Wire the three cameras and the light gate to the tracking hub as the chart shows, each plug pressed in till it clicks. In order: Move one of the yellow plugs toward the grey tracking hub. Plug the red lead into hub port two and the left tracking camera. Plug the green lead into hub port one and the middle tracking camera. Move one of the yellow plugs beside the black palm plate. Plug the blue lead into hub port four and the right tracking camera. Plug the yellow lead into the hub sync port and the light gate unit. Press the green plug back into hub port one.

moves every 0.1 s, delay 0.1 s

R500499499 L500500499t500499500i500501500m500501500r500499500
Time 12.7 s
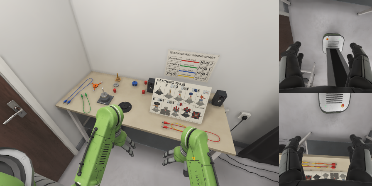C543 R550668305500600500403500523126t518426647i518574647m482574647r482426647e549621230 L474650319500600500597500478126t518574647i518426647m482426647r482574647e451614250 E512543

R504493505501500500500t500506500i500494500m500494500r500506500 L499494504504496498500t500494500i500506500m500506500r500494500
R510483514503500500500t500512500i500489500m500489500r500511500e500498513 L498485512511489496500t500488500i500512500m500512500r500488500e500504499
R516479525503500500500t500511500i500489500m500489500r500511500 L498482519513481495500t500489500i500511500m500511500r500489500
R522484533502500499500t500509499i500490499m500490499r500510499 L498485524511474494500t500491500i500511500m500511500r500489500
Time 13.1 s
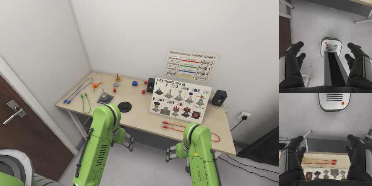C543 R552664308500600502403499522118t518433647i518567647m482567647r482433647e549620232 L474647322503600507599498485118t518567647i518433647m482433647r482567647e451616250 E512543

R526489539t500506500i500489500m500489500r500511500 L497493527505471494500t500494500i500511500m500511500r500489500
R528493542t500505500i500489500m500489500r500511500 L497503527499469495500t500495500i500511500m500511500r500489500
R528495541t500505500i500488500m500488500r500512500 L497508526496468496500t500495500i500511500m500511500r500489500e506502526
R526496539499500500500t500507500i500489500m500489500r500511500 L498509524496469497500t500493500i500511500m500511500r500489500e505498524
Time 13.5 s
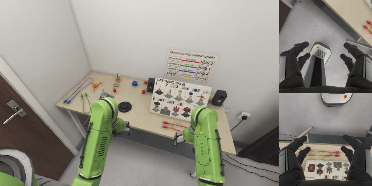C543 R565659326500600503403500522092t518444647i518552647m482552647r482448647e552617249 L473644334505599516594490533092t518556647i518449647m482449647r482551647e454620257 E512543

R522496533t500508500i500489500m500489500r500511500 L498508521496469497500t500492500i500511500m500511500r500489500e504497523
R517496525t500508500i500488500m500488500r500512500 L498508520496468497500t500492500i500512500m500512500r500488500e504498523
R511497514500500499500t500509500i500488500m500488500r500512500 L498508520497468497500t500491500i500512500m500512500r500488500e503499522
R504498505t500509500i500488500m500488500r500512500 L498508520498468497500t500491500i500512500m500512500r500488500e503498521
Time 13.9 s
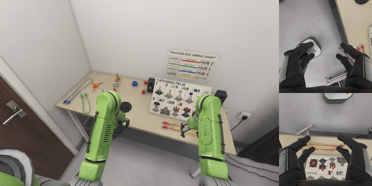C543 R574658339500600501403500522068t518453647i518538647m482538647r482462647e556613264 L472649344503599511567490574068t518546647i518462647m482462647r482538647e455619267 E512543

R500499500501500500500t500509500i500488500m500488500r500512500 L499508520498469497500t500492500i500511500m500511500r500489500e503496521
Rt500511500i500488500m500488500r500512500 L499508520498469498500t500489500i500506500m500506500r500494500e503498522
Rt500512500i500487500m500487500r500513500 L500507520497468499500t500488500i500504500m500504500r500496500e503498523
Rt500512500i500489500m500489500r500511500 L501508520497467499500t500495499i500502499m500502499r500498499e504497524
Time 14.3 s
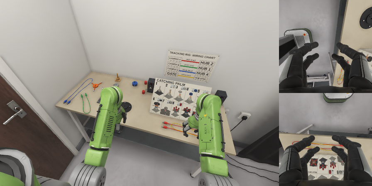C543 R574658340500600501403500522041t518466647i518524647m482524647r482476647e557613266 L472653354501600507525493597045t518534647i518473647m482473647r482527647e457618277 E512543

Rt500512500i500494500m500494500r500506500 L502508520497468499500t500492498i500515496m500515496r500485496
Rt500513500i500496500m500496500r500504500 L502507518497470499500t500497500i500501500m500501500r500499500
Rt500504498i500492497m500492497r500508497 L502505515498475500500t500493499i500508498m500508498r500492498
Rt500513494i500478490m500478490r500522490 L502504512500480500500t500499501i500493502m500493502r500507502
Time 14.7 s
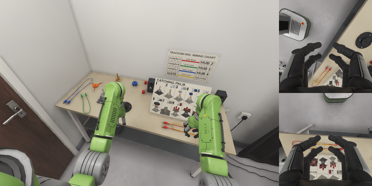C543 R574658340500600501403500522017t518482647i518515647m482515647r482485647e557613266 L473657362500600501478499598030t518526646i518480645m482480645r482520645e459617287 E512543

Rt500502500i500499500m500499500r500501500 L501502507501487500500i500495501r500505501
Rt500509498i500492497m500492497r500508497 L500500502501494500500
Rt500495503i500512505m500508503r500492503
Rt500498502i500509503
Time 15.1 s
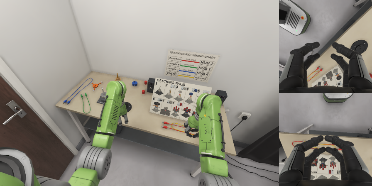C543 R574658340500600501403500522000t518489644i518504643m482507644r482493644e557613266 L473658365500600501462499592033t518525647i518476646m482475647r482524646e460618292 E512543

hold
hold
hold
L500499498
L500499497
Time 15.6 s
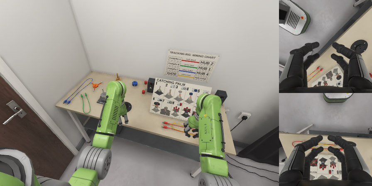C543 R574658340500600501403500522012t518486647i518514646m482514646r482486646e557613266 L473658365500600501462499593034t518525647i518476646m482475647r482524646e460618292 E512543

hold
R500500498
hold
E497502
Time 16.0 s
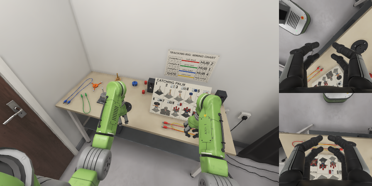C543 R574658340500600501403500522012t518486647i518514646m482514647r482486647e557613266 L473658365500600502462499593034t518525647i518476646m482475647r482524646e460618291 E512543

E483513
E463528
E452537
E459531
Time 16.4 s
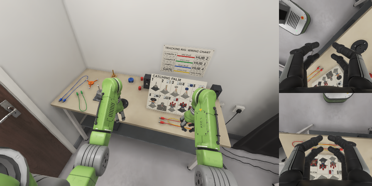C546 R568657345500600501401500516012t518486647i518514646m482514647r482486647e555612270 L465657364500600501457499590034t518525647i518476646m482475647r482524646e456618289 E508545

hold
hold
hold
hold
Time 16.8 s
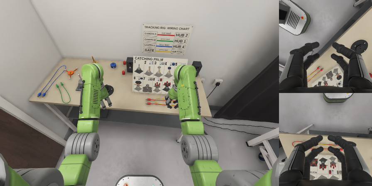C552 R551655355500600501400500503012t518486647i518514646m482514647r482486647e549610279 L448655359500600501445499583034t518525647i518476646m482475647r482524646e449616285 E500552

hold
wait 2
B502502498
B505507494
B510513487
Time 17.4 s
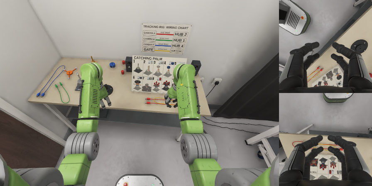C552 R551655355500600501400500502012t518486647i518514646m482514647r482486647e549610279 L447655359500600502444498583034t518525647i518476646m482475647r482524646e448616285 E500552

B515519481
R496499501 B521525476
B525531471
B529536466
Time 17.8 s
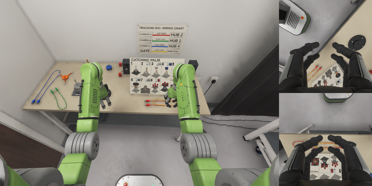C552 R550655356500600501400500502012t518486647i518514646m482514647r482486647e549610280 L447655360499600502444498583034t518525647i518476646m482475647r482524646e449616284 E500552

B533540461
B537544457
B539547454
B542549451
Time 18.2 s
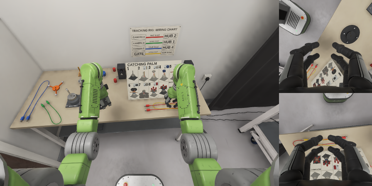C552 R551655356500600501400500502012t518486647i518514646m482514647r482486647e549610280 L447655360500600502444499583034t518525647i518476646m482475647r482524646e448616286 E500552

B544551450
B545553448
B546554447
B546554447
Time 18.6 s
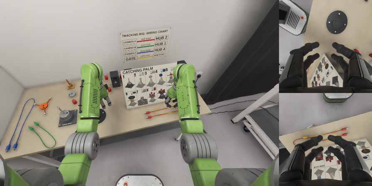C552 R551655355500600501400500502012t518486647i518514647m482514647r482486647e551610278 L447655360500600501444499583034t518525647i518476646m482475647r482524646e451616282 E500552

B545553448
B544552448
B542550451
B540547454
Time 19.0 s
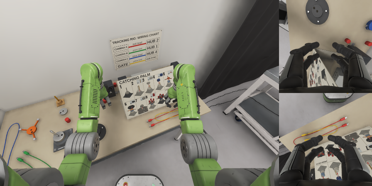C552 R551655355500600501400500502012t518486647i518514646m482514647r482486647e550610279 L447655359500600501444499583034t518525647i518476646m482475647r482524646e449616285 E500552

B536543457
B533540461
B530536465
B525531470
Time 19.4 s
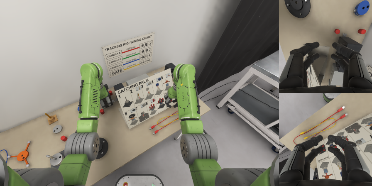C552 R551655355500600501400500502012t518486647i518514646m482514647r482486647e550610278 L448655359500600501444499583034t518525647i518476646m482475647r482525646e449616284 E500552

B520525475
B516520481
B511514487
B506508493
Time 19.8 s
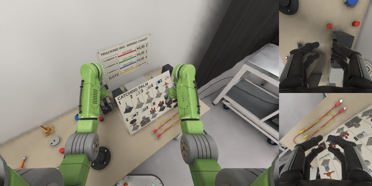C552 R551655355500600501400500502012t518486647i518514646m482514647r482486647e550610278 L448655359500600501444499583034t518525647i518476646m482475647r482525646e450616283 E500552

hold
hold
hold
hold
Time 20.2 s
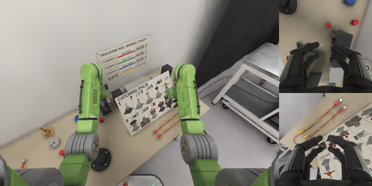C552 R551655355500600501400500502012t518486647i518514647m482514647r482486647e549610279 L447655359500600502444499583034t518525647i518476646m482475647r482525646e449616284 E500552

hold
hold
hold
hold
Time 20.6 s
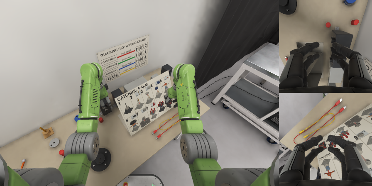C552 R551655355500600501400500502012t518486647i518514646m482514647r482486647e549610279 L447655359500600501444499583034t518525647i518476646m482475647r482525646e449616284 E500552

hold
R501490489504500500500 L501483498503500500500
R500480481508500500500e500503487 L501468498507500499500e500485493
R500474475511500500500e500506488 L501458497511500499500e500483487
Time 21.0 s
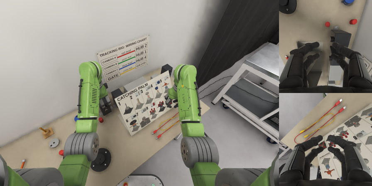C552 R551653352500600505400500502012t518486647i518514647m482514647r482486647e549611276 L447650359500600505444496583034t518525647i518476646m482475647r482525646e448615283 E500552

R500473473512500500500 L505455499513500498500e500487489
R500477475511500500500e500504466 L517461506510500497500e500495497
R500481481508500500500e500501475 L529470515505500496500
R501487489505500500500e500503486 L537481523498500496500
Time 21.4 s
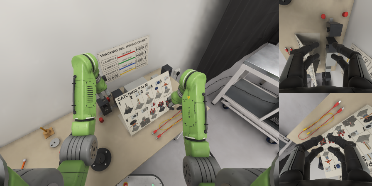C552 R551643345500598520400500502012t518486647i518514647m482514647r482486647e548615263 L451635361503598520444485582034t518525647i518476646m482475647r482525646e449610281 E500552

R501492494503500500500e500504493 L541491526492501496500
R500496497 L543495527488501496500
L544497526486500497500
L544497524486500499500
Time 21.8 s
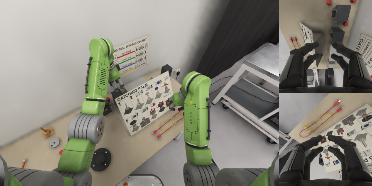C552 R551639341501597526400500502012t518486647i518514647m482514647r482486647e548617257 L471630372509599506444500583034t518525647i518476646m482475647r482525646e455600295 E500552

L543497522488501499500
L543498522491501498500
R500499498 L542499522494500498500
L536499520497500499500
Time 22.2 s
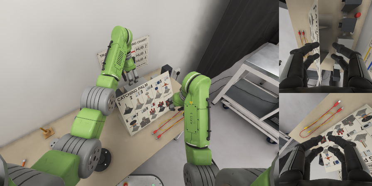C552 R551639340501597526400500502012t518486647i518514647m482514647r482486647e548617257 L490629382509599488445515582034t518525647i518476646m482475647r482525646e465586314 E500552

L530499517498500498500
L522499511
L513499507
L506499502501499499500
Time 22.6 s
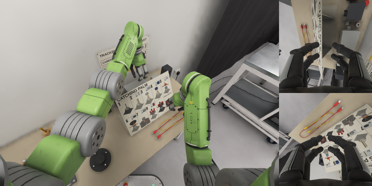C552 R550639340501597525400500502012t518486647i518514647m482514647r482486647e548617256 L502629388511598483445520581034t518525647i518476646m482475647r482525646e472577324 E500552

hold
L498500498
L498500499
hold
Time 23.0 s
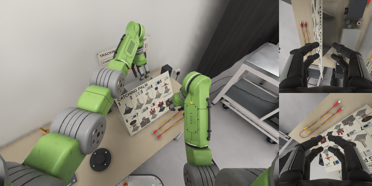C552 R551639340501597525400500502012t518486647i518514647m482514647r482486647e548617257 L504629389511598484445520581034t518525647i518476646m482475647r482525646e474575325 E500552

hold
hold
hold
L498499496
R499499498 L498498496
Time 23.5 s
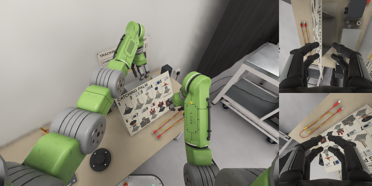C552 R551639340501597525400500502012t518486647i518514647m482514647r482486647e548617257 L504629389511598484445519581034t518525647i518476646m482475647r482525646e473575325 E500552

L498499497
R499499499 L498499497
hold
hold
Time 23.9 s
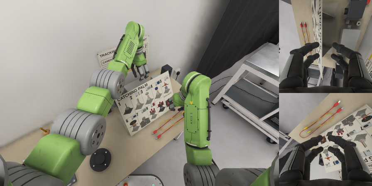C552 R550639340501597525400500502012t518486647i518514647m482514647r482486647e548617257 L503629389511598484445519581034t518525647i518476646m482475647r482525646e473576325 E500552

L505512493t500498500i500501500m500501500r500499500
L510525488t500492498i500510497m500512497r500490497
L511530487t500498500i500502500m500503500r500498500
L510526489500501500500t500496500i500503501m500505500r500497501
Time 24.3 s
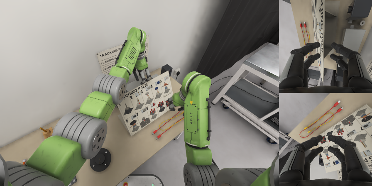C552 R550639340501597525400500502012t518486647i518514647m482514647r482486647e548616257 L506635386511598484445520581028t518522646i518478646m482478646r482522646e474582323 E500552

L507520490t500497501i500502502r500498502
L504513493499500500500t500497499i500504499m500505499r500496499
L501506496t500485494i500522491m500523491r500478491
Lt500499500i500501500m500501500r500499500
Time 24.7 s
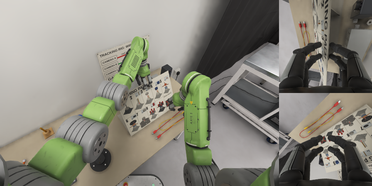C552 R550639340501597525400500502012t518486647i518514647m482514647r482486647e548616257 L509644383511598483445520581018t518517646i518483646m482484646r482517646e476588321 E500552

Lt500495499i500508498m500507498r500492498
Lt500502501i500499501m500500501r500500501
Lt500487494i500519491m500520491r500480491
Lt500477487i500532480m500532479r500467479
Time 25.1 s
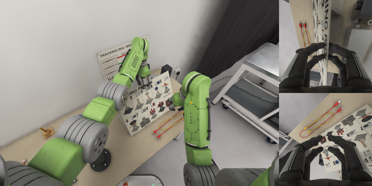C552 R550639340501597525400500502012t518486647i518514647m482514647r482486647e548616257 L509645383511598483445520581003t518511644i518492644m482492644r482510644e476588321 E500552

Lt500475485i500534476m500535474r500463474
Li500532477m500534475r500464474
L499498498501500500500
hold
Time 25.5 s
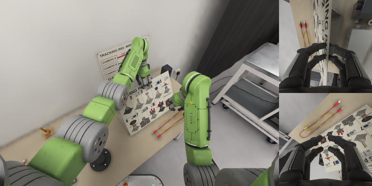C552 R550639340501597525400500502012t518486647i518514647m482514647r482486647e548616257 L509645383511598482445521581000t518508643i518495642m482495643r482508644e476588321 E500552

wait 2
L499499499
L501497496
L505493491
L509490486502500500500
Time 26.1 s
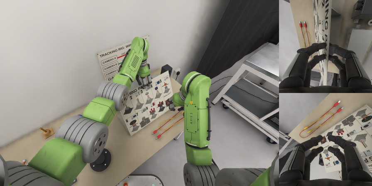C552 R550639340501597525400500502012t518486647i518514647m482514647r482486647e548616257 L509644383511598482445521581000t518508643i518495642m482495643r482508644e476589320 E500552

L511488483
L511485481
L511481481
L511477481
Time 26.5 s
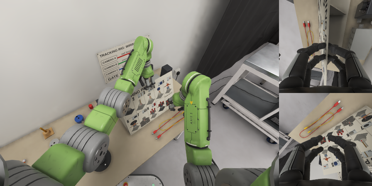C552 R550639340500597525400500502012t518486647i518514647m482514647r482486647e548616257 L514639376511598484445519581000t518507643i518495642m482495643r482507643e478593315 E500552

L511473482501500499500
L510471482502500499500t500479487
L510471482503500498500
L512475478504500497500
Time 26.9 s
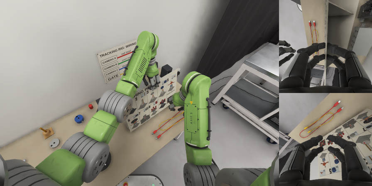C552 R550639340500597525400500502012t518486647i518514647m482514647r482486647e548616257 L519629369512598487445518582000t518507643i518495643m482495643r482507643e479590310 E500552

L516482472505500496500
L513490476504500496500
L507495487
hold
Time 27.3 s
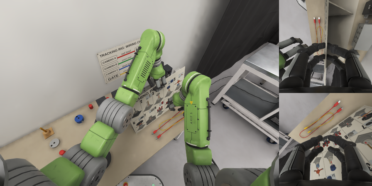C552 R550639340500597525400500502012t518486647i518514647m482514647r482486647e548616257 L525622360517598494446515583000t518507643i518495643m482495643r482507643e479591301 E500552

hold
hold
hold
hold
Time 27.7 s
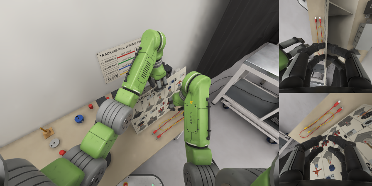C552 R550639340501597525400500502012t518486647i518514647m482514647r482486647e548616257 L525622359518598493446515583000t518507643i518495643m482495643r482507643e479591301 E500552

B503495500
B509488500
B515479500
B521471500
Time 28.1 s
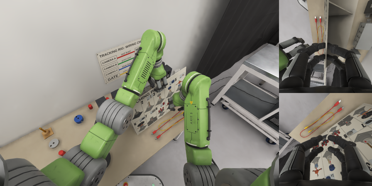C552 R551639341501597526400500502012t518486647i518514647m482514647r482486647e550617259 L526621359518598494446515583000t518507643i518495643m482495643r482507643e481591303 E500552

Li500533476m500534474r500466476 B526463500
B531456500
B534452501
B536448501
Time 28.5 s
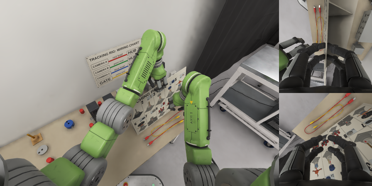C552 R551639341501597525400500502012t518486647i518514647m482514647r482486647e552617260 L526622359518598493446516583000t518507643i518495643m482495643r482507643e483591304 E500552

B537447500
B538446500
B538446500
B537448501
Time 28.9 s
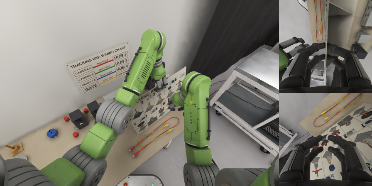C552 R550639340501597525400500502012t518486647i518514647m482514647r482486647e548616257 L525621359518598493446515583000t518507643i518495643m482495643r482507643e479591301 E500552

B534452501
B530458500
B526464500
B521471500
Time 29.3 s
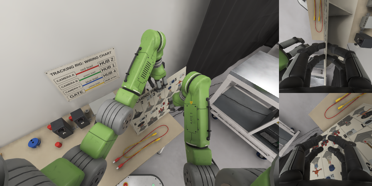C552 R550640340500597525400500502012t518486647i518514647m482514647r482486647e546616256 L525622358517598493446515583000t518507643i518495643m482495643r482507643e478591300 E500552

B514479500
B508487500
hold
hold
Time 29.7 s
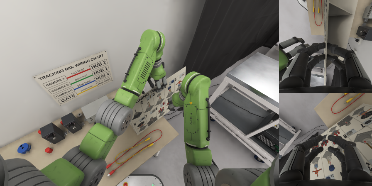C552 R549640340500597525400500502012t518486647i518514647m482514647r482486647e547616256 L524622358518598493446515583000t518507643i518495643m482495643r482507643e478591300 E500552

hold
hold
hold
hold
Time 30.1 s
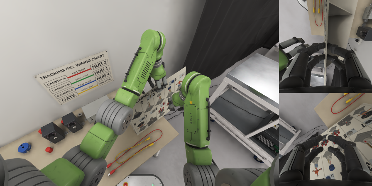C552 R551639341501597526400500502012t518486647i518514647m482514647r482486647e549617258 L525621359518598493446515583000t518507643i518495643m482495643r482507643e480591302 E500552

hold
hold
hold
L497498497
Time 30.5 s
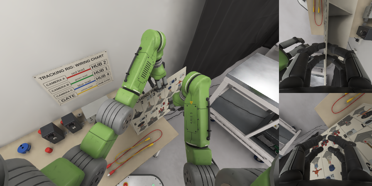C552 R550639340500597525400500502012t518486647i518514647m482514647r482486647e547616257 L525622359518598493446515583000t518507643i518495643m482495643r482507643e479591301 E500552

L500500497500500500500
L508506494498500501500
L513512491497501501500
L509514494497501502500t500480488i500533475m500535473e505502501
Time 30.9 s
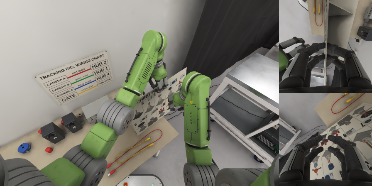C552 R551639340501597525400500502012t518486647i518514647m482514647r482486647e548617257 L527623358517598492446516582000t518507643i518495643m482495643r482507643e481591301 E500552

Re500500501 L503514497497500502500e503497502
Re500502501 L499514499498500501500e501497502
L498515499498500501500e500501503
L498514499498500501500e501502502
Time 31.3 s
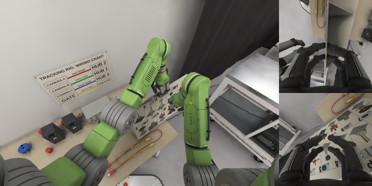C552 R550640340500597525400500502012t518486647i518514647m482514647r482486647e547618257 L529631356514598487446518582000t518507643i518495642m482495643r482507643e482592301 E500552

L497513501e500503504
L493510508499500501500
L489507514
L486505517
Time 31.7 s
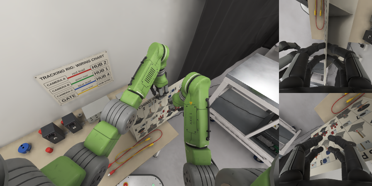C552 R550640340501597525400500502012t518486647i518514647m482514647r482486647e548617257 L528637358512598484446520582000t518507643i518495643m482495643r482507643e482593303 E500552

L485505518
L485505517
L486505516
L486505516
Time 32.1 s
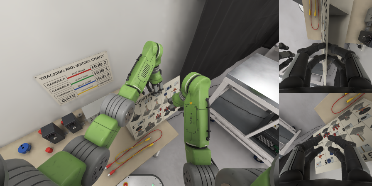C552 R550640340501597525400500502012t518486647i518514647m482514647r482486647e548617257 L523640366512598483446520581000t518507643i518495642m482495643r482507643e481591308 E500552

L486505516
L487506516
L488505515
L489504512
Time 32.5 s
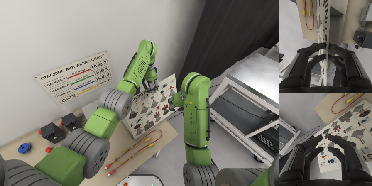C552 R550640340501597525400500502012t518486647i518514647m482514647r482486647e548617257 L518643373512598483446520581000t518508643i518495642m482495643r482508644e479590314 E500552

L491503509501500501500t500485492i500523486m500524484r500475485
Lt500496498i500506497m500506497r500493497
L499500500t500501500i500499500m500499500r500500499
Lm500499500r500501500
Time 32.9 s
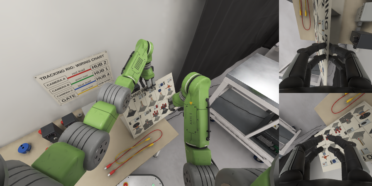C552 R550640340501597525400500502012t518486647i518514647m482514647r482486647e548617257 L514645378511598483446521581000t518509644i518495642m482495643r482509644e478587317 E500552

Lt500501499i500498500m500498500r500501499
L499499498t500501499i500498500m500498500r500501499
Lt500508500i500490501m500489501r500508500
Lt500512502i500487503m500487502r500512502
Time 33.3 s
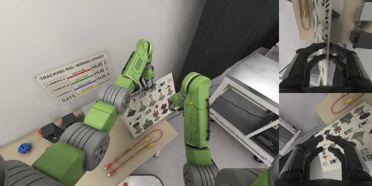C552 R550640340501597525400500502012t518486647i518514647m482514647r482486647e548617257 L514645379511598484445520581003t518511644i518493643m482492643r482511644e478588317 E500552

Lt500512502i500488503m500488502r500512502
Lt500505502m500493502r500506502
L498497499i500496501
L496491502t500499501m500498501
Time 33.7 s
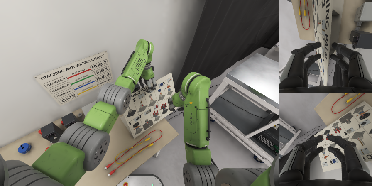C552 R550640340501597525400500502012t518486647i518514647m482514647r482486647e548617257 L514645379511598484445520581028t518524646i518480646m482479645r482523646e478588317 E500552

L494484505i500498501r500499500
L492477509
L491474510
L491476509
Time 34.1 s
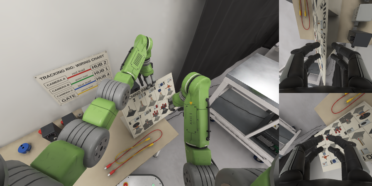C552 R550640340501597525400500502012t518486647i518514647m482514647r482486647e548617257 L513640381511598484445520581030t518523647i518478646m482478646r482523647e477582319 E500552

L493482506
L496490502
hold
hold
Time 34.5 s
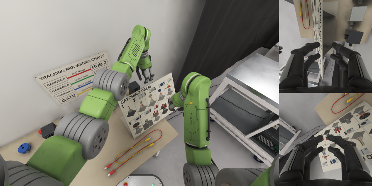C552 R550640340501597525400500502012t518486647i518514647m482514647r482486647e548617257 L510632385511598484445520581030t518523647i518477647m482478646r482523647e477575322 E500552

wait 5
L499499498 E505500
E524500
E556500
E588500
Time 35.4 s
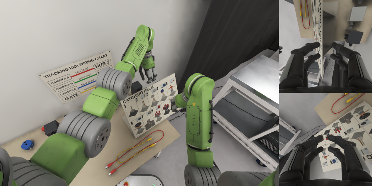C552 R556640337502597525400500508012t518486647i518514647m482514647r482486647e549617254 L518632384510598483450520584030t518523647i518477647m482478646r482523647e482575323 E503552

E608500
E609500
E590500
E557500
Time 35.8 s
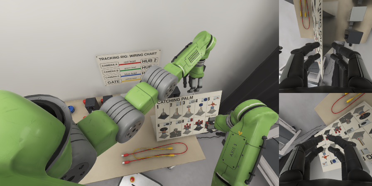C552 R595640303512597522413500549012t518486647i518514647m482514647r482486647e553617231 L580632361502598480491520598030t518523647i518477647m482478646r482523647e521575322 E528552

hold
hold
hold
hold
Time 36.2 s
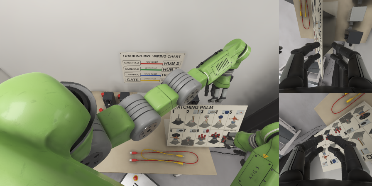C552 R603640288516597520421500561012t518486647i518514647m482514647r482486647e552617223 L598632348499598480504520598030t518523647i518477647m482478646r482523647e533575318 E536552

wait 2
Lm500499500
Lt500507502i500493502m500492502r500507502
Lt500522504i500476504m500476504r500524504
Lt500538502i500460502m500460502r500540502
Lt500541498i500458498m500458498r500542498
Li500471496m500471496r500529496
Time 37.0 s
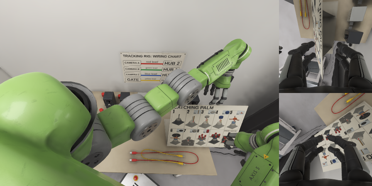C552 R603640288516597520421500561012t518486647i518514647m482514647r482486647e552617223 L598632348499598480505520598075t518546651i518455651m482455651r482545651e534575318 E536552

Lt500514496i500486496
Lt500505498
hold
hold
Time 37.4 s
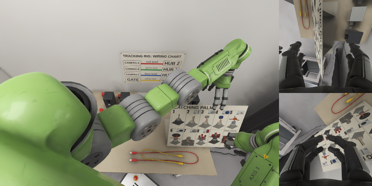C552 R603640288516597520421500561012t518486647i518514647m482514647r482486647e552617223 L598632348499598480505520598126t518574647i518427647m482427647r482574647e534575318 E536552

R499497499t500497500i500503500m500503500r500497500 L498497499t500494501i500503500m500502500r500497500
R499496499 L498496499t500486500i500509500m500508499r500492499
R499497500i500503500m500503500r500497500 Li500512500m500511500r500489499
L498498499t500491499i500511499m500511499r500490499
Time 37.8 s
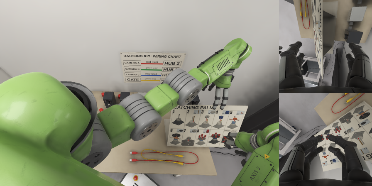C552 R604639288516597520421500561016t518484647i518516647m482516647r482484647e552617223 L598631348499598480505520598121t518568647i518430647m482430647r482570647e534574318 E536552

Lt500494500i500511500m500511500r500489500
R498499499 Li500512500m500511500r500488500
Lt500496500i500513500m500512500r500488500
Lt500495500i500512498m500512499r500488499
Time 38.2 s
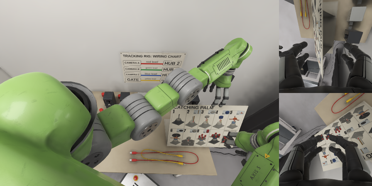C552 R604639288516597520421500561018t518483647i518517647m482518647r482482647e552617223 L598631348499598480505520598096t518557647i518445647m482445647r482555647e534574318 E536552

Lt500493500i500512493m500512495r500488494
Lt500492500i500513487m500512489r500488489
Lt500491499i500512487m500513486r500487486
Lt500491495i500511491m500511489r500489490
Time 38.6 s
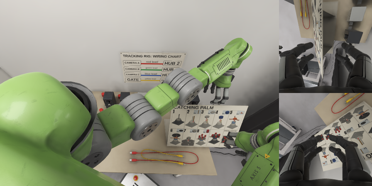C552 R603639288516597520421500561018t518483647i518518647m482518647r482482647e552617223 L598631348499598480505520598070t518549647i518463640m482461641r482539641e534574318 E536552

Lt500491491i500510496m500510494r500490494
Lt500490488i500509499m500509498r500491498
Lt500489489m500511500r500489500
Lt500490493i500505500m500505500r500495500
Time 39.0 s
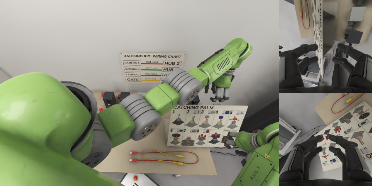C552 R603639288516597520421500561018t518483647i518518647m482518647r482482647e552617223 L598631348499598480505520598045t518536638i518476631m482474631r482525631e534574318 E536552

Lt500492497i500505500m500505500r500495500
Lt500493499
Lt500494500
Lt500495500
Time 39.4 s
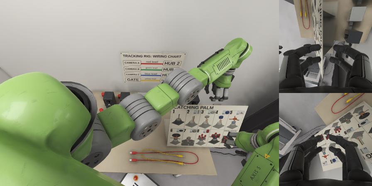C552 R603639288516597520421500561018t518483647i518518647m482518647r482482647e552617223 L598631348499598480505520598027t518525631i518482631m482482631r482518631e534574318 E536552

Lt500495500
L492499491500499500500t500498499i500504498m500504498r500496498e496517495
L485499479501497499500t500499500i500500499m500501500r500501500
L479501469502495499500t500499500i500499500m500499500r500501500
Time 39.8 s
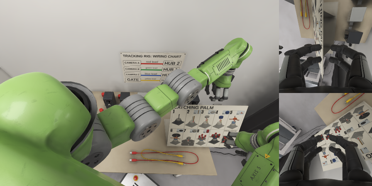C552 R603639288516597520421500561018t518483647i518518647m482518647r482482647e552617223 L598630348499598480504520598020t518519631i518483631m482483631r482517631e533577317 E536552

L474500462502494498500m500498501
L472500459502493497500
L472501460503493495500e465527468
L474502462504493492500e461528468
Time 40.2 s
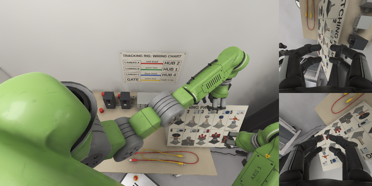C552 R603638288515597520421500561018t518483647i518518647m482518647r482482647e552616223 L587630333506599485496515599019t518518631i518483630m482483630r482517630e520592305 E536552

L473505460503492491500e457529467
L471509458502491491500e454528466
R499499500 L473515459500492496500
L476523462498492502500
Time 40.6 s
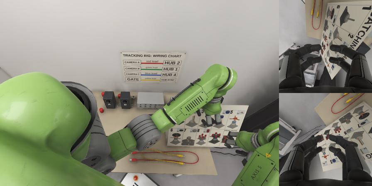C552 R604638288515597520421500561018t518483647i518518647m482518647r482482647e552616224 L576632316521597492485511598019t518518631i518482630m482483631r482517630e500604290 E536552

L482533471496493508500
L488541479495494512500
L493545486496495512500
L496548491497496510500
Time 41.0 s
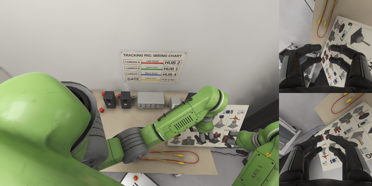C552 R604637289516597520421500561018t518483647i518518647m482518647r482482647e553616224 L568645304514599491474513596019t518518631i518482630m482483631r482517630e493612284 E536552

L497549493498496506500
Re500499500 L496548494500496503500e495521496
L496548494501496501500
L496547495501496499500
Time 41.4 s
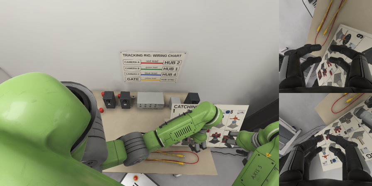C552 R604637288516597520421500561018t518483647i518518647m482518647r482482647e552616224 L566666300503599489466512593019t518518631i518482630m482483631r482517630e492620283 E536552

L497542496501496498500
L497537496501496499500
L498527497501497499500
L499518498
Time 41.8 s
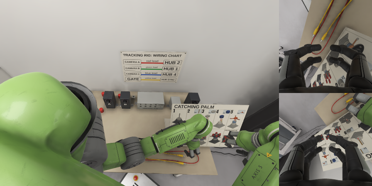C552 R604637289516597520421500561018t518483647i518518647m482518647r482482647e553616224 L565685299503599490461510591019t518518631i518482630m482483631r482517630e490628281 E536552

L499509498
hold
hold
hold
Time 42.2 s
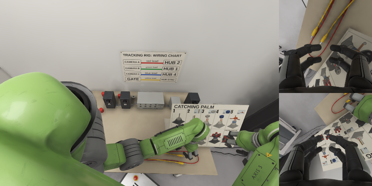C552 R604637289516597520421500561018t518483647i518518647m482518647r482482647e553616224 L565690298504599490460510591019t518518631i518482630m482483631r482518630e489630281 E536552

hold
L499500500
L497503498500499500500
L492512493
L488520489
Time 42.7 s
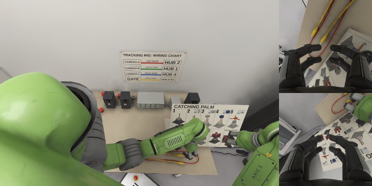C552 R604637289516597520421500561018t518483647i518518647m482518647r482482647e553616224 L565691298504599490459510591019t518518631i518482630m482483631r482518630e488630281 E536552

L486523488
L486523488500499500500
L488519490
L491516492
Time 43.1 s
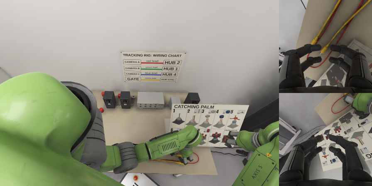C552 R604637289516597520421500561018t518483647i518518647m482518647r482482647e553616224 L560699294504599491459510591019t518518631i518482630m482483631r482518630e483634278 E536552

L496513496
L498511498
L499507500
L499504500
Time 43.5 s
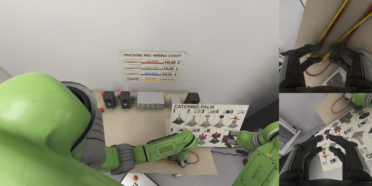C552 R604637289516597520421500561018t518483647i518518647m482518647r482482647e553616224 L557707291504599490458510590019t518518630i518482630m482483631r482518630e481636278 E536552

L499504499
Lt500496501i500504500m500504500r500496501
Lm500505500
Lt500501502i500504501m500505500r500496501
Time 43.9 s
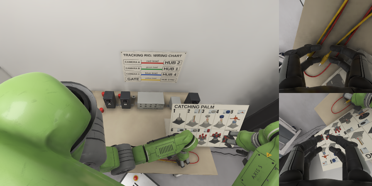C552 R604637289516597520421500561018t518483647i518518647m482518647r482482647e553616224 L558707292504600491458510590017t518517629i518483630m482483631r482517630e481636278 E536552

Li500505500m500505500r500495500
Li500505500m500500499r500499500
Li500505500m500499500
Li500505500
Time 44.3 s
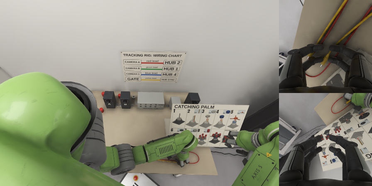C552 R604637289516597520421500561018t518483647i518518647m482518647r482482647e553616224 L558707292504600491458510590010t518515629i518489630m482487631r482515631e481636278 E536552

L499503499i500505500
Li500505500r500499500
Li500505500
Li500505500
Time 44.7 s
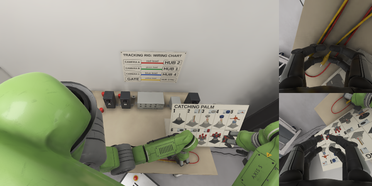C552 R604637289516597520421500561018t518483647i518518647m482518647r482482647e553616224 L558707292504600491458510590005t518515629i518495631m482486631r482515631e481636278 E536552

Lt500497500i500505497m500507497r500494497
Lt500490496i500513490m500516491r500484491
Lt500484491i500520481m500525482r500475483
Lt500483490i500522480m500526480r500472480
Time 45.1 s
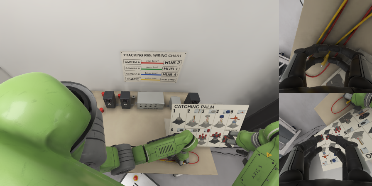C552 R604637289516597520421500561018t518483647i518518647m482518647r482482647e553616224 L557707292504600491458510590000t518513628i518501628m482489630r482513630e481636278 E536552

Lt500484490m500525481
Lt500484490i500523480m500525481
Lt500483490m500526481r500472480
hold
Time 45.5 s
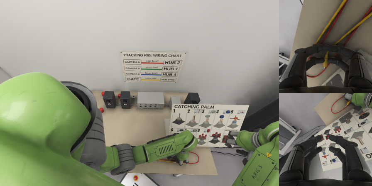C552 R604637289516597520421500561018t518483647i518518647m482518647r482482647e553616224 L557708292504600491458510590000t518511628i518501628m482491629r482513629e481636278 E536552

Li500524479r500471480
Lt500483489m500526480
Lr500471479
hold
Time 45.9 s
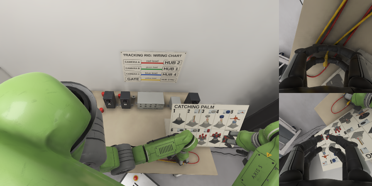C552 R604637289516597520421500561018t518483647i518518647m482518647r482482647e553616224 L558707292504600491458510590000t518510628i518500629m482491629r482512630e481636278 E536552

Lr500471479
L499499498
L499492498
L497483498500499500500t500483488i500525477m500527479
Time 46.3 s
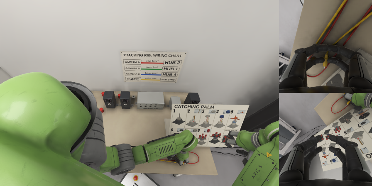C552 R604637289516597520421500561018t518483647i518518647m482518647r482482647e553616224 L557707291504599491458510590000t519510629i518500629m482491629r482512630e481636278 E536552

L490473499500496500500i500526478r500471478
L484468499500493501500
L481464500500492501500
L480462501500491502500i500525477r500471478
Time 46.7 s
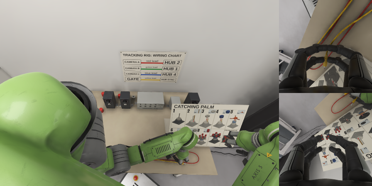C552 R604637289516597520421500561018t518483647i518518647m482518647r482482647e553616224 L552695291504600491452510587000t519510629i518500629m482491630r482512630e476634276 E536552

L479462503501490502500
L480467509501488502500t500485490i500522481m500525483r500474482
L482475520500486503500t500490493i500517487m500520488r500479487
L486484524500487503500t500494496i500511492m500515492r500484492
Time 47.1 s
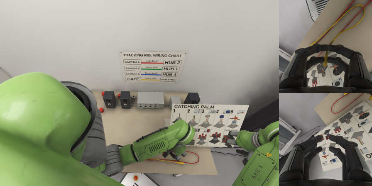C552 R604637289516597520421500561018t518483647i518518647m482518647r482482647e553616224 L544680295504600493438508578000t519510629i518500629m482491630r482512631e470630275 E536552

L493493515t500498498i500504496m500509496r500490495
Lt500502500i500499499m500504498r500495498
L499499500
Lt500501500
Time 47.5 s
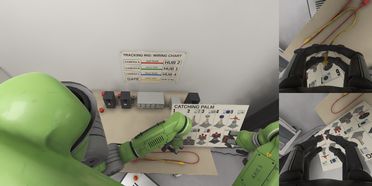C552 R604637289516597520421500561018t518483647i518518647m482518647r482482647e553616224 L542677300503600493431507572000t519512629i518499629m482490631r482512632e470629275 E536552

hold
Lt500494496i500509493m500514492r500485491
L497500505500497500500t500487491i500518485m500523483r500476483
L490500520501491501500t500484488i500522480m500528477r500471477
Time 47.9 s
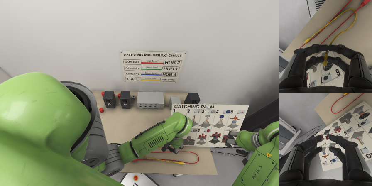C552 R604637289516597520421500561018t518483647i518518647m482518647r482482647e553616224 L542677301503600493431507572000t519512628i518500628m482490631r482512631e470629275 E536552

L481500529501486501500t500489493i500516486m500523483r500476483
L473499528501484501500t499494496i500511491m500518488r500482488
L468502524501484501500t499498499i500505496m500512493r500487493
L469509523502484502500t500502501i500499500m500506497r500494497
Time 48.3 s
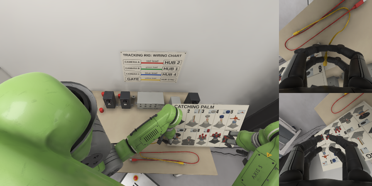C552 R604637289516597520421500561018t518483647i518518647m482518647r482482647e553616224 L533677312503600495417505556000t519511628i518500628m482490631r482511631e468629275 E536552

L476518524502484502500t500504502i500497502m500504498r500495498
L487526524501485502500t500503501i500497501r500495497
L496531524501487502500t500500499i500500499m500507496r500493496
L500533522502487501500t500490494i500512490m500518488r500482488
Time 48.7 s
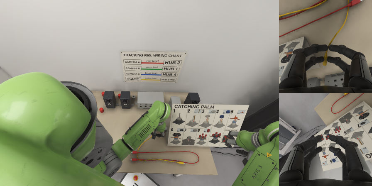C552 R604637289516597520421500561018t518483647i518518647m482518647r482482647e553616224 L525684322502600496407503538001t518515629i518498629m482490631r482512632e467632274 E536552

L502532520502486501500t500483489i500522481m500527479r500473479e508505508
L502528515502485501500t500485490i500521482m500528477r500472477
L502525510502485500500t500490494i500516487m500523483r500477483
L502521506502487500500t500494497i500511492m500518488r500482488
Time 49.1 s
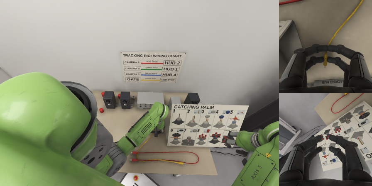C552 R604638288516597520421500561018t518483647i518518647m482518647r482482647e553616223 L526700331500600498401500515000t519511627i518500627m482490631r482511631e471635278 E536552

L501516504502490500500t500498499i500505497m500512493r500487493
L500514502t500503502i500499501m500506497r500494497
L500511500t500504502i500497502m500504498r500496498
L500505499i500497502m500505498
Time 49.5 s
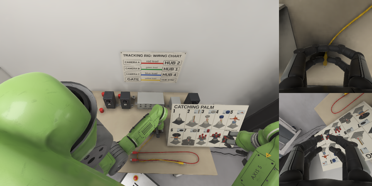C552 R604638289516597520421500561018t518483647i518518647m482518647r482482647e553616224 L526708333500600499400500503000t519513628i518499628m482490631r482511631e472637279 E536552

Lt500501501m500504498
Lt500503501i500492502m500499499r500499499
L499502499500500500500t500506502i500484502m500493500r500505500
Lt500508501i500482501m500491500r500508500
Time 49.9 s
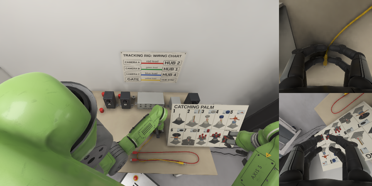C552 R604638289516597520421500561018t518483647i518518647m482518647r482482647e553616224 L527708333500600500400500503003t519515629i518496629m482490630r482512631e472638280 E536552

Lm500491500r500508500
Lt499505502i500494500m500495500r500505500
Lt499504503r500501500
Lt499503503
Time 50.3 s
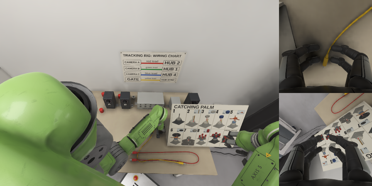C552 R604638289516597520421500561018t518483647i518518647m482518647r482482647e553616224 L527708333500600500400500502025t518520628i518479631m482480630r482520631e472638279 E536552

Lt500503503
Lt500502503i500501500
L499497499t500502504
L499487499
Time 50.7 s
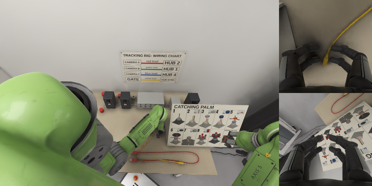C552 R604638289516597520421500561018t518483647i518518647m482518647r482482647e553616224 L527708333500600500400500502025t518520629i518479631m482480630r482520631e472638280 E536552

L499478499
L499474499t500499499
L499478499t500498498
L500487499
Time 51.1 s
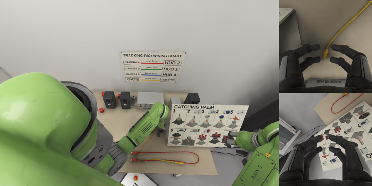C552 R604638289516597520421500561018t518483647i518518647m482518647r482482647e553616224 L527699333500600500400500503026t518521632i518480631m482480630r482520631e471636279 E536552

hold
hold
hold
hold
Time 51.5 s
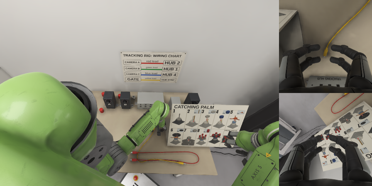C552 R604638289516597520421500561018t518483647i518518647m482518647r482482647e553616224 L527697333500600500400500503025t518520631i518480631m482480630r482520631e472635279 E536552

hold
L500500500
hold
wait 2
L496498497501509500500
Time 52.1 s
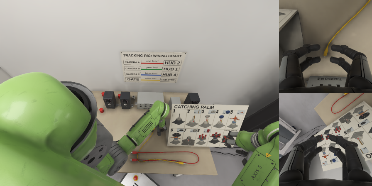C552 R604638289516597520421500561018t518483647i518518647m482518647r482482647e553616224 L527697333500600500400500503025t518520631i518480631m482480630r482520631e472635279 E536552

L491496495502519500500t500496497i500507497m500506497r500493497
L488495494503524500500t500498499i500502500m500502500r500498500
L488495494503527500500t500496498i500505498m500505498r500494498
L488495494504529500500t500492496i500512494m500512494r500488494
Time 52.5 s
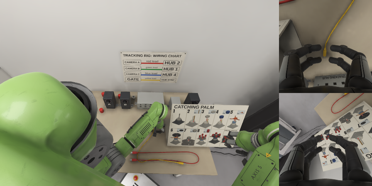C552 R604638288516597520421500561018t518483647i518518647m482518647r482482647e553616223 L524696332500600502403500526018t518518629i518483629m482483629r482516629e469635276 E536552

L490495493504529501500t500500501i500502500m500501500r500498500
L496494489504529502500i500496503m500496503r500505503
L504494483504529502500
L514494476503527502500r500505502
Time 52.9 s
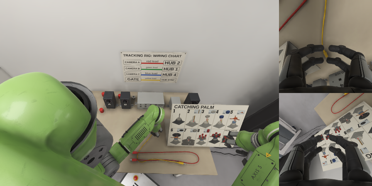C552 R604638289516597520421500561018t518483647i518518647m482518647r482482647e553616224 L520694329501600508424496565013t518516629i518487629m482486628r482512629e464634271 E536552

L523495470503525502500
L528496467503521502500
L532495467502517501500
L533495467501515501500
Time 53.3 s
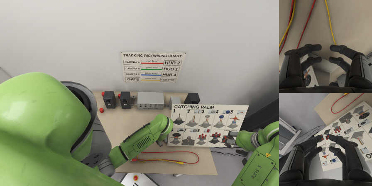C552 R604638289516597520421500561018t518483647i518518647m482518647r482482647e553616224 L529692317502599513454490588018t518517630i518483631m482483630r482517631e461633271 E536552

L533496467501515501500
L534496467501514501500
L533496466501514502500
L533496467501514502500
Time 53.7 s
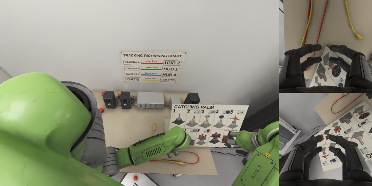C552 R604638289516597520421500561018t518483647i518518647m482518647r482482647e553616224 L543690302502599515475486596018t518517630i518483631m482483630r482517631e467633274 E536552

L534496467501514501500
L533496468501514501500
L531497469501514501500
L525501475501514501500
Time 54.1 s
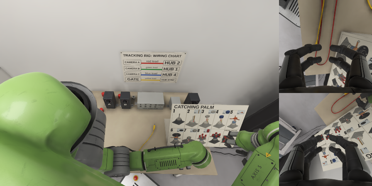C552 R604638289516597520421500561018t518483647i518518647m482518647r482482647e553616224 L558689288503598518497483598018t518517630i518483631m482483630r482517631e479632274 E536552

L518506483501512502500
L509510492501509501500
L502509498501506500500
L498505500
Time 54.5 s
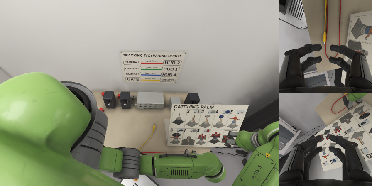C552 R604638289516597520421500561018t518483647i518518647m482518647r482482647e552616224 L566691280503598519515480597018t518517630i518483631m482483630r482517631e487631273 E536552

hold
hold
hold
L492508503
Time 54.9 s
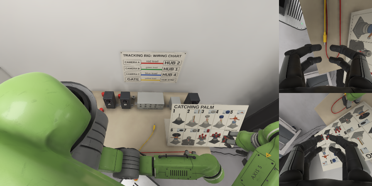C552 R604638289516597520421500561018t518483647i518518647m482518647r482482647e553616224 L566692280504598520518480596018t518517630i518483631m482483630r482517631e487632273 E536552

L484516506
L480520507
L480520507499499500500
L482517507
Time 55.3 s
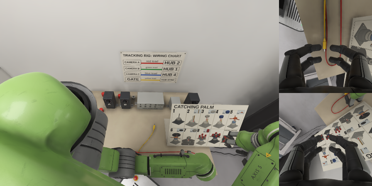C552 R604638289515597520421500561018t518483647i518518647m482518647r482482647e552616224 L561697282503598520518480596018t518517630i518483631m482483630r482517631e481634273 E536552

L486514505
L492513502
L497511500
L500508499
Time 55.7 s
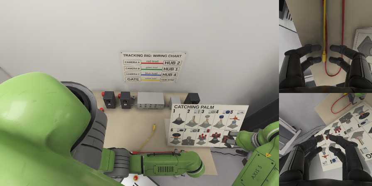C552 R604638289516597520421500561018t518483647i518518647m482518647r482482647e553616224 L555705285503598519517481597018t518517630i518483631m482483630r482517631e477636274 E536552

L499505499
L499502500
hold
hold
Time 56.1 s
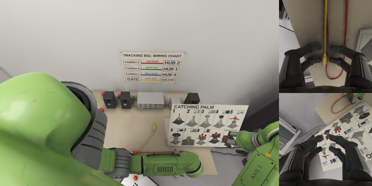C552 R604638289516597520421500561018t518483647i518518647m482518647r482482647e553616224 L555708285503598519517481597018t518517630i518483630m482483630r482517631e477637274 E536552

Lt500497500i500502500m500502500r500497500
Lt500494500i500504500m500504500r500495500
Li500504500r500495500
Lt500496500i500504501m500504501r500495500
Lt500497500i500504501m500504501r500495500
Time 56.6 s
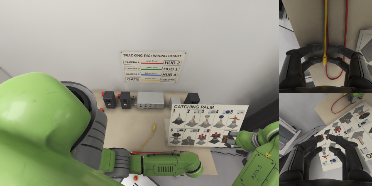C552 R604638289516597520421500561018t518483647i518518647m482518647r482482647e553616224 L555708285503598519517481597011t518513630i518486630m482486630r482514631e477637274 E536552

Lt500497500i500504500m500500501r500498500
Lt500497500i500505500m500499500r500500499
Lt500497500i500505500
Lt500496500i500505500
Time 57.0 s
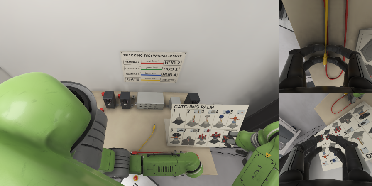C552 R604638289516597520421500561018t518483647i518518647m482518647r482482647e553616224 L555708285503598519517481597002t518509630i518491631m482487631r482512631e477637274 E536552

Li500506500
Lt500500499i500506499
Lt500496497i500507495m500507497r500494497
Lt501488492i500517487m500518490r500483490
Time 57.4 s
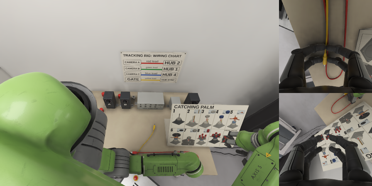C552 R604638289516597520421500561018t518483647i518518647m482518647r482482647e553616224 L555708285503598519517481597000t518508632i518494632m482486631r482512630e477637274 E536552

Lt501481486i500525478m500526482r500475482
Lt500481484i500527475m500526479r500473479
L499500499i500527476m500527479
hold
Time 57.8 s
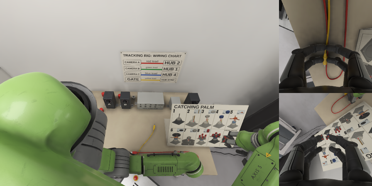C552 R604638289516597520421500561018t518483647i518518647m482518647r482482647e553616224 L555708285503598519517481597000t518507631i518494631m482489630r482510630e477637274 E536552

hold
L499499499t501481485
L499493499
L500486500e499495500
L500481500i500528476e499493500
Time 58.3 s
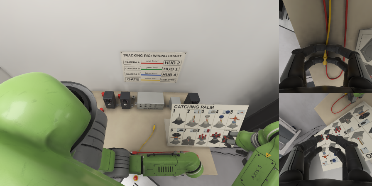C552 R604638289516597520421500561018t518483647i518518647m482518647r482482647e553616224 L555707285503598519517481597000t518507631i518494631m482488630r482510630e476636274 E536552

L499480500t500481485
L499486499
hold
hold
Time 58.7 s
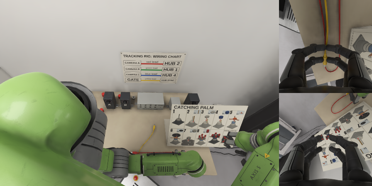C552 R604639289516597520421500561018t518483647i518518647m482518647r482482647e553617224 L555701285503598519517481597000t518507631i518494631m482488630r482510630e476635274 E536552

hold
hold
hold
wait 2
L508502507497498500500
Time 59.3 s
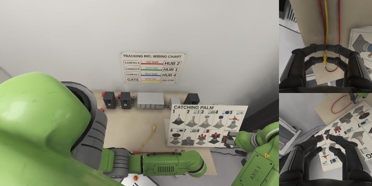C552 R604639289516597520421500561018t518483647i518518647m482518647r482482647e553617224 L555701285503598519517481597000t518507631i518494631m482488630r482510630e476635274 E536552

L518504514494495500500
L522506515491494500500
L522509513490494500500
L518509510491495500500
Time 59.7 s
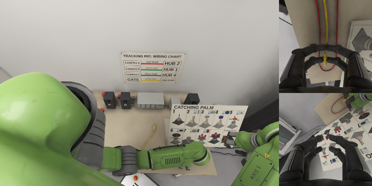C552 R604639289516597520421500561018t518483647i518518647m482518647r482482647e553617224 L563703290501600509510491599000t518507631i518494631m482488630r482510630e484635275 E536552

L513509506493496500500
L506510501496497500500
L501511499
L498507499
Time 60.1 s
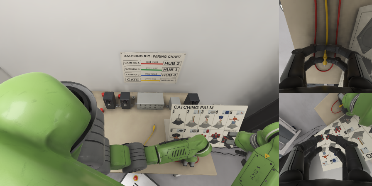C552 R604639288516597520421500561018t518483647i518518647m482518647r482482647e552617223 L568708291500600500504500600000t518507631i518494631m482488630r482510630e492634278 E536552

Lm500527480
Lt500488489i500519484m500519486r500481486
L499500500t500502497i500501495m500504496r500497496
Lt500512499i500488499m500493500r500509500
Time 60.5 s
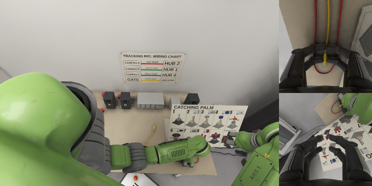C552 R604639289516597520421500561018t518483647i518518647m482518647r482482647e552617224 L568709291500600500504500600000t518507631i518494631m482489630r482510630e493634278 E536552

Lt500513501i500485500m500490501r500511501
Lt500511502i500485502m500490502r500511502
Lt500504501i500493501m500495501r500505501
Li500499500r500501500
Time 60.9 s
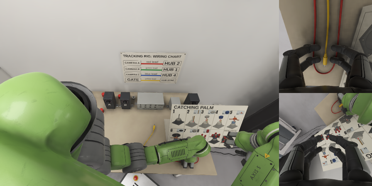C552 R604639289516597520421500561018t518483647i518518647m482518647r482482647e552617224 L568709291500600500504500600025t518521630i518480630m482480630r482521630e492635278 E536552

Lt500499500i500501500m500501500r500499500
hold
L499498500
L499489500
L499479500
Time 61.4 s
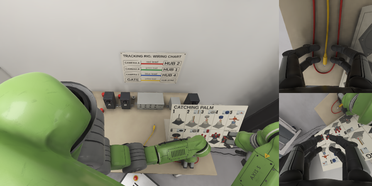C552 R604639289516597520421500561018t518483647i518518647m482518647r482482647e552617223 L568709291500600500504500600024t518520631i518480630m482480630r482520630e492634278 E536552

L499474499
L499476499
L499485500
hold
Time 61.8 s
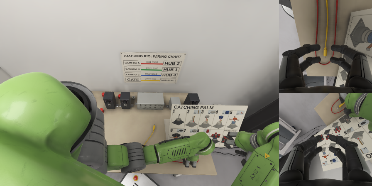C552 R604639289516597520421500561018t518483647i518518647m482518647r482482647e552617224 L568699291501600500504500600024t518520631i518480630m482480630r482520630e491633278 E536552

hold
hold
hold
R498491496501490495500t500503500i500497500m500497500r500503500 L497485501500496500500
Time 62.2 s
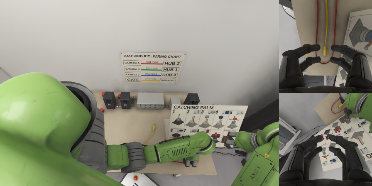C552 R604639289516597520421500561018t518483647i518518647m482518647r482482647e552617224 L568698291500600500504500600024t518520631i518480630m482480630r482520630e491633278 E536552

R497484492501480492500t500504499i500494498m500494498r500506498 L492471504500490500500
R495494488497474493500t500512495i500482493m500482493r500518493e494502492 L481470512500486500500
R494510486492471495500t500503499i500496499m500496499r500504499e496504493 L471476521501484500500e491499501
R494525487488470499500t500497501i500504502m500504502r500496502 L467480526500484500500
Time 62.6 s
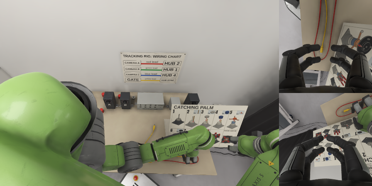C552 R603637285518596523406509534000t518491644i518507643m482507643r482493643e550617221 L563688296501600500489500599024t518520631i518480630m482480630r482520630e488631279 E536552

R494534487486470502500t500494503 L466481528500484500500
R494538488486472504500i500505502 L466482527500484500500
R494536488488473504500 L466482527501484501500
R495531489491477504500e501508501 L466482527501483501500
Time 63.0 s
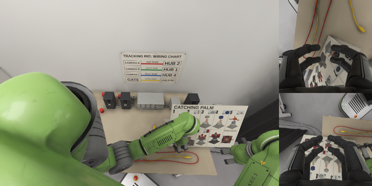C552 R600652279506599509401507489012t518485647i518514646m482514646r482486646e549616219 L549680308502600500465500594024t518520631i518480630m482480630r482520630e479631278 E536552

R495523491494482503500 L466482527500483501500
R497512495497490501500 L466481527500484501500
L467481527501484500500
R499500499 L467482528501484500500
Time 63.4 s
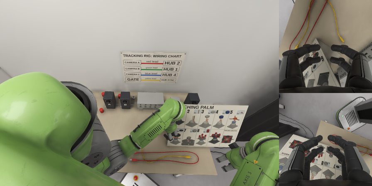C552 R599660276501600502406502467012t518485647i518514646m482514646r482486646e549618219 L535671320502600501444500583024t518520631i518480630m482480630r482520630e473629278 E536552

L467482528500484501500
L468482526500484501500
L471484524500485501500
L476486520500488501500
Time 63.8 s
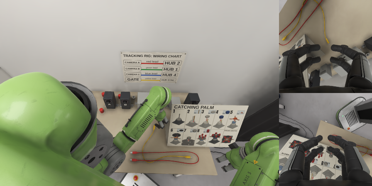C552 R599660276501600502406502467012t518485647i518514646m482514646r482486646e549618219 L522663332502600501425501567024t518520631i518480630m482480630r482520630e470625278 E536552

L481490515500491501500
L489494508501495500500
hold
hold
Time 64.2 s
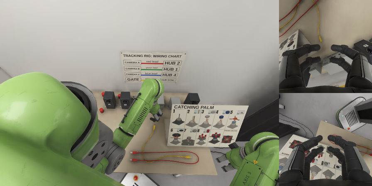C552 R599660276502600502406502467012t518485647i518514646m482514646r482486646e549618219 L515660338502600502419501558024t518520631i518480630m482480630r482520630e471623279 E536552

hold
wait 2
R500500499
hold
R500500499
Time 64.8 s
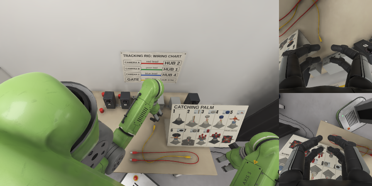C552 R599660276502600502406502467012t518485647i518514646m482514646r482486646e549618219 L516660338502600502419500558024t518520631i518480630m482480630r482520630e470623279 E536552

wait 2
Li500500501m500499501
Lt500506506i500494506m500494506r500506506
Lt500520514i500478515m500477515r500522515
Lt500539516i500459516m500459516r500541516
Lt500544509i500455509m500455509r500545509
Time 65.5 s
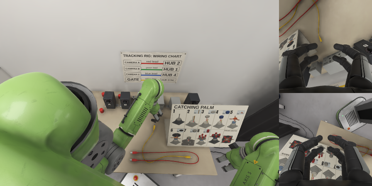C552 R599660276502600502406502467012t518485647i518514646m482514646r482486646e549618219 L516660338502600502419500558052t518534642i518466642m482466642r482534642e470623279 E536552

Lt500528502
Lt500516498i500485498m500485498r500515498
hold
hold
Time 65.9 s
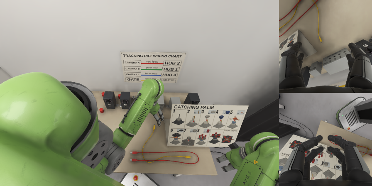C552 R599660276502600502406502467012t518485647i518514646m482514646r482486646e549618219 L516660338502600502419500558126t518572647i518427647m482427647r482573647e470623279 E536552

R499497499 L499498499t500495500i500502500m500502500r500497500
R499496499 L499496499t500487500i500508500m500508500r500492500
R499497499 Lt500487500i500512500m500511500r500488500e499488499
Lt500491500i500511500m500511500r500489500e499489499
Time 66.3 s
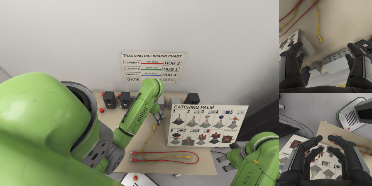C552 R599659276502600502406502467012t518485647i518514646m482514646r482486646e549617219 L515659338502600502419500558116t518564647i518432647m482432647r482567647e470622279 E536552

Lt500494500i500511500m500510500r500489500e500491499
Li500511500m500510500r500489500e500492499
Lt500496500i500511500m500510500r500489500e500492499
Lt500495500i500511500m500510500r500489500e500492499
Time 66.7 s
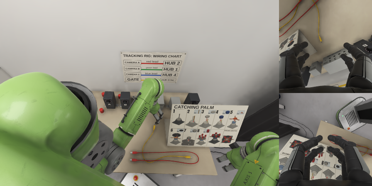C552 R599659276502600502406502467012t518485647i518514646m482514646r482486646e550617219 L515659338502600502419500558093t518556647i518447647m482445647r482553647e470621279 E536552

Lt500493500i500511500m500510500r500489500
Lt500492500i500511500m500511500r500489500
Lt500492500i500512500m500511500r500488500
Lt500492500i500512500m500511500r500488500
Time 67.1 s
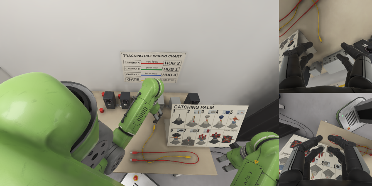C552 R599659276502600502406502467012t518485647i518514646m482514646r482486646e550617219 L515659338502600502419500558072t518547647i518460647m482458647r482540647e470621279 E536552

Lt500492500i500512500m500512500r500488500 E492500
Lt500490500i500513500m500512500r500487500 E468500
Lt500488500i500513500m500513500r500487500 E434500
Lt500488500i500513500m500513500r500488500 E405500
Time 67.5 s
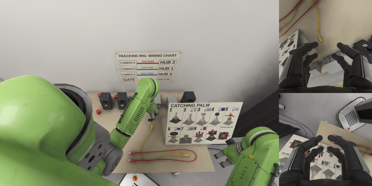C552 R597659280501600502407502463012t518485647i518514646m482514646r482486646e550617221 L511659339502600502416500555049t518538647i518473647m482470647r482527647e469621278 E534552

Lt500488500i500506500m500512500r500494500 E390500
Lt500487499i500505499m500507499r500495499 E394500
Lt500491500m500502499r500498499 E419500
Lt500498499i500508498m500507498r500493498 E452500
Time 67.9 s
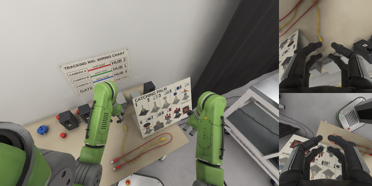C552 R565659321500600502435502424012t518485647i518514646m482514646r482486646e550617247 L461659333500600503400500510020t518520646i518484647m482484647r482516647e452621259 E507552

Lt500500499
Lt500500499r500495499
Li500502499
hold
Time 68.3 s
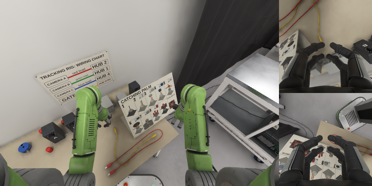C552 R554659328500600502444502417012t518485647i518514646m482514646r482486646e548617252 L450659328500600503400500498012t518519646i518491645m482490645r482510645e449621253 E500552

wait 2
Lt500495499i500505498m500506497r500494498 B500499502
Lt500501501i500494502m500495501r500505501 B498496510
Lt500498501m500494502r500506502 B495490523
Lt500499500i500499500m500499500r500501500 B492484537
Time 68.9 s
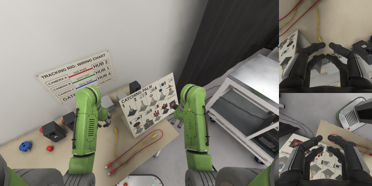C552 R554659328500600502444502417012t518485647i518514646m482514646r482486646e549617252 L450659328500600503400500498011t518517646i518490645m482490645r482510645e450621253 E500552

Lt500490496i500515494m500514494r500486494 B490478549
Lt500498501i500498501m500498501r500502501 B488473558
Lt500497499i500503499m500503499r500497499 B487470566
Lt500503503i500490504m500492503r500508503 B487468571
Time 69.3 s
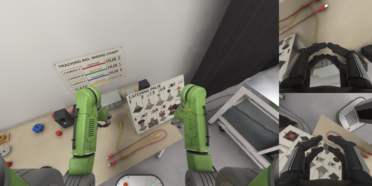C552 R554659328500600502444502417012t518485647i518514646m482514646r482486646e548617252 L450659328500600503400500498003t518512645i518493644m482492645r482508645e449621255 E500552

Lt500502501i500494502 B487467574
Li500494502m500494502r500506502 B486467574
Lt500501500 B487468572
B488471566
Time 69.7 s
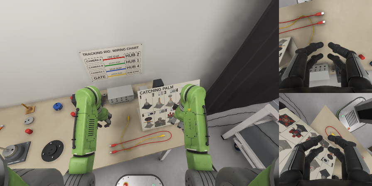C552 R554659328500600502444502417012t518485647i518514646m482514646r482486646e547617252 L450659328500600503400500498011t518514646i518487647m482486647r482514647e448621256 E500552

B489475557
B490479547
B493484536
B496490523
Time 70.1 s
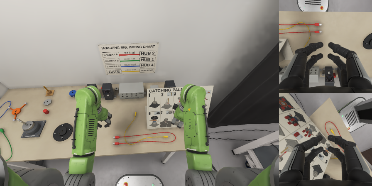C552 R554659328500600502444502417012t518485647i518514646m482514646r482486646e547617253 L450659328500600503400500498012t518514646i518486647m482486647r482514647e448621255 E500552

hold
hold
hold
hold
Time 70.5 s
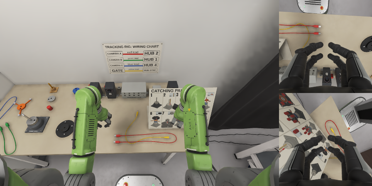C552 R554659328500600502444502417012t518485647i518514646m482514646r482486646e548617252 L450659328500600503400500498012t518514646i518486647m482486647r482514647e449621253 E500552

hold
hold
hold
hold
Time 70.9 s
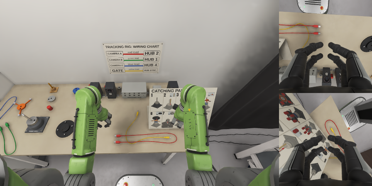C552 R554659328500600502444502417012t518485647i518514646m482514646r482486646e548617253 L450659328500600503400500498012t518514646i518486647m482486647r482514647e449621253 E500552

hold
hold
R484502500499497500500 L488506497500489500500e499501498
R469504500498494500500 L477513496500478499500e498504496
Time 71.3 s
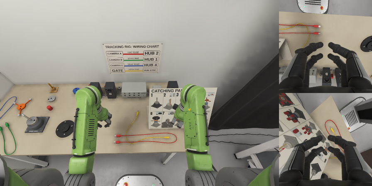C552 R553659328500600502444502417012t518485647i518514646m482514646r482486646e548617252 L449659328500600503400500496012t518514646i518486647m482486647r482514647e449621253 E500552

R459505500497492500500 L469517495500471499500
R454506501495491500500 L465518496499468500500
R452507502494491501500 L464519497499466500500
R452507502494491501500 L464520497499466500500
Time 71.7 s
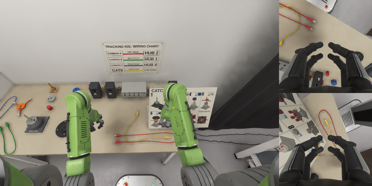C552 R537661329501600497453498412012t518485647i518514646m482514646r482486646e546617257 L437665327500600502409501459012t518514646i518486647m482486647r482514647e448624253 E500552

R452507502494490501500 L464519497500467500500
R452506502494490502500 L465518497500468500500
R452507501494491502500 L468516498499471501500
R453507501494491502500e480490523 L473514498499475501500
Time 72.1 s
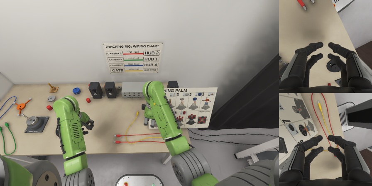C552 R514664330501599486468487406012t518485647i518514646m482514646r482486646e541616266 L420675326501600500445501416012t518514646i518486647m482486647r482514647e446630255 E500552

R452507502494491502500 L480510499500481501500
R452506502495491503500 L487506499500488501500
R453507502495491503500 L493503499500494501500
R453509502495491503500
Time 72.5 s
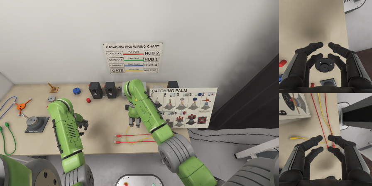C552 R496668331502598478480479404012t518485647i518514646m482514646r482486646e531613277 L412679326500600500467500406012t518514646i518486647m482486647r482514647e444632258 E500552

R455513502495491503500 L501499499501500500500
R457518501496492504500
R461524501497494504500
R465529501497495503500
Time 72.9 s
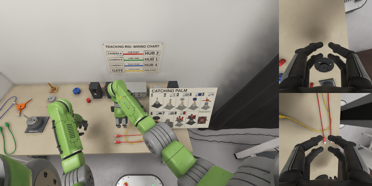C552 R473675333502595469495469405012t518485647i518514646m482514646r482486646e518611288 L412680326500600500468500405012t518514646i518486647m482486647r482514647e444633258 E500552

R473528501498496503500
R480523501499497503500
R487517501
R493511500501499502500
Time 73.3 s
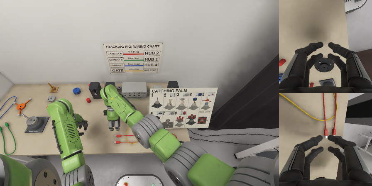C552 R463686333503594465501465406012t518485647i518514646m482514646r482486646e508609295 L412680326500600500468500405012t518514646i518486647m482486647r482514647e445633257 E500552

R498505500
R500501500
hold
L501499499
hold
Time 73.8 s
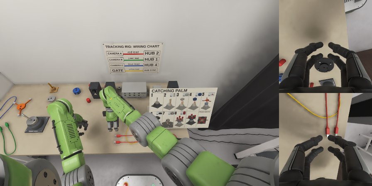C552 R460689334502594466503466406012t518485647i518514646m482514646r482486646e506609297 L412680326500600500468500405012t518514646i518486647m482486647r482514647e445633258 E500552

hold
R502499499
L502498499
hold
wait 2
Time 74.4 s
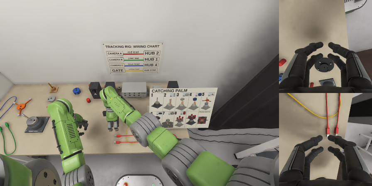C552 R461689334501594466503466406012t518485647i518514646m482514646r482486646e506609297 L412679326500600500468500405012t518514646i518486647m482486647r482514647e445633258 E500552

R509506495
R517514492
R521518490499501500500
R520517491
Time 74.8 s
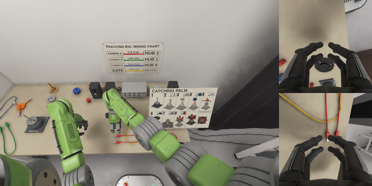C552 R464692332501594466503466406012t518485647i518514646m482514646r482486646e509613294 L412679326500600500468500405012t518514646i518486647m482486647r482514647e445633257 E500552

R517516492
R513513494
R508513496
R503513498
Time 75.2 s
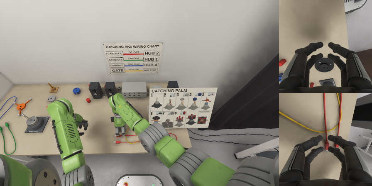C552 R471700329501594465502465406012t518485647i518514646m482514646r482486646e514618291 L412679326500600500468500405012t518514646i518486647m482486647r482514647e444633258 E500552

R500508498
R501504497
R502504494m500499501
R502504492
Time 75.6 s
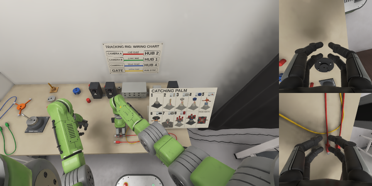C552 R471702329501594465502465406012t518485647i518514646m482515645r482486646e514619292 L412679326500600500468500405012t518514646i518486647m482486647r482514647e444633258 E500552

R502504490
R502505488501500500500m500501502
R502505488504500500500
R502503490509500500500
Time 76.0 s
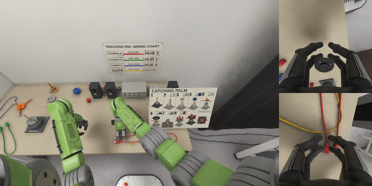C552 R471703325500594466502466406012t518486647i518514646m482517647r482486646e515621288 L412679326500600500468500405012t518514646i518486647m482486647r482514647e444633258 E500552

R502502491513500500500m500497500
R502502492516500500500m500497500
R502503494518500501500m500497499
R501502496517500501500m500497499
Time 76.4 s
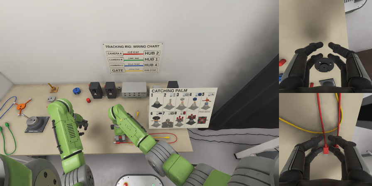C552 R471704323500599486502486401012t518486646i518514646m482515648r482485646e521628276 L412679326500600500468500405012t518514646i518486647m482486647r482514647e444633258 E500552

R501501498511500501500m500497499
hold
Rr500501500
Rt500503500i500498500r500500501
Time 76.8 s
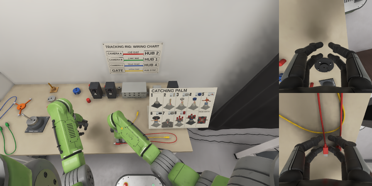C552 R471704323499600499502499400012t518486647i518514646m482514647r482485647e525632269 L412679327500600500468500405012t518514646i518486647m482486647r482514647e444633258 E500552

Rt500505500i500495500r500500501
Rt500505500r500500499
Rt500505500i500495500m500499500
Rt500505500i500495500
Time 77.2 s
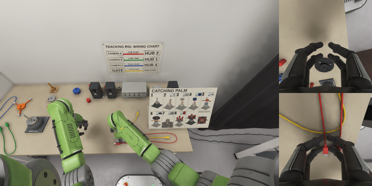C552 R471704323499600499502499400003t518490647i518510647m482514647r482484647e525632269 L412679326500600500468500405012t518514646i518486647m482486647r482514647e444633258 E500552

Rt500505500i500495500
Rt500506499i500494499r500499500
Rt500507499i500493499
Rt500508496i500490495m500490496r500507497
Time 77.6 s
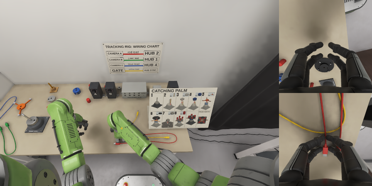C552 R471704323500600500502500400000t518492648i518509648m482515647r482484646e525632269 L412679326500600500468500405012t518514646i518486647m482486647r482514647e444633258 E500552

Rt500521489i500472484m500472486r500526489
Rt500532479i500458469m500459473r500540476
R501501498500500500500t500535476i500455464m500456468r500543471
hold
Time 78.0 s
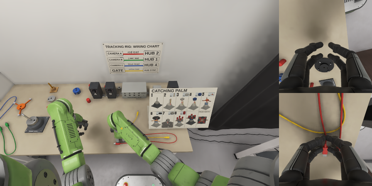C552 R471704323500600499502499400000t518496647i518505646m482511646r482486645e525632268 L412679326500600500468500405012t518514646i518486647m482486647r482514647e444633258 E500552

Ri500458466r500542472
R501499499m500457469
R501493499
R502486499500501500500t500532477 L503499499499500500500
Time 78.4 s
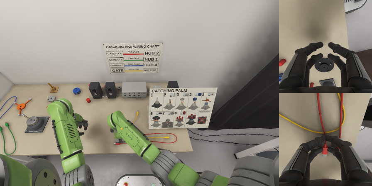C552 R471704323500600499502499400000t518495647i518505646m482511646r482486645e525632268 L412679326500600500468500405012t518514646i518486647m482486647r482514647e444633258 E500552

R505476498500504500500 L517499498496497500500
R509470496500508500500 L533498498493494500500
R514465495500512500500 L545498498491492501500
R519462493500514500500e505498497 L551498497490491501500e506490505
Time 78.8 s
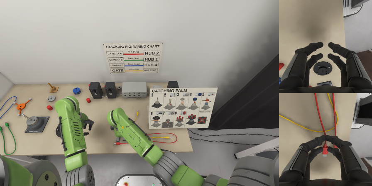C552 R474693322500600500494500400000t518495647i518505646m482511646r482486645e527631267 L422679326500600493474493404012t518514646i518486647m482485647r482514647e446632258 E500552

R524465492500515500500 L552498497489491501500
R527471491500516500500 L552500498489491501500
R530477490499517499500 L550504498490491501500
R531479490499517499500 L547509498490492501500
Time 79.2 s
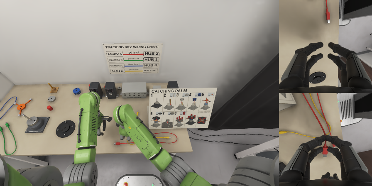C552 R484680318499600500471500404000t518495647i518505646m482511646r482486645e533632262 L444680324499597477488477404012t518514646i518486647m482485647r482514647e448629261 E500552

R532481490499516499500 L537515498492494501500
R532482490500516499500e517489484 L526520498495495501500
R528483490500515499500 L515517498498497500500
R525485491499513499500 L509511498499498499500
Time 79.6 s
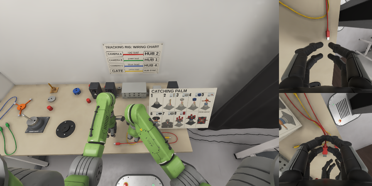C552 R496673314499600500451500413000t518495647i518505646m482511646r482486645e541630254 L457686323498594467497466406012t518514646i518486647m482485647r482514647e451629267 E500552

R519489493499510500500 L504506499
R514492495500507500500
R508496497500504499500
L500499499
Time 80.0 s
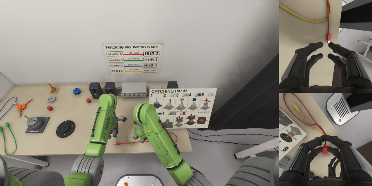C552 R505668312499600500438500422000t518495647i518505646m482511646r482486645e545628249 L459690323500594465498465406012t518514646i518486647m482485647r482514647e451632268 E500552

hold
hold
R500499499
hold
hold
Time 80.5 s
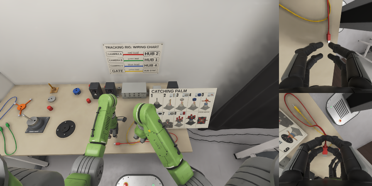C552 R505667311500600500437500422000t518495647i518505646m482511646r482486645e545627249 L459690323500594466498466406012t518514646i518486647m482485647r482514647e451632268 E500552

L500500499
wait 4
L507507495
L515515491500498501500e503508493
L520518489500497501500e503506492
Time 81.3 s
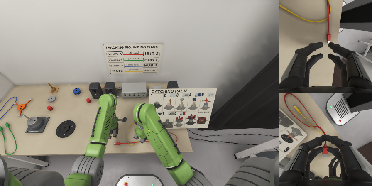C552 R505667311500600500437500422000t518495647i518505646m482511646r482486645e545627249 L461691322500594465498465406012t518514646i518486647m482485647r482514647e452633267 E500552

L521518489500497500500e503506493
L517516491
L513514492
L507513496501499500500
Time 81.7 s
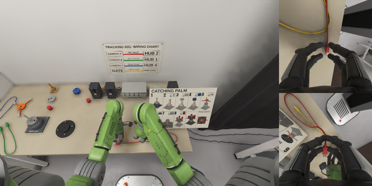C552 R505667311500600500437500422000t518495647i518505646m482511646r482486645e545627249 L468698318500594465502465406012t518514646i518486647m482485647r482514647e453635264 E500552

L502513498
L500508498
L500504497500500499500
L500504494
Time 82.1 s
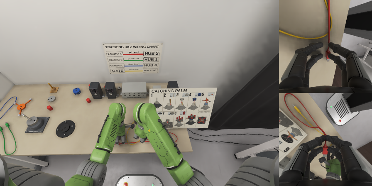C552 R505667311500600500437500422000t518495647i518505646m482511646r482486645e545627249 L470703317500594466503466406012t518514646i518486647m482485647r482516646e453637264 E500552

L500504492r500498501
L500504490
L500504488
L501505486504500500500r500503503
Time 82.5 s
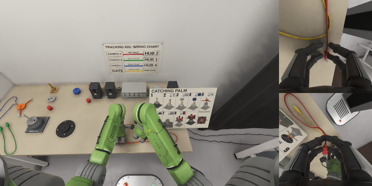C552 R505667312500600500437500422000t518495647i518505646m482511646r482486645e545627250 L470703316500594466503466406012t518514646i518486647m482485647r482511644e453638262 E500552

L501507487508500500500r500504504
L500504491513500500500r500502501
L499503491517500500500
L499502494519500500500r500499499
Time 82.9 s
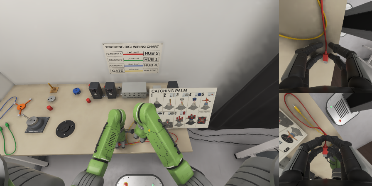C552 R505667311500600500437500422000t518495647i518505646m482511646r482486645e545627249 L471704312500597476503476403012t518514646i518486646m482485646r482516648e450640252 E500552

L500502496517500501500i500499500m500501500
L500501498510500501500r500498499
L500501499504500500500i500498500
Li500499500r500498499
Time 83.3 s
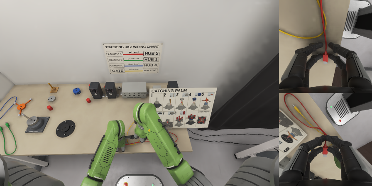C552 R505667312500600500437500422000t518495647i518505646m482511646r482486645e545627250 L471705311499600498503498400012t518514646i518486646m482485647r482516647e446641239 E500552

Lt500498500i500502500
Lt500495500i500504500m500501500r500499500
Li500504500m500501500
L499500499t500495500i500505500m500499500
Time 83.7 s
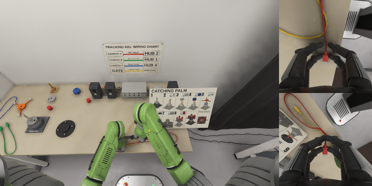C552 R505667312500600500437500422000t518495647i518505646m482511646r482486645e545627250 L471705311499600500503500400010t518512646i518487646m482485647r482516647e446641238 E500552

Lt500495500i500505500m500499500
Lt500495500i500505500m500501500
Lt500495500i500505500m500501500
Lt500494500i500506500
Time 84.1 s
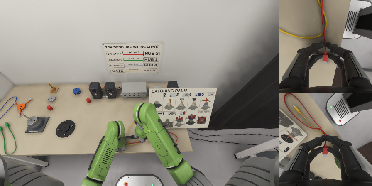C552 R505667312500600500437500422000t518495647i518505646m482511646r482486645e545627250 L471705311500600500503500400001t518508647i518490647m482484647r482516647e446641238 E500552

Lt500497499i500505499
Lt500485492i500520490m500519492r500481492
Lt500473483i500537476m500536480r500464480
Lt500465475i500546463m500544468r500455468
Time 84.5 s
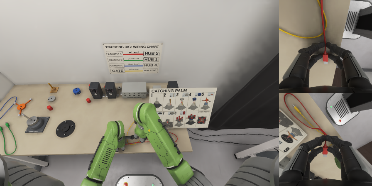C552 R505667312500600500437500422000t518495647i518505646m482511646r482486645e545627250 L471705311500600500503500400000t518507648i518491648m482486646r482514647e446641238 E500552

Lm500543469r500456469
Li500545465
L500498500t500469478i500541467m500542470
L500492499
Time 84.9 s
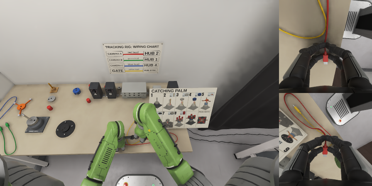C552 R505667312500600500437500422000t518495647i518505646m482511646r482486645e545627250 L471705311500600500503500400000t518504646i518495646m482488646r482513646e446641238 E500552

L500484499
L501476500
L500471500
L500474499
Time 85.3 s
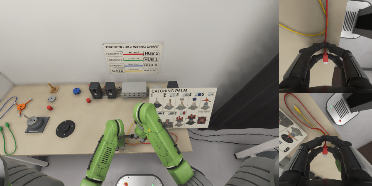C552 R505667312500600500437500422000t518495647i518505646m482511646r482486645e545627250 L471699311500600500503500400000t518504646i518495646m482488646r482513646e446640238 E500552

L500480499
L501489499
hold
L500500500
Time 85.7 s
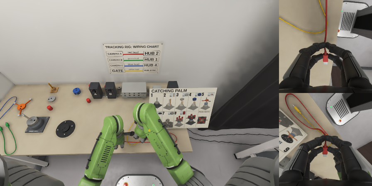C552 R505667312500600500437500422000t518495647i518505646m482511646r482486645e545627250 L471690311500600500503500400000t518504646i518495646m482488646r482513646e446639239 E500552

hold
hold
hold
R512493506503503500500 L505493499501503499500
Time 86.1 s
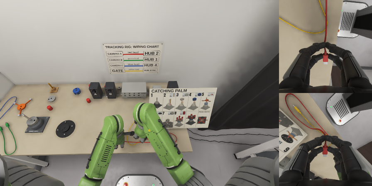C552 R505667312500600500437500422000t517495647i518505646m482511646r482486645e545627249 L471690311500600500503500400000t518504646i518495646m482488646r482513646e446639239 E500552

R524485513506506500500 L510486498502507498500
R532480516507507500500 L513482498502510498500
R536479518508508500500 L515480498503511498500
R538478520509508500500 L517478499503512498500
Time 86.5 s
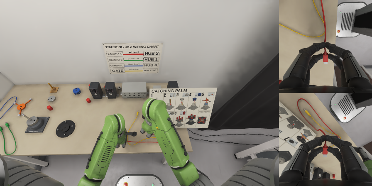C552 R516660318499600508431506428000t517495647i518505646m482511646r482486645e547626248 L475684311502600503491503400000t518504646i518495646m482488646r482513646e446638239 E500552

R538478520509508499500 L517477499503512498500
R537477520509509500500 L517477499503512498500
R536478520509508500500 L516477498503513498500
R536479520509508500500 L516477498504513498500
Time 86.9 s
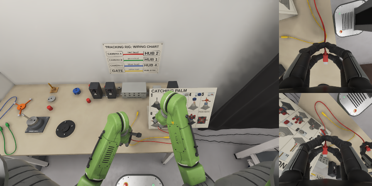C552 R533650327501598522422514439000t517495647i518505646m482511646r482486645e547625246 L483674310506600507473508404000t518504646i518495646m482488646r482513646e446636241 E500552

R537478520509508501500 L516477499504512498500
R539480518508509501500 L516478499504512499500
R541481517507509501500 L517478499504513499500
R542483515506509500500 L517477499504512499500
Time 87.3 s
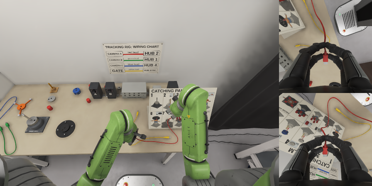C552 R550641335502594533415519451000t517495647i518505646m482511646r482486645e548625250 L490664310510599512455515412000t519504646i518495646m482488646r482513646e446633243 E500552

R543485513505509500500 L516477499504512499500
R544487510503509499500e506495513 L516478498504512499500
R545489508502509499500e508492512 L515478499504512499500e501495503
R546491505501509499500 L515477499505512499500
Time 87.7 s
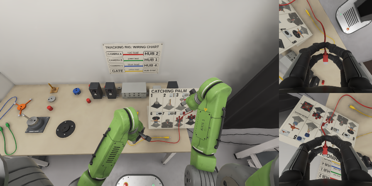C552 R567636340506592538410521462000t517495647i518505646m482511646r482486645e550624256 L496656310513598515442520421000t519504646i518495646m482488646r482513646e448630245 E500552

R547493504501509498500 L516478499505513499500
R547494503501509497500 L516478499505512499500
R547494503500510498500 L515478499505512500500
R547494503500510498500 L514479499505512500500
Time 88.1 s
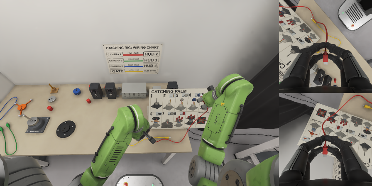C552 R588634342513592538406523475000t517495647i518505646m482511646r482486645e555622262 L503647310518596520429526435000t518504646i518495646m482488646r482513646e450628248 E500552

R547494502501509497500 L513481499504510500500
R544494502501509497500 L512483499504509500500
R541494502501508498500 L510484499504508500500
R533495502501507498500 L508487499503507500500
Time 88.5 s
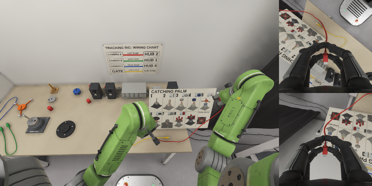C552 R611632343521591535404526490000t517495647i518505646m482511646r482486645e562620268 L510638310521595523418530451000t518504646i518495646m482488646r482513646e453624251 E500552

R525496501501505498500 L506490499503505500500
R513497500500503499500 L502494499502503499500
hold
hold
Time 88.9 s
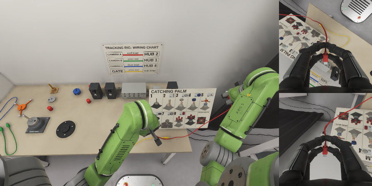C552 R620631344524591534404527496000t517495647i518505646m482511646r482486645e567618272 L512634310523594525416532457000t518504646i518495646m482488646r482513646e454623252 E500552

hold
hold
hold
R498499499
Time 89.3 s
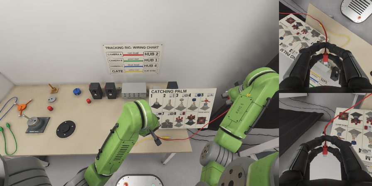C552 R620631344524591534404527496000t517495647i518505646m482511646r482486645e568618272 L512634310523594525416532457000t518504646i518495646m482488646r482513646e454623252 E500552

hold
hold
L499499498
hold
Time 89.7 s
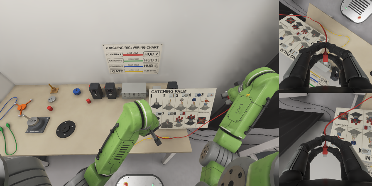C552 R620631344524591534404527496000t517495647i518505646m482511646r482486645e567618272 L512634310523594525416532457000t518504646i518495646m482488646r482513646e454623252 E500552

hold
hold
hold
hold
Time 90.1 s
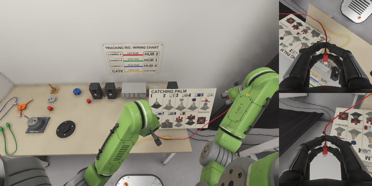C552 R620631344524591534404527496000t518495647i518505646m482511646r482486645e567618272 L513634310523594525416532457000t518504646i518495646m482488646r482513646e454623252 E500552

hold
hold
hold
hold
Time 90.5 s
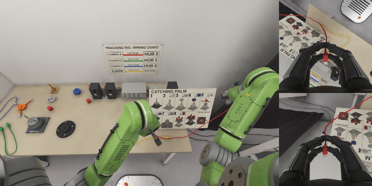C552 R620631344524591534404527496000t518495647i518505646m482511646r482486645e567618272 L513634310523594525416532457000t518504646i518495646m482488646r482513646e454623252 E500552

hold
hold
hold
hold
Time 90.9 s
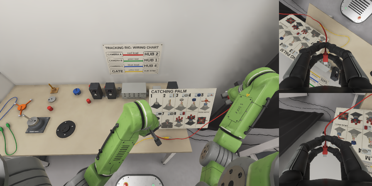C552 R620631344524591534404527496000t518495647i518505646m482511646r482486645e567618272 L513634310523594525416532457000t518504646i518495646m482488646r482513646e454623252 E500552

hold
hold
hold
hold
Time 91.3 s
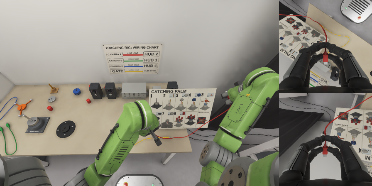C552 R620631344524591534404527496000t518495647i518505646m482511646r482486645e567618272 L513634310523594525416532457000t518504646i518495646m482488646r482513646e454623252 E500552

hold
hold
hold
hold
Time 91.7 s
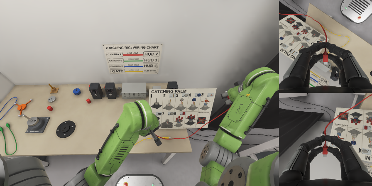C552 R620631344524591534404527496000t518495647i518505646m482511646r482486645e567618272 L513634310523594525416532457000t518504646i518495646m482488646r482513646e454623252 E500552

hold
hold
R498499499
hold
hold
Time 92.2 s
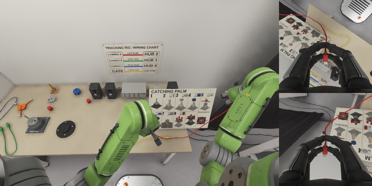C552 R620631344524591534404527496000t518495647i518505646m482511646r482486645e567618272 L513634310523594525416532457000t518504646i518495646m482488646r482513646e454623252 E500552

hold
hold
hold
hold
hold
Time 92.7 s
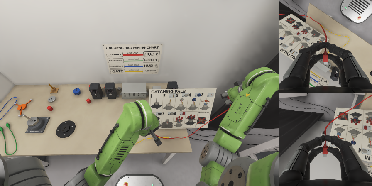C552 R620631344524591534404527496000t518495647i518505646m482511646r482486645e567618272 L513634310523594525416532457000t518504646i518495646m482488646r482513646e454623252 E500552

hold
hold
hold
hold
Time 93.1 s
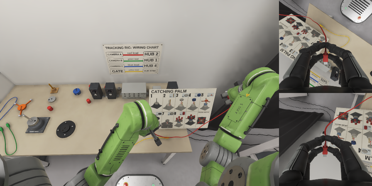C552 R620631344524591534404527496000t518495647i518505646m482511646r482486645e567618272 L513634310523594525416532457000t518504646i518495646m482488646r482513646e454623252 E500552

hold
hold
hold
hold
hold
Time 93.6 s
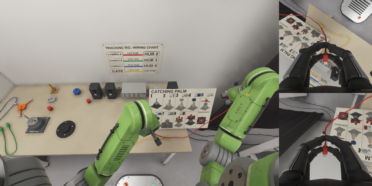C552 R620631344524591534404527496000t518495647i518505646m482511646r482486645e567618272 L513634310523594525416532457000t518504646i518495646m482488646r482513646e454623252 E500552

hold
hold
hold
hold
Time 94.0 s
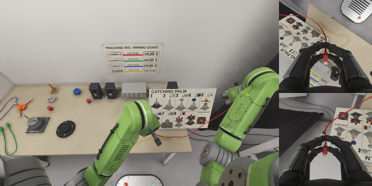C552 R620631344524591534404527496000t518495647i518505646m482511646r482486645e567618272 L513634310523594525416532457000t518504646i518495646m482488646r482513646e454623252 E500552

hold
hold
hold
hold
hold
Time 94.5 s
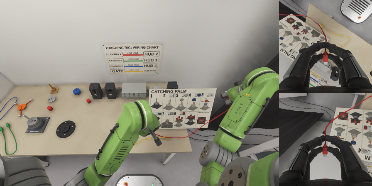C552 R620631344524591534404527496000t518495647i518504646m482511646r482486645e567618272 L513634310523594525416532457000t518504646i518495646m482488646r482513646e454623252 E500552

hold
hold
R490499499501500501500e500501500 L487500508502503502500e496495497
R480499500502501502500 L473499517504506504500e492492495
R472500501502502503500 L465498522505507506500
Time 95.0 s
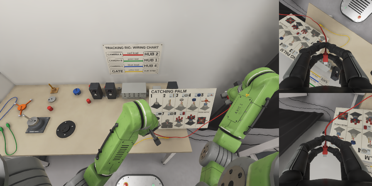C552 R618631344523591535404526496000t518494647i518504646m482511646r482486645e567619272 L510635311523594525415532459000t518504646i518495646m482488646r482513646e453622251 E500552

R467500501502502504500 L461498524506508507500
R465500501501502504500 L459498525506508507500
R465501501501502504500 L460497525505508507500
R465501500501502505500 L459498523504508508500
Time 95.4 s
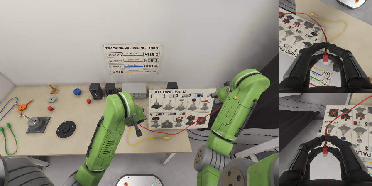C552 R605632345520591536402522500000t518494647i518504646m482511646r482486645e562622269 L495635323518594530408527472000t518504646i518495646m482488646r482513646e451621250 E500552

R465501498501502505500 L458497521504508509500
R466500496501501504500 L456498518504507509500
R466500494500501504500 L455498516503507508500
R466500493499500505500 L453499513502506508500
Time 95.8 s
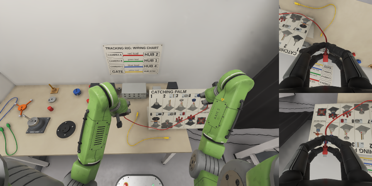C552 R590633345516591538401516503000t518494647i518504646m482511646r482486645e556623266 L477634333511593534403517485000t518504646i518495646m482488646r482513646e450619251 E500552

R467501492499500505500 L453499511502506508500
R468501492499500504500 L453499510501505509500
R470501492498500504500 L454499509501505509500e498500508
R475500492 L458499507500505508500e497503510
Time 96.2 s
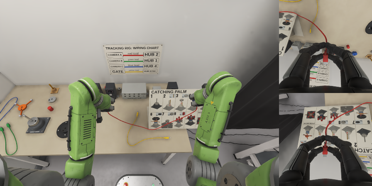C552 R577633343511592537401510504000t518495647i518504646m482511646r482486645e553624262 L459634338505593535401508493000t518504646i518495646m482488646r482513646e449617252 E500552

R479500493499499503500 L463499506500504507500
R484500495 L471499505500503505500
R488500496500500502500 L480499503499502504500
R493500497 L489499501
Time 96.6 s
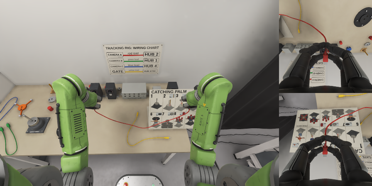C552 R566633340507593535400506503000t518495647i518504646m482511646r482486645e551623259 L440634342498594535400497501000t518504646i518495646m482488646r482513646e448617256 E500552

hold
hold
hold
hold
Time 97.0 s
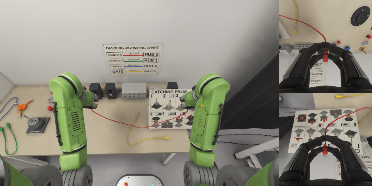C552 R564633340506593535400505504000t518495647i518505646m482511646r482486645e550624259 L437634343496594534400495502000t518504646i518495646m482488646r482513646e448616257 E500552

hold
R501500499
hold
hold
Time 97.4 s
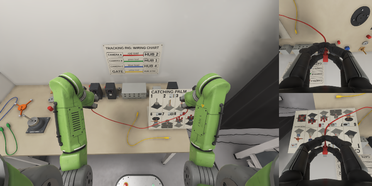C552 R564633340506593535400505503000t518495647i518504646m482511646r482486645e550624259 L437634343496594534400495502000t518504646i518495646m482488646r482513646e448617257 E500552

hold
hold
hold
hold
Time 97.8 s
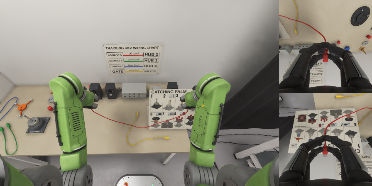C552 R564633340506593535400505503000t518495647i518504646m482511646r482486645e550624259 L437634343496594534400495502000t518504646i518495646m482488646r482513646e448617257 E500552

hold
hold
hold
Re500499500 Le499507504
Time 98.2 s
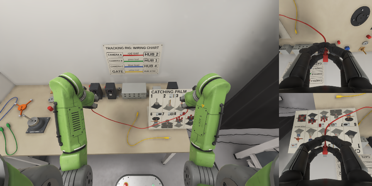C552 R564633340506593535400505503000t518495647i518504646m482511646r482486645e550624259 L437634343496594534400495502000t518504646i518495646m482488646r482513646e448617257 E500552

hold
hold
hold
hold
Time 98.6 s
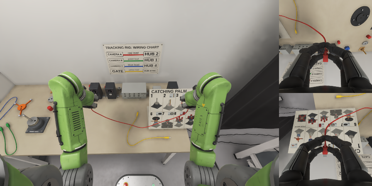C552 R564633340506593535400505503000t518495647i518504646m482511646r482486645e550623259 L437633343496594534400495502000t518504646i518495646m482488646r482513646e448617258 E500552

hold
B501501500
B501502500
B502504500
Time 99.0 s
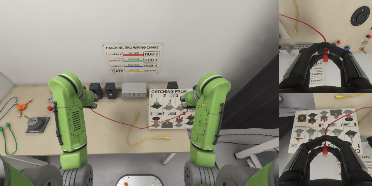C552 R564633340506593535400505503000t518495647i518504646m482511646r482486645e550623259 L437633343496594534400495502000t518504646i518495646m482488646r482513646e448617258 E500552

B503505500
B503506501
R499499499 B503507501
B504508500
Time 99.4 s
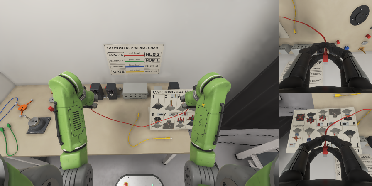C552 R564633340506593535400505503000t518496647i518504646m482511646r482486645e551623259 L437633343496594534400495502000t518504646i518495646m482488646r482513646e448617258 E500552

B505509500
B505509501
B505509501
B505509501
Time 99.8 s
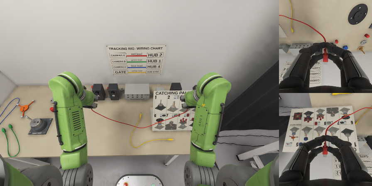C552 R564633340506593535400505503000t518496647i518504646m482511646r482486645e551623259 L437633343496594534400495502000t518504646i518495646m482488646r482513646e448617258 E500552

B505509500
B504508500
B504507500
B503506501
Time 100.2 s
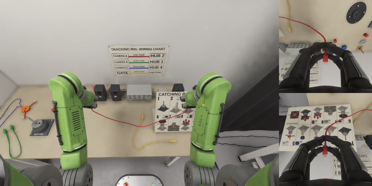C552 R564633340506593535400505503000t518496647i518504646m482511646r482486645e551623258 L437633343496594534400495502000t518504646i518495646m482488646r482513646e448617258 E500552

B503506501
B502505500
hold
B501501500
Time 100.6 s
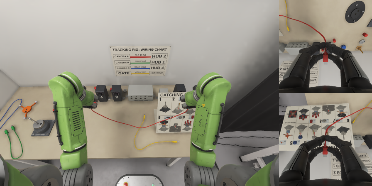C552 R564633340506593535400505503000t518496647i518504646m482511646r482486645e551623259 L437633343496594534400495502000t518504646i518495646m482488646r482513646e448617258 E500552

B503504501
B508515501
B515528501
B520538502
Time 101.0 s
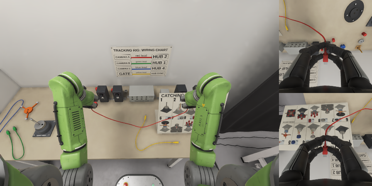C551 R563633340505593536400504503000t518496647i518504646m482511646r482486645e549623260 L436632344495594535400494502000t518504646i518495646m482488646r482513646e446617259 E500552

B522541503
R493500503499500499500 B519537503
B513525502
B505510500
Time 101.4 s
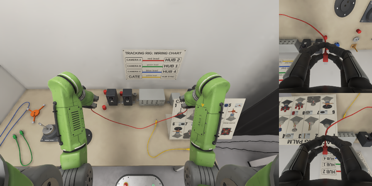C552 R565633339507594534400506503000t518496647i518504646m482511646r482486645e555622256 L438634343497594534400496502000t518504646i518495646m482488646r482513646e452617256 E500552

R513499492
hold
hold
hold
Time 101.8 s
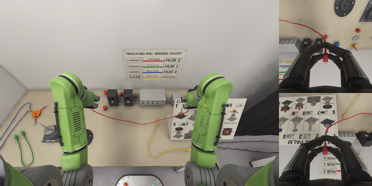C552 R564633340505593535400504504000t518496647i518504646m482511646r482486645e548622260 L437632343495594535400494502000t518504646i518495646m482488646r482513646e446617259 E500552

hold
hold
hold
hold
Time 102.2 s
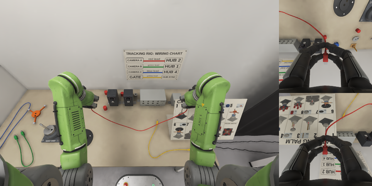C552 R564633340506594535400505503000t518496647i518504646m482511646r482486645e552622258 L438633343496594534400495502000t518504646i518495646m482488646r482513646e449617258 E500552

hold
hold
hold
hold
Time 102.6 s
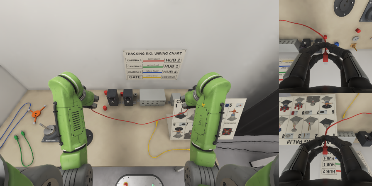C552 R564633340506594535400505503000t518496647i518504646m482511646r482486645e549622259 L437633343496594535400495502000t518504646i518495646m482488646r482513646e447617259 E500552

hold
hold
hold
hold
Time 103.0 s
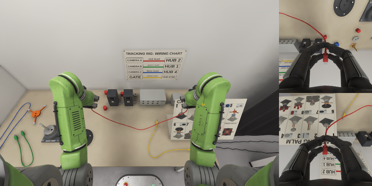C552 R564633340506594535400505503000t518496647i518504646m482511646r482486645e551622259 L437633343496594534400495502000t518504646i518495646m482488646r482513646e448617258 E500552

hold
hold
hold
hold
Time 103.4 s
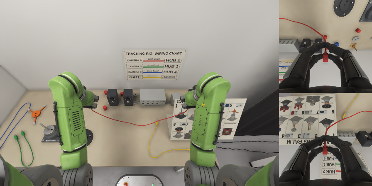C552 R564633340506594535400505503000t518496647i518504646m482511646r482486645e550622259 L437633343496594534400495502000t518504646i518495646m482488646r482513646e447617258 E500552

hold
hold
hold
hold
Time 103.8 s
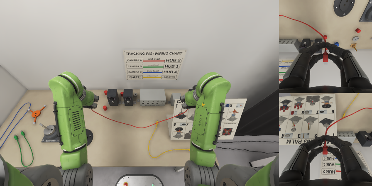C552 R564633340506594535400505503000t518496647i518504646m482511646r482486645e550622259 L437633343496594534400495502000t518504646i518495646m482488646r482513646e448617258 E500552

hold
hold
hold
hold
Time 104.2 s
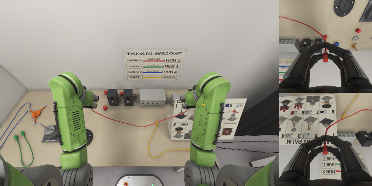C552 R564633340506594535400505503000t518496647i518504646m482511646r482486645e550622259 L437633343496594534400495502000t518504646i518495646m482488646r482513646e448617258 E500552

hold
hold
hold
hold
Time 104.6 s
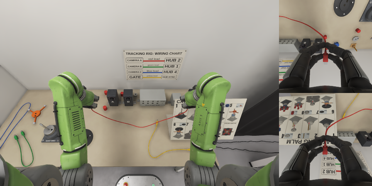C552 R564633340506594535400505503000t518496647i518504646m482511646r482486645e550622259 L437633343496594534400495502000t518504646i518495646m482488646r482513646e448617258 E500552

hold
hold
hold
hold
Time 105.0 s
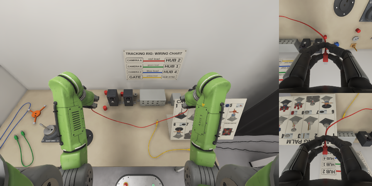C552 R564633340506594535400505503000t518496647i518504646m482511646r482486645e550622259 L437633343496594534400495502000t518504646i518495646m482488646r482513646e448617258 E500552

hold
hold
hold
hold
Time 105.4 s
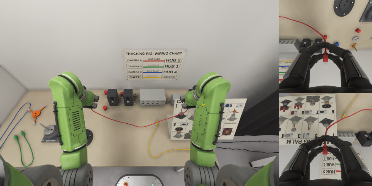C552 R564633340506594535400505503000t518496647i518504646m482511646r482486645e550622259 L437633343496594534400495502000t518504646i518495646m482488646r482513646e448617258 E500552

hold
hold
hold
hold
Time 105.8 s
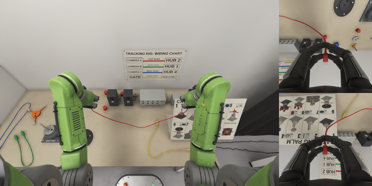C552 R564633340506594535400505503000t518496647i518504646m482511646r482486645e550622259 L437633343496594534400495502000t518504646i518495646m482488646r482513646e448617258 E500552

hold
hold
hold
hold
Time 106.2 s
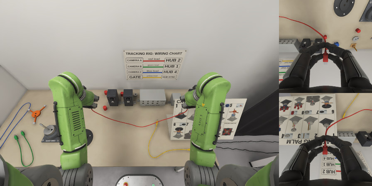C552 R564633340506594535400505503000t518496647i518504646m482511646r482486645e550622259 L437633343496594534400495502000t518504646i518495646m482488646r482513646e448617258 E500552

hold
hold
hold
hold
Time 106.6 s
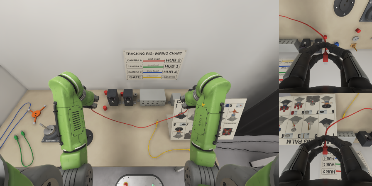C552 R564633340506594535400505503000t518496647i518504646m482511646r482486645e550622259 L437633343496594534400495502000t518504646i518495646m482488646r482513646e448617258 E500552

hold
hold
hold
hold
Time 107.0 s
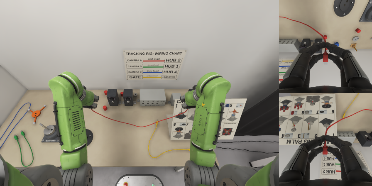C552 R564633340506594535400505503000t518496647i518504646m482511646r482486645e550622259 L437633343496594534400495502000t518504646i518495646m482488646r482513646e448617258 E500552

hold
hold
hold
hold
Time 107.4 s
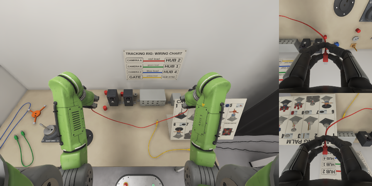C552 R564633340506594535400505503000t518496647i518504646m482511646r482486645e550622259 L437633343496594534400495502000t518504646i518495646m482488646r482513646e448617258 E500552

hold
hold
hold
hold
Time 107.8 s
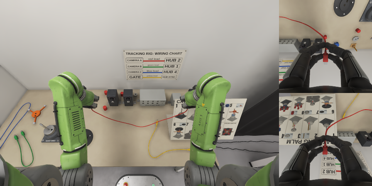C552 R564633340506594535400505503000t518496647i518504646m482511646r482486645e550622259 L437633343496594534400495502000t518504646i518495646m482488646r482513646e448617258 E500552

hold
hold
hold
hold
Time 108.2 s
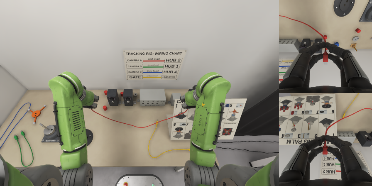C552 R564633340506594535400505503000t518496647i518504646m482511646r482486645e550622259 L437633343496594534400495502000t518504646i518495646m482488646r482513646e448617258 E500552

hold
hold
hold
hold
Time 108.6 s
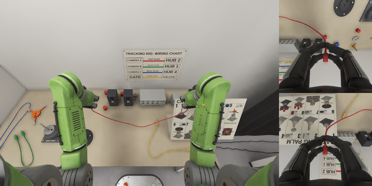C552 R564633340506594535400505503000t518496647i518504646m482511646r482486645e550622259 L437633343496594534400495502000t518504646i518495646m482488646r482513646e448617258 E500552

hold
hold
hold
hold
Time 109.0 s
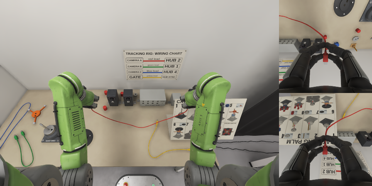C552 R564633340506594535400505503000t518496647i518504646m482511646r482486645e550622259 L437633343496594534400495502000t518504646i518495646m482488646r482513646e448617258 E500552

hold
hold
hold
hold
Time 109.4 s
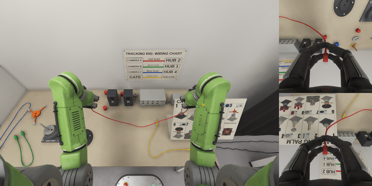C552 R564633340506594535400505503000t518496647i518504646m482511646r482486645e550622259 L437633343496594534400495502000t518504646i518495646m482488646r482513646e448617258 E500552

hold
hold
hold
hold
hold
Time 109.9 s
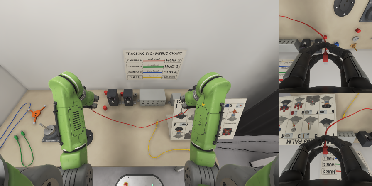C552 R564633340506594535400505503000t518496647i518504646m482511646r482486645e550622259 L437633343496594534400495502000t518504646i518495646m482488646r482513646e448617258 E500552

hold
hold
hold
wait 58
R487504506498500500500 L504506507497500499500
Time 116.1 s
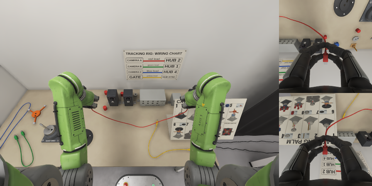C552 R564633340506594535400505503000t518496647i518504646m482511646r482486645e550622259 L437633343496594534400495502000t518504646i518495646m482488645r482513646e448617258 E500552

R473510512495499500500 L509514516494500499500
R464513517494499500500 L512519524491500499500
R460514520493499501500 L513522527490501498500
R458515521493498501500 L513526526491501498500
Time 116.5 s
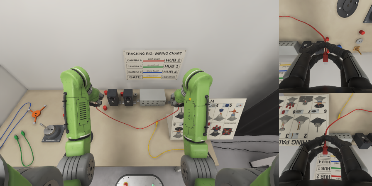C552 R552637346506596528400505502000t518496647i518504646m482511646r482486645e548622264 L441639351497597524400496502000t518504646i518495646m482488645r482513646e448616267 E500552

R458516519493498501500 L512529522492500498500
R460519517493498501500 L510532516493500498500
R463523515494498502500e488493520 L507534511494500498500
R467528514494499502500 L506537508495500499500
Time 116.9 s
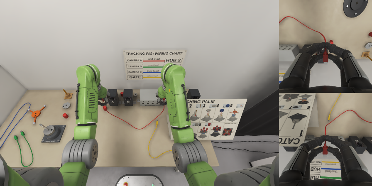C552 R535646354504599516400504499000t518496647i518504646m482511646r482486645e543620275 L446653359500599511400499503000t518504646i518495646m482488645r482513646e448616278 E500552

R472534512494499502500 L505538506496501499500
R478540510495499502500 L504539504496501499500
R483543509496499501500 L502539504497500499500
R488545506496499501500 L502539502497500499500
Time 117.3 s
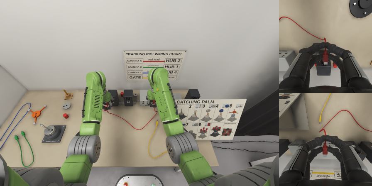C552 R523663360502600506400503497000t518496647i518504646m482511646r482486645e539621283 L448671362501600503400501504000t518504646i518495646m482488645r482513646e449621284 E500552

R492546503496499502500 L502539501497500499500
R494546502497499502500 L502537501498500499500
R495545502497499501500 L501534501498500499500
R495539502498499501500 L501528500
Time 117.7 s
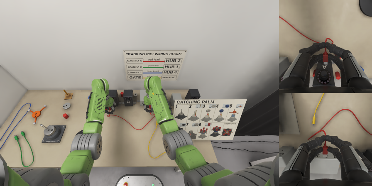C552 R519683362501600499400501496000t518496647i518504646m482511646r482486645e537626287 L449688363502600497400502504000t518504646i518495646m482488645r482513646e449625287 E500552

R496533502499500501500 L501523500499500500500
R498523501499500501500 L501516500499500500500
R499514500 L501510499
R500507499500500501500
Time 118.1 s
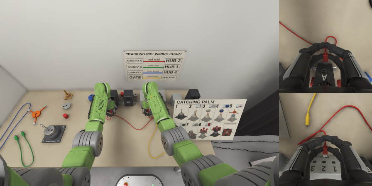C552 R518695363501600496400501495000t518496647i518504646m482511646r482486645e536627290 L449697363502600495400502504000t518504646i518495646m482488645r482513646e449626289 E500552

L500500499
L500499499
hold
hold
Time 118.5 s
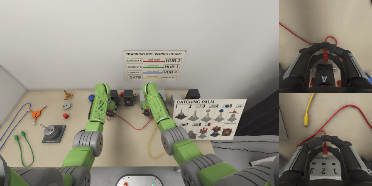C552 R517697363500600495400500495000t518496647i518504646m482511646r482486645e536627291 L449698364502600495400502504000t518504646i518495646m482488645r482513646e449627290 E500552

hold
hold
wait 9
R502499510 L502498505
R503499520501499501500 L504498511
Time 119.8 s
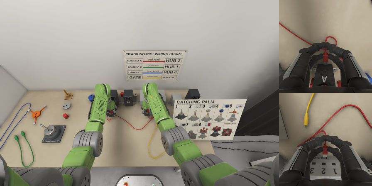C552 R517697364500600495400500495000t518496647i518504646m482511646r482486645e536627291 L449698364502600495400502504000t518504646i518495646m482488645r482513646e449627290 E500552

R503499516 L503499514
R502500506 L501500514
R501500504 L500500512501500500500
R500500506 L500500508
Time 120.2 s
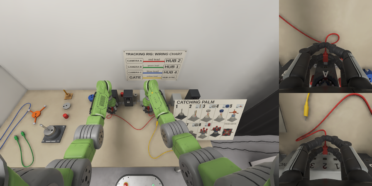C552 R518698369499600496400499494000t518496647i518504646m482511646r482486645e536623296 L450698369502600495400502504000t518504646i518495646m482488645r482513646e449624295 E500552

R500500505 L500500505
R500500505 L500500505
R500500505 L500500505
R500499505 L501499505
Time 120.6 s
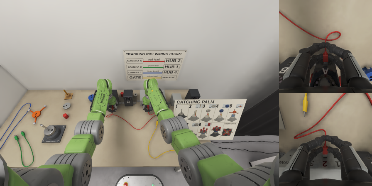C552 R518698373499600496400499494000t518496647i518504646m482511646r482486645e535621300 L450699373502600495400502504000t518504646i518495646m482488645r482513646e449622300 E500552

R500499504 L501499505
R500498505 L500498505
R501497507 L500497506
R500498507e499495509 L500498507
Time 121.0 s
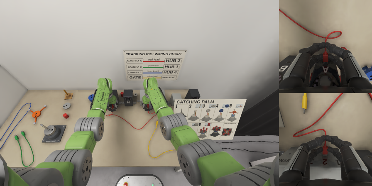C552 R518698375499600496400499494000t518496647i518504646m482511646r482486645e535619304 L450698376502600495400502504000t518504646i518495646m482488645r482513646e449620303 E500552

R500497508 L500498508
R500496509 L500496509
R500496509501500500500
hold
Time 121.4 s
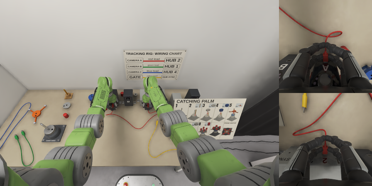C552 R518697377499600495400499494000t518496647i518504646m482511646r482486645e535617307 L451698378502600495400502503000t518504646i518495646m482488645r482513646e449618307 E500552

hold
R501497508
hold
L500498503
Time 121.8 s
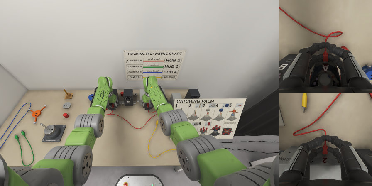C552 R518697377499600495400499495000t518496647i518504646m482511646r482486645e535616308 L451698378502600494400502503000t518504646i518495646m482488645r482513646e449618307 E500552

L500499499
L500499501
L500498504
L500497508
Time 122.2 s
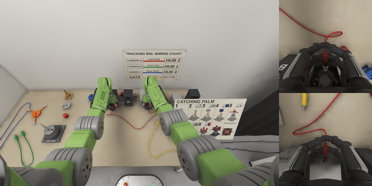C552 R518697377499600495400499494000t518496647i518504646m482511646r482486645e535616307 L451698377502600495400502503000t518504646i518495646m482488645r482513646e449619304 E500552

L500496511
L500495511
hold
hold
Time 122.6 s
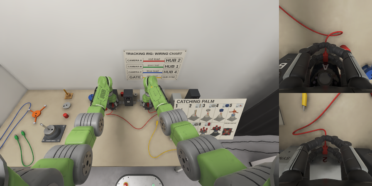C552 R518697377499600495400499494000t518496647i518504646m482511646r482486645e535616307 L451698378502600494400502503000t518504646i518495646m482488645r482513646e449617307 E500552

R500498502
R500499500500500500500t501531478i500459468r500541473
R501500500t501522485i500469478m500467479r500533481
Rt500502495i500493494m500488494r500513495
Rt500488500i500512501m500505500r500498501
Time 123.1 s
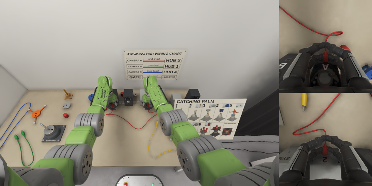C552 R518697377499600495400499495000t518495647i518505646m482511646r482486645e535616307 L451698378502600494400502503000t518504646i518495646m482488645r482513646e449618307 E500552

Rt500488501i500515502m500507501r500495502
R500500500m500507500r500495501
Ri500507501
Rm500501500r500499500
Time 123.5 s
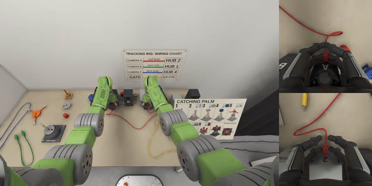C552 R518697377499600495400499495017t518483647i518516646m482518647r482482647e535616307 L451698378502600494400502503000t518504646i518495646m482488645r482513646e449618307 E500552

R501500499
R501501496503503500500
R501502494505506500500
R501502494
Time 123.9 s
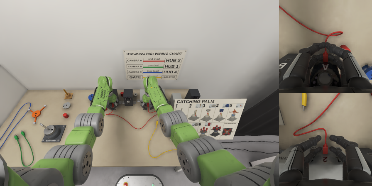C552 R518697377500600496400499495020t518482647i518519647m482519647r482481647e535618305 L451698378502600494400502503000t518504646i518495646m482488645r482513646e449618307 E500552

R500500498501502500500
L500495507
Rt500504500i500497500m500497500r500503500
Rt500506500i500495500m500495500r500505500
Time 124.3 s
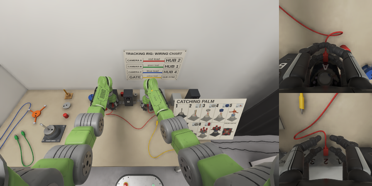C552 R518698375500600500400500501020t518482647i518519647m482519647r482481647e535621301 L451698378502600494400502503000t518504646i518495646m482488645r482513646e449617307 E500552

Rt500506500i500495500m500495500r500505500
Rt500506500i500495500m500495500r500505500
Rt500506500i500495500m500499500r500506500
Rt500506500i500495500r500501500
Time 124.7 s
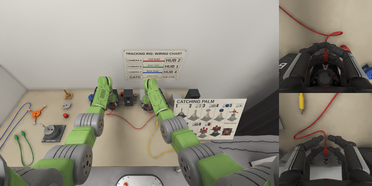C552 R518698375500600500400500501008t518489647i518514647m482515647r482485647e535621301 L451698378502600494400502503000t518504646i518495646m482488645r482513646e449618307 E500552

Rt500505499i500495500r500500499
Rt500505499i500495500
Rt500506499i500494499
Ri500493499
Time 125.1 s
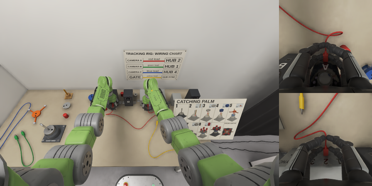C552 R518698375500600500400500501000t518494647i518509648m482516647r482485647e535621301 L451698378502600494400502503000t518504646i518495646m482488645r482513646e449618307 E500552

Rt500503499i500492499
Rt500509496i500487494m500488496r500511496
Rt500521488i500470482m500471485r500528486
Rt500532478i500458467m500458472r500541473
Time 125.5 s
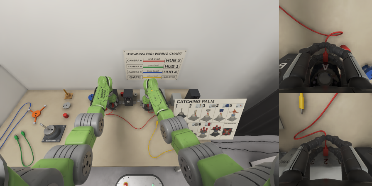C552 R518698375500600500400500501000t518495648i518507648m482514647r482486646e535621301 L451698378502600494400502503000t518504646i518495646m482488645r482513646e449618307 E500552

Rt500533476i500456463m500455468r500543469
Ri500457465
hold
Rm500457469
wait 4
R501500501
hold
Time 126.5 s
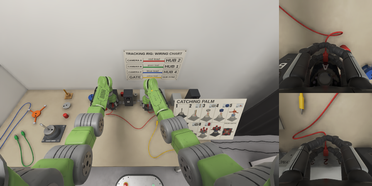C552 R518698375500600500400500501000t518498646i518507647m482513646r482488646e535621301 L451698378502600494400502503000t518504646i518495646m482488645r482513646e449618307 E500552

hold
R500499499r500542470
R500499498
R500499500
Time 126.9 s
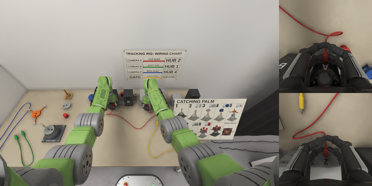C552 R518698375500600500400500501000t518498646i518507647m482513646r482488646e535621301 L451698378502600494400503503000t518504646i518495646m482488645r482513646e449617307 E500552

R500498502
R500497506
R500496509
R501496509
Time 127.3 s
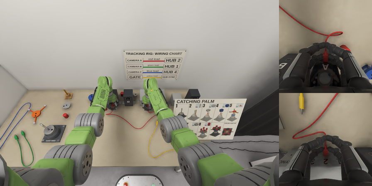C552 R518698375500600499400500501000t518498646i518507647m482513646r482488646e535620302 L451698378502600494400502503000t518504646i518495646m482488645r482513646e449618307 E500552

hold
hold
R501497505t501527481i500460469m500460473r500539474 L501497503t500472481i500538471m500539474r500460473
R501498502t501511491i500477485m500475487r500524488 L501498500t500487491i500521487m500524488r500475487
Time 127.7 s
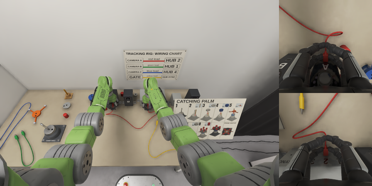C552 R518698376500600498400500501000t518498646i518507647m482513646r482488646e535619304 L451698379502600494400502503000t518504646i518495646m482488645r482513646e449617308 E500552

Rt500492499i500501497m500496498r500503498 Lt500506499i500497498m500503499r500496498
R500497501t500485501i500511500m500505500r500495501 L500497500t500513501i500488501m500495501r500504501
R501491499m500505500r500495500 L500491498t500513501i500487502m500494501r500504500
R501485495m500504500r500496500 L500484495t500508501i500490502m500494501
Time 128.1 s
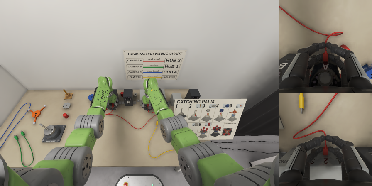C552 R518697375500600500400500501002t518490645i518508645m482515646r482485646e535621301 L451697377502600495400502504002t518510646i518492645m482486646r482515647e449619305 E500552

R501478491m500502500r500498500 L500477491t500502500m500497500
R501471488 L501471488m500499500
R503464488500498500500m500499500r500501500 L502465488501499500500m500501500r500499500
R507459488501497500500 L504460488501497500500r500499500
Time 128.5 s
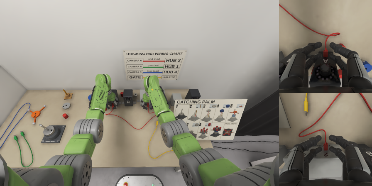C552 R518688372500600500400500501019t518482647i518517647m482518646r482482646e536623296 L450688374502600496400502504020t518518647i518482647m482481647r482518646e449620299 E500552

R511457486501497500500 L505458487501496500500
R515458481501496500500t500503500i500497500m500498500r500502500 L507458483502495500500t500497500i500503500m500503500r500498500
R520462475501495499500t500504499i500494499m500495499r500504499 L510462475502495500500t500496498i500506498m500506498r500495498
R524467469501495499500t500513495i500482493m500483494r500517494 L511466468502495501500t500487495i500519492m500519492r500481493
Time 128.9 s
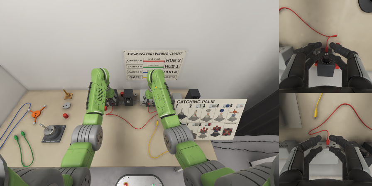C552 R522672367499600503400499496019t518482647i518517647m482517646r482483646e539623290 L452673370502600499400502499019t518518647i518482647m482482647r482517646e450619292 E500552

R526473465501495500500t500502499i500498499m500498499r500502499 L513471463502494501500t500498499i500504499m500504499r500497499
R527478463501495500500t500497502i500504502m500503502r500497502 L514476461502494500500t500492497i500512495m500512495r500489495
R527481464501495499500 L514480462502494500500t500506503i500491504m500492504r500507504
R525484468501496499500t500498501e506497484 L512483466502495500500r500507503e502493469
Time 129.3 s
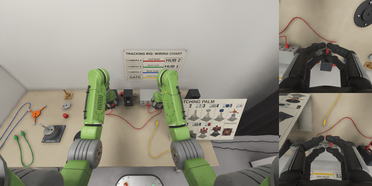C552 R533657352498600507401499488006t518488646i518510645m482511645r482489645e543623276 L457658354502600506401502490000t518509644i518494643m482493643r482508643e451620278 E500552

R520488475500497499500 L509487473501496500500r500507503
R514492482500497499500i500501500 L506490480500497500500t500502501
R508496490 L504495489m500499500
R503499496
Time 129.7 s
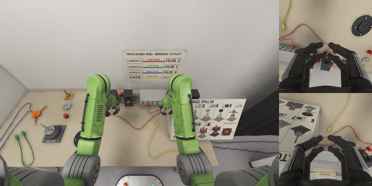C552 R541652341499600510402500483011t518486647i518514647m482514647r482486647e546623266 L461652343501600509401503483013t518515647i518486646m482486647r482514646e451619266 E500552

hold
R500500499500500500500
R500499499
hold
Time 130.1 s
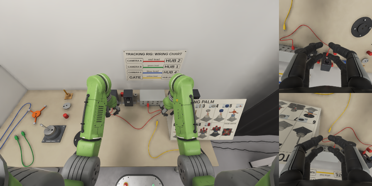C552 R542652340499600509402501482012t518486647i518514647m482514647r482486647e547623265 L461652342501600508401503483013t518515647i518486646m482486647r482514646e451618266 E500552

hold
hold
R499500499
R499500498 L500500499
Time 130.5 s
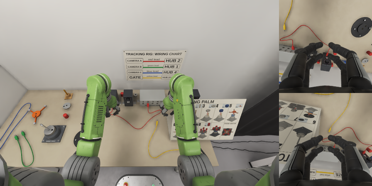C552 R542652340499600509402501482012t518486647i518514647m482514647r482486647e547623265 L461652342501600508401503483013t518515647i518486646m482486647r482514646e451618266 E500552

hold
hold
hold
B501502501
B502507505
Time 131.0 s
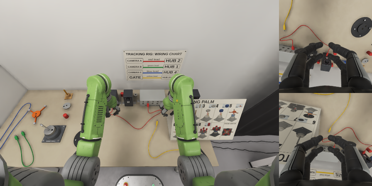C552 R542652340499600509402501482012t518486647i518514647m482514647r482486647e547623265 L461652342501600508401503483013t518515647i518486646m482486647r482514646e451618266 E500552

B505514511
B507522516
B509530521
B511536527
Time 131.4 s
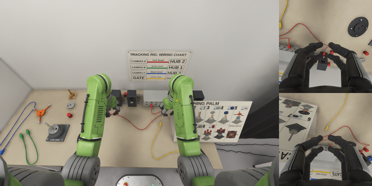C552 R541652340499600509402500482012t518486647i518514647m482514647r482486647e543623267 L460651342501600508401502483013t518515647i518486646m482486647r482514646e448618267 E500552

B513542532
B514548535
B515553538
B516556541
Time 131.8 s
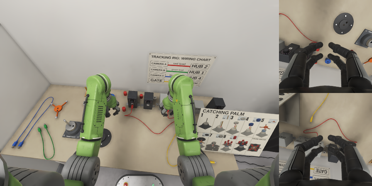C552 R541652340499600509402501482012t518486647i518514647m482514647r482486647e546623265 L460652342501600508401502483013t518515647i518486646m482486647r482514646e451618265 E500552

B517560544
B517563546
R498499499 B518564548
B518565549
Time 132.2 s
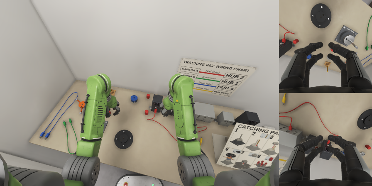C552 R541652340499600509402501482012t518486647i518514647m482514647r482486647e546623265 L461652342501600508401502483013t518515647i518486646m482486647r482514646e451618265 E500552

B518565548
B518564547
B518562546
B517559543
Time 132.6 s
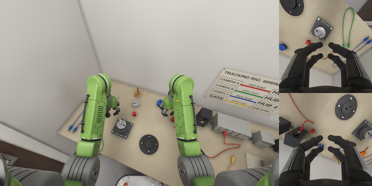C552 R542652340499600509402501482012t518486647i518514647m482514647r482486647e547623264 L461652341501600508401503483013t518515647i518486646m482486647r482514646e452618265 E500552

B516556540
B515552538
B513545534
B512540530
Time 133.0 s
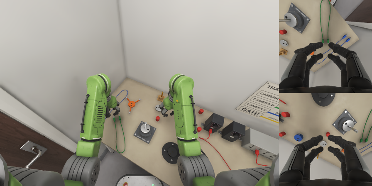C552 R542652340499600509402501482012t518486647i518514647m482514647r482486647e547623264 L461652341501600508401503483013t518515647i518486646m482486647r482514646e452618265 E500552

B510534525
B508527520
B506519515
B504512509
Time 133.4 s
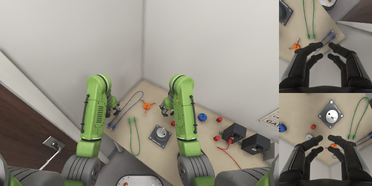C552 R542652340500600509402501482012t518486647i518514647m482514647r482486647e548623264 L462652341502600508401503483013t518515647i518486646m482486647r482514646e453618265 E500552

hold
hold
hold
hold
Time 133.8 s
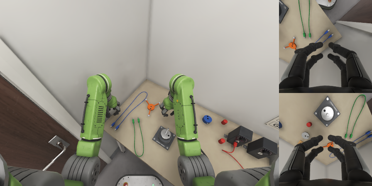C552 R542652340499600509402501482012t518486647i518514647m482514647r482486647e547623264 L462652341501600508401503483013t518515647i518486646m482486647r482514646e452618265 E500552

hold
hold
hold
R500504499e500505500 L499504499e500505500
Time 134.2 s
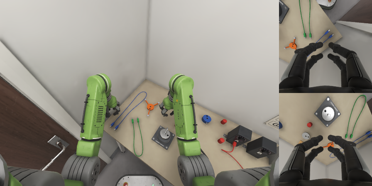C552 R542652340499600509402501482012t518486647i518514647m482514647r482486647e546623265 L461652342501600508401502483013t518515647i518486646m482486647r482514646e451618266 E500552

R501512498e500513500 L501512498e500513500
R501520498e500520500 L501520498e500520500
R500525499e500524501 L501524499e500524500
R500527500e500526501 L500526500e500525501
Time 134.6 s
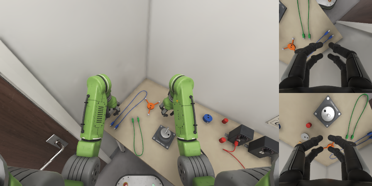C552 R542652340499600509402501482012t518486647i518514647m482514647r482486647e547624265 L461652342501600508401503483013t518515647i518486646m482486647r482514646e452620265 E500552

R500525500e500525501 L500525500e500525501
R500519499e500521501 L500520499e500522501
R500512498e499515501 L500512498e501516501
Re499507501 L500504498e501507501
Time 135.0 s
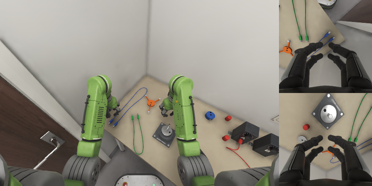C552 R542653340499600509402501482012t518486647i518514647m482514647r482486647e547624265 L461653342501600508401502483013t518515647i518486646m482486647r482514646e451619265 E500552

Le500502502
hold
hold
R486502507499500503500 L497500486
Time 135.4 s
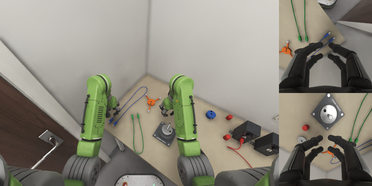C552 R542652340499600509402501482012t518486647i518514647m482514647r482486647e546624265 L461652342501600508401502483013t518515647i518486646m482486647r482514646e451619266 E500552

R471504515497501507500 L495500474501500500500
R462505520496501509500 L494500471e497497468
R458505522496501510500 L495500473501500500500e497495471
R456507523496500511500e491492528 L496501480e499499485
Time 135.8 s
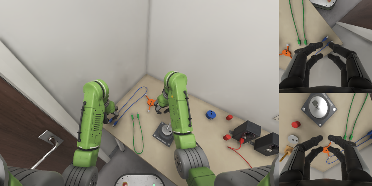C552 R531654346491599505402492483012t518486647i518514647m482514647r482486647e545624273 L459652333501600509401503483013t518515647i518485646m482486647r482514646e450619257 E500552

R457511523496500512500 L498501487e499500487
R462519522496501512500 Le499498493
R469529517496501510500 L500501497
R478531512498501508500e497507507
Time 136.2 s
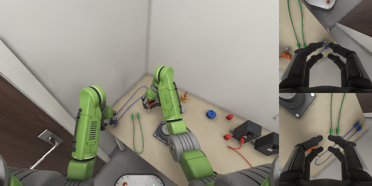C552 R515657355477597499404477484012t518486647i518514647m482514647r482486647e541623286 L458652328501599510402503483013t518515647i518485646m482486647r482514646e450618250 E500552

R487530506500501506500e500507501 Le500498500
R493522502500501504500
R497514500500501503500
R499507500
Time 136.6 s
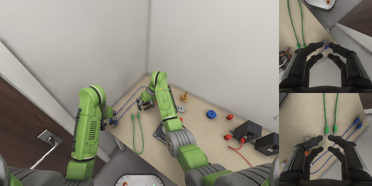C552 R506671360467594494407467487012t518486647i518514647m482514647r482486647e540625289 L458651327501600510401503483013t518515647i518485646m482486647r482514646e449617249 E500552

hold
hold
hold
hold
hold
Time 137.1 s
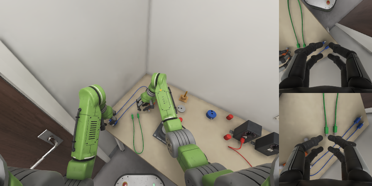C552 R505673361466594495407466487012t518486647i518514647m482514647r482486647e540626288 L458651327501600510401503483013t518515647i518485646m482486647r482514646e449617250 E500552

R501499498
hold
R501500499
R501500499
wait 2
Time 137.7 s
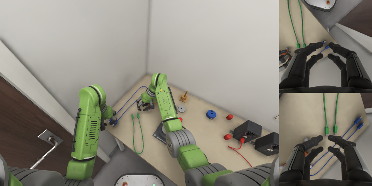C552 R506673360466594495407466487012t518486647i518514647m482514647r482486647e540626288 L458651327501600510401503483013t518515647i518485646m482486647r482514646e449617250 E500552

R499507491
R497514483
R496518479
R497519479
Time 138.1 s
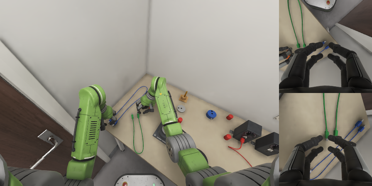C552 R505677356466594495407466487012t518486647i518514647m482514647r482486647e540628285 L458651327501600510401503483013t518515647i518485646m482486647r482514646e449617249 E500552

R497517481
R497513485
R499513492
R500514497
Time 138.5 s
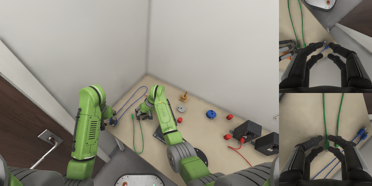C552 R503684349466594495407466487012t518486647i518514647m482514647r482486647e541633278 L458651327501600510401503483013t518515647i518485646m482486647r482514646e449617250 E500552

R499509499
hold
R497504498
R495504498m500501501
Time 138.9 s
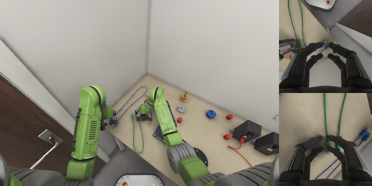C552 R503686350466594496407465487012t518486647i518514647m482514646r482486647e541634277 L458651328501600510401503483013t518515647i518485646m482486647r482514646e449617250 E500552

R493504498
R491504497499500499500m500504503
R490505497500500495500m500504503
R491504498501500491500 L500499499
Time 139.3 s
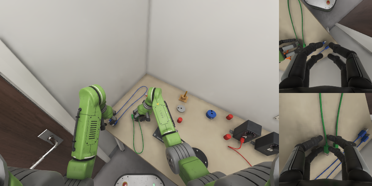C552 R500687349467594495407466487012t518486647i518514647m482516647r482486647e540634277 L458651328501600510401503483013t518515647i518485646m482486647r482514646e449617250 E500552

R494503497502500487500m500499500
R495501497503500484500m500498499
R496502498503500482500t500498501
R498501499503500483500m500498499
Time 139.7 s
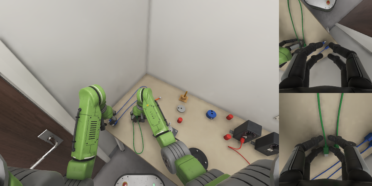C552 R498688348483599498402483486011t518487646i518514647m482516648r482486646e535632278 L458651327501600510401503483013t518515647i518485646m482486647r482514646e449617250 E500552

R500501499502500489500m500498499
R500500499m500498499
Rm500498499
Rt500503500i500497500
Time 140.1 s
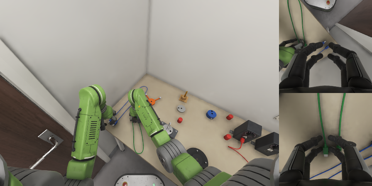C552 R498689348500600500401500486013t518485647i518514647m482515647r482485647e532631279 L458651327501600510401503483013t518515647i518485646m482486647r482514646e450617250 E500552

Rt500506500i500495500m500499500
Ri500495500
Rt500506500i500494500m500499500
Rt500506500i500494500m500499500
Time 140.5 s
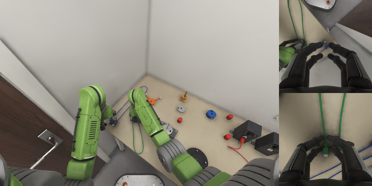C552 R498689348500600500401500486003t518490647i518510647m482515647r482485647e531631279 L458651327501600510401503483013t518515647i518485646m482486647r482514646e449617250 E500552

Rt500506500i500494500
Rt500508499i500493499
Rt500504498i500496498
Rt500517491i500478489m500480492r500520492
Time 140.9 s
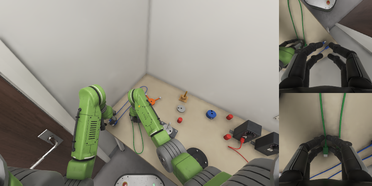C552 R498688348500600500401500486001t518492649i518509649m482515647r482485647e531631279 L458651328501600510401503483013t518515647i518485646m482486647r482514646e449617250 E500552

Rt500529483i500462475m500464480r500536480
Rt500537475i500453462m500455468r500544468
Rt500536475r500543469
R500499499i500456465
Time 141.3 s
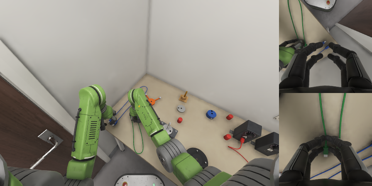C552 R498689348500600500401500486000t519495647i518504646m482513646r482488646e531631279 L458651327501600510401503483013t518515647i518485646m482486647r482514646e450617250 E500552

R500493499
R501486500
R506477499500501500500
R513469499500502500500i500457465 L503500500
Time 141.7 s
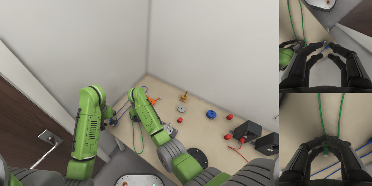C552 R498685348500600500401500486000t518495647i518505646m482513646r482488646e531630279 L458651327501600510401503483013t518515647i518485646m482486647r482514646e450617250 E500552

R520464499501502500500 L512503508500500503500
R526462500501503500500 L522507517498500506500
R533466501501503500500 L529509524498500508500
R539472501501503500500 L533511528499501509500
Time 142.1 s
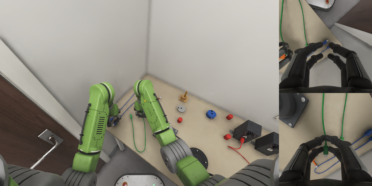C552 R507669348499600502400500490000t518495647i518504646m482513646r482488646e535627278 L464654333495600508402497483013t518515647i518485646m482486647r482514646e451617255 E500552

R543477500501504500500 L536511530498501509500
R545479500501504499500 L536510529496500509500
R545481500501504499500e514488496 L535511529495500509500
R544482500501504500500 L534513529496500509500
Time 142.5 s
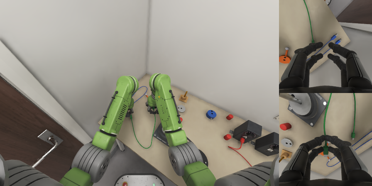C552 R525659348499600505400500496000t518494647i518504646m482513646r482488646e540624274 L479659345480598502403481484013t518515647i518485646m482486647r482514646e460615272 E500552

R541483500501503500500 L532515527497500508500
R536486499501503499500 L528519523497500506500
R528488499501503499500r500542470 L521520518499501504500
R520491499e505487498 L514519512500501503500e508504510
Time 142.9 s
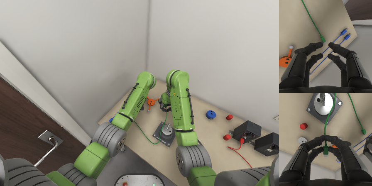C552 R542654348499600507400499501000t518494648i518504646m482513646r482488646e545621272 L492668356468595495406468486013t518515647i518485646m482486647r482514646e472612289 E500552

R510494499 L509515506e509505511
L505509504500500500500
L501505502
hold
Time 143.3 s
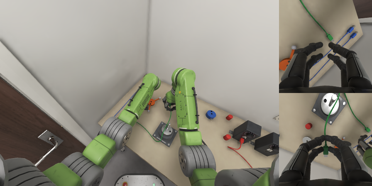C552 R546652348500600507400500501000t518494648i518504646m482513646r482488646e547617271 L496673359466594495407465486013t518515647i518485646m482486647r482514646e478612295 E500552

hold
hold
hold
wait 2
R499499499
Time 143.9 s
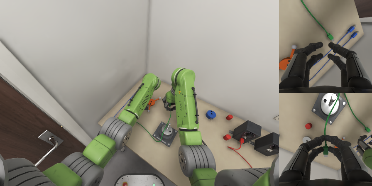C552 R546652348500600507400500501000t518494647i518504646m482513646r482488646e547617271 L495673359466594495407466486013t518515647i518485646m482486647r482514646e477612295 E500552

hold
hold
R499499499
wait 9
L498502496502495498500t500505500i500495500m500495500r500505500
L496506493504490496500
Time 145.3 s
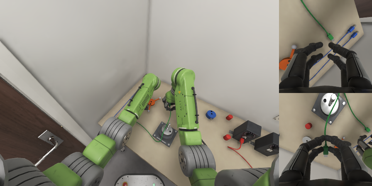C552 R546652348500600507400500501000t518494647i518504646m482513646r482488646e547617271 L496674359467594495407466485014t518515647i518485646m482486647r482514646e477612295 E500552

L495508491505487495500
L494508490506486494500
L494509490506485493500
L494509490505485493500
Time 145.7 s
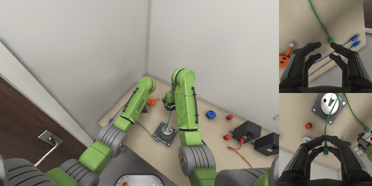C552 R546652348500600507400500501000t518494647i518504646m482513646r482488646e547617271 L494677355476597497410476465023t518520647i518481647m482481647r482519646e473619290 E500552

L495509491504485493500
L495509491503485493500
L494509491503484493500
L494508491503484493500
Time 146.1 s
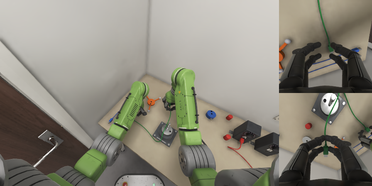C552 R546652348500600507400500501000t518494647i518504646m482513646r482488646e547617272 L492682352487599498418488443023t518520647i518481647m482481647r482519646e467625284 E500552

L494508492503485493500
L494507493502487494500
L496506493501489495500
L497505495501491496500
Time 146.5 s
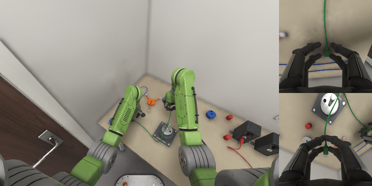C552 R546652348500600507400500501000t518494647i518504646m482513646r482488646e547617272 L490685349497600500432497427023t518520647i518481647m482481647r482519646e463630279 E500552

L498507497
L499510498500499499500
L500509499
L500505500
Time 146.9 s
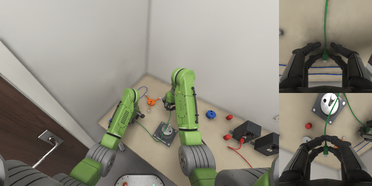C552 R546652348500600507400500501000t518494647i518504646m482513646r482488646e547617272 L489689348500600500437500423023t518520647i518481647m482481647r482519646e461633277 E500552

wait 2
Lt500497500i500502500m500503500r500498500
Lt500495500i500505500m500505500r500495500
Lt500495500m500505500
Lt500495500i500505500m500505500r500495500
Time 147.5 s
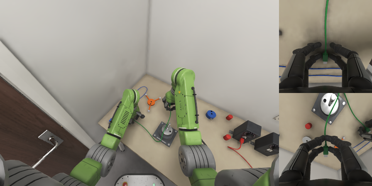C552 R546652348500600507400500501000t518494647i518504646m482513646r482488646e547617272 L489690348500600500436500423019t518517647i518482646m482483647r482517646e461633277 E500552

Lt500495500i500505500m500505500r500495500
Lt500495500i500505500m500500499r500500499
Lt500495500i500505500m500500499r500500499
Lt500495500i500505500
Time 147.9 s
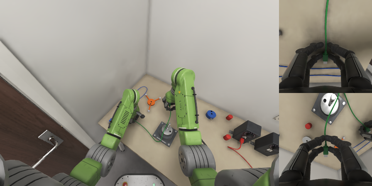C552 R546652348500600507400500501000t518494647i518504646m482513646r482488646e547617272 L490690348500600500436500423008t518511647i518488647m482486647r482515647e461633277 E500552

Lt500495500i500505500
Lt500494500i500506500
Lt500493499i500507499
Lt500496498i500504498m500502500r500499500
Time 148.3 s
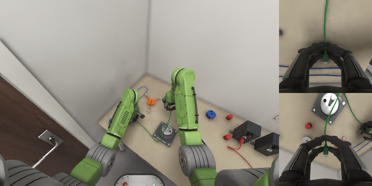C552 R546652348500600507400500501000t518494647i518504646m482513646r482488646e547617272 L490690348500600500436500423001t518508648i518491648m482485647r482516646e461633277 E500552

Lt500483491i500522488m500520492r500480492
Lt500472483i500538475m500535480r500465481
Lt500465475i500546463m500543469r500456469
Lr500458470
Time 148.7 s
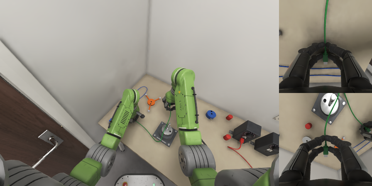C552 R546652348500600507400500501000t518494647i518504646m482513646r482488646e547617272 L490690348500600500436500423000t518506648i518491648m482487646r482514646e461633277 E500552

Lt500469478i500542466
hold
L500498499
L500492499
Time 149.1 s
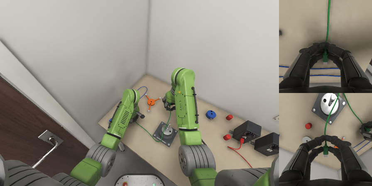C552 R546652348500600507400500501000t518494647i518504646m482513646r482488646e547617272 L489690348500600500436500423000t518503646i518495646m482487646r482512645e461633277 E500552

L499484499
L499475499
L500471499
L500474499
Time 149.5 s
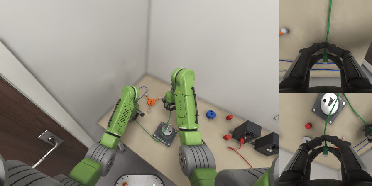C552 R546652348500600507400500501000t518494647i518504646m482513646r482488646e547617272 L489682348500600500436500423000t518504646i518495646m482487646r482512645e461631277 E500552

L500480499
L500489499
hold
hold
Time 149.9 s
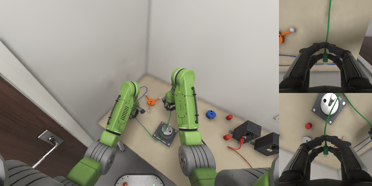C552 R546652348500600507400500501000t518494647i518504646m482513646r482488646e547617272 L490675348500600500436500423000t518504646i518495646m482487646r482512645e462629278 E500552

R497495492502500500500e500498491 L495485495502506500500e500501501
R495490485505500501500 L490471491505513500500
R493486479507500501500 L485463485507519500500
R492484476507501501500 L480460480508522501500
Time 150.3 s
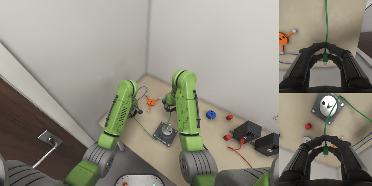C552 R545649344499599512400499501000t518494647i518504646m482513646r482488646e547617267 L487667346500600505427504432000t518504646i518495646m482487646r482512645e460629275 E500552

R491483475507500501500 L476461478509524502500
R491484476507500501500 L473465477509525502500
R492485478507500501500 L471467477509524503500
R493486480506500501500 L470468477509524505500
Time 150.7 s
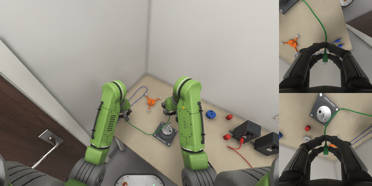C552 R541642335498597523400498502000t518494647i518504646m482513646r482488646e547620255 L476650338503598519408510463000t518504646i518495646m482487646r482512645e454626263 E500552

R495488483505500501500 L472471478508523506500
R496490485504500501500 L475474480507520505500
R496492487503500501500e502498484 L481480485506515504500
R497494490503500501500e502497487 L486486489504511504500
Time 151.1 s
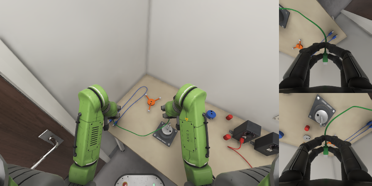C552 R539637328497595531400496502000t518494647i518504646m482513646r482488646e548621246 L465638330505595530400507495000t518504646i518495646m482487646r482512645e450622250 E500552

L492493494502506503500
L498497498
R500500500 L500499500
hold
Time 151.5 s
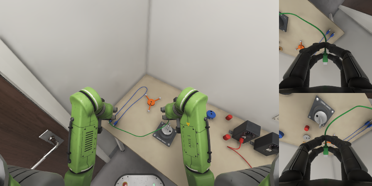C552 R538636326496594533400495502000t518494647i518504646m482513646r482488646e548621243 L462636328505594533400504503000t518503646i518495646m482487646r482512645e449621245 E500552

hold
hold
hold
hold
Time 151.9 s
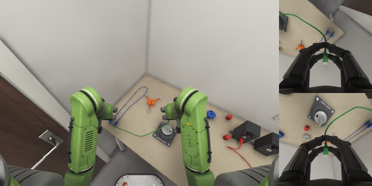C552 R538636326496594533400495502000t518494647i518504646m482513646r482488646e548621243 L462636328505594532400504503000t518503646i518495646m482487646r482512645e449621245 E500552

hold
hold
hold
hold
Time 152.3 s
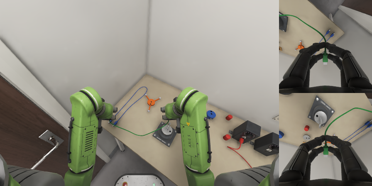C552 R538636326496594533400495502000t518494647i518504646m482513646r482488646e548621243 L462636328505595532400504503000t518503646i518495646m482487646r482512645e449621245 E500552

hold
hold
hold
hold
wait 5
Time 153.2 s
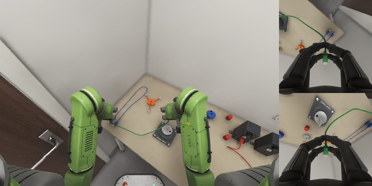C552 R538636326496594533400495502000t518494647i518504646m482513646r482488646e548621243 L462636328505594532400504503000t518503646i518495646m482487646r482512645e449621245 E500552

hold
hold
B499498499
B497493496
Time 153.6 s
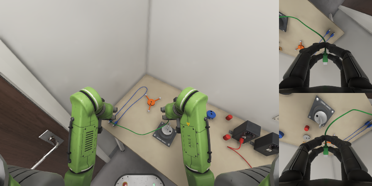C552 R538636326496594533400495502000t518494647i518504646m482513646r482488646e548621243 L462636328505594532400504503000t518503646i518495646m482487646r482512645e449621245 E500552

B494485491
B490477487
B487469482
B484462478
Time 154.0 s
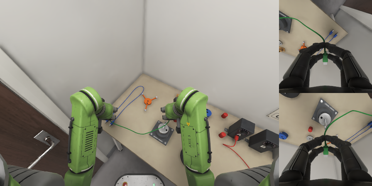C552 R539636326497594533400496502000t518494647i518504646m482513646r482488646e550621242 L463637327505595532400505503000t518503646i518495646m482487646r482512645e451621244 E500552

B481456475
B478452472
B476447468
B474443466
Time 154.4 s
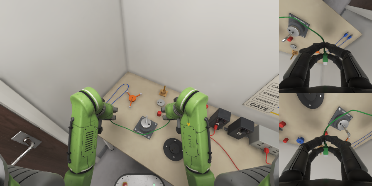C552 R538637326496594533400496502000t518494647i518504646m482513646r482488646e548621242 L462636327505595532400504503000t518503646i518495646m482487646r482512645e449621245 E500552

B472440464
B471438463
B471436462
B472436463
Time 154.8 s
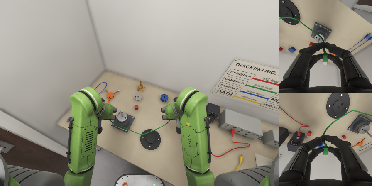C552 R538636326496594533400496502000t518495647i518504646m482513646r482488646e548621242 L462636327505595532400504503000t518503646i518495646m482487646r482512645e449621245 E500552

B472437463
B472440464
B474442466
B476446469
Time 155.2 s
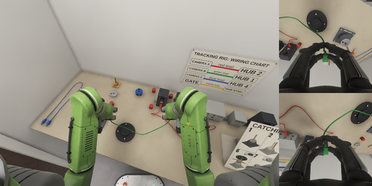C552 R538637326496594533400495502000t518495647i518504646m482513646r482488646e547621242 L462636328504595532400504503000t518503646i518495646m482487646r482512645e448621245 E500552

B478451471
B480457474
B484463478
B487469482
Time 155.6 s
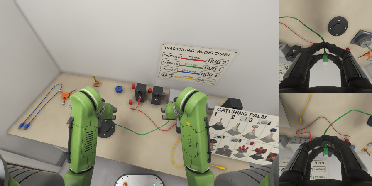C552 R537637326496594533400495502000t518495647i518504646m482513646r482488646e547621243 L461636328504594532400504503000t518503646i518495646m482487646r482512645e447621246 E500552

B490476486
B493484491
B497492495
hold
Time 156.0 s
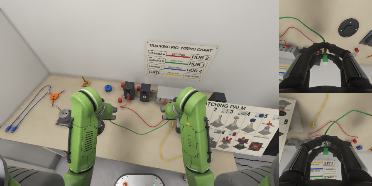C552 R537636326496594533400495501000t518495647i518504646m482513646r482488646e547621243 L461636328504594533400504503000t518503646i518495646m482487646r482512645e447621246 E500552

L497501501500500499500
hold
hold
hold
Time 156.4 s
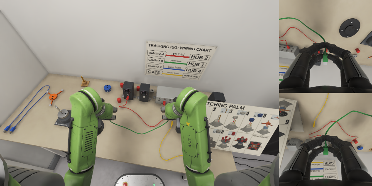C552 R538636326496594533400496501000t518495647i518504646m482513646r482488646e548621243 L462637328505594532400504503000t518503646i518495646m482487646r482512645e449621245 E500552

hold
hold
hold
hold
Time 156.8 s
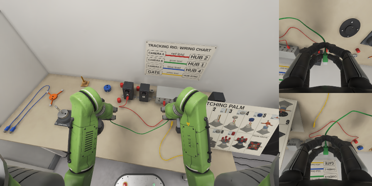C552 R538636326496594533400495502000t518495647i518504646m482513646r482488646e548621243 L462636328505594532400504503000t518503646i518495646m482487646r482512645e448621245 E500552

hold
hold
hold
hold
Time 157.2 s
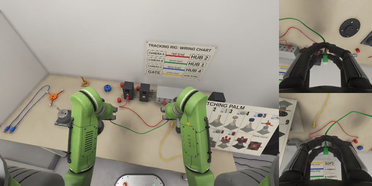C552 R538636326496594533400495502000t518495647i518504646m482513646r482488646e548621243 L462636328505594532400504503000t518503646i518495646m482487646r482512645e449621245 E500552

hold
hold
hold
hold
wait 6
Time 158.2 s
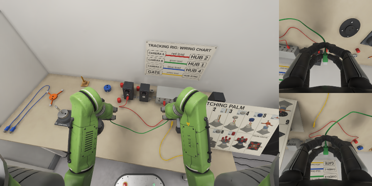C552 R538636326496594533400495502000t518495647i518504646m482513646r482488646e548621243 L462636328505594532400504503000t518503646i518495646m482487646r482512645e449621245 E500552

hold
hold
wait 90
R501502508498501500500 L511503509498501501500
R503505518496501500500 L523506520495502501500
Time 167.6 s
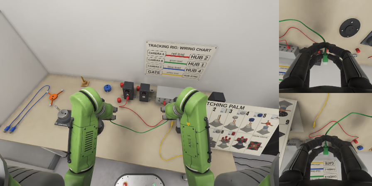C552 R538636326496594533400495502000t518495647i518504646m482513646r482488646e548621243 L462636328505594532400504503000t518503646i518495646m482487646r482512645e449621245 E500552

R504508527494502500500 L531508529494503501500
R505510532494502500500 L535509533493503501500
R505510533494502500500 L536509533493504502500
R504510532493503499500 L536509532493504502500
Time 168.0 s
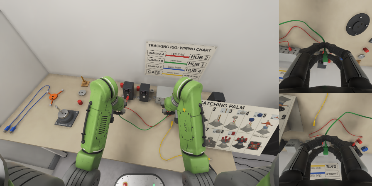C552 R540640337497597525400496504000t518495647i518504646m482513646r482488646e547619255 L474640339504597523400502506000t518503646i518495646m482487646r482512645e453618261 E500552

R504510530494503499500 L535511530493504501500e520486541
R504511529494502500500 L534514529493504500500e519488540
R504514529494502500500 L532520528493503500500e520492537
R504517527494503499500e500499520 L530526526494503500500e519498535
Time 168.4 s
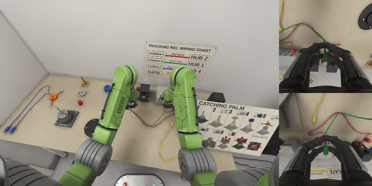C552 R542646350498599514400497509000t518495647i518504646m482513646r482488646e546616271 L490646352501599511401500512000t518503646i518495646m482487646r482512645e462613278 E500552

R503521524495503499500 L525532522495503500500
R502523519495502499500 L519538518495503500500
R501523513497501499500 L514542512496503500500
R500523508498501500500 L510543508496503499500
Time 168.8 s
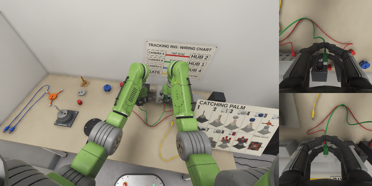C552 R543654360499600504401499513000t518495647i518504646m482513646r482488646e546613283 L501659361499600500401499516000t518503646i518495646m482487646r482512645e470612292 E500552

R500519505498501500500 L507538505497502499500
R500514503499501500500 L505531504498501499500
R499510502500501500500 L503522503
R500506501 L501514502500501500500
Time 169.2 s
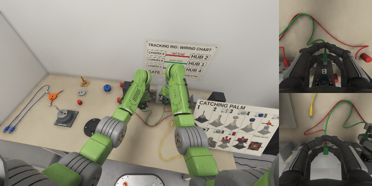C552 R544663363499600500401499514000t518495647i518504646m482513646r482488646e546615287 L505676364499600494402500519000t518503646i518495646m482487646r482512645e473614297 E500552

R499502500500500500500 L500507500
hold
hold
hold
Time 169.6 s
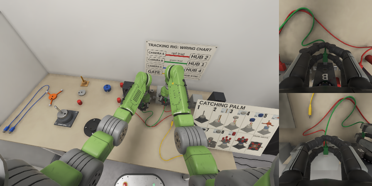C552 R544664364500600500401500515000t518495647i518504646m482513646r482488646e546616288 L505680365499600493402500520000t518503646i518495646m482487646r482512645e473615299 E500552

hold
hold
hold
L499499499
hold
L499499499
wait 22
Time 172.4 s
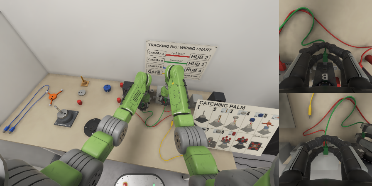C552 R544664364499600500401500515000t518495647i518504646m482513646r482488646e546616288 L505680365499600494402500520000t518503646i518495646m482487646r482512645e473615299 E500552

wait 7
L501499506
L503500513
L503501513
L501502510501499499500
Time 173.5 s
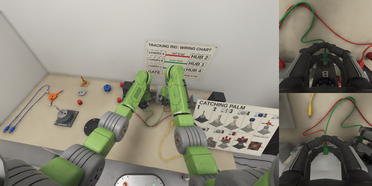C552 R544664364500600500401500515000t518495647i518504646m482513646r482488646e546616288 L507680369499600493402500520000t518503646i518495646m482487646r482512645e475613302 E500552

L500501507
L500500505
L500499504
L500499504
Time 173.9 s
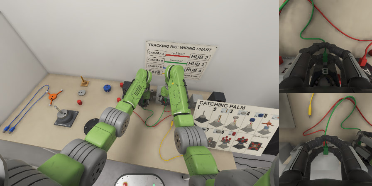C552 R544664364500600500401500515000t518495647i518504646m482513646r482488646e546616288 L507681372500600494402501519000t518503646i518495646m482487646r482512645e476610305 E500552

L500499504
L500498505
L500497506
L500497506
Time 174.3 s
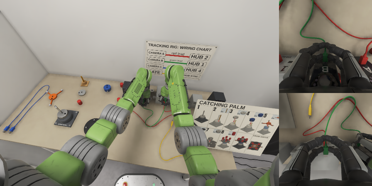C552 R544664364500600500401500515000t518495647i518504646m482513646r482488646e546616288 L507681374500600494402501519000t518503646i518495646m482487646r482512645e476608308 E500552

L500497507
L501496509
R500500500
L500496506
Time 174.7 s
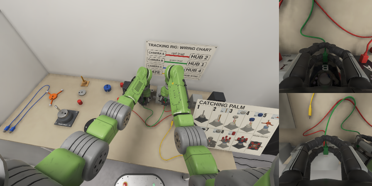C552 R544664365500600500401500515000t518495647i518504646m482513646r482488646e546616289 L508681376500600493402501519000t518503646i518495646m482487646r482512645e477605311 E500552

hold
hold
hold
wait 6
L499498501i500542467m500542471r500459472
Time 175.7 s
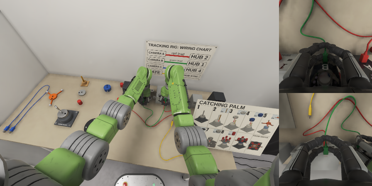C552 R544664365500600500401500515000t518495647i518504646m482513646r482488646e546616289 L508681376500600493402501519000t518503646i518495646m482487646r482512645e477605311 E500552

L499498498t501479485i500532478m500533480r500468481
L499499498t501498495i500509493m500513494r500488494
L499498498t501512500i500490500m500497500r500503501
L499491496t500512501i500486501m500495501r500505501
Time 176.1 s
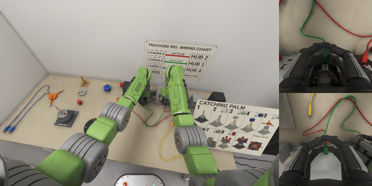C552 R544665364499600500401500515000t518495647i518504646m482513646r482488646e546616288 L508681375500600494402501519000t518505646i518495646m482487646r482513646e477607309 E500552

L499484493r500505501
L498478490i500494501m500497500
L498472490m500499500r500501500
L497466495
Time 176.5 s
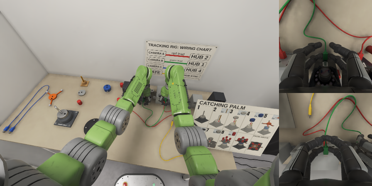C552 R544665364499600500401499515000t518495647i518504646m482513646r482488646e546616288 L507676374500600495402501519018t518517647i518483646m482483647r482517647e476608306 E500552

L495461500500500500500
L493459504501500500500m500501500
R498500499 L491458507
R490504495499500499500 L486459510501500501500
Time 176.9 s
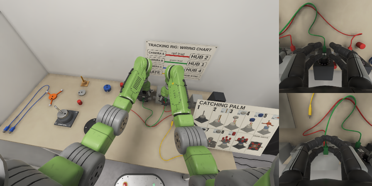C552 R544665364499600500401499515000t518495647i518504646m482513646r482488646e546616288 L506661373500600496402501519019t518517647i518483646m482482647r482518647e475604305 E500552

R481509491498500500500 L481462514
R479518490498500500500 L479468516501500500500
R483524492498500500500 L479474516502500500500
R490524494 L482481513
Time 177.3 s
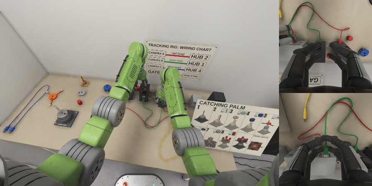C552 R539668362500600498401500515000t518495647i518504646m482513646r482488646e544618287 L500644379500600498402500519019t518517647i518483646m482483647r482518647e472594310 E500552

R495520497499500500500 L487486509501499500500
R498514498 L494492504
R499508498
R500504498
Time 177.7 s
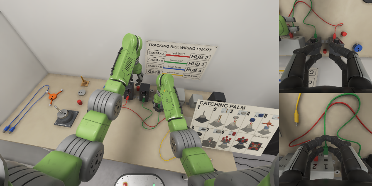C552 R535678360500600495401501515000t518495647i518504646m482513646r482488646e543622286 L493637385500600500402500518019t518517647i518483646m482483647r482518647e470590312 E500552

L499499498
hold
hold
hold
hold
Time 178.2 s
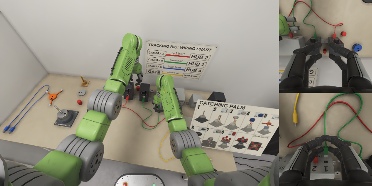C552 R535680360500600495401501515000t518495647i518504646m482513646r482488646e543622286 L493637385500600500402500518019t518517647i518483646m482483647r482518647e470590312 E500552

hold
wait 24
R501499506500500501500
R501500513
R501501513499500501500
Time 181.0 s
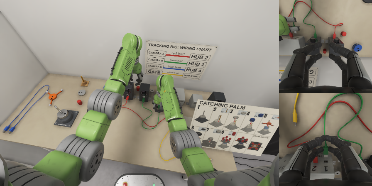C552 R535680360500600495401500515000t518495647i518504646m482513646r482488646e543622287 L493637385500600500402500518019t518517647i518483646m482483647r482518647e470590312 E500552

R501502510
R501501507
R501500505
R501500504
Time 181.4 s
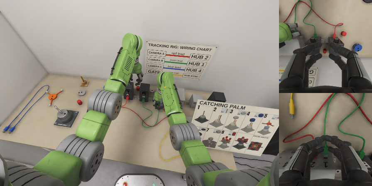C552 R536681366498600494401499515000t518495647i518504646m482513646r482488646e543620292 L493637385500600500402500518019t518517647i518483646m482483647r482518647e470590312 E500552

R501499504
R501499504
R501499506
R501498507
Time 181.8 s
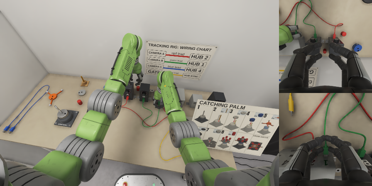C552 R536681369498600494401499515000t518495647i518504646m482513646r482488646e543619295 L493637385500600500402500518019t518517647i518483646m482483647r482518647e470590313 E500552

R501498506
R502497508
R502497509
R502496508
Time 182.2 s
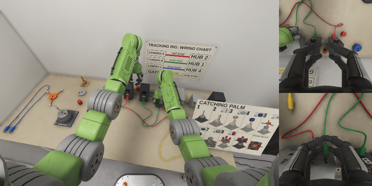C552 R536681371498600493401499515000t518495647i518504646m482513646r482488646e543618298 L493637385500600500402500518019t518517647i518483646m482483647r482518647e470590313 E500552

hold
hold
hold
R500498501t500529480i500461470m500460473r500539474
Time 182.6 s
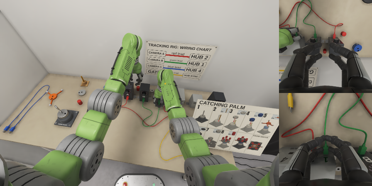C552 R536681371498600493401499515000t518495647i518504646m482513646r482488646e544617299 L493637385500600500402500518019t518517647i518483646m482483647r482518647e470590313 E500552

R500499498t500514490i500479486m500475487r500524488
Rt500495498i500504498m500496498r500503499
R500498498t500488500i500513501m500504500r500495501
R499492496t500489501i500513502m500504500r500494501
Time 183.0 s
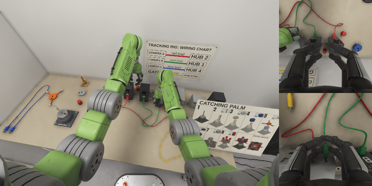C552 R536681370498600494401499515000t518493646i518504645m482514647r482487646e543618297 L493637385500600500402500518019t518517647i518483646m482483647r482518647e470590313 E500552

R499485494m500503500r500494501
R499477492r500497500
R499472490r500499500
R500466493502500500500m500499500r500501500
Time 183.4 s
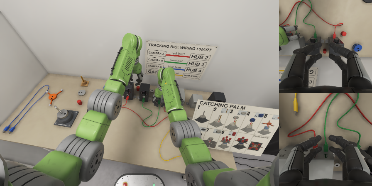C552 R536673368498600495401499515018t518482647i518517647m482518647r482481647e543617294 L493637385500600500402500518019t518517647i518483646m482483647r482518647e470590312 E500552

R502462495504500500500m500499500r500501500
R504459496505500500500
R506458495506500500500
R510459493507500500500
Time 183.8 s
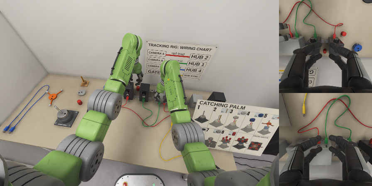C552 R537657366498600502401498515019t518482647i518517647m482517647r482482647e544614291 L493637385500600500402500518019t518517647i518483646m482483647r482518647e470590312 E500552

R514460490508500500500
R517465488508500500500
R518472488507501500500
R515479491505500500500
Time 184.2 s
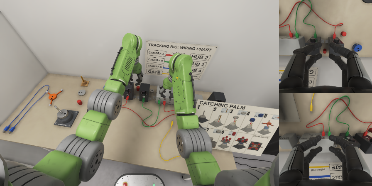C552 R544641363498599515401496514019t518482647i518517647m482517647r482482647e546611284 L493637385500600500402500518019t518517647i518483646m482483647r482518647e470590313 E500552

R511484493504500500500
R506491496
hold
hold
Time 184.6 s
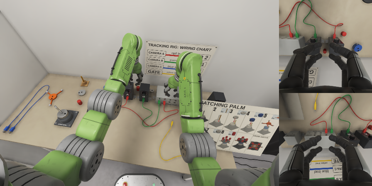C552 R548635361498598520401495514019t518482647i518517647m482517647r482482647e548610280 L493637385500600500402500518019t518517647i518483646m482483647r482518647e470590313 E500552

hold
Lm500499500
Lt500508503i500492503m500492503r500508503
Lt500525505i500474505m500474505r500526505
Lt500543503i500456503m500456503r500544503
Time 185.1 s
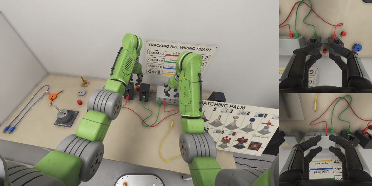C552 R548635361498598520401495514019t518482647i518517647m482517647r482482647e548610280 L493637385500600500402500518022t518519648i518481647m482481647r482519647e470590312 E500552

Lt500543498i500454497m500454497r500546497
Lt500531495i500468495m500468495r500532495
hold
Lt500506498i500494498m500494498
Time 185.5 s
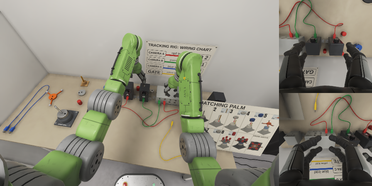C552 R548635361498598519401495514019t518482647i518517647m482517647r482482647e548610280 L493637385500600500402500518120t518568649i518432649m482432649r482569649e470590313 E500552

hold
Lt500495499i500502499m500502499r500498499
R499497498 L499497499t500488500i500508500m500508500r500492500
R499496499 L499496499t500488500i500511500m500511500r500489500
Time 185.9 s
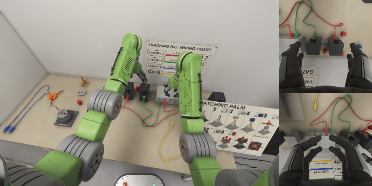C552 R548635361498598520401495514019t518482647i518517647m482517647r482482647e548610280 L493637385500600500402500518126t518573647i518427647m482427647r482573647e470590313 E500552

R499497499 L500496498t500491500i500511500m500511500r500490500
L500498498t500494499i500511499m500510499r500490499
R500499498 Lt500495499i500511499m500510499r500490499
Lt500495500i500511500m500511500r500490500
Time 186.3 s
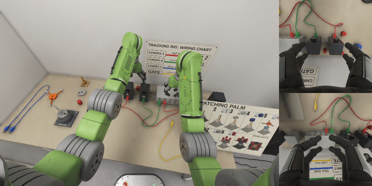C552 R547634361498598520401495514019t518482647i518517647m482517647r482482647e548609280 L493636385500600500402500518101t518559647i518442647m482441647r482559647e470589313 E500552

Lt500494500i500513498m500512499r500489500
Lt500493500i500513494m500512495r500488497
Lt500492500i500513488m500512490r500489493
Lt500492499i500512487m500513486r500488487
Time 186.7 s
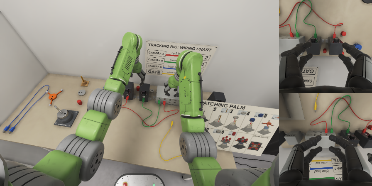C552 R548634361498598520401495514019t518482647i518517647m482517647r482482647e548609280 L493636385500600500402500518081t518552647i518455645m482454646r482548647e470589313 E500552

Lt500492495i500511490m500511489r500489487
Lt500491492i500510496m500511494r500489491
Lt500491488i500509498m500510498r500490496
Lt500489489i500505500m500511500r500491499
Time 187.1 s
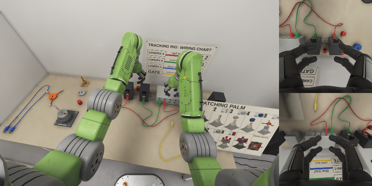C552 R548634361498598520401495514019t518482647i518517647m482517647r482482647e548609280 L493636385500600500402500518051t518540642i518472631m482471631r482530632e470589313 E500552

Lt500491493i500505500m500505500
Lt500492497i500505500m500505500r500495500
Lt500492499i500505500r500495500
hold
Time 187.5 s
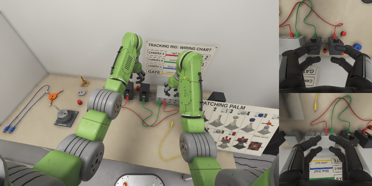C552 R548634361498598520401495514019t518482647i518517647m482517647r482482647e548609280 L493636385500600500402500518032t518527631i518479631m482480631r482521631e470589313 E500552

Lt500495500
Lt500496500
Lt500496500
R507494501502500499500 L502501495500506500500t500498498i500505497m500505497r500495497
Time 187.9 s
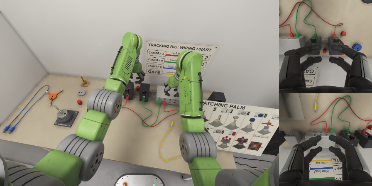C552 R548634361498598520401495514019t518482647i518517647m482517647r482482647e548609280 L493636385500600500402500518022t518520631i518483631m482483631r482518631e470589313 E500552

R519485505505500498500 L506503489500516500500t500499500i500500499m500500499r500500499
R529478508506500497500 L509506485500524500500i500499500m500499500r500501500
R535474510506501496500 L512507483500528500500
R534475510506501496500 L513507482500529500500r500501501
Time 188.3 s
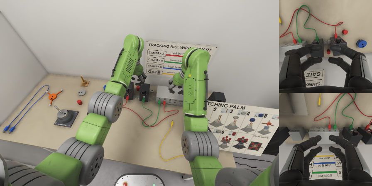C552 R555629363501597525401497514019t518482647i518517647m482517647r482482647e550608281 L496637381500600500408500539018t518518631i518484630m482484630r482516629e471591310 E500552

R529478508505500497500 L513507483500530500500
R521484506503500498500 L513507483500530500500
R514488504502500498500 L513507484500530500500
R508493501 L514508484500530500500e505501491
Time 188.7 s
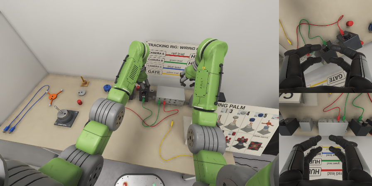C552 R568620367505595531401500515019t518482647i518517647m482517647r482482647e554604284 L501641374500600500434500575019t518518631i518483630m482483630r482517630e472593304 E500552

Re501499501 L514507484500529500500e505499490
L515507484500529500500
L515508485500530500500
R499499499 L516508485500530499500
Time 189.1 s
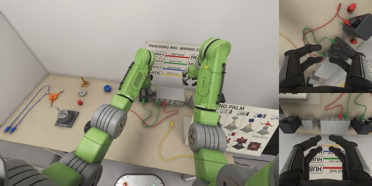C552 R571620368506595532401501515019t518482647i518517647m482517647r482482647e555604285 L508646368500600500474500596019t518518631i518483630m482483630r482517630e474595299 E500552

L516507485500530500500
L516507485500530500500
L517506485500529500500
L518507484500529500500
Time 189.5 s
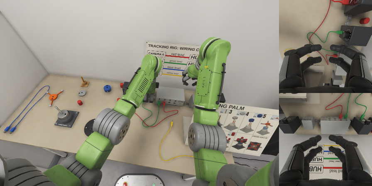C552 R571620368506595532401501515019t518482647i518517647m482517647r482482647e555604285 L515649362500600500520500598019t518518631i518483630m482483630r482517630e477596295 E500552

L518507485500529500500
L519507485500530499500
L519507484500530499500e507505494
L519507483500529500500
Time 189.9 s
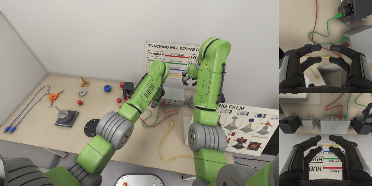C552 R571620368506595532401501515019t518482647i518517647m482517647r482482647e555604285 L524653355500600500561500579019t518518631i518483630m482483630r482517630e480597291 E500552

L519508483500529500500
L520508483500530500500
L520511483500530500500
Re500499501 L520515483500530499500e509510494
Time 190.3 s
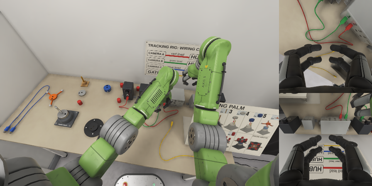C552 R571619368506595532401501515019t518482647i518517647m482517647r482482647e555604285 L532656348500600500590500545019t518518631i518483630m482483630r482517630e483598288 E500552

Re500498501 L520520482500530499500e508514494
L519526483500529500500
L518530483500528500500
L517531484500526499500
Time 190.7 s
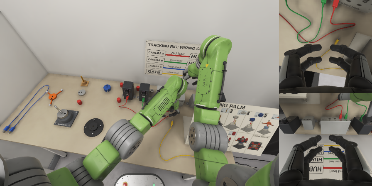C552 R571618368506595532401501515019t518482647i518517647m482517647r482482647e555602285 L541664341499600500600501501019t518518631i518483630m482483630r482517630e487601286 E500552

L514527487501522499500
L510520490501516499500
L506514492500511499500
L502507495500506499500
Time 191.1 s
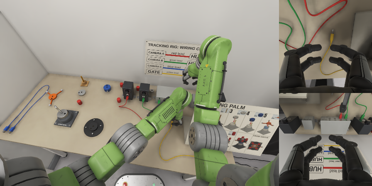C552 R570618368506595532401501515019t518482647i518517647m482517647r482482647e555602285 L548676335499600500595501467019t518518631i518483630m482483630r482517630e491604284 E500552

L500502498
hold
hold
L499499499
hold
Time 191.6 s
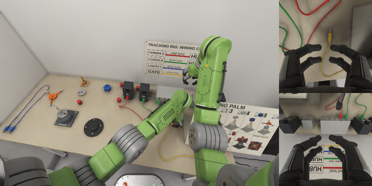C552 R570618368506595532401501515019t518482647i518517647m482517647r482482647e555602285 L549678334500600500593500462019t518518631i518483630m482483630r482517630e491605283 E500552

hold
R498499499
hold
R498499499
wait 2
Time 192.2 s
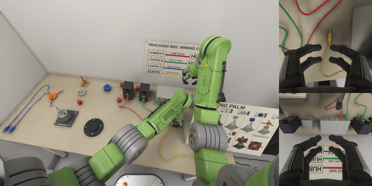C552 R570618368506595532401501515019t518482647i518517647m482517647r482482647e555602285 L549678334500600500593500462019t518518631i518483630m482483630r482517630e491605283 E500552

L504507505
L509516510
L511520513
L511520514
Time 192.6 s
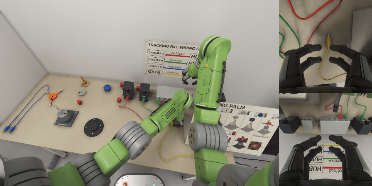C552 R570618368506595532401501515019t518482647i518517647m482517647r482482647e555602285 L552683337499600500593500462019t518518631i518483630m482483630r482517630e494605286 E500552

L510516512501499499500
L507513509
L503512504
L500510500
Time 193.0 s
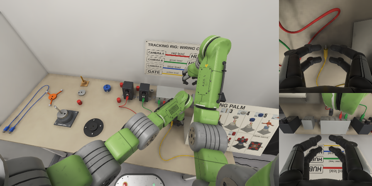C552 R570618368506595532401501515019t518482647i518517647m482517647r482482647e554602285 L556690342499600500593500463019t518518631i518483630m482483630r482517630e501602293 E500552

L499508499
L499505499
hold
hold
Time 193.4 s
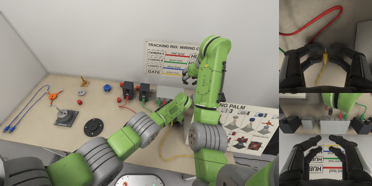C552 R570618368506595532401501515019t518482647i518517647m482517647r482482647e555602285 L556694342500600500593500463019t518518631i518483630m482483630r482517630e502602294 E500552

L499499499
Lt500496499i500502500m500502500r500497500
Lt500494499i500504500m500504500r500495500
Lt500495500m500504500
Lt500497500i500504500m500504500r500495500
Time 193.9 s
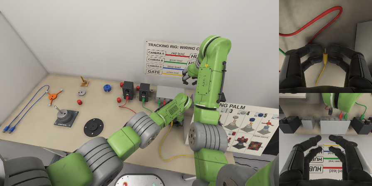C552 R570618368506595532401501515019t518482647i518517647m482517647r482482647e555602285 L556694342500600500593500463012t518513630i518485630m482485630r482514630e502603294 E500552

Lt500497500i500504500m500504500r500495500
Lt500497500i500504500m500500501r500499500
Lt500497500i500504500m500499500r500501500
Lt500497500i500504500
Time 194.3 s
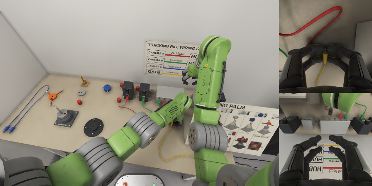C552 R570618368506595532401501515019t518482647i518517647m482517647r482482647e555602285 L556694342500600500593500463004t518510630i518490630m482487631r482512631e502603294 E500552

Lt500496500i500504500
Lt500496500i500504500
Lt500501500i500501500m500501500r500499500
Lt500495495i500510493m500512493r500488493
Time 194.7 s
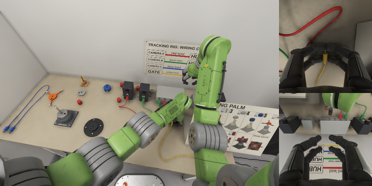C552 R570618368506595532401501515019t518482647i518517647m482517647r482482647e555602285 L556694342500600500593500463000t518506631i518493631m482486631r482513631e502603294 E500552

Lt500489490i500519485m500521486r500479485
Lt500488491i500518486m500521486r500478485
Lt500490493i500516488m500518488r500481488
Lm500518489
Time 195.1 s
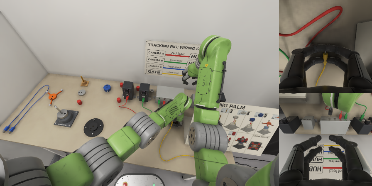C552 R570618368506595532401501515019t518482647i518517647m482517647r482482647e555602285 L556694342500600500593500463000t518505629i518496629m482489629r482510629e502603294 E500552

hold
Lr500482488
L499497499
L499491499
Re500499501 L498483498e493508495
L494476492500497500500e487515488
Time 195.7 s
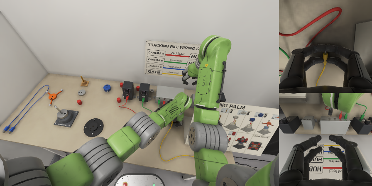C552 R570618368506595532401501515019t518482647i518517647m482517647r482482647e555602285 L556692342500600500593500463000t518505629i518496629m482489629r482510629e502602293 E500552

L489470485500494500500t500489492i500518486m500520487r500479486
L485466480500493500500t500487490i500521483m500523484r500477483
L480467478499493501500t500485488i500523481m500525482r500475481
L474471478499493501500
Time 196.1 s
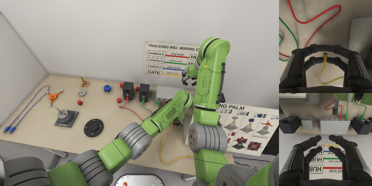C552 R570619368506595532401501515019t518482647i518517647m482517647r482482647e554603285 L552682337501600501595499470000t518505629i518496629m482489629r482510629e494610286 E500552

L468478479499494501500
L463483480499494501500
L461486481499495501500
L460488481499496501500
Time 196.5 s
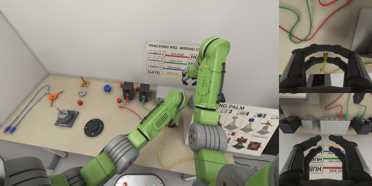C552 R570619368506595532401501515019t518482647i518517647m482517647r482482647e555603285 L539671329501600501598499479000t518505629i518496629m482489629r482510629e481614276 E500552

L459490481499495501500
L459493482499495501500
L461497484499496501500
L475500490
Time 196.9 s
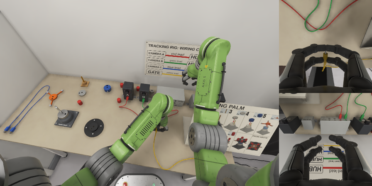C552 R570619368506595532401501515019t518482647i518517647m482517647r482482647e555603285 L522666322502600501599498486000t518505629i518496629m482489629r482510629e468617266 E500552

Re500501501 L491501496e496496496
L499500499t500487489i500521482m500523484r500477483
L500500499500500501500t500490493i500517488m500518489r500481488
Li500516488r500482488
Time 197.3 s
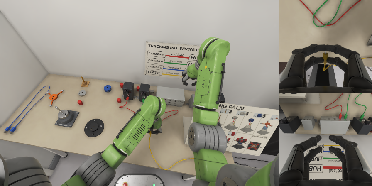C552 R570620368506595532401501515019t518482647i518517647m482517647r482482647e555604285 L516667320501600500599499488000t518505629i518496629m482489629r482510629e464617263 E500552

hold
hold
hold
Le501507502
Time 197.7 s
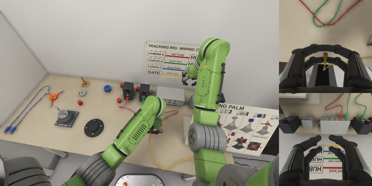C552 R570620368506595532401501515019t518482647i518517647m482517647r482482647e555604285 L516667319501600500599499488000t518505629i518496629m482489629r482510629e464617263 E500552

hold
hold
hold
hold
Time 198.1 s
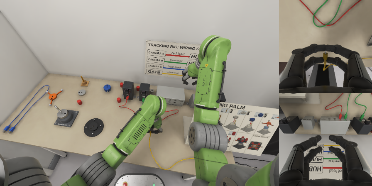C552 R570618368506595532401501515019t518482647i518517647m482517647r482482647e555602285 L516665319501600500599499488000t518505629i518496629m482489629r482510629e464617263 E500552

L481504494500498500500
L464508489500497500500
L457510486500497500500t500489492i500517487m500519488r500480487
L457510486500496500500t500488490i500520484m500522485r500478484
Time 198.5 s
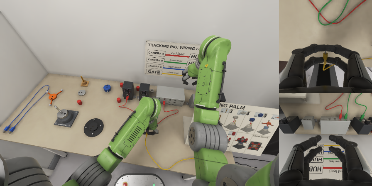C552 R570618368506595532401501515019t518482647i518517647m482517647r482482647e555603285 L510667318501600500599499490000t518505629i518496629m482489629r482510629e458618259 E500552

L458512486500496501500t500486489i500522482m500524483r500476482
L459512488500497501500t500485488i500523480m500525481r500475481
L458512489499497501500
L458512490499496501500m500525482
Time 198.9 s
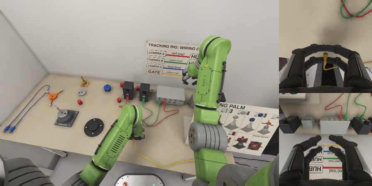C552 R570618368506595532401501515019t518482647i518517647m482517647r482482647e555603286 L492672313501600501600499495000t518505629i518496629m482489629r482510629e449621247 E500552

L457513492500496501500
L457513495500496501500
L457512497500496501500
L458512499500496501500
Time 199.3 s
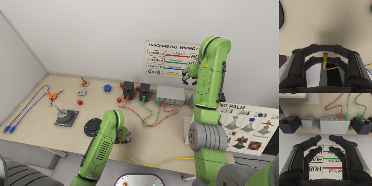C552 R570618368506595532401501515019t518482647i518517647m482517647r482482647e555603286 L474677310501600500600499500000t518505629i518496629m482489629r482510629e446621237 E500552

L458513499500496501500
L458513499500495501500
L461513499500494501500
L466514500501493501500
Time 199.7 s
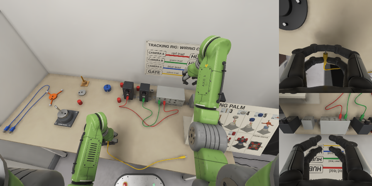C552 R570618368506595532401501515019t518482647i518517647m482517647r482482647e555603286 L453684310501600499600499508000t518505629i518495629m482489629r482510629e448622233 E500552

L475515500501491502500
L500500499500500500500
hold
hold
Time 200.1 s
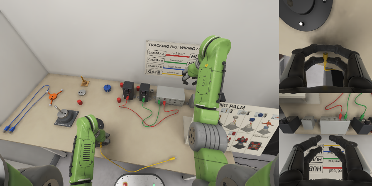C552 R570618368506595532401501515019t518482647i518517647m482517647r482482647e555603286 L444688310502600500599499515000t518505629i518495629m482489629r482510629e450623233 E500552

hold
hold
Li500523481m500524482
Lt500489492i500518486m500520487r500480486
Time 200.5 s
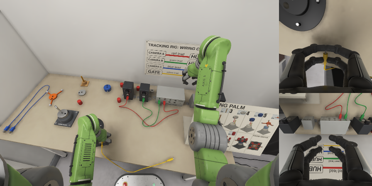C552 R570618368506595532401501515019t518482647i518517647m482517647r482482647e555603286 L445687310501600500599499513000t518505629i518495629m482489629r482510629e450623233 E500552

L503498508500497500500t500490493i500516488m500518489r500482488
L508497521500493500500
L512496531500491500500
L514496535500489500500
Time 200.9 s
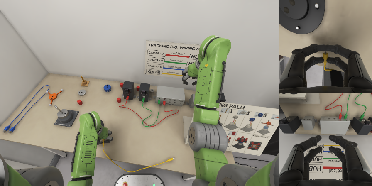C552 R570618368506595532401501515019t518482647i518517647m482517647r482482647e555603286 L447686315501600500598499518000t518505629i518496629m482489629r482510629e449624238 E500552

L514497536500489500500t500489491i500519485m500520486r500479485
L511499533501489500500t500487490i500521483m500523484r500477483
L509502530501489500500t500485488i500523480m500525481r500475481
L507504528501490500500
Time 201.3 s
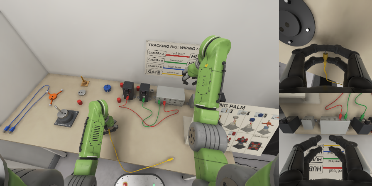C552 R570618368506595532401501515019t518482647i518517647m482517647r482482647e555603285 L453686330501600499594500534000t518505629i518496629m482489629r482510629e449625253 E500552

L505505527501491500500
L504506525501491500500
L504507523501491500500
L504507520501492500500
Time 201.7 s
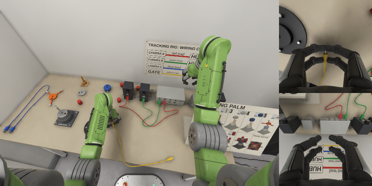C552 R570618368506595532401501515019t518482647i518517647m482517647r482482647e555603285 L456688342500600499588500548000t518505629i518495629m482489629r482510629e450626265 E500552

L502508513501495500500
Re500499501 L500510505e501507506
L500508500
Lt500488491i500519485m500521486r500479485
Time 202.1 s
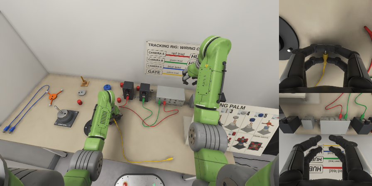C552 R570618368506595532401501515019t518482647i518517647m482517647r482482647e555602285 L457692348500600500584500555000t518505629i518495629m482489629r482510629e451627271 E500552

Lt500491493i500516488m500518489r500482488
Lt500501498i500503495m500507495r500493495
Lt500512501i500489500m500495500r500506500
Lt500515502i500484502m500491501r500510501
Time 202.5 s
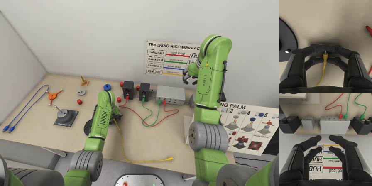C552 R570617368506595532401501515019t518482647i518517647m482517647r482482647e555602285 L457692349500600500584500555000t518505628i518496628m482489629r482510629e451628271 E500552

Lt500512503m500490502r500510502
Lt500505501m500494501
Lm500498501r500502501
hold
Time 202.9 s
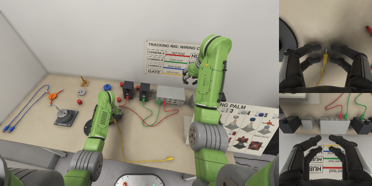C552 R570617368506595532401501515019t518482647i518517647m482517647r482482647e555602285 L457692348500600500584500555023t518520631i518481630m482480630r482520631e451628271 E500552

Lr500499500
hold
hold
hold
L500493499
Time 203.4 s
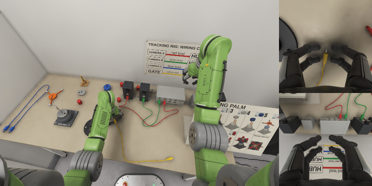C552 R570617368506595532401501515019t518482647i518517647m482517647r482482647e555602285 L457692348500600500584500555024t518520630i518480630m482480631r482520631e451628271 E500552

L500483499
L500476499
L499473499
L500480499
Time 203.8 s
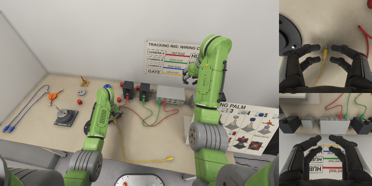C552 R570617368506595532401501515019t518482647i518517647m482517647r482482647e555602285 L457685348500600501584499555024t518520630i518480630m482480631r482520631e451626271 E500552

L500491500
hold
hold
R498498499501500500500t500501500i500499500m500499500r500501500 L499498500500498500500
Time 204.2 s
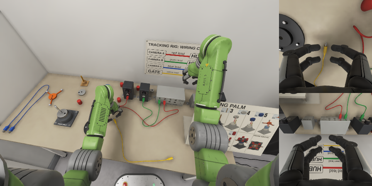C552 R570617368506595532401501515019t518482647i518517647m482517647r482482647e555602285 L457681349500600500584500555024t518520630i518480630m482480631r482520631e451624271 E500552

R491492498504498499500t500504499i500496499m500496499r500504499 L496488504500489500500
R483489497506496499500t500511496i500485494m500485494r500516494 L493477510501479500500
R477505498499495500500t500503499i500496499m500496499r500504499 L491469514502473500500
R473526499490495501500t500508497i500488495m500488495r500512495 L491466516503469500500
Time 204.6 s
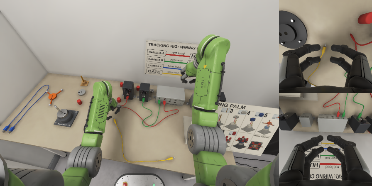C552 R565615368506593537401502511003t518489645i518509644m482509644r482491644e554603284 L455675352500600501570499571024t518520630i518480630m482480631r482520631e451623274 E500552

R474535500486496502500t500496502i500507503m500507503r500494503 L491465517502467499500
R477534500485496502500m500507503 L491465518502467499500
R481528500488497501500r500493503 L492465517502467499500
R485520499492498501500 L493465515502467498500
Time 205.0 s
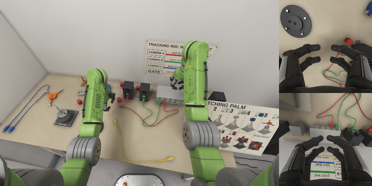C552 R555630368501599517400501504009t518487646i518512646m482513646r482488646e550602287 L452659360500600505528495596024t518520630i518480630m482480631r482520631e450618281 E500552

R492510498496498501500 L493464515503467498500
L494464515503467498500
R500499498 L495466515502468497500
L496469514502471497500e498479517
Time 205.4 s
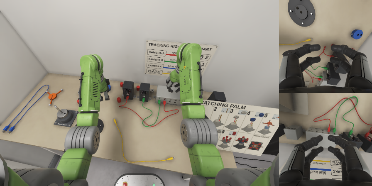C552 R552634368500599511400500502012t518486646i518514646m482514647r482486647e549602289 L449646366500600508483492598024t518520630i518480630m482480631r482520631e449611289 E500552

R500500499 L497474512502476498500
L498480509502481498500
L499490504501490499500
L499495500
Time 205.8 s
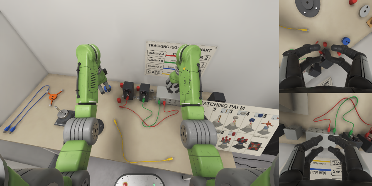C552 R552636368500599512400500502012t518486646i518514646m482514647r482486647e549603289 L448636372500599511446491584024t518520630i518480630m482480631r482520631e449606295 E500552

L500499498500500500500
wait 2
L500499499
R501500499
L501499499
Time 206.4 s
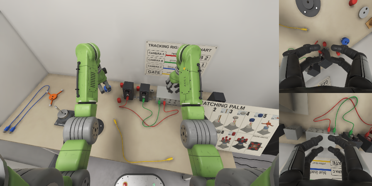C552 R552635368500599512400500502012t518486646i518514646m482514647r482486647e549603289 L448635373500599511445491583024t518520630i518480630m482480631r482520631e449605295 E500552

R501499499 Le500494497
Le500494497
hold
hold
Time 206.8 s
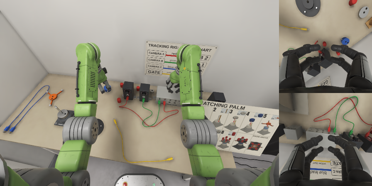C552 R552636368500599512400500502012t518486646i518514646m482514647r482486647e549603289 L448635373500599511446491583024t518520630i518480630m482480631r482520631e449604295 E500552

Lt500502502i500498502m500498502r500502502
Lt500513511i500487512m500487511r500513511
Lt500532517i500467517m500468517r500533517
Lt500543513i500459513m500459513r500541513
Lt500534505i500465505m500465505r500535505
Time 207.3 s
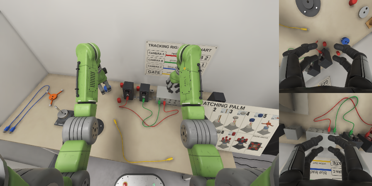C552 R552636368500599512400500502012t518486646i518514646m482514647r482486647e549603289 L448635373500599511446491583041t518528638i518472639m482472638r482528639e449604295 E500552

Lt500523499i500476499m500476499r500524499
hold
hold
hold
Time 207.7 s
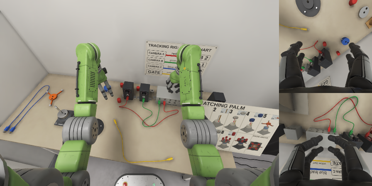C552 R552635368500599512400500502012t518486646i518514646m482514647r482486647e549603289 L448635373500599511446491583126t518573647i518428647m482427647r482573647e449604295 E500552

L500499498t500491500i500506500m500506500r500494500
R499499499 L499499497501500500500t500487500i500512500m500512500r500489500
Lt500489500i500511500m500511500r500489500
Lt500492499i500511499m500510499r500490499
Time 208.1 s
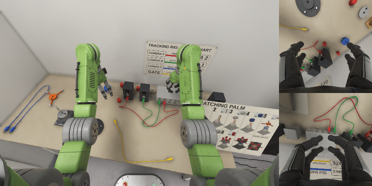C552 R552635368500599512400500502012t518486646i518514646m482514647r482486647e549603289 L448635372500599512446490583112t518564647i518436647m482435647r482565647e449604294 E500552

Lt500494500i500511500m500511500r500490500
L501499499t500495500i500511500m500511500r500489500
Lt500495500i500512500m500512500r500489500
Lt500494500i500512500m500511500r500489500
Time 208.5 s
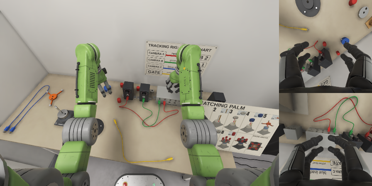C552 R552635368500599512400500502012t518486646i518514646m482514647r482486647e549603289 L448635372500599512446490583091t518556647i518449647m482448647r482552647e449604294 E500552

Lt500492500i500512500m500511500r500489500
Lt500492500i500512500m500512500r500488500
Lt500491500i500512500m500512500r500488500
Lt500491500i500512500m500512500r500488500
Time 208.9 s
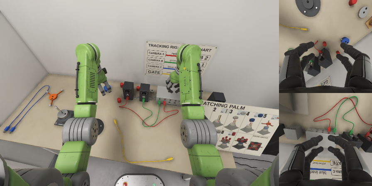C552 R552635368500599512400500502012t518486646i518514646m482514647r482486647e549603289 L448635372500599512446490583067t518546647i518464647m482462647r482539647e449604294 E500552

R500497498 L500497499t500491500i500505500m500511500r500488500
R500490498e500493501 L500490499t500489500i500505500m500506500r500494500e500489500
R500482499e500484501 L500481498t500488500i500504500m500504500r500495500e500480500
R500475499e500476502 L500475498t500498499i500503499m500503499r500497499e500475501
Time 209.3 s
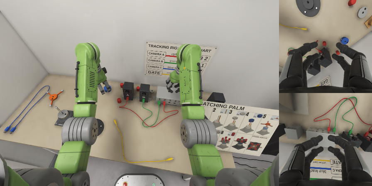C552 R552635368500599512400500502012t518486646i518514646m482514647r482486647e549604289 L448634372500599512445490583045t518534647i518472647m482473647r482527647e449605294 E500552

R500473498e500475502 L500473498t500491497i500517495m500516495r500484495e500475502
R500472498e500475502 L500472498t500497500i500501500m500501500r500499500e500474502
R500475499e500476501 L500475499t500497501e500476502
R500481499e500480501 L500482499t500498500i500500501m500500501r500500501e500481501
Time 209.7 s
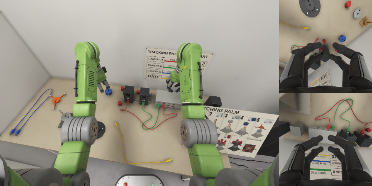C552 R552634368500599512400500502012t518486646i518514646m482514647r482486647e549604289 L448633372500599512446490583030t518526646i518480645m482481645r482520645e449604294 E500552

R500489499e500488500 L500489499t500499501i500497501m500496501r500503501e500488501
Lt500499500
hold
Lr500502500
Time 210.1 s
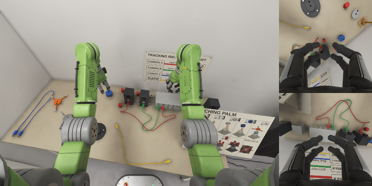C552 R552635368500599512400500502012t518486646i518514646m482514647r482486647e549603289 L448634372500599512446490583033t518525647i518476647m482476647r482524647e449603294 E500552

hold
hold
B501500497
B502499489
B504498478
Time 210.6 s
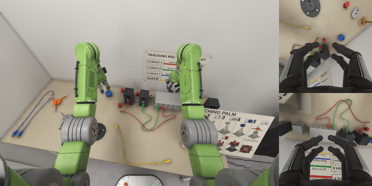C552 R552634368500599512400500502012t518486646i518514646m482514647r482486647e549603289 L448634372500599512446490583033t518525646i518476647m482475647r482525647e449603293 E500552

B507497466
B509496455
B511495445
B512494437
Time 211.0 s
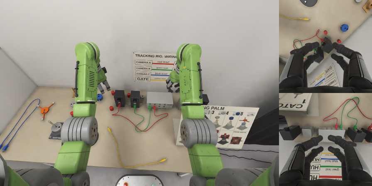C552 R552634368500599512400500502012t518486646i518514646m482514647r482486647e548603290 L448634372500599512446490583033t518525646i518476647m482475647r482525647e448603292 E500552

B513494431
B514493427
B515493424
B515493423
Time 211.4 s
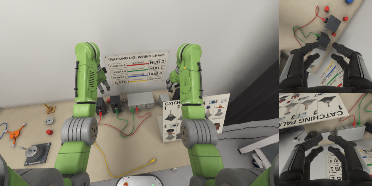C552 R552634368500599512400500502012t518486646i518514646m482514647r482486647e550603289 L448634372500599512446490583033t518525646i518476647m482475647r482525647e449603293 E500552

B515493423
B514493427
B513494433
B512495439
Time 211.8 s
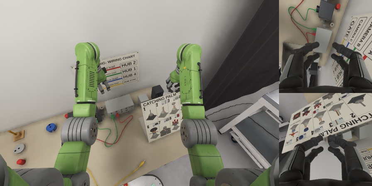C552 R552634367500599512400500502012t518486646i518514646m482514647r482486647e549603289 L448634372500599512446490583033t518525646i518476647m482475647r482525647e449603293 E500552

B510495448
B508496457
B506497467
B504498479
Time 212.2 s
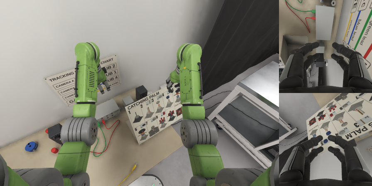C552 R552634367500599512400500502012t518486646i518514646m482514647r482486647e549603288 L448634372500599512446490583033t518525646i518476647m482475647r482525647e448603293 E500552

B502499491
hold
hold
hold
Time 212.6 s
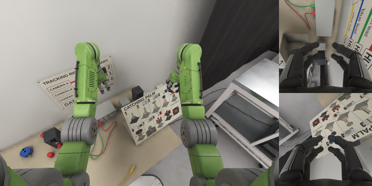C552 R552634367500599512400500502012t518486646i518514646m482514647r482486647e549603289 L448634372500599512446490583033t518525646i518476647m482475647r482525647e448603293 E500552

hold
hold
hold
R514495494503500499500 L515500500499500499500e505497503
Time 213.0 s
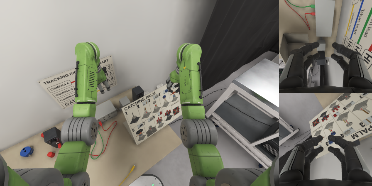C552 R552634368500599512400500502012t518486646i518514646m482514647r482486647e549603289 L448634372500599512446490583033t518525646i518476647m482475647r482525647e449603294 E500552

R527490490507500498500 L530500500499500497500e510495504
R536487487508500497500 L541500500498500496500e512496507
R539487485508500497500 L546500500497501495500e514495510
R536488487507501498500e506505492 L547500501494501494500e515486514
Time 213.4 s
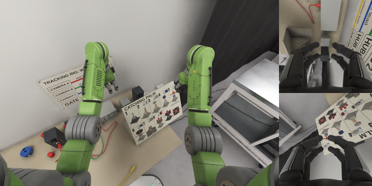C552 R564630364504598521400503502012t518486646i518514646m482514647r482486647e552605284 L462635372504600509445495584033t518525646i518476647m482475647r482525647e453601295 E500552

R529490490505501498500 L547500502490500494500e516480520
R520493494503500498500 L546501504489500495500
R512496496502500498500 L546501504489501495500
R505497498 L546500503489501495500
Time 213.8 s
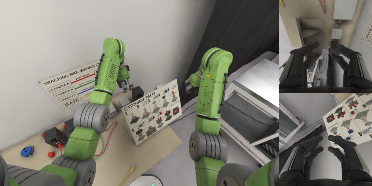C552 R574628361506596528400505503012t518486646i518514646m482514647r482486647e555608279 L480636373511599496446509584033t518525646i518476647m482475647r482525647e459595303 E500552

R501498498 L546500502489501496500
R500499498500500500500 L546500501490500496500e521480526
L545499501491500495500
L539499501493500495500
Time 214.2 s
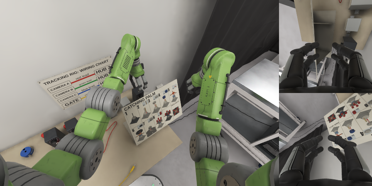C552 R576627360507595529400506503012t518486646i518514646m482514647r482486647e556608278 L503636373516596476448529581033t518525646i518476647m482475647r482525647e469587313 E500552

L532500501494500496500
R498499498 L523500501496500497500
L514499500498500497500
L506499499
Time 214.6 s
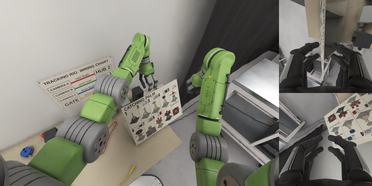C552 R576627360507595529400506503012t518486646i518514646m482514647r482486647e555608278 L516637374519593468450538578033t518525646i518476647m482475647r482525647e476580321 E500552

hold
hold
hold
hold
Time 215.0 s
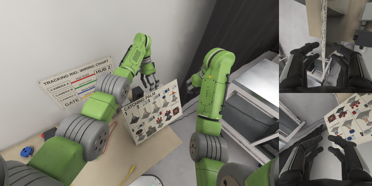C552 R576627360507596529400506503012t518486646i518514646m482514647r482486647e556608278 L518636374521592467450539578033t518525646i518476647m482475647r482525647e477579322 E500552

hold
L498500498
R498499499 L497500497
hold
hold
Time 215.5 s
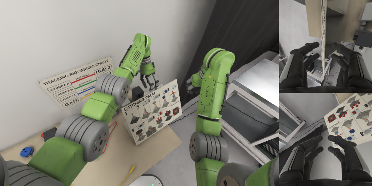C552 R576627360507596529400506503012t518486646i518514646m482514647r482486647e556608278 L518637374521592467450539578033t518525646i518476647m482475647r482525647e477580321 E500552

hold
hold
L502510492t500496500i500503500m500504500r500496500
L505521487t500494498i500511497m500511497r500489497
L505525485t500499500i500502500m500502500r500498500
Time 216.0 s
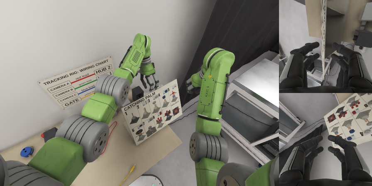C552 R576627360507596529400506503012t518486646i518514646m482514647r482486647e556608278 L518637374521592468450539578033t518525646i518476647m482475647r482525647e477582321 E500552

L504521487500499500500t500497500i500504500m500504500r500496500
L503516490t500498501i500501501
L502510493t500497501
Lt500495498i500508497m500509497r500492497
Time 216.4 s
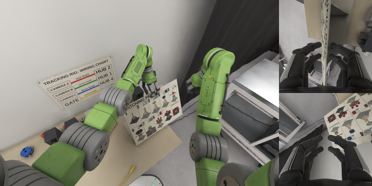C552 R576627360507596529400506503012t518486646i518514646m482514647r482486647e556608278 L520648368521592468450539577022t518520646i518482646m482482646r482518646e478591317 E500552

L499501497t500483493i500525489m500525489r500475489
Lt500497499i500504499m500504499r500496499
Lt500494498i500508497m500508497r500492497
Lt500485493i500520488m500521488r500477487
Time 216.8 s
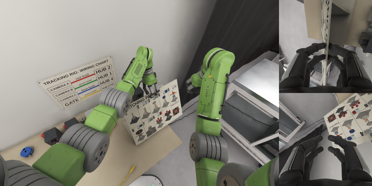C552 R576627360507596529400506503012t518486646i518514646m482514647r482486647e556608278 L521650367521592467450539577000t518510643i518494642m482493643r482509643e478592316 E500552

Lt500476486i500533477m500533477r500465476
Li500530478
Li500530479r500467477
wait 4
L498497499
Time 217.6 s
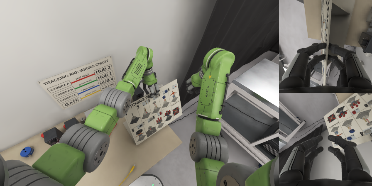C552 R576627360507596529400506503012t518486646i518514646m482514647r482486647e556608278 L521650367521592467450539577000t518508643i518496642m482495642r482507643e478592316 E500552

hold
L499498498500500500500
hold
hold
L502495492
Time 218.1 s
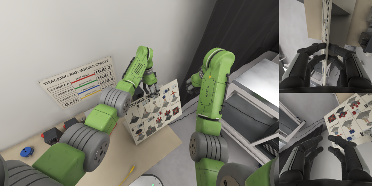C552 R576627360507596529400506503012t518486646i518514646m482514647r482486647e556608278 L521649368521592467450539577000t518508643i518496642m482495642r482507643e478592316 E500552

L506491486500501500500
L508486483
L509482482
L510476482500500499500
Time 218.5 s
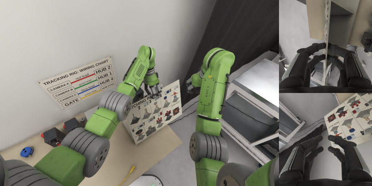C552 R576627360507596529400506503012t518486646i518514646m482514647r482486647e556608277 L523646363521592467450539578000t518508643i518495642m482495642r482507643e479593313 E500552

L510472482
L512474478500500499500
L515480473501500498500
L518489467501500498500
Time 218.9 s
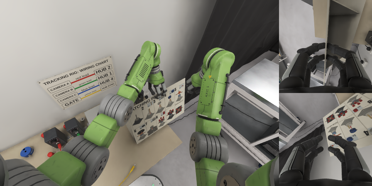C552 R575627360507596529400506503012t518486646i518514646m482514647r482486647e556608278 L529636355522592469450538578000t518508642i518495642m482494642r482507642e480592307 E500552

L521495464501499498500
L522498463501499498500
L522499463500500498500
L522499462500501498500
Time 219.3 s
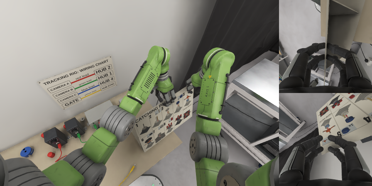C552 R576627360507596529400506503012t518486646i518514646m482514646r482486647e556608278 L537633341525593472450537578000t518507642i518494642m482495642r482508643e481598296 E500552

L522499463500501498500t500482489i500533476m500527480
L521499464500501498500i500532477r500463474
Ri500504502 L521501465i500534476m500524482r500462475
Ri500507503 L515506474499503499500m500522483r500461474
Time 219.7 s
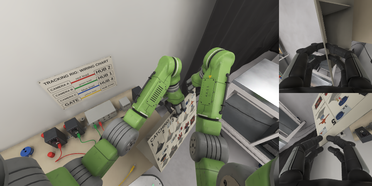C552 R576627360507596529400506503007t518486646i518509644m482514647r482486647e555608278 L547634326527592473449538578000t519505642i518493643m482500641r482513644e483604288 E500552

Ri500502501 L508513486498502501500i500531478m500528479r500464474
L503516494497501502500t500480488m500528480
L500515499497501502500
L496513504499501502500
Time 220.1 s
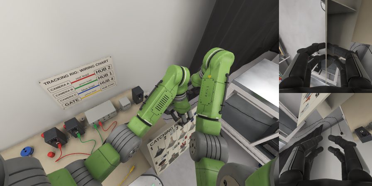C552 R575627360507596529400506503013t518486646i518515647m482514647r482486647e555608279 L552639318525592470451539578000t519507643i518495642m482496642r482508643e486608285 E500552

L492511508
L489510512499500500500
L487508516499500500500
L486507517
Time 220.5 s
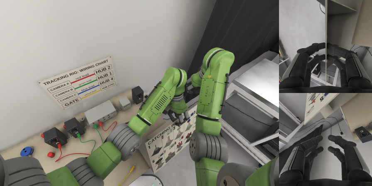C552 R575627360507596529400506503013t518486646i518515647m482514647r482486647e555608278 L549645322522592468451539578000t519507643i518495642m482496642r482508643e485610287 E500552

L487508516500500501500
L490507512
L492506508t500485491i500524484m500522486r500472482
L496503503500500500500t500495497i500509495m500508496r500489495
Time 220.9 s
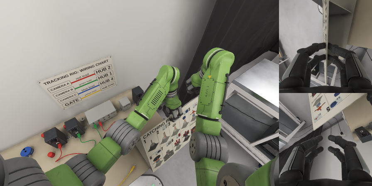C552 R575627360507596529400506503013t518486646i518515647m482514647r482486647e556608278 L545648328521592467450539577000t519508643i518495642m482496642r482508643e485610291 E500552

L498500500t500501500i500499500m500500501r500500501
L497494502m500499500r500501500
L495486505t500501499i500498500m500499500r500501499
L493477509t500501500i500498500m500499500r500501499
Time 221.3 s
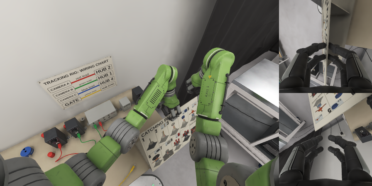C552 R576627360507596529400506503013t518486646i518515647m482514647r482486647e556608278 L544649330521592467451539577000t519510643i518494643m482495642r482510644e484609292 E500552

L491474511t500506501i500492501m500492501r500506500
L491476510t500510503i500488503m500487503r500510502
L492480507i500488503m500487503
L495488503t500506502i500491503r500506502
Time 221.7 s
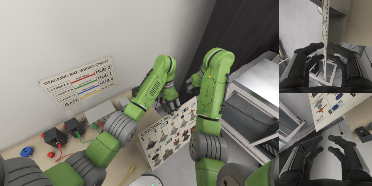C552 R575627360507596529400506503013t518486646i518515647m482514647r482486647e555608278 L541639335521592467450539577014t519516645i518487644m482487644r482516644e484601295 E500552

Lm500495501r500504501
Li500497501m500497501
Lt500501500
hold
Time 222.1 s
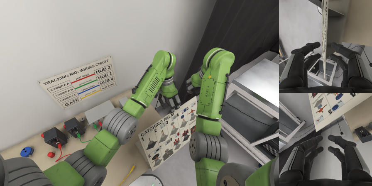C552 R575627360507596529400506503013t518486646i518515647m482514647r482486647e555608278 L540636337521592467450539577028t519522646i518478647m482478646r482522646e483598296 E500552

hold
hold
L499500500
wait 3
R487490501503500500500 L486492502503498498500t500498500i500503500m500502500r500498500
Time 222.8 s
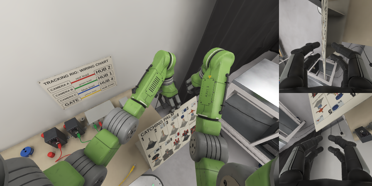C552 R575627360507596529400506503013t518486646i518515647m482514647r482486647e555608278 L540636337521592467450539577029t519523646i518478647m482478646r482523646e484598296 E500552

R475486503505500500500e496501501 L472486507507495496500t500496500i500505500m500505500r500496500e478497489
R468503504497500501500 L461487510509492497500t500496500i500505500
R467525506488500502500 L456492512508489499500t500496500i500505500m500505500r500496500
R469538507486500502500 L457504514504487504500t500496500i500504500m500504500r500496500
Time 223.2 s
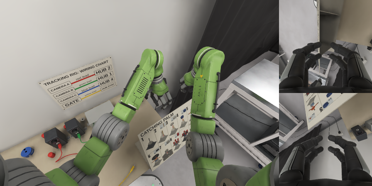C552 R565628362506596527400505503013t518486646i518515647m482514647r482486647e553609280 L528633342528594479445533576021t519519646i518482647m482482646r482519646e476599292 E500552

R471540508489500502500 L460513515501486508500t500496500r500496500
R472542508491500502500 L461518515499486509500t500497499i500506498m500505498r500495499
R473541506493500502500 L462518514498486510500t500489496i500518493m500517493r500484494
R473540504494500502500 L461518513498486510500t500499499i500503499m500502499r500498499
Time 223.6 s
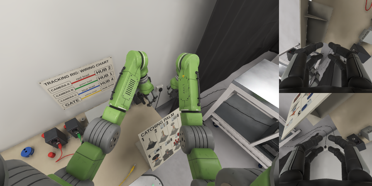C552 R553647366503599510400503503013t518486646i518515647m482514647r482486647e549611286 L510638349522597486427526563010t519514646i518488646m482487645r482514646e468602290 E500552

R474537504495500502500 L460518513499485509500t500494498i500508497m500508497r500491497
R477530504496500502500 L460519513500485508500t500505503i500491504m500492504r500507504
R483522503497500501500 L461519514500485508500i500492503r500506503
R491512501 L461519514500485508500t500505502
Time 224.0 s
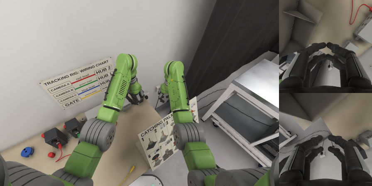C552 R543662368501600501400501503013t518486646i518515647m482514647r482486647e546615291 L493647356512599488412516544004t519511646i518491645m482491645r482510645e464605291 E500552

R498504499500500501500 L462518514502485507500
L462519514503485506500
L462519513504485505500
L463518513504486505500
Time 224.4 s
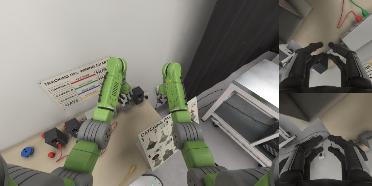C552 R541664368500600500400500503013t518486646i518515647m482514647r482486647e545616292 L476656363505600492403507523012t519515647i518486646m482486647r482514647e459611293 E500552

L465517512504487504500
L471515510504489504500
L479511508504491503500
R500499499 L489505504
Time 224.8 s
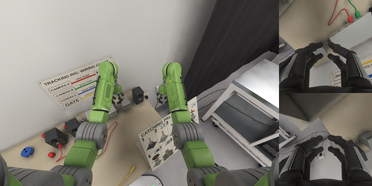C552 R542664368500600500400500503013t518486646i518515647m482514647r482486647e546616292 L463663369501600498400501505013t519515647i518486646m482486647r482514647e455616295 E500552

L497501500
hold
hold
hold
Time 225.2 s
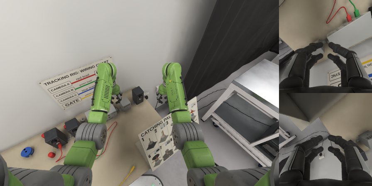C552 R541664368500600500400500503013t518486646i518515647m482514647r482486647e545616292 L461664370500600499400500503013t519515647i518486646m482486647r482514647e454618295 E500552

hold
hold
L501499499
hold
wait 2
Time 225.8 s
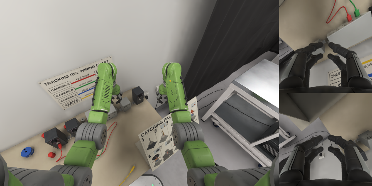C552 R541664368500600500400500503013t518486646i518515647m482514647r482486647e545616292 L461664370500600499400500503013t519515647i518486646m482486647r482514647e454618295 E500552

B499501501
B497505505
B493511510
B489518516
B486523521
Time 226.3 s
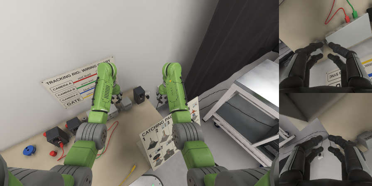C552 R541664368499600500400499503013t518486646i518515647m482514647r482486647e544616291 L460664369499600499400499503013t519515647i518486646m482486647r482514647e452618294 E500552

B482528526
B479533531
B476538536
B473542540
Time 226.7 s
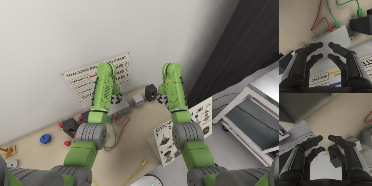C552 R541664368500600500400500503013t518486646i518515647m482514647r482486647e545616291 L461664369500600499400500503013t519515647i518486646m482486647r482514647e453618294 E500552

B469546543
B467550546
B465553550
B464555553
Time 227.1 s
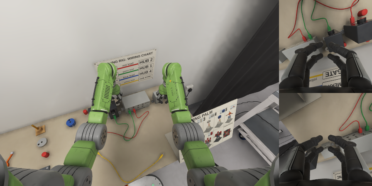C552 R541664368499600500400499503013t518486646i518515647m482514647r482486647e544616291 L461664369500600499400500503013t519515647i518486646m482486647r482514647e453618293 E500552

B462557554
B461559556
B460559557
B459559557
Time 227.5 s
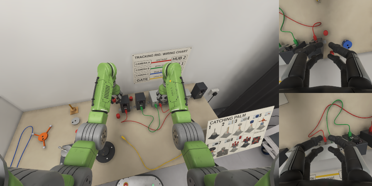C552 R541664368500600500400500503013t518486646i518515647m482514647r482486647e546616291 L461664369500600499400500503013t519515647i518486646m482486647r482514647e454618294 E500552

B459560557
B460560556
B462557554
B463555553
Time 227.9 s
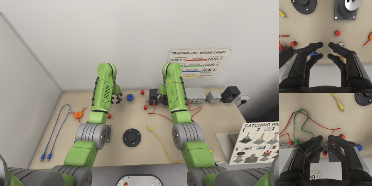C552 R541664368500600500400500503013t518486646i518515647m482514647r482486647e541616290 L461664369500600499400500503013t519515647i518486646m482486647r482514647e449618291 E500552

B465553551
B467551548
B469547545
B471544541
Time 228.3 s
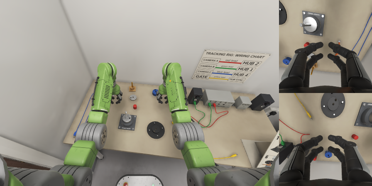C552 R542664368500600500400500503013t518486646i518515647m482514647r482486647e542616291 L462664370500600499400500503013t519515647i518486646m482486647r482514647e451618292 E500552

B474540537
B477535533
B481530528
B485525523
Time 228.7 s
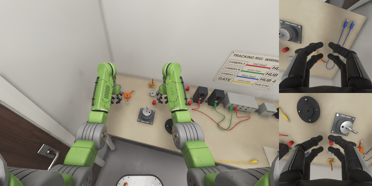C552 R542664368500600500400500503013t518486646i518515647m482514647r482486647e547616293 L462664370500600500400500503013t519515647i518486646m482486647r482514647e455618295 E500552

B488519518
B491513513
B495508507
hold
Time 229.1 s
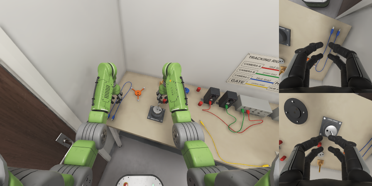C552 R542664369500600500400500503013t518486646i518515647m482514647r482486647e547616293 L462664370500600499400500503013t519515647i518486646m482486647r482514647e455618295 E500552

hold
hold
hold
hold
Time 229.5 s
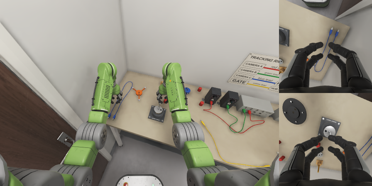C552 R541664368500600500400500503013t518486646i518515647m482514647r482486647e545616292 L461664370500600499400500503013t519515647i518486646m482486647r482514647e454618295 E500552

hold
L487492490500500502500t500503500i500496500m500497500r500503500
L476487483501500505500
L473491482501500506500i500497500m500497500
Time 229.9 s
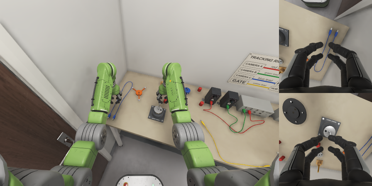C552 R541664368500600500400500503013t518486646i518515647m482514647r482486647e545616292 L461664369500600499400500503013t519515647i518486646m482486647r482514647e453618293 E500552

L476498483500501506500
L484504488r500501500
L492508494499500502500
L497506498
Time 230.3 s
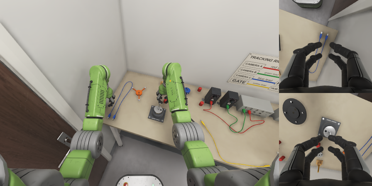C552 R541664368500600500400500503013t518486646i518515647m482514647r482486647e545616292 L449661363492600501400492503019t519518647i518483647m482483647r482517647e451619287 E500552

L499502499500500501500
hold
hold
hold
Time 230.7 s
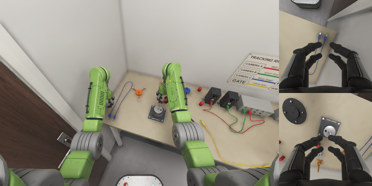C552 R541664368500600500400500503013t518486646i518515647m482514647r482486647e545616292 L448663362490600500401490503019t519518647i518482647m482482647r482518647e451620286 E500552

hold
L499514499
L498530500
L497540500
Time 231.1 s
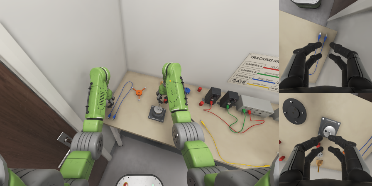C552 R541664368500600500400500503013t518486646i518515647m482514647r482486647e545616292 L448665362490600500401490503019t519518647i518482647m482482647r482518647e451621287 E500552

L496544500
L496546499500499500500
L495545499
L496543499
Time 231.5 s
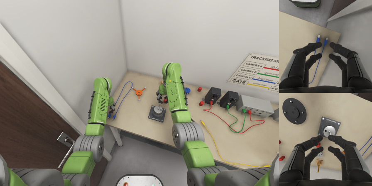C552 R541664368500600500400500503013t518486646i518515647m482514647r482486647e545616292 L446685362490600499401490503019t519518647i518482647m482482647r482518647e450628285 E500552

L497540499
L497533499
L498525499
L499518499
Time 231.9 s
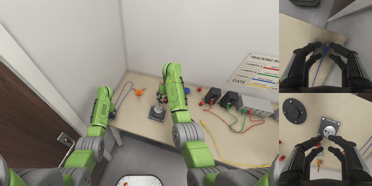C552 R541664368500600500400500503013t518486646i518515647m482514647r482486647e545616292 L445702363490600499401490503019t519518647i518482647m482482647r482518647e450631286 E500552

L500513498
L500508499
L500505499t500497500i500502500m500503500r500497500
Lt500495500i500504501m500505500r500495500
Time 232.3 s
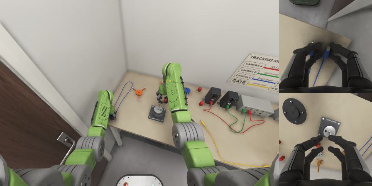C552 R541664368500600500400500503013t518486646i518515647m482514647r482486647e545616292 L444708363490600499401490503018t519518647i518483646m482483647r482518647e450632287 E500552

Lt500495500m500505500r500495500
Lt500495500i500504500m500505500r500495500
Lt500495500i500506500m500501500r500499500
Lt500495500i500506500
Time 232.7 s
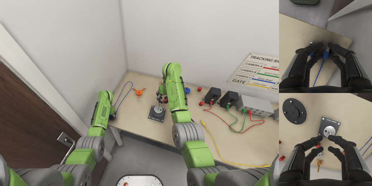C552 R541664368500600500400500503013t518486646i518515647m482514647r482486647e545616292 L444709363490600500400490503009t519512647i518487647m482486647r482514647e450632286 E500552

Lt500495500i500506500
Lt500499499i500502499m500503499r500497499
Lt500488494i500517491m500520491r500480491
Lt500477486i500532478m500536479r500464479
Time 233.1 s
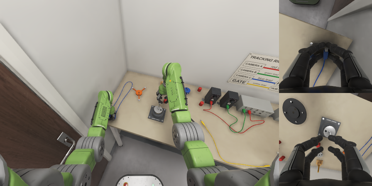C552 R541664368500600500400500503013t518486646i518515647m482514647r482486647e545616292 L444709363490600500401490503000t519507647i518493647m482487647r482514647e450632286 E500552

Lt500471480i500540468m500544468r500456468
hold
Li500538470r500458469
hold
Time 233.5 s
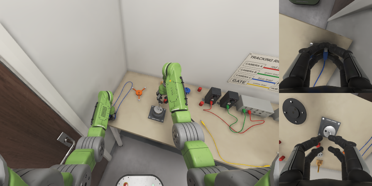C552 R541664368500600500400500503013t518486646i518515647m482514647r482486647e545616292 L444709362490600500401490503000t519505645i518496645m482489646r482511646e450633286 E500552

L500498499
L500491499
L501483499500498500500
L508477498501492499500
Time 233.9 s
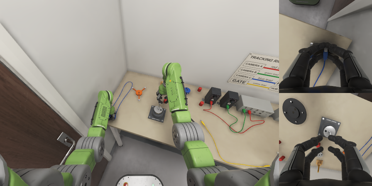C552 R541664368500600500400500503013t518486646i518515647m482514647r482486647e545616292 L444708362490600500401490503000t519504645i518495645m482489646r482511646e450632286 E500552

L516474496502486498500
L525476492501483498500
L533482488501481498500
L538492485501483498500
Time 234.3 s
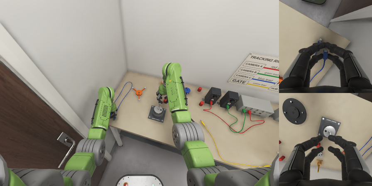C552 R541664368500600500400500503013t518486646i518515647m482514647r482486647e545616292 L451698361492600500402492484000t519504645i518495645m482489646r482511646e451632283 E500552

L538501483500486497500
L536507484500487497500
L532511485500487498500
L527514488500486498500
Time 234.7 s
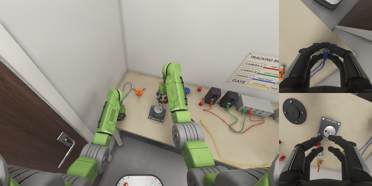C552 R541664368500600500400500503013t518486646i518515647m482514647r482486647e545616292 L465696355495600500407495464000t519504645i518495645m482489646r482511646e455635278 E500552

L522516491501485497500
L516516493501486497500
L511514494500489497500
L506513496500494498500
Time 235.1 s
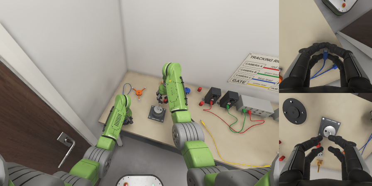C552 R541664368500600500400500503013t518486646i518515647m482514647r482486647e545616292 L477704350498600500418498443000t519504645i518495645m482489646r482511646e457637275 E500552

L501512498
L499507499
Lt499474482m500542469r500459470
Lt499482488i500528480m500533479r500468480
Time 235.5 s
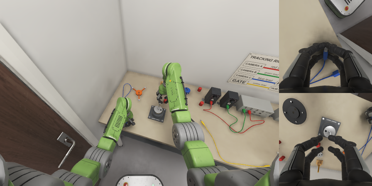C552 R541664368500600500400500503013t518486646i518515647m482514647r482486647e545616292 L478709349500600499421499438000t519504645i518495645m482489646r482511646e457637275 E500552

Lt499500497i500505495m500511494r500490494
Lt500514501i500487501m500494500r500507500
Lt500514502i500484502m500491500r500509501
Lm500491501r500510502
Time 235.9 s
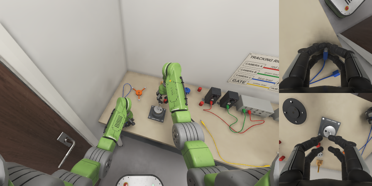C552 R541664368500600500400500503013t518486646i518515647m482514647r482486647e545616292 L478709349500600500421500439000t518508644i518495643m482487646r482513645e457638275 E500552

Lm500494501r500506501
Lm500498500r500501500
hold
Lm500501500
L500498499
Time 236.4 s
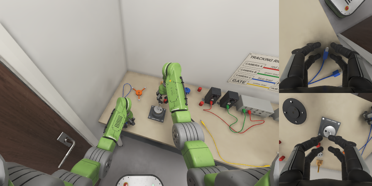C552 R541664368500600500400500503013t518486646i518515647m482514647r482486647e545616292 L478709349500600500421500439024t518520646i518480646m482479646r482521647e457638275 E500552

L500489499
L500479499
L500474499
L500475499
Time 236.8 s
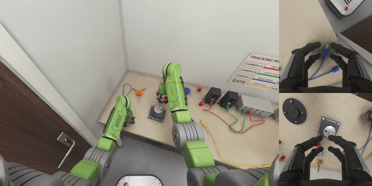C552 R541664368500600500400500503013t518486646i518515647m482514647r482486647e545616292 L478703349500600500421500439024t518520646i518480646m482480647r482520647e457637275 E500552

L500484499
hold
hold
hold
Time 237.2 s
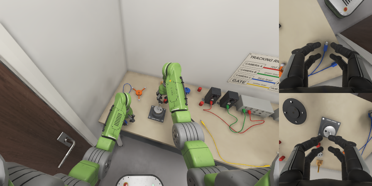C552 R541664368500600500400500503013t518486646i518515647m482514647r482486647e545616292 L478698349500600500421500439024t518520646i518480646m482480647r482520647e457636275 E500552

hold
R501491497500490500500 L495489500500510500500t500498500i500502500m500503500r500497500
R503483494500480500500 L490477502500520500500t500496500i500504500m500505500r500495500
R504484491500474500500 L485469504500526500500t500496500m500505500r500495500
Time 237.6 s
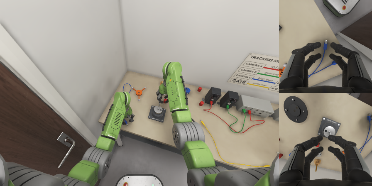C552 R542661368500600500400500492013t518486646i518515647m482514647r482486647e545616292 L477695349500600500415500447022t518519646i518481646m482481647r482519647e457636275 E500552

R504490488500470500500 L481464506500530500500t500496500i500504500
R504499487500468499500 L478462507500532500500t500496499i500505499m500506498r500494498
R503507486500468499500 L477462509500532501500t500489496i500516494m500516493r500483493
R503511486500470500500 L477464510499530501500t500499500i500502500m500502500r500498500
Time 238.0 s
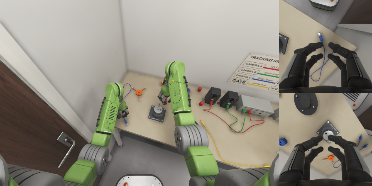C552 R543659363500600501414500449013t518486646i518515647m482514647r482486647e546613288 L469679353501600500401501490011t518513646i518486646m482488645r482512646e455631277 E500552

R503510487500472500500 L479466510499528501500t500503501i500496502m500495502r500505502
R502508490500477500500 L483471508500523500500t500506502
R501506492500483500500 L487478505500518500500
R501503495500491499500e500502498 L493488502500510501500m500498501e498487505
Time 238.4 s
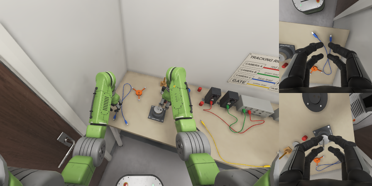C552 R544663359500600501437500422013t518486646i518515647m482514647r482486647e547615283 L461667357500600500403500525011t518514646i518487646m482487646r482513646e453623282 E500552

R501500498500497499500e500498501 Le500494502
hold
R500500498 L500500499500500500500
hold
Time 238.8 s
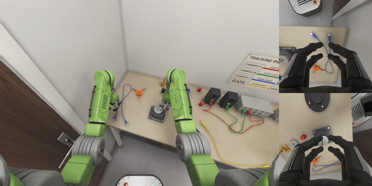C552 R545665358500600500444501417013t518486646i518515647m482514647r482486647e547616282 L459665358500600500406500533013t518515646i518486646m482485647r482514646e453621283 E500552

B501499501
B505494511
B512486528
B519479542
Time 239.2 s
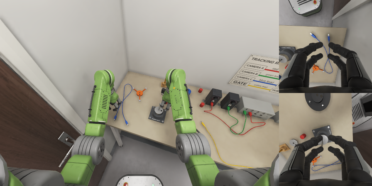C552 R545664358501600501444501417013t518486646i518515647m482514647r482486647e548616281 L460665358500600500406500533013t518515646i518486646m482485647r482514646e453621284 E500552

B521477545
B517481536
R501500500 B509490519
hold
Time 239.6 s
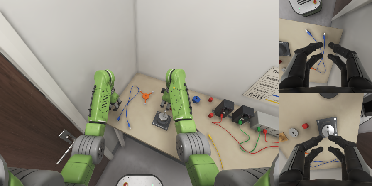C552 R544666357500600500444500417013t518486646i518515647m482514647r482486647e545616279 L458665357499600499406500533013t518515646i518486646m482485647r482514646e450621281 E500552

hold
hold
hold
hold
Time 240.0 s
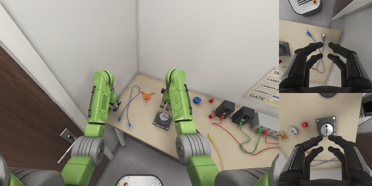C552 R545664358501600501444501417013t518486646i518515647m482514647r482486647e547616282 L459665358500600500406500533013t518515646i518486646m482485647r482514646e453622283 E500552

R504503504499500501500
hold
hold
hold
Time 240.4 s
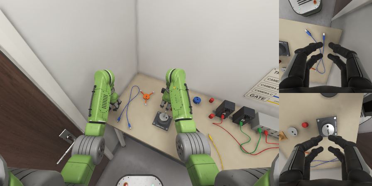C552 R544665358500600500444500417013t518486646i518515647m482514647r482486647e546616281 L459665357500600500406500533013t518515646i518486646m482485647r482514646e452621282 E500552

R495499497500490500500 L498500494501510501500
R493501499500478500500 L498503494501521502500
R492503502500472500500 L499506496500528503500
R492503503501469500500 L500507496500531504500
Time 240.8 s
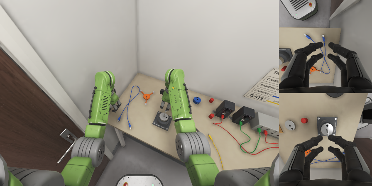C552 R543665359500600500462500407013t518486646i518515647m482514647r482486647e547615283 L459666357498600501415498552013t518515646i518486646m482485647r482514646e453622282 E500552

R491503503501467500500 L501506495500532504500
R490503502500467500500 L500505494499532504500
R488502501500468500500 L500505495499532504500
R487502500501468500500 L500506495498533504500
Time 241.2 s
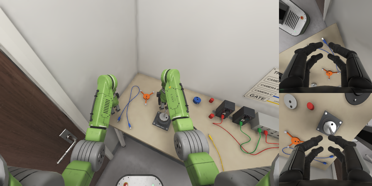C552 R538667360500600500511500401013t518486646i518515647m482514647r482486647e545614283 L458669355493600502449494586013t518515646i518486646m482485647r482514646e453622278 E500552

R487503501501467500500 L501505496498532505500
R487503501500467500500 L502506496498532505500
R487503501500468500500 L503505496498532505500
R486503501500468500500 L504505496497532505500
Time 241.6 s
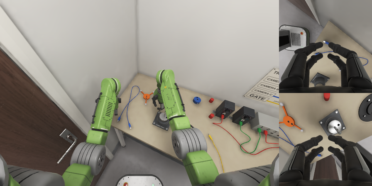C552 R533669361500600500557500418013t518486646i518515647m482514647r482486647e543612284 L459672354487599504497495600013t518515646i518486646m482485647r482514646e454621276 E500552

R485503500500467500500 L505506496496532505500
R485503499500468501500 L504506496496531505500
R485502499501468501500 L505507496496531505500
R485502498501468500500 L505508497495532505500
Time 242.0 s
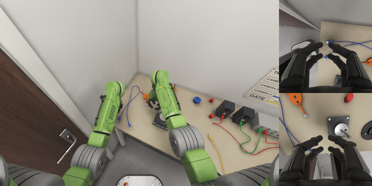C552 R527670361500600499587499450013t518486646i518515647m482514647r482486647e540611285 L461674353483598506539501592013t518515646i518486646m482485647r482514646e455621274 E500552

R486502498500471500500 L505510498495532505500
R488502498500476500500 L505513499495531505500
R492502498500482500500 L506514499494531506500
R494501498500487500500 L506515499494531506500
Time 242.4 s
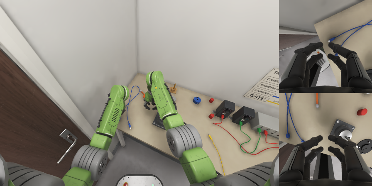C552 R521671361501600500600499491013t518486646i518515647m482514647r482486647e538610286 L463679352478597508576512563013t518515646i518486646m482485647r482514646e456621273 E500552

L506515499494531506500
L506515498493531506500
R500500498500500501500 L506516498493531506500
L506516497493530506500
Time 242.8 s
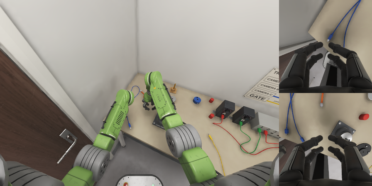C552 R519672361500600500600500503013t518486646i518515647m482514647r482486647e537609286 L465687352472596510595527513013t518515646i518486646m482485647r482514646e458621273 E500552

L505513497493526505500
L504511497494522504500
L503509497496516503500
L502506498497510502500
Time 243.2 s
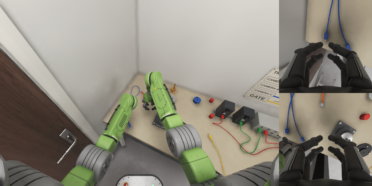C552 R519672361500600500600500503013t518486646i518515647m482514647r482486647e538609286 L467693351469594511591533475013t518515646i518486646m482485647r482514646e459622273 E500552

R500499499 L501502498499505501500
hold
L500499499500500500500
hold
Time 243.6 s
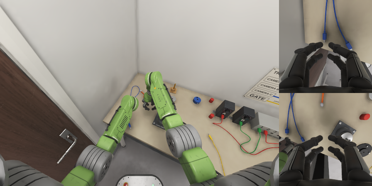C552 R519672361500600500600500503013t518486646i518515647m482514647r482486647e538609286 L468694351468594512588534468013t518515646i518486646m482485647r482514646e459622272 E500552

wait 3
R501499499
hold
R501499499
hold
hold
L500508508
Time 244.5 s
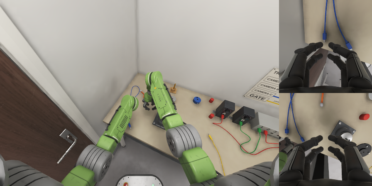C552 R520672361500600500600500503013t518486646i518515647m482514647r482486647e538609286 L468694351468594512589534468013t518515646i518486646m482485647r482514646e460622273 E500552

L500516517
L500519522500499500500
L500519523
L501516520
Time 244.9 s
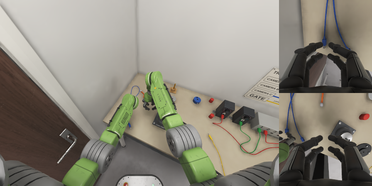C552 R520672361500600500600500503013t518486646i518515647m482514647r482486647e538609286 L468700358467594511589534469013t518515646i518486646m482485647r482514646e462623280 E500552

L500513514501500500500
L500513507
L500513501
L499508499
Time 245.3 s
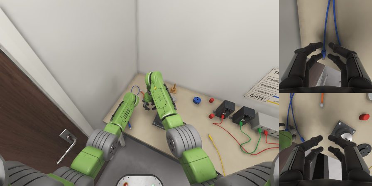C552 R520672361500600500600500503013t518486646i518515647m482514647r482486647e538609285 L468707364467594511589535469013t518515646i518486646m482485647r482514646e464622288 E500552

L498504499
L496504499
L494504500
L492504501
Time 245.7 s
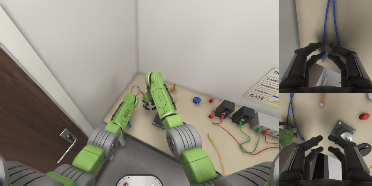C552 R520672361500600500600500503013t518486646i518515647m482514647r482486647e538609287 L468708365467594511589535469013t518515646i518486646m482486646r482514646e464623290 E500552

L490504501500500499500
L490505501499500495500
L491503501498500492500
L493503500496500488500m500502500
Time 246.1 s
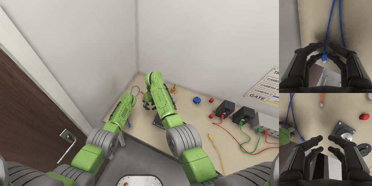C552 R520672361500600500600500503013t518486646i518515647m482514647r482486647e538609286 L464709366469595510590532469013t518515646i518486646m482483647r482514646e462623290 E500552

L494502499495500484500t500500501m500502500
L496502499495500482500m500502500
L498501499495500483500t500501501
L499501499496500489500m500503499r500500501
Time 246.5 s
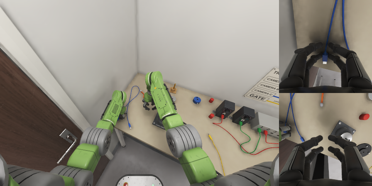C552 R520672361500600500600500503013t518486646i518515647m482514647r482486647e538609286 L462710366491599504594510468012t518513646i518486646m482484647r482514646e456622292 E500552

hold
hold
Lt500497500i500502500
Lt500494500i500505500m500501500
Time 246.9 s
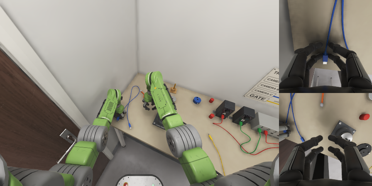C552 R520672361500600500600500503013t518486646i518515647m482514647r482486647e538609286 L463710366500600500595500468013t518514647i518486646m482485647r482515647e455621294 E500552

hold
Lt500494500i500505500
Lt500494500i500505500
Lt500494500i500505500
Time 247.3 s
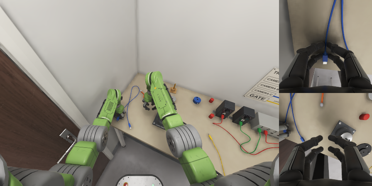C552 R520672361500600500600500503013t518486646i518515647m482514647r482486647e538609286 L462710366500600500595500468002t518509647i518490647m482485647r482515647e454621294 E500552

Lt500493499i500506499
Li500507499
Lt500490496i500512495m500511496r500488496
Lt500478487i500530482m500529485r500471485
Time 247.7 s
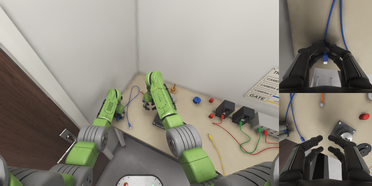C552 R520672361500600500600500503013t518486646i518515647m482514647r482486647e538609286 L463710366500600500595500467000t518506648i518490648m482485647r482515647e454621294 E500552

Lt500467478i500543468m500542472r500458472
Lt500465475i500546463m500545468r500456468
Li500542466
Lt500469478m500544469
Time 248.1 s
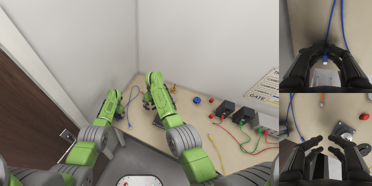C552 R520672361500600500600500503013t518486646i518515647m482514647r482486647e538609286 L463710366500600500595500468000t518502646i518494646m482487646r482512646e454621294 E500552

L500498499
L500492499
L500485499
L501477501500495500500e500491499
L502470504500490500500e501488502
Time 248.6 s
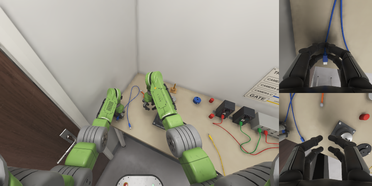C552 R520672361500600500600500503013t518486646i518515647m482514647r482486647e538609286 L462707366500600500595500468000t518502646i518493646m482487646r482512646e454621292 E500552

L503463507500486500500e501487504
L504459509500484500500e502486507
L506456512500484500500
L507457514499484500500
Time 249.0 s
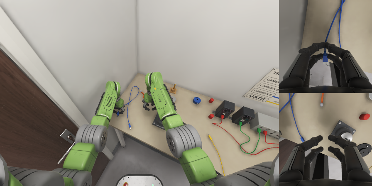C552 R520673361500600500600500503013t518486646i518515647m482514647r482486647e538610286 L464693369500600501599500487000t518502646i518494646m482487646r482512646e455616293 E500552

L508457517499484500500
R498500497501499499500 L509457518500485501500
R486504490502497496500 L510458517500486501500
R472509482502494493500 L511459516500486500500
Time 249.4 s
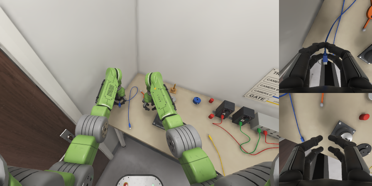C552 R519673361500600500600500504013t518486646i518515647m482514647r482486647e538610285 L467675376500600500599500510000t518502646i518494646m482487646r482512646e457608299 E500552

R461513476503492491500 L509462515500486500500
R455515473503491490500 L507466513500488500500
R454515473503491490500 L505473510500491500500
R454515473502491490500 L504481507500494499500
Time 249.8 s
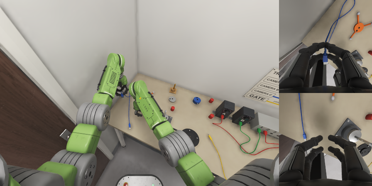C552 R506677354511599504599488513013t518486646i518515647m482514647r482486647e530613280 L471660383499600500596500528000t518502646i518494646m482487646r482512646e459599307 E500552

R456519474502491490500 L503490503500497500500
R460521476502492491500 L501496500500499500500t500469477
R469524480501494493500 L501499499
R478523485500496495500
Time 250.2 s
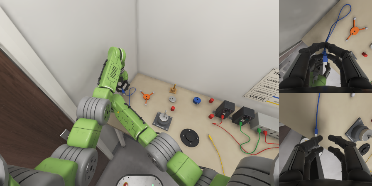C552 R485686342528595510592470526013t518486646i518515647m482514647r482486647e518614278 L473653386500600500593500536000t518503646i518494646m482487646r482512646e460595309 E500552

R487518491500497497500
R493512495
R498506497
R500501498500499501500
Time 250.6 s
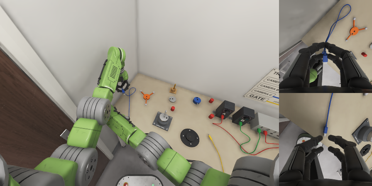C552 R478695338534594511589465530013t518486646i518515647m482514647r482486647e511615279 L473653386500600500593500536000t518503646i518494646m482487646r482512646e461595309 E500552

L501499498
hold
hold
hold
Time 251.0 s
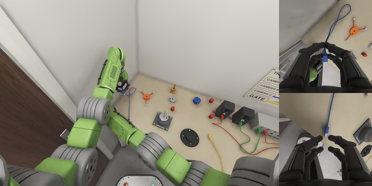C552 R478695338533594511588465531013t518486646i518515647m482514647r482486647e511615279 L473653386500600500593500536000t518503646i518494646m482487646r482512646e460595309 E500552

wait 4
R501499499
hold
hold
R501499499
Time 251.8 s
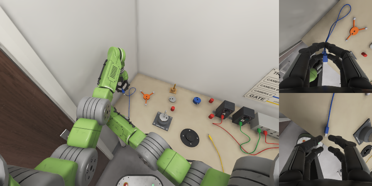C552 R478695338533594511589465531013t518486646i518515647m482514647r482486647e511615279 L473653386500600500593500536000t518502646i518494646m482487646r482512646e460595309 E500552

hold
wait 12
R501507508
R501514516501501500500
R501518521
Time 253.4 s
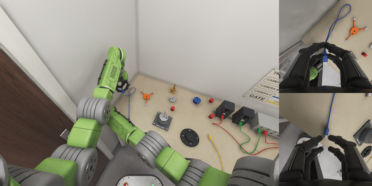C552 R478697340533594511588465531013t518486646i518515647m482514647r482486647e510615281 L473653386500600500593500536000t518502646i518494646m482487646r482512646e460595309 E500552

R500519521500501501500
R500515518e490499520 Le500498502
R501512513
R501513506
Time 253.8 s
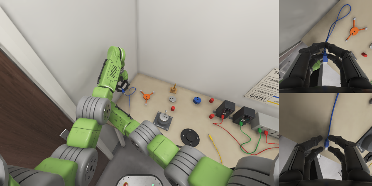C552 R478704349533594511589465530013t518486646i518515647m482514647r482486647e505612289 L473652386500600500593500536000t518502646i518494646m482487646r482512646e460593309 E500552

R501511502
R502508499
R503504499
R506504500
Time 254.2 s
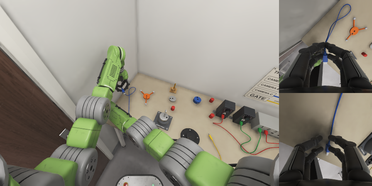C552 R478707351533594511589465529013t518486646i518515647m482516646r482486647e503611294 L473651386500600500593500536000t518502646i518494646m482487646r482512646e460593309 E500552

R508504501m500499501
R510504501
R512504501500500501500
R512505501499500504500m500504503
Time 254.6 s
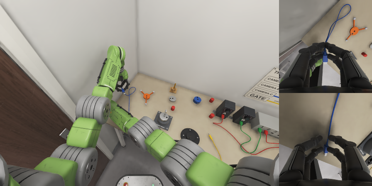C552 R480707352533594511589465529013t518486646i518515647m482511645r482486647e504611294 L473652386500600500593500536000t518502646i518494646m482487646r482512646e460593310 E500552

R511506501497500508500m500502502
R509503501496500513500
R507502500495500516500
R505502499494500517500m500498500
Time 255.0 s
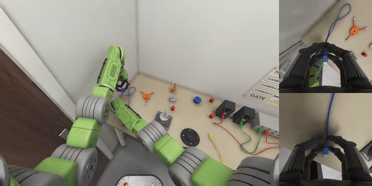C552 R483709352519598506593480531012t518486646i518515647m482516648r482486646e512616291 L473652386500600500593500536000t518502646i518494646m482487646r482512646e460593309 E500552

R504502499494499516500t500499501
R502501499497500511500m500497499
R501500498499500504500
Rm500497499
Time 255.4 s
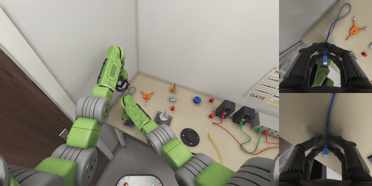C552 R483709353500600501595500531013t518485647i518515647m482516648r482485647e520620290 L473651386500600500593500536000t518502646i518494646m482487646r482512646e460593309 E500552

R500501498t500504500i500497500m500497499
Rt500506500i500494500
Rt500506500m500498500
R501500498t500506500i500494500
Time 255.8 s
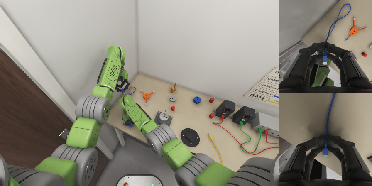C552 R484709353500600501595499532005t518490647i518511647m482515647r482485647e521620290 L473652386500600500593500536000t518502646i518494646m482487646r482512646e460593309 E500552

Rt500506500i500494500
Rt500506499i500494499
Rt500507499i500492499
Rt500504498i500495498m500497499r500502499
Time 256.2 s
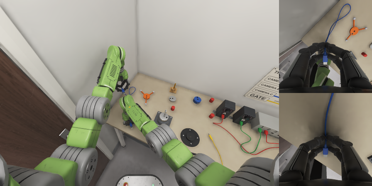C552 R484709353500600501595500532000t518493648i518509648m482515648r482485647e521620290 L473652386500600500593500536000t518502646i518494646m482487646r482512646e460593309 E500552

Rt500516492i500478489m500479491r500520492
Rt500528482i500462474m500463478r500536479
Rt500535475i500453462m500455467r500545468
Ri500455464r500544469
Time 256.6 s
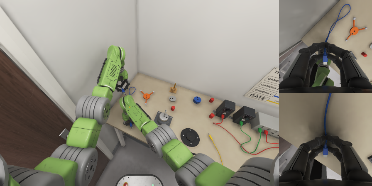C552 R484709352500600501595499532000t518497647i518506647m482512647r482487646e521620289 L473652386500600500593500536000t518502646i518494646m482487646r482512646e460593309 E500552

R501498498t500531478
R501491498m500456468
R500483499
R500475499
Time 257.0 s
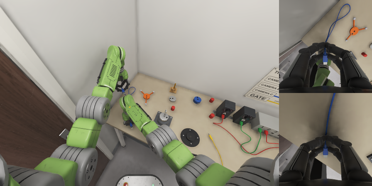C552 R484707352500600501595500532000t518497646i518506646m482512646r482487646e521620289 L473652386500600500593500536000t518502646i518494646m482487646r482512646e460593309 E500552

R501471498
R501473499
R500480499
R500489499
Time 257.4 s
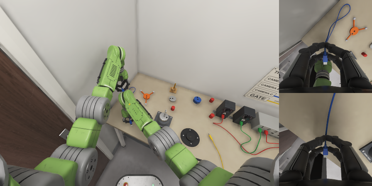C552 R484696352500600501595500532000t518497646i518506646m482512646r482487646e523618286 L473651386500600500593500536000t518502646i518494646m482487646r482512646e460593309 E500552

hold
hold
R501499500
R501499499
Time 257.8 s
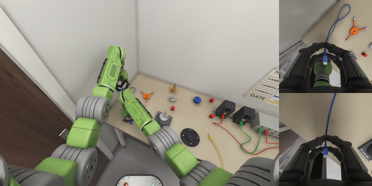C552 R484694352500600501595500532000t518497646i518506646m482512646r482487646e523617286 L473652386500600500593500536000t518502646i518494646m482487646r482512646e460593309 E500552

hold
hold
hold
hold
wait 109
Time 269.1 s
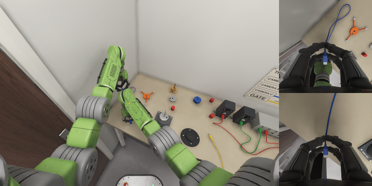C552 R484694352500600500595500532000t518497646i518506646m482512646r482487646e523617286 L473652386500600500593500536000t518502646i518494646m482487646r482512646e460593309 E500552

hold
hold
hold
hold
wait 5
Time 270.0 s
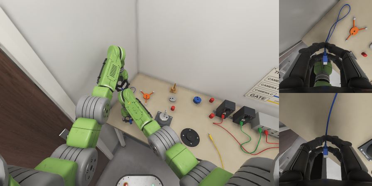C552 R484694352500600500595500532000t518497646i518506646m482512646r482487646e523617286 L473652386500600500593500536000t518502646i518494646m482487646r482512646e460593309 E500552

R506483500502510501500 L499485497502491500500
R512466501504520501500 L497470495504482500500
R515455500505526501500 L496460493506477499500
R517451500506530501500 L495456492506473499500
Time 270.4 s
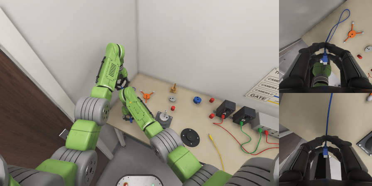C552 R486688352500600503598500518000t518497646i518506646m482512646r482487646e525617283 L472645385500600503588498548000t518502646i518494646m482487646r482512646e460593306 E500552

R518450500506532502500 L495454492506472498500
R520450501506532503500 L495455493506472497500i500543466
R523451501506533504500 L495457492510471495500
R526453501506535505500 L494460490513471493500
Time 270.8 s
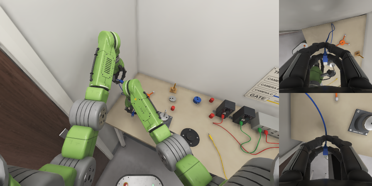C552 R494666354500599513596504472000t518497646i518506646m482512646r482487646e530616278 L470626383500599514561489578000t518502646i518494646m482487646r482512646e458590302 E500552

R529456500506536506500 L493465487514471491500
R532458499507537507500 L492471486514471490500
R535462500507537508500 L491477485513471489500
R537467501507537509500 L490482485511471488500
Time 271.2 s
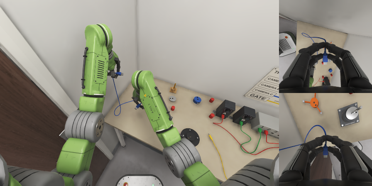C552 R504649354500597522573516433000t518497646i518506646m482512646r482487646e535614272 L467612380503595532525468591000t518502646i518494646m482487646r482512646e456595293 E500552

R538469501507537511500 L489489484508471487500
R538471501507536512500 L488494484506471486500
R538471501507536512500 L487498483505470485500
R536472501506535513500 L487502482504471484500
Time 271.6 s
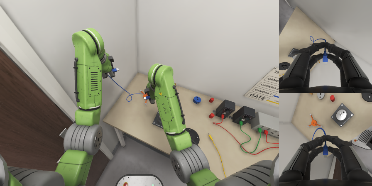C552 R520635355500594534524533409000t518497646i518506646m482512646r482487646e540615269 L462605374502588548478454586000t518502646i518494646m482487646r482512646e454603287 E500552

R535472500507535515500 L487503482503471483500
R535472500507535516500 L487503482502471483500
R534473501507534516500 L488502482502472483500
R533473502507532517500 L489502483502472483500
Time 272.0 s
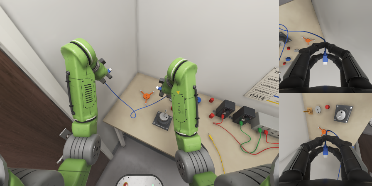C552 R537621355500589545461541418000t518497646i518506646m482512646r482487646e545615269 L456606366501584554428463559000t518502646i518494646m482487646r482512646e452610281 E500552

R530475502507530517500e505499505 L490502486501475484500e496507490
R526477502506527516500 L492501488501478485500e497502489
R520482502505521512500 L493500490501483488500
R515487501504515509500 L495500492501488492500
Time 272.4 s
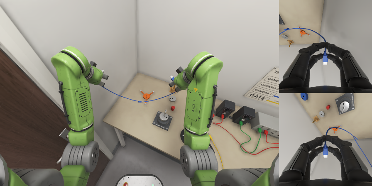C552 R550610356501584554420533450000t518497646i518506646m482512646r482487646e548615271 L451606360501582557405483526000t518502646i518494646m482487646r482512646e450614276 E500552

R508492500502508505500 L497500496500493496500
hold
hold
hold
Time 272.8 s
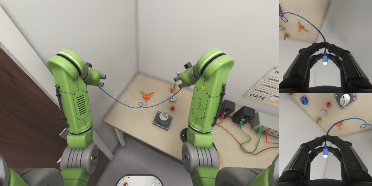C552 R554607357501582557411527463000t518497646i518506646m482512646r482487646e550615273 L449606359500582557401491514000t518502646i518494646m482487646r482512646e449615275 E500552

hold
hold
hold
hold
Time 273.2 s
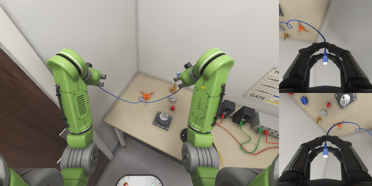C552 R554607357502582557411527463000t518497646i518506646m482512646r482487646e550615273 L450606359500582557401490514000t518502646i518494646m482487646r482512646e449615275 E500552

hold
hold
hold
hold
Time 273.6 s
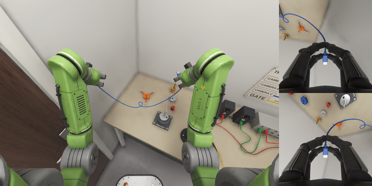C552 R554607357502582557411527463000t518497646i518506646m482512646r482487646e550615273 L450606359500582557401490514000t518502646i518494646m482487646r482512646e449615275 E500552

hold
hold
hold
hold
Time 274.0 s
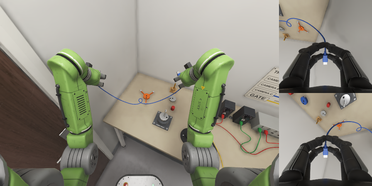C552 R554607357502582557411527463000t518497646i518506646m482512646r482487646e550615273 L450606359500582557401490514000t518502646i518494646m482487646r482512646e449615275 E500552

hold
hold
hold
hold
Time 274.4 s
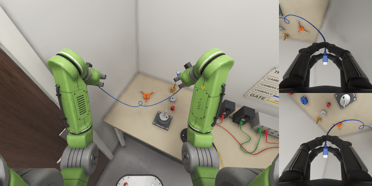C552 R554607357502582557411527463000t518497646i518506646m482512646r482487646e550615273 L450606359500582557401490514000t518502646i518494646m482487646r482512646e449615275 E500552

hold
hold
hold
hold
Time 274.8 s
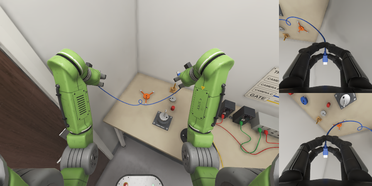C552 R554607357502582557411527463000t518497646i518506646m482512646r482487646e550615273 L450606359500582557401490514000t518502646i518494646m482487646r482512646e449615275 E500552

hold
hold
hold
hold
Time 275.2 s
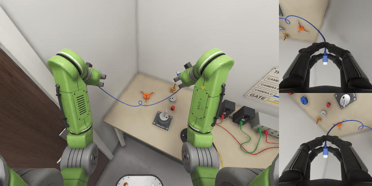C552 R554607357502582557411527463000t518497646i518506646m482512646r482487646e550615273 L450606359500582557401490514000t518502646i518494646m482487646r482512646e449615275 E500552

hold
hold
hold
hold
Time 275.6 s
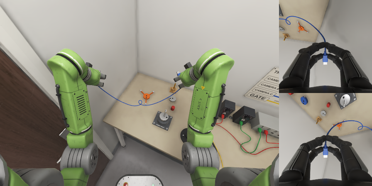C552 R554607357502582557411527463000t518497646i518506646m482512646r482487646e550615273 L450606359500582557401490514000t518502646i518494646m482487646r482512646e449615275 E500552

hold
hold
hold
hold
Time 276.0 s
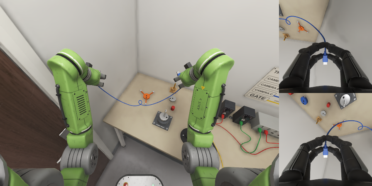C552 R554607357502582557411527463000t518497646i518506646m482512646r482487646e550615273 L450606359500582557401490514000t518502646i518494646m482487646r482512646e449615275 E500552

hold
hold
hold
hold
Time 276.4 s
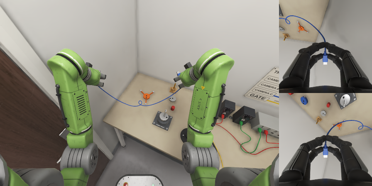C552 R554607357502582557411527463000t518497646i518506646m482512646r482487646e550615273 L450606359500582557401490514000t518502646i518494646m482487646r482512646e449615275 E500552

hold
hold
hold
hold
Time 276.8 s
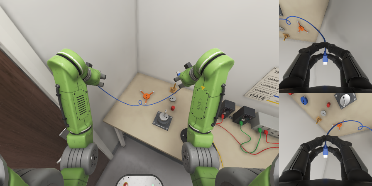C552 R554607357502582557411527463000t518497646i518506646m482512646r482487646e550615273 L450606359500582557401490514000t518502646i518494646m482487646r482512646e449615275 E500552

hold
hold
hold
hold
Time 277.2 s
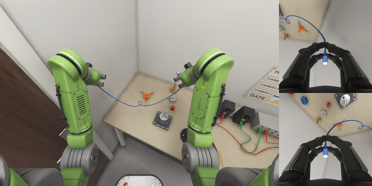C552 R554607357502582557411527463000t518497646i518506646m482512646r482487646e550615273 L450606359500582557401490514000t518502646i518494646m482487646r482512646e449615275 E500552

hold
hold
hold
hold
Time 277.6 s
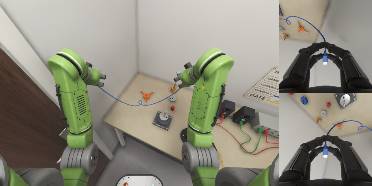C552 R554607357502582557411527463000t518497646i518506646m482512646r482487646e550615273 L450606359500582557401490514000t518502646i518494646m482487646r482512646e449615275 E500552

hold
hold
hold
hold
hold
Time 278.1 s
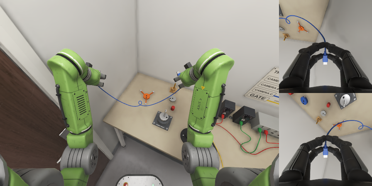C552 R554607357502582557411527463000t518497646i518506646m482512646r482487646e550615273 L450606359500582557401490514000t518502646i518494646m482487646r482512646e449615275 E500552

hold
hold
hold
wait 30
B500498499
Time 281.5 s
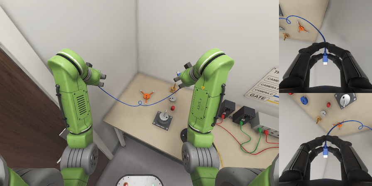C552 R554607357502582557411527463000t518497646i518506646m482512646r482487646e550615273 L450606359500582557401490514000t518502646i518494646m482487646r482512646e449615275 E500552

B501494496
B502488493
B502481489
B503475486
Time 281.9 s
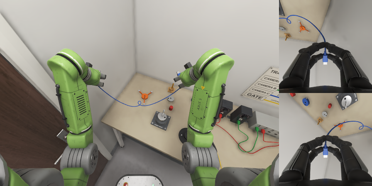C552 R555606357502582557411528463000t518497646i518506646m482512646r482487646e550615273 L450607359500582557401491514000t518502646i518494646m482487646r482512646e450615275 E500552

B503469483
B504463479
B504459476
B505454474
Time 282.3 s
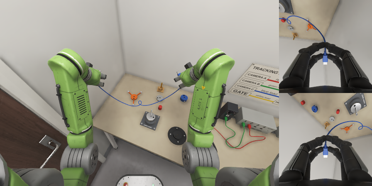C552 R555607357502582557411528463000t518497646i518506646m482512646r482487646e551615273 L450607359500582557401491514000t518502646i518494646m482487646r482512646e450615275 E500552

B505450471
B505446469
B505443467
B506440465
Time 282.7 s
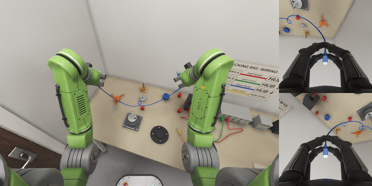C552 R554607357502582557411528463000t518497646i518506646m482512646r482487646e547615273 L450607359500582557401491514000t518502646i518494646m482487646r482512646e446615274 E500552

B506437464
B506435463
B506435463
B506434462
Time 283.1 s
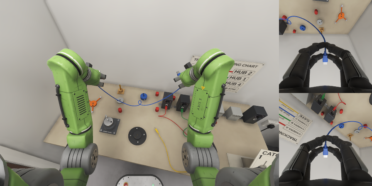C552 R554607357502582557411527463000t518497646i518506646m482512646r482487646e546615273 L450607358500582557401490514000t518502646i518494646m482487646r482512646e445615273 E500552

B505434462
B505435463
B506437464
B506438464
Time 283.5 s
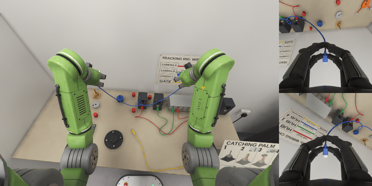C552 R554607357501582557411527463000t518497646i518506646m482512646r482487646e549615272 L449607358500582557401490514000t518502646i518494646m482487646r482512646e449615274 E500552

B505442466
B505444468
B505448470
B505452472
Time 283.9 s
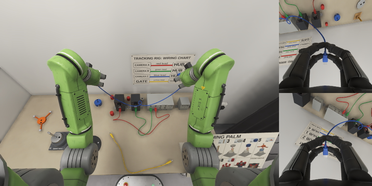C552 R554607357501582557411527463000t518497646i518506646m482512646r482487646e546615273 L449606358500582557401490514000t518502646i518494646m482487646r482512646e445615273 E500552

B505457475
B504461478
B503467481
B503473484
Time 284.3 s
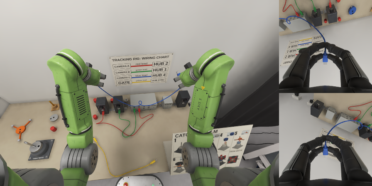C552 R554607357501582557411527463000t518497646i518506646m482512646r482487646e549615273 L449606359500582557401490514000t518502646i518494646m482487646r482512646e448615274 E500552

B503479488
B502484491
B501490494
hold
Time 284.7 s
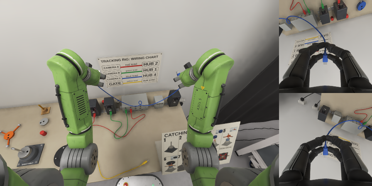C552 R554607357501582557411527463000t518497646i518506646m482512646r482487646e549615273 L449606359500582557401490514000t518502646i518494646m482487646r482512646e448615275 E500552

hold
hold
hold
hold
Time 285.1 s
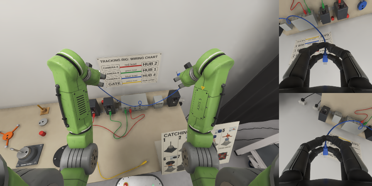C552 R554607357502582557411527463000t518497646i518506646m482512646r482487646e550615273 L449606359500582557401490514000t518502646i518494646m482487646r482512646e449615275 E500552

hold
hold
hold
hold
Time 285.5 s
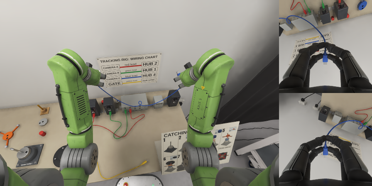C552 R554607357502582557411527463000t518497646i518506646m482512646r482487646e550615273 L449606359500582557401490514000t518502646i518494646m482487646r482512646e449615275 E500552

hold
hold
hold
hold
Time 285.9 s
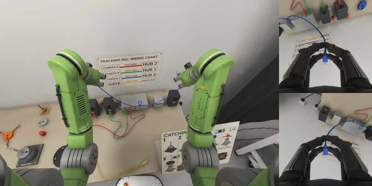C552 R554607357502582557411528463000t518497646i518506646m482512646r482487646e550615273 L450606359500582557401490514000t518502646i518494646m482487646r482512646e449615275 E500552

hold
hold
hold
hold
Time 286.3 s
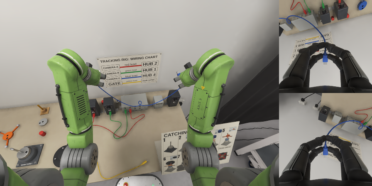C552 R554607357502582557411527463000t518497646i518506646m482512646r482487646e550615273 L449606359500582557401490514000t518502646i518494646m482487646r482512646e449615275 E500552

hold
hold
hold
hold
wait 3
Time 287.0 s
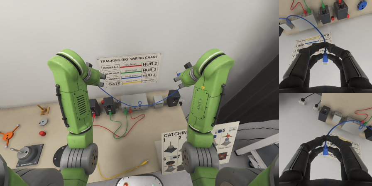C552 R554607357502582557411527463000t518497646i518506646m482512646r482487646e550615273 L450606359500582557401490514000t518502646i518494646m482487646r482512646e449615275 E500552

hold
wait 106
R506508503496502501500e500501501 L515506498498499499500e505498497
R513518507492504502500 L530514498495497498500
R518524510488505503500 L540519499493497497500
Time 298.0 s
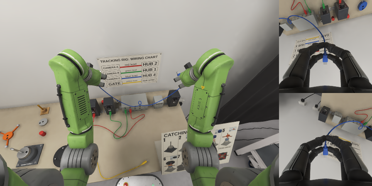C552 R555609358502583555411526463000t518497646i518506646m482512646r482487646e550615274 L452608359500583556401491514000t518502646i518494646m482487646r482512646e450615274 E500552

R521528512487506503500 L545521499493497497500
R520529512487507503500 L547521499492496497500
R517529510486506503500 L546521499491496496500
R513531507487505502500 L544523498490496496500
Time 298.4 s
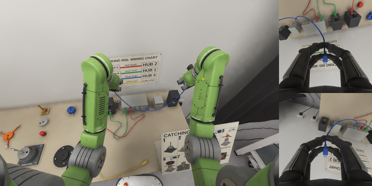C552 R563621362501592538407515467000t518497646i518506646m482512646r482487646e553613280 L470618358500589546400496508000t518502646i518494646m482487646r482512646e456616275 E500552

R511535506489505501500 L541526498488496497500
R509538505491505500500 L536530498486497499500
R507539504492504500500 L530533499485497500500
R504541503494503501500 L525538500488496499500
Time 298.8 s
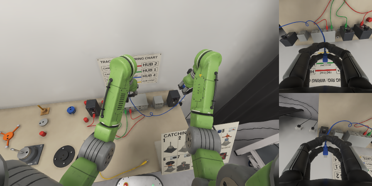C552 R569637365501598520404506473000t518497646i518506646m482512646r482487646e555613286 L489630357500596529400499503000t518502646i518494646m482487646r482512646e463614280 E500552

R502542502495503500500 L520543499491497498500
R501542500496503500500 L513546499493498498500
R500541499496502500500 L508548499495498499500
R500542499496502500500 L505549499496498499500
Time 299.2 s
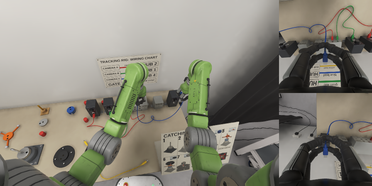C552 R570656366500599511403503477000t518497646i518506646m482512646r482487646e556620287 L498649356499599513400499498000t518502646i518494646m482487646r482512646e467619284 E500552

R500542500496502500500 L504549499495498499500
R501542500496502500500 L504549500495498499500
R501542501496503500500e501501505 L504549500496498498500
R501542501496503500500 L504549500496497498500
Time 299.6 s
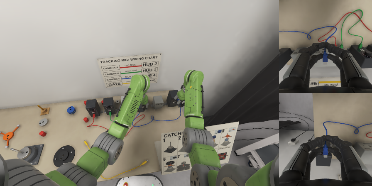C552 R571675366500600503402501479000t518497646i518506646m482512646r482487646e556624289 L501671356498600505400499494000t518502646i518494646m482487646r482512646e469627286 E500552

R500539500497502500500 L504548500496497499500
R500533500498501499500 L504542500496498499500
R500526499498501499500 L503535499497499499500
R500519499499501500500 L501526499499499499500
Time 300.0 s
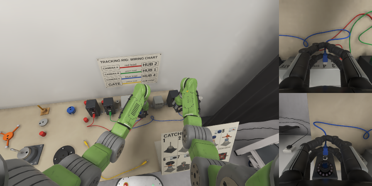C552 R572693367500600497402500483000t518497646i518506646m482512646r482487646e557624293 L504691356499600497400498491000t518502646i518494646m482487646r482512646e470629288 E500552

R500512499499501500500 L500517500500499499500
R499505499 L499507500
L499502499500500499500
hold
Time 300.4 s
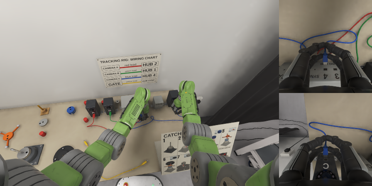C552 R572699367500600494401499484000t518497646i518506646m482512646r482487646e557624295 L504700356499600495401498490000t518502646i518494646m482487646r482512646e470629290 E500552

hold
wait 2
L498499499
R499499499
hold
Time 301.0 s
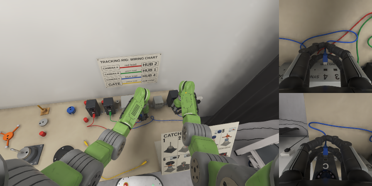C552 R572699367500600495401499484000t518497646i518506646m482512646r482487646e557624295 L504700356500600494401499490000t518502646i518494646m482487646r482512646e470629290 E500552

L499499499
hold
hold
hold
hold
L499499499
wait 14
R498501502501500500500 L498501507502500500500
R497503505502500500500 L497503515504500501500
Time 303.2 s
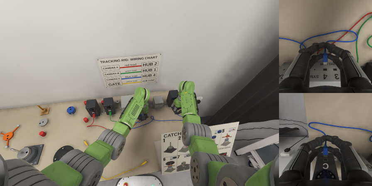C552 R572699367500600495401499484000t518497646i518506646m482512646r482487646e557624295 L504700356500600495401499490000t518502646i518494646m482487646r482512646e470629290 E500552

R497503507 L497503515
R498502507 L498502511
R498500507 L498501508
R498500505 L498500506
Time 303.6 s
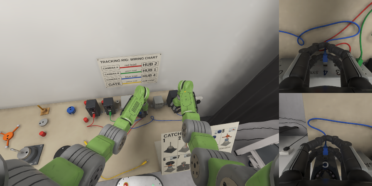C552 R571701370500600496401500484000t518497646i518506646m482512646r482487646e557623297 L504702362499600498401498490000t518502646i518494646m482487646r482512646e471626294 E500552

R498499503 L498499504
R499498504 L498499503
R498498504 L498498504
R498498506 L498498506
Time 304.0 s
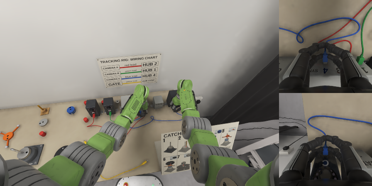C552 R571701373500600496401499484000t518497646i518506646m482512646r482487646e557621301 L503702365499600498401498490000t518502646i518494646m482487646r482512646e472625297 E500552

R498498507 L498498508
R498497508 L497498508
R498497508 L497497509
R498495509501500500500 L498496510
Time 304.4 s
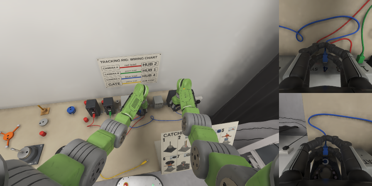C552 R570701375500600495401499484000t518497646i518506646m482512646r482487646e557619304 L503702367499600497401498490000t518502646i518494646m482487646r482512646e472623300 E500552

R498496509
L498497509
R498496508 L498498507
hold
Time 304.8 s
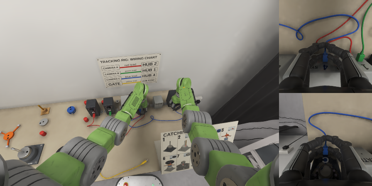C552 R570701377500600495401499484000t518497646i518506646m482512646r482487646e557617307 L502701369499600497401498490000t518502646i518494646m482487646r482512646e473621302 E500552

hold
R499497502i500457466m500457469r500543470 L499498502t500470478i500542467m500543470r500457470
R500498499t500522485i500467477m500466479r500534480 L499499499t500479485i500533477m500534479r500466479
R499498499t500502496i500491493m500487493r500514494 L499499499t500499496i500510494m500514494r500487494
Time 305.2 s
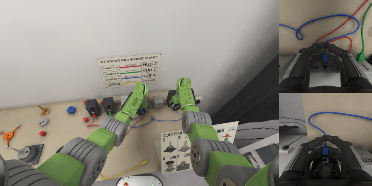C552 R570701376500600496401499484000t518497646i518506646m482512646r482487646e557617306 L502701368499600497401498490000t518502646i518494646m482487646r482512646e472622301 E500552

R499497499t500487500i500509500m500503500r500498500 L499498499t500513500i500491500m500498500r500503500
R499491497t501486500i500512500m500505500r500496500 L499492497t500514501i500488501m500496501r500506501
R500484494t500489501i500511502m500505500r500496500 L500485495m500496500
R501477491t500496501m500504500r500497500 L500477491t500504501m500497500r500504500
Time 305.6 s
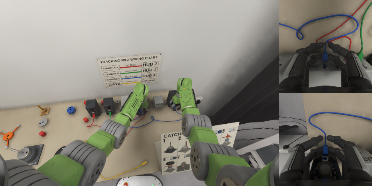C552 R570699374500600496401499484013t518484646i518514646m482516646r482484646e557619302 L503699366499600498401499490013t518516646i518486646m482484647r482516647e472623298 E500552

R501471489m500501500r500499500 L500472489m500499500r500501500
R501466492 L500466491
R501463495500500500500 L498462495500500500500
R501460496 L497459496
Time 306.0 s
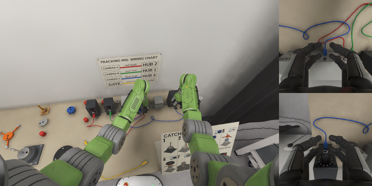C552 R571686372500600497401500484018t518482647i518517647m482518646r482482646e557621297 L503686363499600499401499490019t518517647i518483647m482482647r482518647e471625294 E500552

R502458496500500500500 L496458495500500500500
R505458494501500500500 L495458493
R508459491 L494459489
R509463488500500500500 L492463486500500500500
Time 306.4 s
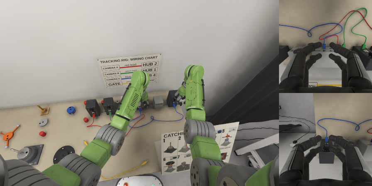C552 R573668369500600499401500484018t518483647i518517647m482518646r482482646e557618295 L502669361500600500401500490019t518517647i518483647m482482647r482518647e470623292 E500552

R510468488500500500500 L491468485
R509476490500500500500 L492476487500500500500e496486494
R507482492 L494483490e497485495
R504490496 L496491495e498490498
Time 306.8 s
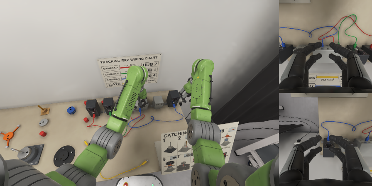C552 R577657366500600501401500484018t518483647i518517647m482518646r482482646e559614293 L499657356500600501401501490019t518517647i518483647m482482647r482518647e468620289 E500552

L498497498
R499499499500500500500
hold
hold
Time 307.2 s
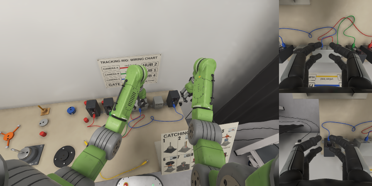C552 R578656365500600500401500484018t518483647i518517647m482518646r482482646e559613292 L498656355500600500401500490019t518517647i518483647m482482647r482518647e468618288 E500552

hold
hold
L499499498
hold
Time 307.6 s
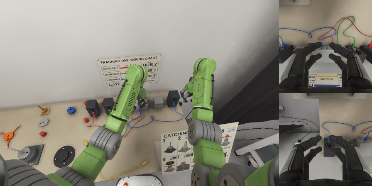C552 R578655365500600500401500484018t518483647i518517647m482518646r482482646e559613292 L498656355500600500401500490019t518517647i518483647m482482647r482518647e468618288 E500552

hold
R499499498
Lt500508502i500492502m500492502r500508502
L499499498t500526505i500474505m500474505r500526505
Lt500544502i500456502m500456502r500544502
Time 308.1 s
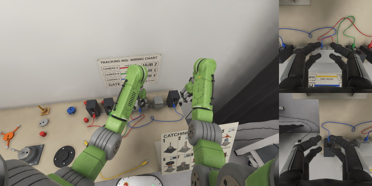C552 R578656364500600500401500484018t518483647i518517647m482518646r482482646e559613292 L498656355500600500401500490022t518519647i518481647m482481647r482519647e468618288 E500552

Lt500543498i500454497m500454497r500546497
Lt500530495i500468495m500468495r500532495
hold
hold
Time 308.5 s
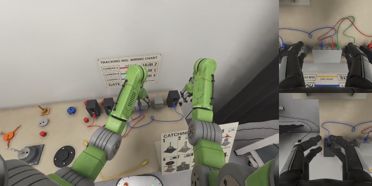C552 R578656364500600500401500484018t518483647i518517647m482518646r482482646e559613292 L498656355500600500401500490125t518571648i518430648m482429648r482571648e468618288 E500552

Lt500502499
hold
Ri500501500
Rt500492503i500509503m500508503r500493503
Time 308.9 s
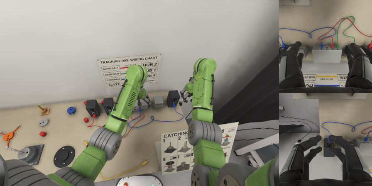C552 R578656364500600500401500484018t518483647i518517647m482518646r482482646e559613292 L498656355500600500401500490126t518574647i518427647m482426647r482574647e468618288 E500552

R499499499t500475505i500527505m500526505r500474505
Rt500456502i500544502m500544502r500456502
Rt500457498i500546497m500546497r500454497
Rt500470495i500532495m500532495r500468495
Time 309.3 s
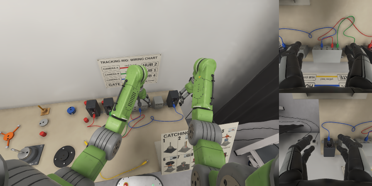C552 R578656364500600500401500484087t518448652i518551652m482550651r482449651e559613292 L498656355500600500401500490126t518574646i518427647m482426647r482574647e468618288 E500552

Rt500485496
hold
hold
hold
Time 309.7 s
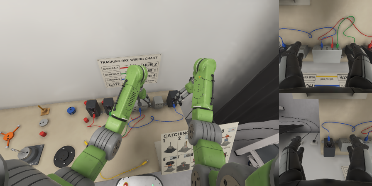C552 R578656364500600500401500484126t518426647i518573647m482573647r482427647e559613292 L498656355500600500401500490126t518574646i518427647m482426647r482574647e468618288 E500552

R490488499501510500500t500504500i500497500m500498500r500502500 L489490502501497499500t500496501i500502500m500503500r500497500
R480480500501520500500t500510500i500492500m500492500r500508500 L478482506501494499500t500491501i500508500m500508500r500492500e491484501
R472490501500527500500t500512500i500489500m500489500r500512500e489495503 L467488509501491500500t500488500i500511500m500511500r500489500e487482502
R467506502499530500500t500510499i500490499m500489499r500511499 L459500511500488500500t500490499i500511499m500510499r500490499e485491505
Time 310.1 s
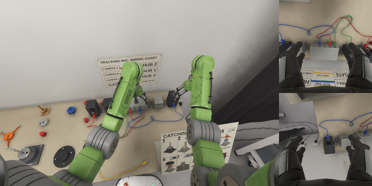C552 R574651365500600501400500499123t518431647i518570647m482570647r482430647e557612292 L494652356501600501401501485124t518570647i518430647m482430647r482570647e465615288 E500552

R465517503499531500500t500507499i500490499m500490499r500510499e494507504 L457510513499486500500t500493499i500510499m500510499r500490499e485501507
R466522505500532500500t500506500i500490500m500489500r500511500 L459516513499486500500t500494500i500511500m500510500r500490500
R468522505500531500500t500505500i500489500m500488500r500512500 L460518513499486500500t500495500i500512500m500511500r500488500
R471520504500528500500t500506500i500488500m500488499r500513499 L461518513500486501500t500494500i500512499m500512500r500488500
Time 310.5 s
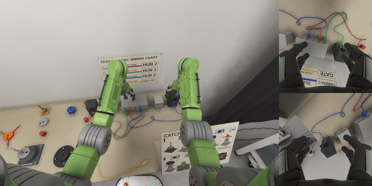C552 R558658367501600500413501550095t518443646i518555647m482554647r482446647e553614293 L475655363501600500407501464095t518557647i518446647m482445647r482555647e459613290 E500552

R476517503501523500500t500507500i500489496m500488494r500512494 L463516512500487501500t500493500i500512495m500511497r500489496
R482512501501518501500t500508500i500489491m500487488r500513488 L465515510500488500500t500492500i500512488m500512491r500488490
R490505500501510501500t500508499i500487485m500487486r500512486e497509503 L470513508501489500500t500492500i500513486m500513485r500487485e493503505
R497501499t500509495i500488488m500489490r500511490 L478509506501492501500t500491495i500511489m500511487r500489488
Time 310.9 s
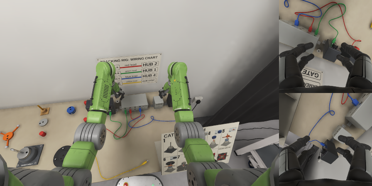C552 R549665369500600500433501574070t518452646i518539641m482536638r482464638e548619294 L459663369501600499416500446069t518548647i518464638m482462641r482538640e453616294 E500552

Rt500509491i500489492m500490495r500510495 L488504502t500491492i500511495m500510493r500490494
Rt500510489i500490498m500491499r500510499 L497500500501499500500t500491489i500510499m500510498r500490498
Rt500512489i500490499m500489499r500510499 L501500499t500488488i500511499m500511499r500489499
Rt500510493i500495500m500495500r500505500 Lt500490492i500505500m500506500r500494500
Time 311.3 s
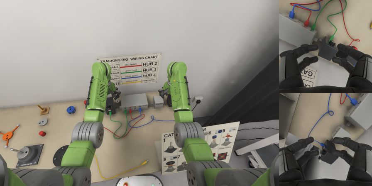C552 R548664369500600500434500575043t518465636i518525631m482524631r482477631e548620294 L454664371501600500419500442043t518535637i518477631m482475631r482525631e451616295 E500552

Rt500508496i500495500m500495500r500504500 Lt500492496i500504500m500505500r500495500
Rt500507499m500498500 Lt500493499m500503500r500497500
Rt500506500i500497500r500502500 Lt500494500
R501500499t500505500 L501499499t500495500
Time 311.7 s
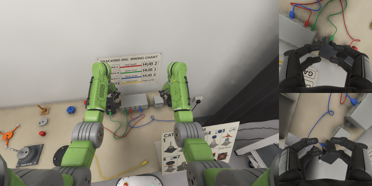C552 R548664369500600500434500575027t518475630i518519631m482518631r482481631e548620294 L454664371500600500419500442028t518525631i518482631m482481631r482519631e451616295 E500552

Rt500505500 Lt500495500m500501500
Rt500501499i500496499m500496499r500504499 Lt500499499i500503499m500503499r500497499
R500499499t500504498i500491496m500491496r500509496 Lt500495497i500509496m500509496r500491496
Rt500501500i500501500m500501500r500499500 Lt500499499i500502499m500502499r500498499
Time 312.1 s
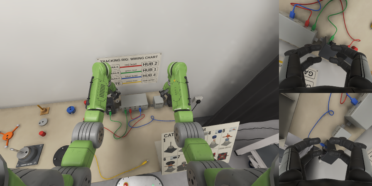C552 R549664370500600500434500575018t518481630i518516630m482516630r482484630e548620294 L455664371500600500419500442020t518519630i518484630m482484630r482516630e451616295 E500552

Rm500503501 Lt500499501i500497501m500497501r500503501 B496501503
Ri500505502r500495502 B485505511
B471511521
B459515530
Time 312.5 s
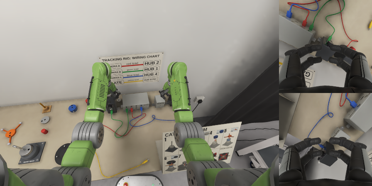C552 R548665368500600499434500575018t518482630i518517630m482517630r482483630e548620292 L454665370500600499419500442019t518518630i518483630m482483630r482517630e451616294 E500552

B452517535
B451518536
L499499498 B456516531
B467512524
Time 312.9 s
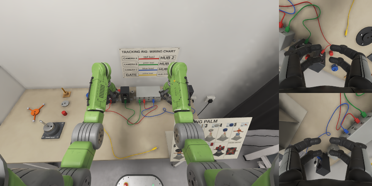C551 R549663370501600501434500575019t518482630i518517630m482517630r482483630e551620297 L455663371501600501419501442019t518518631i518483630m482482630r482517630e455616299 E500552

B482506514
hold
L505503507499500501500
hold
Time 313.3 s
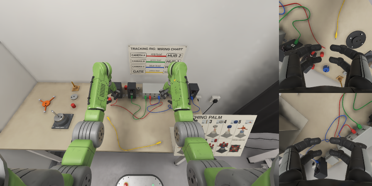C552 R549664371500600500434500575019t518482630i518517630m482517630r482483630e549620296 L455664372501600500419501442019t518518631i518483630m482482630r482517630e452616297 E500552

hold
hold
hold
hold
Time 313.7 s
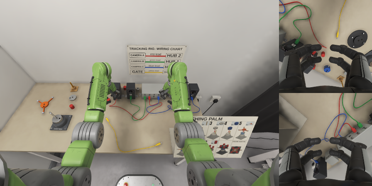C552 R549664369500600500434500575019t518482630i518517630m482517630r482483630e548620293 L455664371500600500419500442019t518518631i518483630m482482630r482517630e451616294 E500552

hold
hold
hold
R490502486500503500500 L491511494
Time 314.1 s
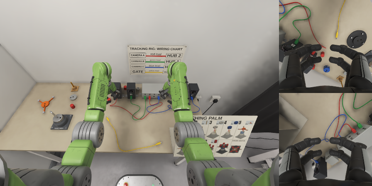C552 R549664370500600500434500575019t518482630i518517630m482517630r482483630e548620294 L455664371500600500419500442019t518518631i518483630m482482630r482517630e451616295 E500552

R478503471500505500500 L480523487
R470503461500507500500 L473531483
R467504459500508500500 L472535484
R468509459500508500500 L477540488
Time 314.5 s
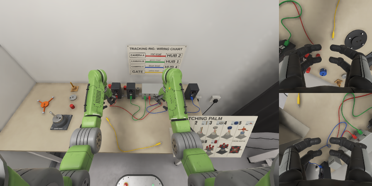C552 R539666358500600501440500580019t518482630i518517630m482517630r482483630e545625286 L446675367500600500419500442019t518518631i518483630m482482630r482517630e448621291 E500552

R472513459499509500500 L483543492
R481518458499509501500 L490539495
R490524458499508501500 L495532497
R501530459499507500500 L498522497
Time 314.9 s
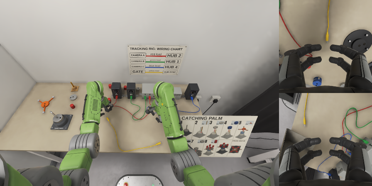C552 R529671343500600501450499586019t518482630i518517630m482517630r482483630e543632270 L440691364501600499419500442019t518518631i518483630m482482630r482517630e446627288 E500552

R510533462499506500500 L499513498
R515535465499506501500 L499505498
R517535468500505500500
R516531472500504500500
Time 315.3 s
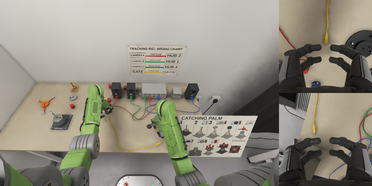C552 R532687325500600500459500591019t518482630i518517630m482517630r482483630e546640253 L439698364500600500419500442019t518518631i518483630m482482630r482517630e445629288 E500552

R513526476500504500500
R510518483500503500500
R507511489500502500500
R503505494
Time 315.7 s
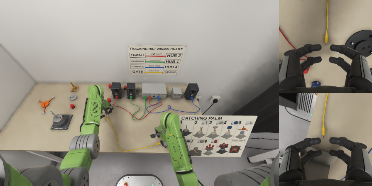C552 R537697316500600500464500593019t518482630i518517630m482517630r482483630e548642241 L438698364500600500419500442019t518518631i518483630m482482630r482517630e445629288 E500552

hold
R500500499
hold
R499501499 L501501498
R493507496 L505508493500501501500
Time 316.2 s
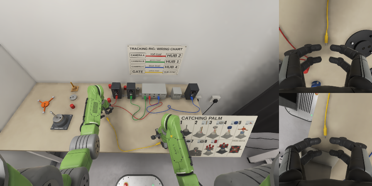C552 R537698315500600500465500594019t518482630i518517630m482517630r482483630e549643239 L438698364500600500419500442019t518518631i518483630m482482630r482517630e445629287 E500552

R486515493 L508515487
R483519492 L510519483500501500500
R482520491 L511520483
R484517492 L510517485
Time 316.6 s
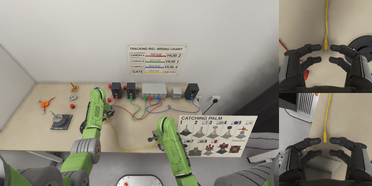C552 R532704313500600500465500594019t518482630i518517630m482517630r482483630e549643238 L441704360499600500418499443019t518518631i518483630m482482630r482517630e447632283 E500552

R488514494 L507514488
R493512496 L504512494
R498512498 L502512497
R500508500 L500508499
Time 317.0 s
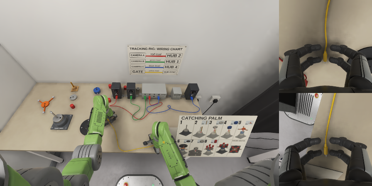C552 R527711311500600500465501594019t518482630i518517630m482517630r482483630e550644238 L444711355500600499418499443019t518518631i518483630m482482630r482517630e448635279 E500552

R501505499 L500505499
hold
hold
R500500499
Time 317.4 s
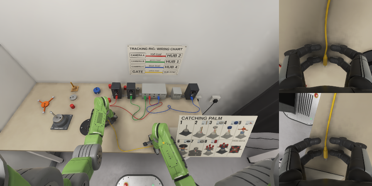C552 R527714311500600500465500594019t518482630i518517630m482517630r482483630e550644238 L444714355500600499418499443019t518518631i518483630m482482630r482517630e448635279 E500552

Rt500506500i500495500m500495500r500505500 Lt500494500i500505500m500505500r500495500
hold
Ri500495500r500505500 Lt500495500i500505500m500505500r500495500
Rt500503500i500495500m500495500r500505500 Lt500497500i500505500m500505500r500495500
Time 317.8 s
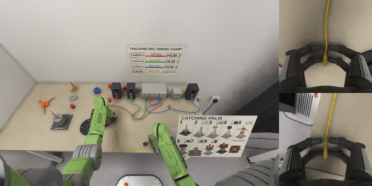C552 R527714311500600500465500594011t518487630i518514630m482514630r482486630e550644238 L444714355500600500418500443012t518513631i518486630m482486630r482514630e448635280 E500552

Rt500503500i500495500m500500501r500500501 Lt500497500i500505500m500500501r500498500
Rt500503500i500495500m500501500r500499500 Lt500497500i500505500m500499500r500501500
R500500499t500503500i500495500m500501500 Lt500496500i500505500r500501499
Rt500504500i500495500 Lt500496500i500505500
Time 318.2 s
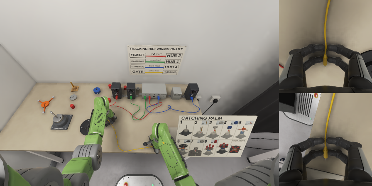C552 R527714311500600500465500594002t518490631i518509631m482513631r482487631e550644238 L444714355500600500418500443003t518510631i518491631m482487631r482513631e448635280 E500552

Rt500504500i500495500 Lt500495500i500506500
Rt500505500i500494500 Lt500497497i500506496m500506497r500495497
Rt500503497i500493496m500494497r500506497 Lt500489492i500517488m500517490r500483491
Rt500511491i500482487m500482490r500517490 Lt500482486i500526478m500526482r500475483
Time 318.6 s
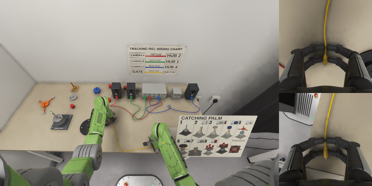C552 R526713311500600500465500593000t518492632i518507632m482513631r482486631e550644238 L444714355500600500418500443000t518509632i518492632m482487630r482513630e448635280 E500552

Rt500518485i500473477m500474481r500526482 Lt500481484i500528476m500526480r500473480
Rt500519484i500472475m500474479r500526480 Lt500483487i500525479r500474481
Ri500473476m500474480 Lm500526481
Rt501518486i500473478
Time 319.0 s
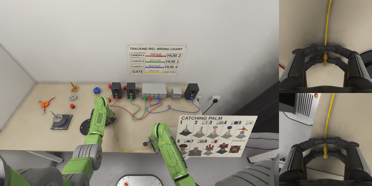C552 R527714311500600500465500594000t518493630i518505630m482510629r482489629e550644238 L444714355500600500418500443000t518505629i518496629m482490629r482510629e448635279 E500552

Ri500473478
hold
R500495499 L500495500
R500487499t499517487r500526481 L500488500t500483487
R500479499 L500479499
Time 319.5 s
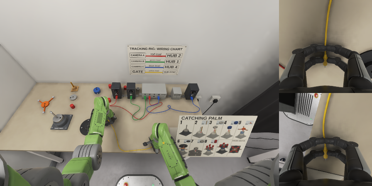C552 R527713311500600500465500593000t519495629i518503629m482510629r482489629e550644238 L444713355500600500418500443000t518506629i518496629m482490629r482510629e448635279 E500552

R500473500 L500472498
R501472500 L500471499
R501477499 L500477499
R500485500 L500485500
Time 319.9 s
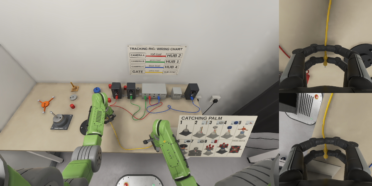C552 R527704311500600500465500593000t518495630i518504629m482510629r482489629e550643237 L444704355500600500418500443000t518505629i518496629m482490629r482510629e448634278 E500552

R500494499 L501494499
hold
L500499499
hold
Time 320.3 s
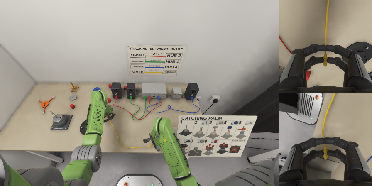C552 R527699311500600500465500594000t518495630i518504629m482510629r482489629e550643238 L444699355500600500418500443000t518505629i518496629m482490629r482510629e448633278 E500552

R500499499 L500499499
R500497500500499500500 L500498500500501500500
R502488507500495500500 L502491501500504500500
R504477515500491500500 L503483502500506500500
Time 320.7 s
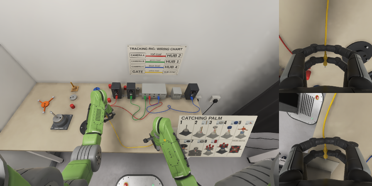C552 R527698311500600500464500593000t518495630i518504629m482510629r482489629e550643238 L444699355500600500417500444000t518505629i518496629m482490629r482510629e448633278 E500552

R505470523500487500500 L505477503500508500500
R506468528500483499500 L506473505500511500500
R508471533500480499500 L508472507500512500500
R508476536500478500500 L511473508500513500500
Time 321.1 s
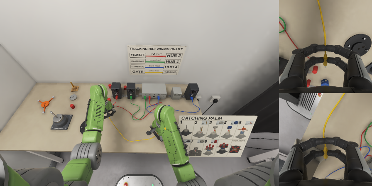C552 R529685322500600500444500583000t518495630i518504629m482510629r482489629e547641248 L447688357500600500410500457000t518505629i518496629m482490629r482510629e448630280 E500552

R509479539500476500500 L513474510500513500500
R510481540500475500500 L514476512499513500500
R511482540500475500500 L515477513499513500500
R511481540501476500500 L514478512500513500500
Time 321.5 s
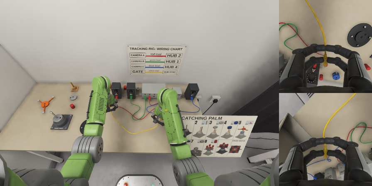C552 R534676340500600499418500557000t518495630i518504629m482510629r482489629e545635264 L452677362500600500403499475000t518505629i518496629m482490629r482510629e450625285 E500552

R511481540501476500500 L513478512500513500500
R510481540501476499500 L513480511500512499500
R509482537501477499500e499489523 L511483509500510499500e504484512
R508484532501480500500 L509486507500508500500
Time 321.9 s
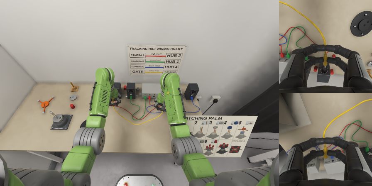C552 R539669358500600499403501524000t518495630i518504629m482510629r482489629e545627281 L458668367500600500400500494000t518505629i518496629m482490629r482510629e452619290 E500552

R507488525500485500500 L507488506500506500500
R505491518500489500500 L505490504500505500500
R503494509501494500500 L503495501
L501498499
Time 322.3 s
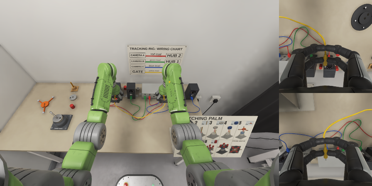C552 R542664368500600499400500503000t518495630i518504629m482510629r482489629e545621293 L461664370500600499400500503000t518505629i518496629m482490629r482510629e454615293 E500552

hold
hold
hold
hold
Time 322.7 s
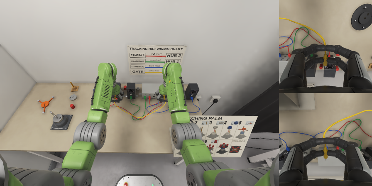C552 R542664368500600500400500503000t518495630i518504629m482510629r482489629e545620293 L461664370500600500400500503000t518505629i518496629m482490629r482510629e454614294 E500552

Li500525479
L500499499
hold
hold
hold
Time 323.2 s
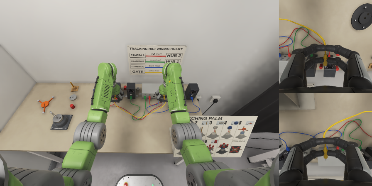C552 R542664368500600500400500503000t518495630i518504629m482510629r482489629e545620293 L461664370500600499400500503000t518505629i518496629m482490629r482510629e454614294 E500552

hold
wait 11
B502497497
B509489489
B519477480
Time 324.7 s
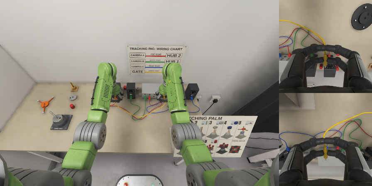C552 R542664368500600500400500503000t518495630i518504629m482510629r482489629e546620293 L461664370500600500400500503000t518505629i518496629m482490629r482510629e455614294 E500552

B527467471
R508504504 B533459464
B536454459
B537453459
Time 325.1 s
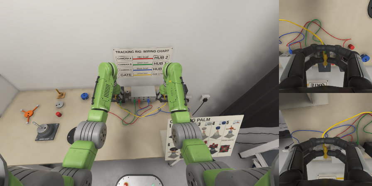C552 R544664369501600500400501503000t518495630i518504629m482510629r482489629e548620295 L463664371500600500400500503000t518505629i518496629m482490629r482511629e457614296 E500552

B534457461
B529463467
B523472474
B514482484
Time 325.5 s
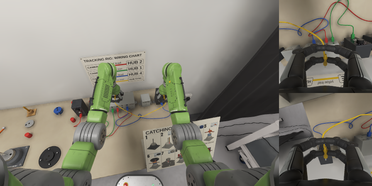C552 R541665367500600499400500503000t518495630i518504629m482510629r482489629e543620290 L460664368499600499400499503000t518505629i518496629m482490629r482510629e452614291 E500552

hold
hold
hold
hold
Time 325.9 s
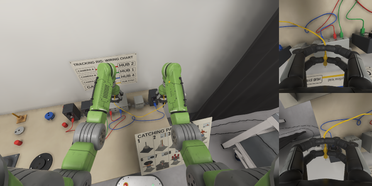C552 R541664367500600500400500503000t518495630i518504629m482510629r482489629e544620292 L460664369500600499400500503000t518505629i518496629m482490629r482510629e452614292 E500552

hold
hold
hold
hold
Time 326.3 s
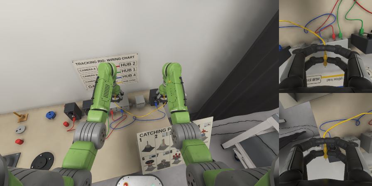C552 R542664368500600500400500503000t518495630i518504629m482510629r482489629e546620293 L462664370500600499400500503000t518505629i518496629m482490629r482511629e454614294 E500552

hold
hold
hold
hold
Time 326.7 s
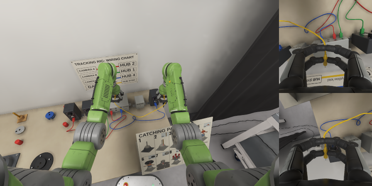C552 R542664368500600500400500503000t518495630i518504629m482510629r482489629e545620293 L461664370500600500400500503000t518505629i518496629m482490629r482510629e454614294 E500552

hold
R499501495500498500500 L512507492500497504500
R497502489500495500500 L524515483500494507500
R495503484500493500500 L531522477499493509500
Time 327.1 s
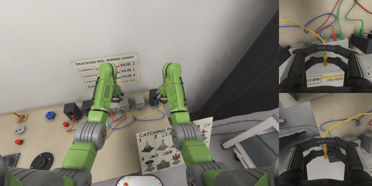C552 R542664367500600500400500501000t518495630i518504629m482510629r482489629e545621292 L463665368498600499400498501000t518505629i518496629m482490629r482510629e455615293 E500552

R494503482500492500500 L531527477500492510500
R494504482500492500500 L526535481500492510500
R494505485500493501500 L519542487500493508500
R494507488500494501500 L512545492500495507500
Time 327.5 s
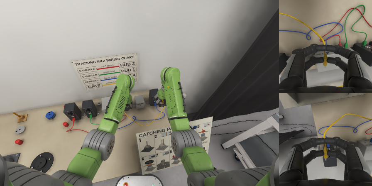C552 R539666361500600500400500490000t518495630i518504629m482510629r482489629e544624287 L475678360483599498402483489000t518505629i518496629m482490629r482510629e462622288 E500552

R496508491499494500500 L507544496501496505500
R497509493499496500500 L504539497501497504500
R498507495500497500500 L503531497501498503500
R499505495 L502521497
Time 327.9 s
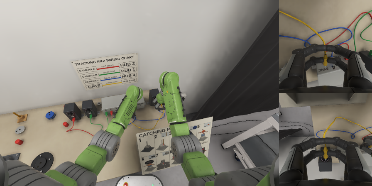C552 R537670357500600499402500482000t518495630i518504629m482510629r482489629e544626282 L478697357474596496405474483000t518505629i518496629m482490629r482510629e466626288 E500552

R499503496500499500500 L501513497501499500500
L500506498501499500500
hold
hold
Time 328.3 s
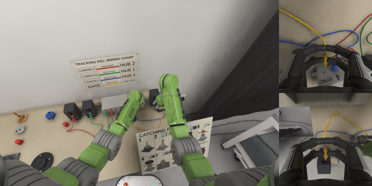C552 R537672356500600500402500480000t518495630i518504629m482510629r482489629e544627281 L479704357472596497406472481000t518505629i518496629m482490629r482511629e467627289 E500552

hold
hold
L499499506498500500500
L498499513497500499500
L497499514498499499500
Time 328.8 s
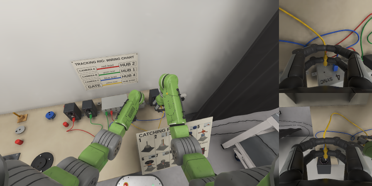C552 R537672356500600499402500480000t518495630i518504629m482510629r482489629e544627281 L479704358472596496406472481000t518505629i518496629m482490629r482511629e467626291 E500552

L497501510
L498501507500500500500
L498500505
L498499504
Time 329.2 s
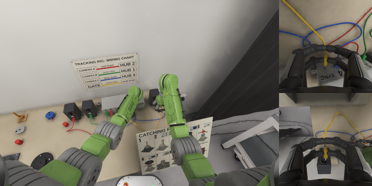C552 R537672356500600499402500480000t518495630i518504629m482510629r482489629e544627281 L478704363473596493406472481000t518505629i518496629m482490629r482511629e469622297 E500552

L499499504
L499499505
L498498506
L498497506
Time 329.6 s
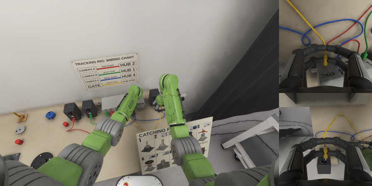C552 R537671356500600500402500480000t518495630i518504629m482510629r482489629e544627281 L478705365473596493406472481000t518505629i518496629m482490629r482511629e469621300 E500552

L498497507
L498496508
L498495509
hold
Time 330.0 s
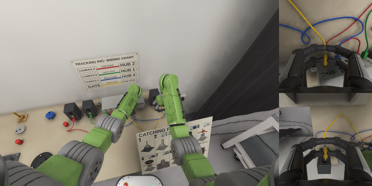C552 R537671356500600500402500480000t518495630i518504629m482510629r482489629e544627282 L477705367473596493406472481000t518505629i518496629m482490629r482511629e469619303 E500552

L498495508r500473480
hold
Li500526479
hold
Lm500527480
hold
L499496506
L499497504
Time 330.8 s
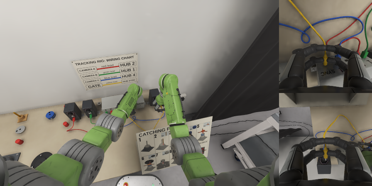C552 R537671357500600500402500480000t518495630i518504629m482510629r482489629e544627283 L477704368473596493406472481000t518505629i518496629m482490630r482510630e469618304 E500552

L498496507
L497495510
L497494511
hold
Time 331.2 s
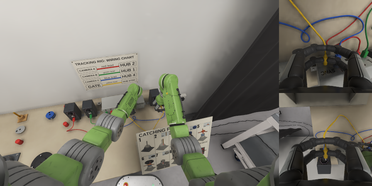C552 R537672356500600500402500480000t518495630i518504629m482510629r482489629e544627282 L477704368473596493406472481000t518505629i518496629m482490630r482510630e469618305 E500552

hold
hold
L499496504
L500497501t501489491i500518486m500520486r500480486
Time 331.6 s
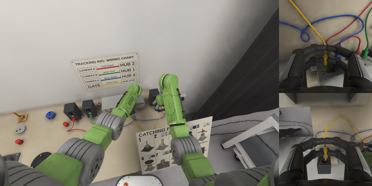C552 R537671357500600500402500480000t518495630i518504629m482510629r482489629e544627282 L477704369473596493406472481000t518505629i518496629m482490630r482510630e469618305 E500552

Lt500502498i500501497m500505496r500495496
R499497499 L500496500t500511501i500488501m500494500r500506500
R500484499 L500490499t500512502i500485502m500492501r500507501
R500469499 L501483496t500509502i500484502m500493501r500508501
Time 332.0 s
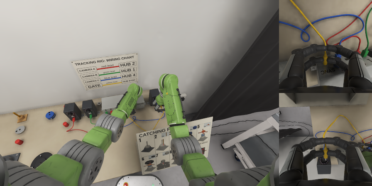C552 R537671356500600499402500480000t518494630i518504630m482510629r482489629e544627281 L477704368473596493406472481000t518510629i518494629m482488630r482511629e469619303 E500552

R500458498502500500500 L502477491t500503501i500488501r500504501
R498453497503500500500 L504469489i500492499m500499500
R493452498505500501500 L501461491500500498500t500499500i500498499
R485456501506500501500 L496458494501500495500i500503499m500501500
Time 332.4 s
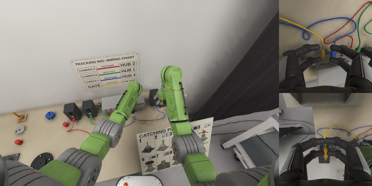C552 R537658355500600502402500480000t518494630i518504630m482510629r482489629e544619281 L478697366473596494406473481023t518518631i518479631m482482631r482518631e469621296 E500552

R473467507505500501500 L492456497501500494500i500505500
R461479511 L487456498501500493500
R455493514497500500500 L481457499501500492500
R455505514493500499500 L476459497501500491500
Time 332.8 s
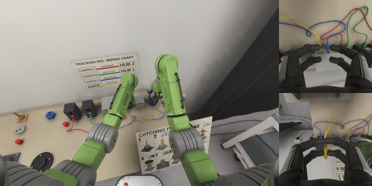C552 R525641360499600509402500480000t518494630i518504629m482510629r482489629e539612286 L475676365482598497404482481020t518517631i518482631m482482631r482518631e463619294 E500552

R462520511493500499500 L473464496501500491500e482485493
R472532506496500499500 L473470495502500492500
R483541502498499500500 L478476495501499494500
R492546500 L484482496500500496500
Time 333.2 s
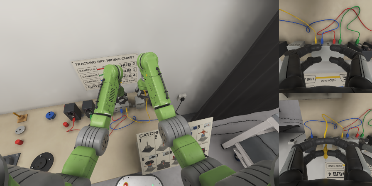C552 R509649364501600499402501480000t518494630i518504629m482510629r482489629e532612295 L465661364496600500402496481019t518517631i518482631m482482631r482518631e456615288 E500552

R498549500 L491490497500500498500
R501549499
R502549499
R502549499
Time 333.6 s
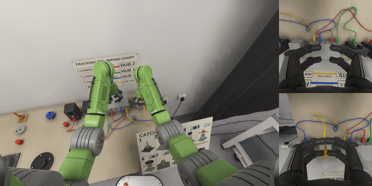C552 R507667366501600498402500479000t518494630i518504629m482510629r482489629e531622295 L460657364500600501402500480019t518517631i518482631m482482631r482518631e453614289 E500552

R502548499
R502547498
R501542498
R501534498
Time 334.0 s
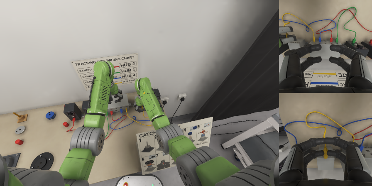C552 R507691366501600498402500479000t518494630i518504629m482510629r482489629e531627293 L460657364500600500402500480019t518517631i518482631m482482631r482518631e453613288 E500552

R501524499
R502516498
R502508498
Re499489504
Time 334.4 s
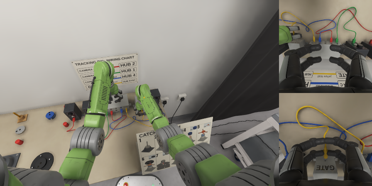C552 R507702366500600498402500480000t518494630i518504629m482510629r482489629e531627294 L460657364500600500402500480019t518517631i518482631m482482631r482518631e453613288 E500552

Re498489504
Re499488505
Re498488505
Re498487506
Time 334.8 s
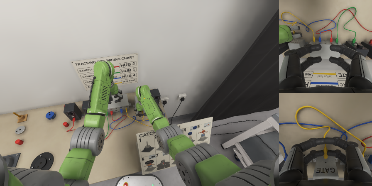C552 R507703365500600499402500480000t518494630i518504630m482510629r482489629e531628294 L460657364500600500402500480019t518517631i518482631m482482631r482518631e453613288 E500552

R501499500 L501499499
hold
R501499499e498487506 L501499499
Re498488505
Re498488505
Re498488505
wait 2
R500500500498500499500
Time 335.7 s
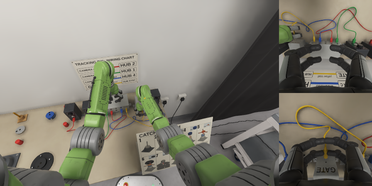C552 R507703366500600499402500480000t518494630i518504630m482510629r482489629e531628294 L460657364500600500402500480019t518517631i518482631m482482631r482518631e453613289 E500552

R500501501
R499502505499501500500
R499503507
R499500507500500500500
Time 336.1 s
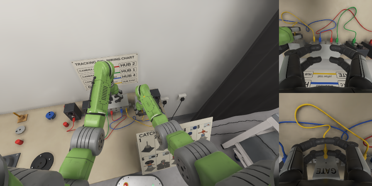C552 R507704367501600497402500480000t518494630i518504629m482510629r482489629e530625297 L460657364500600500402500480019t518517631i518482631m482482631r482518631e453613289 E500552

R499500504
R499499504
R499499504
R499498505
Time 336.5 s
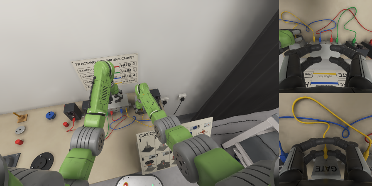C552 R506705370501600496402500480000t518494630i518504629m482510629r482489629e529621301 L460657364500600500402500480019t518517631i518482631m482482631r482518631e453613288 E500552

R499498506
R499497506
R499497507
R499496508
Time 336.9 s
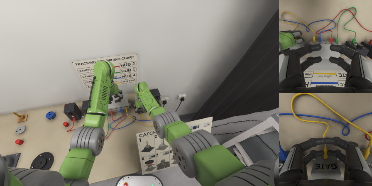C552 R506705372501600496402500480000t518494630i518504629m482510629r482489629e528617305 L460657364500600501402500480019t518517631i518482631m482482631r482518631e453613289 E500552

R499495509
hold
hold
Rr500526480
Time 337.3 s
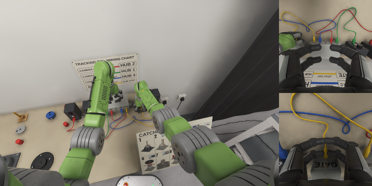C552 R505705374501600496402500480000t518494630i518504630m482510629r482489629e527614309 L460657364500600501402500480019t518517631i518482631m482482631r482518631e453613290 E500552

hold
hold
R500497501t500515488i500477481m500476483r500524483
R501498498t500505495i500490492m500487492r500513492
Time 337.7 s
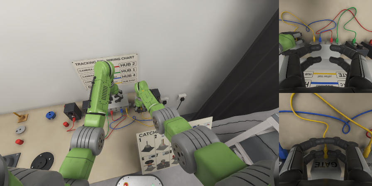C552 R505705374501600496402500480000t518494630i518504630m482510629r482489629e527614308 L460657364500600501402500480019t518517631i518482631m482482631r482518631e453613289 E500552

R501498497t500493499i500507499m500502499r500499499
R501497497t500489501i500514501m500507501r500493501
R501491496t501489501i500515502m500508501r500492501
R502485493r500493501
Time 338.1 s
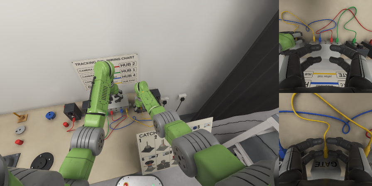C552 R506704373501600496402500480010t518486630i518512630m482514630r482486630e528617305 L460657364500600500402500480019t518517631i518482631m482482631r482518631e453613288 E500552

R503477490t500498501i500503501m500502501r500498501 L501499498
R503471490t500501500
R503465493i500499500r500501500
R504459496500500500500
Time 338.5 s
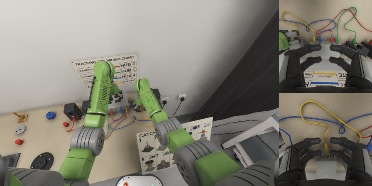C552 R506693370501600497402500480020t518482631i518518631m482518631r482482631e530623299 L460657364500600500402500480019t518517631i518482631m482482631r482518631e453613289 E500552

R505455497
R507454497
R511453495500500500500
R516455493
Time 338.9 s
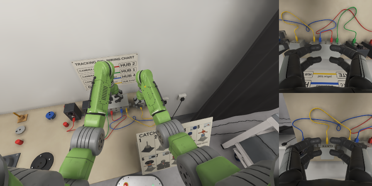C552 R509674369500600498402500480019t519483630i518518631m482518631r482482631e531623296 L460657364500600500402500480019t518517631i518482631m482482631r482518631e453613289 E500552

R520460492500500500500
R521466492500500500500
R518474493
R513481494500500499500
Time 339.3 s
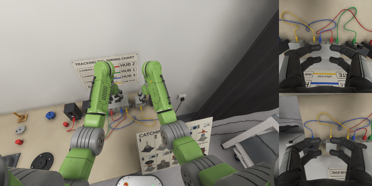C552 R517658366500600500402500480019t519483630i518518631m482518631r482482631e535620295 L460657364500600500402500480019t518517631i518482631m482482631r482518631e453613289 E500552

R508489496
hold
Re500491502
hold
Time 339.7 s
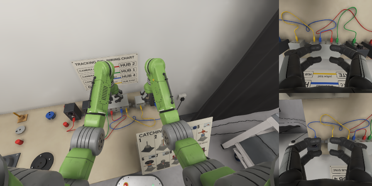C552 R519654365500600500402500480019t519483630i518518631m482518631r482482631e536618293 L460657364500600500402500480019t518517631i518482631m482482631r482518631e453613289 E500552

hold
Lt500501500
Lt500507506i500494506m500494506r500506506
Lt500522514i500476516m500476516r500523516
R500499499 Lt500540516i500457517m500457517r500543517
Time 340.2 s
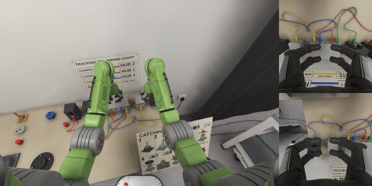C552 R519654364501600500402500480019t519483630i518518631m482518631r482482631e536617293 L460657364500600500402500480027t518522635i518479635m482479635r482522635e453613289 E500552

Lt500545508i500453508m500453508r500547508
Lt500532501i500468500m500468500
Lt500517498i500484497m500484497r500516497
Lm500494499
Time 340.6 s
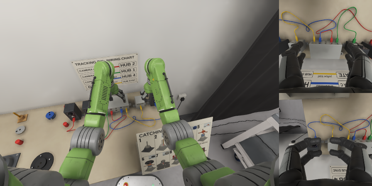C552 R519654365500600500402500480019t519483630i518518631m482518631r482482631e536617293 L460657364500600500402500480125t518570647i518430647m482430647r482571647e453613289 E500552

hold
Li500499500
R502497499500501500500t500502500i500497500m500497500r500503500 L500498499500502500500t500494500i500503500m500503500r500497500
R508489500501502500500t500502499i500496498m500496498r500504498 L498493499501509500500t500488500i500509500m500509500r500491500
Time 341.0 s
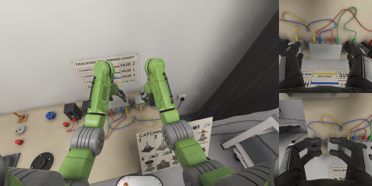C552 R519654365500600500402500480019t519483630i518518631m482518631r482482631e536617293 L460657364500600500402500481126t518574647i518426646m482426647r482574646e453613289 E500552

R516479501502503500500t500508496i500487493m500487493r500513493 L495488500502518500500t500488500i500512500m500511500r500488500
R526475501502505500500t500500499i500498499m500498499r500502499 L493484500502525500500t500491500i500511500m500511500r500488500
R534476502503506500500t500505498i500492497m500492497r500508497 L492481501502529501500t500494500i500511500m500511500r500489500
R537479503503507501500t500498503i500505504m500505504r500495504 L490479504503530501500t500496500i500512500m500511500r500488500
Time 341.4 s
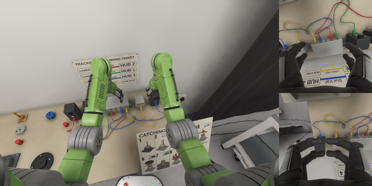C552 R528646365500600503401501486007t519487628i518510628m482510628r482490627e539613293 L458651364500600503401500510104t518559647i518440647m482439647r482560647e453611288 E500552

R538482503503508501500 L488479506503531502500t500495500i500512500m500511500r500488500
R537484503503508500500t500497502m500506503 L488480508502531502500t500494500i500512500m500511500r500488500
R534485503504506500500 L488480509502530502500t500493500i500512500m500511500r500488500
R527487503503505500500i500501500 L487481508503528502500t500492500i500512500m500511500r500488500
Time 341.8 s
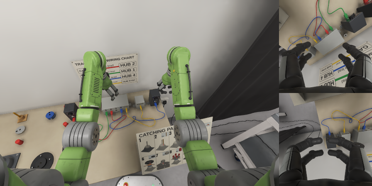C552 R544638367500600508400500498012t519486631i518514631m482514631r482486630e545609293 L453643368501600507416497554082t518553647i518455647m482453647r482545647e450604290 E500552

R521490501502504500500 L488482507503526502500t500492500i500512500m500511500r500488500
R511494499 L491485506502522502500t500491500i500512500m500512500r500488500
L493488504502517502500t500491500i500511500m500512500r500489500
R500499499 L496493502501509502500t500490500i500505500m500507500r500495500
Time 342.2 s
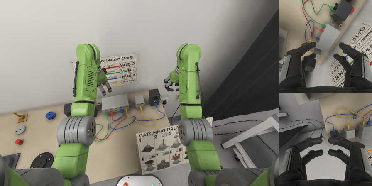C552 R551635368500599511400499502013t519485631i518514631m482514631r482486630e549608292 L448636372501599510441492581057t518542647i518469647m482466647r482531647e449598292 E500552

Lt500488500i500505500m500506500r500496500
R500499499500501500500 Lt500488500m500504500
Lt500493498i500514496m500514496r500486496
Lt500498500i500501500m500502500r500499500
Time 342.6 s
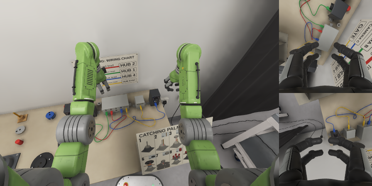C552 R552635368500599510400500503013t519485631i518514631m482514631r482486630e549608292 L447635372500599510445491583037t518528647i518475647m482474647r482526647e449597292 E500552

Lt500498500
hold
hold
R499499498 Lm500499500
Li500499500
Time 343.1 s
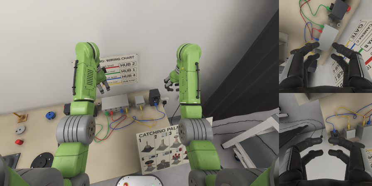C552 R551635368500599510400500503013t519485631i518514631m482514631r482486630e549608293 L447635372500599510445491583033t518525647i518476647m482476647r482525647e449597292 E500552

hold
hold
B500501496
B499505484
B498511468
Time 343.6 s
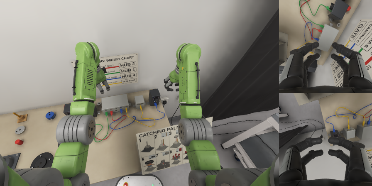C552 R551635368500599510400500503013t519485631i518515631m482514631r482486630e549608292 L447635372500599510445491583034t518525647i518475647m482475647r482525647e448597292 E500552

B496516452
B496520441
B496523435
B496523434
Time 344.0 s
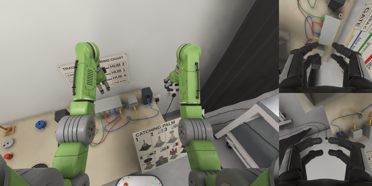C552 R551635368500599510400500503013t519485631i518515631m482514631r482486630e549608292 L447635372500599510445491583034t518525647i518475647m482475647r482525647e448597292 E500552

B496521437
B496518446
B497514458
B498509473
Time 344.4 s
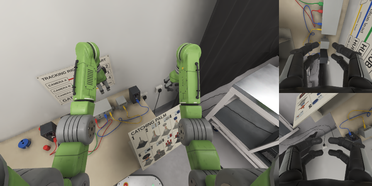C552 R551635368500599511400500503013t519485631i518515631m482514631r482486630e550608292 L448635373500599510445491583034t518525647i518475647m482475647r482525647e449597294 E500552

hold
hold
R503499498 L504499498 B500500500
R514496494503500499500 L516500493501500499500
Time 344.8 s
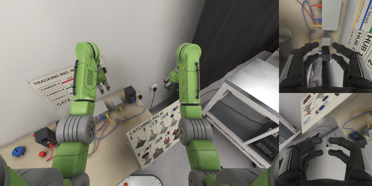C552 R551635368500599511400500503013t519485631i518515631m482514631r482486631e550608293 L448635373500599510445491583034t518525647i518475647m482475647r482525647e449597292 E500552

R526492490506500498500e509504487 L528501487503500498500
R536489486507500498500 L538502481503500498500
R539488485507500497500 L544501479503500497500
R536490487506501497500 L546502480502500496500
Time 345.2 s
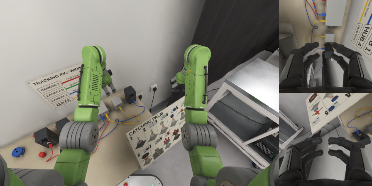C552 R561632364502598518400502503013t519485631i518515631m482514631r482486631e553609286 L458636368502599514445490583034t518525647i518475647m482475647r482525647e452600286 E500552

R529493491505501498500 L546503481501501495500
R519495495503500499500 L545503482499501495500
R512496496502500498500 L544503483497501495500
R505497497 L544502482495501495500
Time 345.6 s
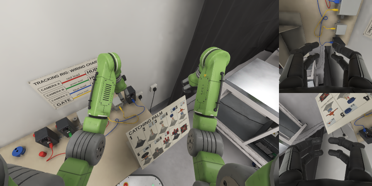C552 R574629361505597525400504504013t519485631i518515631m482514631r482486631e556612283 L478636360508598515445491583034t518525647i518475647m482475647r482525647e457605281 E500552

R501498498 L545501481494501495500
L545501481494500496500
L545501481493500496500
L545501482492501497500
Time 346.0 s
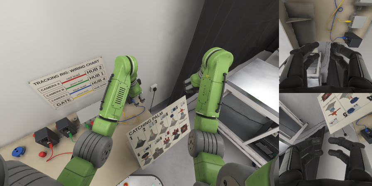C552 R575628360506596526400505504013t519485631i518515631m482514631r482486631e557612282 L498638351514599507445501584034t518525647i518475647m482475647r482525647e463605280 E500552

L544500483493501498500
L539500485493501498500
L532501486494501498500
L523500489496500498500
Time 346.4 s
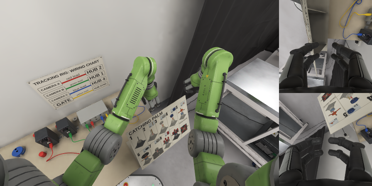C552 R575628360506596526400505504013t519485631i518515631m482514631r482486631e556612282 L517638343516599496446512584034t518525647i518475647m482475647r482525647e470603283 E500552

L516499492497500499500
L507499496
L501499498
hold
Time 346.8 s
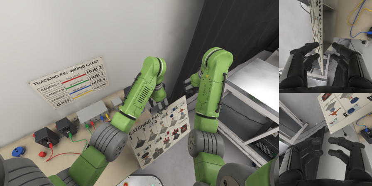C552 R575628360506596526400505504013t519485631i518515631m482514631r482486631e556612282 L525638340517598491447516583034t518525647i518475647m482475647r482525647e474602285 E500552

hold
hold
hold
L498500499
R498499499 L497500499
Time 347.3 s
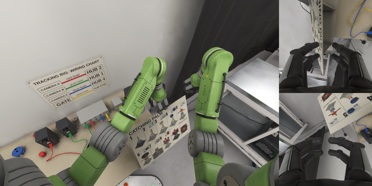C552 R575628360506596526400505504013t519485631i518515631m482514631r482486631e556612282 L525638340517598491447517583034t518525647i518475647m482475647r482525647e474603285 E500552

hold
hold
hold
L502510493498500501500t500499500i500501500m500501500r500499500e501502500
L505521489496500502500t500493498i500511497m500511497r500489497e502505497
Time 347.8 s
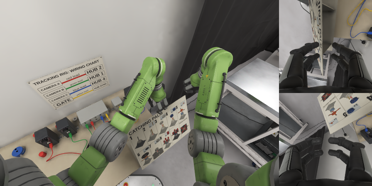C552 R575628360506596526400505504013t519485631i518515631m482514631r482486631e556612282 L525639340517598491447517583034t518525647i518475647m482475647r482525647e474603285 E500552

L506525488495501503500t500498500i500503500m500503500r500498500e504505499
L506521489496501503500t500496500i500504500m500504500r500496500
L504515492497500502500i500502501m500502501r500498501
L502510495498500501500t500496500
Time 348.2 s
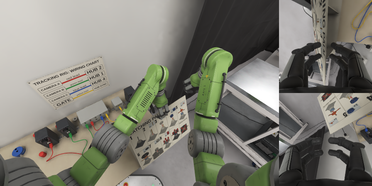C552 R575628360506596526400505504013t519485631i518515631m482514631r482486631e556612282 L527648336512598485447520582025t518521646i518480646m482480646r482520646e476605284 E500552

L500504497t500490496i500516494m500516494r500485494
Lt500499500i500501500m500501500r500499500
L498499498500500500500t500495498i500508497m500509497r500492497
Lt500503503i500496503m500497503r500504503
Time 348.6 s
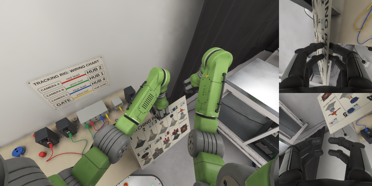C552 R575628360506596526400505504013t519485631i518515631m482514631r482486631e556612282 L528651334511598483447521582008t518513644i518490644m482490644r482511644e476606284 E500552

Lt500499502i500500502m500501502r500500502
Lt500499502i500500502m500501502r500500502
Lt500495501i500503501m500504501r500497501
Lt500495500i500504500m500505500r500496500
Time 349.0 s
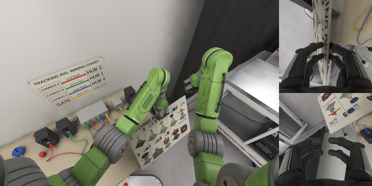C552 R575628360506596526400505504013t519485631i518515631m482514631r482486631e556612282 L528651334511598483447521582010t518514647i518488646m482489647r482512646e476606284 E500552

L499499499t500494500i500505500m500501500r500495500
Lt500494499i500505500m500500499r500495500
Lt500498500i500501500m500503499r500499500
Lt500488493i500518490m500521490r500483491
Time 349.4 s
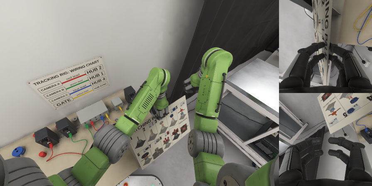C552 R575628360506596526400505504013t519485631i518515631m482514631r482486631e556612282 L528651334511598483447521582001t518508647i518491648m482490647r482508647e476606284 E500552

Lt500477485i500534477m500536477r500468478
Lt500469478i500542466m500544466r500459467
L500498498i500540469m500542468
L503495494501500500500
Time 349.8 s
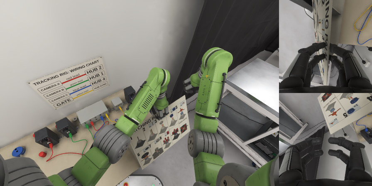C552 R575628360506596526400505504013t519485631i518515631m482514631r482486631e556612282 L528651334511598482447521582000t518507646i518494645m482494646r482507646e476606284 E500552

L507491489502500499500m500541469
L509489484503499499500
L510487481503499498500
L510484480503500497500
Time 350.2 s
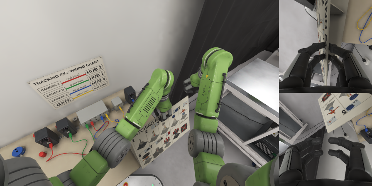C552 R575629360506596526400505504013t519485631i518515631m482514631r482486631e556612282 L531649330512598485447520582000t518506646i518494645m482494646r482507646e476606281 E500552

L510480481504500495500t500472481
L510476482505499493500
L508473483506499491500
L507472483507499490500
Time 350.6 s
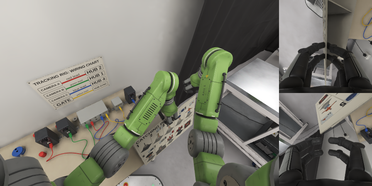C552 R575629360506596526400505504013t519485631i518515631m482514631r482486631e556612282 L536641323519598491447518583000t518505645i518493645m482494646r482506645e475607275 E500552

L506474485507499490500
L504483490
L501494496501500498500
hold
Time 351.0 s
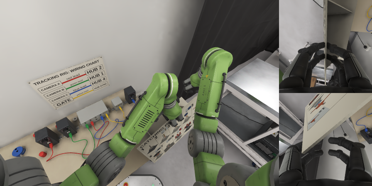C552 R575628360506596526400505504013t519485631i518515631m482514631r482486631e557612283 L539631317532595500448518584000t518505645i518493645m482494646r482506645e472610270 E500552

hold
hold
hold
L498498498501500499500 B499502500
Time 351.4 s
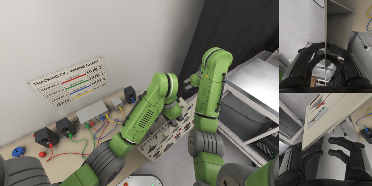C552 R575629360506596526400505504013t519485631i518515631m482514631r482486631e556612282 L539631317532595499448518584000t518505645i518493645m482494646r482506645e472610270 E500552

B495508500
Lm500541467r500460469 B489517500
B483526500
B478535500
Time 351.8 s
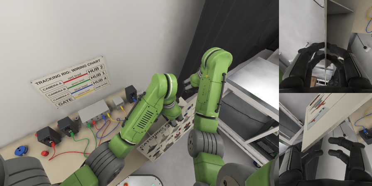C552 R574629360506596526400505504013t519485631i518515631m482514631r482486631e554612281 L538631316532595500448518584000t518505645i518493645m482494646r482506645e469610268 E500552

B473542500
B469547500
B467551500
B465554500
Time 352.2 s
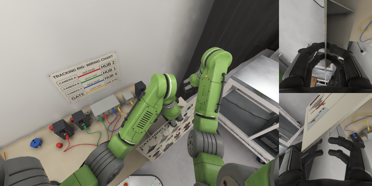C552 R574628360506596526400505504013t519485631i518515631m482514631r482486631e556612282 L538631317532595500449518584000t518505645i518493645m482494646r482506645e471610269 E500552

B464556499
B464556499
B465554500
B467551500
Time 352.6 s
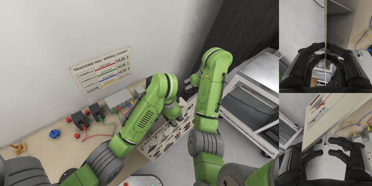C552 R575629360506596526400505504013t519485631i518515631m482514631r482486631e559612284 L539631317532595500449518584000t518505645i518493645m482494646r482506645e475610272 E500552

B470547500
B474541500
B478534500
B483526500
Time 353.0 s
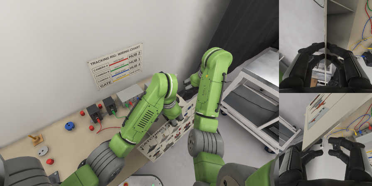C552 R576628361507596526400506504013t519485631i518515631m482514631r482486631e558612284 L540630318532595500449518584000t518505645i518493645m482494646r482506645e474610271 E500552

B489517500
B495508500
hold
hold
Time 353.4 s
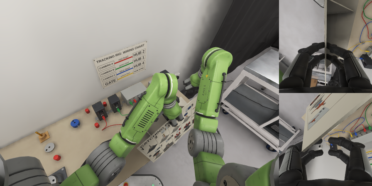C552 R576628361507596526400506504013t519485631i518515631m482514631r482486631e558612284 L540631318532595500449518584000t518505645i518493645m482494646r482506645e474610271 E500552

hold
hold
hold
Lt500473482i500541468
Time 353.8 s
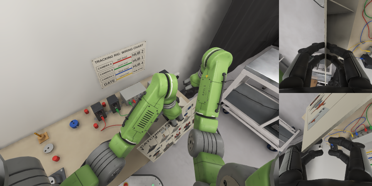C552 R575629360506596526400505504013t519485631i518515631m482514631r482486631e556612282 L539631317532595500448518584000t518505645i518493645m482494646r482506645e471610269 E500552

hold
hold
hold
L491496508501499500500
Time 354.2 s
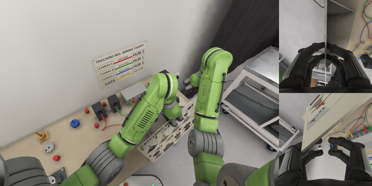C552 R575628361506596526400505504013t519485631i518515631m482514631r482486631e557612283 L539631317532595500449518584000t518505645i518493645m482494646r482506645e472610270 E500552

L482493517503499500500
L476494525502499501500
L475496530501500503500
L475497534500500504500
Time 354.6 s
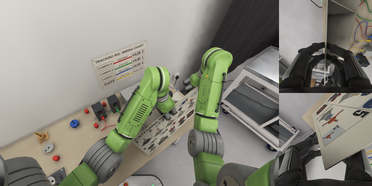C552 R575628360506596526400505504013t518485631i518515631m482514631r482486631e556612282 L532629326531595502448515584000t518506645i518494645m482493646r482505645e470609272 E500552

L475498535500499504500i500539469m500543466r500463471
L476498535499498505500i500537470r500465472
L476498534498498505500i500536471m500547464r500468474
Ri500499500 L480503527496498505500t502470481m500550462r500472478
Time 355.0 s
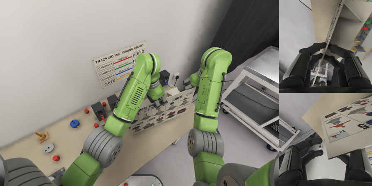C552 R575629361506596525400506504014t518485631i518516631m482514631r482486631e556612282 L522629341524597499449513585000t516508646i518496645m482485648r482498642e470602281 E500552

Re501502500 L486510518495497505500i500536472r500476482e502486519
Ri500497499e501503500 L492513509495496504500i500535473m500554460r500478483e503490513
L496514503495496503500
L497516501496495503500t504467479i500533474m500554459r500479484
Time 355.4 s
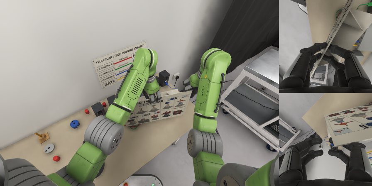C552 R575630360507596525400506505014t518485631i518516631m482514631r482486631e556613282 L518635348517598491450516585000t515510647i518498644m482483649r482496641e472596288 E500552

Ri500497499 L498516500497495503500
Ri500497498 L498517500497495503500i499532474r499480485
L496522501496495504500i499532474r499481486
L492519507496495503500
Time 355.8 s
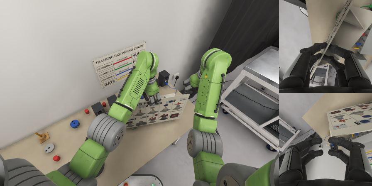C552 R575629361506596526400505504012t518485631i518514631m482514631r482486631e556613283 L518640349514598488449518584000t515510646i518498644m482483649r482496642e472597291 E500552

Ri500501500 L484519512i500536471m500553462r500472476
L478520515
Ri500502501 L476522516497496502500
L475524516
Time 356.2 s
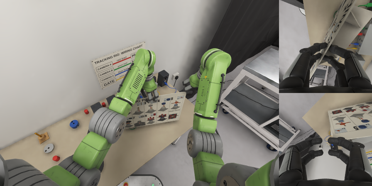C552 R574630361506596526400505504012t518485631i518514630m482514631r482486631e554613283 L514642356513598486449519584000t515509646i518498644m482482649r482495641e471596297 E500552

L475524515
L475525513
L476524513
L474526515500494504500
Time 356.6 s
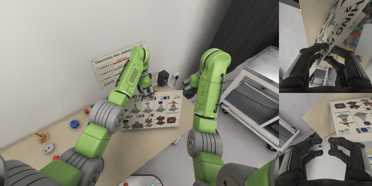C552 R574630361506596526400505504013t518485631i518515631m482514631r482486631e554613283 L510644364514597483451522584000t514510646i518498644m482479649r482494640e470594304 E500552

L472529519
L473532520
L475535518t502475486i500530480m500550475r500482486
L479533512t501491496i500512494m500520495r500493496
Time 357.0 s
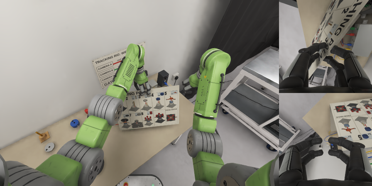C551 R574629362506596527400505504013t518485631i518515631m482514631r482486631e554614287 L506644371515597482450523584000t514508646i518495645m482475649r482492639e468592313 E500552

Lt501500500i500501500m500502500r500499500
L488521493502496506500t502501500i500499500m500501500r500500499
Lt501502499m500502499r500501499
Lt501502499i500499499m500502499r500501499
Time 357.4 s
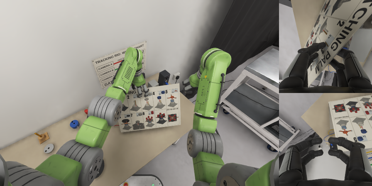C552 R574629360506596526400506504013t518485631i518515631m482514631r482486631e556613281 L502652371513597482447522582002t514511647i518493645m482471650r482495640e470594308 E500552

Lt501505499i500494499m500501498r500508501
Lt502512500i500485501m500498497r500524504
L501501500t503510501i500484502m500498498r500530505
Li500490502m500501499r500520505
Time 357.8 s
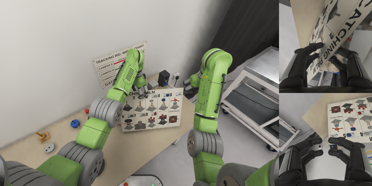C552 R575629360506596526400505504013t518485631i518515631m482514631r482486631e557613283 L503652371511598484446520582014t515517646i518487645m482472648r482504642e470596309 E500552

L498499499m500504499r500508502
L496492500t501500500m500506499
L494485503r500499500
L492478507
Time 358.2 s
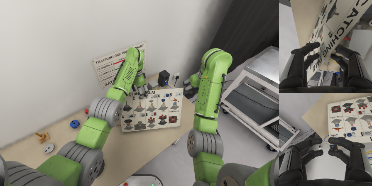C552 R575629360506596526400505504013t518485631i518515631m482514631r482486631e557613282 L502650372511598484446520582029t518523647i518478647m482475647r482523646e470595308 E500552

L491475510
L492477511
L493479507
Re500501502 L496471496e499488501
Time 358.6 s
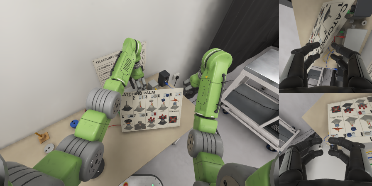C552 R575629360506596526400505504013t518485631i518515631m482514631r482486631e556613282 L499642376511598484446520582029t518523647i518478647m482477646r482523646e469587312 E500552

L498463486
L499465483
Re500501502 L500471484e500485495
L500484490e501493499
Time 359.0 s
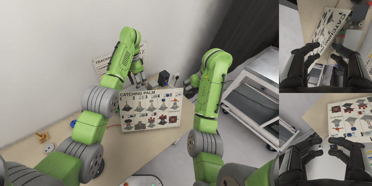C552 R575629360506596526400505504013t518485631i518515631m482514631r482486631e557613282 L498626372511598484446519582029t518523647i518478647m482477646r482523646e469581310 E500552

L499495497
L499500500
hold
R497498497501500500500 L498498497501500499500t500502500i500497500m500498500r500502500
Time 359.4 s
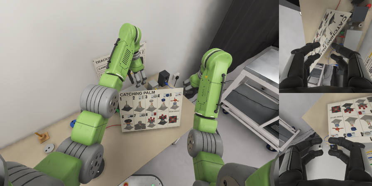C552 R575629360506596526400505504013t518485631i518515631m482514631r482486631e556613282 L498624371511598484446520582029t518523647i518478647m482477646r482523646e469579309 E500552

R491491490505500499500 L489492492509501497500
R484487483508500499500 L479487486518503495500i500498500
R478502479502500500500 L469495479519507496500
R476524480493499501500 L462509477516510499500
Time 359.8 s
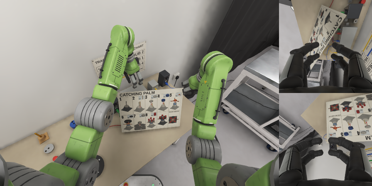C552 R570627356507594533400506504013t518485631i518515631m482514631r482486631e554616277 L493621368516599501449508586033t518525647i518475647m482475646r482525646e464585300 E500552

R478538484487499502500 L462523481509511503500
R481542486486500503500 L466533485503512506500e488525478
R482543487487500503500 L469537487499512507500e490521483
R482543485488500502500 L470537486497512507500e491516485
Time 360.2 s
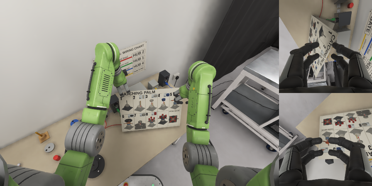C552 R563640351504598518400504503013t518485631i518515631m482514631r482486631e552619275 L479629363514598511462495593034t518525647i518475647m482475646r482525646e457599287 E500552

R482539483491500502500 L469534484496512506500
R481537483494500502500 L468534482495512506500
R484530485496500501500e496491483 L468533482496512505500
R488524489497500501500e498482487 L468534484497512504500e493517490
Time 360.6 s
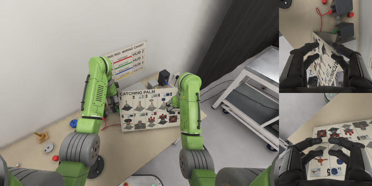C552 R553659342501600502400501502013t518485631i518515631m482514631r482486631e549624269 L463645355506600503483498598034t518525647i518475647m482475646r482525646e453603279 E500552

R493513494499500501500e499496495 L469534485498512504500e493520490
R498505498 L471533486498511503500
L477525489499509502500
L483520490500507502500
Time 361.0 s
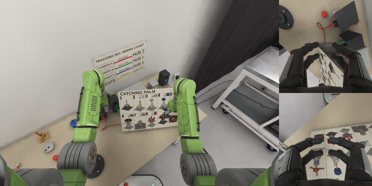C552 R551664341500600500400500502013t518485631i518515631m482514631r482486631e549621266 L450660349502600499500501600034t518525647i518475647m482475646r482525646e449610275 E500552

L490511493501504502500
hold
hold
hold
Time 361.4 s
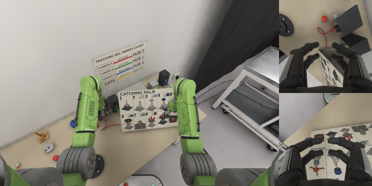C552 R551664341500600500400500502013t518485631i518515631m482514631r482486631e548621266 L446664347500600500505500600034t518525647i518475647m482475646r482525646e448613271 E500552

R500500499 L500500500
hold
B500498501
B499490504
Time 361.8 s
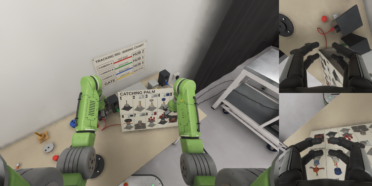C552 R551664341500600500400500502013t518485631i518515631m482514631r482486631e548621266 L446664347500600500505500600034t518525647i518475647m482475646r482525646e448613271 E500552

B497478509
B496466515
B496456518
B495448521
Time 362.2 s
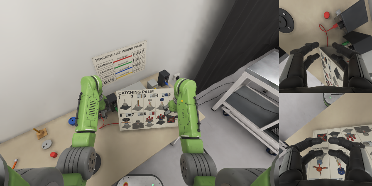C552 R552664340501600500400501502013t518485631i518515631m482514631r482486631e549621265 L448664347500600500505500600034t518525647i518475647m482475646r482525646e449613271 E500552

B495444523
B495444524
B495446523
B495451521
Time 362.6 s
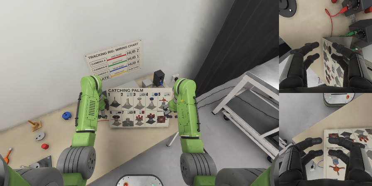C552 R550664341500600500400500502013t518485631i518515631m482514631r482486631e544621266 L446664348500600500505500600034t518525647i518475647m482475646r482525646e444613273 E500552

B496458518
B497467514
B497478509
B498490504
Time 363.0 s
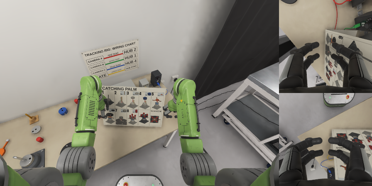C552 R550664341500600500400500502013t518485631i518515631m482514631r482486631e546621266 L445664348500600500505500600034t518525647i518475647m482475646r482525646e446613272 E500552

L496500499
hold
hold
hold
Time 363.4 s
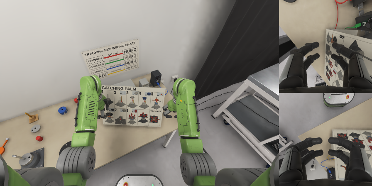C552 R550664341500600500400500502013t518485631i518515631m482514631r482486631e548621266 L446664348500600500505500600034t518525647i518475647m482475646r482525646e448613271 E500552

hold
hold
hold
hold
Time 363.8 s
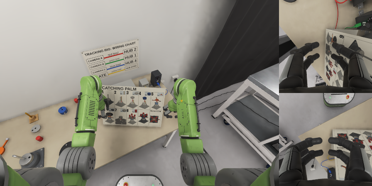C552 R551664341500600500400500502013t518485631i518515631m482514631r482486631e548621266 L446664347500600500505500600034t518525647i518475647m482475646r482525646e448613271 E500552

hold
R510487499502500499500 L502485502501500500500
R522474499504500498500 L507468506503500500500e502494506
R530466499506500497500 L512458508506500500500
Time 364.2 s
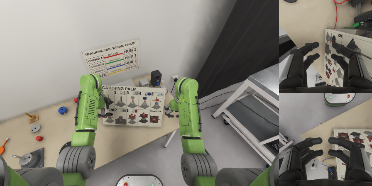C552 R554660340501600503400501502013t518485631i518515631m482514631r482486631e549620265 L447660348500600501505499600034t518525647i518475647m482475646r482525646e449612271 E500552

R534464499508500496500 L516456511507500499500e503492508
R535462499510500496500 L522461517506500499500e505491518
R534462500511500495500 L527469524503500499500e508487528
R533463501512500495500e502497498 L531480530497500499500e511479537
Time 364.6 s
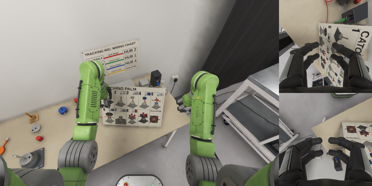C552 R566647341506599514400505503013t518485631i518515631m482514631r482486631e551616263 L454644354501600510505490599034t518525647i518475647m482475646r482525646e450609276 E500552

R533464501512500494500e504498496 L534489534493500499500e507486524
R532465500512500494500e504496496 L535495535490500499500e508492523
R531466499511501494500e505499501 L534497534487501500500e518469555
R530466498510501494500e507502505 L533497533487501501500e520461556
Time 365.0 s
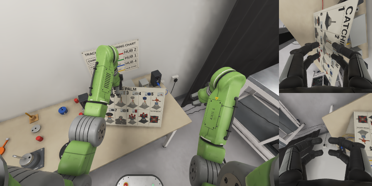C552 R583629341515593533401514504013t518485631i518515631m482514631r482486631e553614260 L470639369502600499505501600034t518525647i518475647m482475646r482525646e456600293 E500552

R529467498509500494500e504500504 L533498531490500501500e520467550
R526470496508500494500 L530500527493500501500
R522471495507501495500 L526498524496500500500
R516477495506501496500 L520499519498500500500
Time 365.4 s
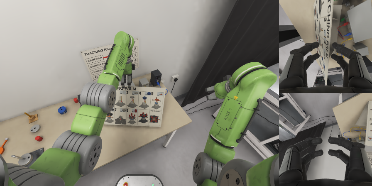C552 R595614340523586545403522507013t518485631i518515631m482514631r482486631e555613261 L484637381499598482505518598034t518525647i518475647m482475646r482525646e465583315 E500552

R511484496504500497500 L513500513
R506490497502500498500 L507500507501500499500
hold
L499500499
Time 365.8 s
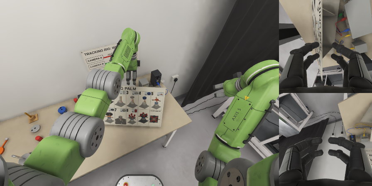C552 R600608339526583549404525509013t518485631i518515631m482514631r482486631e557612262 L490637387498598480505520598034t518525647i518475647m482475646r482525646e470576324 E500552

hold
hold
R499499499
hold
L499499497
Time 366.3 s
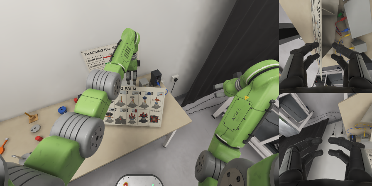C552 R600608340526583549404525509013t518485631i518515631m482514631r482486631e557612262 L490637387499598481505520598034t518525647i518475647m482475646r482525646e470577324 E500552

hold
L499499497
hold
hold
L499511491t500497500i500503500m500503500r500498500
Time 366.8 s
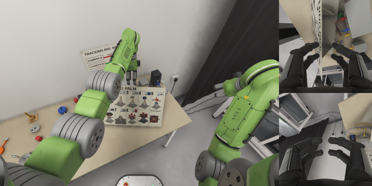C552 R600608340526583549404525509013t518485631i518515631m482514631r482486631e557612262 L490637387499598481505519598034t518525647i518475647m482475646r482525646e470577324 E500552

L498522485499500500500t500496499i500506499m500505499r500495499
L498525483t500486495i500521492m500520493r500480493
L498521485t500496500i500504500m500503500r500497500
L498517487t500499502i500500502m500501502r500499502
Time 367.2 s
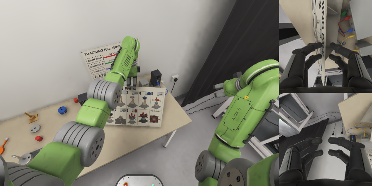C552 R600608340526583549404525509013t518485631i518515631m482514631r482486631e557612262 L490645382499598480505520598012t518515644i518488643m482486643r482513643e470585320 E500552

L498511491t500494499i500508498m500509498r500492498
Lt500500501i500498501m500499501r500502501
L499501498r500503501
Lt500501502i500497503m500497503r500503503
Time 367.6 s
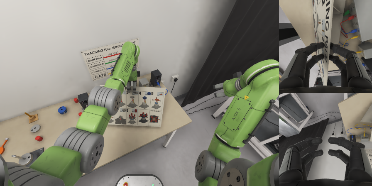C552 R600608340526583549404525509013t518485631i518515631m482514631r482486631e558612262 L490650379499598480505520598010t518514646i518488645m482488645r482513645e469591317 E500552

Lt500496500i500502501m500502501r500498501
Lt500494499i500504500m500504500
Lt500495500i500505500m500505500r500495500
Lt500496500i500505500m500505500r500496500
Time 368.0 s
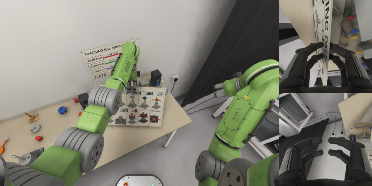C552 R600608340526583549404525509013t518485631i518515631m482514631r482486631e557612262 L490650379499598480505520598007t518511646i518488647m482488646r482513646e469591317 E500552

Lt500496500i500505500m500505500r500496500
Lt500495500i500500499m500505500r500495500
Lt501500500i500499500m500501500r500495500
Lm500500499r500495500
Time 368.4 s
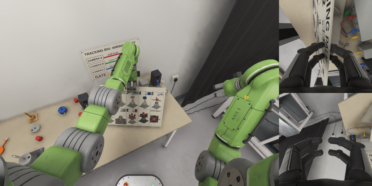C552 R600608340526583549404525509013t518485631i518515631m482514631r482486631e557612262 L490650379499598480505520598002t518508647i518490647m482491647r482509647e469591317 E500552

Lt500488494i500519492m500519491r500485492
Lt500476486i500534479m500535478r500469479
Lt499469479i500544467m500544466r500459466
Li500542468m500542467
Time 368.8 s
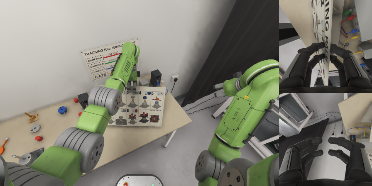C552 R600608340526583549404525509013t518485631i518515631m482514631r482486631e557612262 L490650379499598479505521598000t519506646i518492646m482493646r482507646e469591317 E500552

Li500541469m500541469
Lt500470479
hold
hold
hold
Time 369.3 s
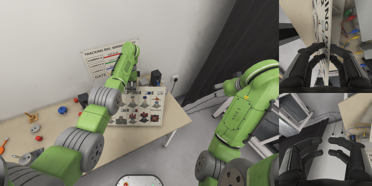C552 R600608340526583549404525509013t518485631i518515631m482514631r482486631e557612262 L490650379499598479505521598000t519505646i518493646m482494646r482506646e469590318 E500552

hold
L499498500
hold
hold
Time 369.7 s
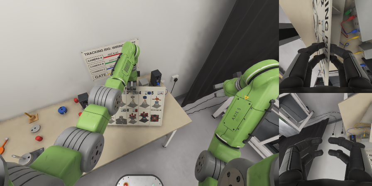C552 R600608340526583549404525509013t518485631i518515631m482514631r482486631e557612262 L490650379499598479505521598000t519505646i518493646m482494646r482506646e469590318 E500552

hold
hold
L499495492502500500500
L500491484
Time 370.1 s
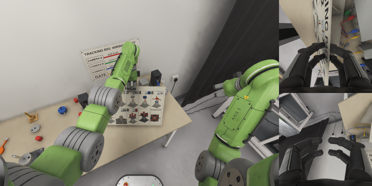C552 R600608340526583549404525509013t518485631i518515631m482514631r482486631e557612262 L490650379499598479505521598000t519505646i518493646m482494646r482506646e469590318 E500552

L499489478502500500500
L499487476502500499500
Re500501501 L499483476503500499500e496497477
L499479477504500499500
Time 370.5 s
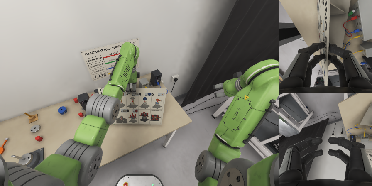C552 R600608340526583549404525509013t518485631i518515631m482514631r482486631e557612262 L489646372500598483505517598000t519505645i518493646m482494646r482506646e467594309 E500552

L498475478507500497500
L498474477510500496500
L499471477513500495500
L502473477514499494500
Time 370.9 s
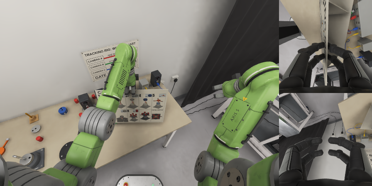C552 R600610340526583549404525509013t518485631i518515631m482514631r482486631e557613262 L489638363504600494505506600000t519505645i518493646m482494646r482506645e464596295 E500552

Re500501501 L514479479510496494500e497507474
L524486482504495494500
L518493490501497496500
Lm500541468r500460469
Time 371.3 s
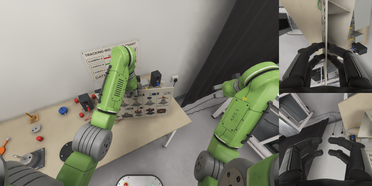C552 R600610340526583549404525509013t518485631i518515631m482514631r482486631e558614263 L495629355513599510500490600000t519505645i518492646m482494646r482506645e463600284 E500552

hold
L499498499
L502498497500499499500
L516498493497496498500
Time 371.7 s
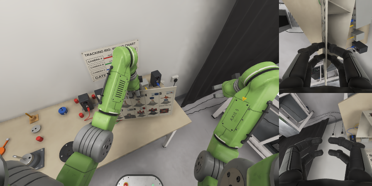C552 R600610340526583549404525509013t518485631i518515631m482514631r482486631e557613262 L496629354514599509499491600000t519505645i518492646m482494646r482506645e463600283 E500552

L531498490495493497500
L539498490495492497500
L541498490494492497500
L541498490493491498500
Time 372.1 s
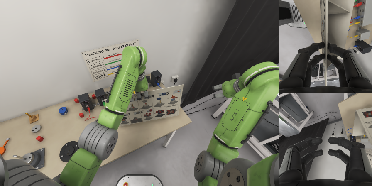C552 R600610340526583549404525509013t518485631i518515631m482514631r482486631e558614263 L506629352516599505492496600000t519504645i518492646m482494646r482506645e468600286 E500552

L541498490493491499500
L540497489493492500500
L540497489493492501500
L540497489493492502500
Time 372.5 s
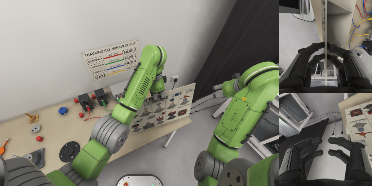C552 R600610340526583549404525509013t518485631i518515631m482514631r482486631e557613262 L526629346516599495477508597000t519504645i518492646m482494646r482506645e477597290 E500552

L541497489493492502500
L540499489494492502500
L536501490496492502500
L524507493497495502500
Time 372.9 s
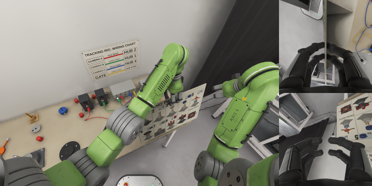C552 R600610340526583549404525509013t518485631i518515631m482514631r482486631e557614262 L542628342513598487467517593000t519504645i518492646m482494646r482506645e489593295 E500552

L512513496498497502500t500472481i500542468r500461470
L503515498499499501500
L499515499499500500500
L498515499
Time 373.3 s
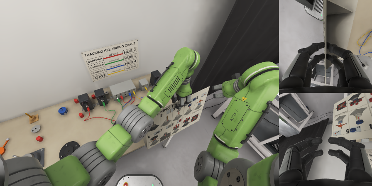C552 R600610340526583549404525509013t518485631i518515631m482514631r482486631e557613262 L551634340509598483460519589000t519505645i518493646m482494646r482506645e495594296 E500552

L498515500
L498514500500500500500
L497514502
L493510510
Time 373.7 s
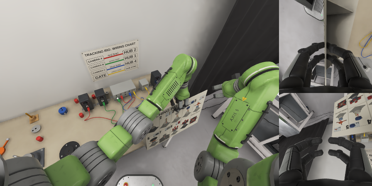C552 R600610340526583549404525509013t518485631i518515631m482514631r482486631e557613262 L552640340509598482460520589000t519504645i518492646m482494646r482506645e495599296 E500552

L490506517
L488505519
L488505520
L489506519
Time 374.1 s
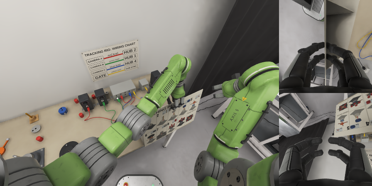C552 R600610340526583549404525509013t518485631i518515631m482514631r482486631e557613262 L548645347508598481460520589000t519505645i518493646m482494646r482506645e494600300 E500552

L489506518
L490507516
L490508516
L491508513
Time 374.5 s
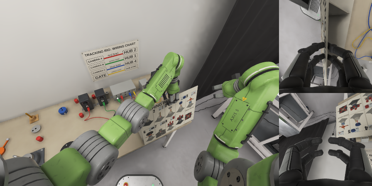C552 R600610340526583549404525509013t518485631i518515631m482514631r482486631e557614262 L545648355509598481460521589000t519505645i518493646m482494646r482506645e493597306 E500552

L493507509t500477487i500533478m500534478r500469480
Lt500492496i500513494m500513494r500488494
L498502499t500500499i500499500m500500501r500499500
Lt500500499m500499500r500500499
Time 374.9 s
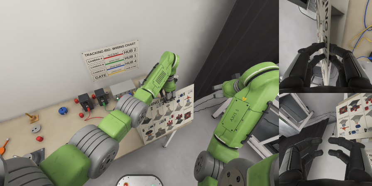C552 R600610340526583549404525509013t518485631i518515631m482514631r482486631e557614262 L542651360509598481460521589000t519506646i518493646m482494646r482507646e492595309 E500552

Lt500500499i500498500m500498500r500500499
Lt500501499i500498500m500498499r500501499
Lt500505500i500494500m500494500r500505500
Lt500513500i500488500m500486500r500512500
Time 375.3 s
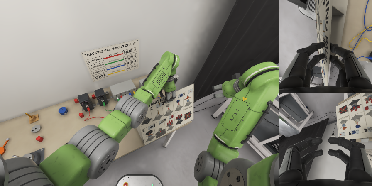C552 R600610340526583549404525509013t518485631i518515631m482514631r482486631e557613262 L542651360509598482460520589002t519509646i518490646m482491646r482509646e492596308 E500552

Lt500517500i500488500r500516500
Lt500511501r500514500
Lt500503501r500510500
Lt500499500i500502500m500502500r500501499
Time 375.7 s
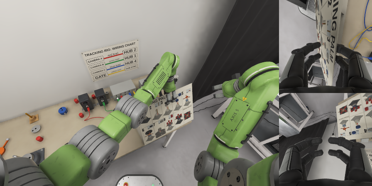C552 R600610340526583549404525509013t518485631i518515631m482514631r482486631e557613262 L542652360509598482460520589030t519525646i518479646m482478646r482525646e492596308 E500552

Lt500491497i500514496m500514496r500484496
Lt500483494i500525491m500525491r500471491
L499498499t500480492i500527487m500527487r500469488
L497492502t500506503i500487504m500487504r500508504
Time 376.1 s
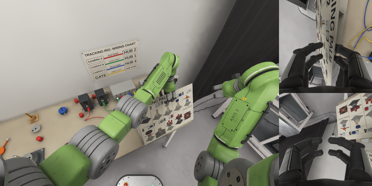C552 R600610340526583549404525509013t518485631i518515631m482514631r482486631e557613262 L542651360509598482460520589011t519517644i518490643m482490643r482515643e492596308 E500552

L495484506t500513505i500478507m500478507r500516506
L493477509t500514505i500475507m500476507r500518506
L492474510t500505501i500491502m500491502r500512502
L493475510i500499500m500500499r500501500
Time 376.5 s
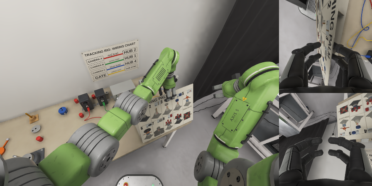C552 R600610340526583549404525509013t518485631i518515631m482514631r482486631e557613262 L541646363509598482460520589031t519524647i518477647m482477647r482524647e492591310 E500552

L494480508i500503499m500503499r500496498
L496489504t500499500r500495499
Lt500499500i500502500m500501500
Lm500501500
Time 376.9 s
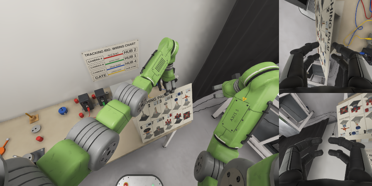C552 R600610340526583549404525509013t518485631i518515631m482514631r482486631e557613262 L539638367509598482460520589033t519524647i518476647m482476646r482524647e492584314 E500552

Lt500499500
hold
hold
L498499497
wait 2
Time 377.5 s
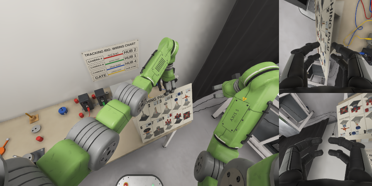C552 R600610340526583549404525509013t518485631i518515631m482514631r482486631e557613262 L539638367509598482460520589030t519523647i518477647m482477646r482523647e492584314 E500552

L498499498
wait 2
L483495496500499501500t500498500i500501500m500501500r500498500
L467490495500497501500t500491497i500513496m500512496r500487496
L456489494501495500500t500498500i500503500m500502500r500497500e474508489
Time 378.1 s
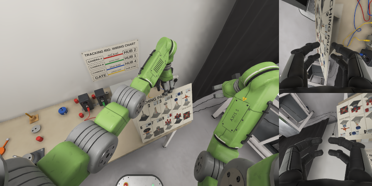C552 R600610340526583549404525509013t518485631i518515631m482514631r482486631e557613262 L534637366508598482458520589028t519522647i518478647m482478646r482522647e490586313 E500552

L450491492501493501500t500495499i500507498m500507499r500492498e471500485
L448499490501488503500t500486495i500519492m500519493r500480492e471501482
L450507490501483504500t500501501i500498501m500498501r500502501e472506481
L452512491501480504500i500492503e474509480
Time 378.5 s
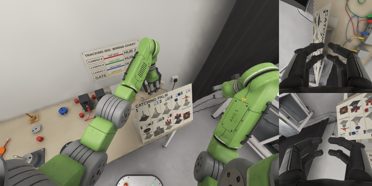C552 R600611340526583549404525509013t518485631i518515631m482514631r482486631e558614262 L514636364509599486445517582001t519510643i518493642m482492642r482506642e478590306 E500552

L452514491501480504500m500489504e475510480
L452514492501479504500e476514482
L452513492501479504500e478516482
L453514492501479504500r500501500e480515483
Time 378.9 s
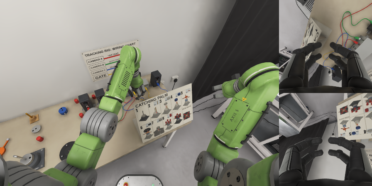C552 R600610340526583549404525509013t518485631i518515631m482514631r482486631e557614262 L494641362508599491422512561021t519519647i518482646m482481646r482518646e466595297 E500552

L453514492501479504500
L453514492500479503500
L453513493500479503500
L453514493500479504500
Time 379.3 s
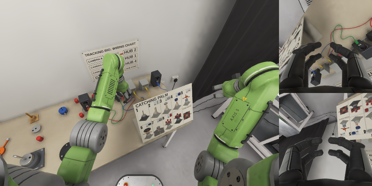C552 R600610340526583549404525509013t518485631i518515631m482514631r482486631e558613263 L474647360506600495406507534022t519519647i518481646m482481646r482519647e458602289 E500552

L454514493500479504500
L455514494500479503500
L455513494500479503500
L455513494500479502500
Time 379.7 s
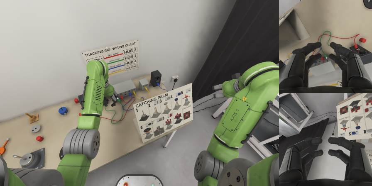C552 R600610340526583549404525509013t518485631i518515631m482514631r482486631e558614263 L454653358503600497400503503022t519519647i518481646m482481646r482519647e451608285 E500552

L455514494501479502500
L456513495501480502500
L459512495501482502500
L466510496502485502500
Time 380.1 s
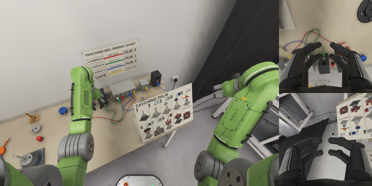C552 R600610340526583549404525509013t518485631i518515631m482514631r482486631e558614263 L436659356502600498403501475022t519519647i518481646m482481646r482519647e445614283 E500552

L474508496501488502500
L486504498501493501500
L496500499
hold
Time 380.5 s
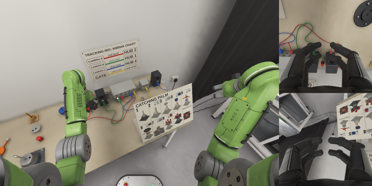C552 R600610340526583549404525509013t518485631i518515631m482514631r482486631e558614263 L425662356500600500409500458022t519519647i518481646m482481646r482519647e441617282 E500552

hold
hold
hold
L501500500
L502500500
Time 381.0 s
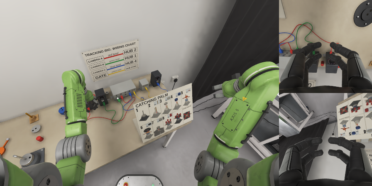C552 R600610340526583549404525509013t518485631i518515631m482514631r482486631e558614263 L425662356500600500409500458022t519519647i518481646m482481646r482519647e441617282 E500552

hold
hold
hold
B502497500
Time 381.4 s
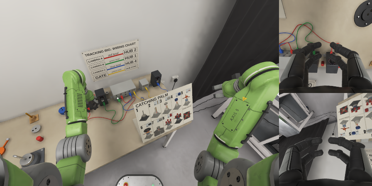C552 R600610340526583549404525509013t518485631i518515631m482514631r482486631e558614263 L426662356500600500409500458022t519519647i518481646m482481646r482519647e441617282 E500552

B508488500
B517476499
B525465499
B531458499
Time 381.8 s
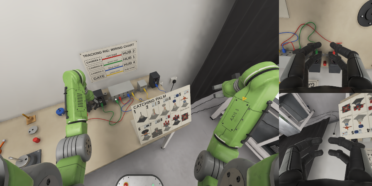C551 R601608341527583550404526509013t518485631i518515631m482514631r482486631e560614264 L427662357501600501409501458022t519519647i518481646m482481646r482519647e443617283 E500552

L506500504499500501500 B534454499
B533454499
B529459499
B524467499
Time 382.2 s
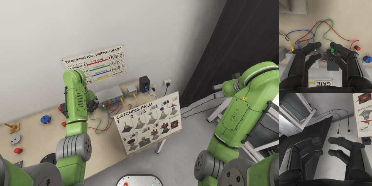C552 R600611340526583549404525509013t518485631i518515631m482514631r482486631e554613260 L425662355499600499409499458022t519519647i518481646m482481646r482519647e437617279 E500552

B516478499
B506491500
hold
hold
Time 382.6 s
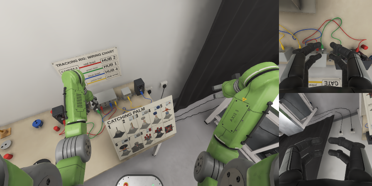C552 R599610339526583549404525509013t518485631i518515631m482514631r482486631e555613261 L424662355499600500409499458022t519519647i518481646m482481646r482519647e439617280 E500552

hold
hold
hold
hold
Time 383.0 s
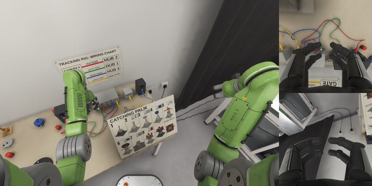C552 R601609340527583549404525509013t518485631i518515631m482514631r482486631e559614264 L426662356500600500409500458022t519519647i518481646m482481646r482519647e443617283 E500552

hold
hold
hold
L499511504501506500500t500497500i500502500m500502500r500498500
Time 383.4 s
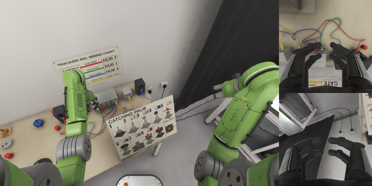C552 R600610340526583549404525509013t518485631i518515631m482514631r482486631e557614262 L425662356500600500409500458022t519519647i518481646m482481646r482519647e441617282 E500552

L502523511502512499500t500496499i500504499m500504499r500496499
L503531515502515499500t500486495i500519493m500519493r500481493
L503534516503517500500t500498500i500503500m500503500r500497500
L502536513504518500500t500491496i500512495m500512495r500488495
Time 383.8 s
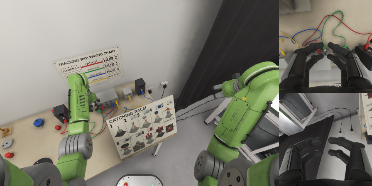C552 R600610340526583549404525509013t518485631i518515631m482514631r482486631e558614263 L426671360501600501404501472009t519513645i518488645m482488645r482512645e441620285 E500552

L501535509504518500500t500505502i500493503m500493503r500507503
L500531505503516500500i500494503
L499526503503513500500
L499519501503509500500
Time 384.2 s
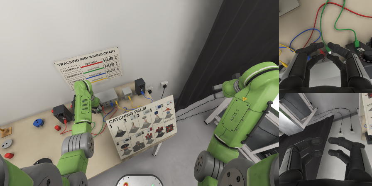C552 R600610340526583549404525509013t518485631i518515631m482514631r482486631e558614262 L427687365502600504400502500010t519513646i518488646m482487646r482513646e441624286 E500552

L500512500502506500500
L500505500
L500501500
hold
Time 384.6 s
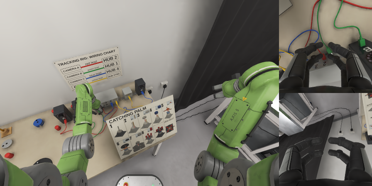C552 R600610340526583549404525509013t518485631i518515631m482514631r482486631e558614263 L427692366503600506400502507012t519514646i518486647m482486646r482514646e441626286 E500552

hold
L502504498499495500500
L504509498498491500500
L505513498497488501500
L505515498496486501500
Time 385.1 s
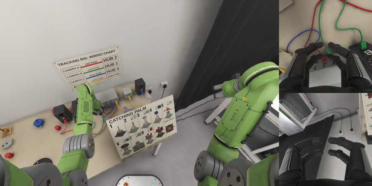C552 R600610340526583549404525509013t518485631i518515631m482514631r482486631e558614263 L427694366502600505400502500012t519514646i518486647m482486646r482514646e441626287 E500552

L504518498497488501500
L503519499498492501500
L502518498499496500500
L500515499
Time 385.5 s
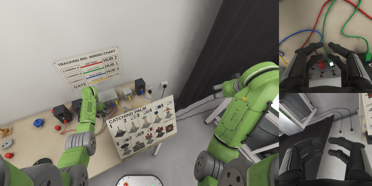C552 R600610340526583549404525509013t518485631i518515631m482514631r482486631e558614262 L429702365500600500401500483012t519514646i518486647m482486646r482514646e442627290 E500552

L500514498
L500512498m500499501
L500510499
L500507499
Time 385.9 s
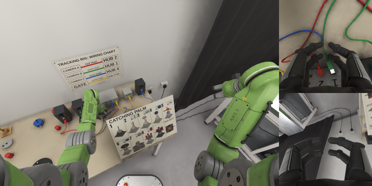C552 R600610340526583549404525509013t518485631i518515631m482514631r482486631e558614263 L429708365500600500402500482012t519514646i518486647m482486646r482514646e442628291 E500552

hold
hold
Lt500498500i500502500m500503500r500498500
Lt500496500i500504500m500505500r500496500
Lm500505500
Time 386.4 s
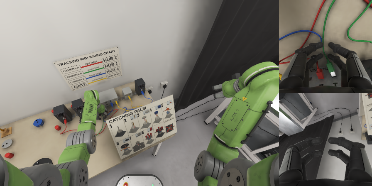C552 R600610340526583549404525509013t518485631i518515631m482514631r482486631e558614263 L429710365500600500402500482011t519514646i518487646m482486647r482514646e441628291 E500552

Lt500496500i500504500m500505500r500496500
Lt500496500i500505500m500505500r500496500
Lt500496500i500505500m500505500r500496500
Lt500496500i500503499m500506499r500495500
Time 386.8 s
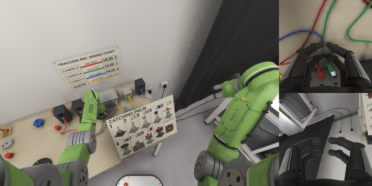C552 R600610340526583549404525509013t518485631i518515631m482514631r482486631e558614263 L429710365501600500402501482004t519509646i518488647m482492647r482510646e441628291 E500552

Lt500496500i500501499m500507499r500495500
Lt500496500m500507499r500494499
Lt500496500r500493499
Lt500496500i500501500m500504498r500492499
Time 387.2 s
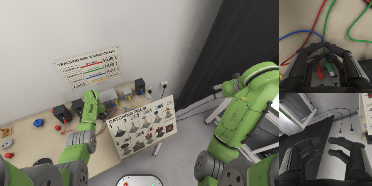C552 R600610340526583549404525509013t518485631i518515631m482514631r482486631e558614263 L429710365501600500402501482000t519504646i518489647m482494648r482508648e441628291 E500552

L499501499t500493496i500512495m500516492r500485493
Lt500483489i500528485m500532480r500470481
Lt499473481i500541472m500545466r500458467
Lt499471479i500543468m500547461r500456463
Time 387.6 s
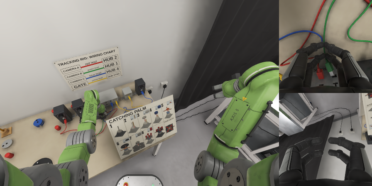C552 R600610340526583549404525509013t518485631i518515631m482514631r482486631e558614263 L429710365501600500402500482000t519500645i518490646m482495648r482505647e441628292 E500552

hold
hold
hold
L499498497
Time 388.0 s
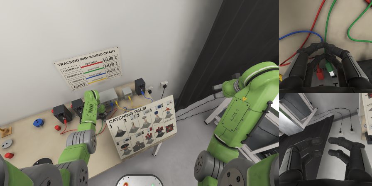C552 R600610340526583549404525509013t518485631i518515631m482514631r482486631e558614263 L429710365500600500402500482000t518499645i518490646m482495648r482505647e441628291 E500552

L500496495
L500495492
L500495490t500472479
L501497492
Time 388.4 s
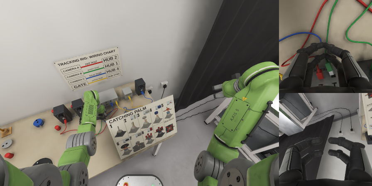C552 R600610340526583549404525509013t518485631i518515631m482514631r482486631e558613262 L429709364500600500402500482000t518499645i518491646m482495648r482505647e442629289 E500552

L501498496
L500499499
hold
hold
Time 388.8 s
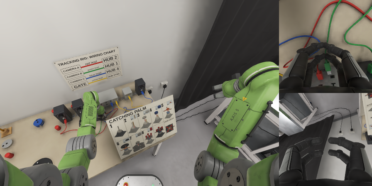C552 R600610340526583549404525509013t518485631i518515631m482514631r482486631e558614263 L429708362500600500402500482000t518499645i518491646m482495648r482505647e442629287 E500552

hold
hold
hold
hold
hold
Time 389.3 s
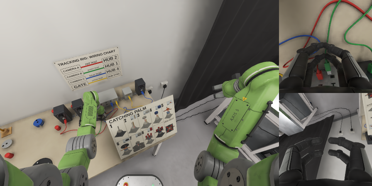C552 R600610340526583549404525509013t518485631i518515631m482514631r482486631e558614263 L429708362500600500402500482000t518499645i518491646m482495648r482505647e442629287 E500552

hold
hold
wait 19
L500499488
L500499477
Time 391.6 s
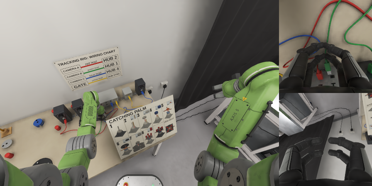C552 R600610340526583549404525509013t518485631i518515631m482514631r482486631e558614263 L429708361500600500402500482000t518499645i518491646m482495648r482505647e442629287 E500552

L500499472
L499498472
L499499473
L499501476499499500500
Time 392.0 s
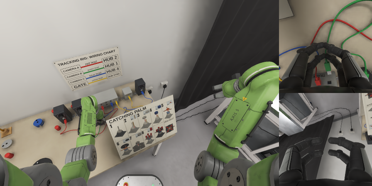C552 R600610340526583549404525509013t518485631i518515631m482514631r482486631e558614263 L429708351500600500402500482000t518499645i518491646m482495648r482505647e443633276 E500552

L500505483
L500507492t500473480i500542469m500546462r500457464
L500505497t500482487i500533479m500536474r500467475
Lt500501497i500512494m500511491r500490492
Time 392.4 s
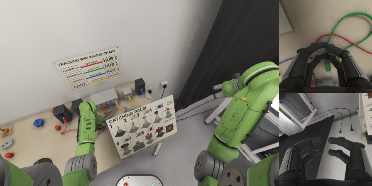C552 R600610340526583549404525509013t518485631i518515631m482514631r482486631e558614263 L429710344500600500402500482000t518500645i518491646m482495648r482505647e444635270 E500552

Lt500515501i500496500m500491498r500509498
Lt500514502i500493501m500488499r500511500
Lm500487501r500512501
Lm500493501r500507501
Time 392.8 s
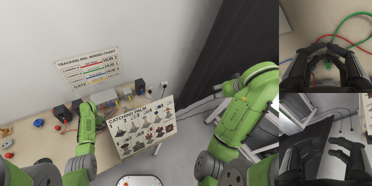C552 R600610340526583549404525509013t518485631i518515631m482514631r482486631e558614263 L429710344500600499402500482006t518512646i518489645m482490645r482511645e444635269 E500552

Lt500502501m500498501r500502501
Lt500502500m500501500r500499500
Lm500501500
L500498499t500502500r500499500
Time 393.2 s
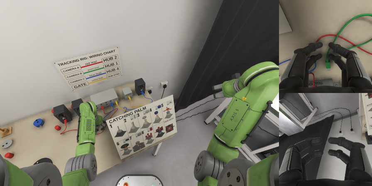C552 R600610340526583549404525509013t518485631i518515631m482514631r482486631e558614263 L429710344500600499402500482014t518515646i518485646m482483647r482517647e444635269 E500552

L500489499
L499480501t500504500i500496500m500497500r500503500
L496480509500498500500t500503500
L493484518500495500500
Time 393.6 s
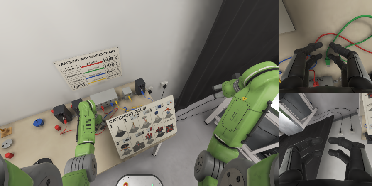C552 R600610340526583549404525509013t518485631i518515631m482514631r482486631e558614263 L429707344500600500402500482016t518517646i518484646m482484647r482516647e444634269 E500552

L492485524500493500500
L491484526500493500500
L491485524500494500500
L493488519500495500500
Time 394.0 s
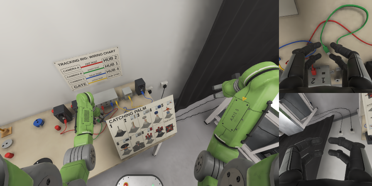C552 R600610340526583549404525509013t518485631i518515631m482514631r482486631e558614263 L425699354500600500404500473023t518520646i518481646m482481647r482519646e442630279 E500552

L495491512500497501500
L497493507501498501500
L499496503501499500500
hold
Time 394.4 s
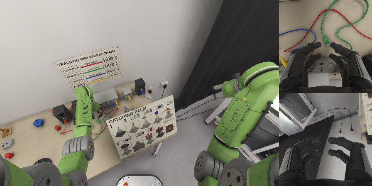C552 R600610340526583549404525509013t518485631i518515631m482514631r482486631e558614262 L423695360500600500405499468023t518520646i518481646m482481647r482519646e441628285 E500552

hold
hold
L503508493500494500500
L507516487500488500500
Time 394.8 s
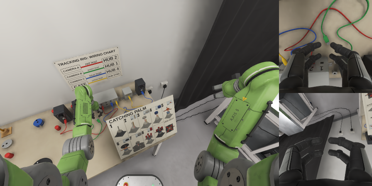C552 R600610340526583549404525509013t518485631i518515631m482514631r482486631e558614263 L423695361500600500405500467023t518520646i518481646m482481647r482519646e440627286 E500552

L509520484500485500500
L508520484500485500500
L507518486500487500500
L506514490500490500500
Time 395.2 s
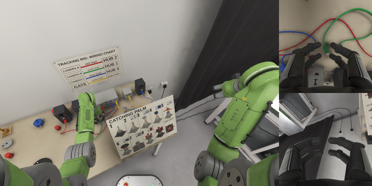C552 R600610340526583549404525509013t518485631i518515631m482514631r482486631e558614263 L427704354500600499415499447023t518520646i518481646m482481647r482519646e442632280 E500552

L503512494
L501512498
L500508499
L500505499
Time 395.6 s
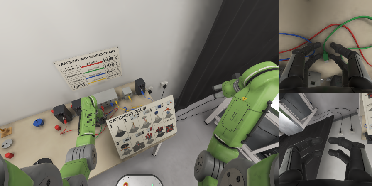C552 R600610340526583549404525509013t518485631i518515631m482514631r482486631e558614263 L428710352500600499419499441023t518520646i518481646m482481647r482519646e443634278 E500552

hold
L499500499501500500500
Lt500498500i500502500m500502500r500498500
L500500499t500495500i500504500m500504500r500496500
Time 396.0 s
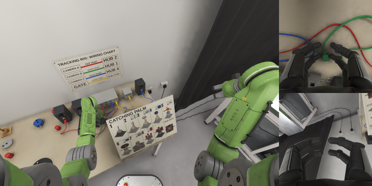C552 R600610340526583549404525509013t518485631i518515631m482514631r482486631e558614263 L428711352500600500419500441023t518520646i518481646m482481646r482519646e443634278 E500552

Lr500496500
Lt500496500i500504500m500504500r500495500
Lt500496500i500504500m500504500r500495500
Lt500496500i500504500m500505500r500498500
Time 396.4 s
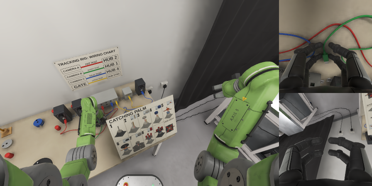C552 R600610340526583549404525509013t518485631i518515631m482514631r482486631e558614263 L428711352500600500419500441013t518514646i518485646m482484647r482515647e443634278 E500552

Lt500496500i500504500m500499500r500501500
Lt500496500i500504500
Lt500496500i500504500
Lt500496500i500504500
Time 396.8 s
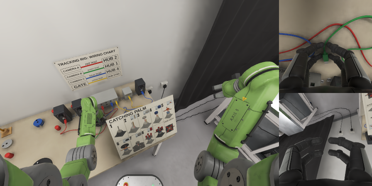C552 R600610340526583549404525509013t518485631i518515631m482514631r482486631e558614263 L428711352500600500419500441003t518509646i518490646m482484647r482515647e443634278 E500552

Lt500495500i500505500
Lt500495500i500505500
Lt500494500i500506500
Lt500494499i500507499
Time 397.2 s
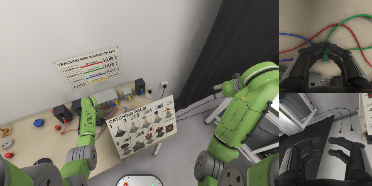C552 R600610340526583549404525509013t518485631i518515631m482514631r482486631e558614263 L428710353500600500419500441000t518506648i518491648m482484647r482516647e443634278 E500552

Lt500491496i500512495m500509497r500490497
Lt500479488i500530483m500528487r500472487
Lt500468478i500543468m500541475r500459474
Lt500467476i500546463m500543470r500457470
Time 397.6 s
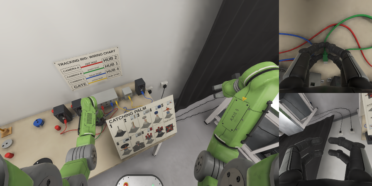C552 R600610340526583549404525509013t518485631i518515631m482514631r482486631e558614263 L428710353500600500419500441000t519503647i518493647m482487646r482513646e443634278 E500552

Li500544464
hold
hold
hold
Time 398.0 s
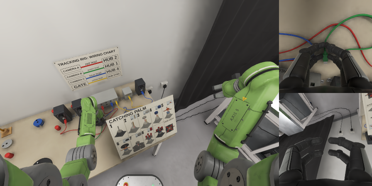C552 R600610340526583549404525509013t518485631i518515631m482514631r482486631e558614263 L428710352500600500419500441000t519502646i518493647m482487646r482512646e443634278 E500552

L500499499
L500494499
L500486499
L500479500e500492500
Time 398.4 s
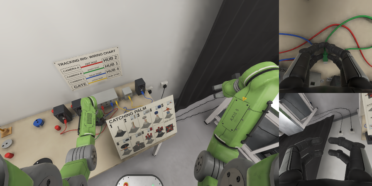C552 R600610340526583549404525509013t518485631i518515631m482514631r482486631e558614263 L428709352500600500419500441000t519502646i518493647m482487646r482512646e443634277 E500552

L500478501500501500500
L500484507500506500500
L501491513500510500500
L501495515499511500500
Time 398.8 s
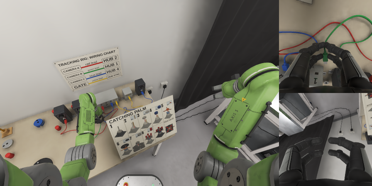C552 R600611340526583549404525509013t518485631i518515631m482514631r482486631e558614263 L428702354500600500417500444000t519502646i518493647m482487646r482512646e443632278 E500552

L500499513499509500500
L500499509500507500500
L501499505501505500500
hold
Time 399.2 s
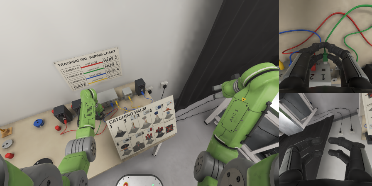C552 R600611340526583549404525509013t518485631i518515631m482514631r482486631e558614262 L428701359500600499410499457000t519502646i518493647m482487646r482512646e442629284 E500552

hold
hold
hold
hold
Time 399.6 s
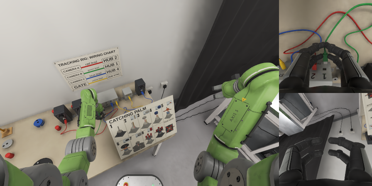C552 R600610340526583549404525509013t518485631i518515631m482514631r482486631e558614263 L429701360500600500409500458000t519502646i518493647m482487646r482512646e442629285 E500552

Lm500542471
hold
hold
hold
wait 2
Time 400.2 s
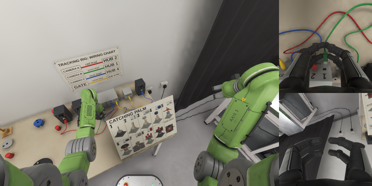C552 R600610340526583549404525509013t518485631i518515631m482514631r482486631e558614262 L429701360500600500409500458000t519502646i518493647m482487646r482512646e442629285 E500552

hold
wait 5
L495500508499503499500
L491500516498506499500
L492500516
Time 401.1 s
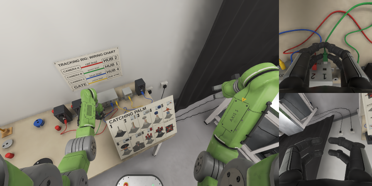C552 R600610340526583549404525509013t518485631i518515631m482514631r482486631e558614263 L428702362500600499408500460000t519502646i518493647m482487646r482512646e442628287 E500552

L495502511
L496501507
L497500504
L498499503
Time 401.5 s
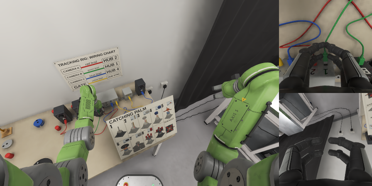C552 R600611340526583549404525509013t518485631i518515631m482514631r482486631e558614262 L425702367501600498407500463000t519502646i518493647m482487646r482512646e440625294 E500552

L498499504
L497499504
L497499505
L496498506
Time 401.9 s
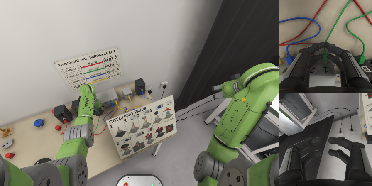C552 R600610340526583549404525509013t518485631i518515631m482514631r482486631e558614263 L425703369501600498407500463000t519502646i518493647m482487646r482512646e439624297 E500552

L496498506
L496497508
L495496509
hold
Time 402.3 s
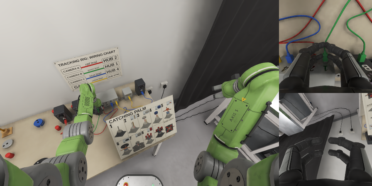C552 R600610340526583549404525509013t518485631i518515631m482514631r482486631e557614263 L424702371501600497407500463000t519502646i518493647m482487646r482512646e438622299 E500552

hold
hold
hold
hold
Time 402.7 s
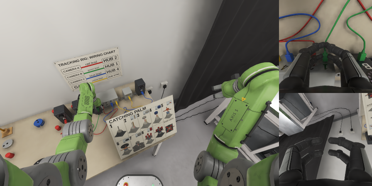C552 R600611340526583549404525509013t518485631i518515631m482514631r482486631e558614263 L423702372501600497407500463000t519502646i518493647m482487646r482512646e438622300 E500552

L499498502t500472480i500541469m500539475r500461474
L500499499t500488491i500523485m500524488r500477488
L500499499t500508498i500499497m500504498r500497498
L500498499t500514501i500489500m500496501r500505501
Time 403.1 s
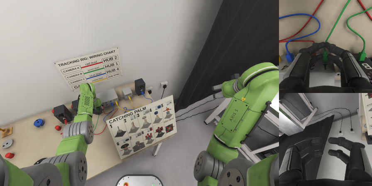C552 R600611340526583549404525509013t518485631i518515631m482514631r482486631e558614263 L424702371501600498407500463000t519504646i518493647m482487646r482513646e438622299 E500552

L501493497t500515501i500487501m500495501r500505501
L502485494t500509502m500496501r500504501
L503477492t500503500i500496500r500502500
L504472491t500499500m500499500
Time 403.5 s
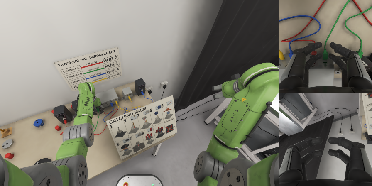C552 R600611340526583549404525509013t518485631i518515631m482514631r482486631e558614262 L424698369500600498407500463020t519519647i518482647m482482647r482518647e439623296 E500552

L502467493m500501500
L500463495m500501500
L499460496
L499458495500500500500
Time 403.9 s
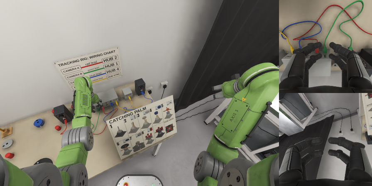C552 R600610340526583549404525509013t518485631i518515631m482514631r482486631e558614262 L425683367500600499407500463019t519517647i518482646m482482647r482518647e440622292 E500552

L498457492r500499500
L497460487
L497464485500500500500e500484492
L497469484
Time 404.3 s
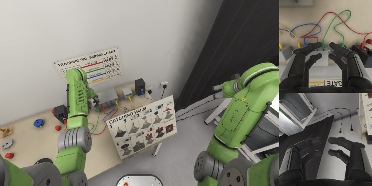C552 R600610340526583549404525509013t518485631i518515631m482514631r482486631e558614262 L424665363500600500407500463019t519517647i518482646m482483647r482517647e440617289 E500552

L497476486
L497482489
L498490494
L499497498500500500500
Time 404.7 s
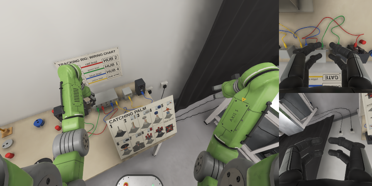C552 R600610340526583549404525509013t518485631i518515631m482514631r482486631e558614263 L422656359500600501407500463019t519517647i518482646m482483647r482517647e440613286 E500552

L500500499
hold
L501497498500501500500t500503500i500497500m500497500r500503500
L506489494501509500500t500508500i500493500m500492500r500508500
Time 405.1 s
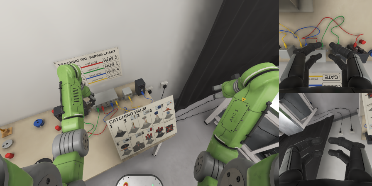C552 R600611340526583549404525509013t518485631i518515631m482514631r482486631e558614262 L422656358500600500407500463019t519517647i518482646m482483647r482517647e440612285 E500552

L511482491503518501500
L515484488503525501500
L518492487502528501500
L518500488501530501500
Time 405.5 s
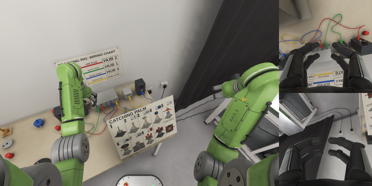C552 R600610340526583549404525509013t518485631i518515631m482514631r482486631e558614262 L427650355500600504400500492033t519525647i518476646m482475647r482525647e442610281 E500552

L518504489500530501500
L517506489500530501500
L517506490500530501500
L518506490499530501500e506504491
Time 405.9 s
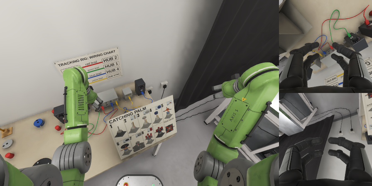C552 R600610340526583549404525509013t518485631i518515631m482514631r482486631e558614263 L434651351500600505405498532034t519525647i518475646m482475647r482525647e445611274 E500552

L518506490499529501500e505507492
L517506491499528501500e505506493
L516504492500526501500
L514504493500522501500
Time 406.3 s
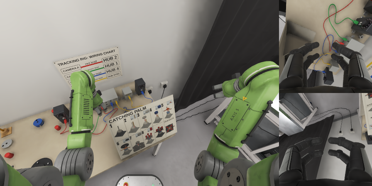C552 R600609340526583549404525509013t518485631i518515631m482514631r482486631e558613263 L443654346500600504432497573034t519525647i518475646m482475647r482525647e447612270 E500552

Re500499500 L511503495500517500500e503505498
L506501497500509500500
hold
hold
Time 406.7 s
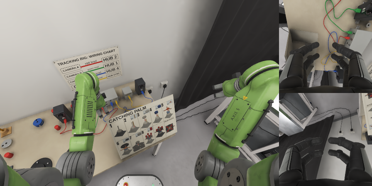C552 R600609340526583549404525509013t518485631i518515631m482514631r482486631e558613263 L447654345500600504448496586034t519525647i518475646m482475647r482525647e448613268 E500552

L499500499
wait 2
B499503498
B494512494
B488524489
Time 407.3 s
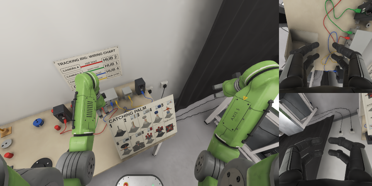C552 R600609340526583549404525509013t518485631i518515631m482514631r482486631e557613263 L446654345500600504448496585034t519525647i518475646m482475647r482525647e448613268 E500552

B482536484
B477545479
B474551476
B473553475
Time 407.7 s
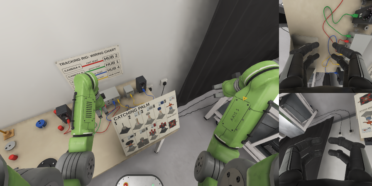C552 R599609339526583549404525509013t518485631i518515631m482514631r482486631e555612261 L445654344500600504448496585034t519525647i518475646m482475647r482525647e446613266 E500552

B474552476
B477548478
B481539482
B485529486
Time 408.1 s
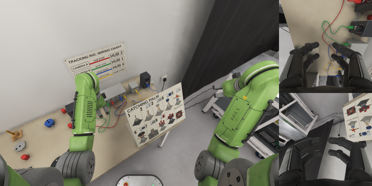C551 R601608341526583549404525509013t518485631i518515631m482514631r482486631e559613264 L447654345501600505448496585034t519525647i518475646m482475647r482525647e450613269 E500552

B491517492
hold
hold
hold
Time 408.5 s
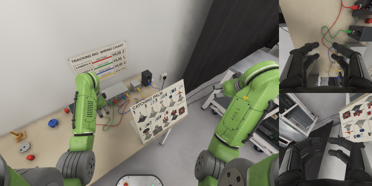C552 R601608340527583549404526509013t518485631i518515631m482514631r482486631e560613264 L448654345501600505448497585034t519525647i518475646m482475647r482525647e451613269 E500552

hold
hold
hold
hold
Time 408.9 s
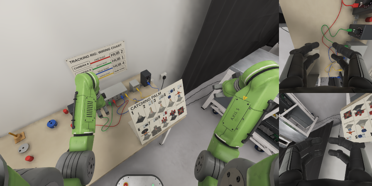C552 R600609340526583549404525509013t518485631i518515631m482514631r482486631e557613262 L446654345500600504448496585034t519525647i518475646m482475647r482525647e447613267 E500552

hold
hold
hold
L510488503504500500500
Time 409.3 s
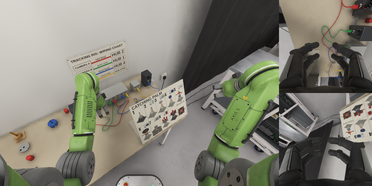C552 R600609340526583549404525509013t518485631i518515631m482514631r482486631e558613263 L447654345500600504448496585034t519525647i518475646m482475647r482525647e449613268 E500552

Re500499500 L519476505508500499500e504503499
Re500498500 L526470507509500498500e505503501
L531471509509500497500
L537476513506500496500
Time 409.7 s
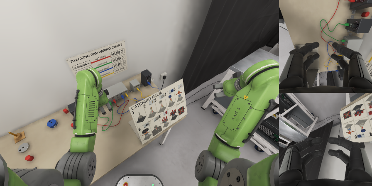C552 R600608340526583549404525509013t518485631i518515631m482514631r482486631e558611262 L454645347502599514448489585034t519525647i518475646m482475647r482525647e450613267 E500552

L542485516502501495500
L544492519497501496500
L545497519493501497500
L545498519491501498500
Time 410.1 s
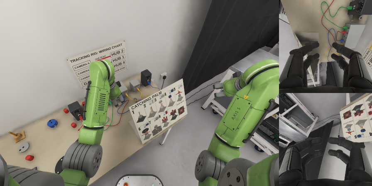C552 R600608340526583549404525509013t518485631i518515631m482514631r482486631e558611263 L472638354507598517448490585034t519525647i518475646m482475647r482525647e455610276 E500552

L545498518490500498500e520476538
L545498518489500499500e523473540
Re501502502 L545498518489501499500e525474540
L545499518491501499500
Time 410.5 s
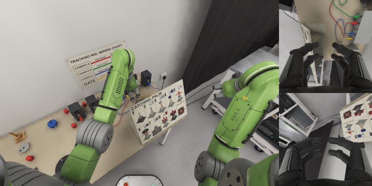C552 R600609340526583549404525509013t518485631i518515631m482514631r482486631e557612262 L492639362508600500448504585034t519525647i518475646m482475647r482525647e464601292 E500552

L545499518493500499500
L545498518495500499500
L543499517496500498500
L537499515498500498500
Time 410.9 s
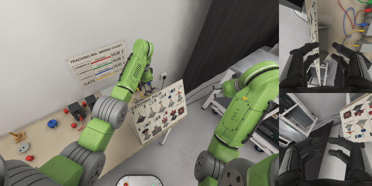C552 R600609340526583549404525509013t518485631i518515631m482514631r482486631e557613262 L512638369507599487449515585034t519525647i518475646m482475647r482525647e476591308 E500552

L530499512499500498500
L522499508
L514499505500500498500
L507500502
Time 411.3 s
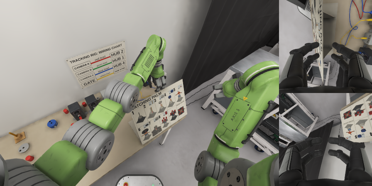C552 R600609340526583549404525509013t518485631i518515631m482514631r482486631e557613262 L526638374508598483449519584034t519525647i518475646m482475647r482525647e485582316 E500552

hold
hold
hold
hold
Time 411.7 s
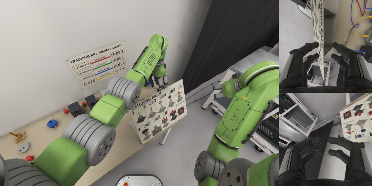C552 R600609340526583549404525509013t518485631i518515631m482514631r482486631e557613262 L529638375510598483450520584034t519525647i518475646m482475647r482525647e487580317 E500552

hold
L497499498
hold
L497499498
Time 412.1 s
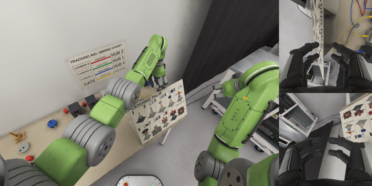C552 R600609340526583549404525509013t518485631i518515631m482514631r482486631e557613262 L529638375510598483450520584034t519525647i518475646m482475647r482525647e486580317 E500552

hold
hold
hold
L501510493t500498500i500501500m500501500r500499500
L503522488t500493498i500510498m500511497r500489497
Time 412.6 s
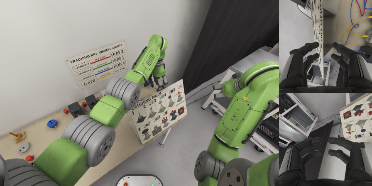C552 R600609340526583549404525509013t518485631i518515631m482514631r482486631e557613262 L529638375510598483450520584034t519525647i518475646m482475647r482525647e486581317 E500552

L504525487t500498500i500501500m500503500r500498500
L504521488500499499500t500496500i500503500m500504500r500496500
L502516490i500502501m500502501r500498501
L500510493t500496501
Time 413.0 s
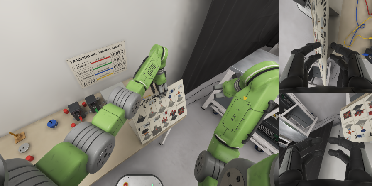C552 R600609340526583549404525509013t518485631i518515631m482514631r482486631e557613262 L531649370510598483449520584025t519520646i518479646m482480646r482520646e486589314 E500552

L500504496t500496499i500506498m500507498r500494498
L499501498t500483493i500523490m500524489r500477490
Lt500496499i500505499m500505499r500496499
Lt500492498i500510497m500510497r500490497
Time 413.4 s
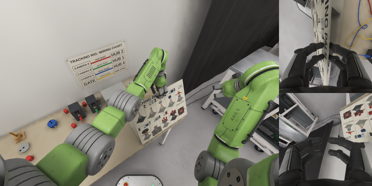C552 R600609340526583549404525509013t518485631i518515631m482514631r482486631e557613262 L531651370510598483449520584000t519509643i518493642m482493642r482508643e486592313 E500552

Lt500486494i500519490m500520489r500478489
Lt500475485i500533477m500534476r500465476
Lt500478485
Lm500532477
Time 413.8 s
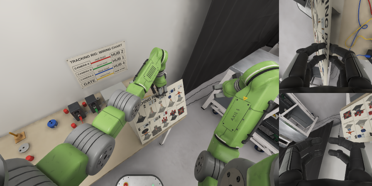C552 R600609340526583549404525509013t518485631i518515631m482514631r482486631e557613262 L531651369511598483449520584000t519507644i518494642m482494642r482508643e486592313 E500552

hold
hold
L503495493
L508491487502501501500
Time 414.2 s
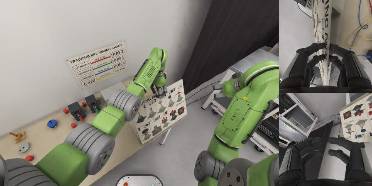C552 R600609340526583549404525509013t518485631i518515631m482514631r482486631e557613262 L531651369511598482449521583000t519507643i518494642m482494642r482507643e486592313 E500552

L510489483
L510487481
L510484480
L510481481
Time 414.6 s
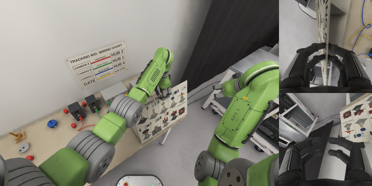C552 R600609340526583549404525509013t518485631i518515631m482514631r482486631e557613262 L535647363510598484450519584000t519507643i518494642m482494642r482507643e488594308 E500552

L510476482
L509473482t500480488r500469478
L507471482
L503472483
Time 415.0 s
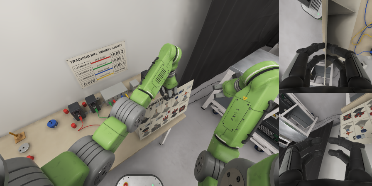C552 R600609340526583549404525509013t518485631i518515631m482514631r482486631e557613262 L540636355510598484450519584000t519506642i518494642m482494642r482506642e489593304 E500552

L486479491499499500500
L469488500
L459495506499499500500
L457497508499499501500
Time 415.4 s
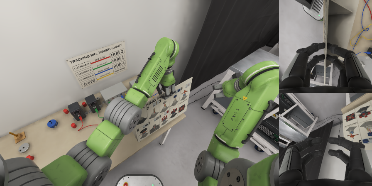C552 R600609340526583549404525509013t518485631i518515631m482514631r482486631e557613262 L533629353511598484449519584000t519506642i518494642m482494642r482506642e485589301 E500552

L457499509499499501500
L458499509
L458499508500499501500
L461498507
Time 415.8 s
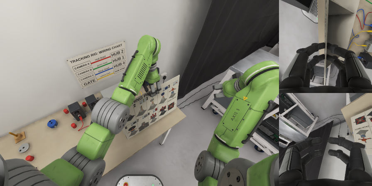C552 R600609340526583549404525509013t518485631i518515631m482514631r482486631e558613262 L515629357511598484448519583000t519506642i518494642m482494642r482506642e477588300 E500552

L476498504
L491498500
L498498499
hold
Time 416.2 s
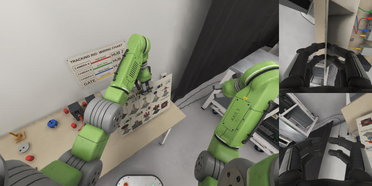C552 R600609340526583549404525509013t518485631i518515631m482514631r482486631e558613262 L507629359510598484447519583000t519506642i518494642m482494642r482506642e472587300 E500552

L500499499500499500500
hold
L499498498500500500500 B498504500
L498498498 B491514500
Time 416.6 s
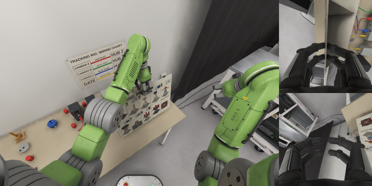C552 R600609340526583549404525509013t518485631i518515631m482514631r482486631e557613262 L507629359510598484446519582000t519506642i518494642m482494642r482506642e471587300 E500552

B482527500
B476536499
B474540499
B477536500
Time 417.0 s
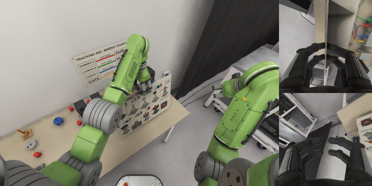C552 R598609339526583549404525509013t518485631i518515631m482514631r482486631e557612262 L505629358510598484446519582000t519506642i518494642m482494642r482506642e471586300 E500552

B484525500
B493511500
hold
hold
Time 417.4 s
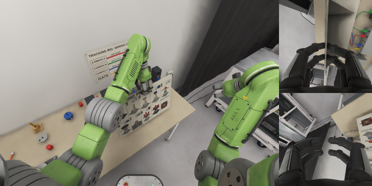C551 R602608341527583550404526509013t518485631i518515631m482514631r482486631e562613265 L509628361511598484447519582000t519506642i518494642m482494642r482506642e476587304 E500552

Lm500533476r500469479
hold
hold
hold
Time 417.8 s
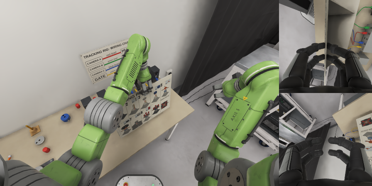C552 R599610339526583549403525509013t518485631i518515631m482514631r482486631e555613261 L506629359509598483446519582000t519506642i518494642m482494642r482506642e469586299 E500552

hold
hold
hold
L494505504499499500500
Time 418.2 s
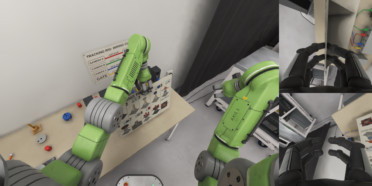C552 R600609340526583549404525509013t518485631i518515631m482514631r482486631e559613263 L507629360510598484446519582000t519506642i518494642m482494642r482506642e473587301 E500552

R500499498 L484510504499499500500e492503503
L484513501e494505501
L490513498t500481488
L496515497
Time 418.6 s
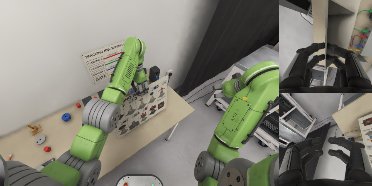C552 R600609339526583549404525509013t518485631i518515631m482514631r482486631e557613262 L502634361510598482446520581000t519506642i518494642m482494642r482506642e469588301 E500552

L500515499
L501515500
L499515501e499506501
L494511507e498501505
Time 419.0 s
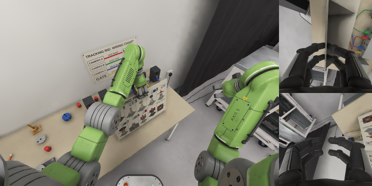C552 R600609340526583549404525509013t518485631i518515631m482514631r482486631e557613262 L502641361510598482446520582000t519506642i518494642m482494642r482506642e469594301 E500552

L488507513e497498512
L485505517
L484504518
L485505517
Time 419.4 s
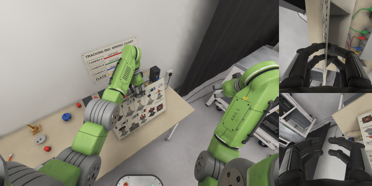C552 R600609340526583549404525509013t518485631i518515631m482514631r482486631e557613262 L498645367510598482446521581000t519507643i518494642m482494642r482506642e468593305 E500552

L487505516
L488505516
L487505516
L487506515
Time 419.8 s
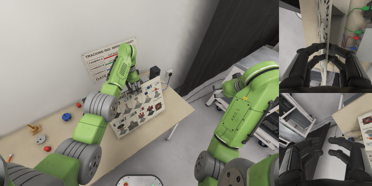C552 R600609340526583549404525509013t518485631i518515631m482514631r482486631e557613262 L492648376511598482446521581000t519507643i518495642m482494642r482507643e466592311 E500552

L487506515
L488505512
L491506508
L494507505
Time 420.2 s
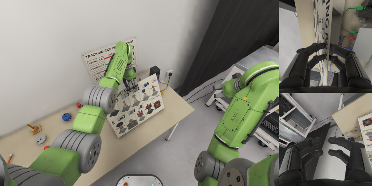C552 R600609340526583549404525509013t518485631i518515631m482514631r482486631e557613263 L488649382511598482446521581000t519508643i518494642m482494642r482507643e465589318 E500552

hold
hold
hold
Lr500467477
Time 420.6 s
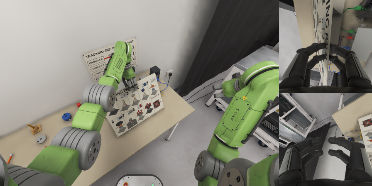C552 R600609340526583549404525509013t518485631i518515631m482514631r482486631e558613263 L487649384511598482446521581000t519508643i518495642m482494642r482508643e464588320 E500552

hold
hold
hold
hold
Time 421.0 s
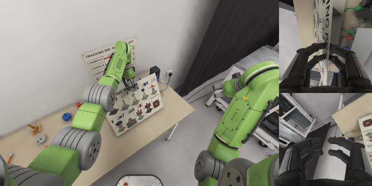C552 R600609340526583549404525509013t518485631i518515631m482514631r482486631e558613263 L487649384511598482446521581000t519508643i518495642m482494642r482507643e464588320 E500552

hold
hold
hold
hold
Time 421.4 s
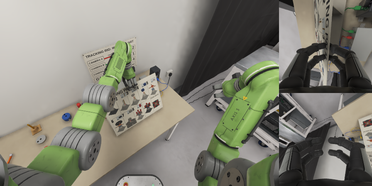C552 R600609340526583549404525509013t518485631i518515631m482514631r482486631e557613263 L487649384511598483446521581000t519508643i518495642m482494642r482507643e464588320 E500552

L501507499t500488494i500518490m500519489r500480489
L503506501t500499499i500502499m500502499r500498499
L500501503t500501500i500499500m500499500r500501500
L497493505t500502500i500499500m500499500r500501500
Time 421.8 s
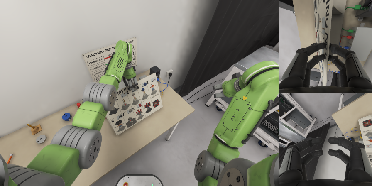C552 R600609340526583549404525509013t518485631i518515631m482514631r482486631e558613263 L488649385511598483446520581000t519509643i518494642m482493642r482508644e465588321 E500552

L494483509501500500500t500502500i500499500m500499500r500502500
L492474511t500502500i500498500m500498500r500502500
L492475508t500508501i500490502m500490502r500509501e497481509
Re501500501 L493476504t500509502i500488503m500488503r500510502e498488508
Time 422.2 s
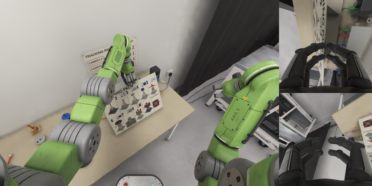C552 R600609339526583549404525509013t518485631i518515631m482514631r482486631e557612262 L485641389511598483446520581005t519512644i518491642m482491643r482511644e464582322 E500552

L495471494t500508502i500489503m500489503r500509502
L498463486t500505502i500493503r500506502
L499465483t500503501e499488490
L500472486i500498501m500498501e500490494
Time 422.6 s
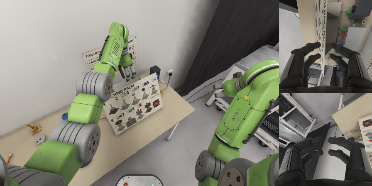C552 R600608339526583549404525509013t518485631i518515631m482514631r482486631e558612262 L484627387511598484446519582027t519521646i518479646m482479646r482521646e463576321 E500552

L500485491r500501500
hold
L499500498
hold
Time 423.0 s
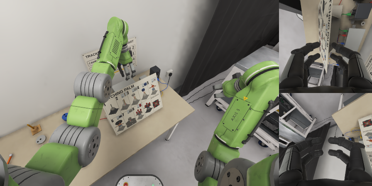C552 R600609340526583549404525509013t518485631i518515631m482514631r482486631e557612262 L484623384510598484446519582029t519522646i518478647m482477647r482522647e463574320 E500552

L496499499
L479499502500499500500
L459499505500497500500
L446500507499497500500
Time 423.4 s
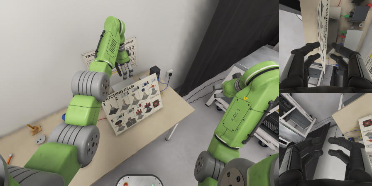C552 R600609339526583549404525509013t518485631i518515631m482514631r482486631e557612262 L478623386510598483445520581029t519522646i518478647m482477647r482523647e461573320 E500552

L442500506499497500500e473498508
L447500504500497501500e475500505
L457500501500497501500e480498503
L476498499e488497502
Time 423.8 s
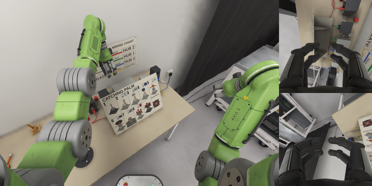C552 R600608339526583549404525509013t518485631i518515631m482514631r482486631e558612262 L456623389511598483441520578029t519522646i518478647m482477647r482523647e450572322 E500552

Le497500501
hold
L501499498
hold
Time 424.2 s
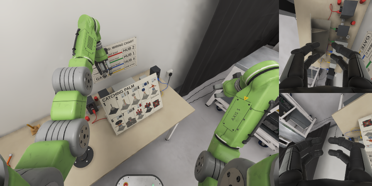C552 R600608339526583549404525509013t518485631i518515631m482514631r482486631e558612262 L452622389511598483440520577029t519522646i518478647m482477647r482523647e447571323 E500552

hold
hold
hold
hold
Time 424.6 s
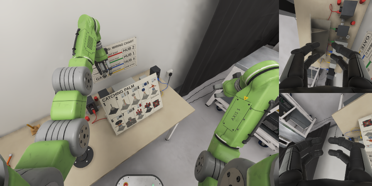C552 R600608339526583549404525509013t518485631i518515631m482514631r482486631e558612262 L452622389511598483440520577029t519522646i518478647m482477647r482523647e447571323 E500552

hold
hold
hold
hold
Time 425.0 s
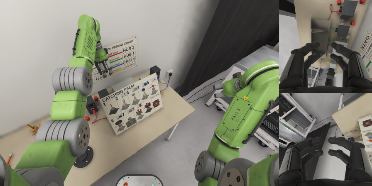C552 R600608339526583549404525509013t518485631i518515631m482514631r482486631e558612262 L452622389511598483440520577029t519522646i518478647m482477647r482523647e447571323 E500552

hold
hold
hold
hold
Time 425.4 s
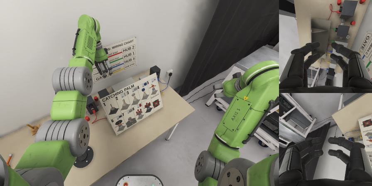C552 R600608339526583549404525509013t518485631i518515631m482514631r482486631e558612262 L452622389511598483440520577029t519522646i518478647m482477647r482523647e447571323 E500552

done
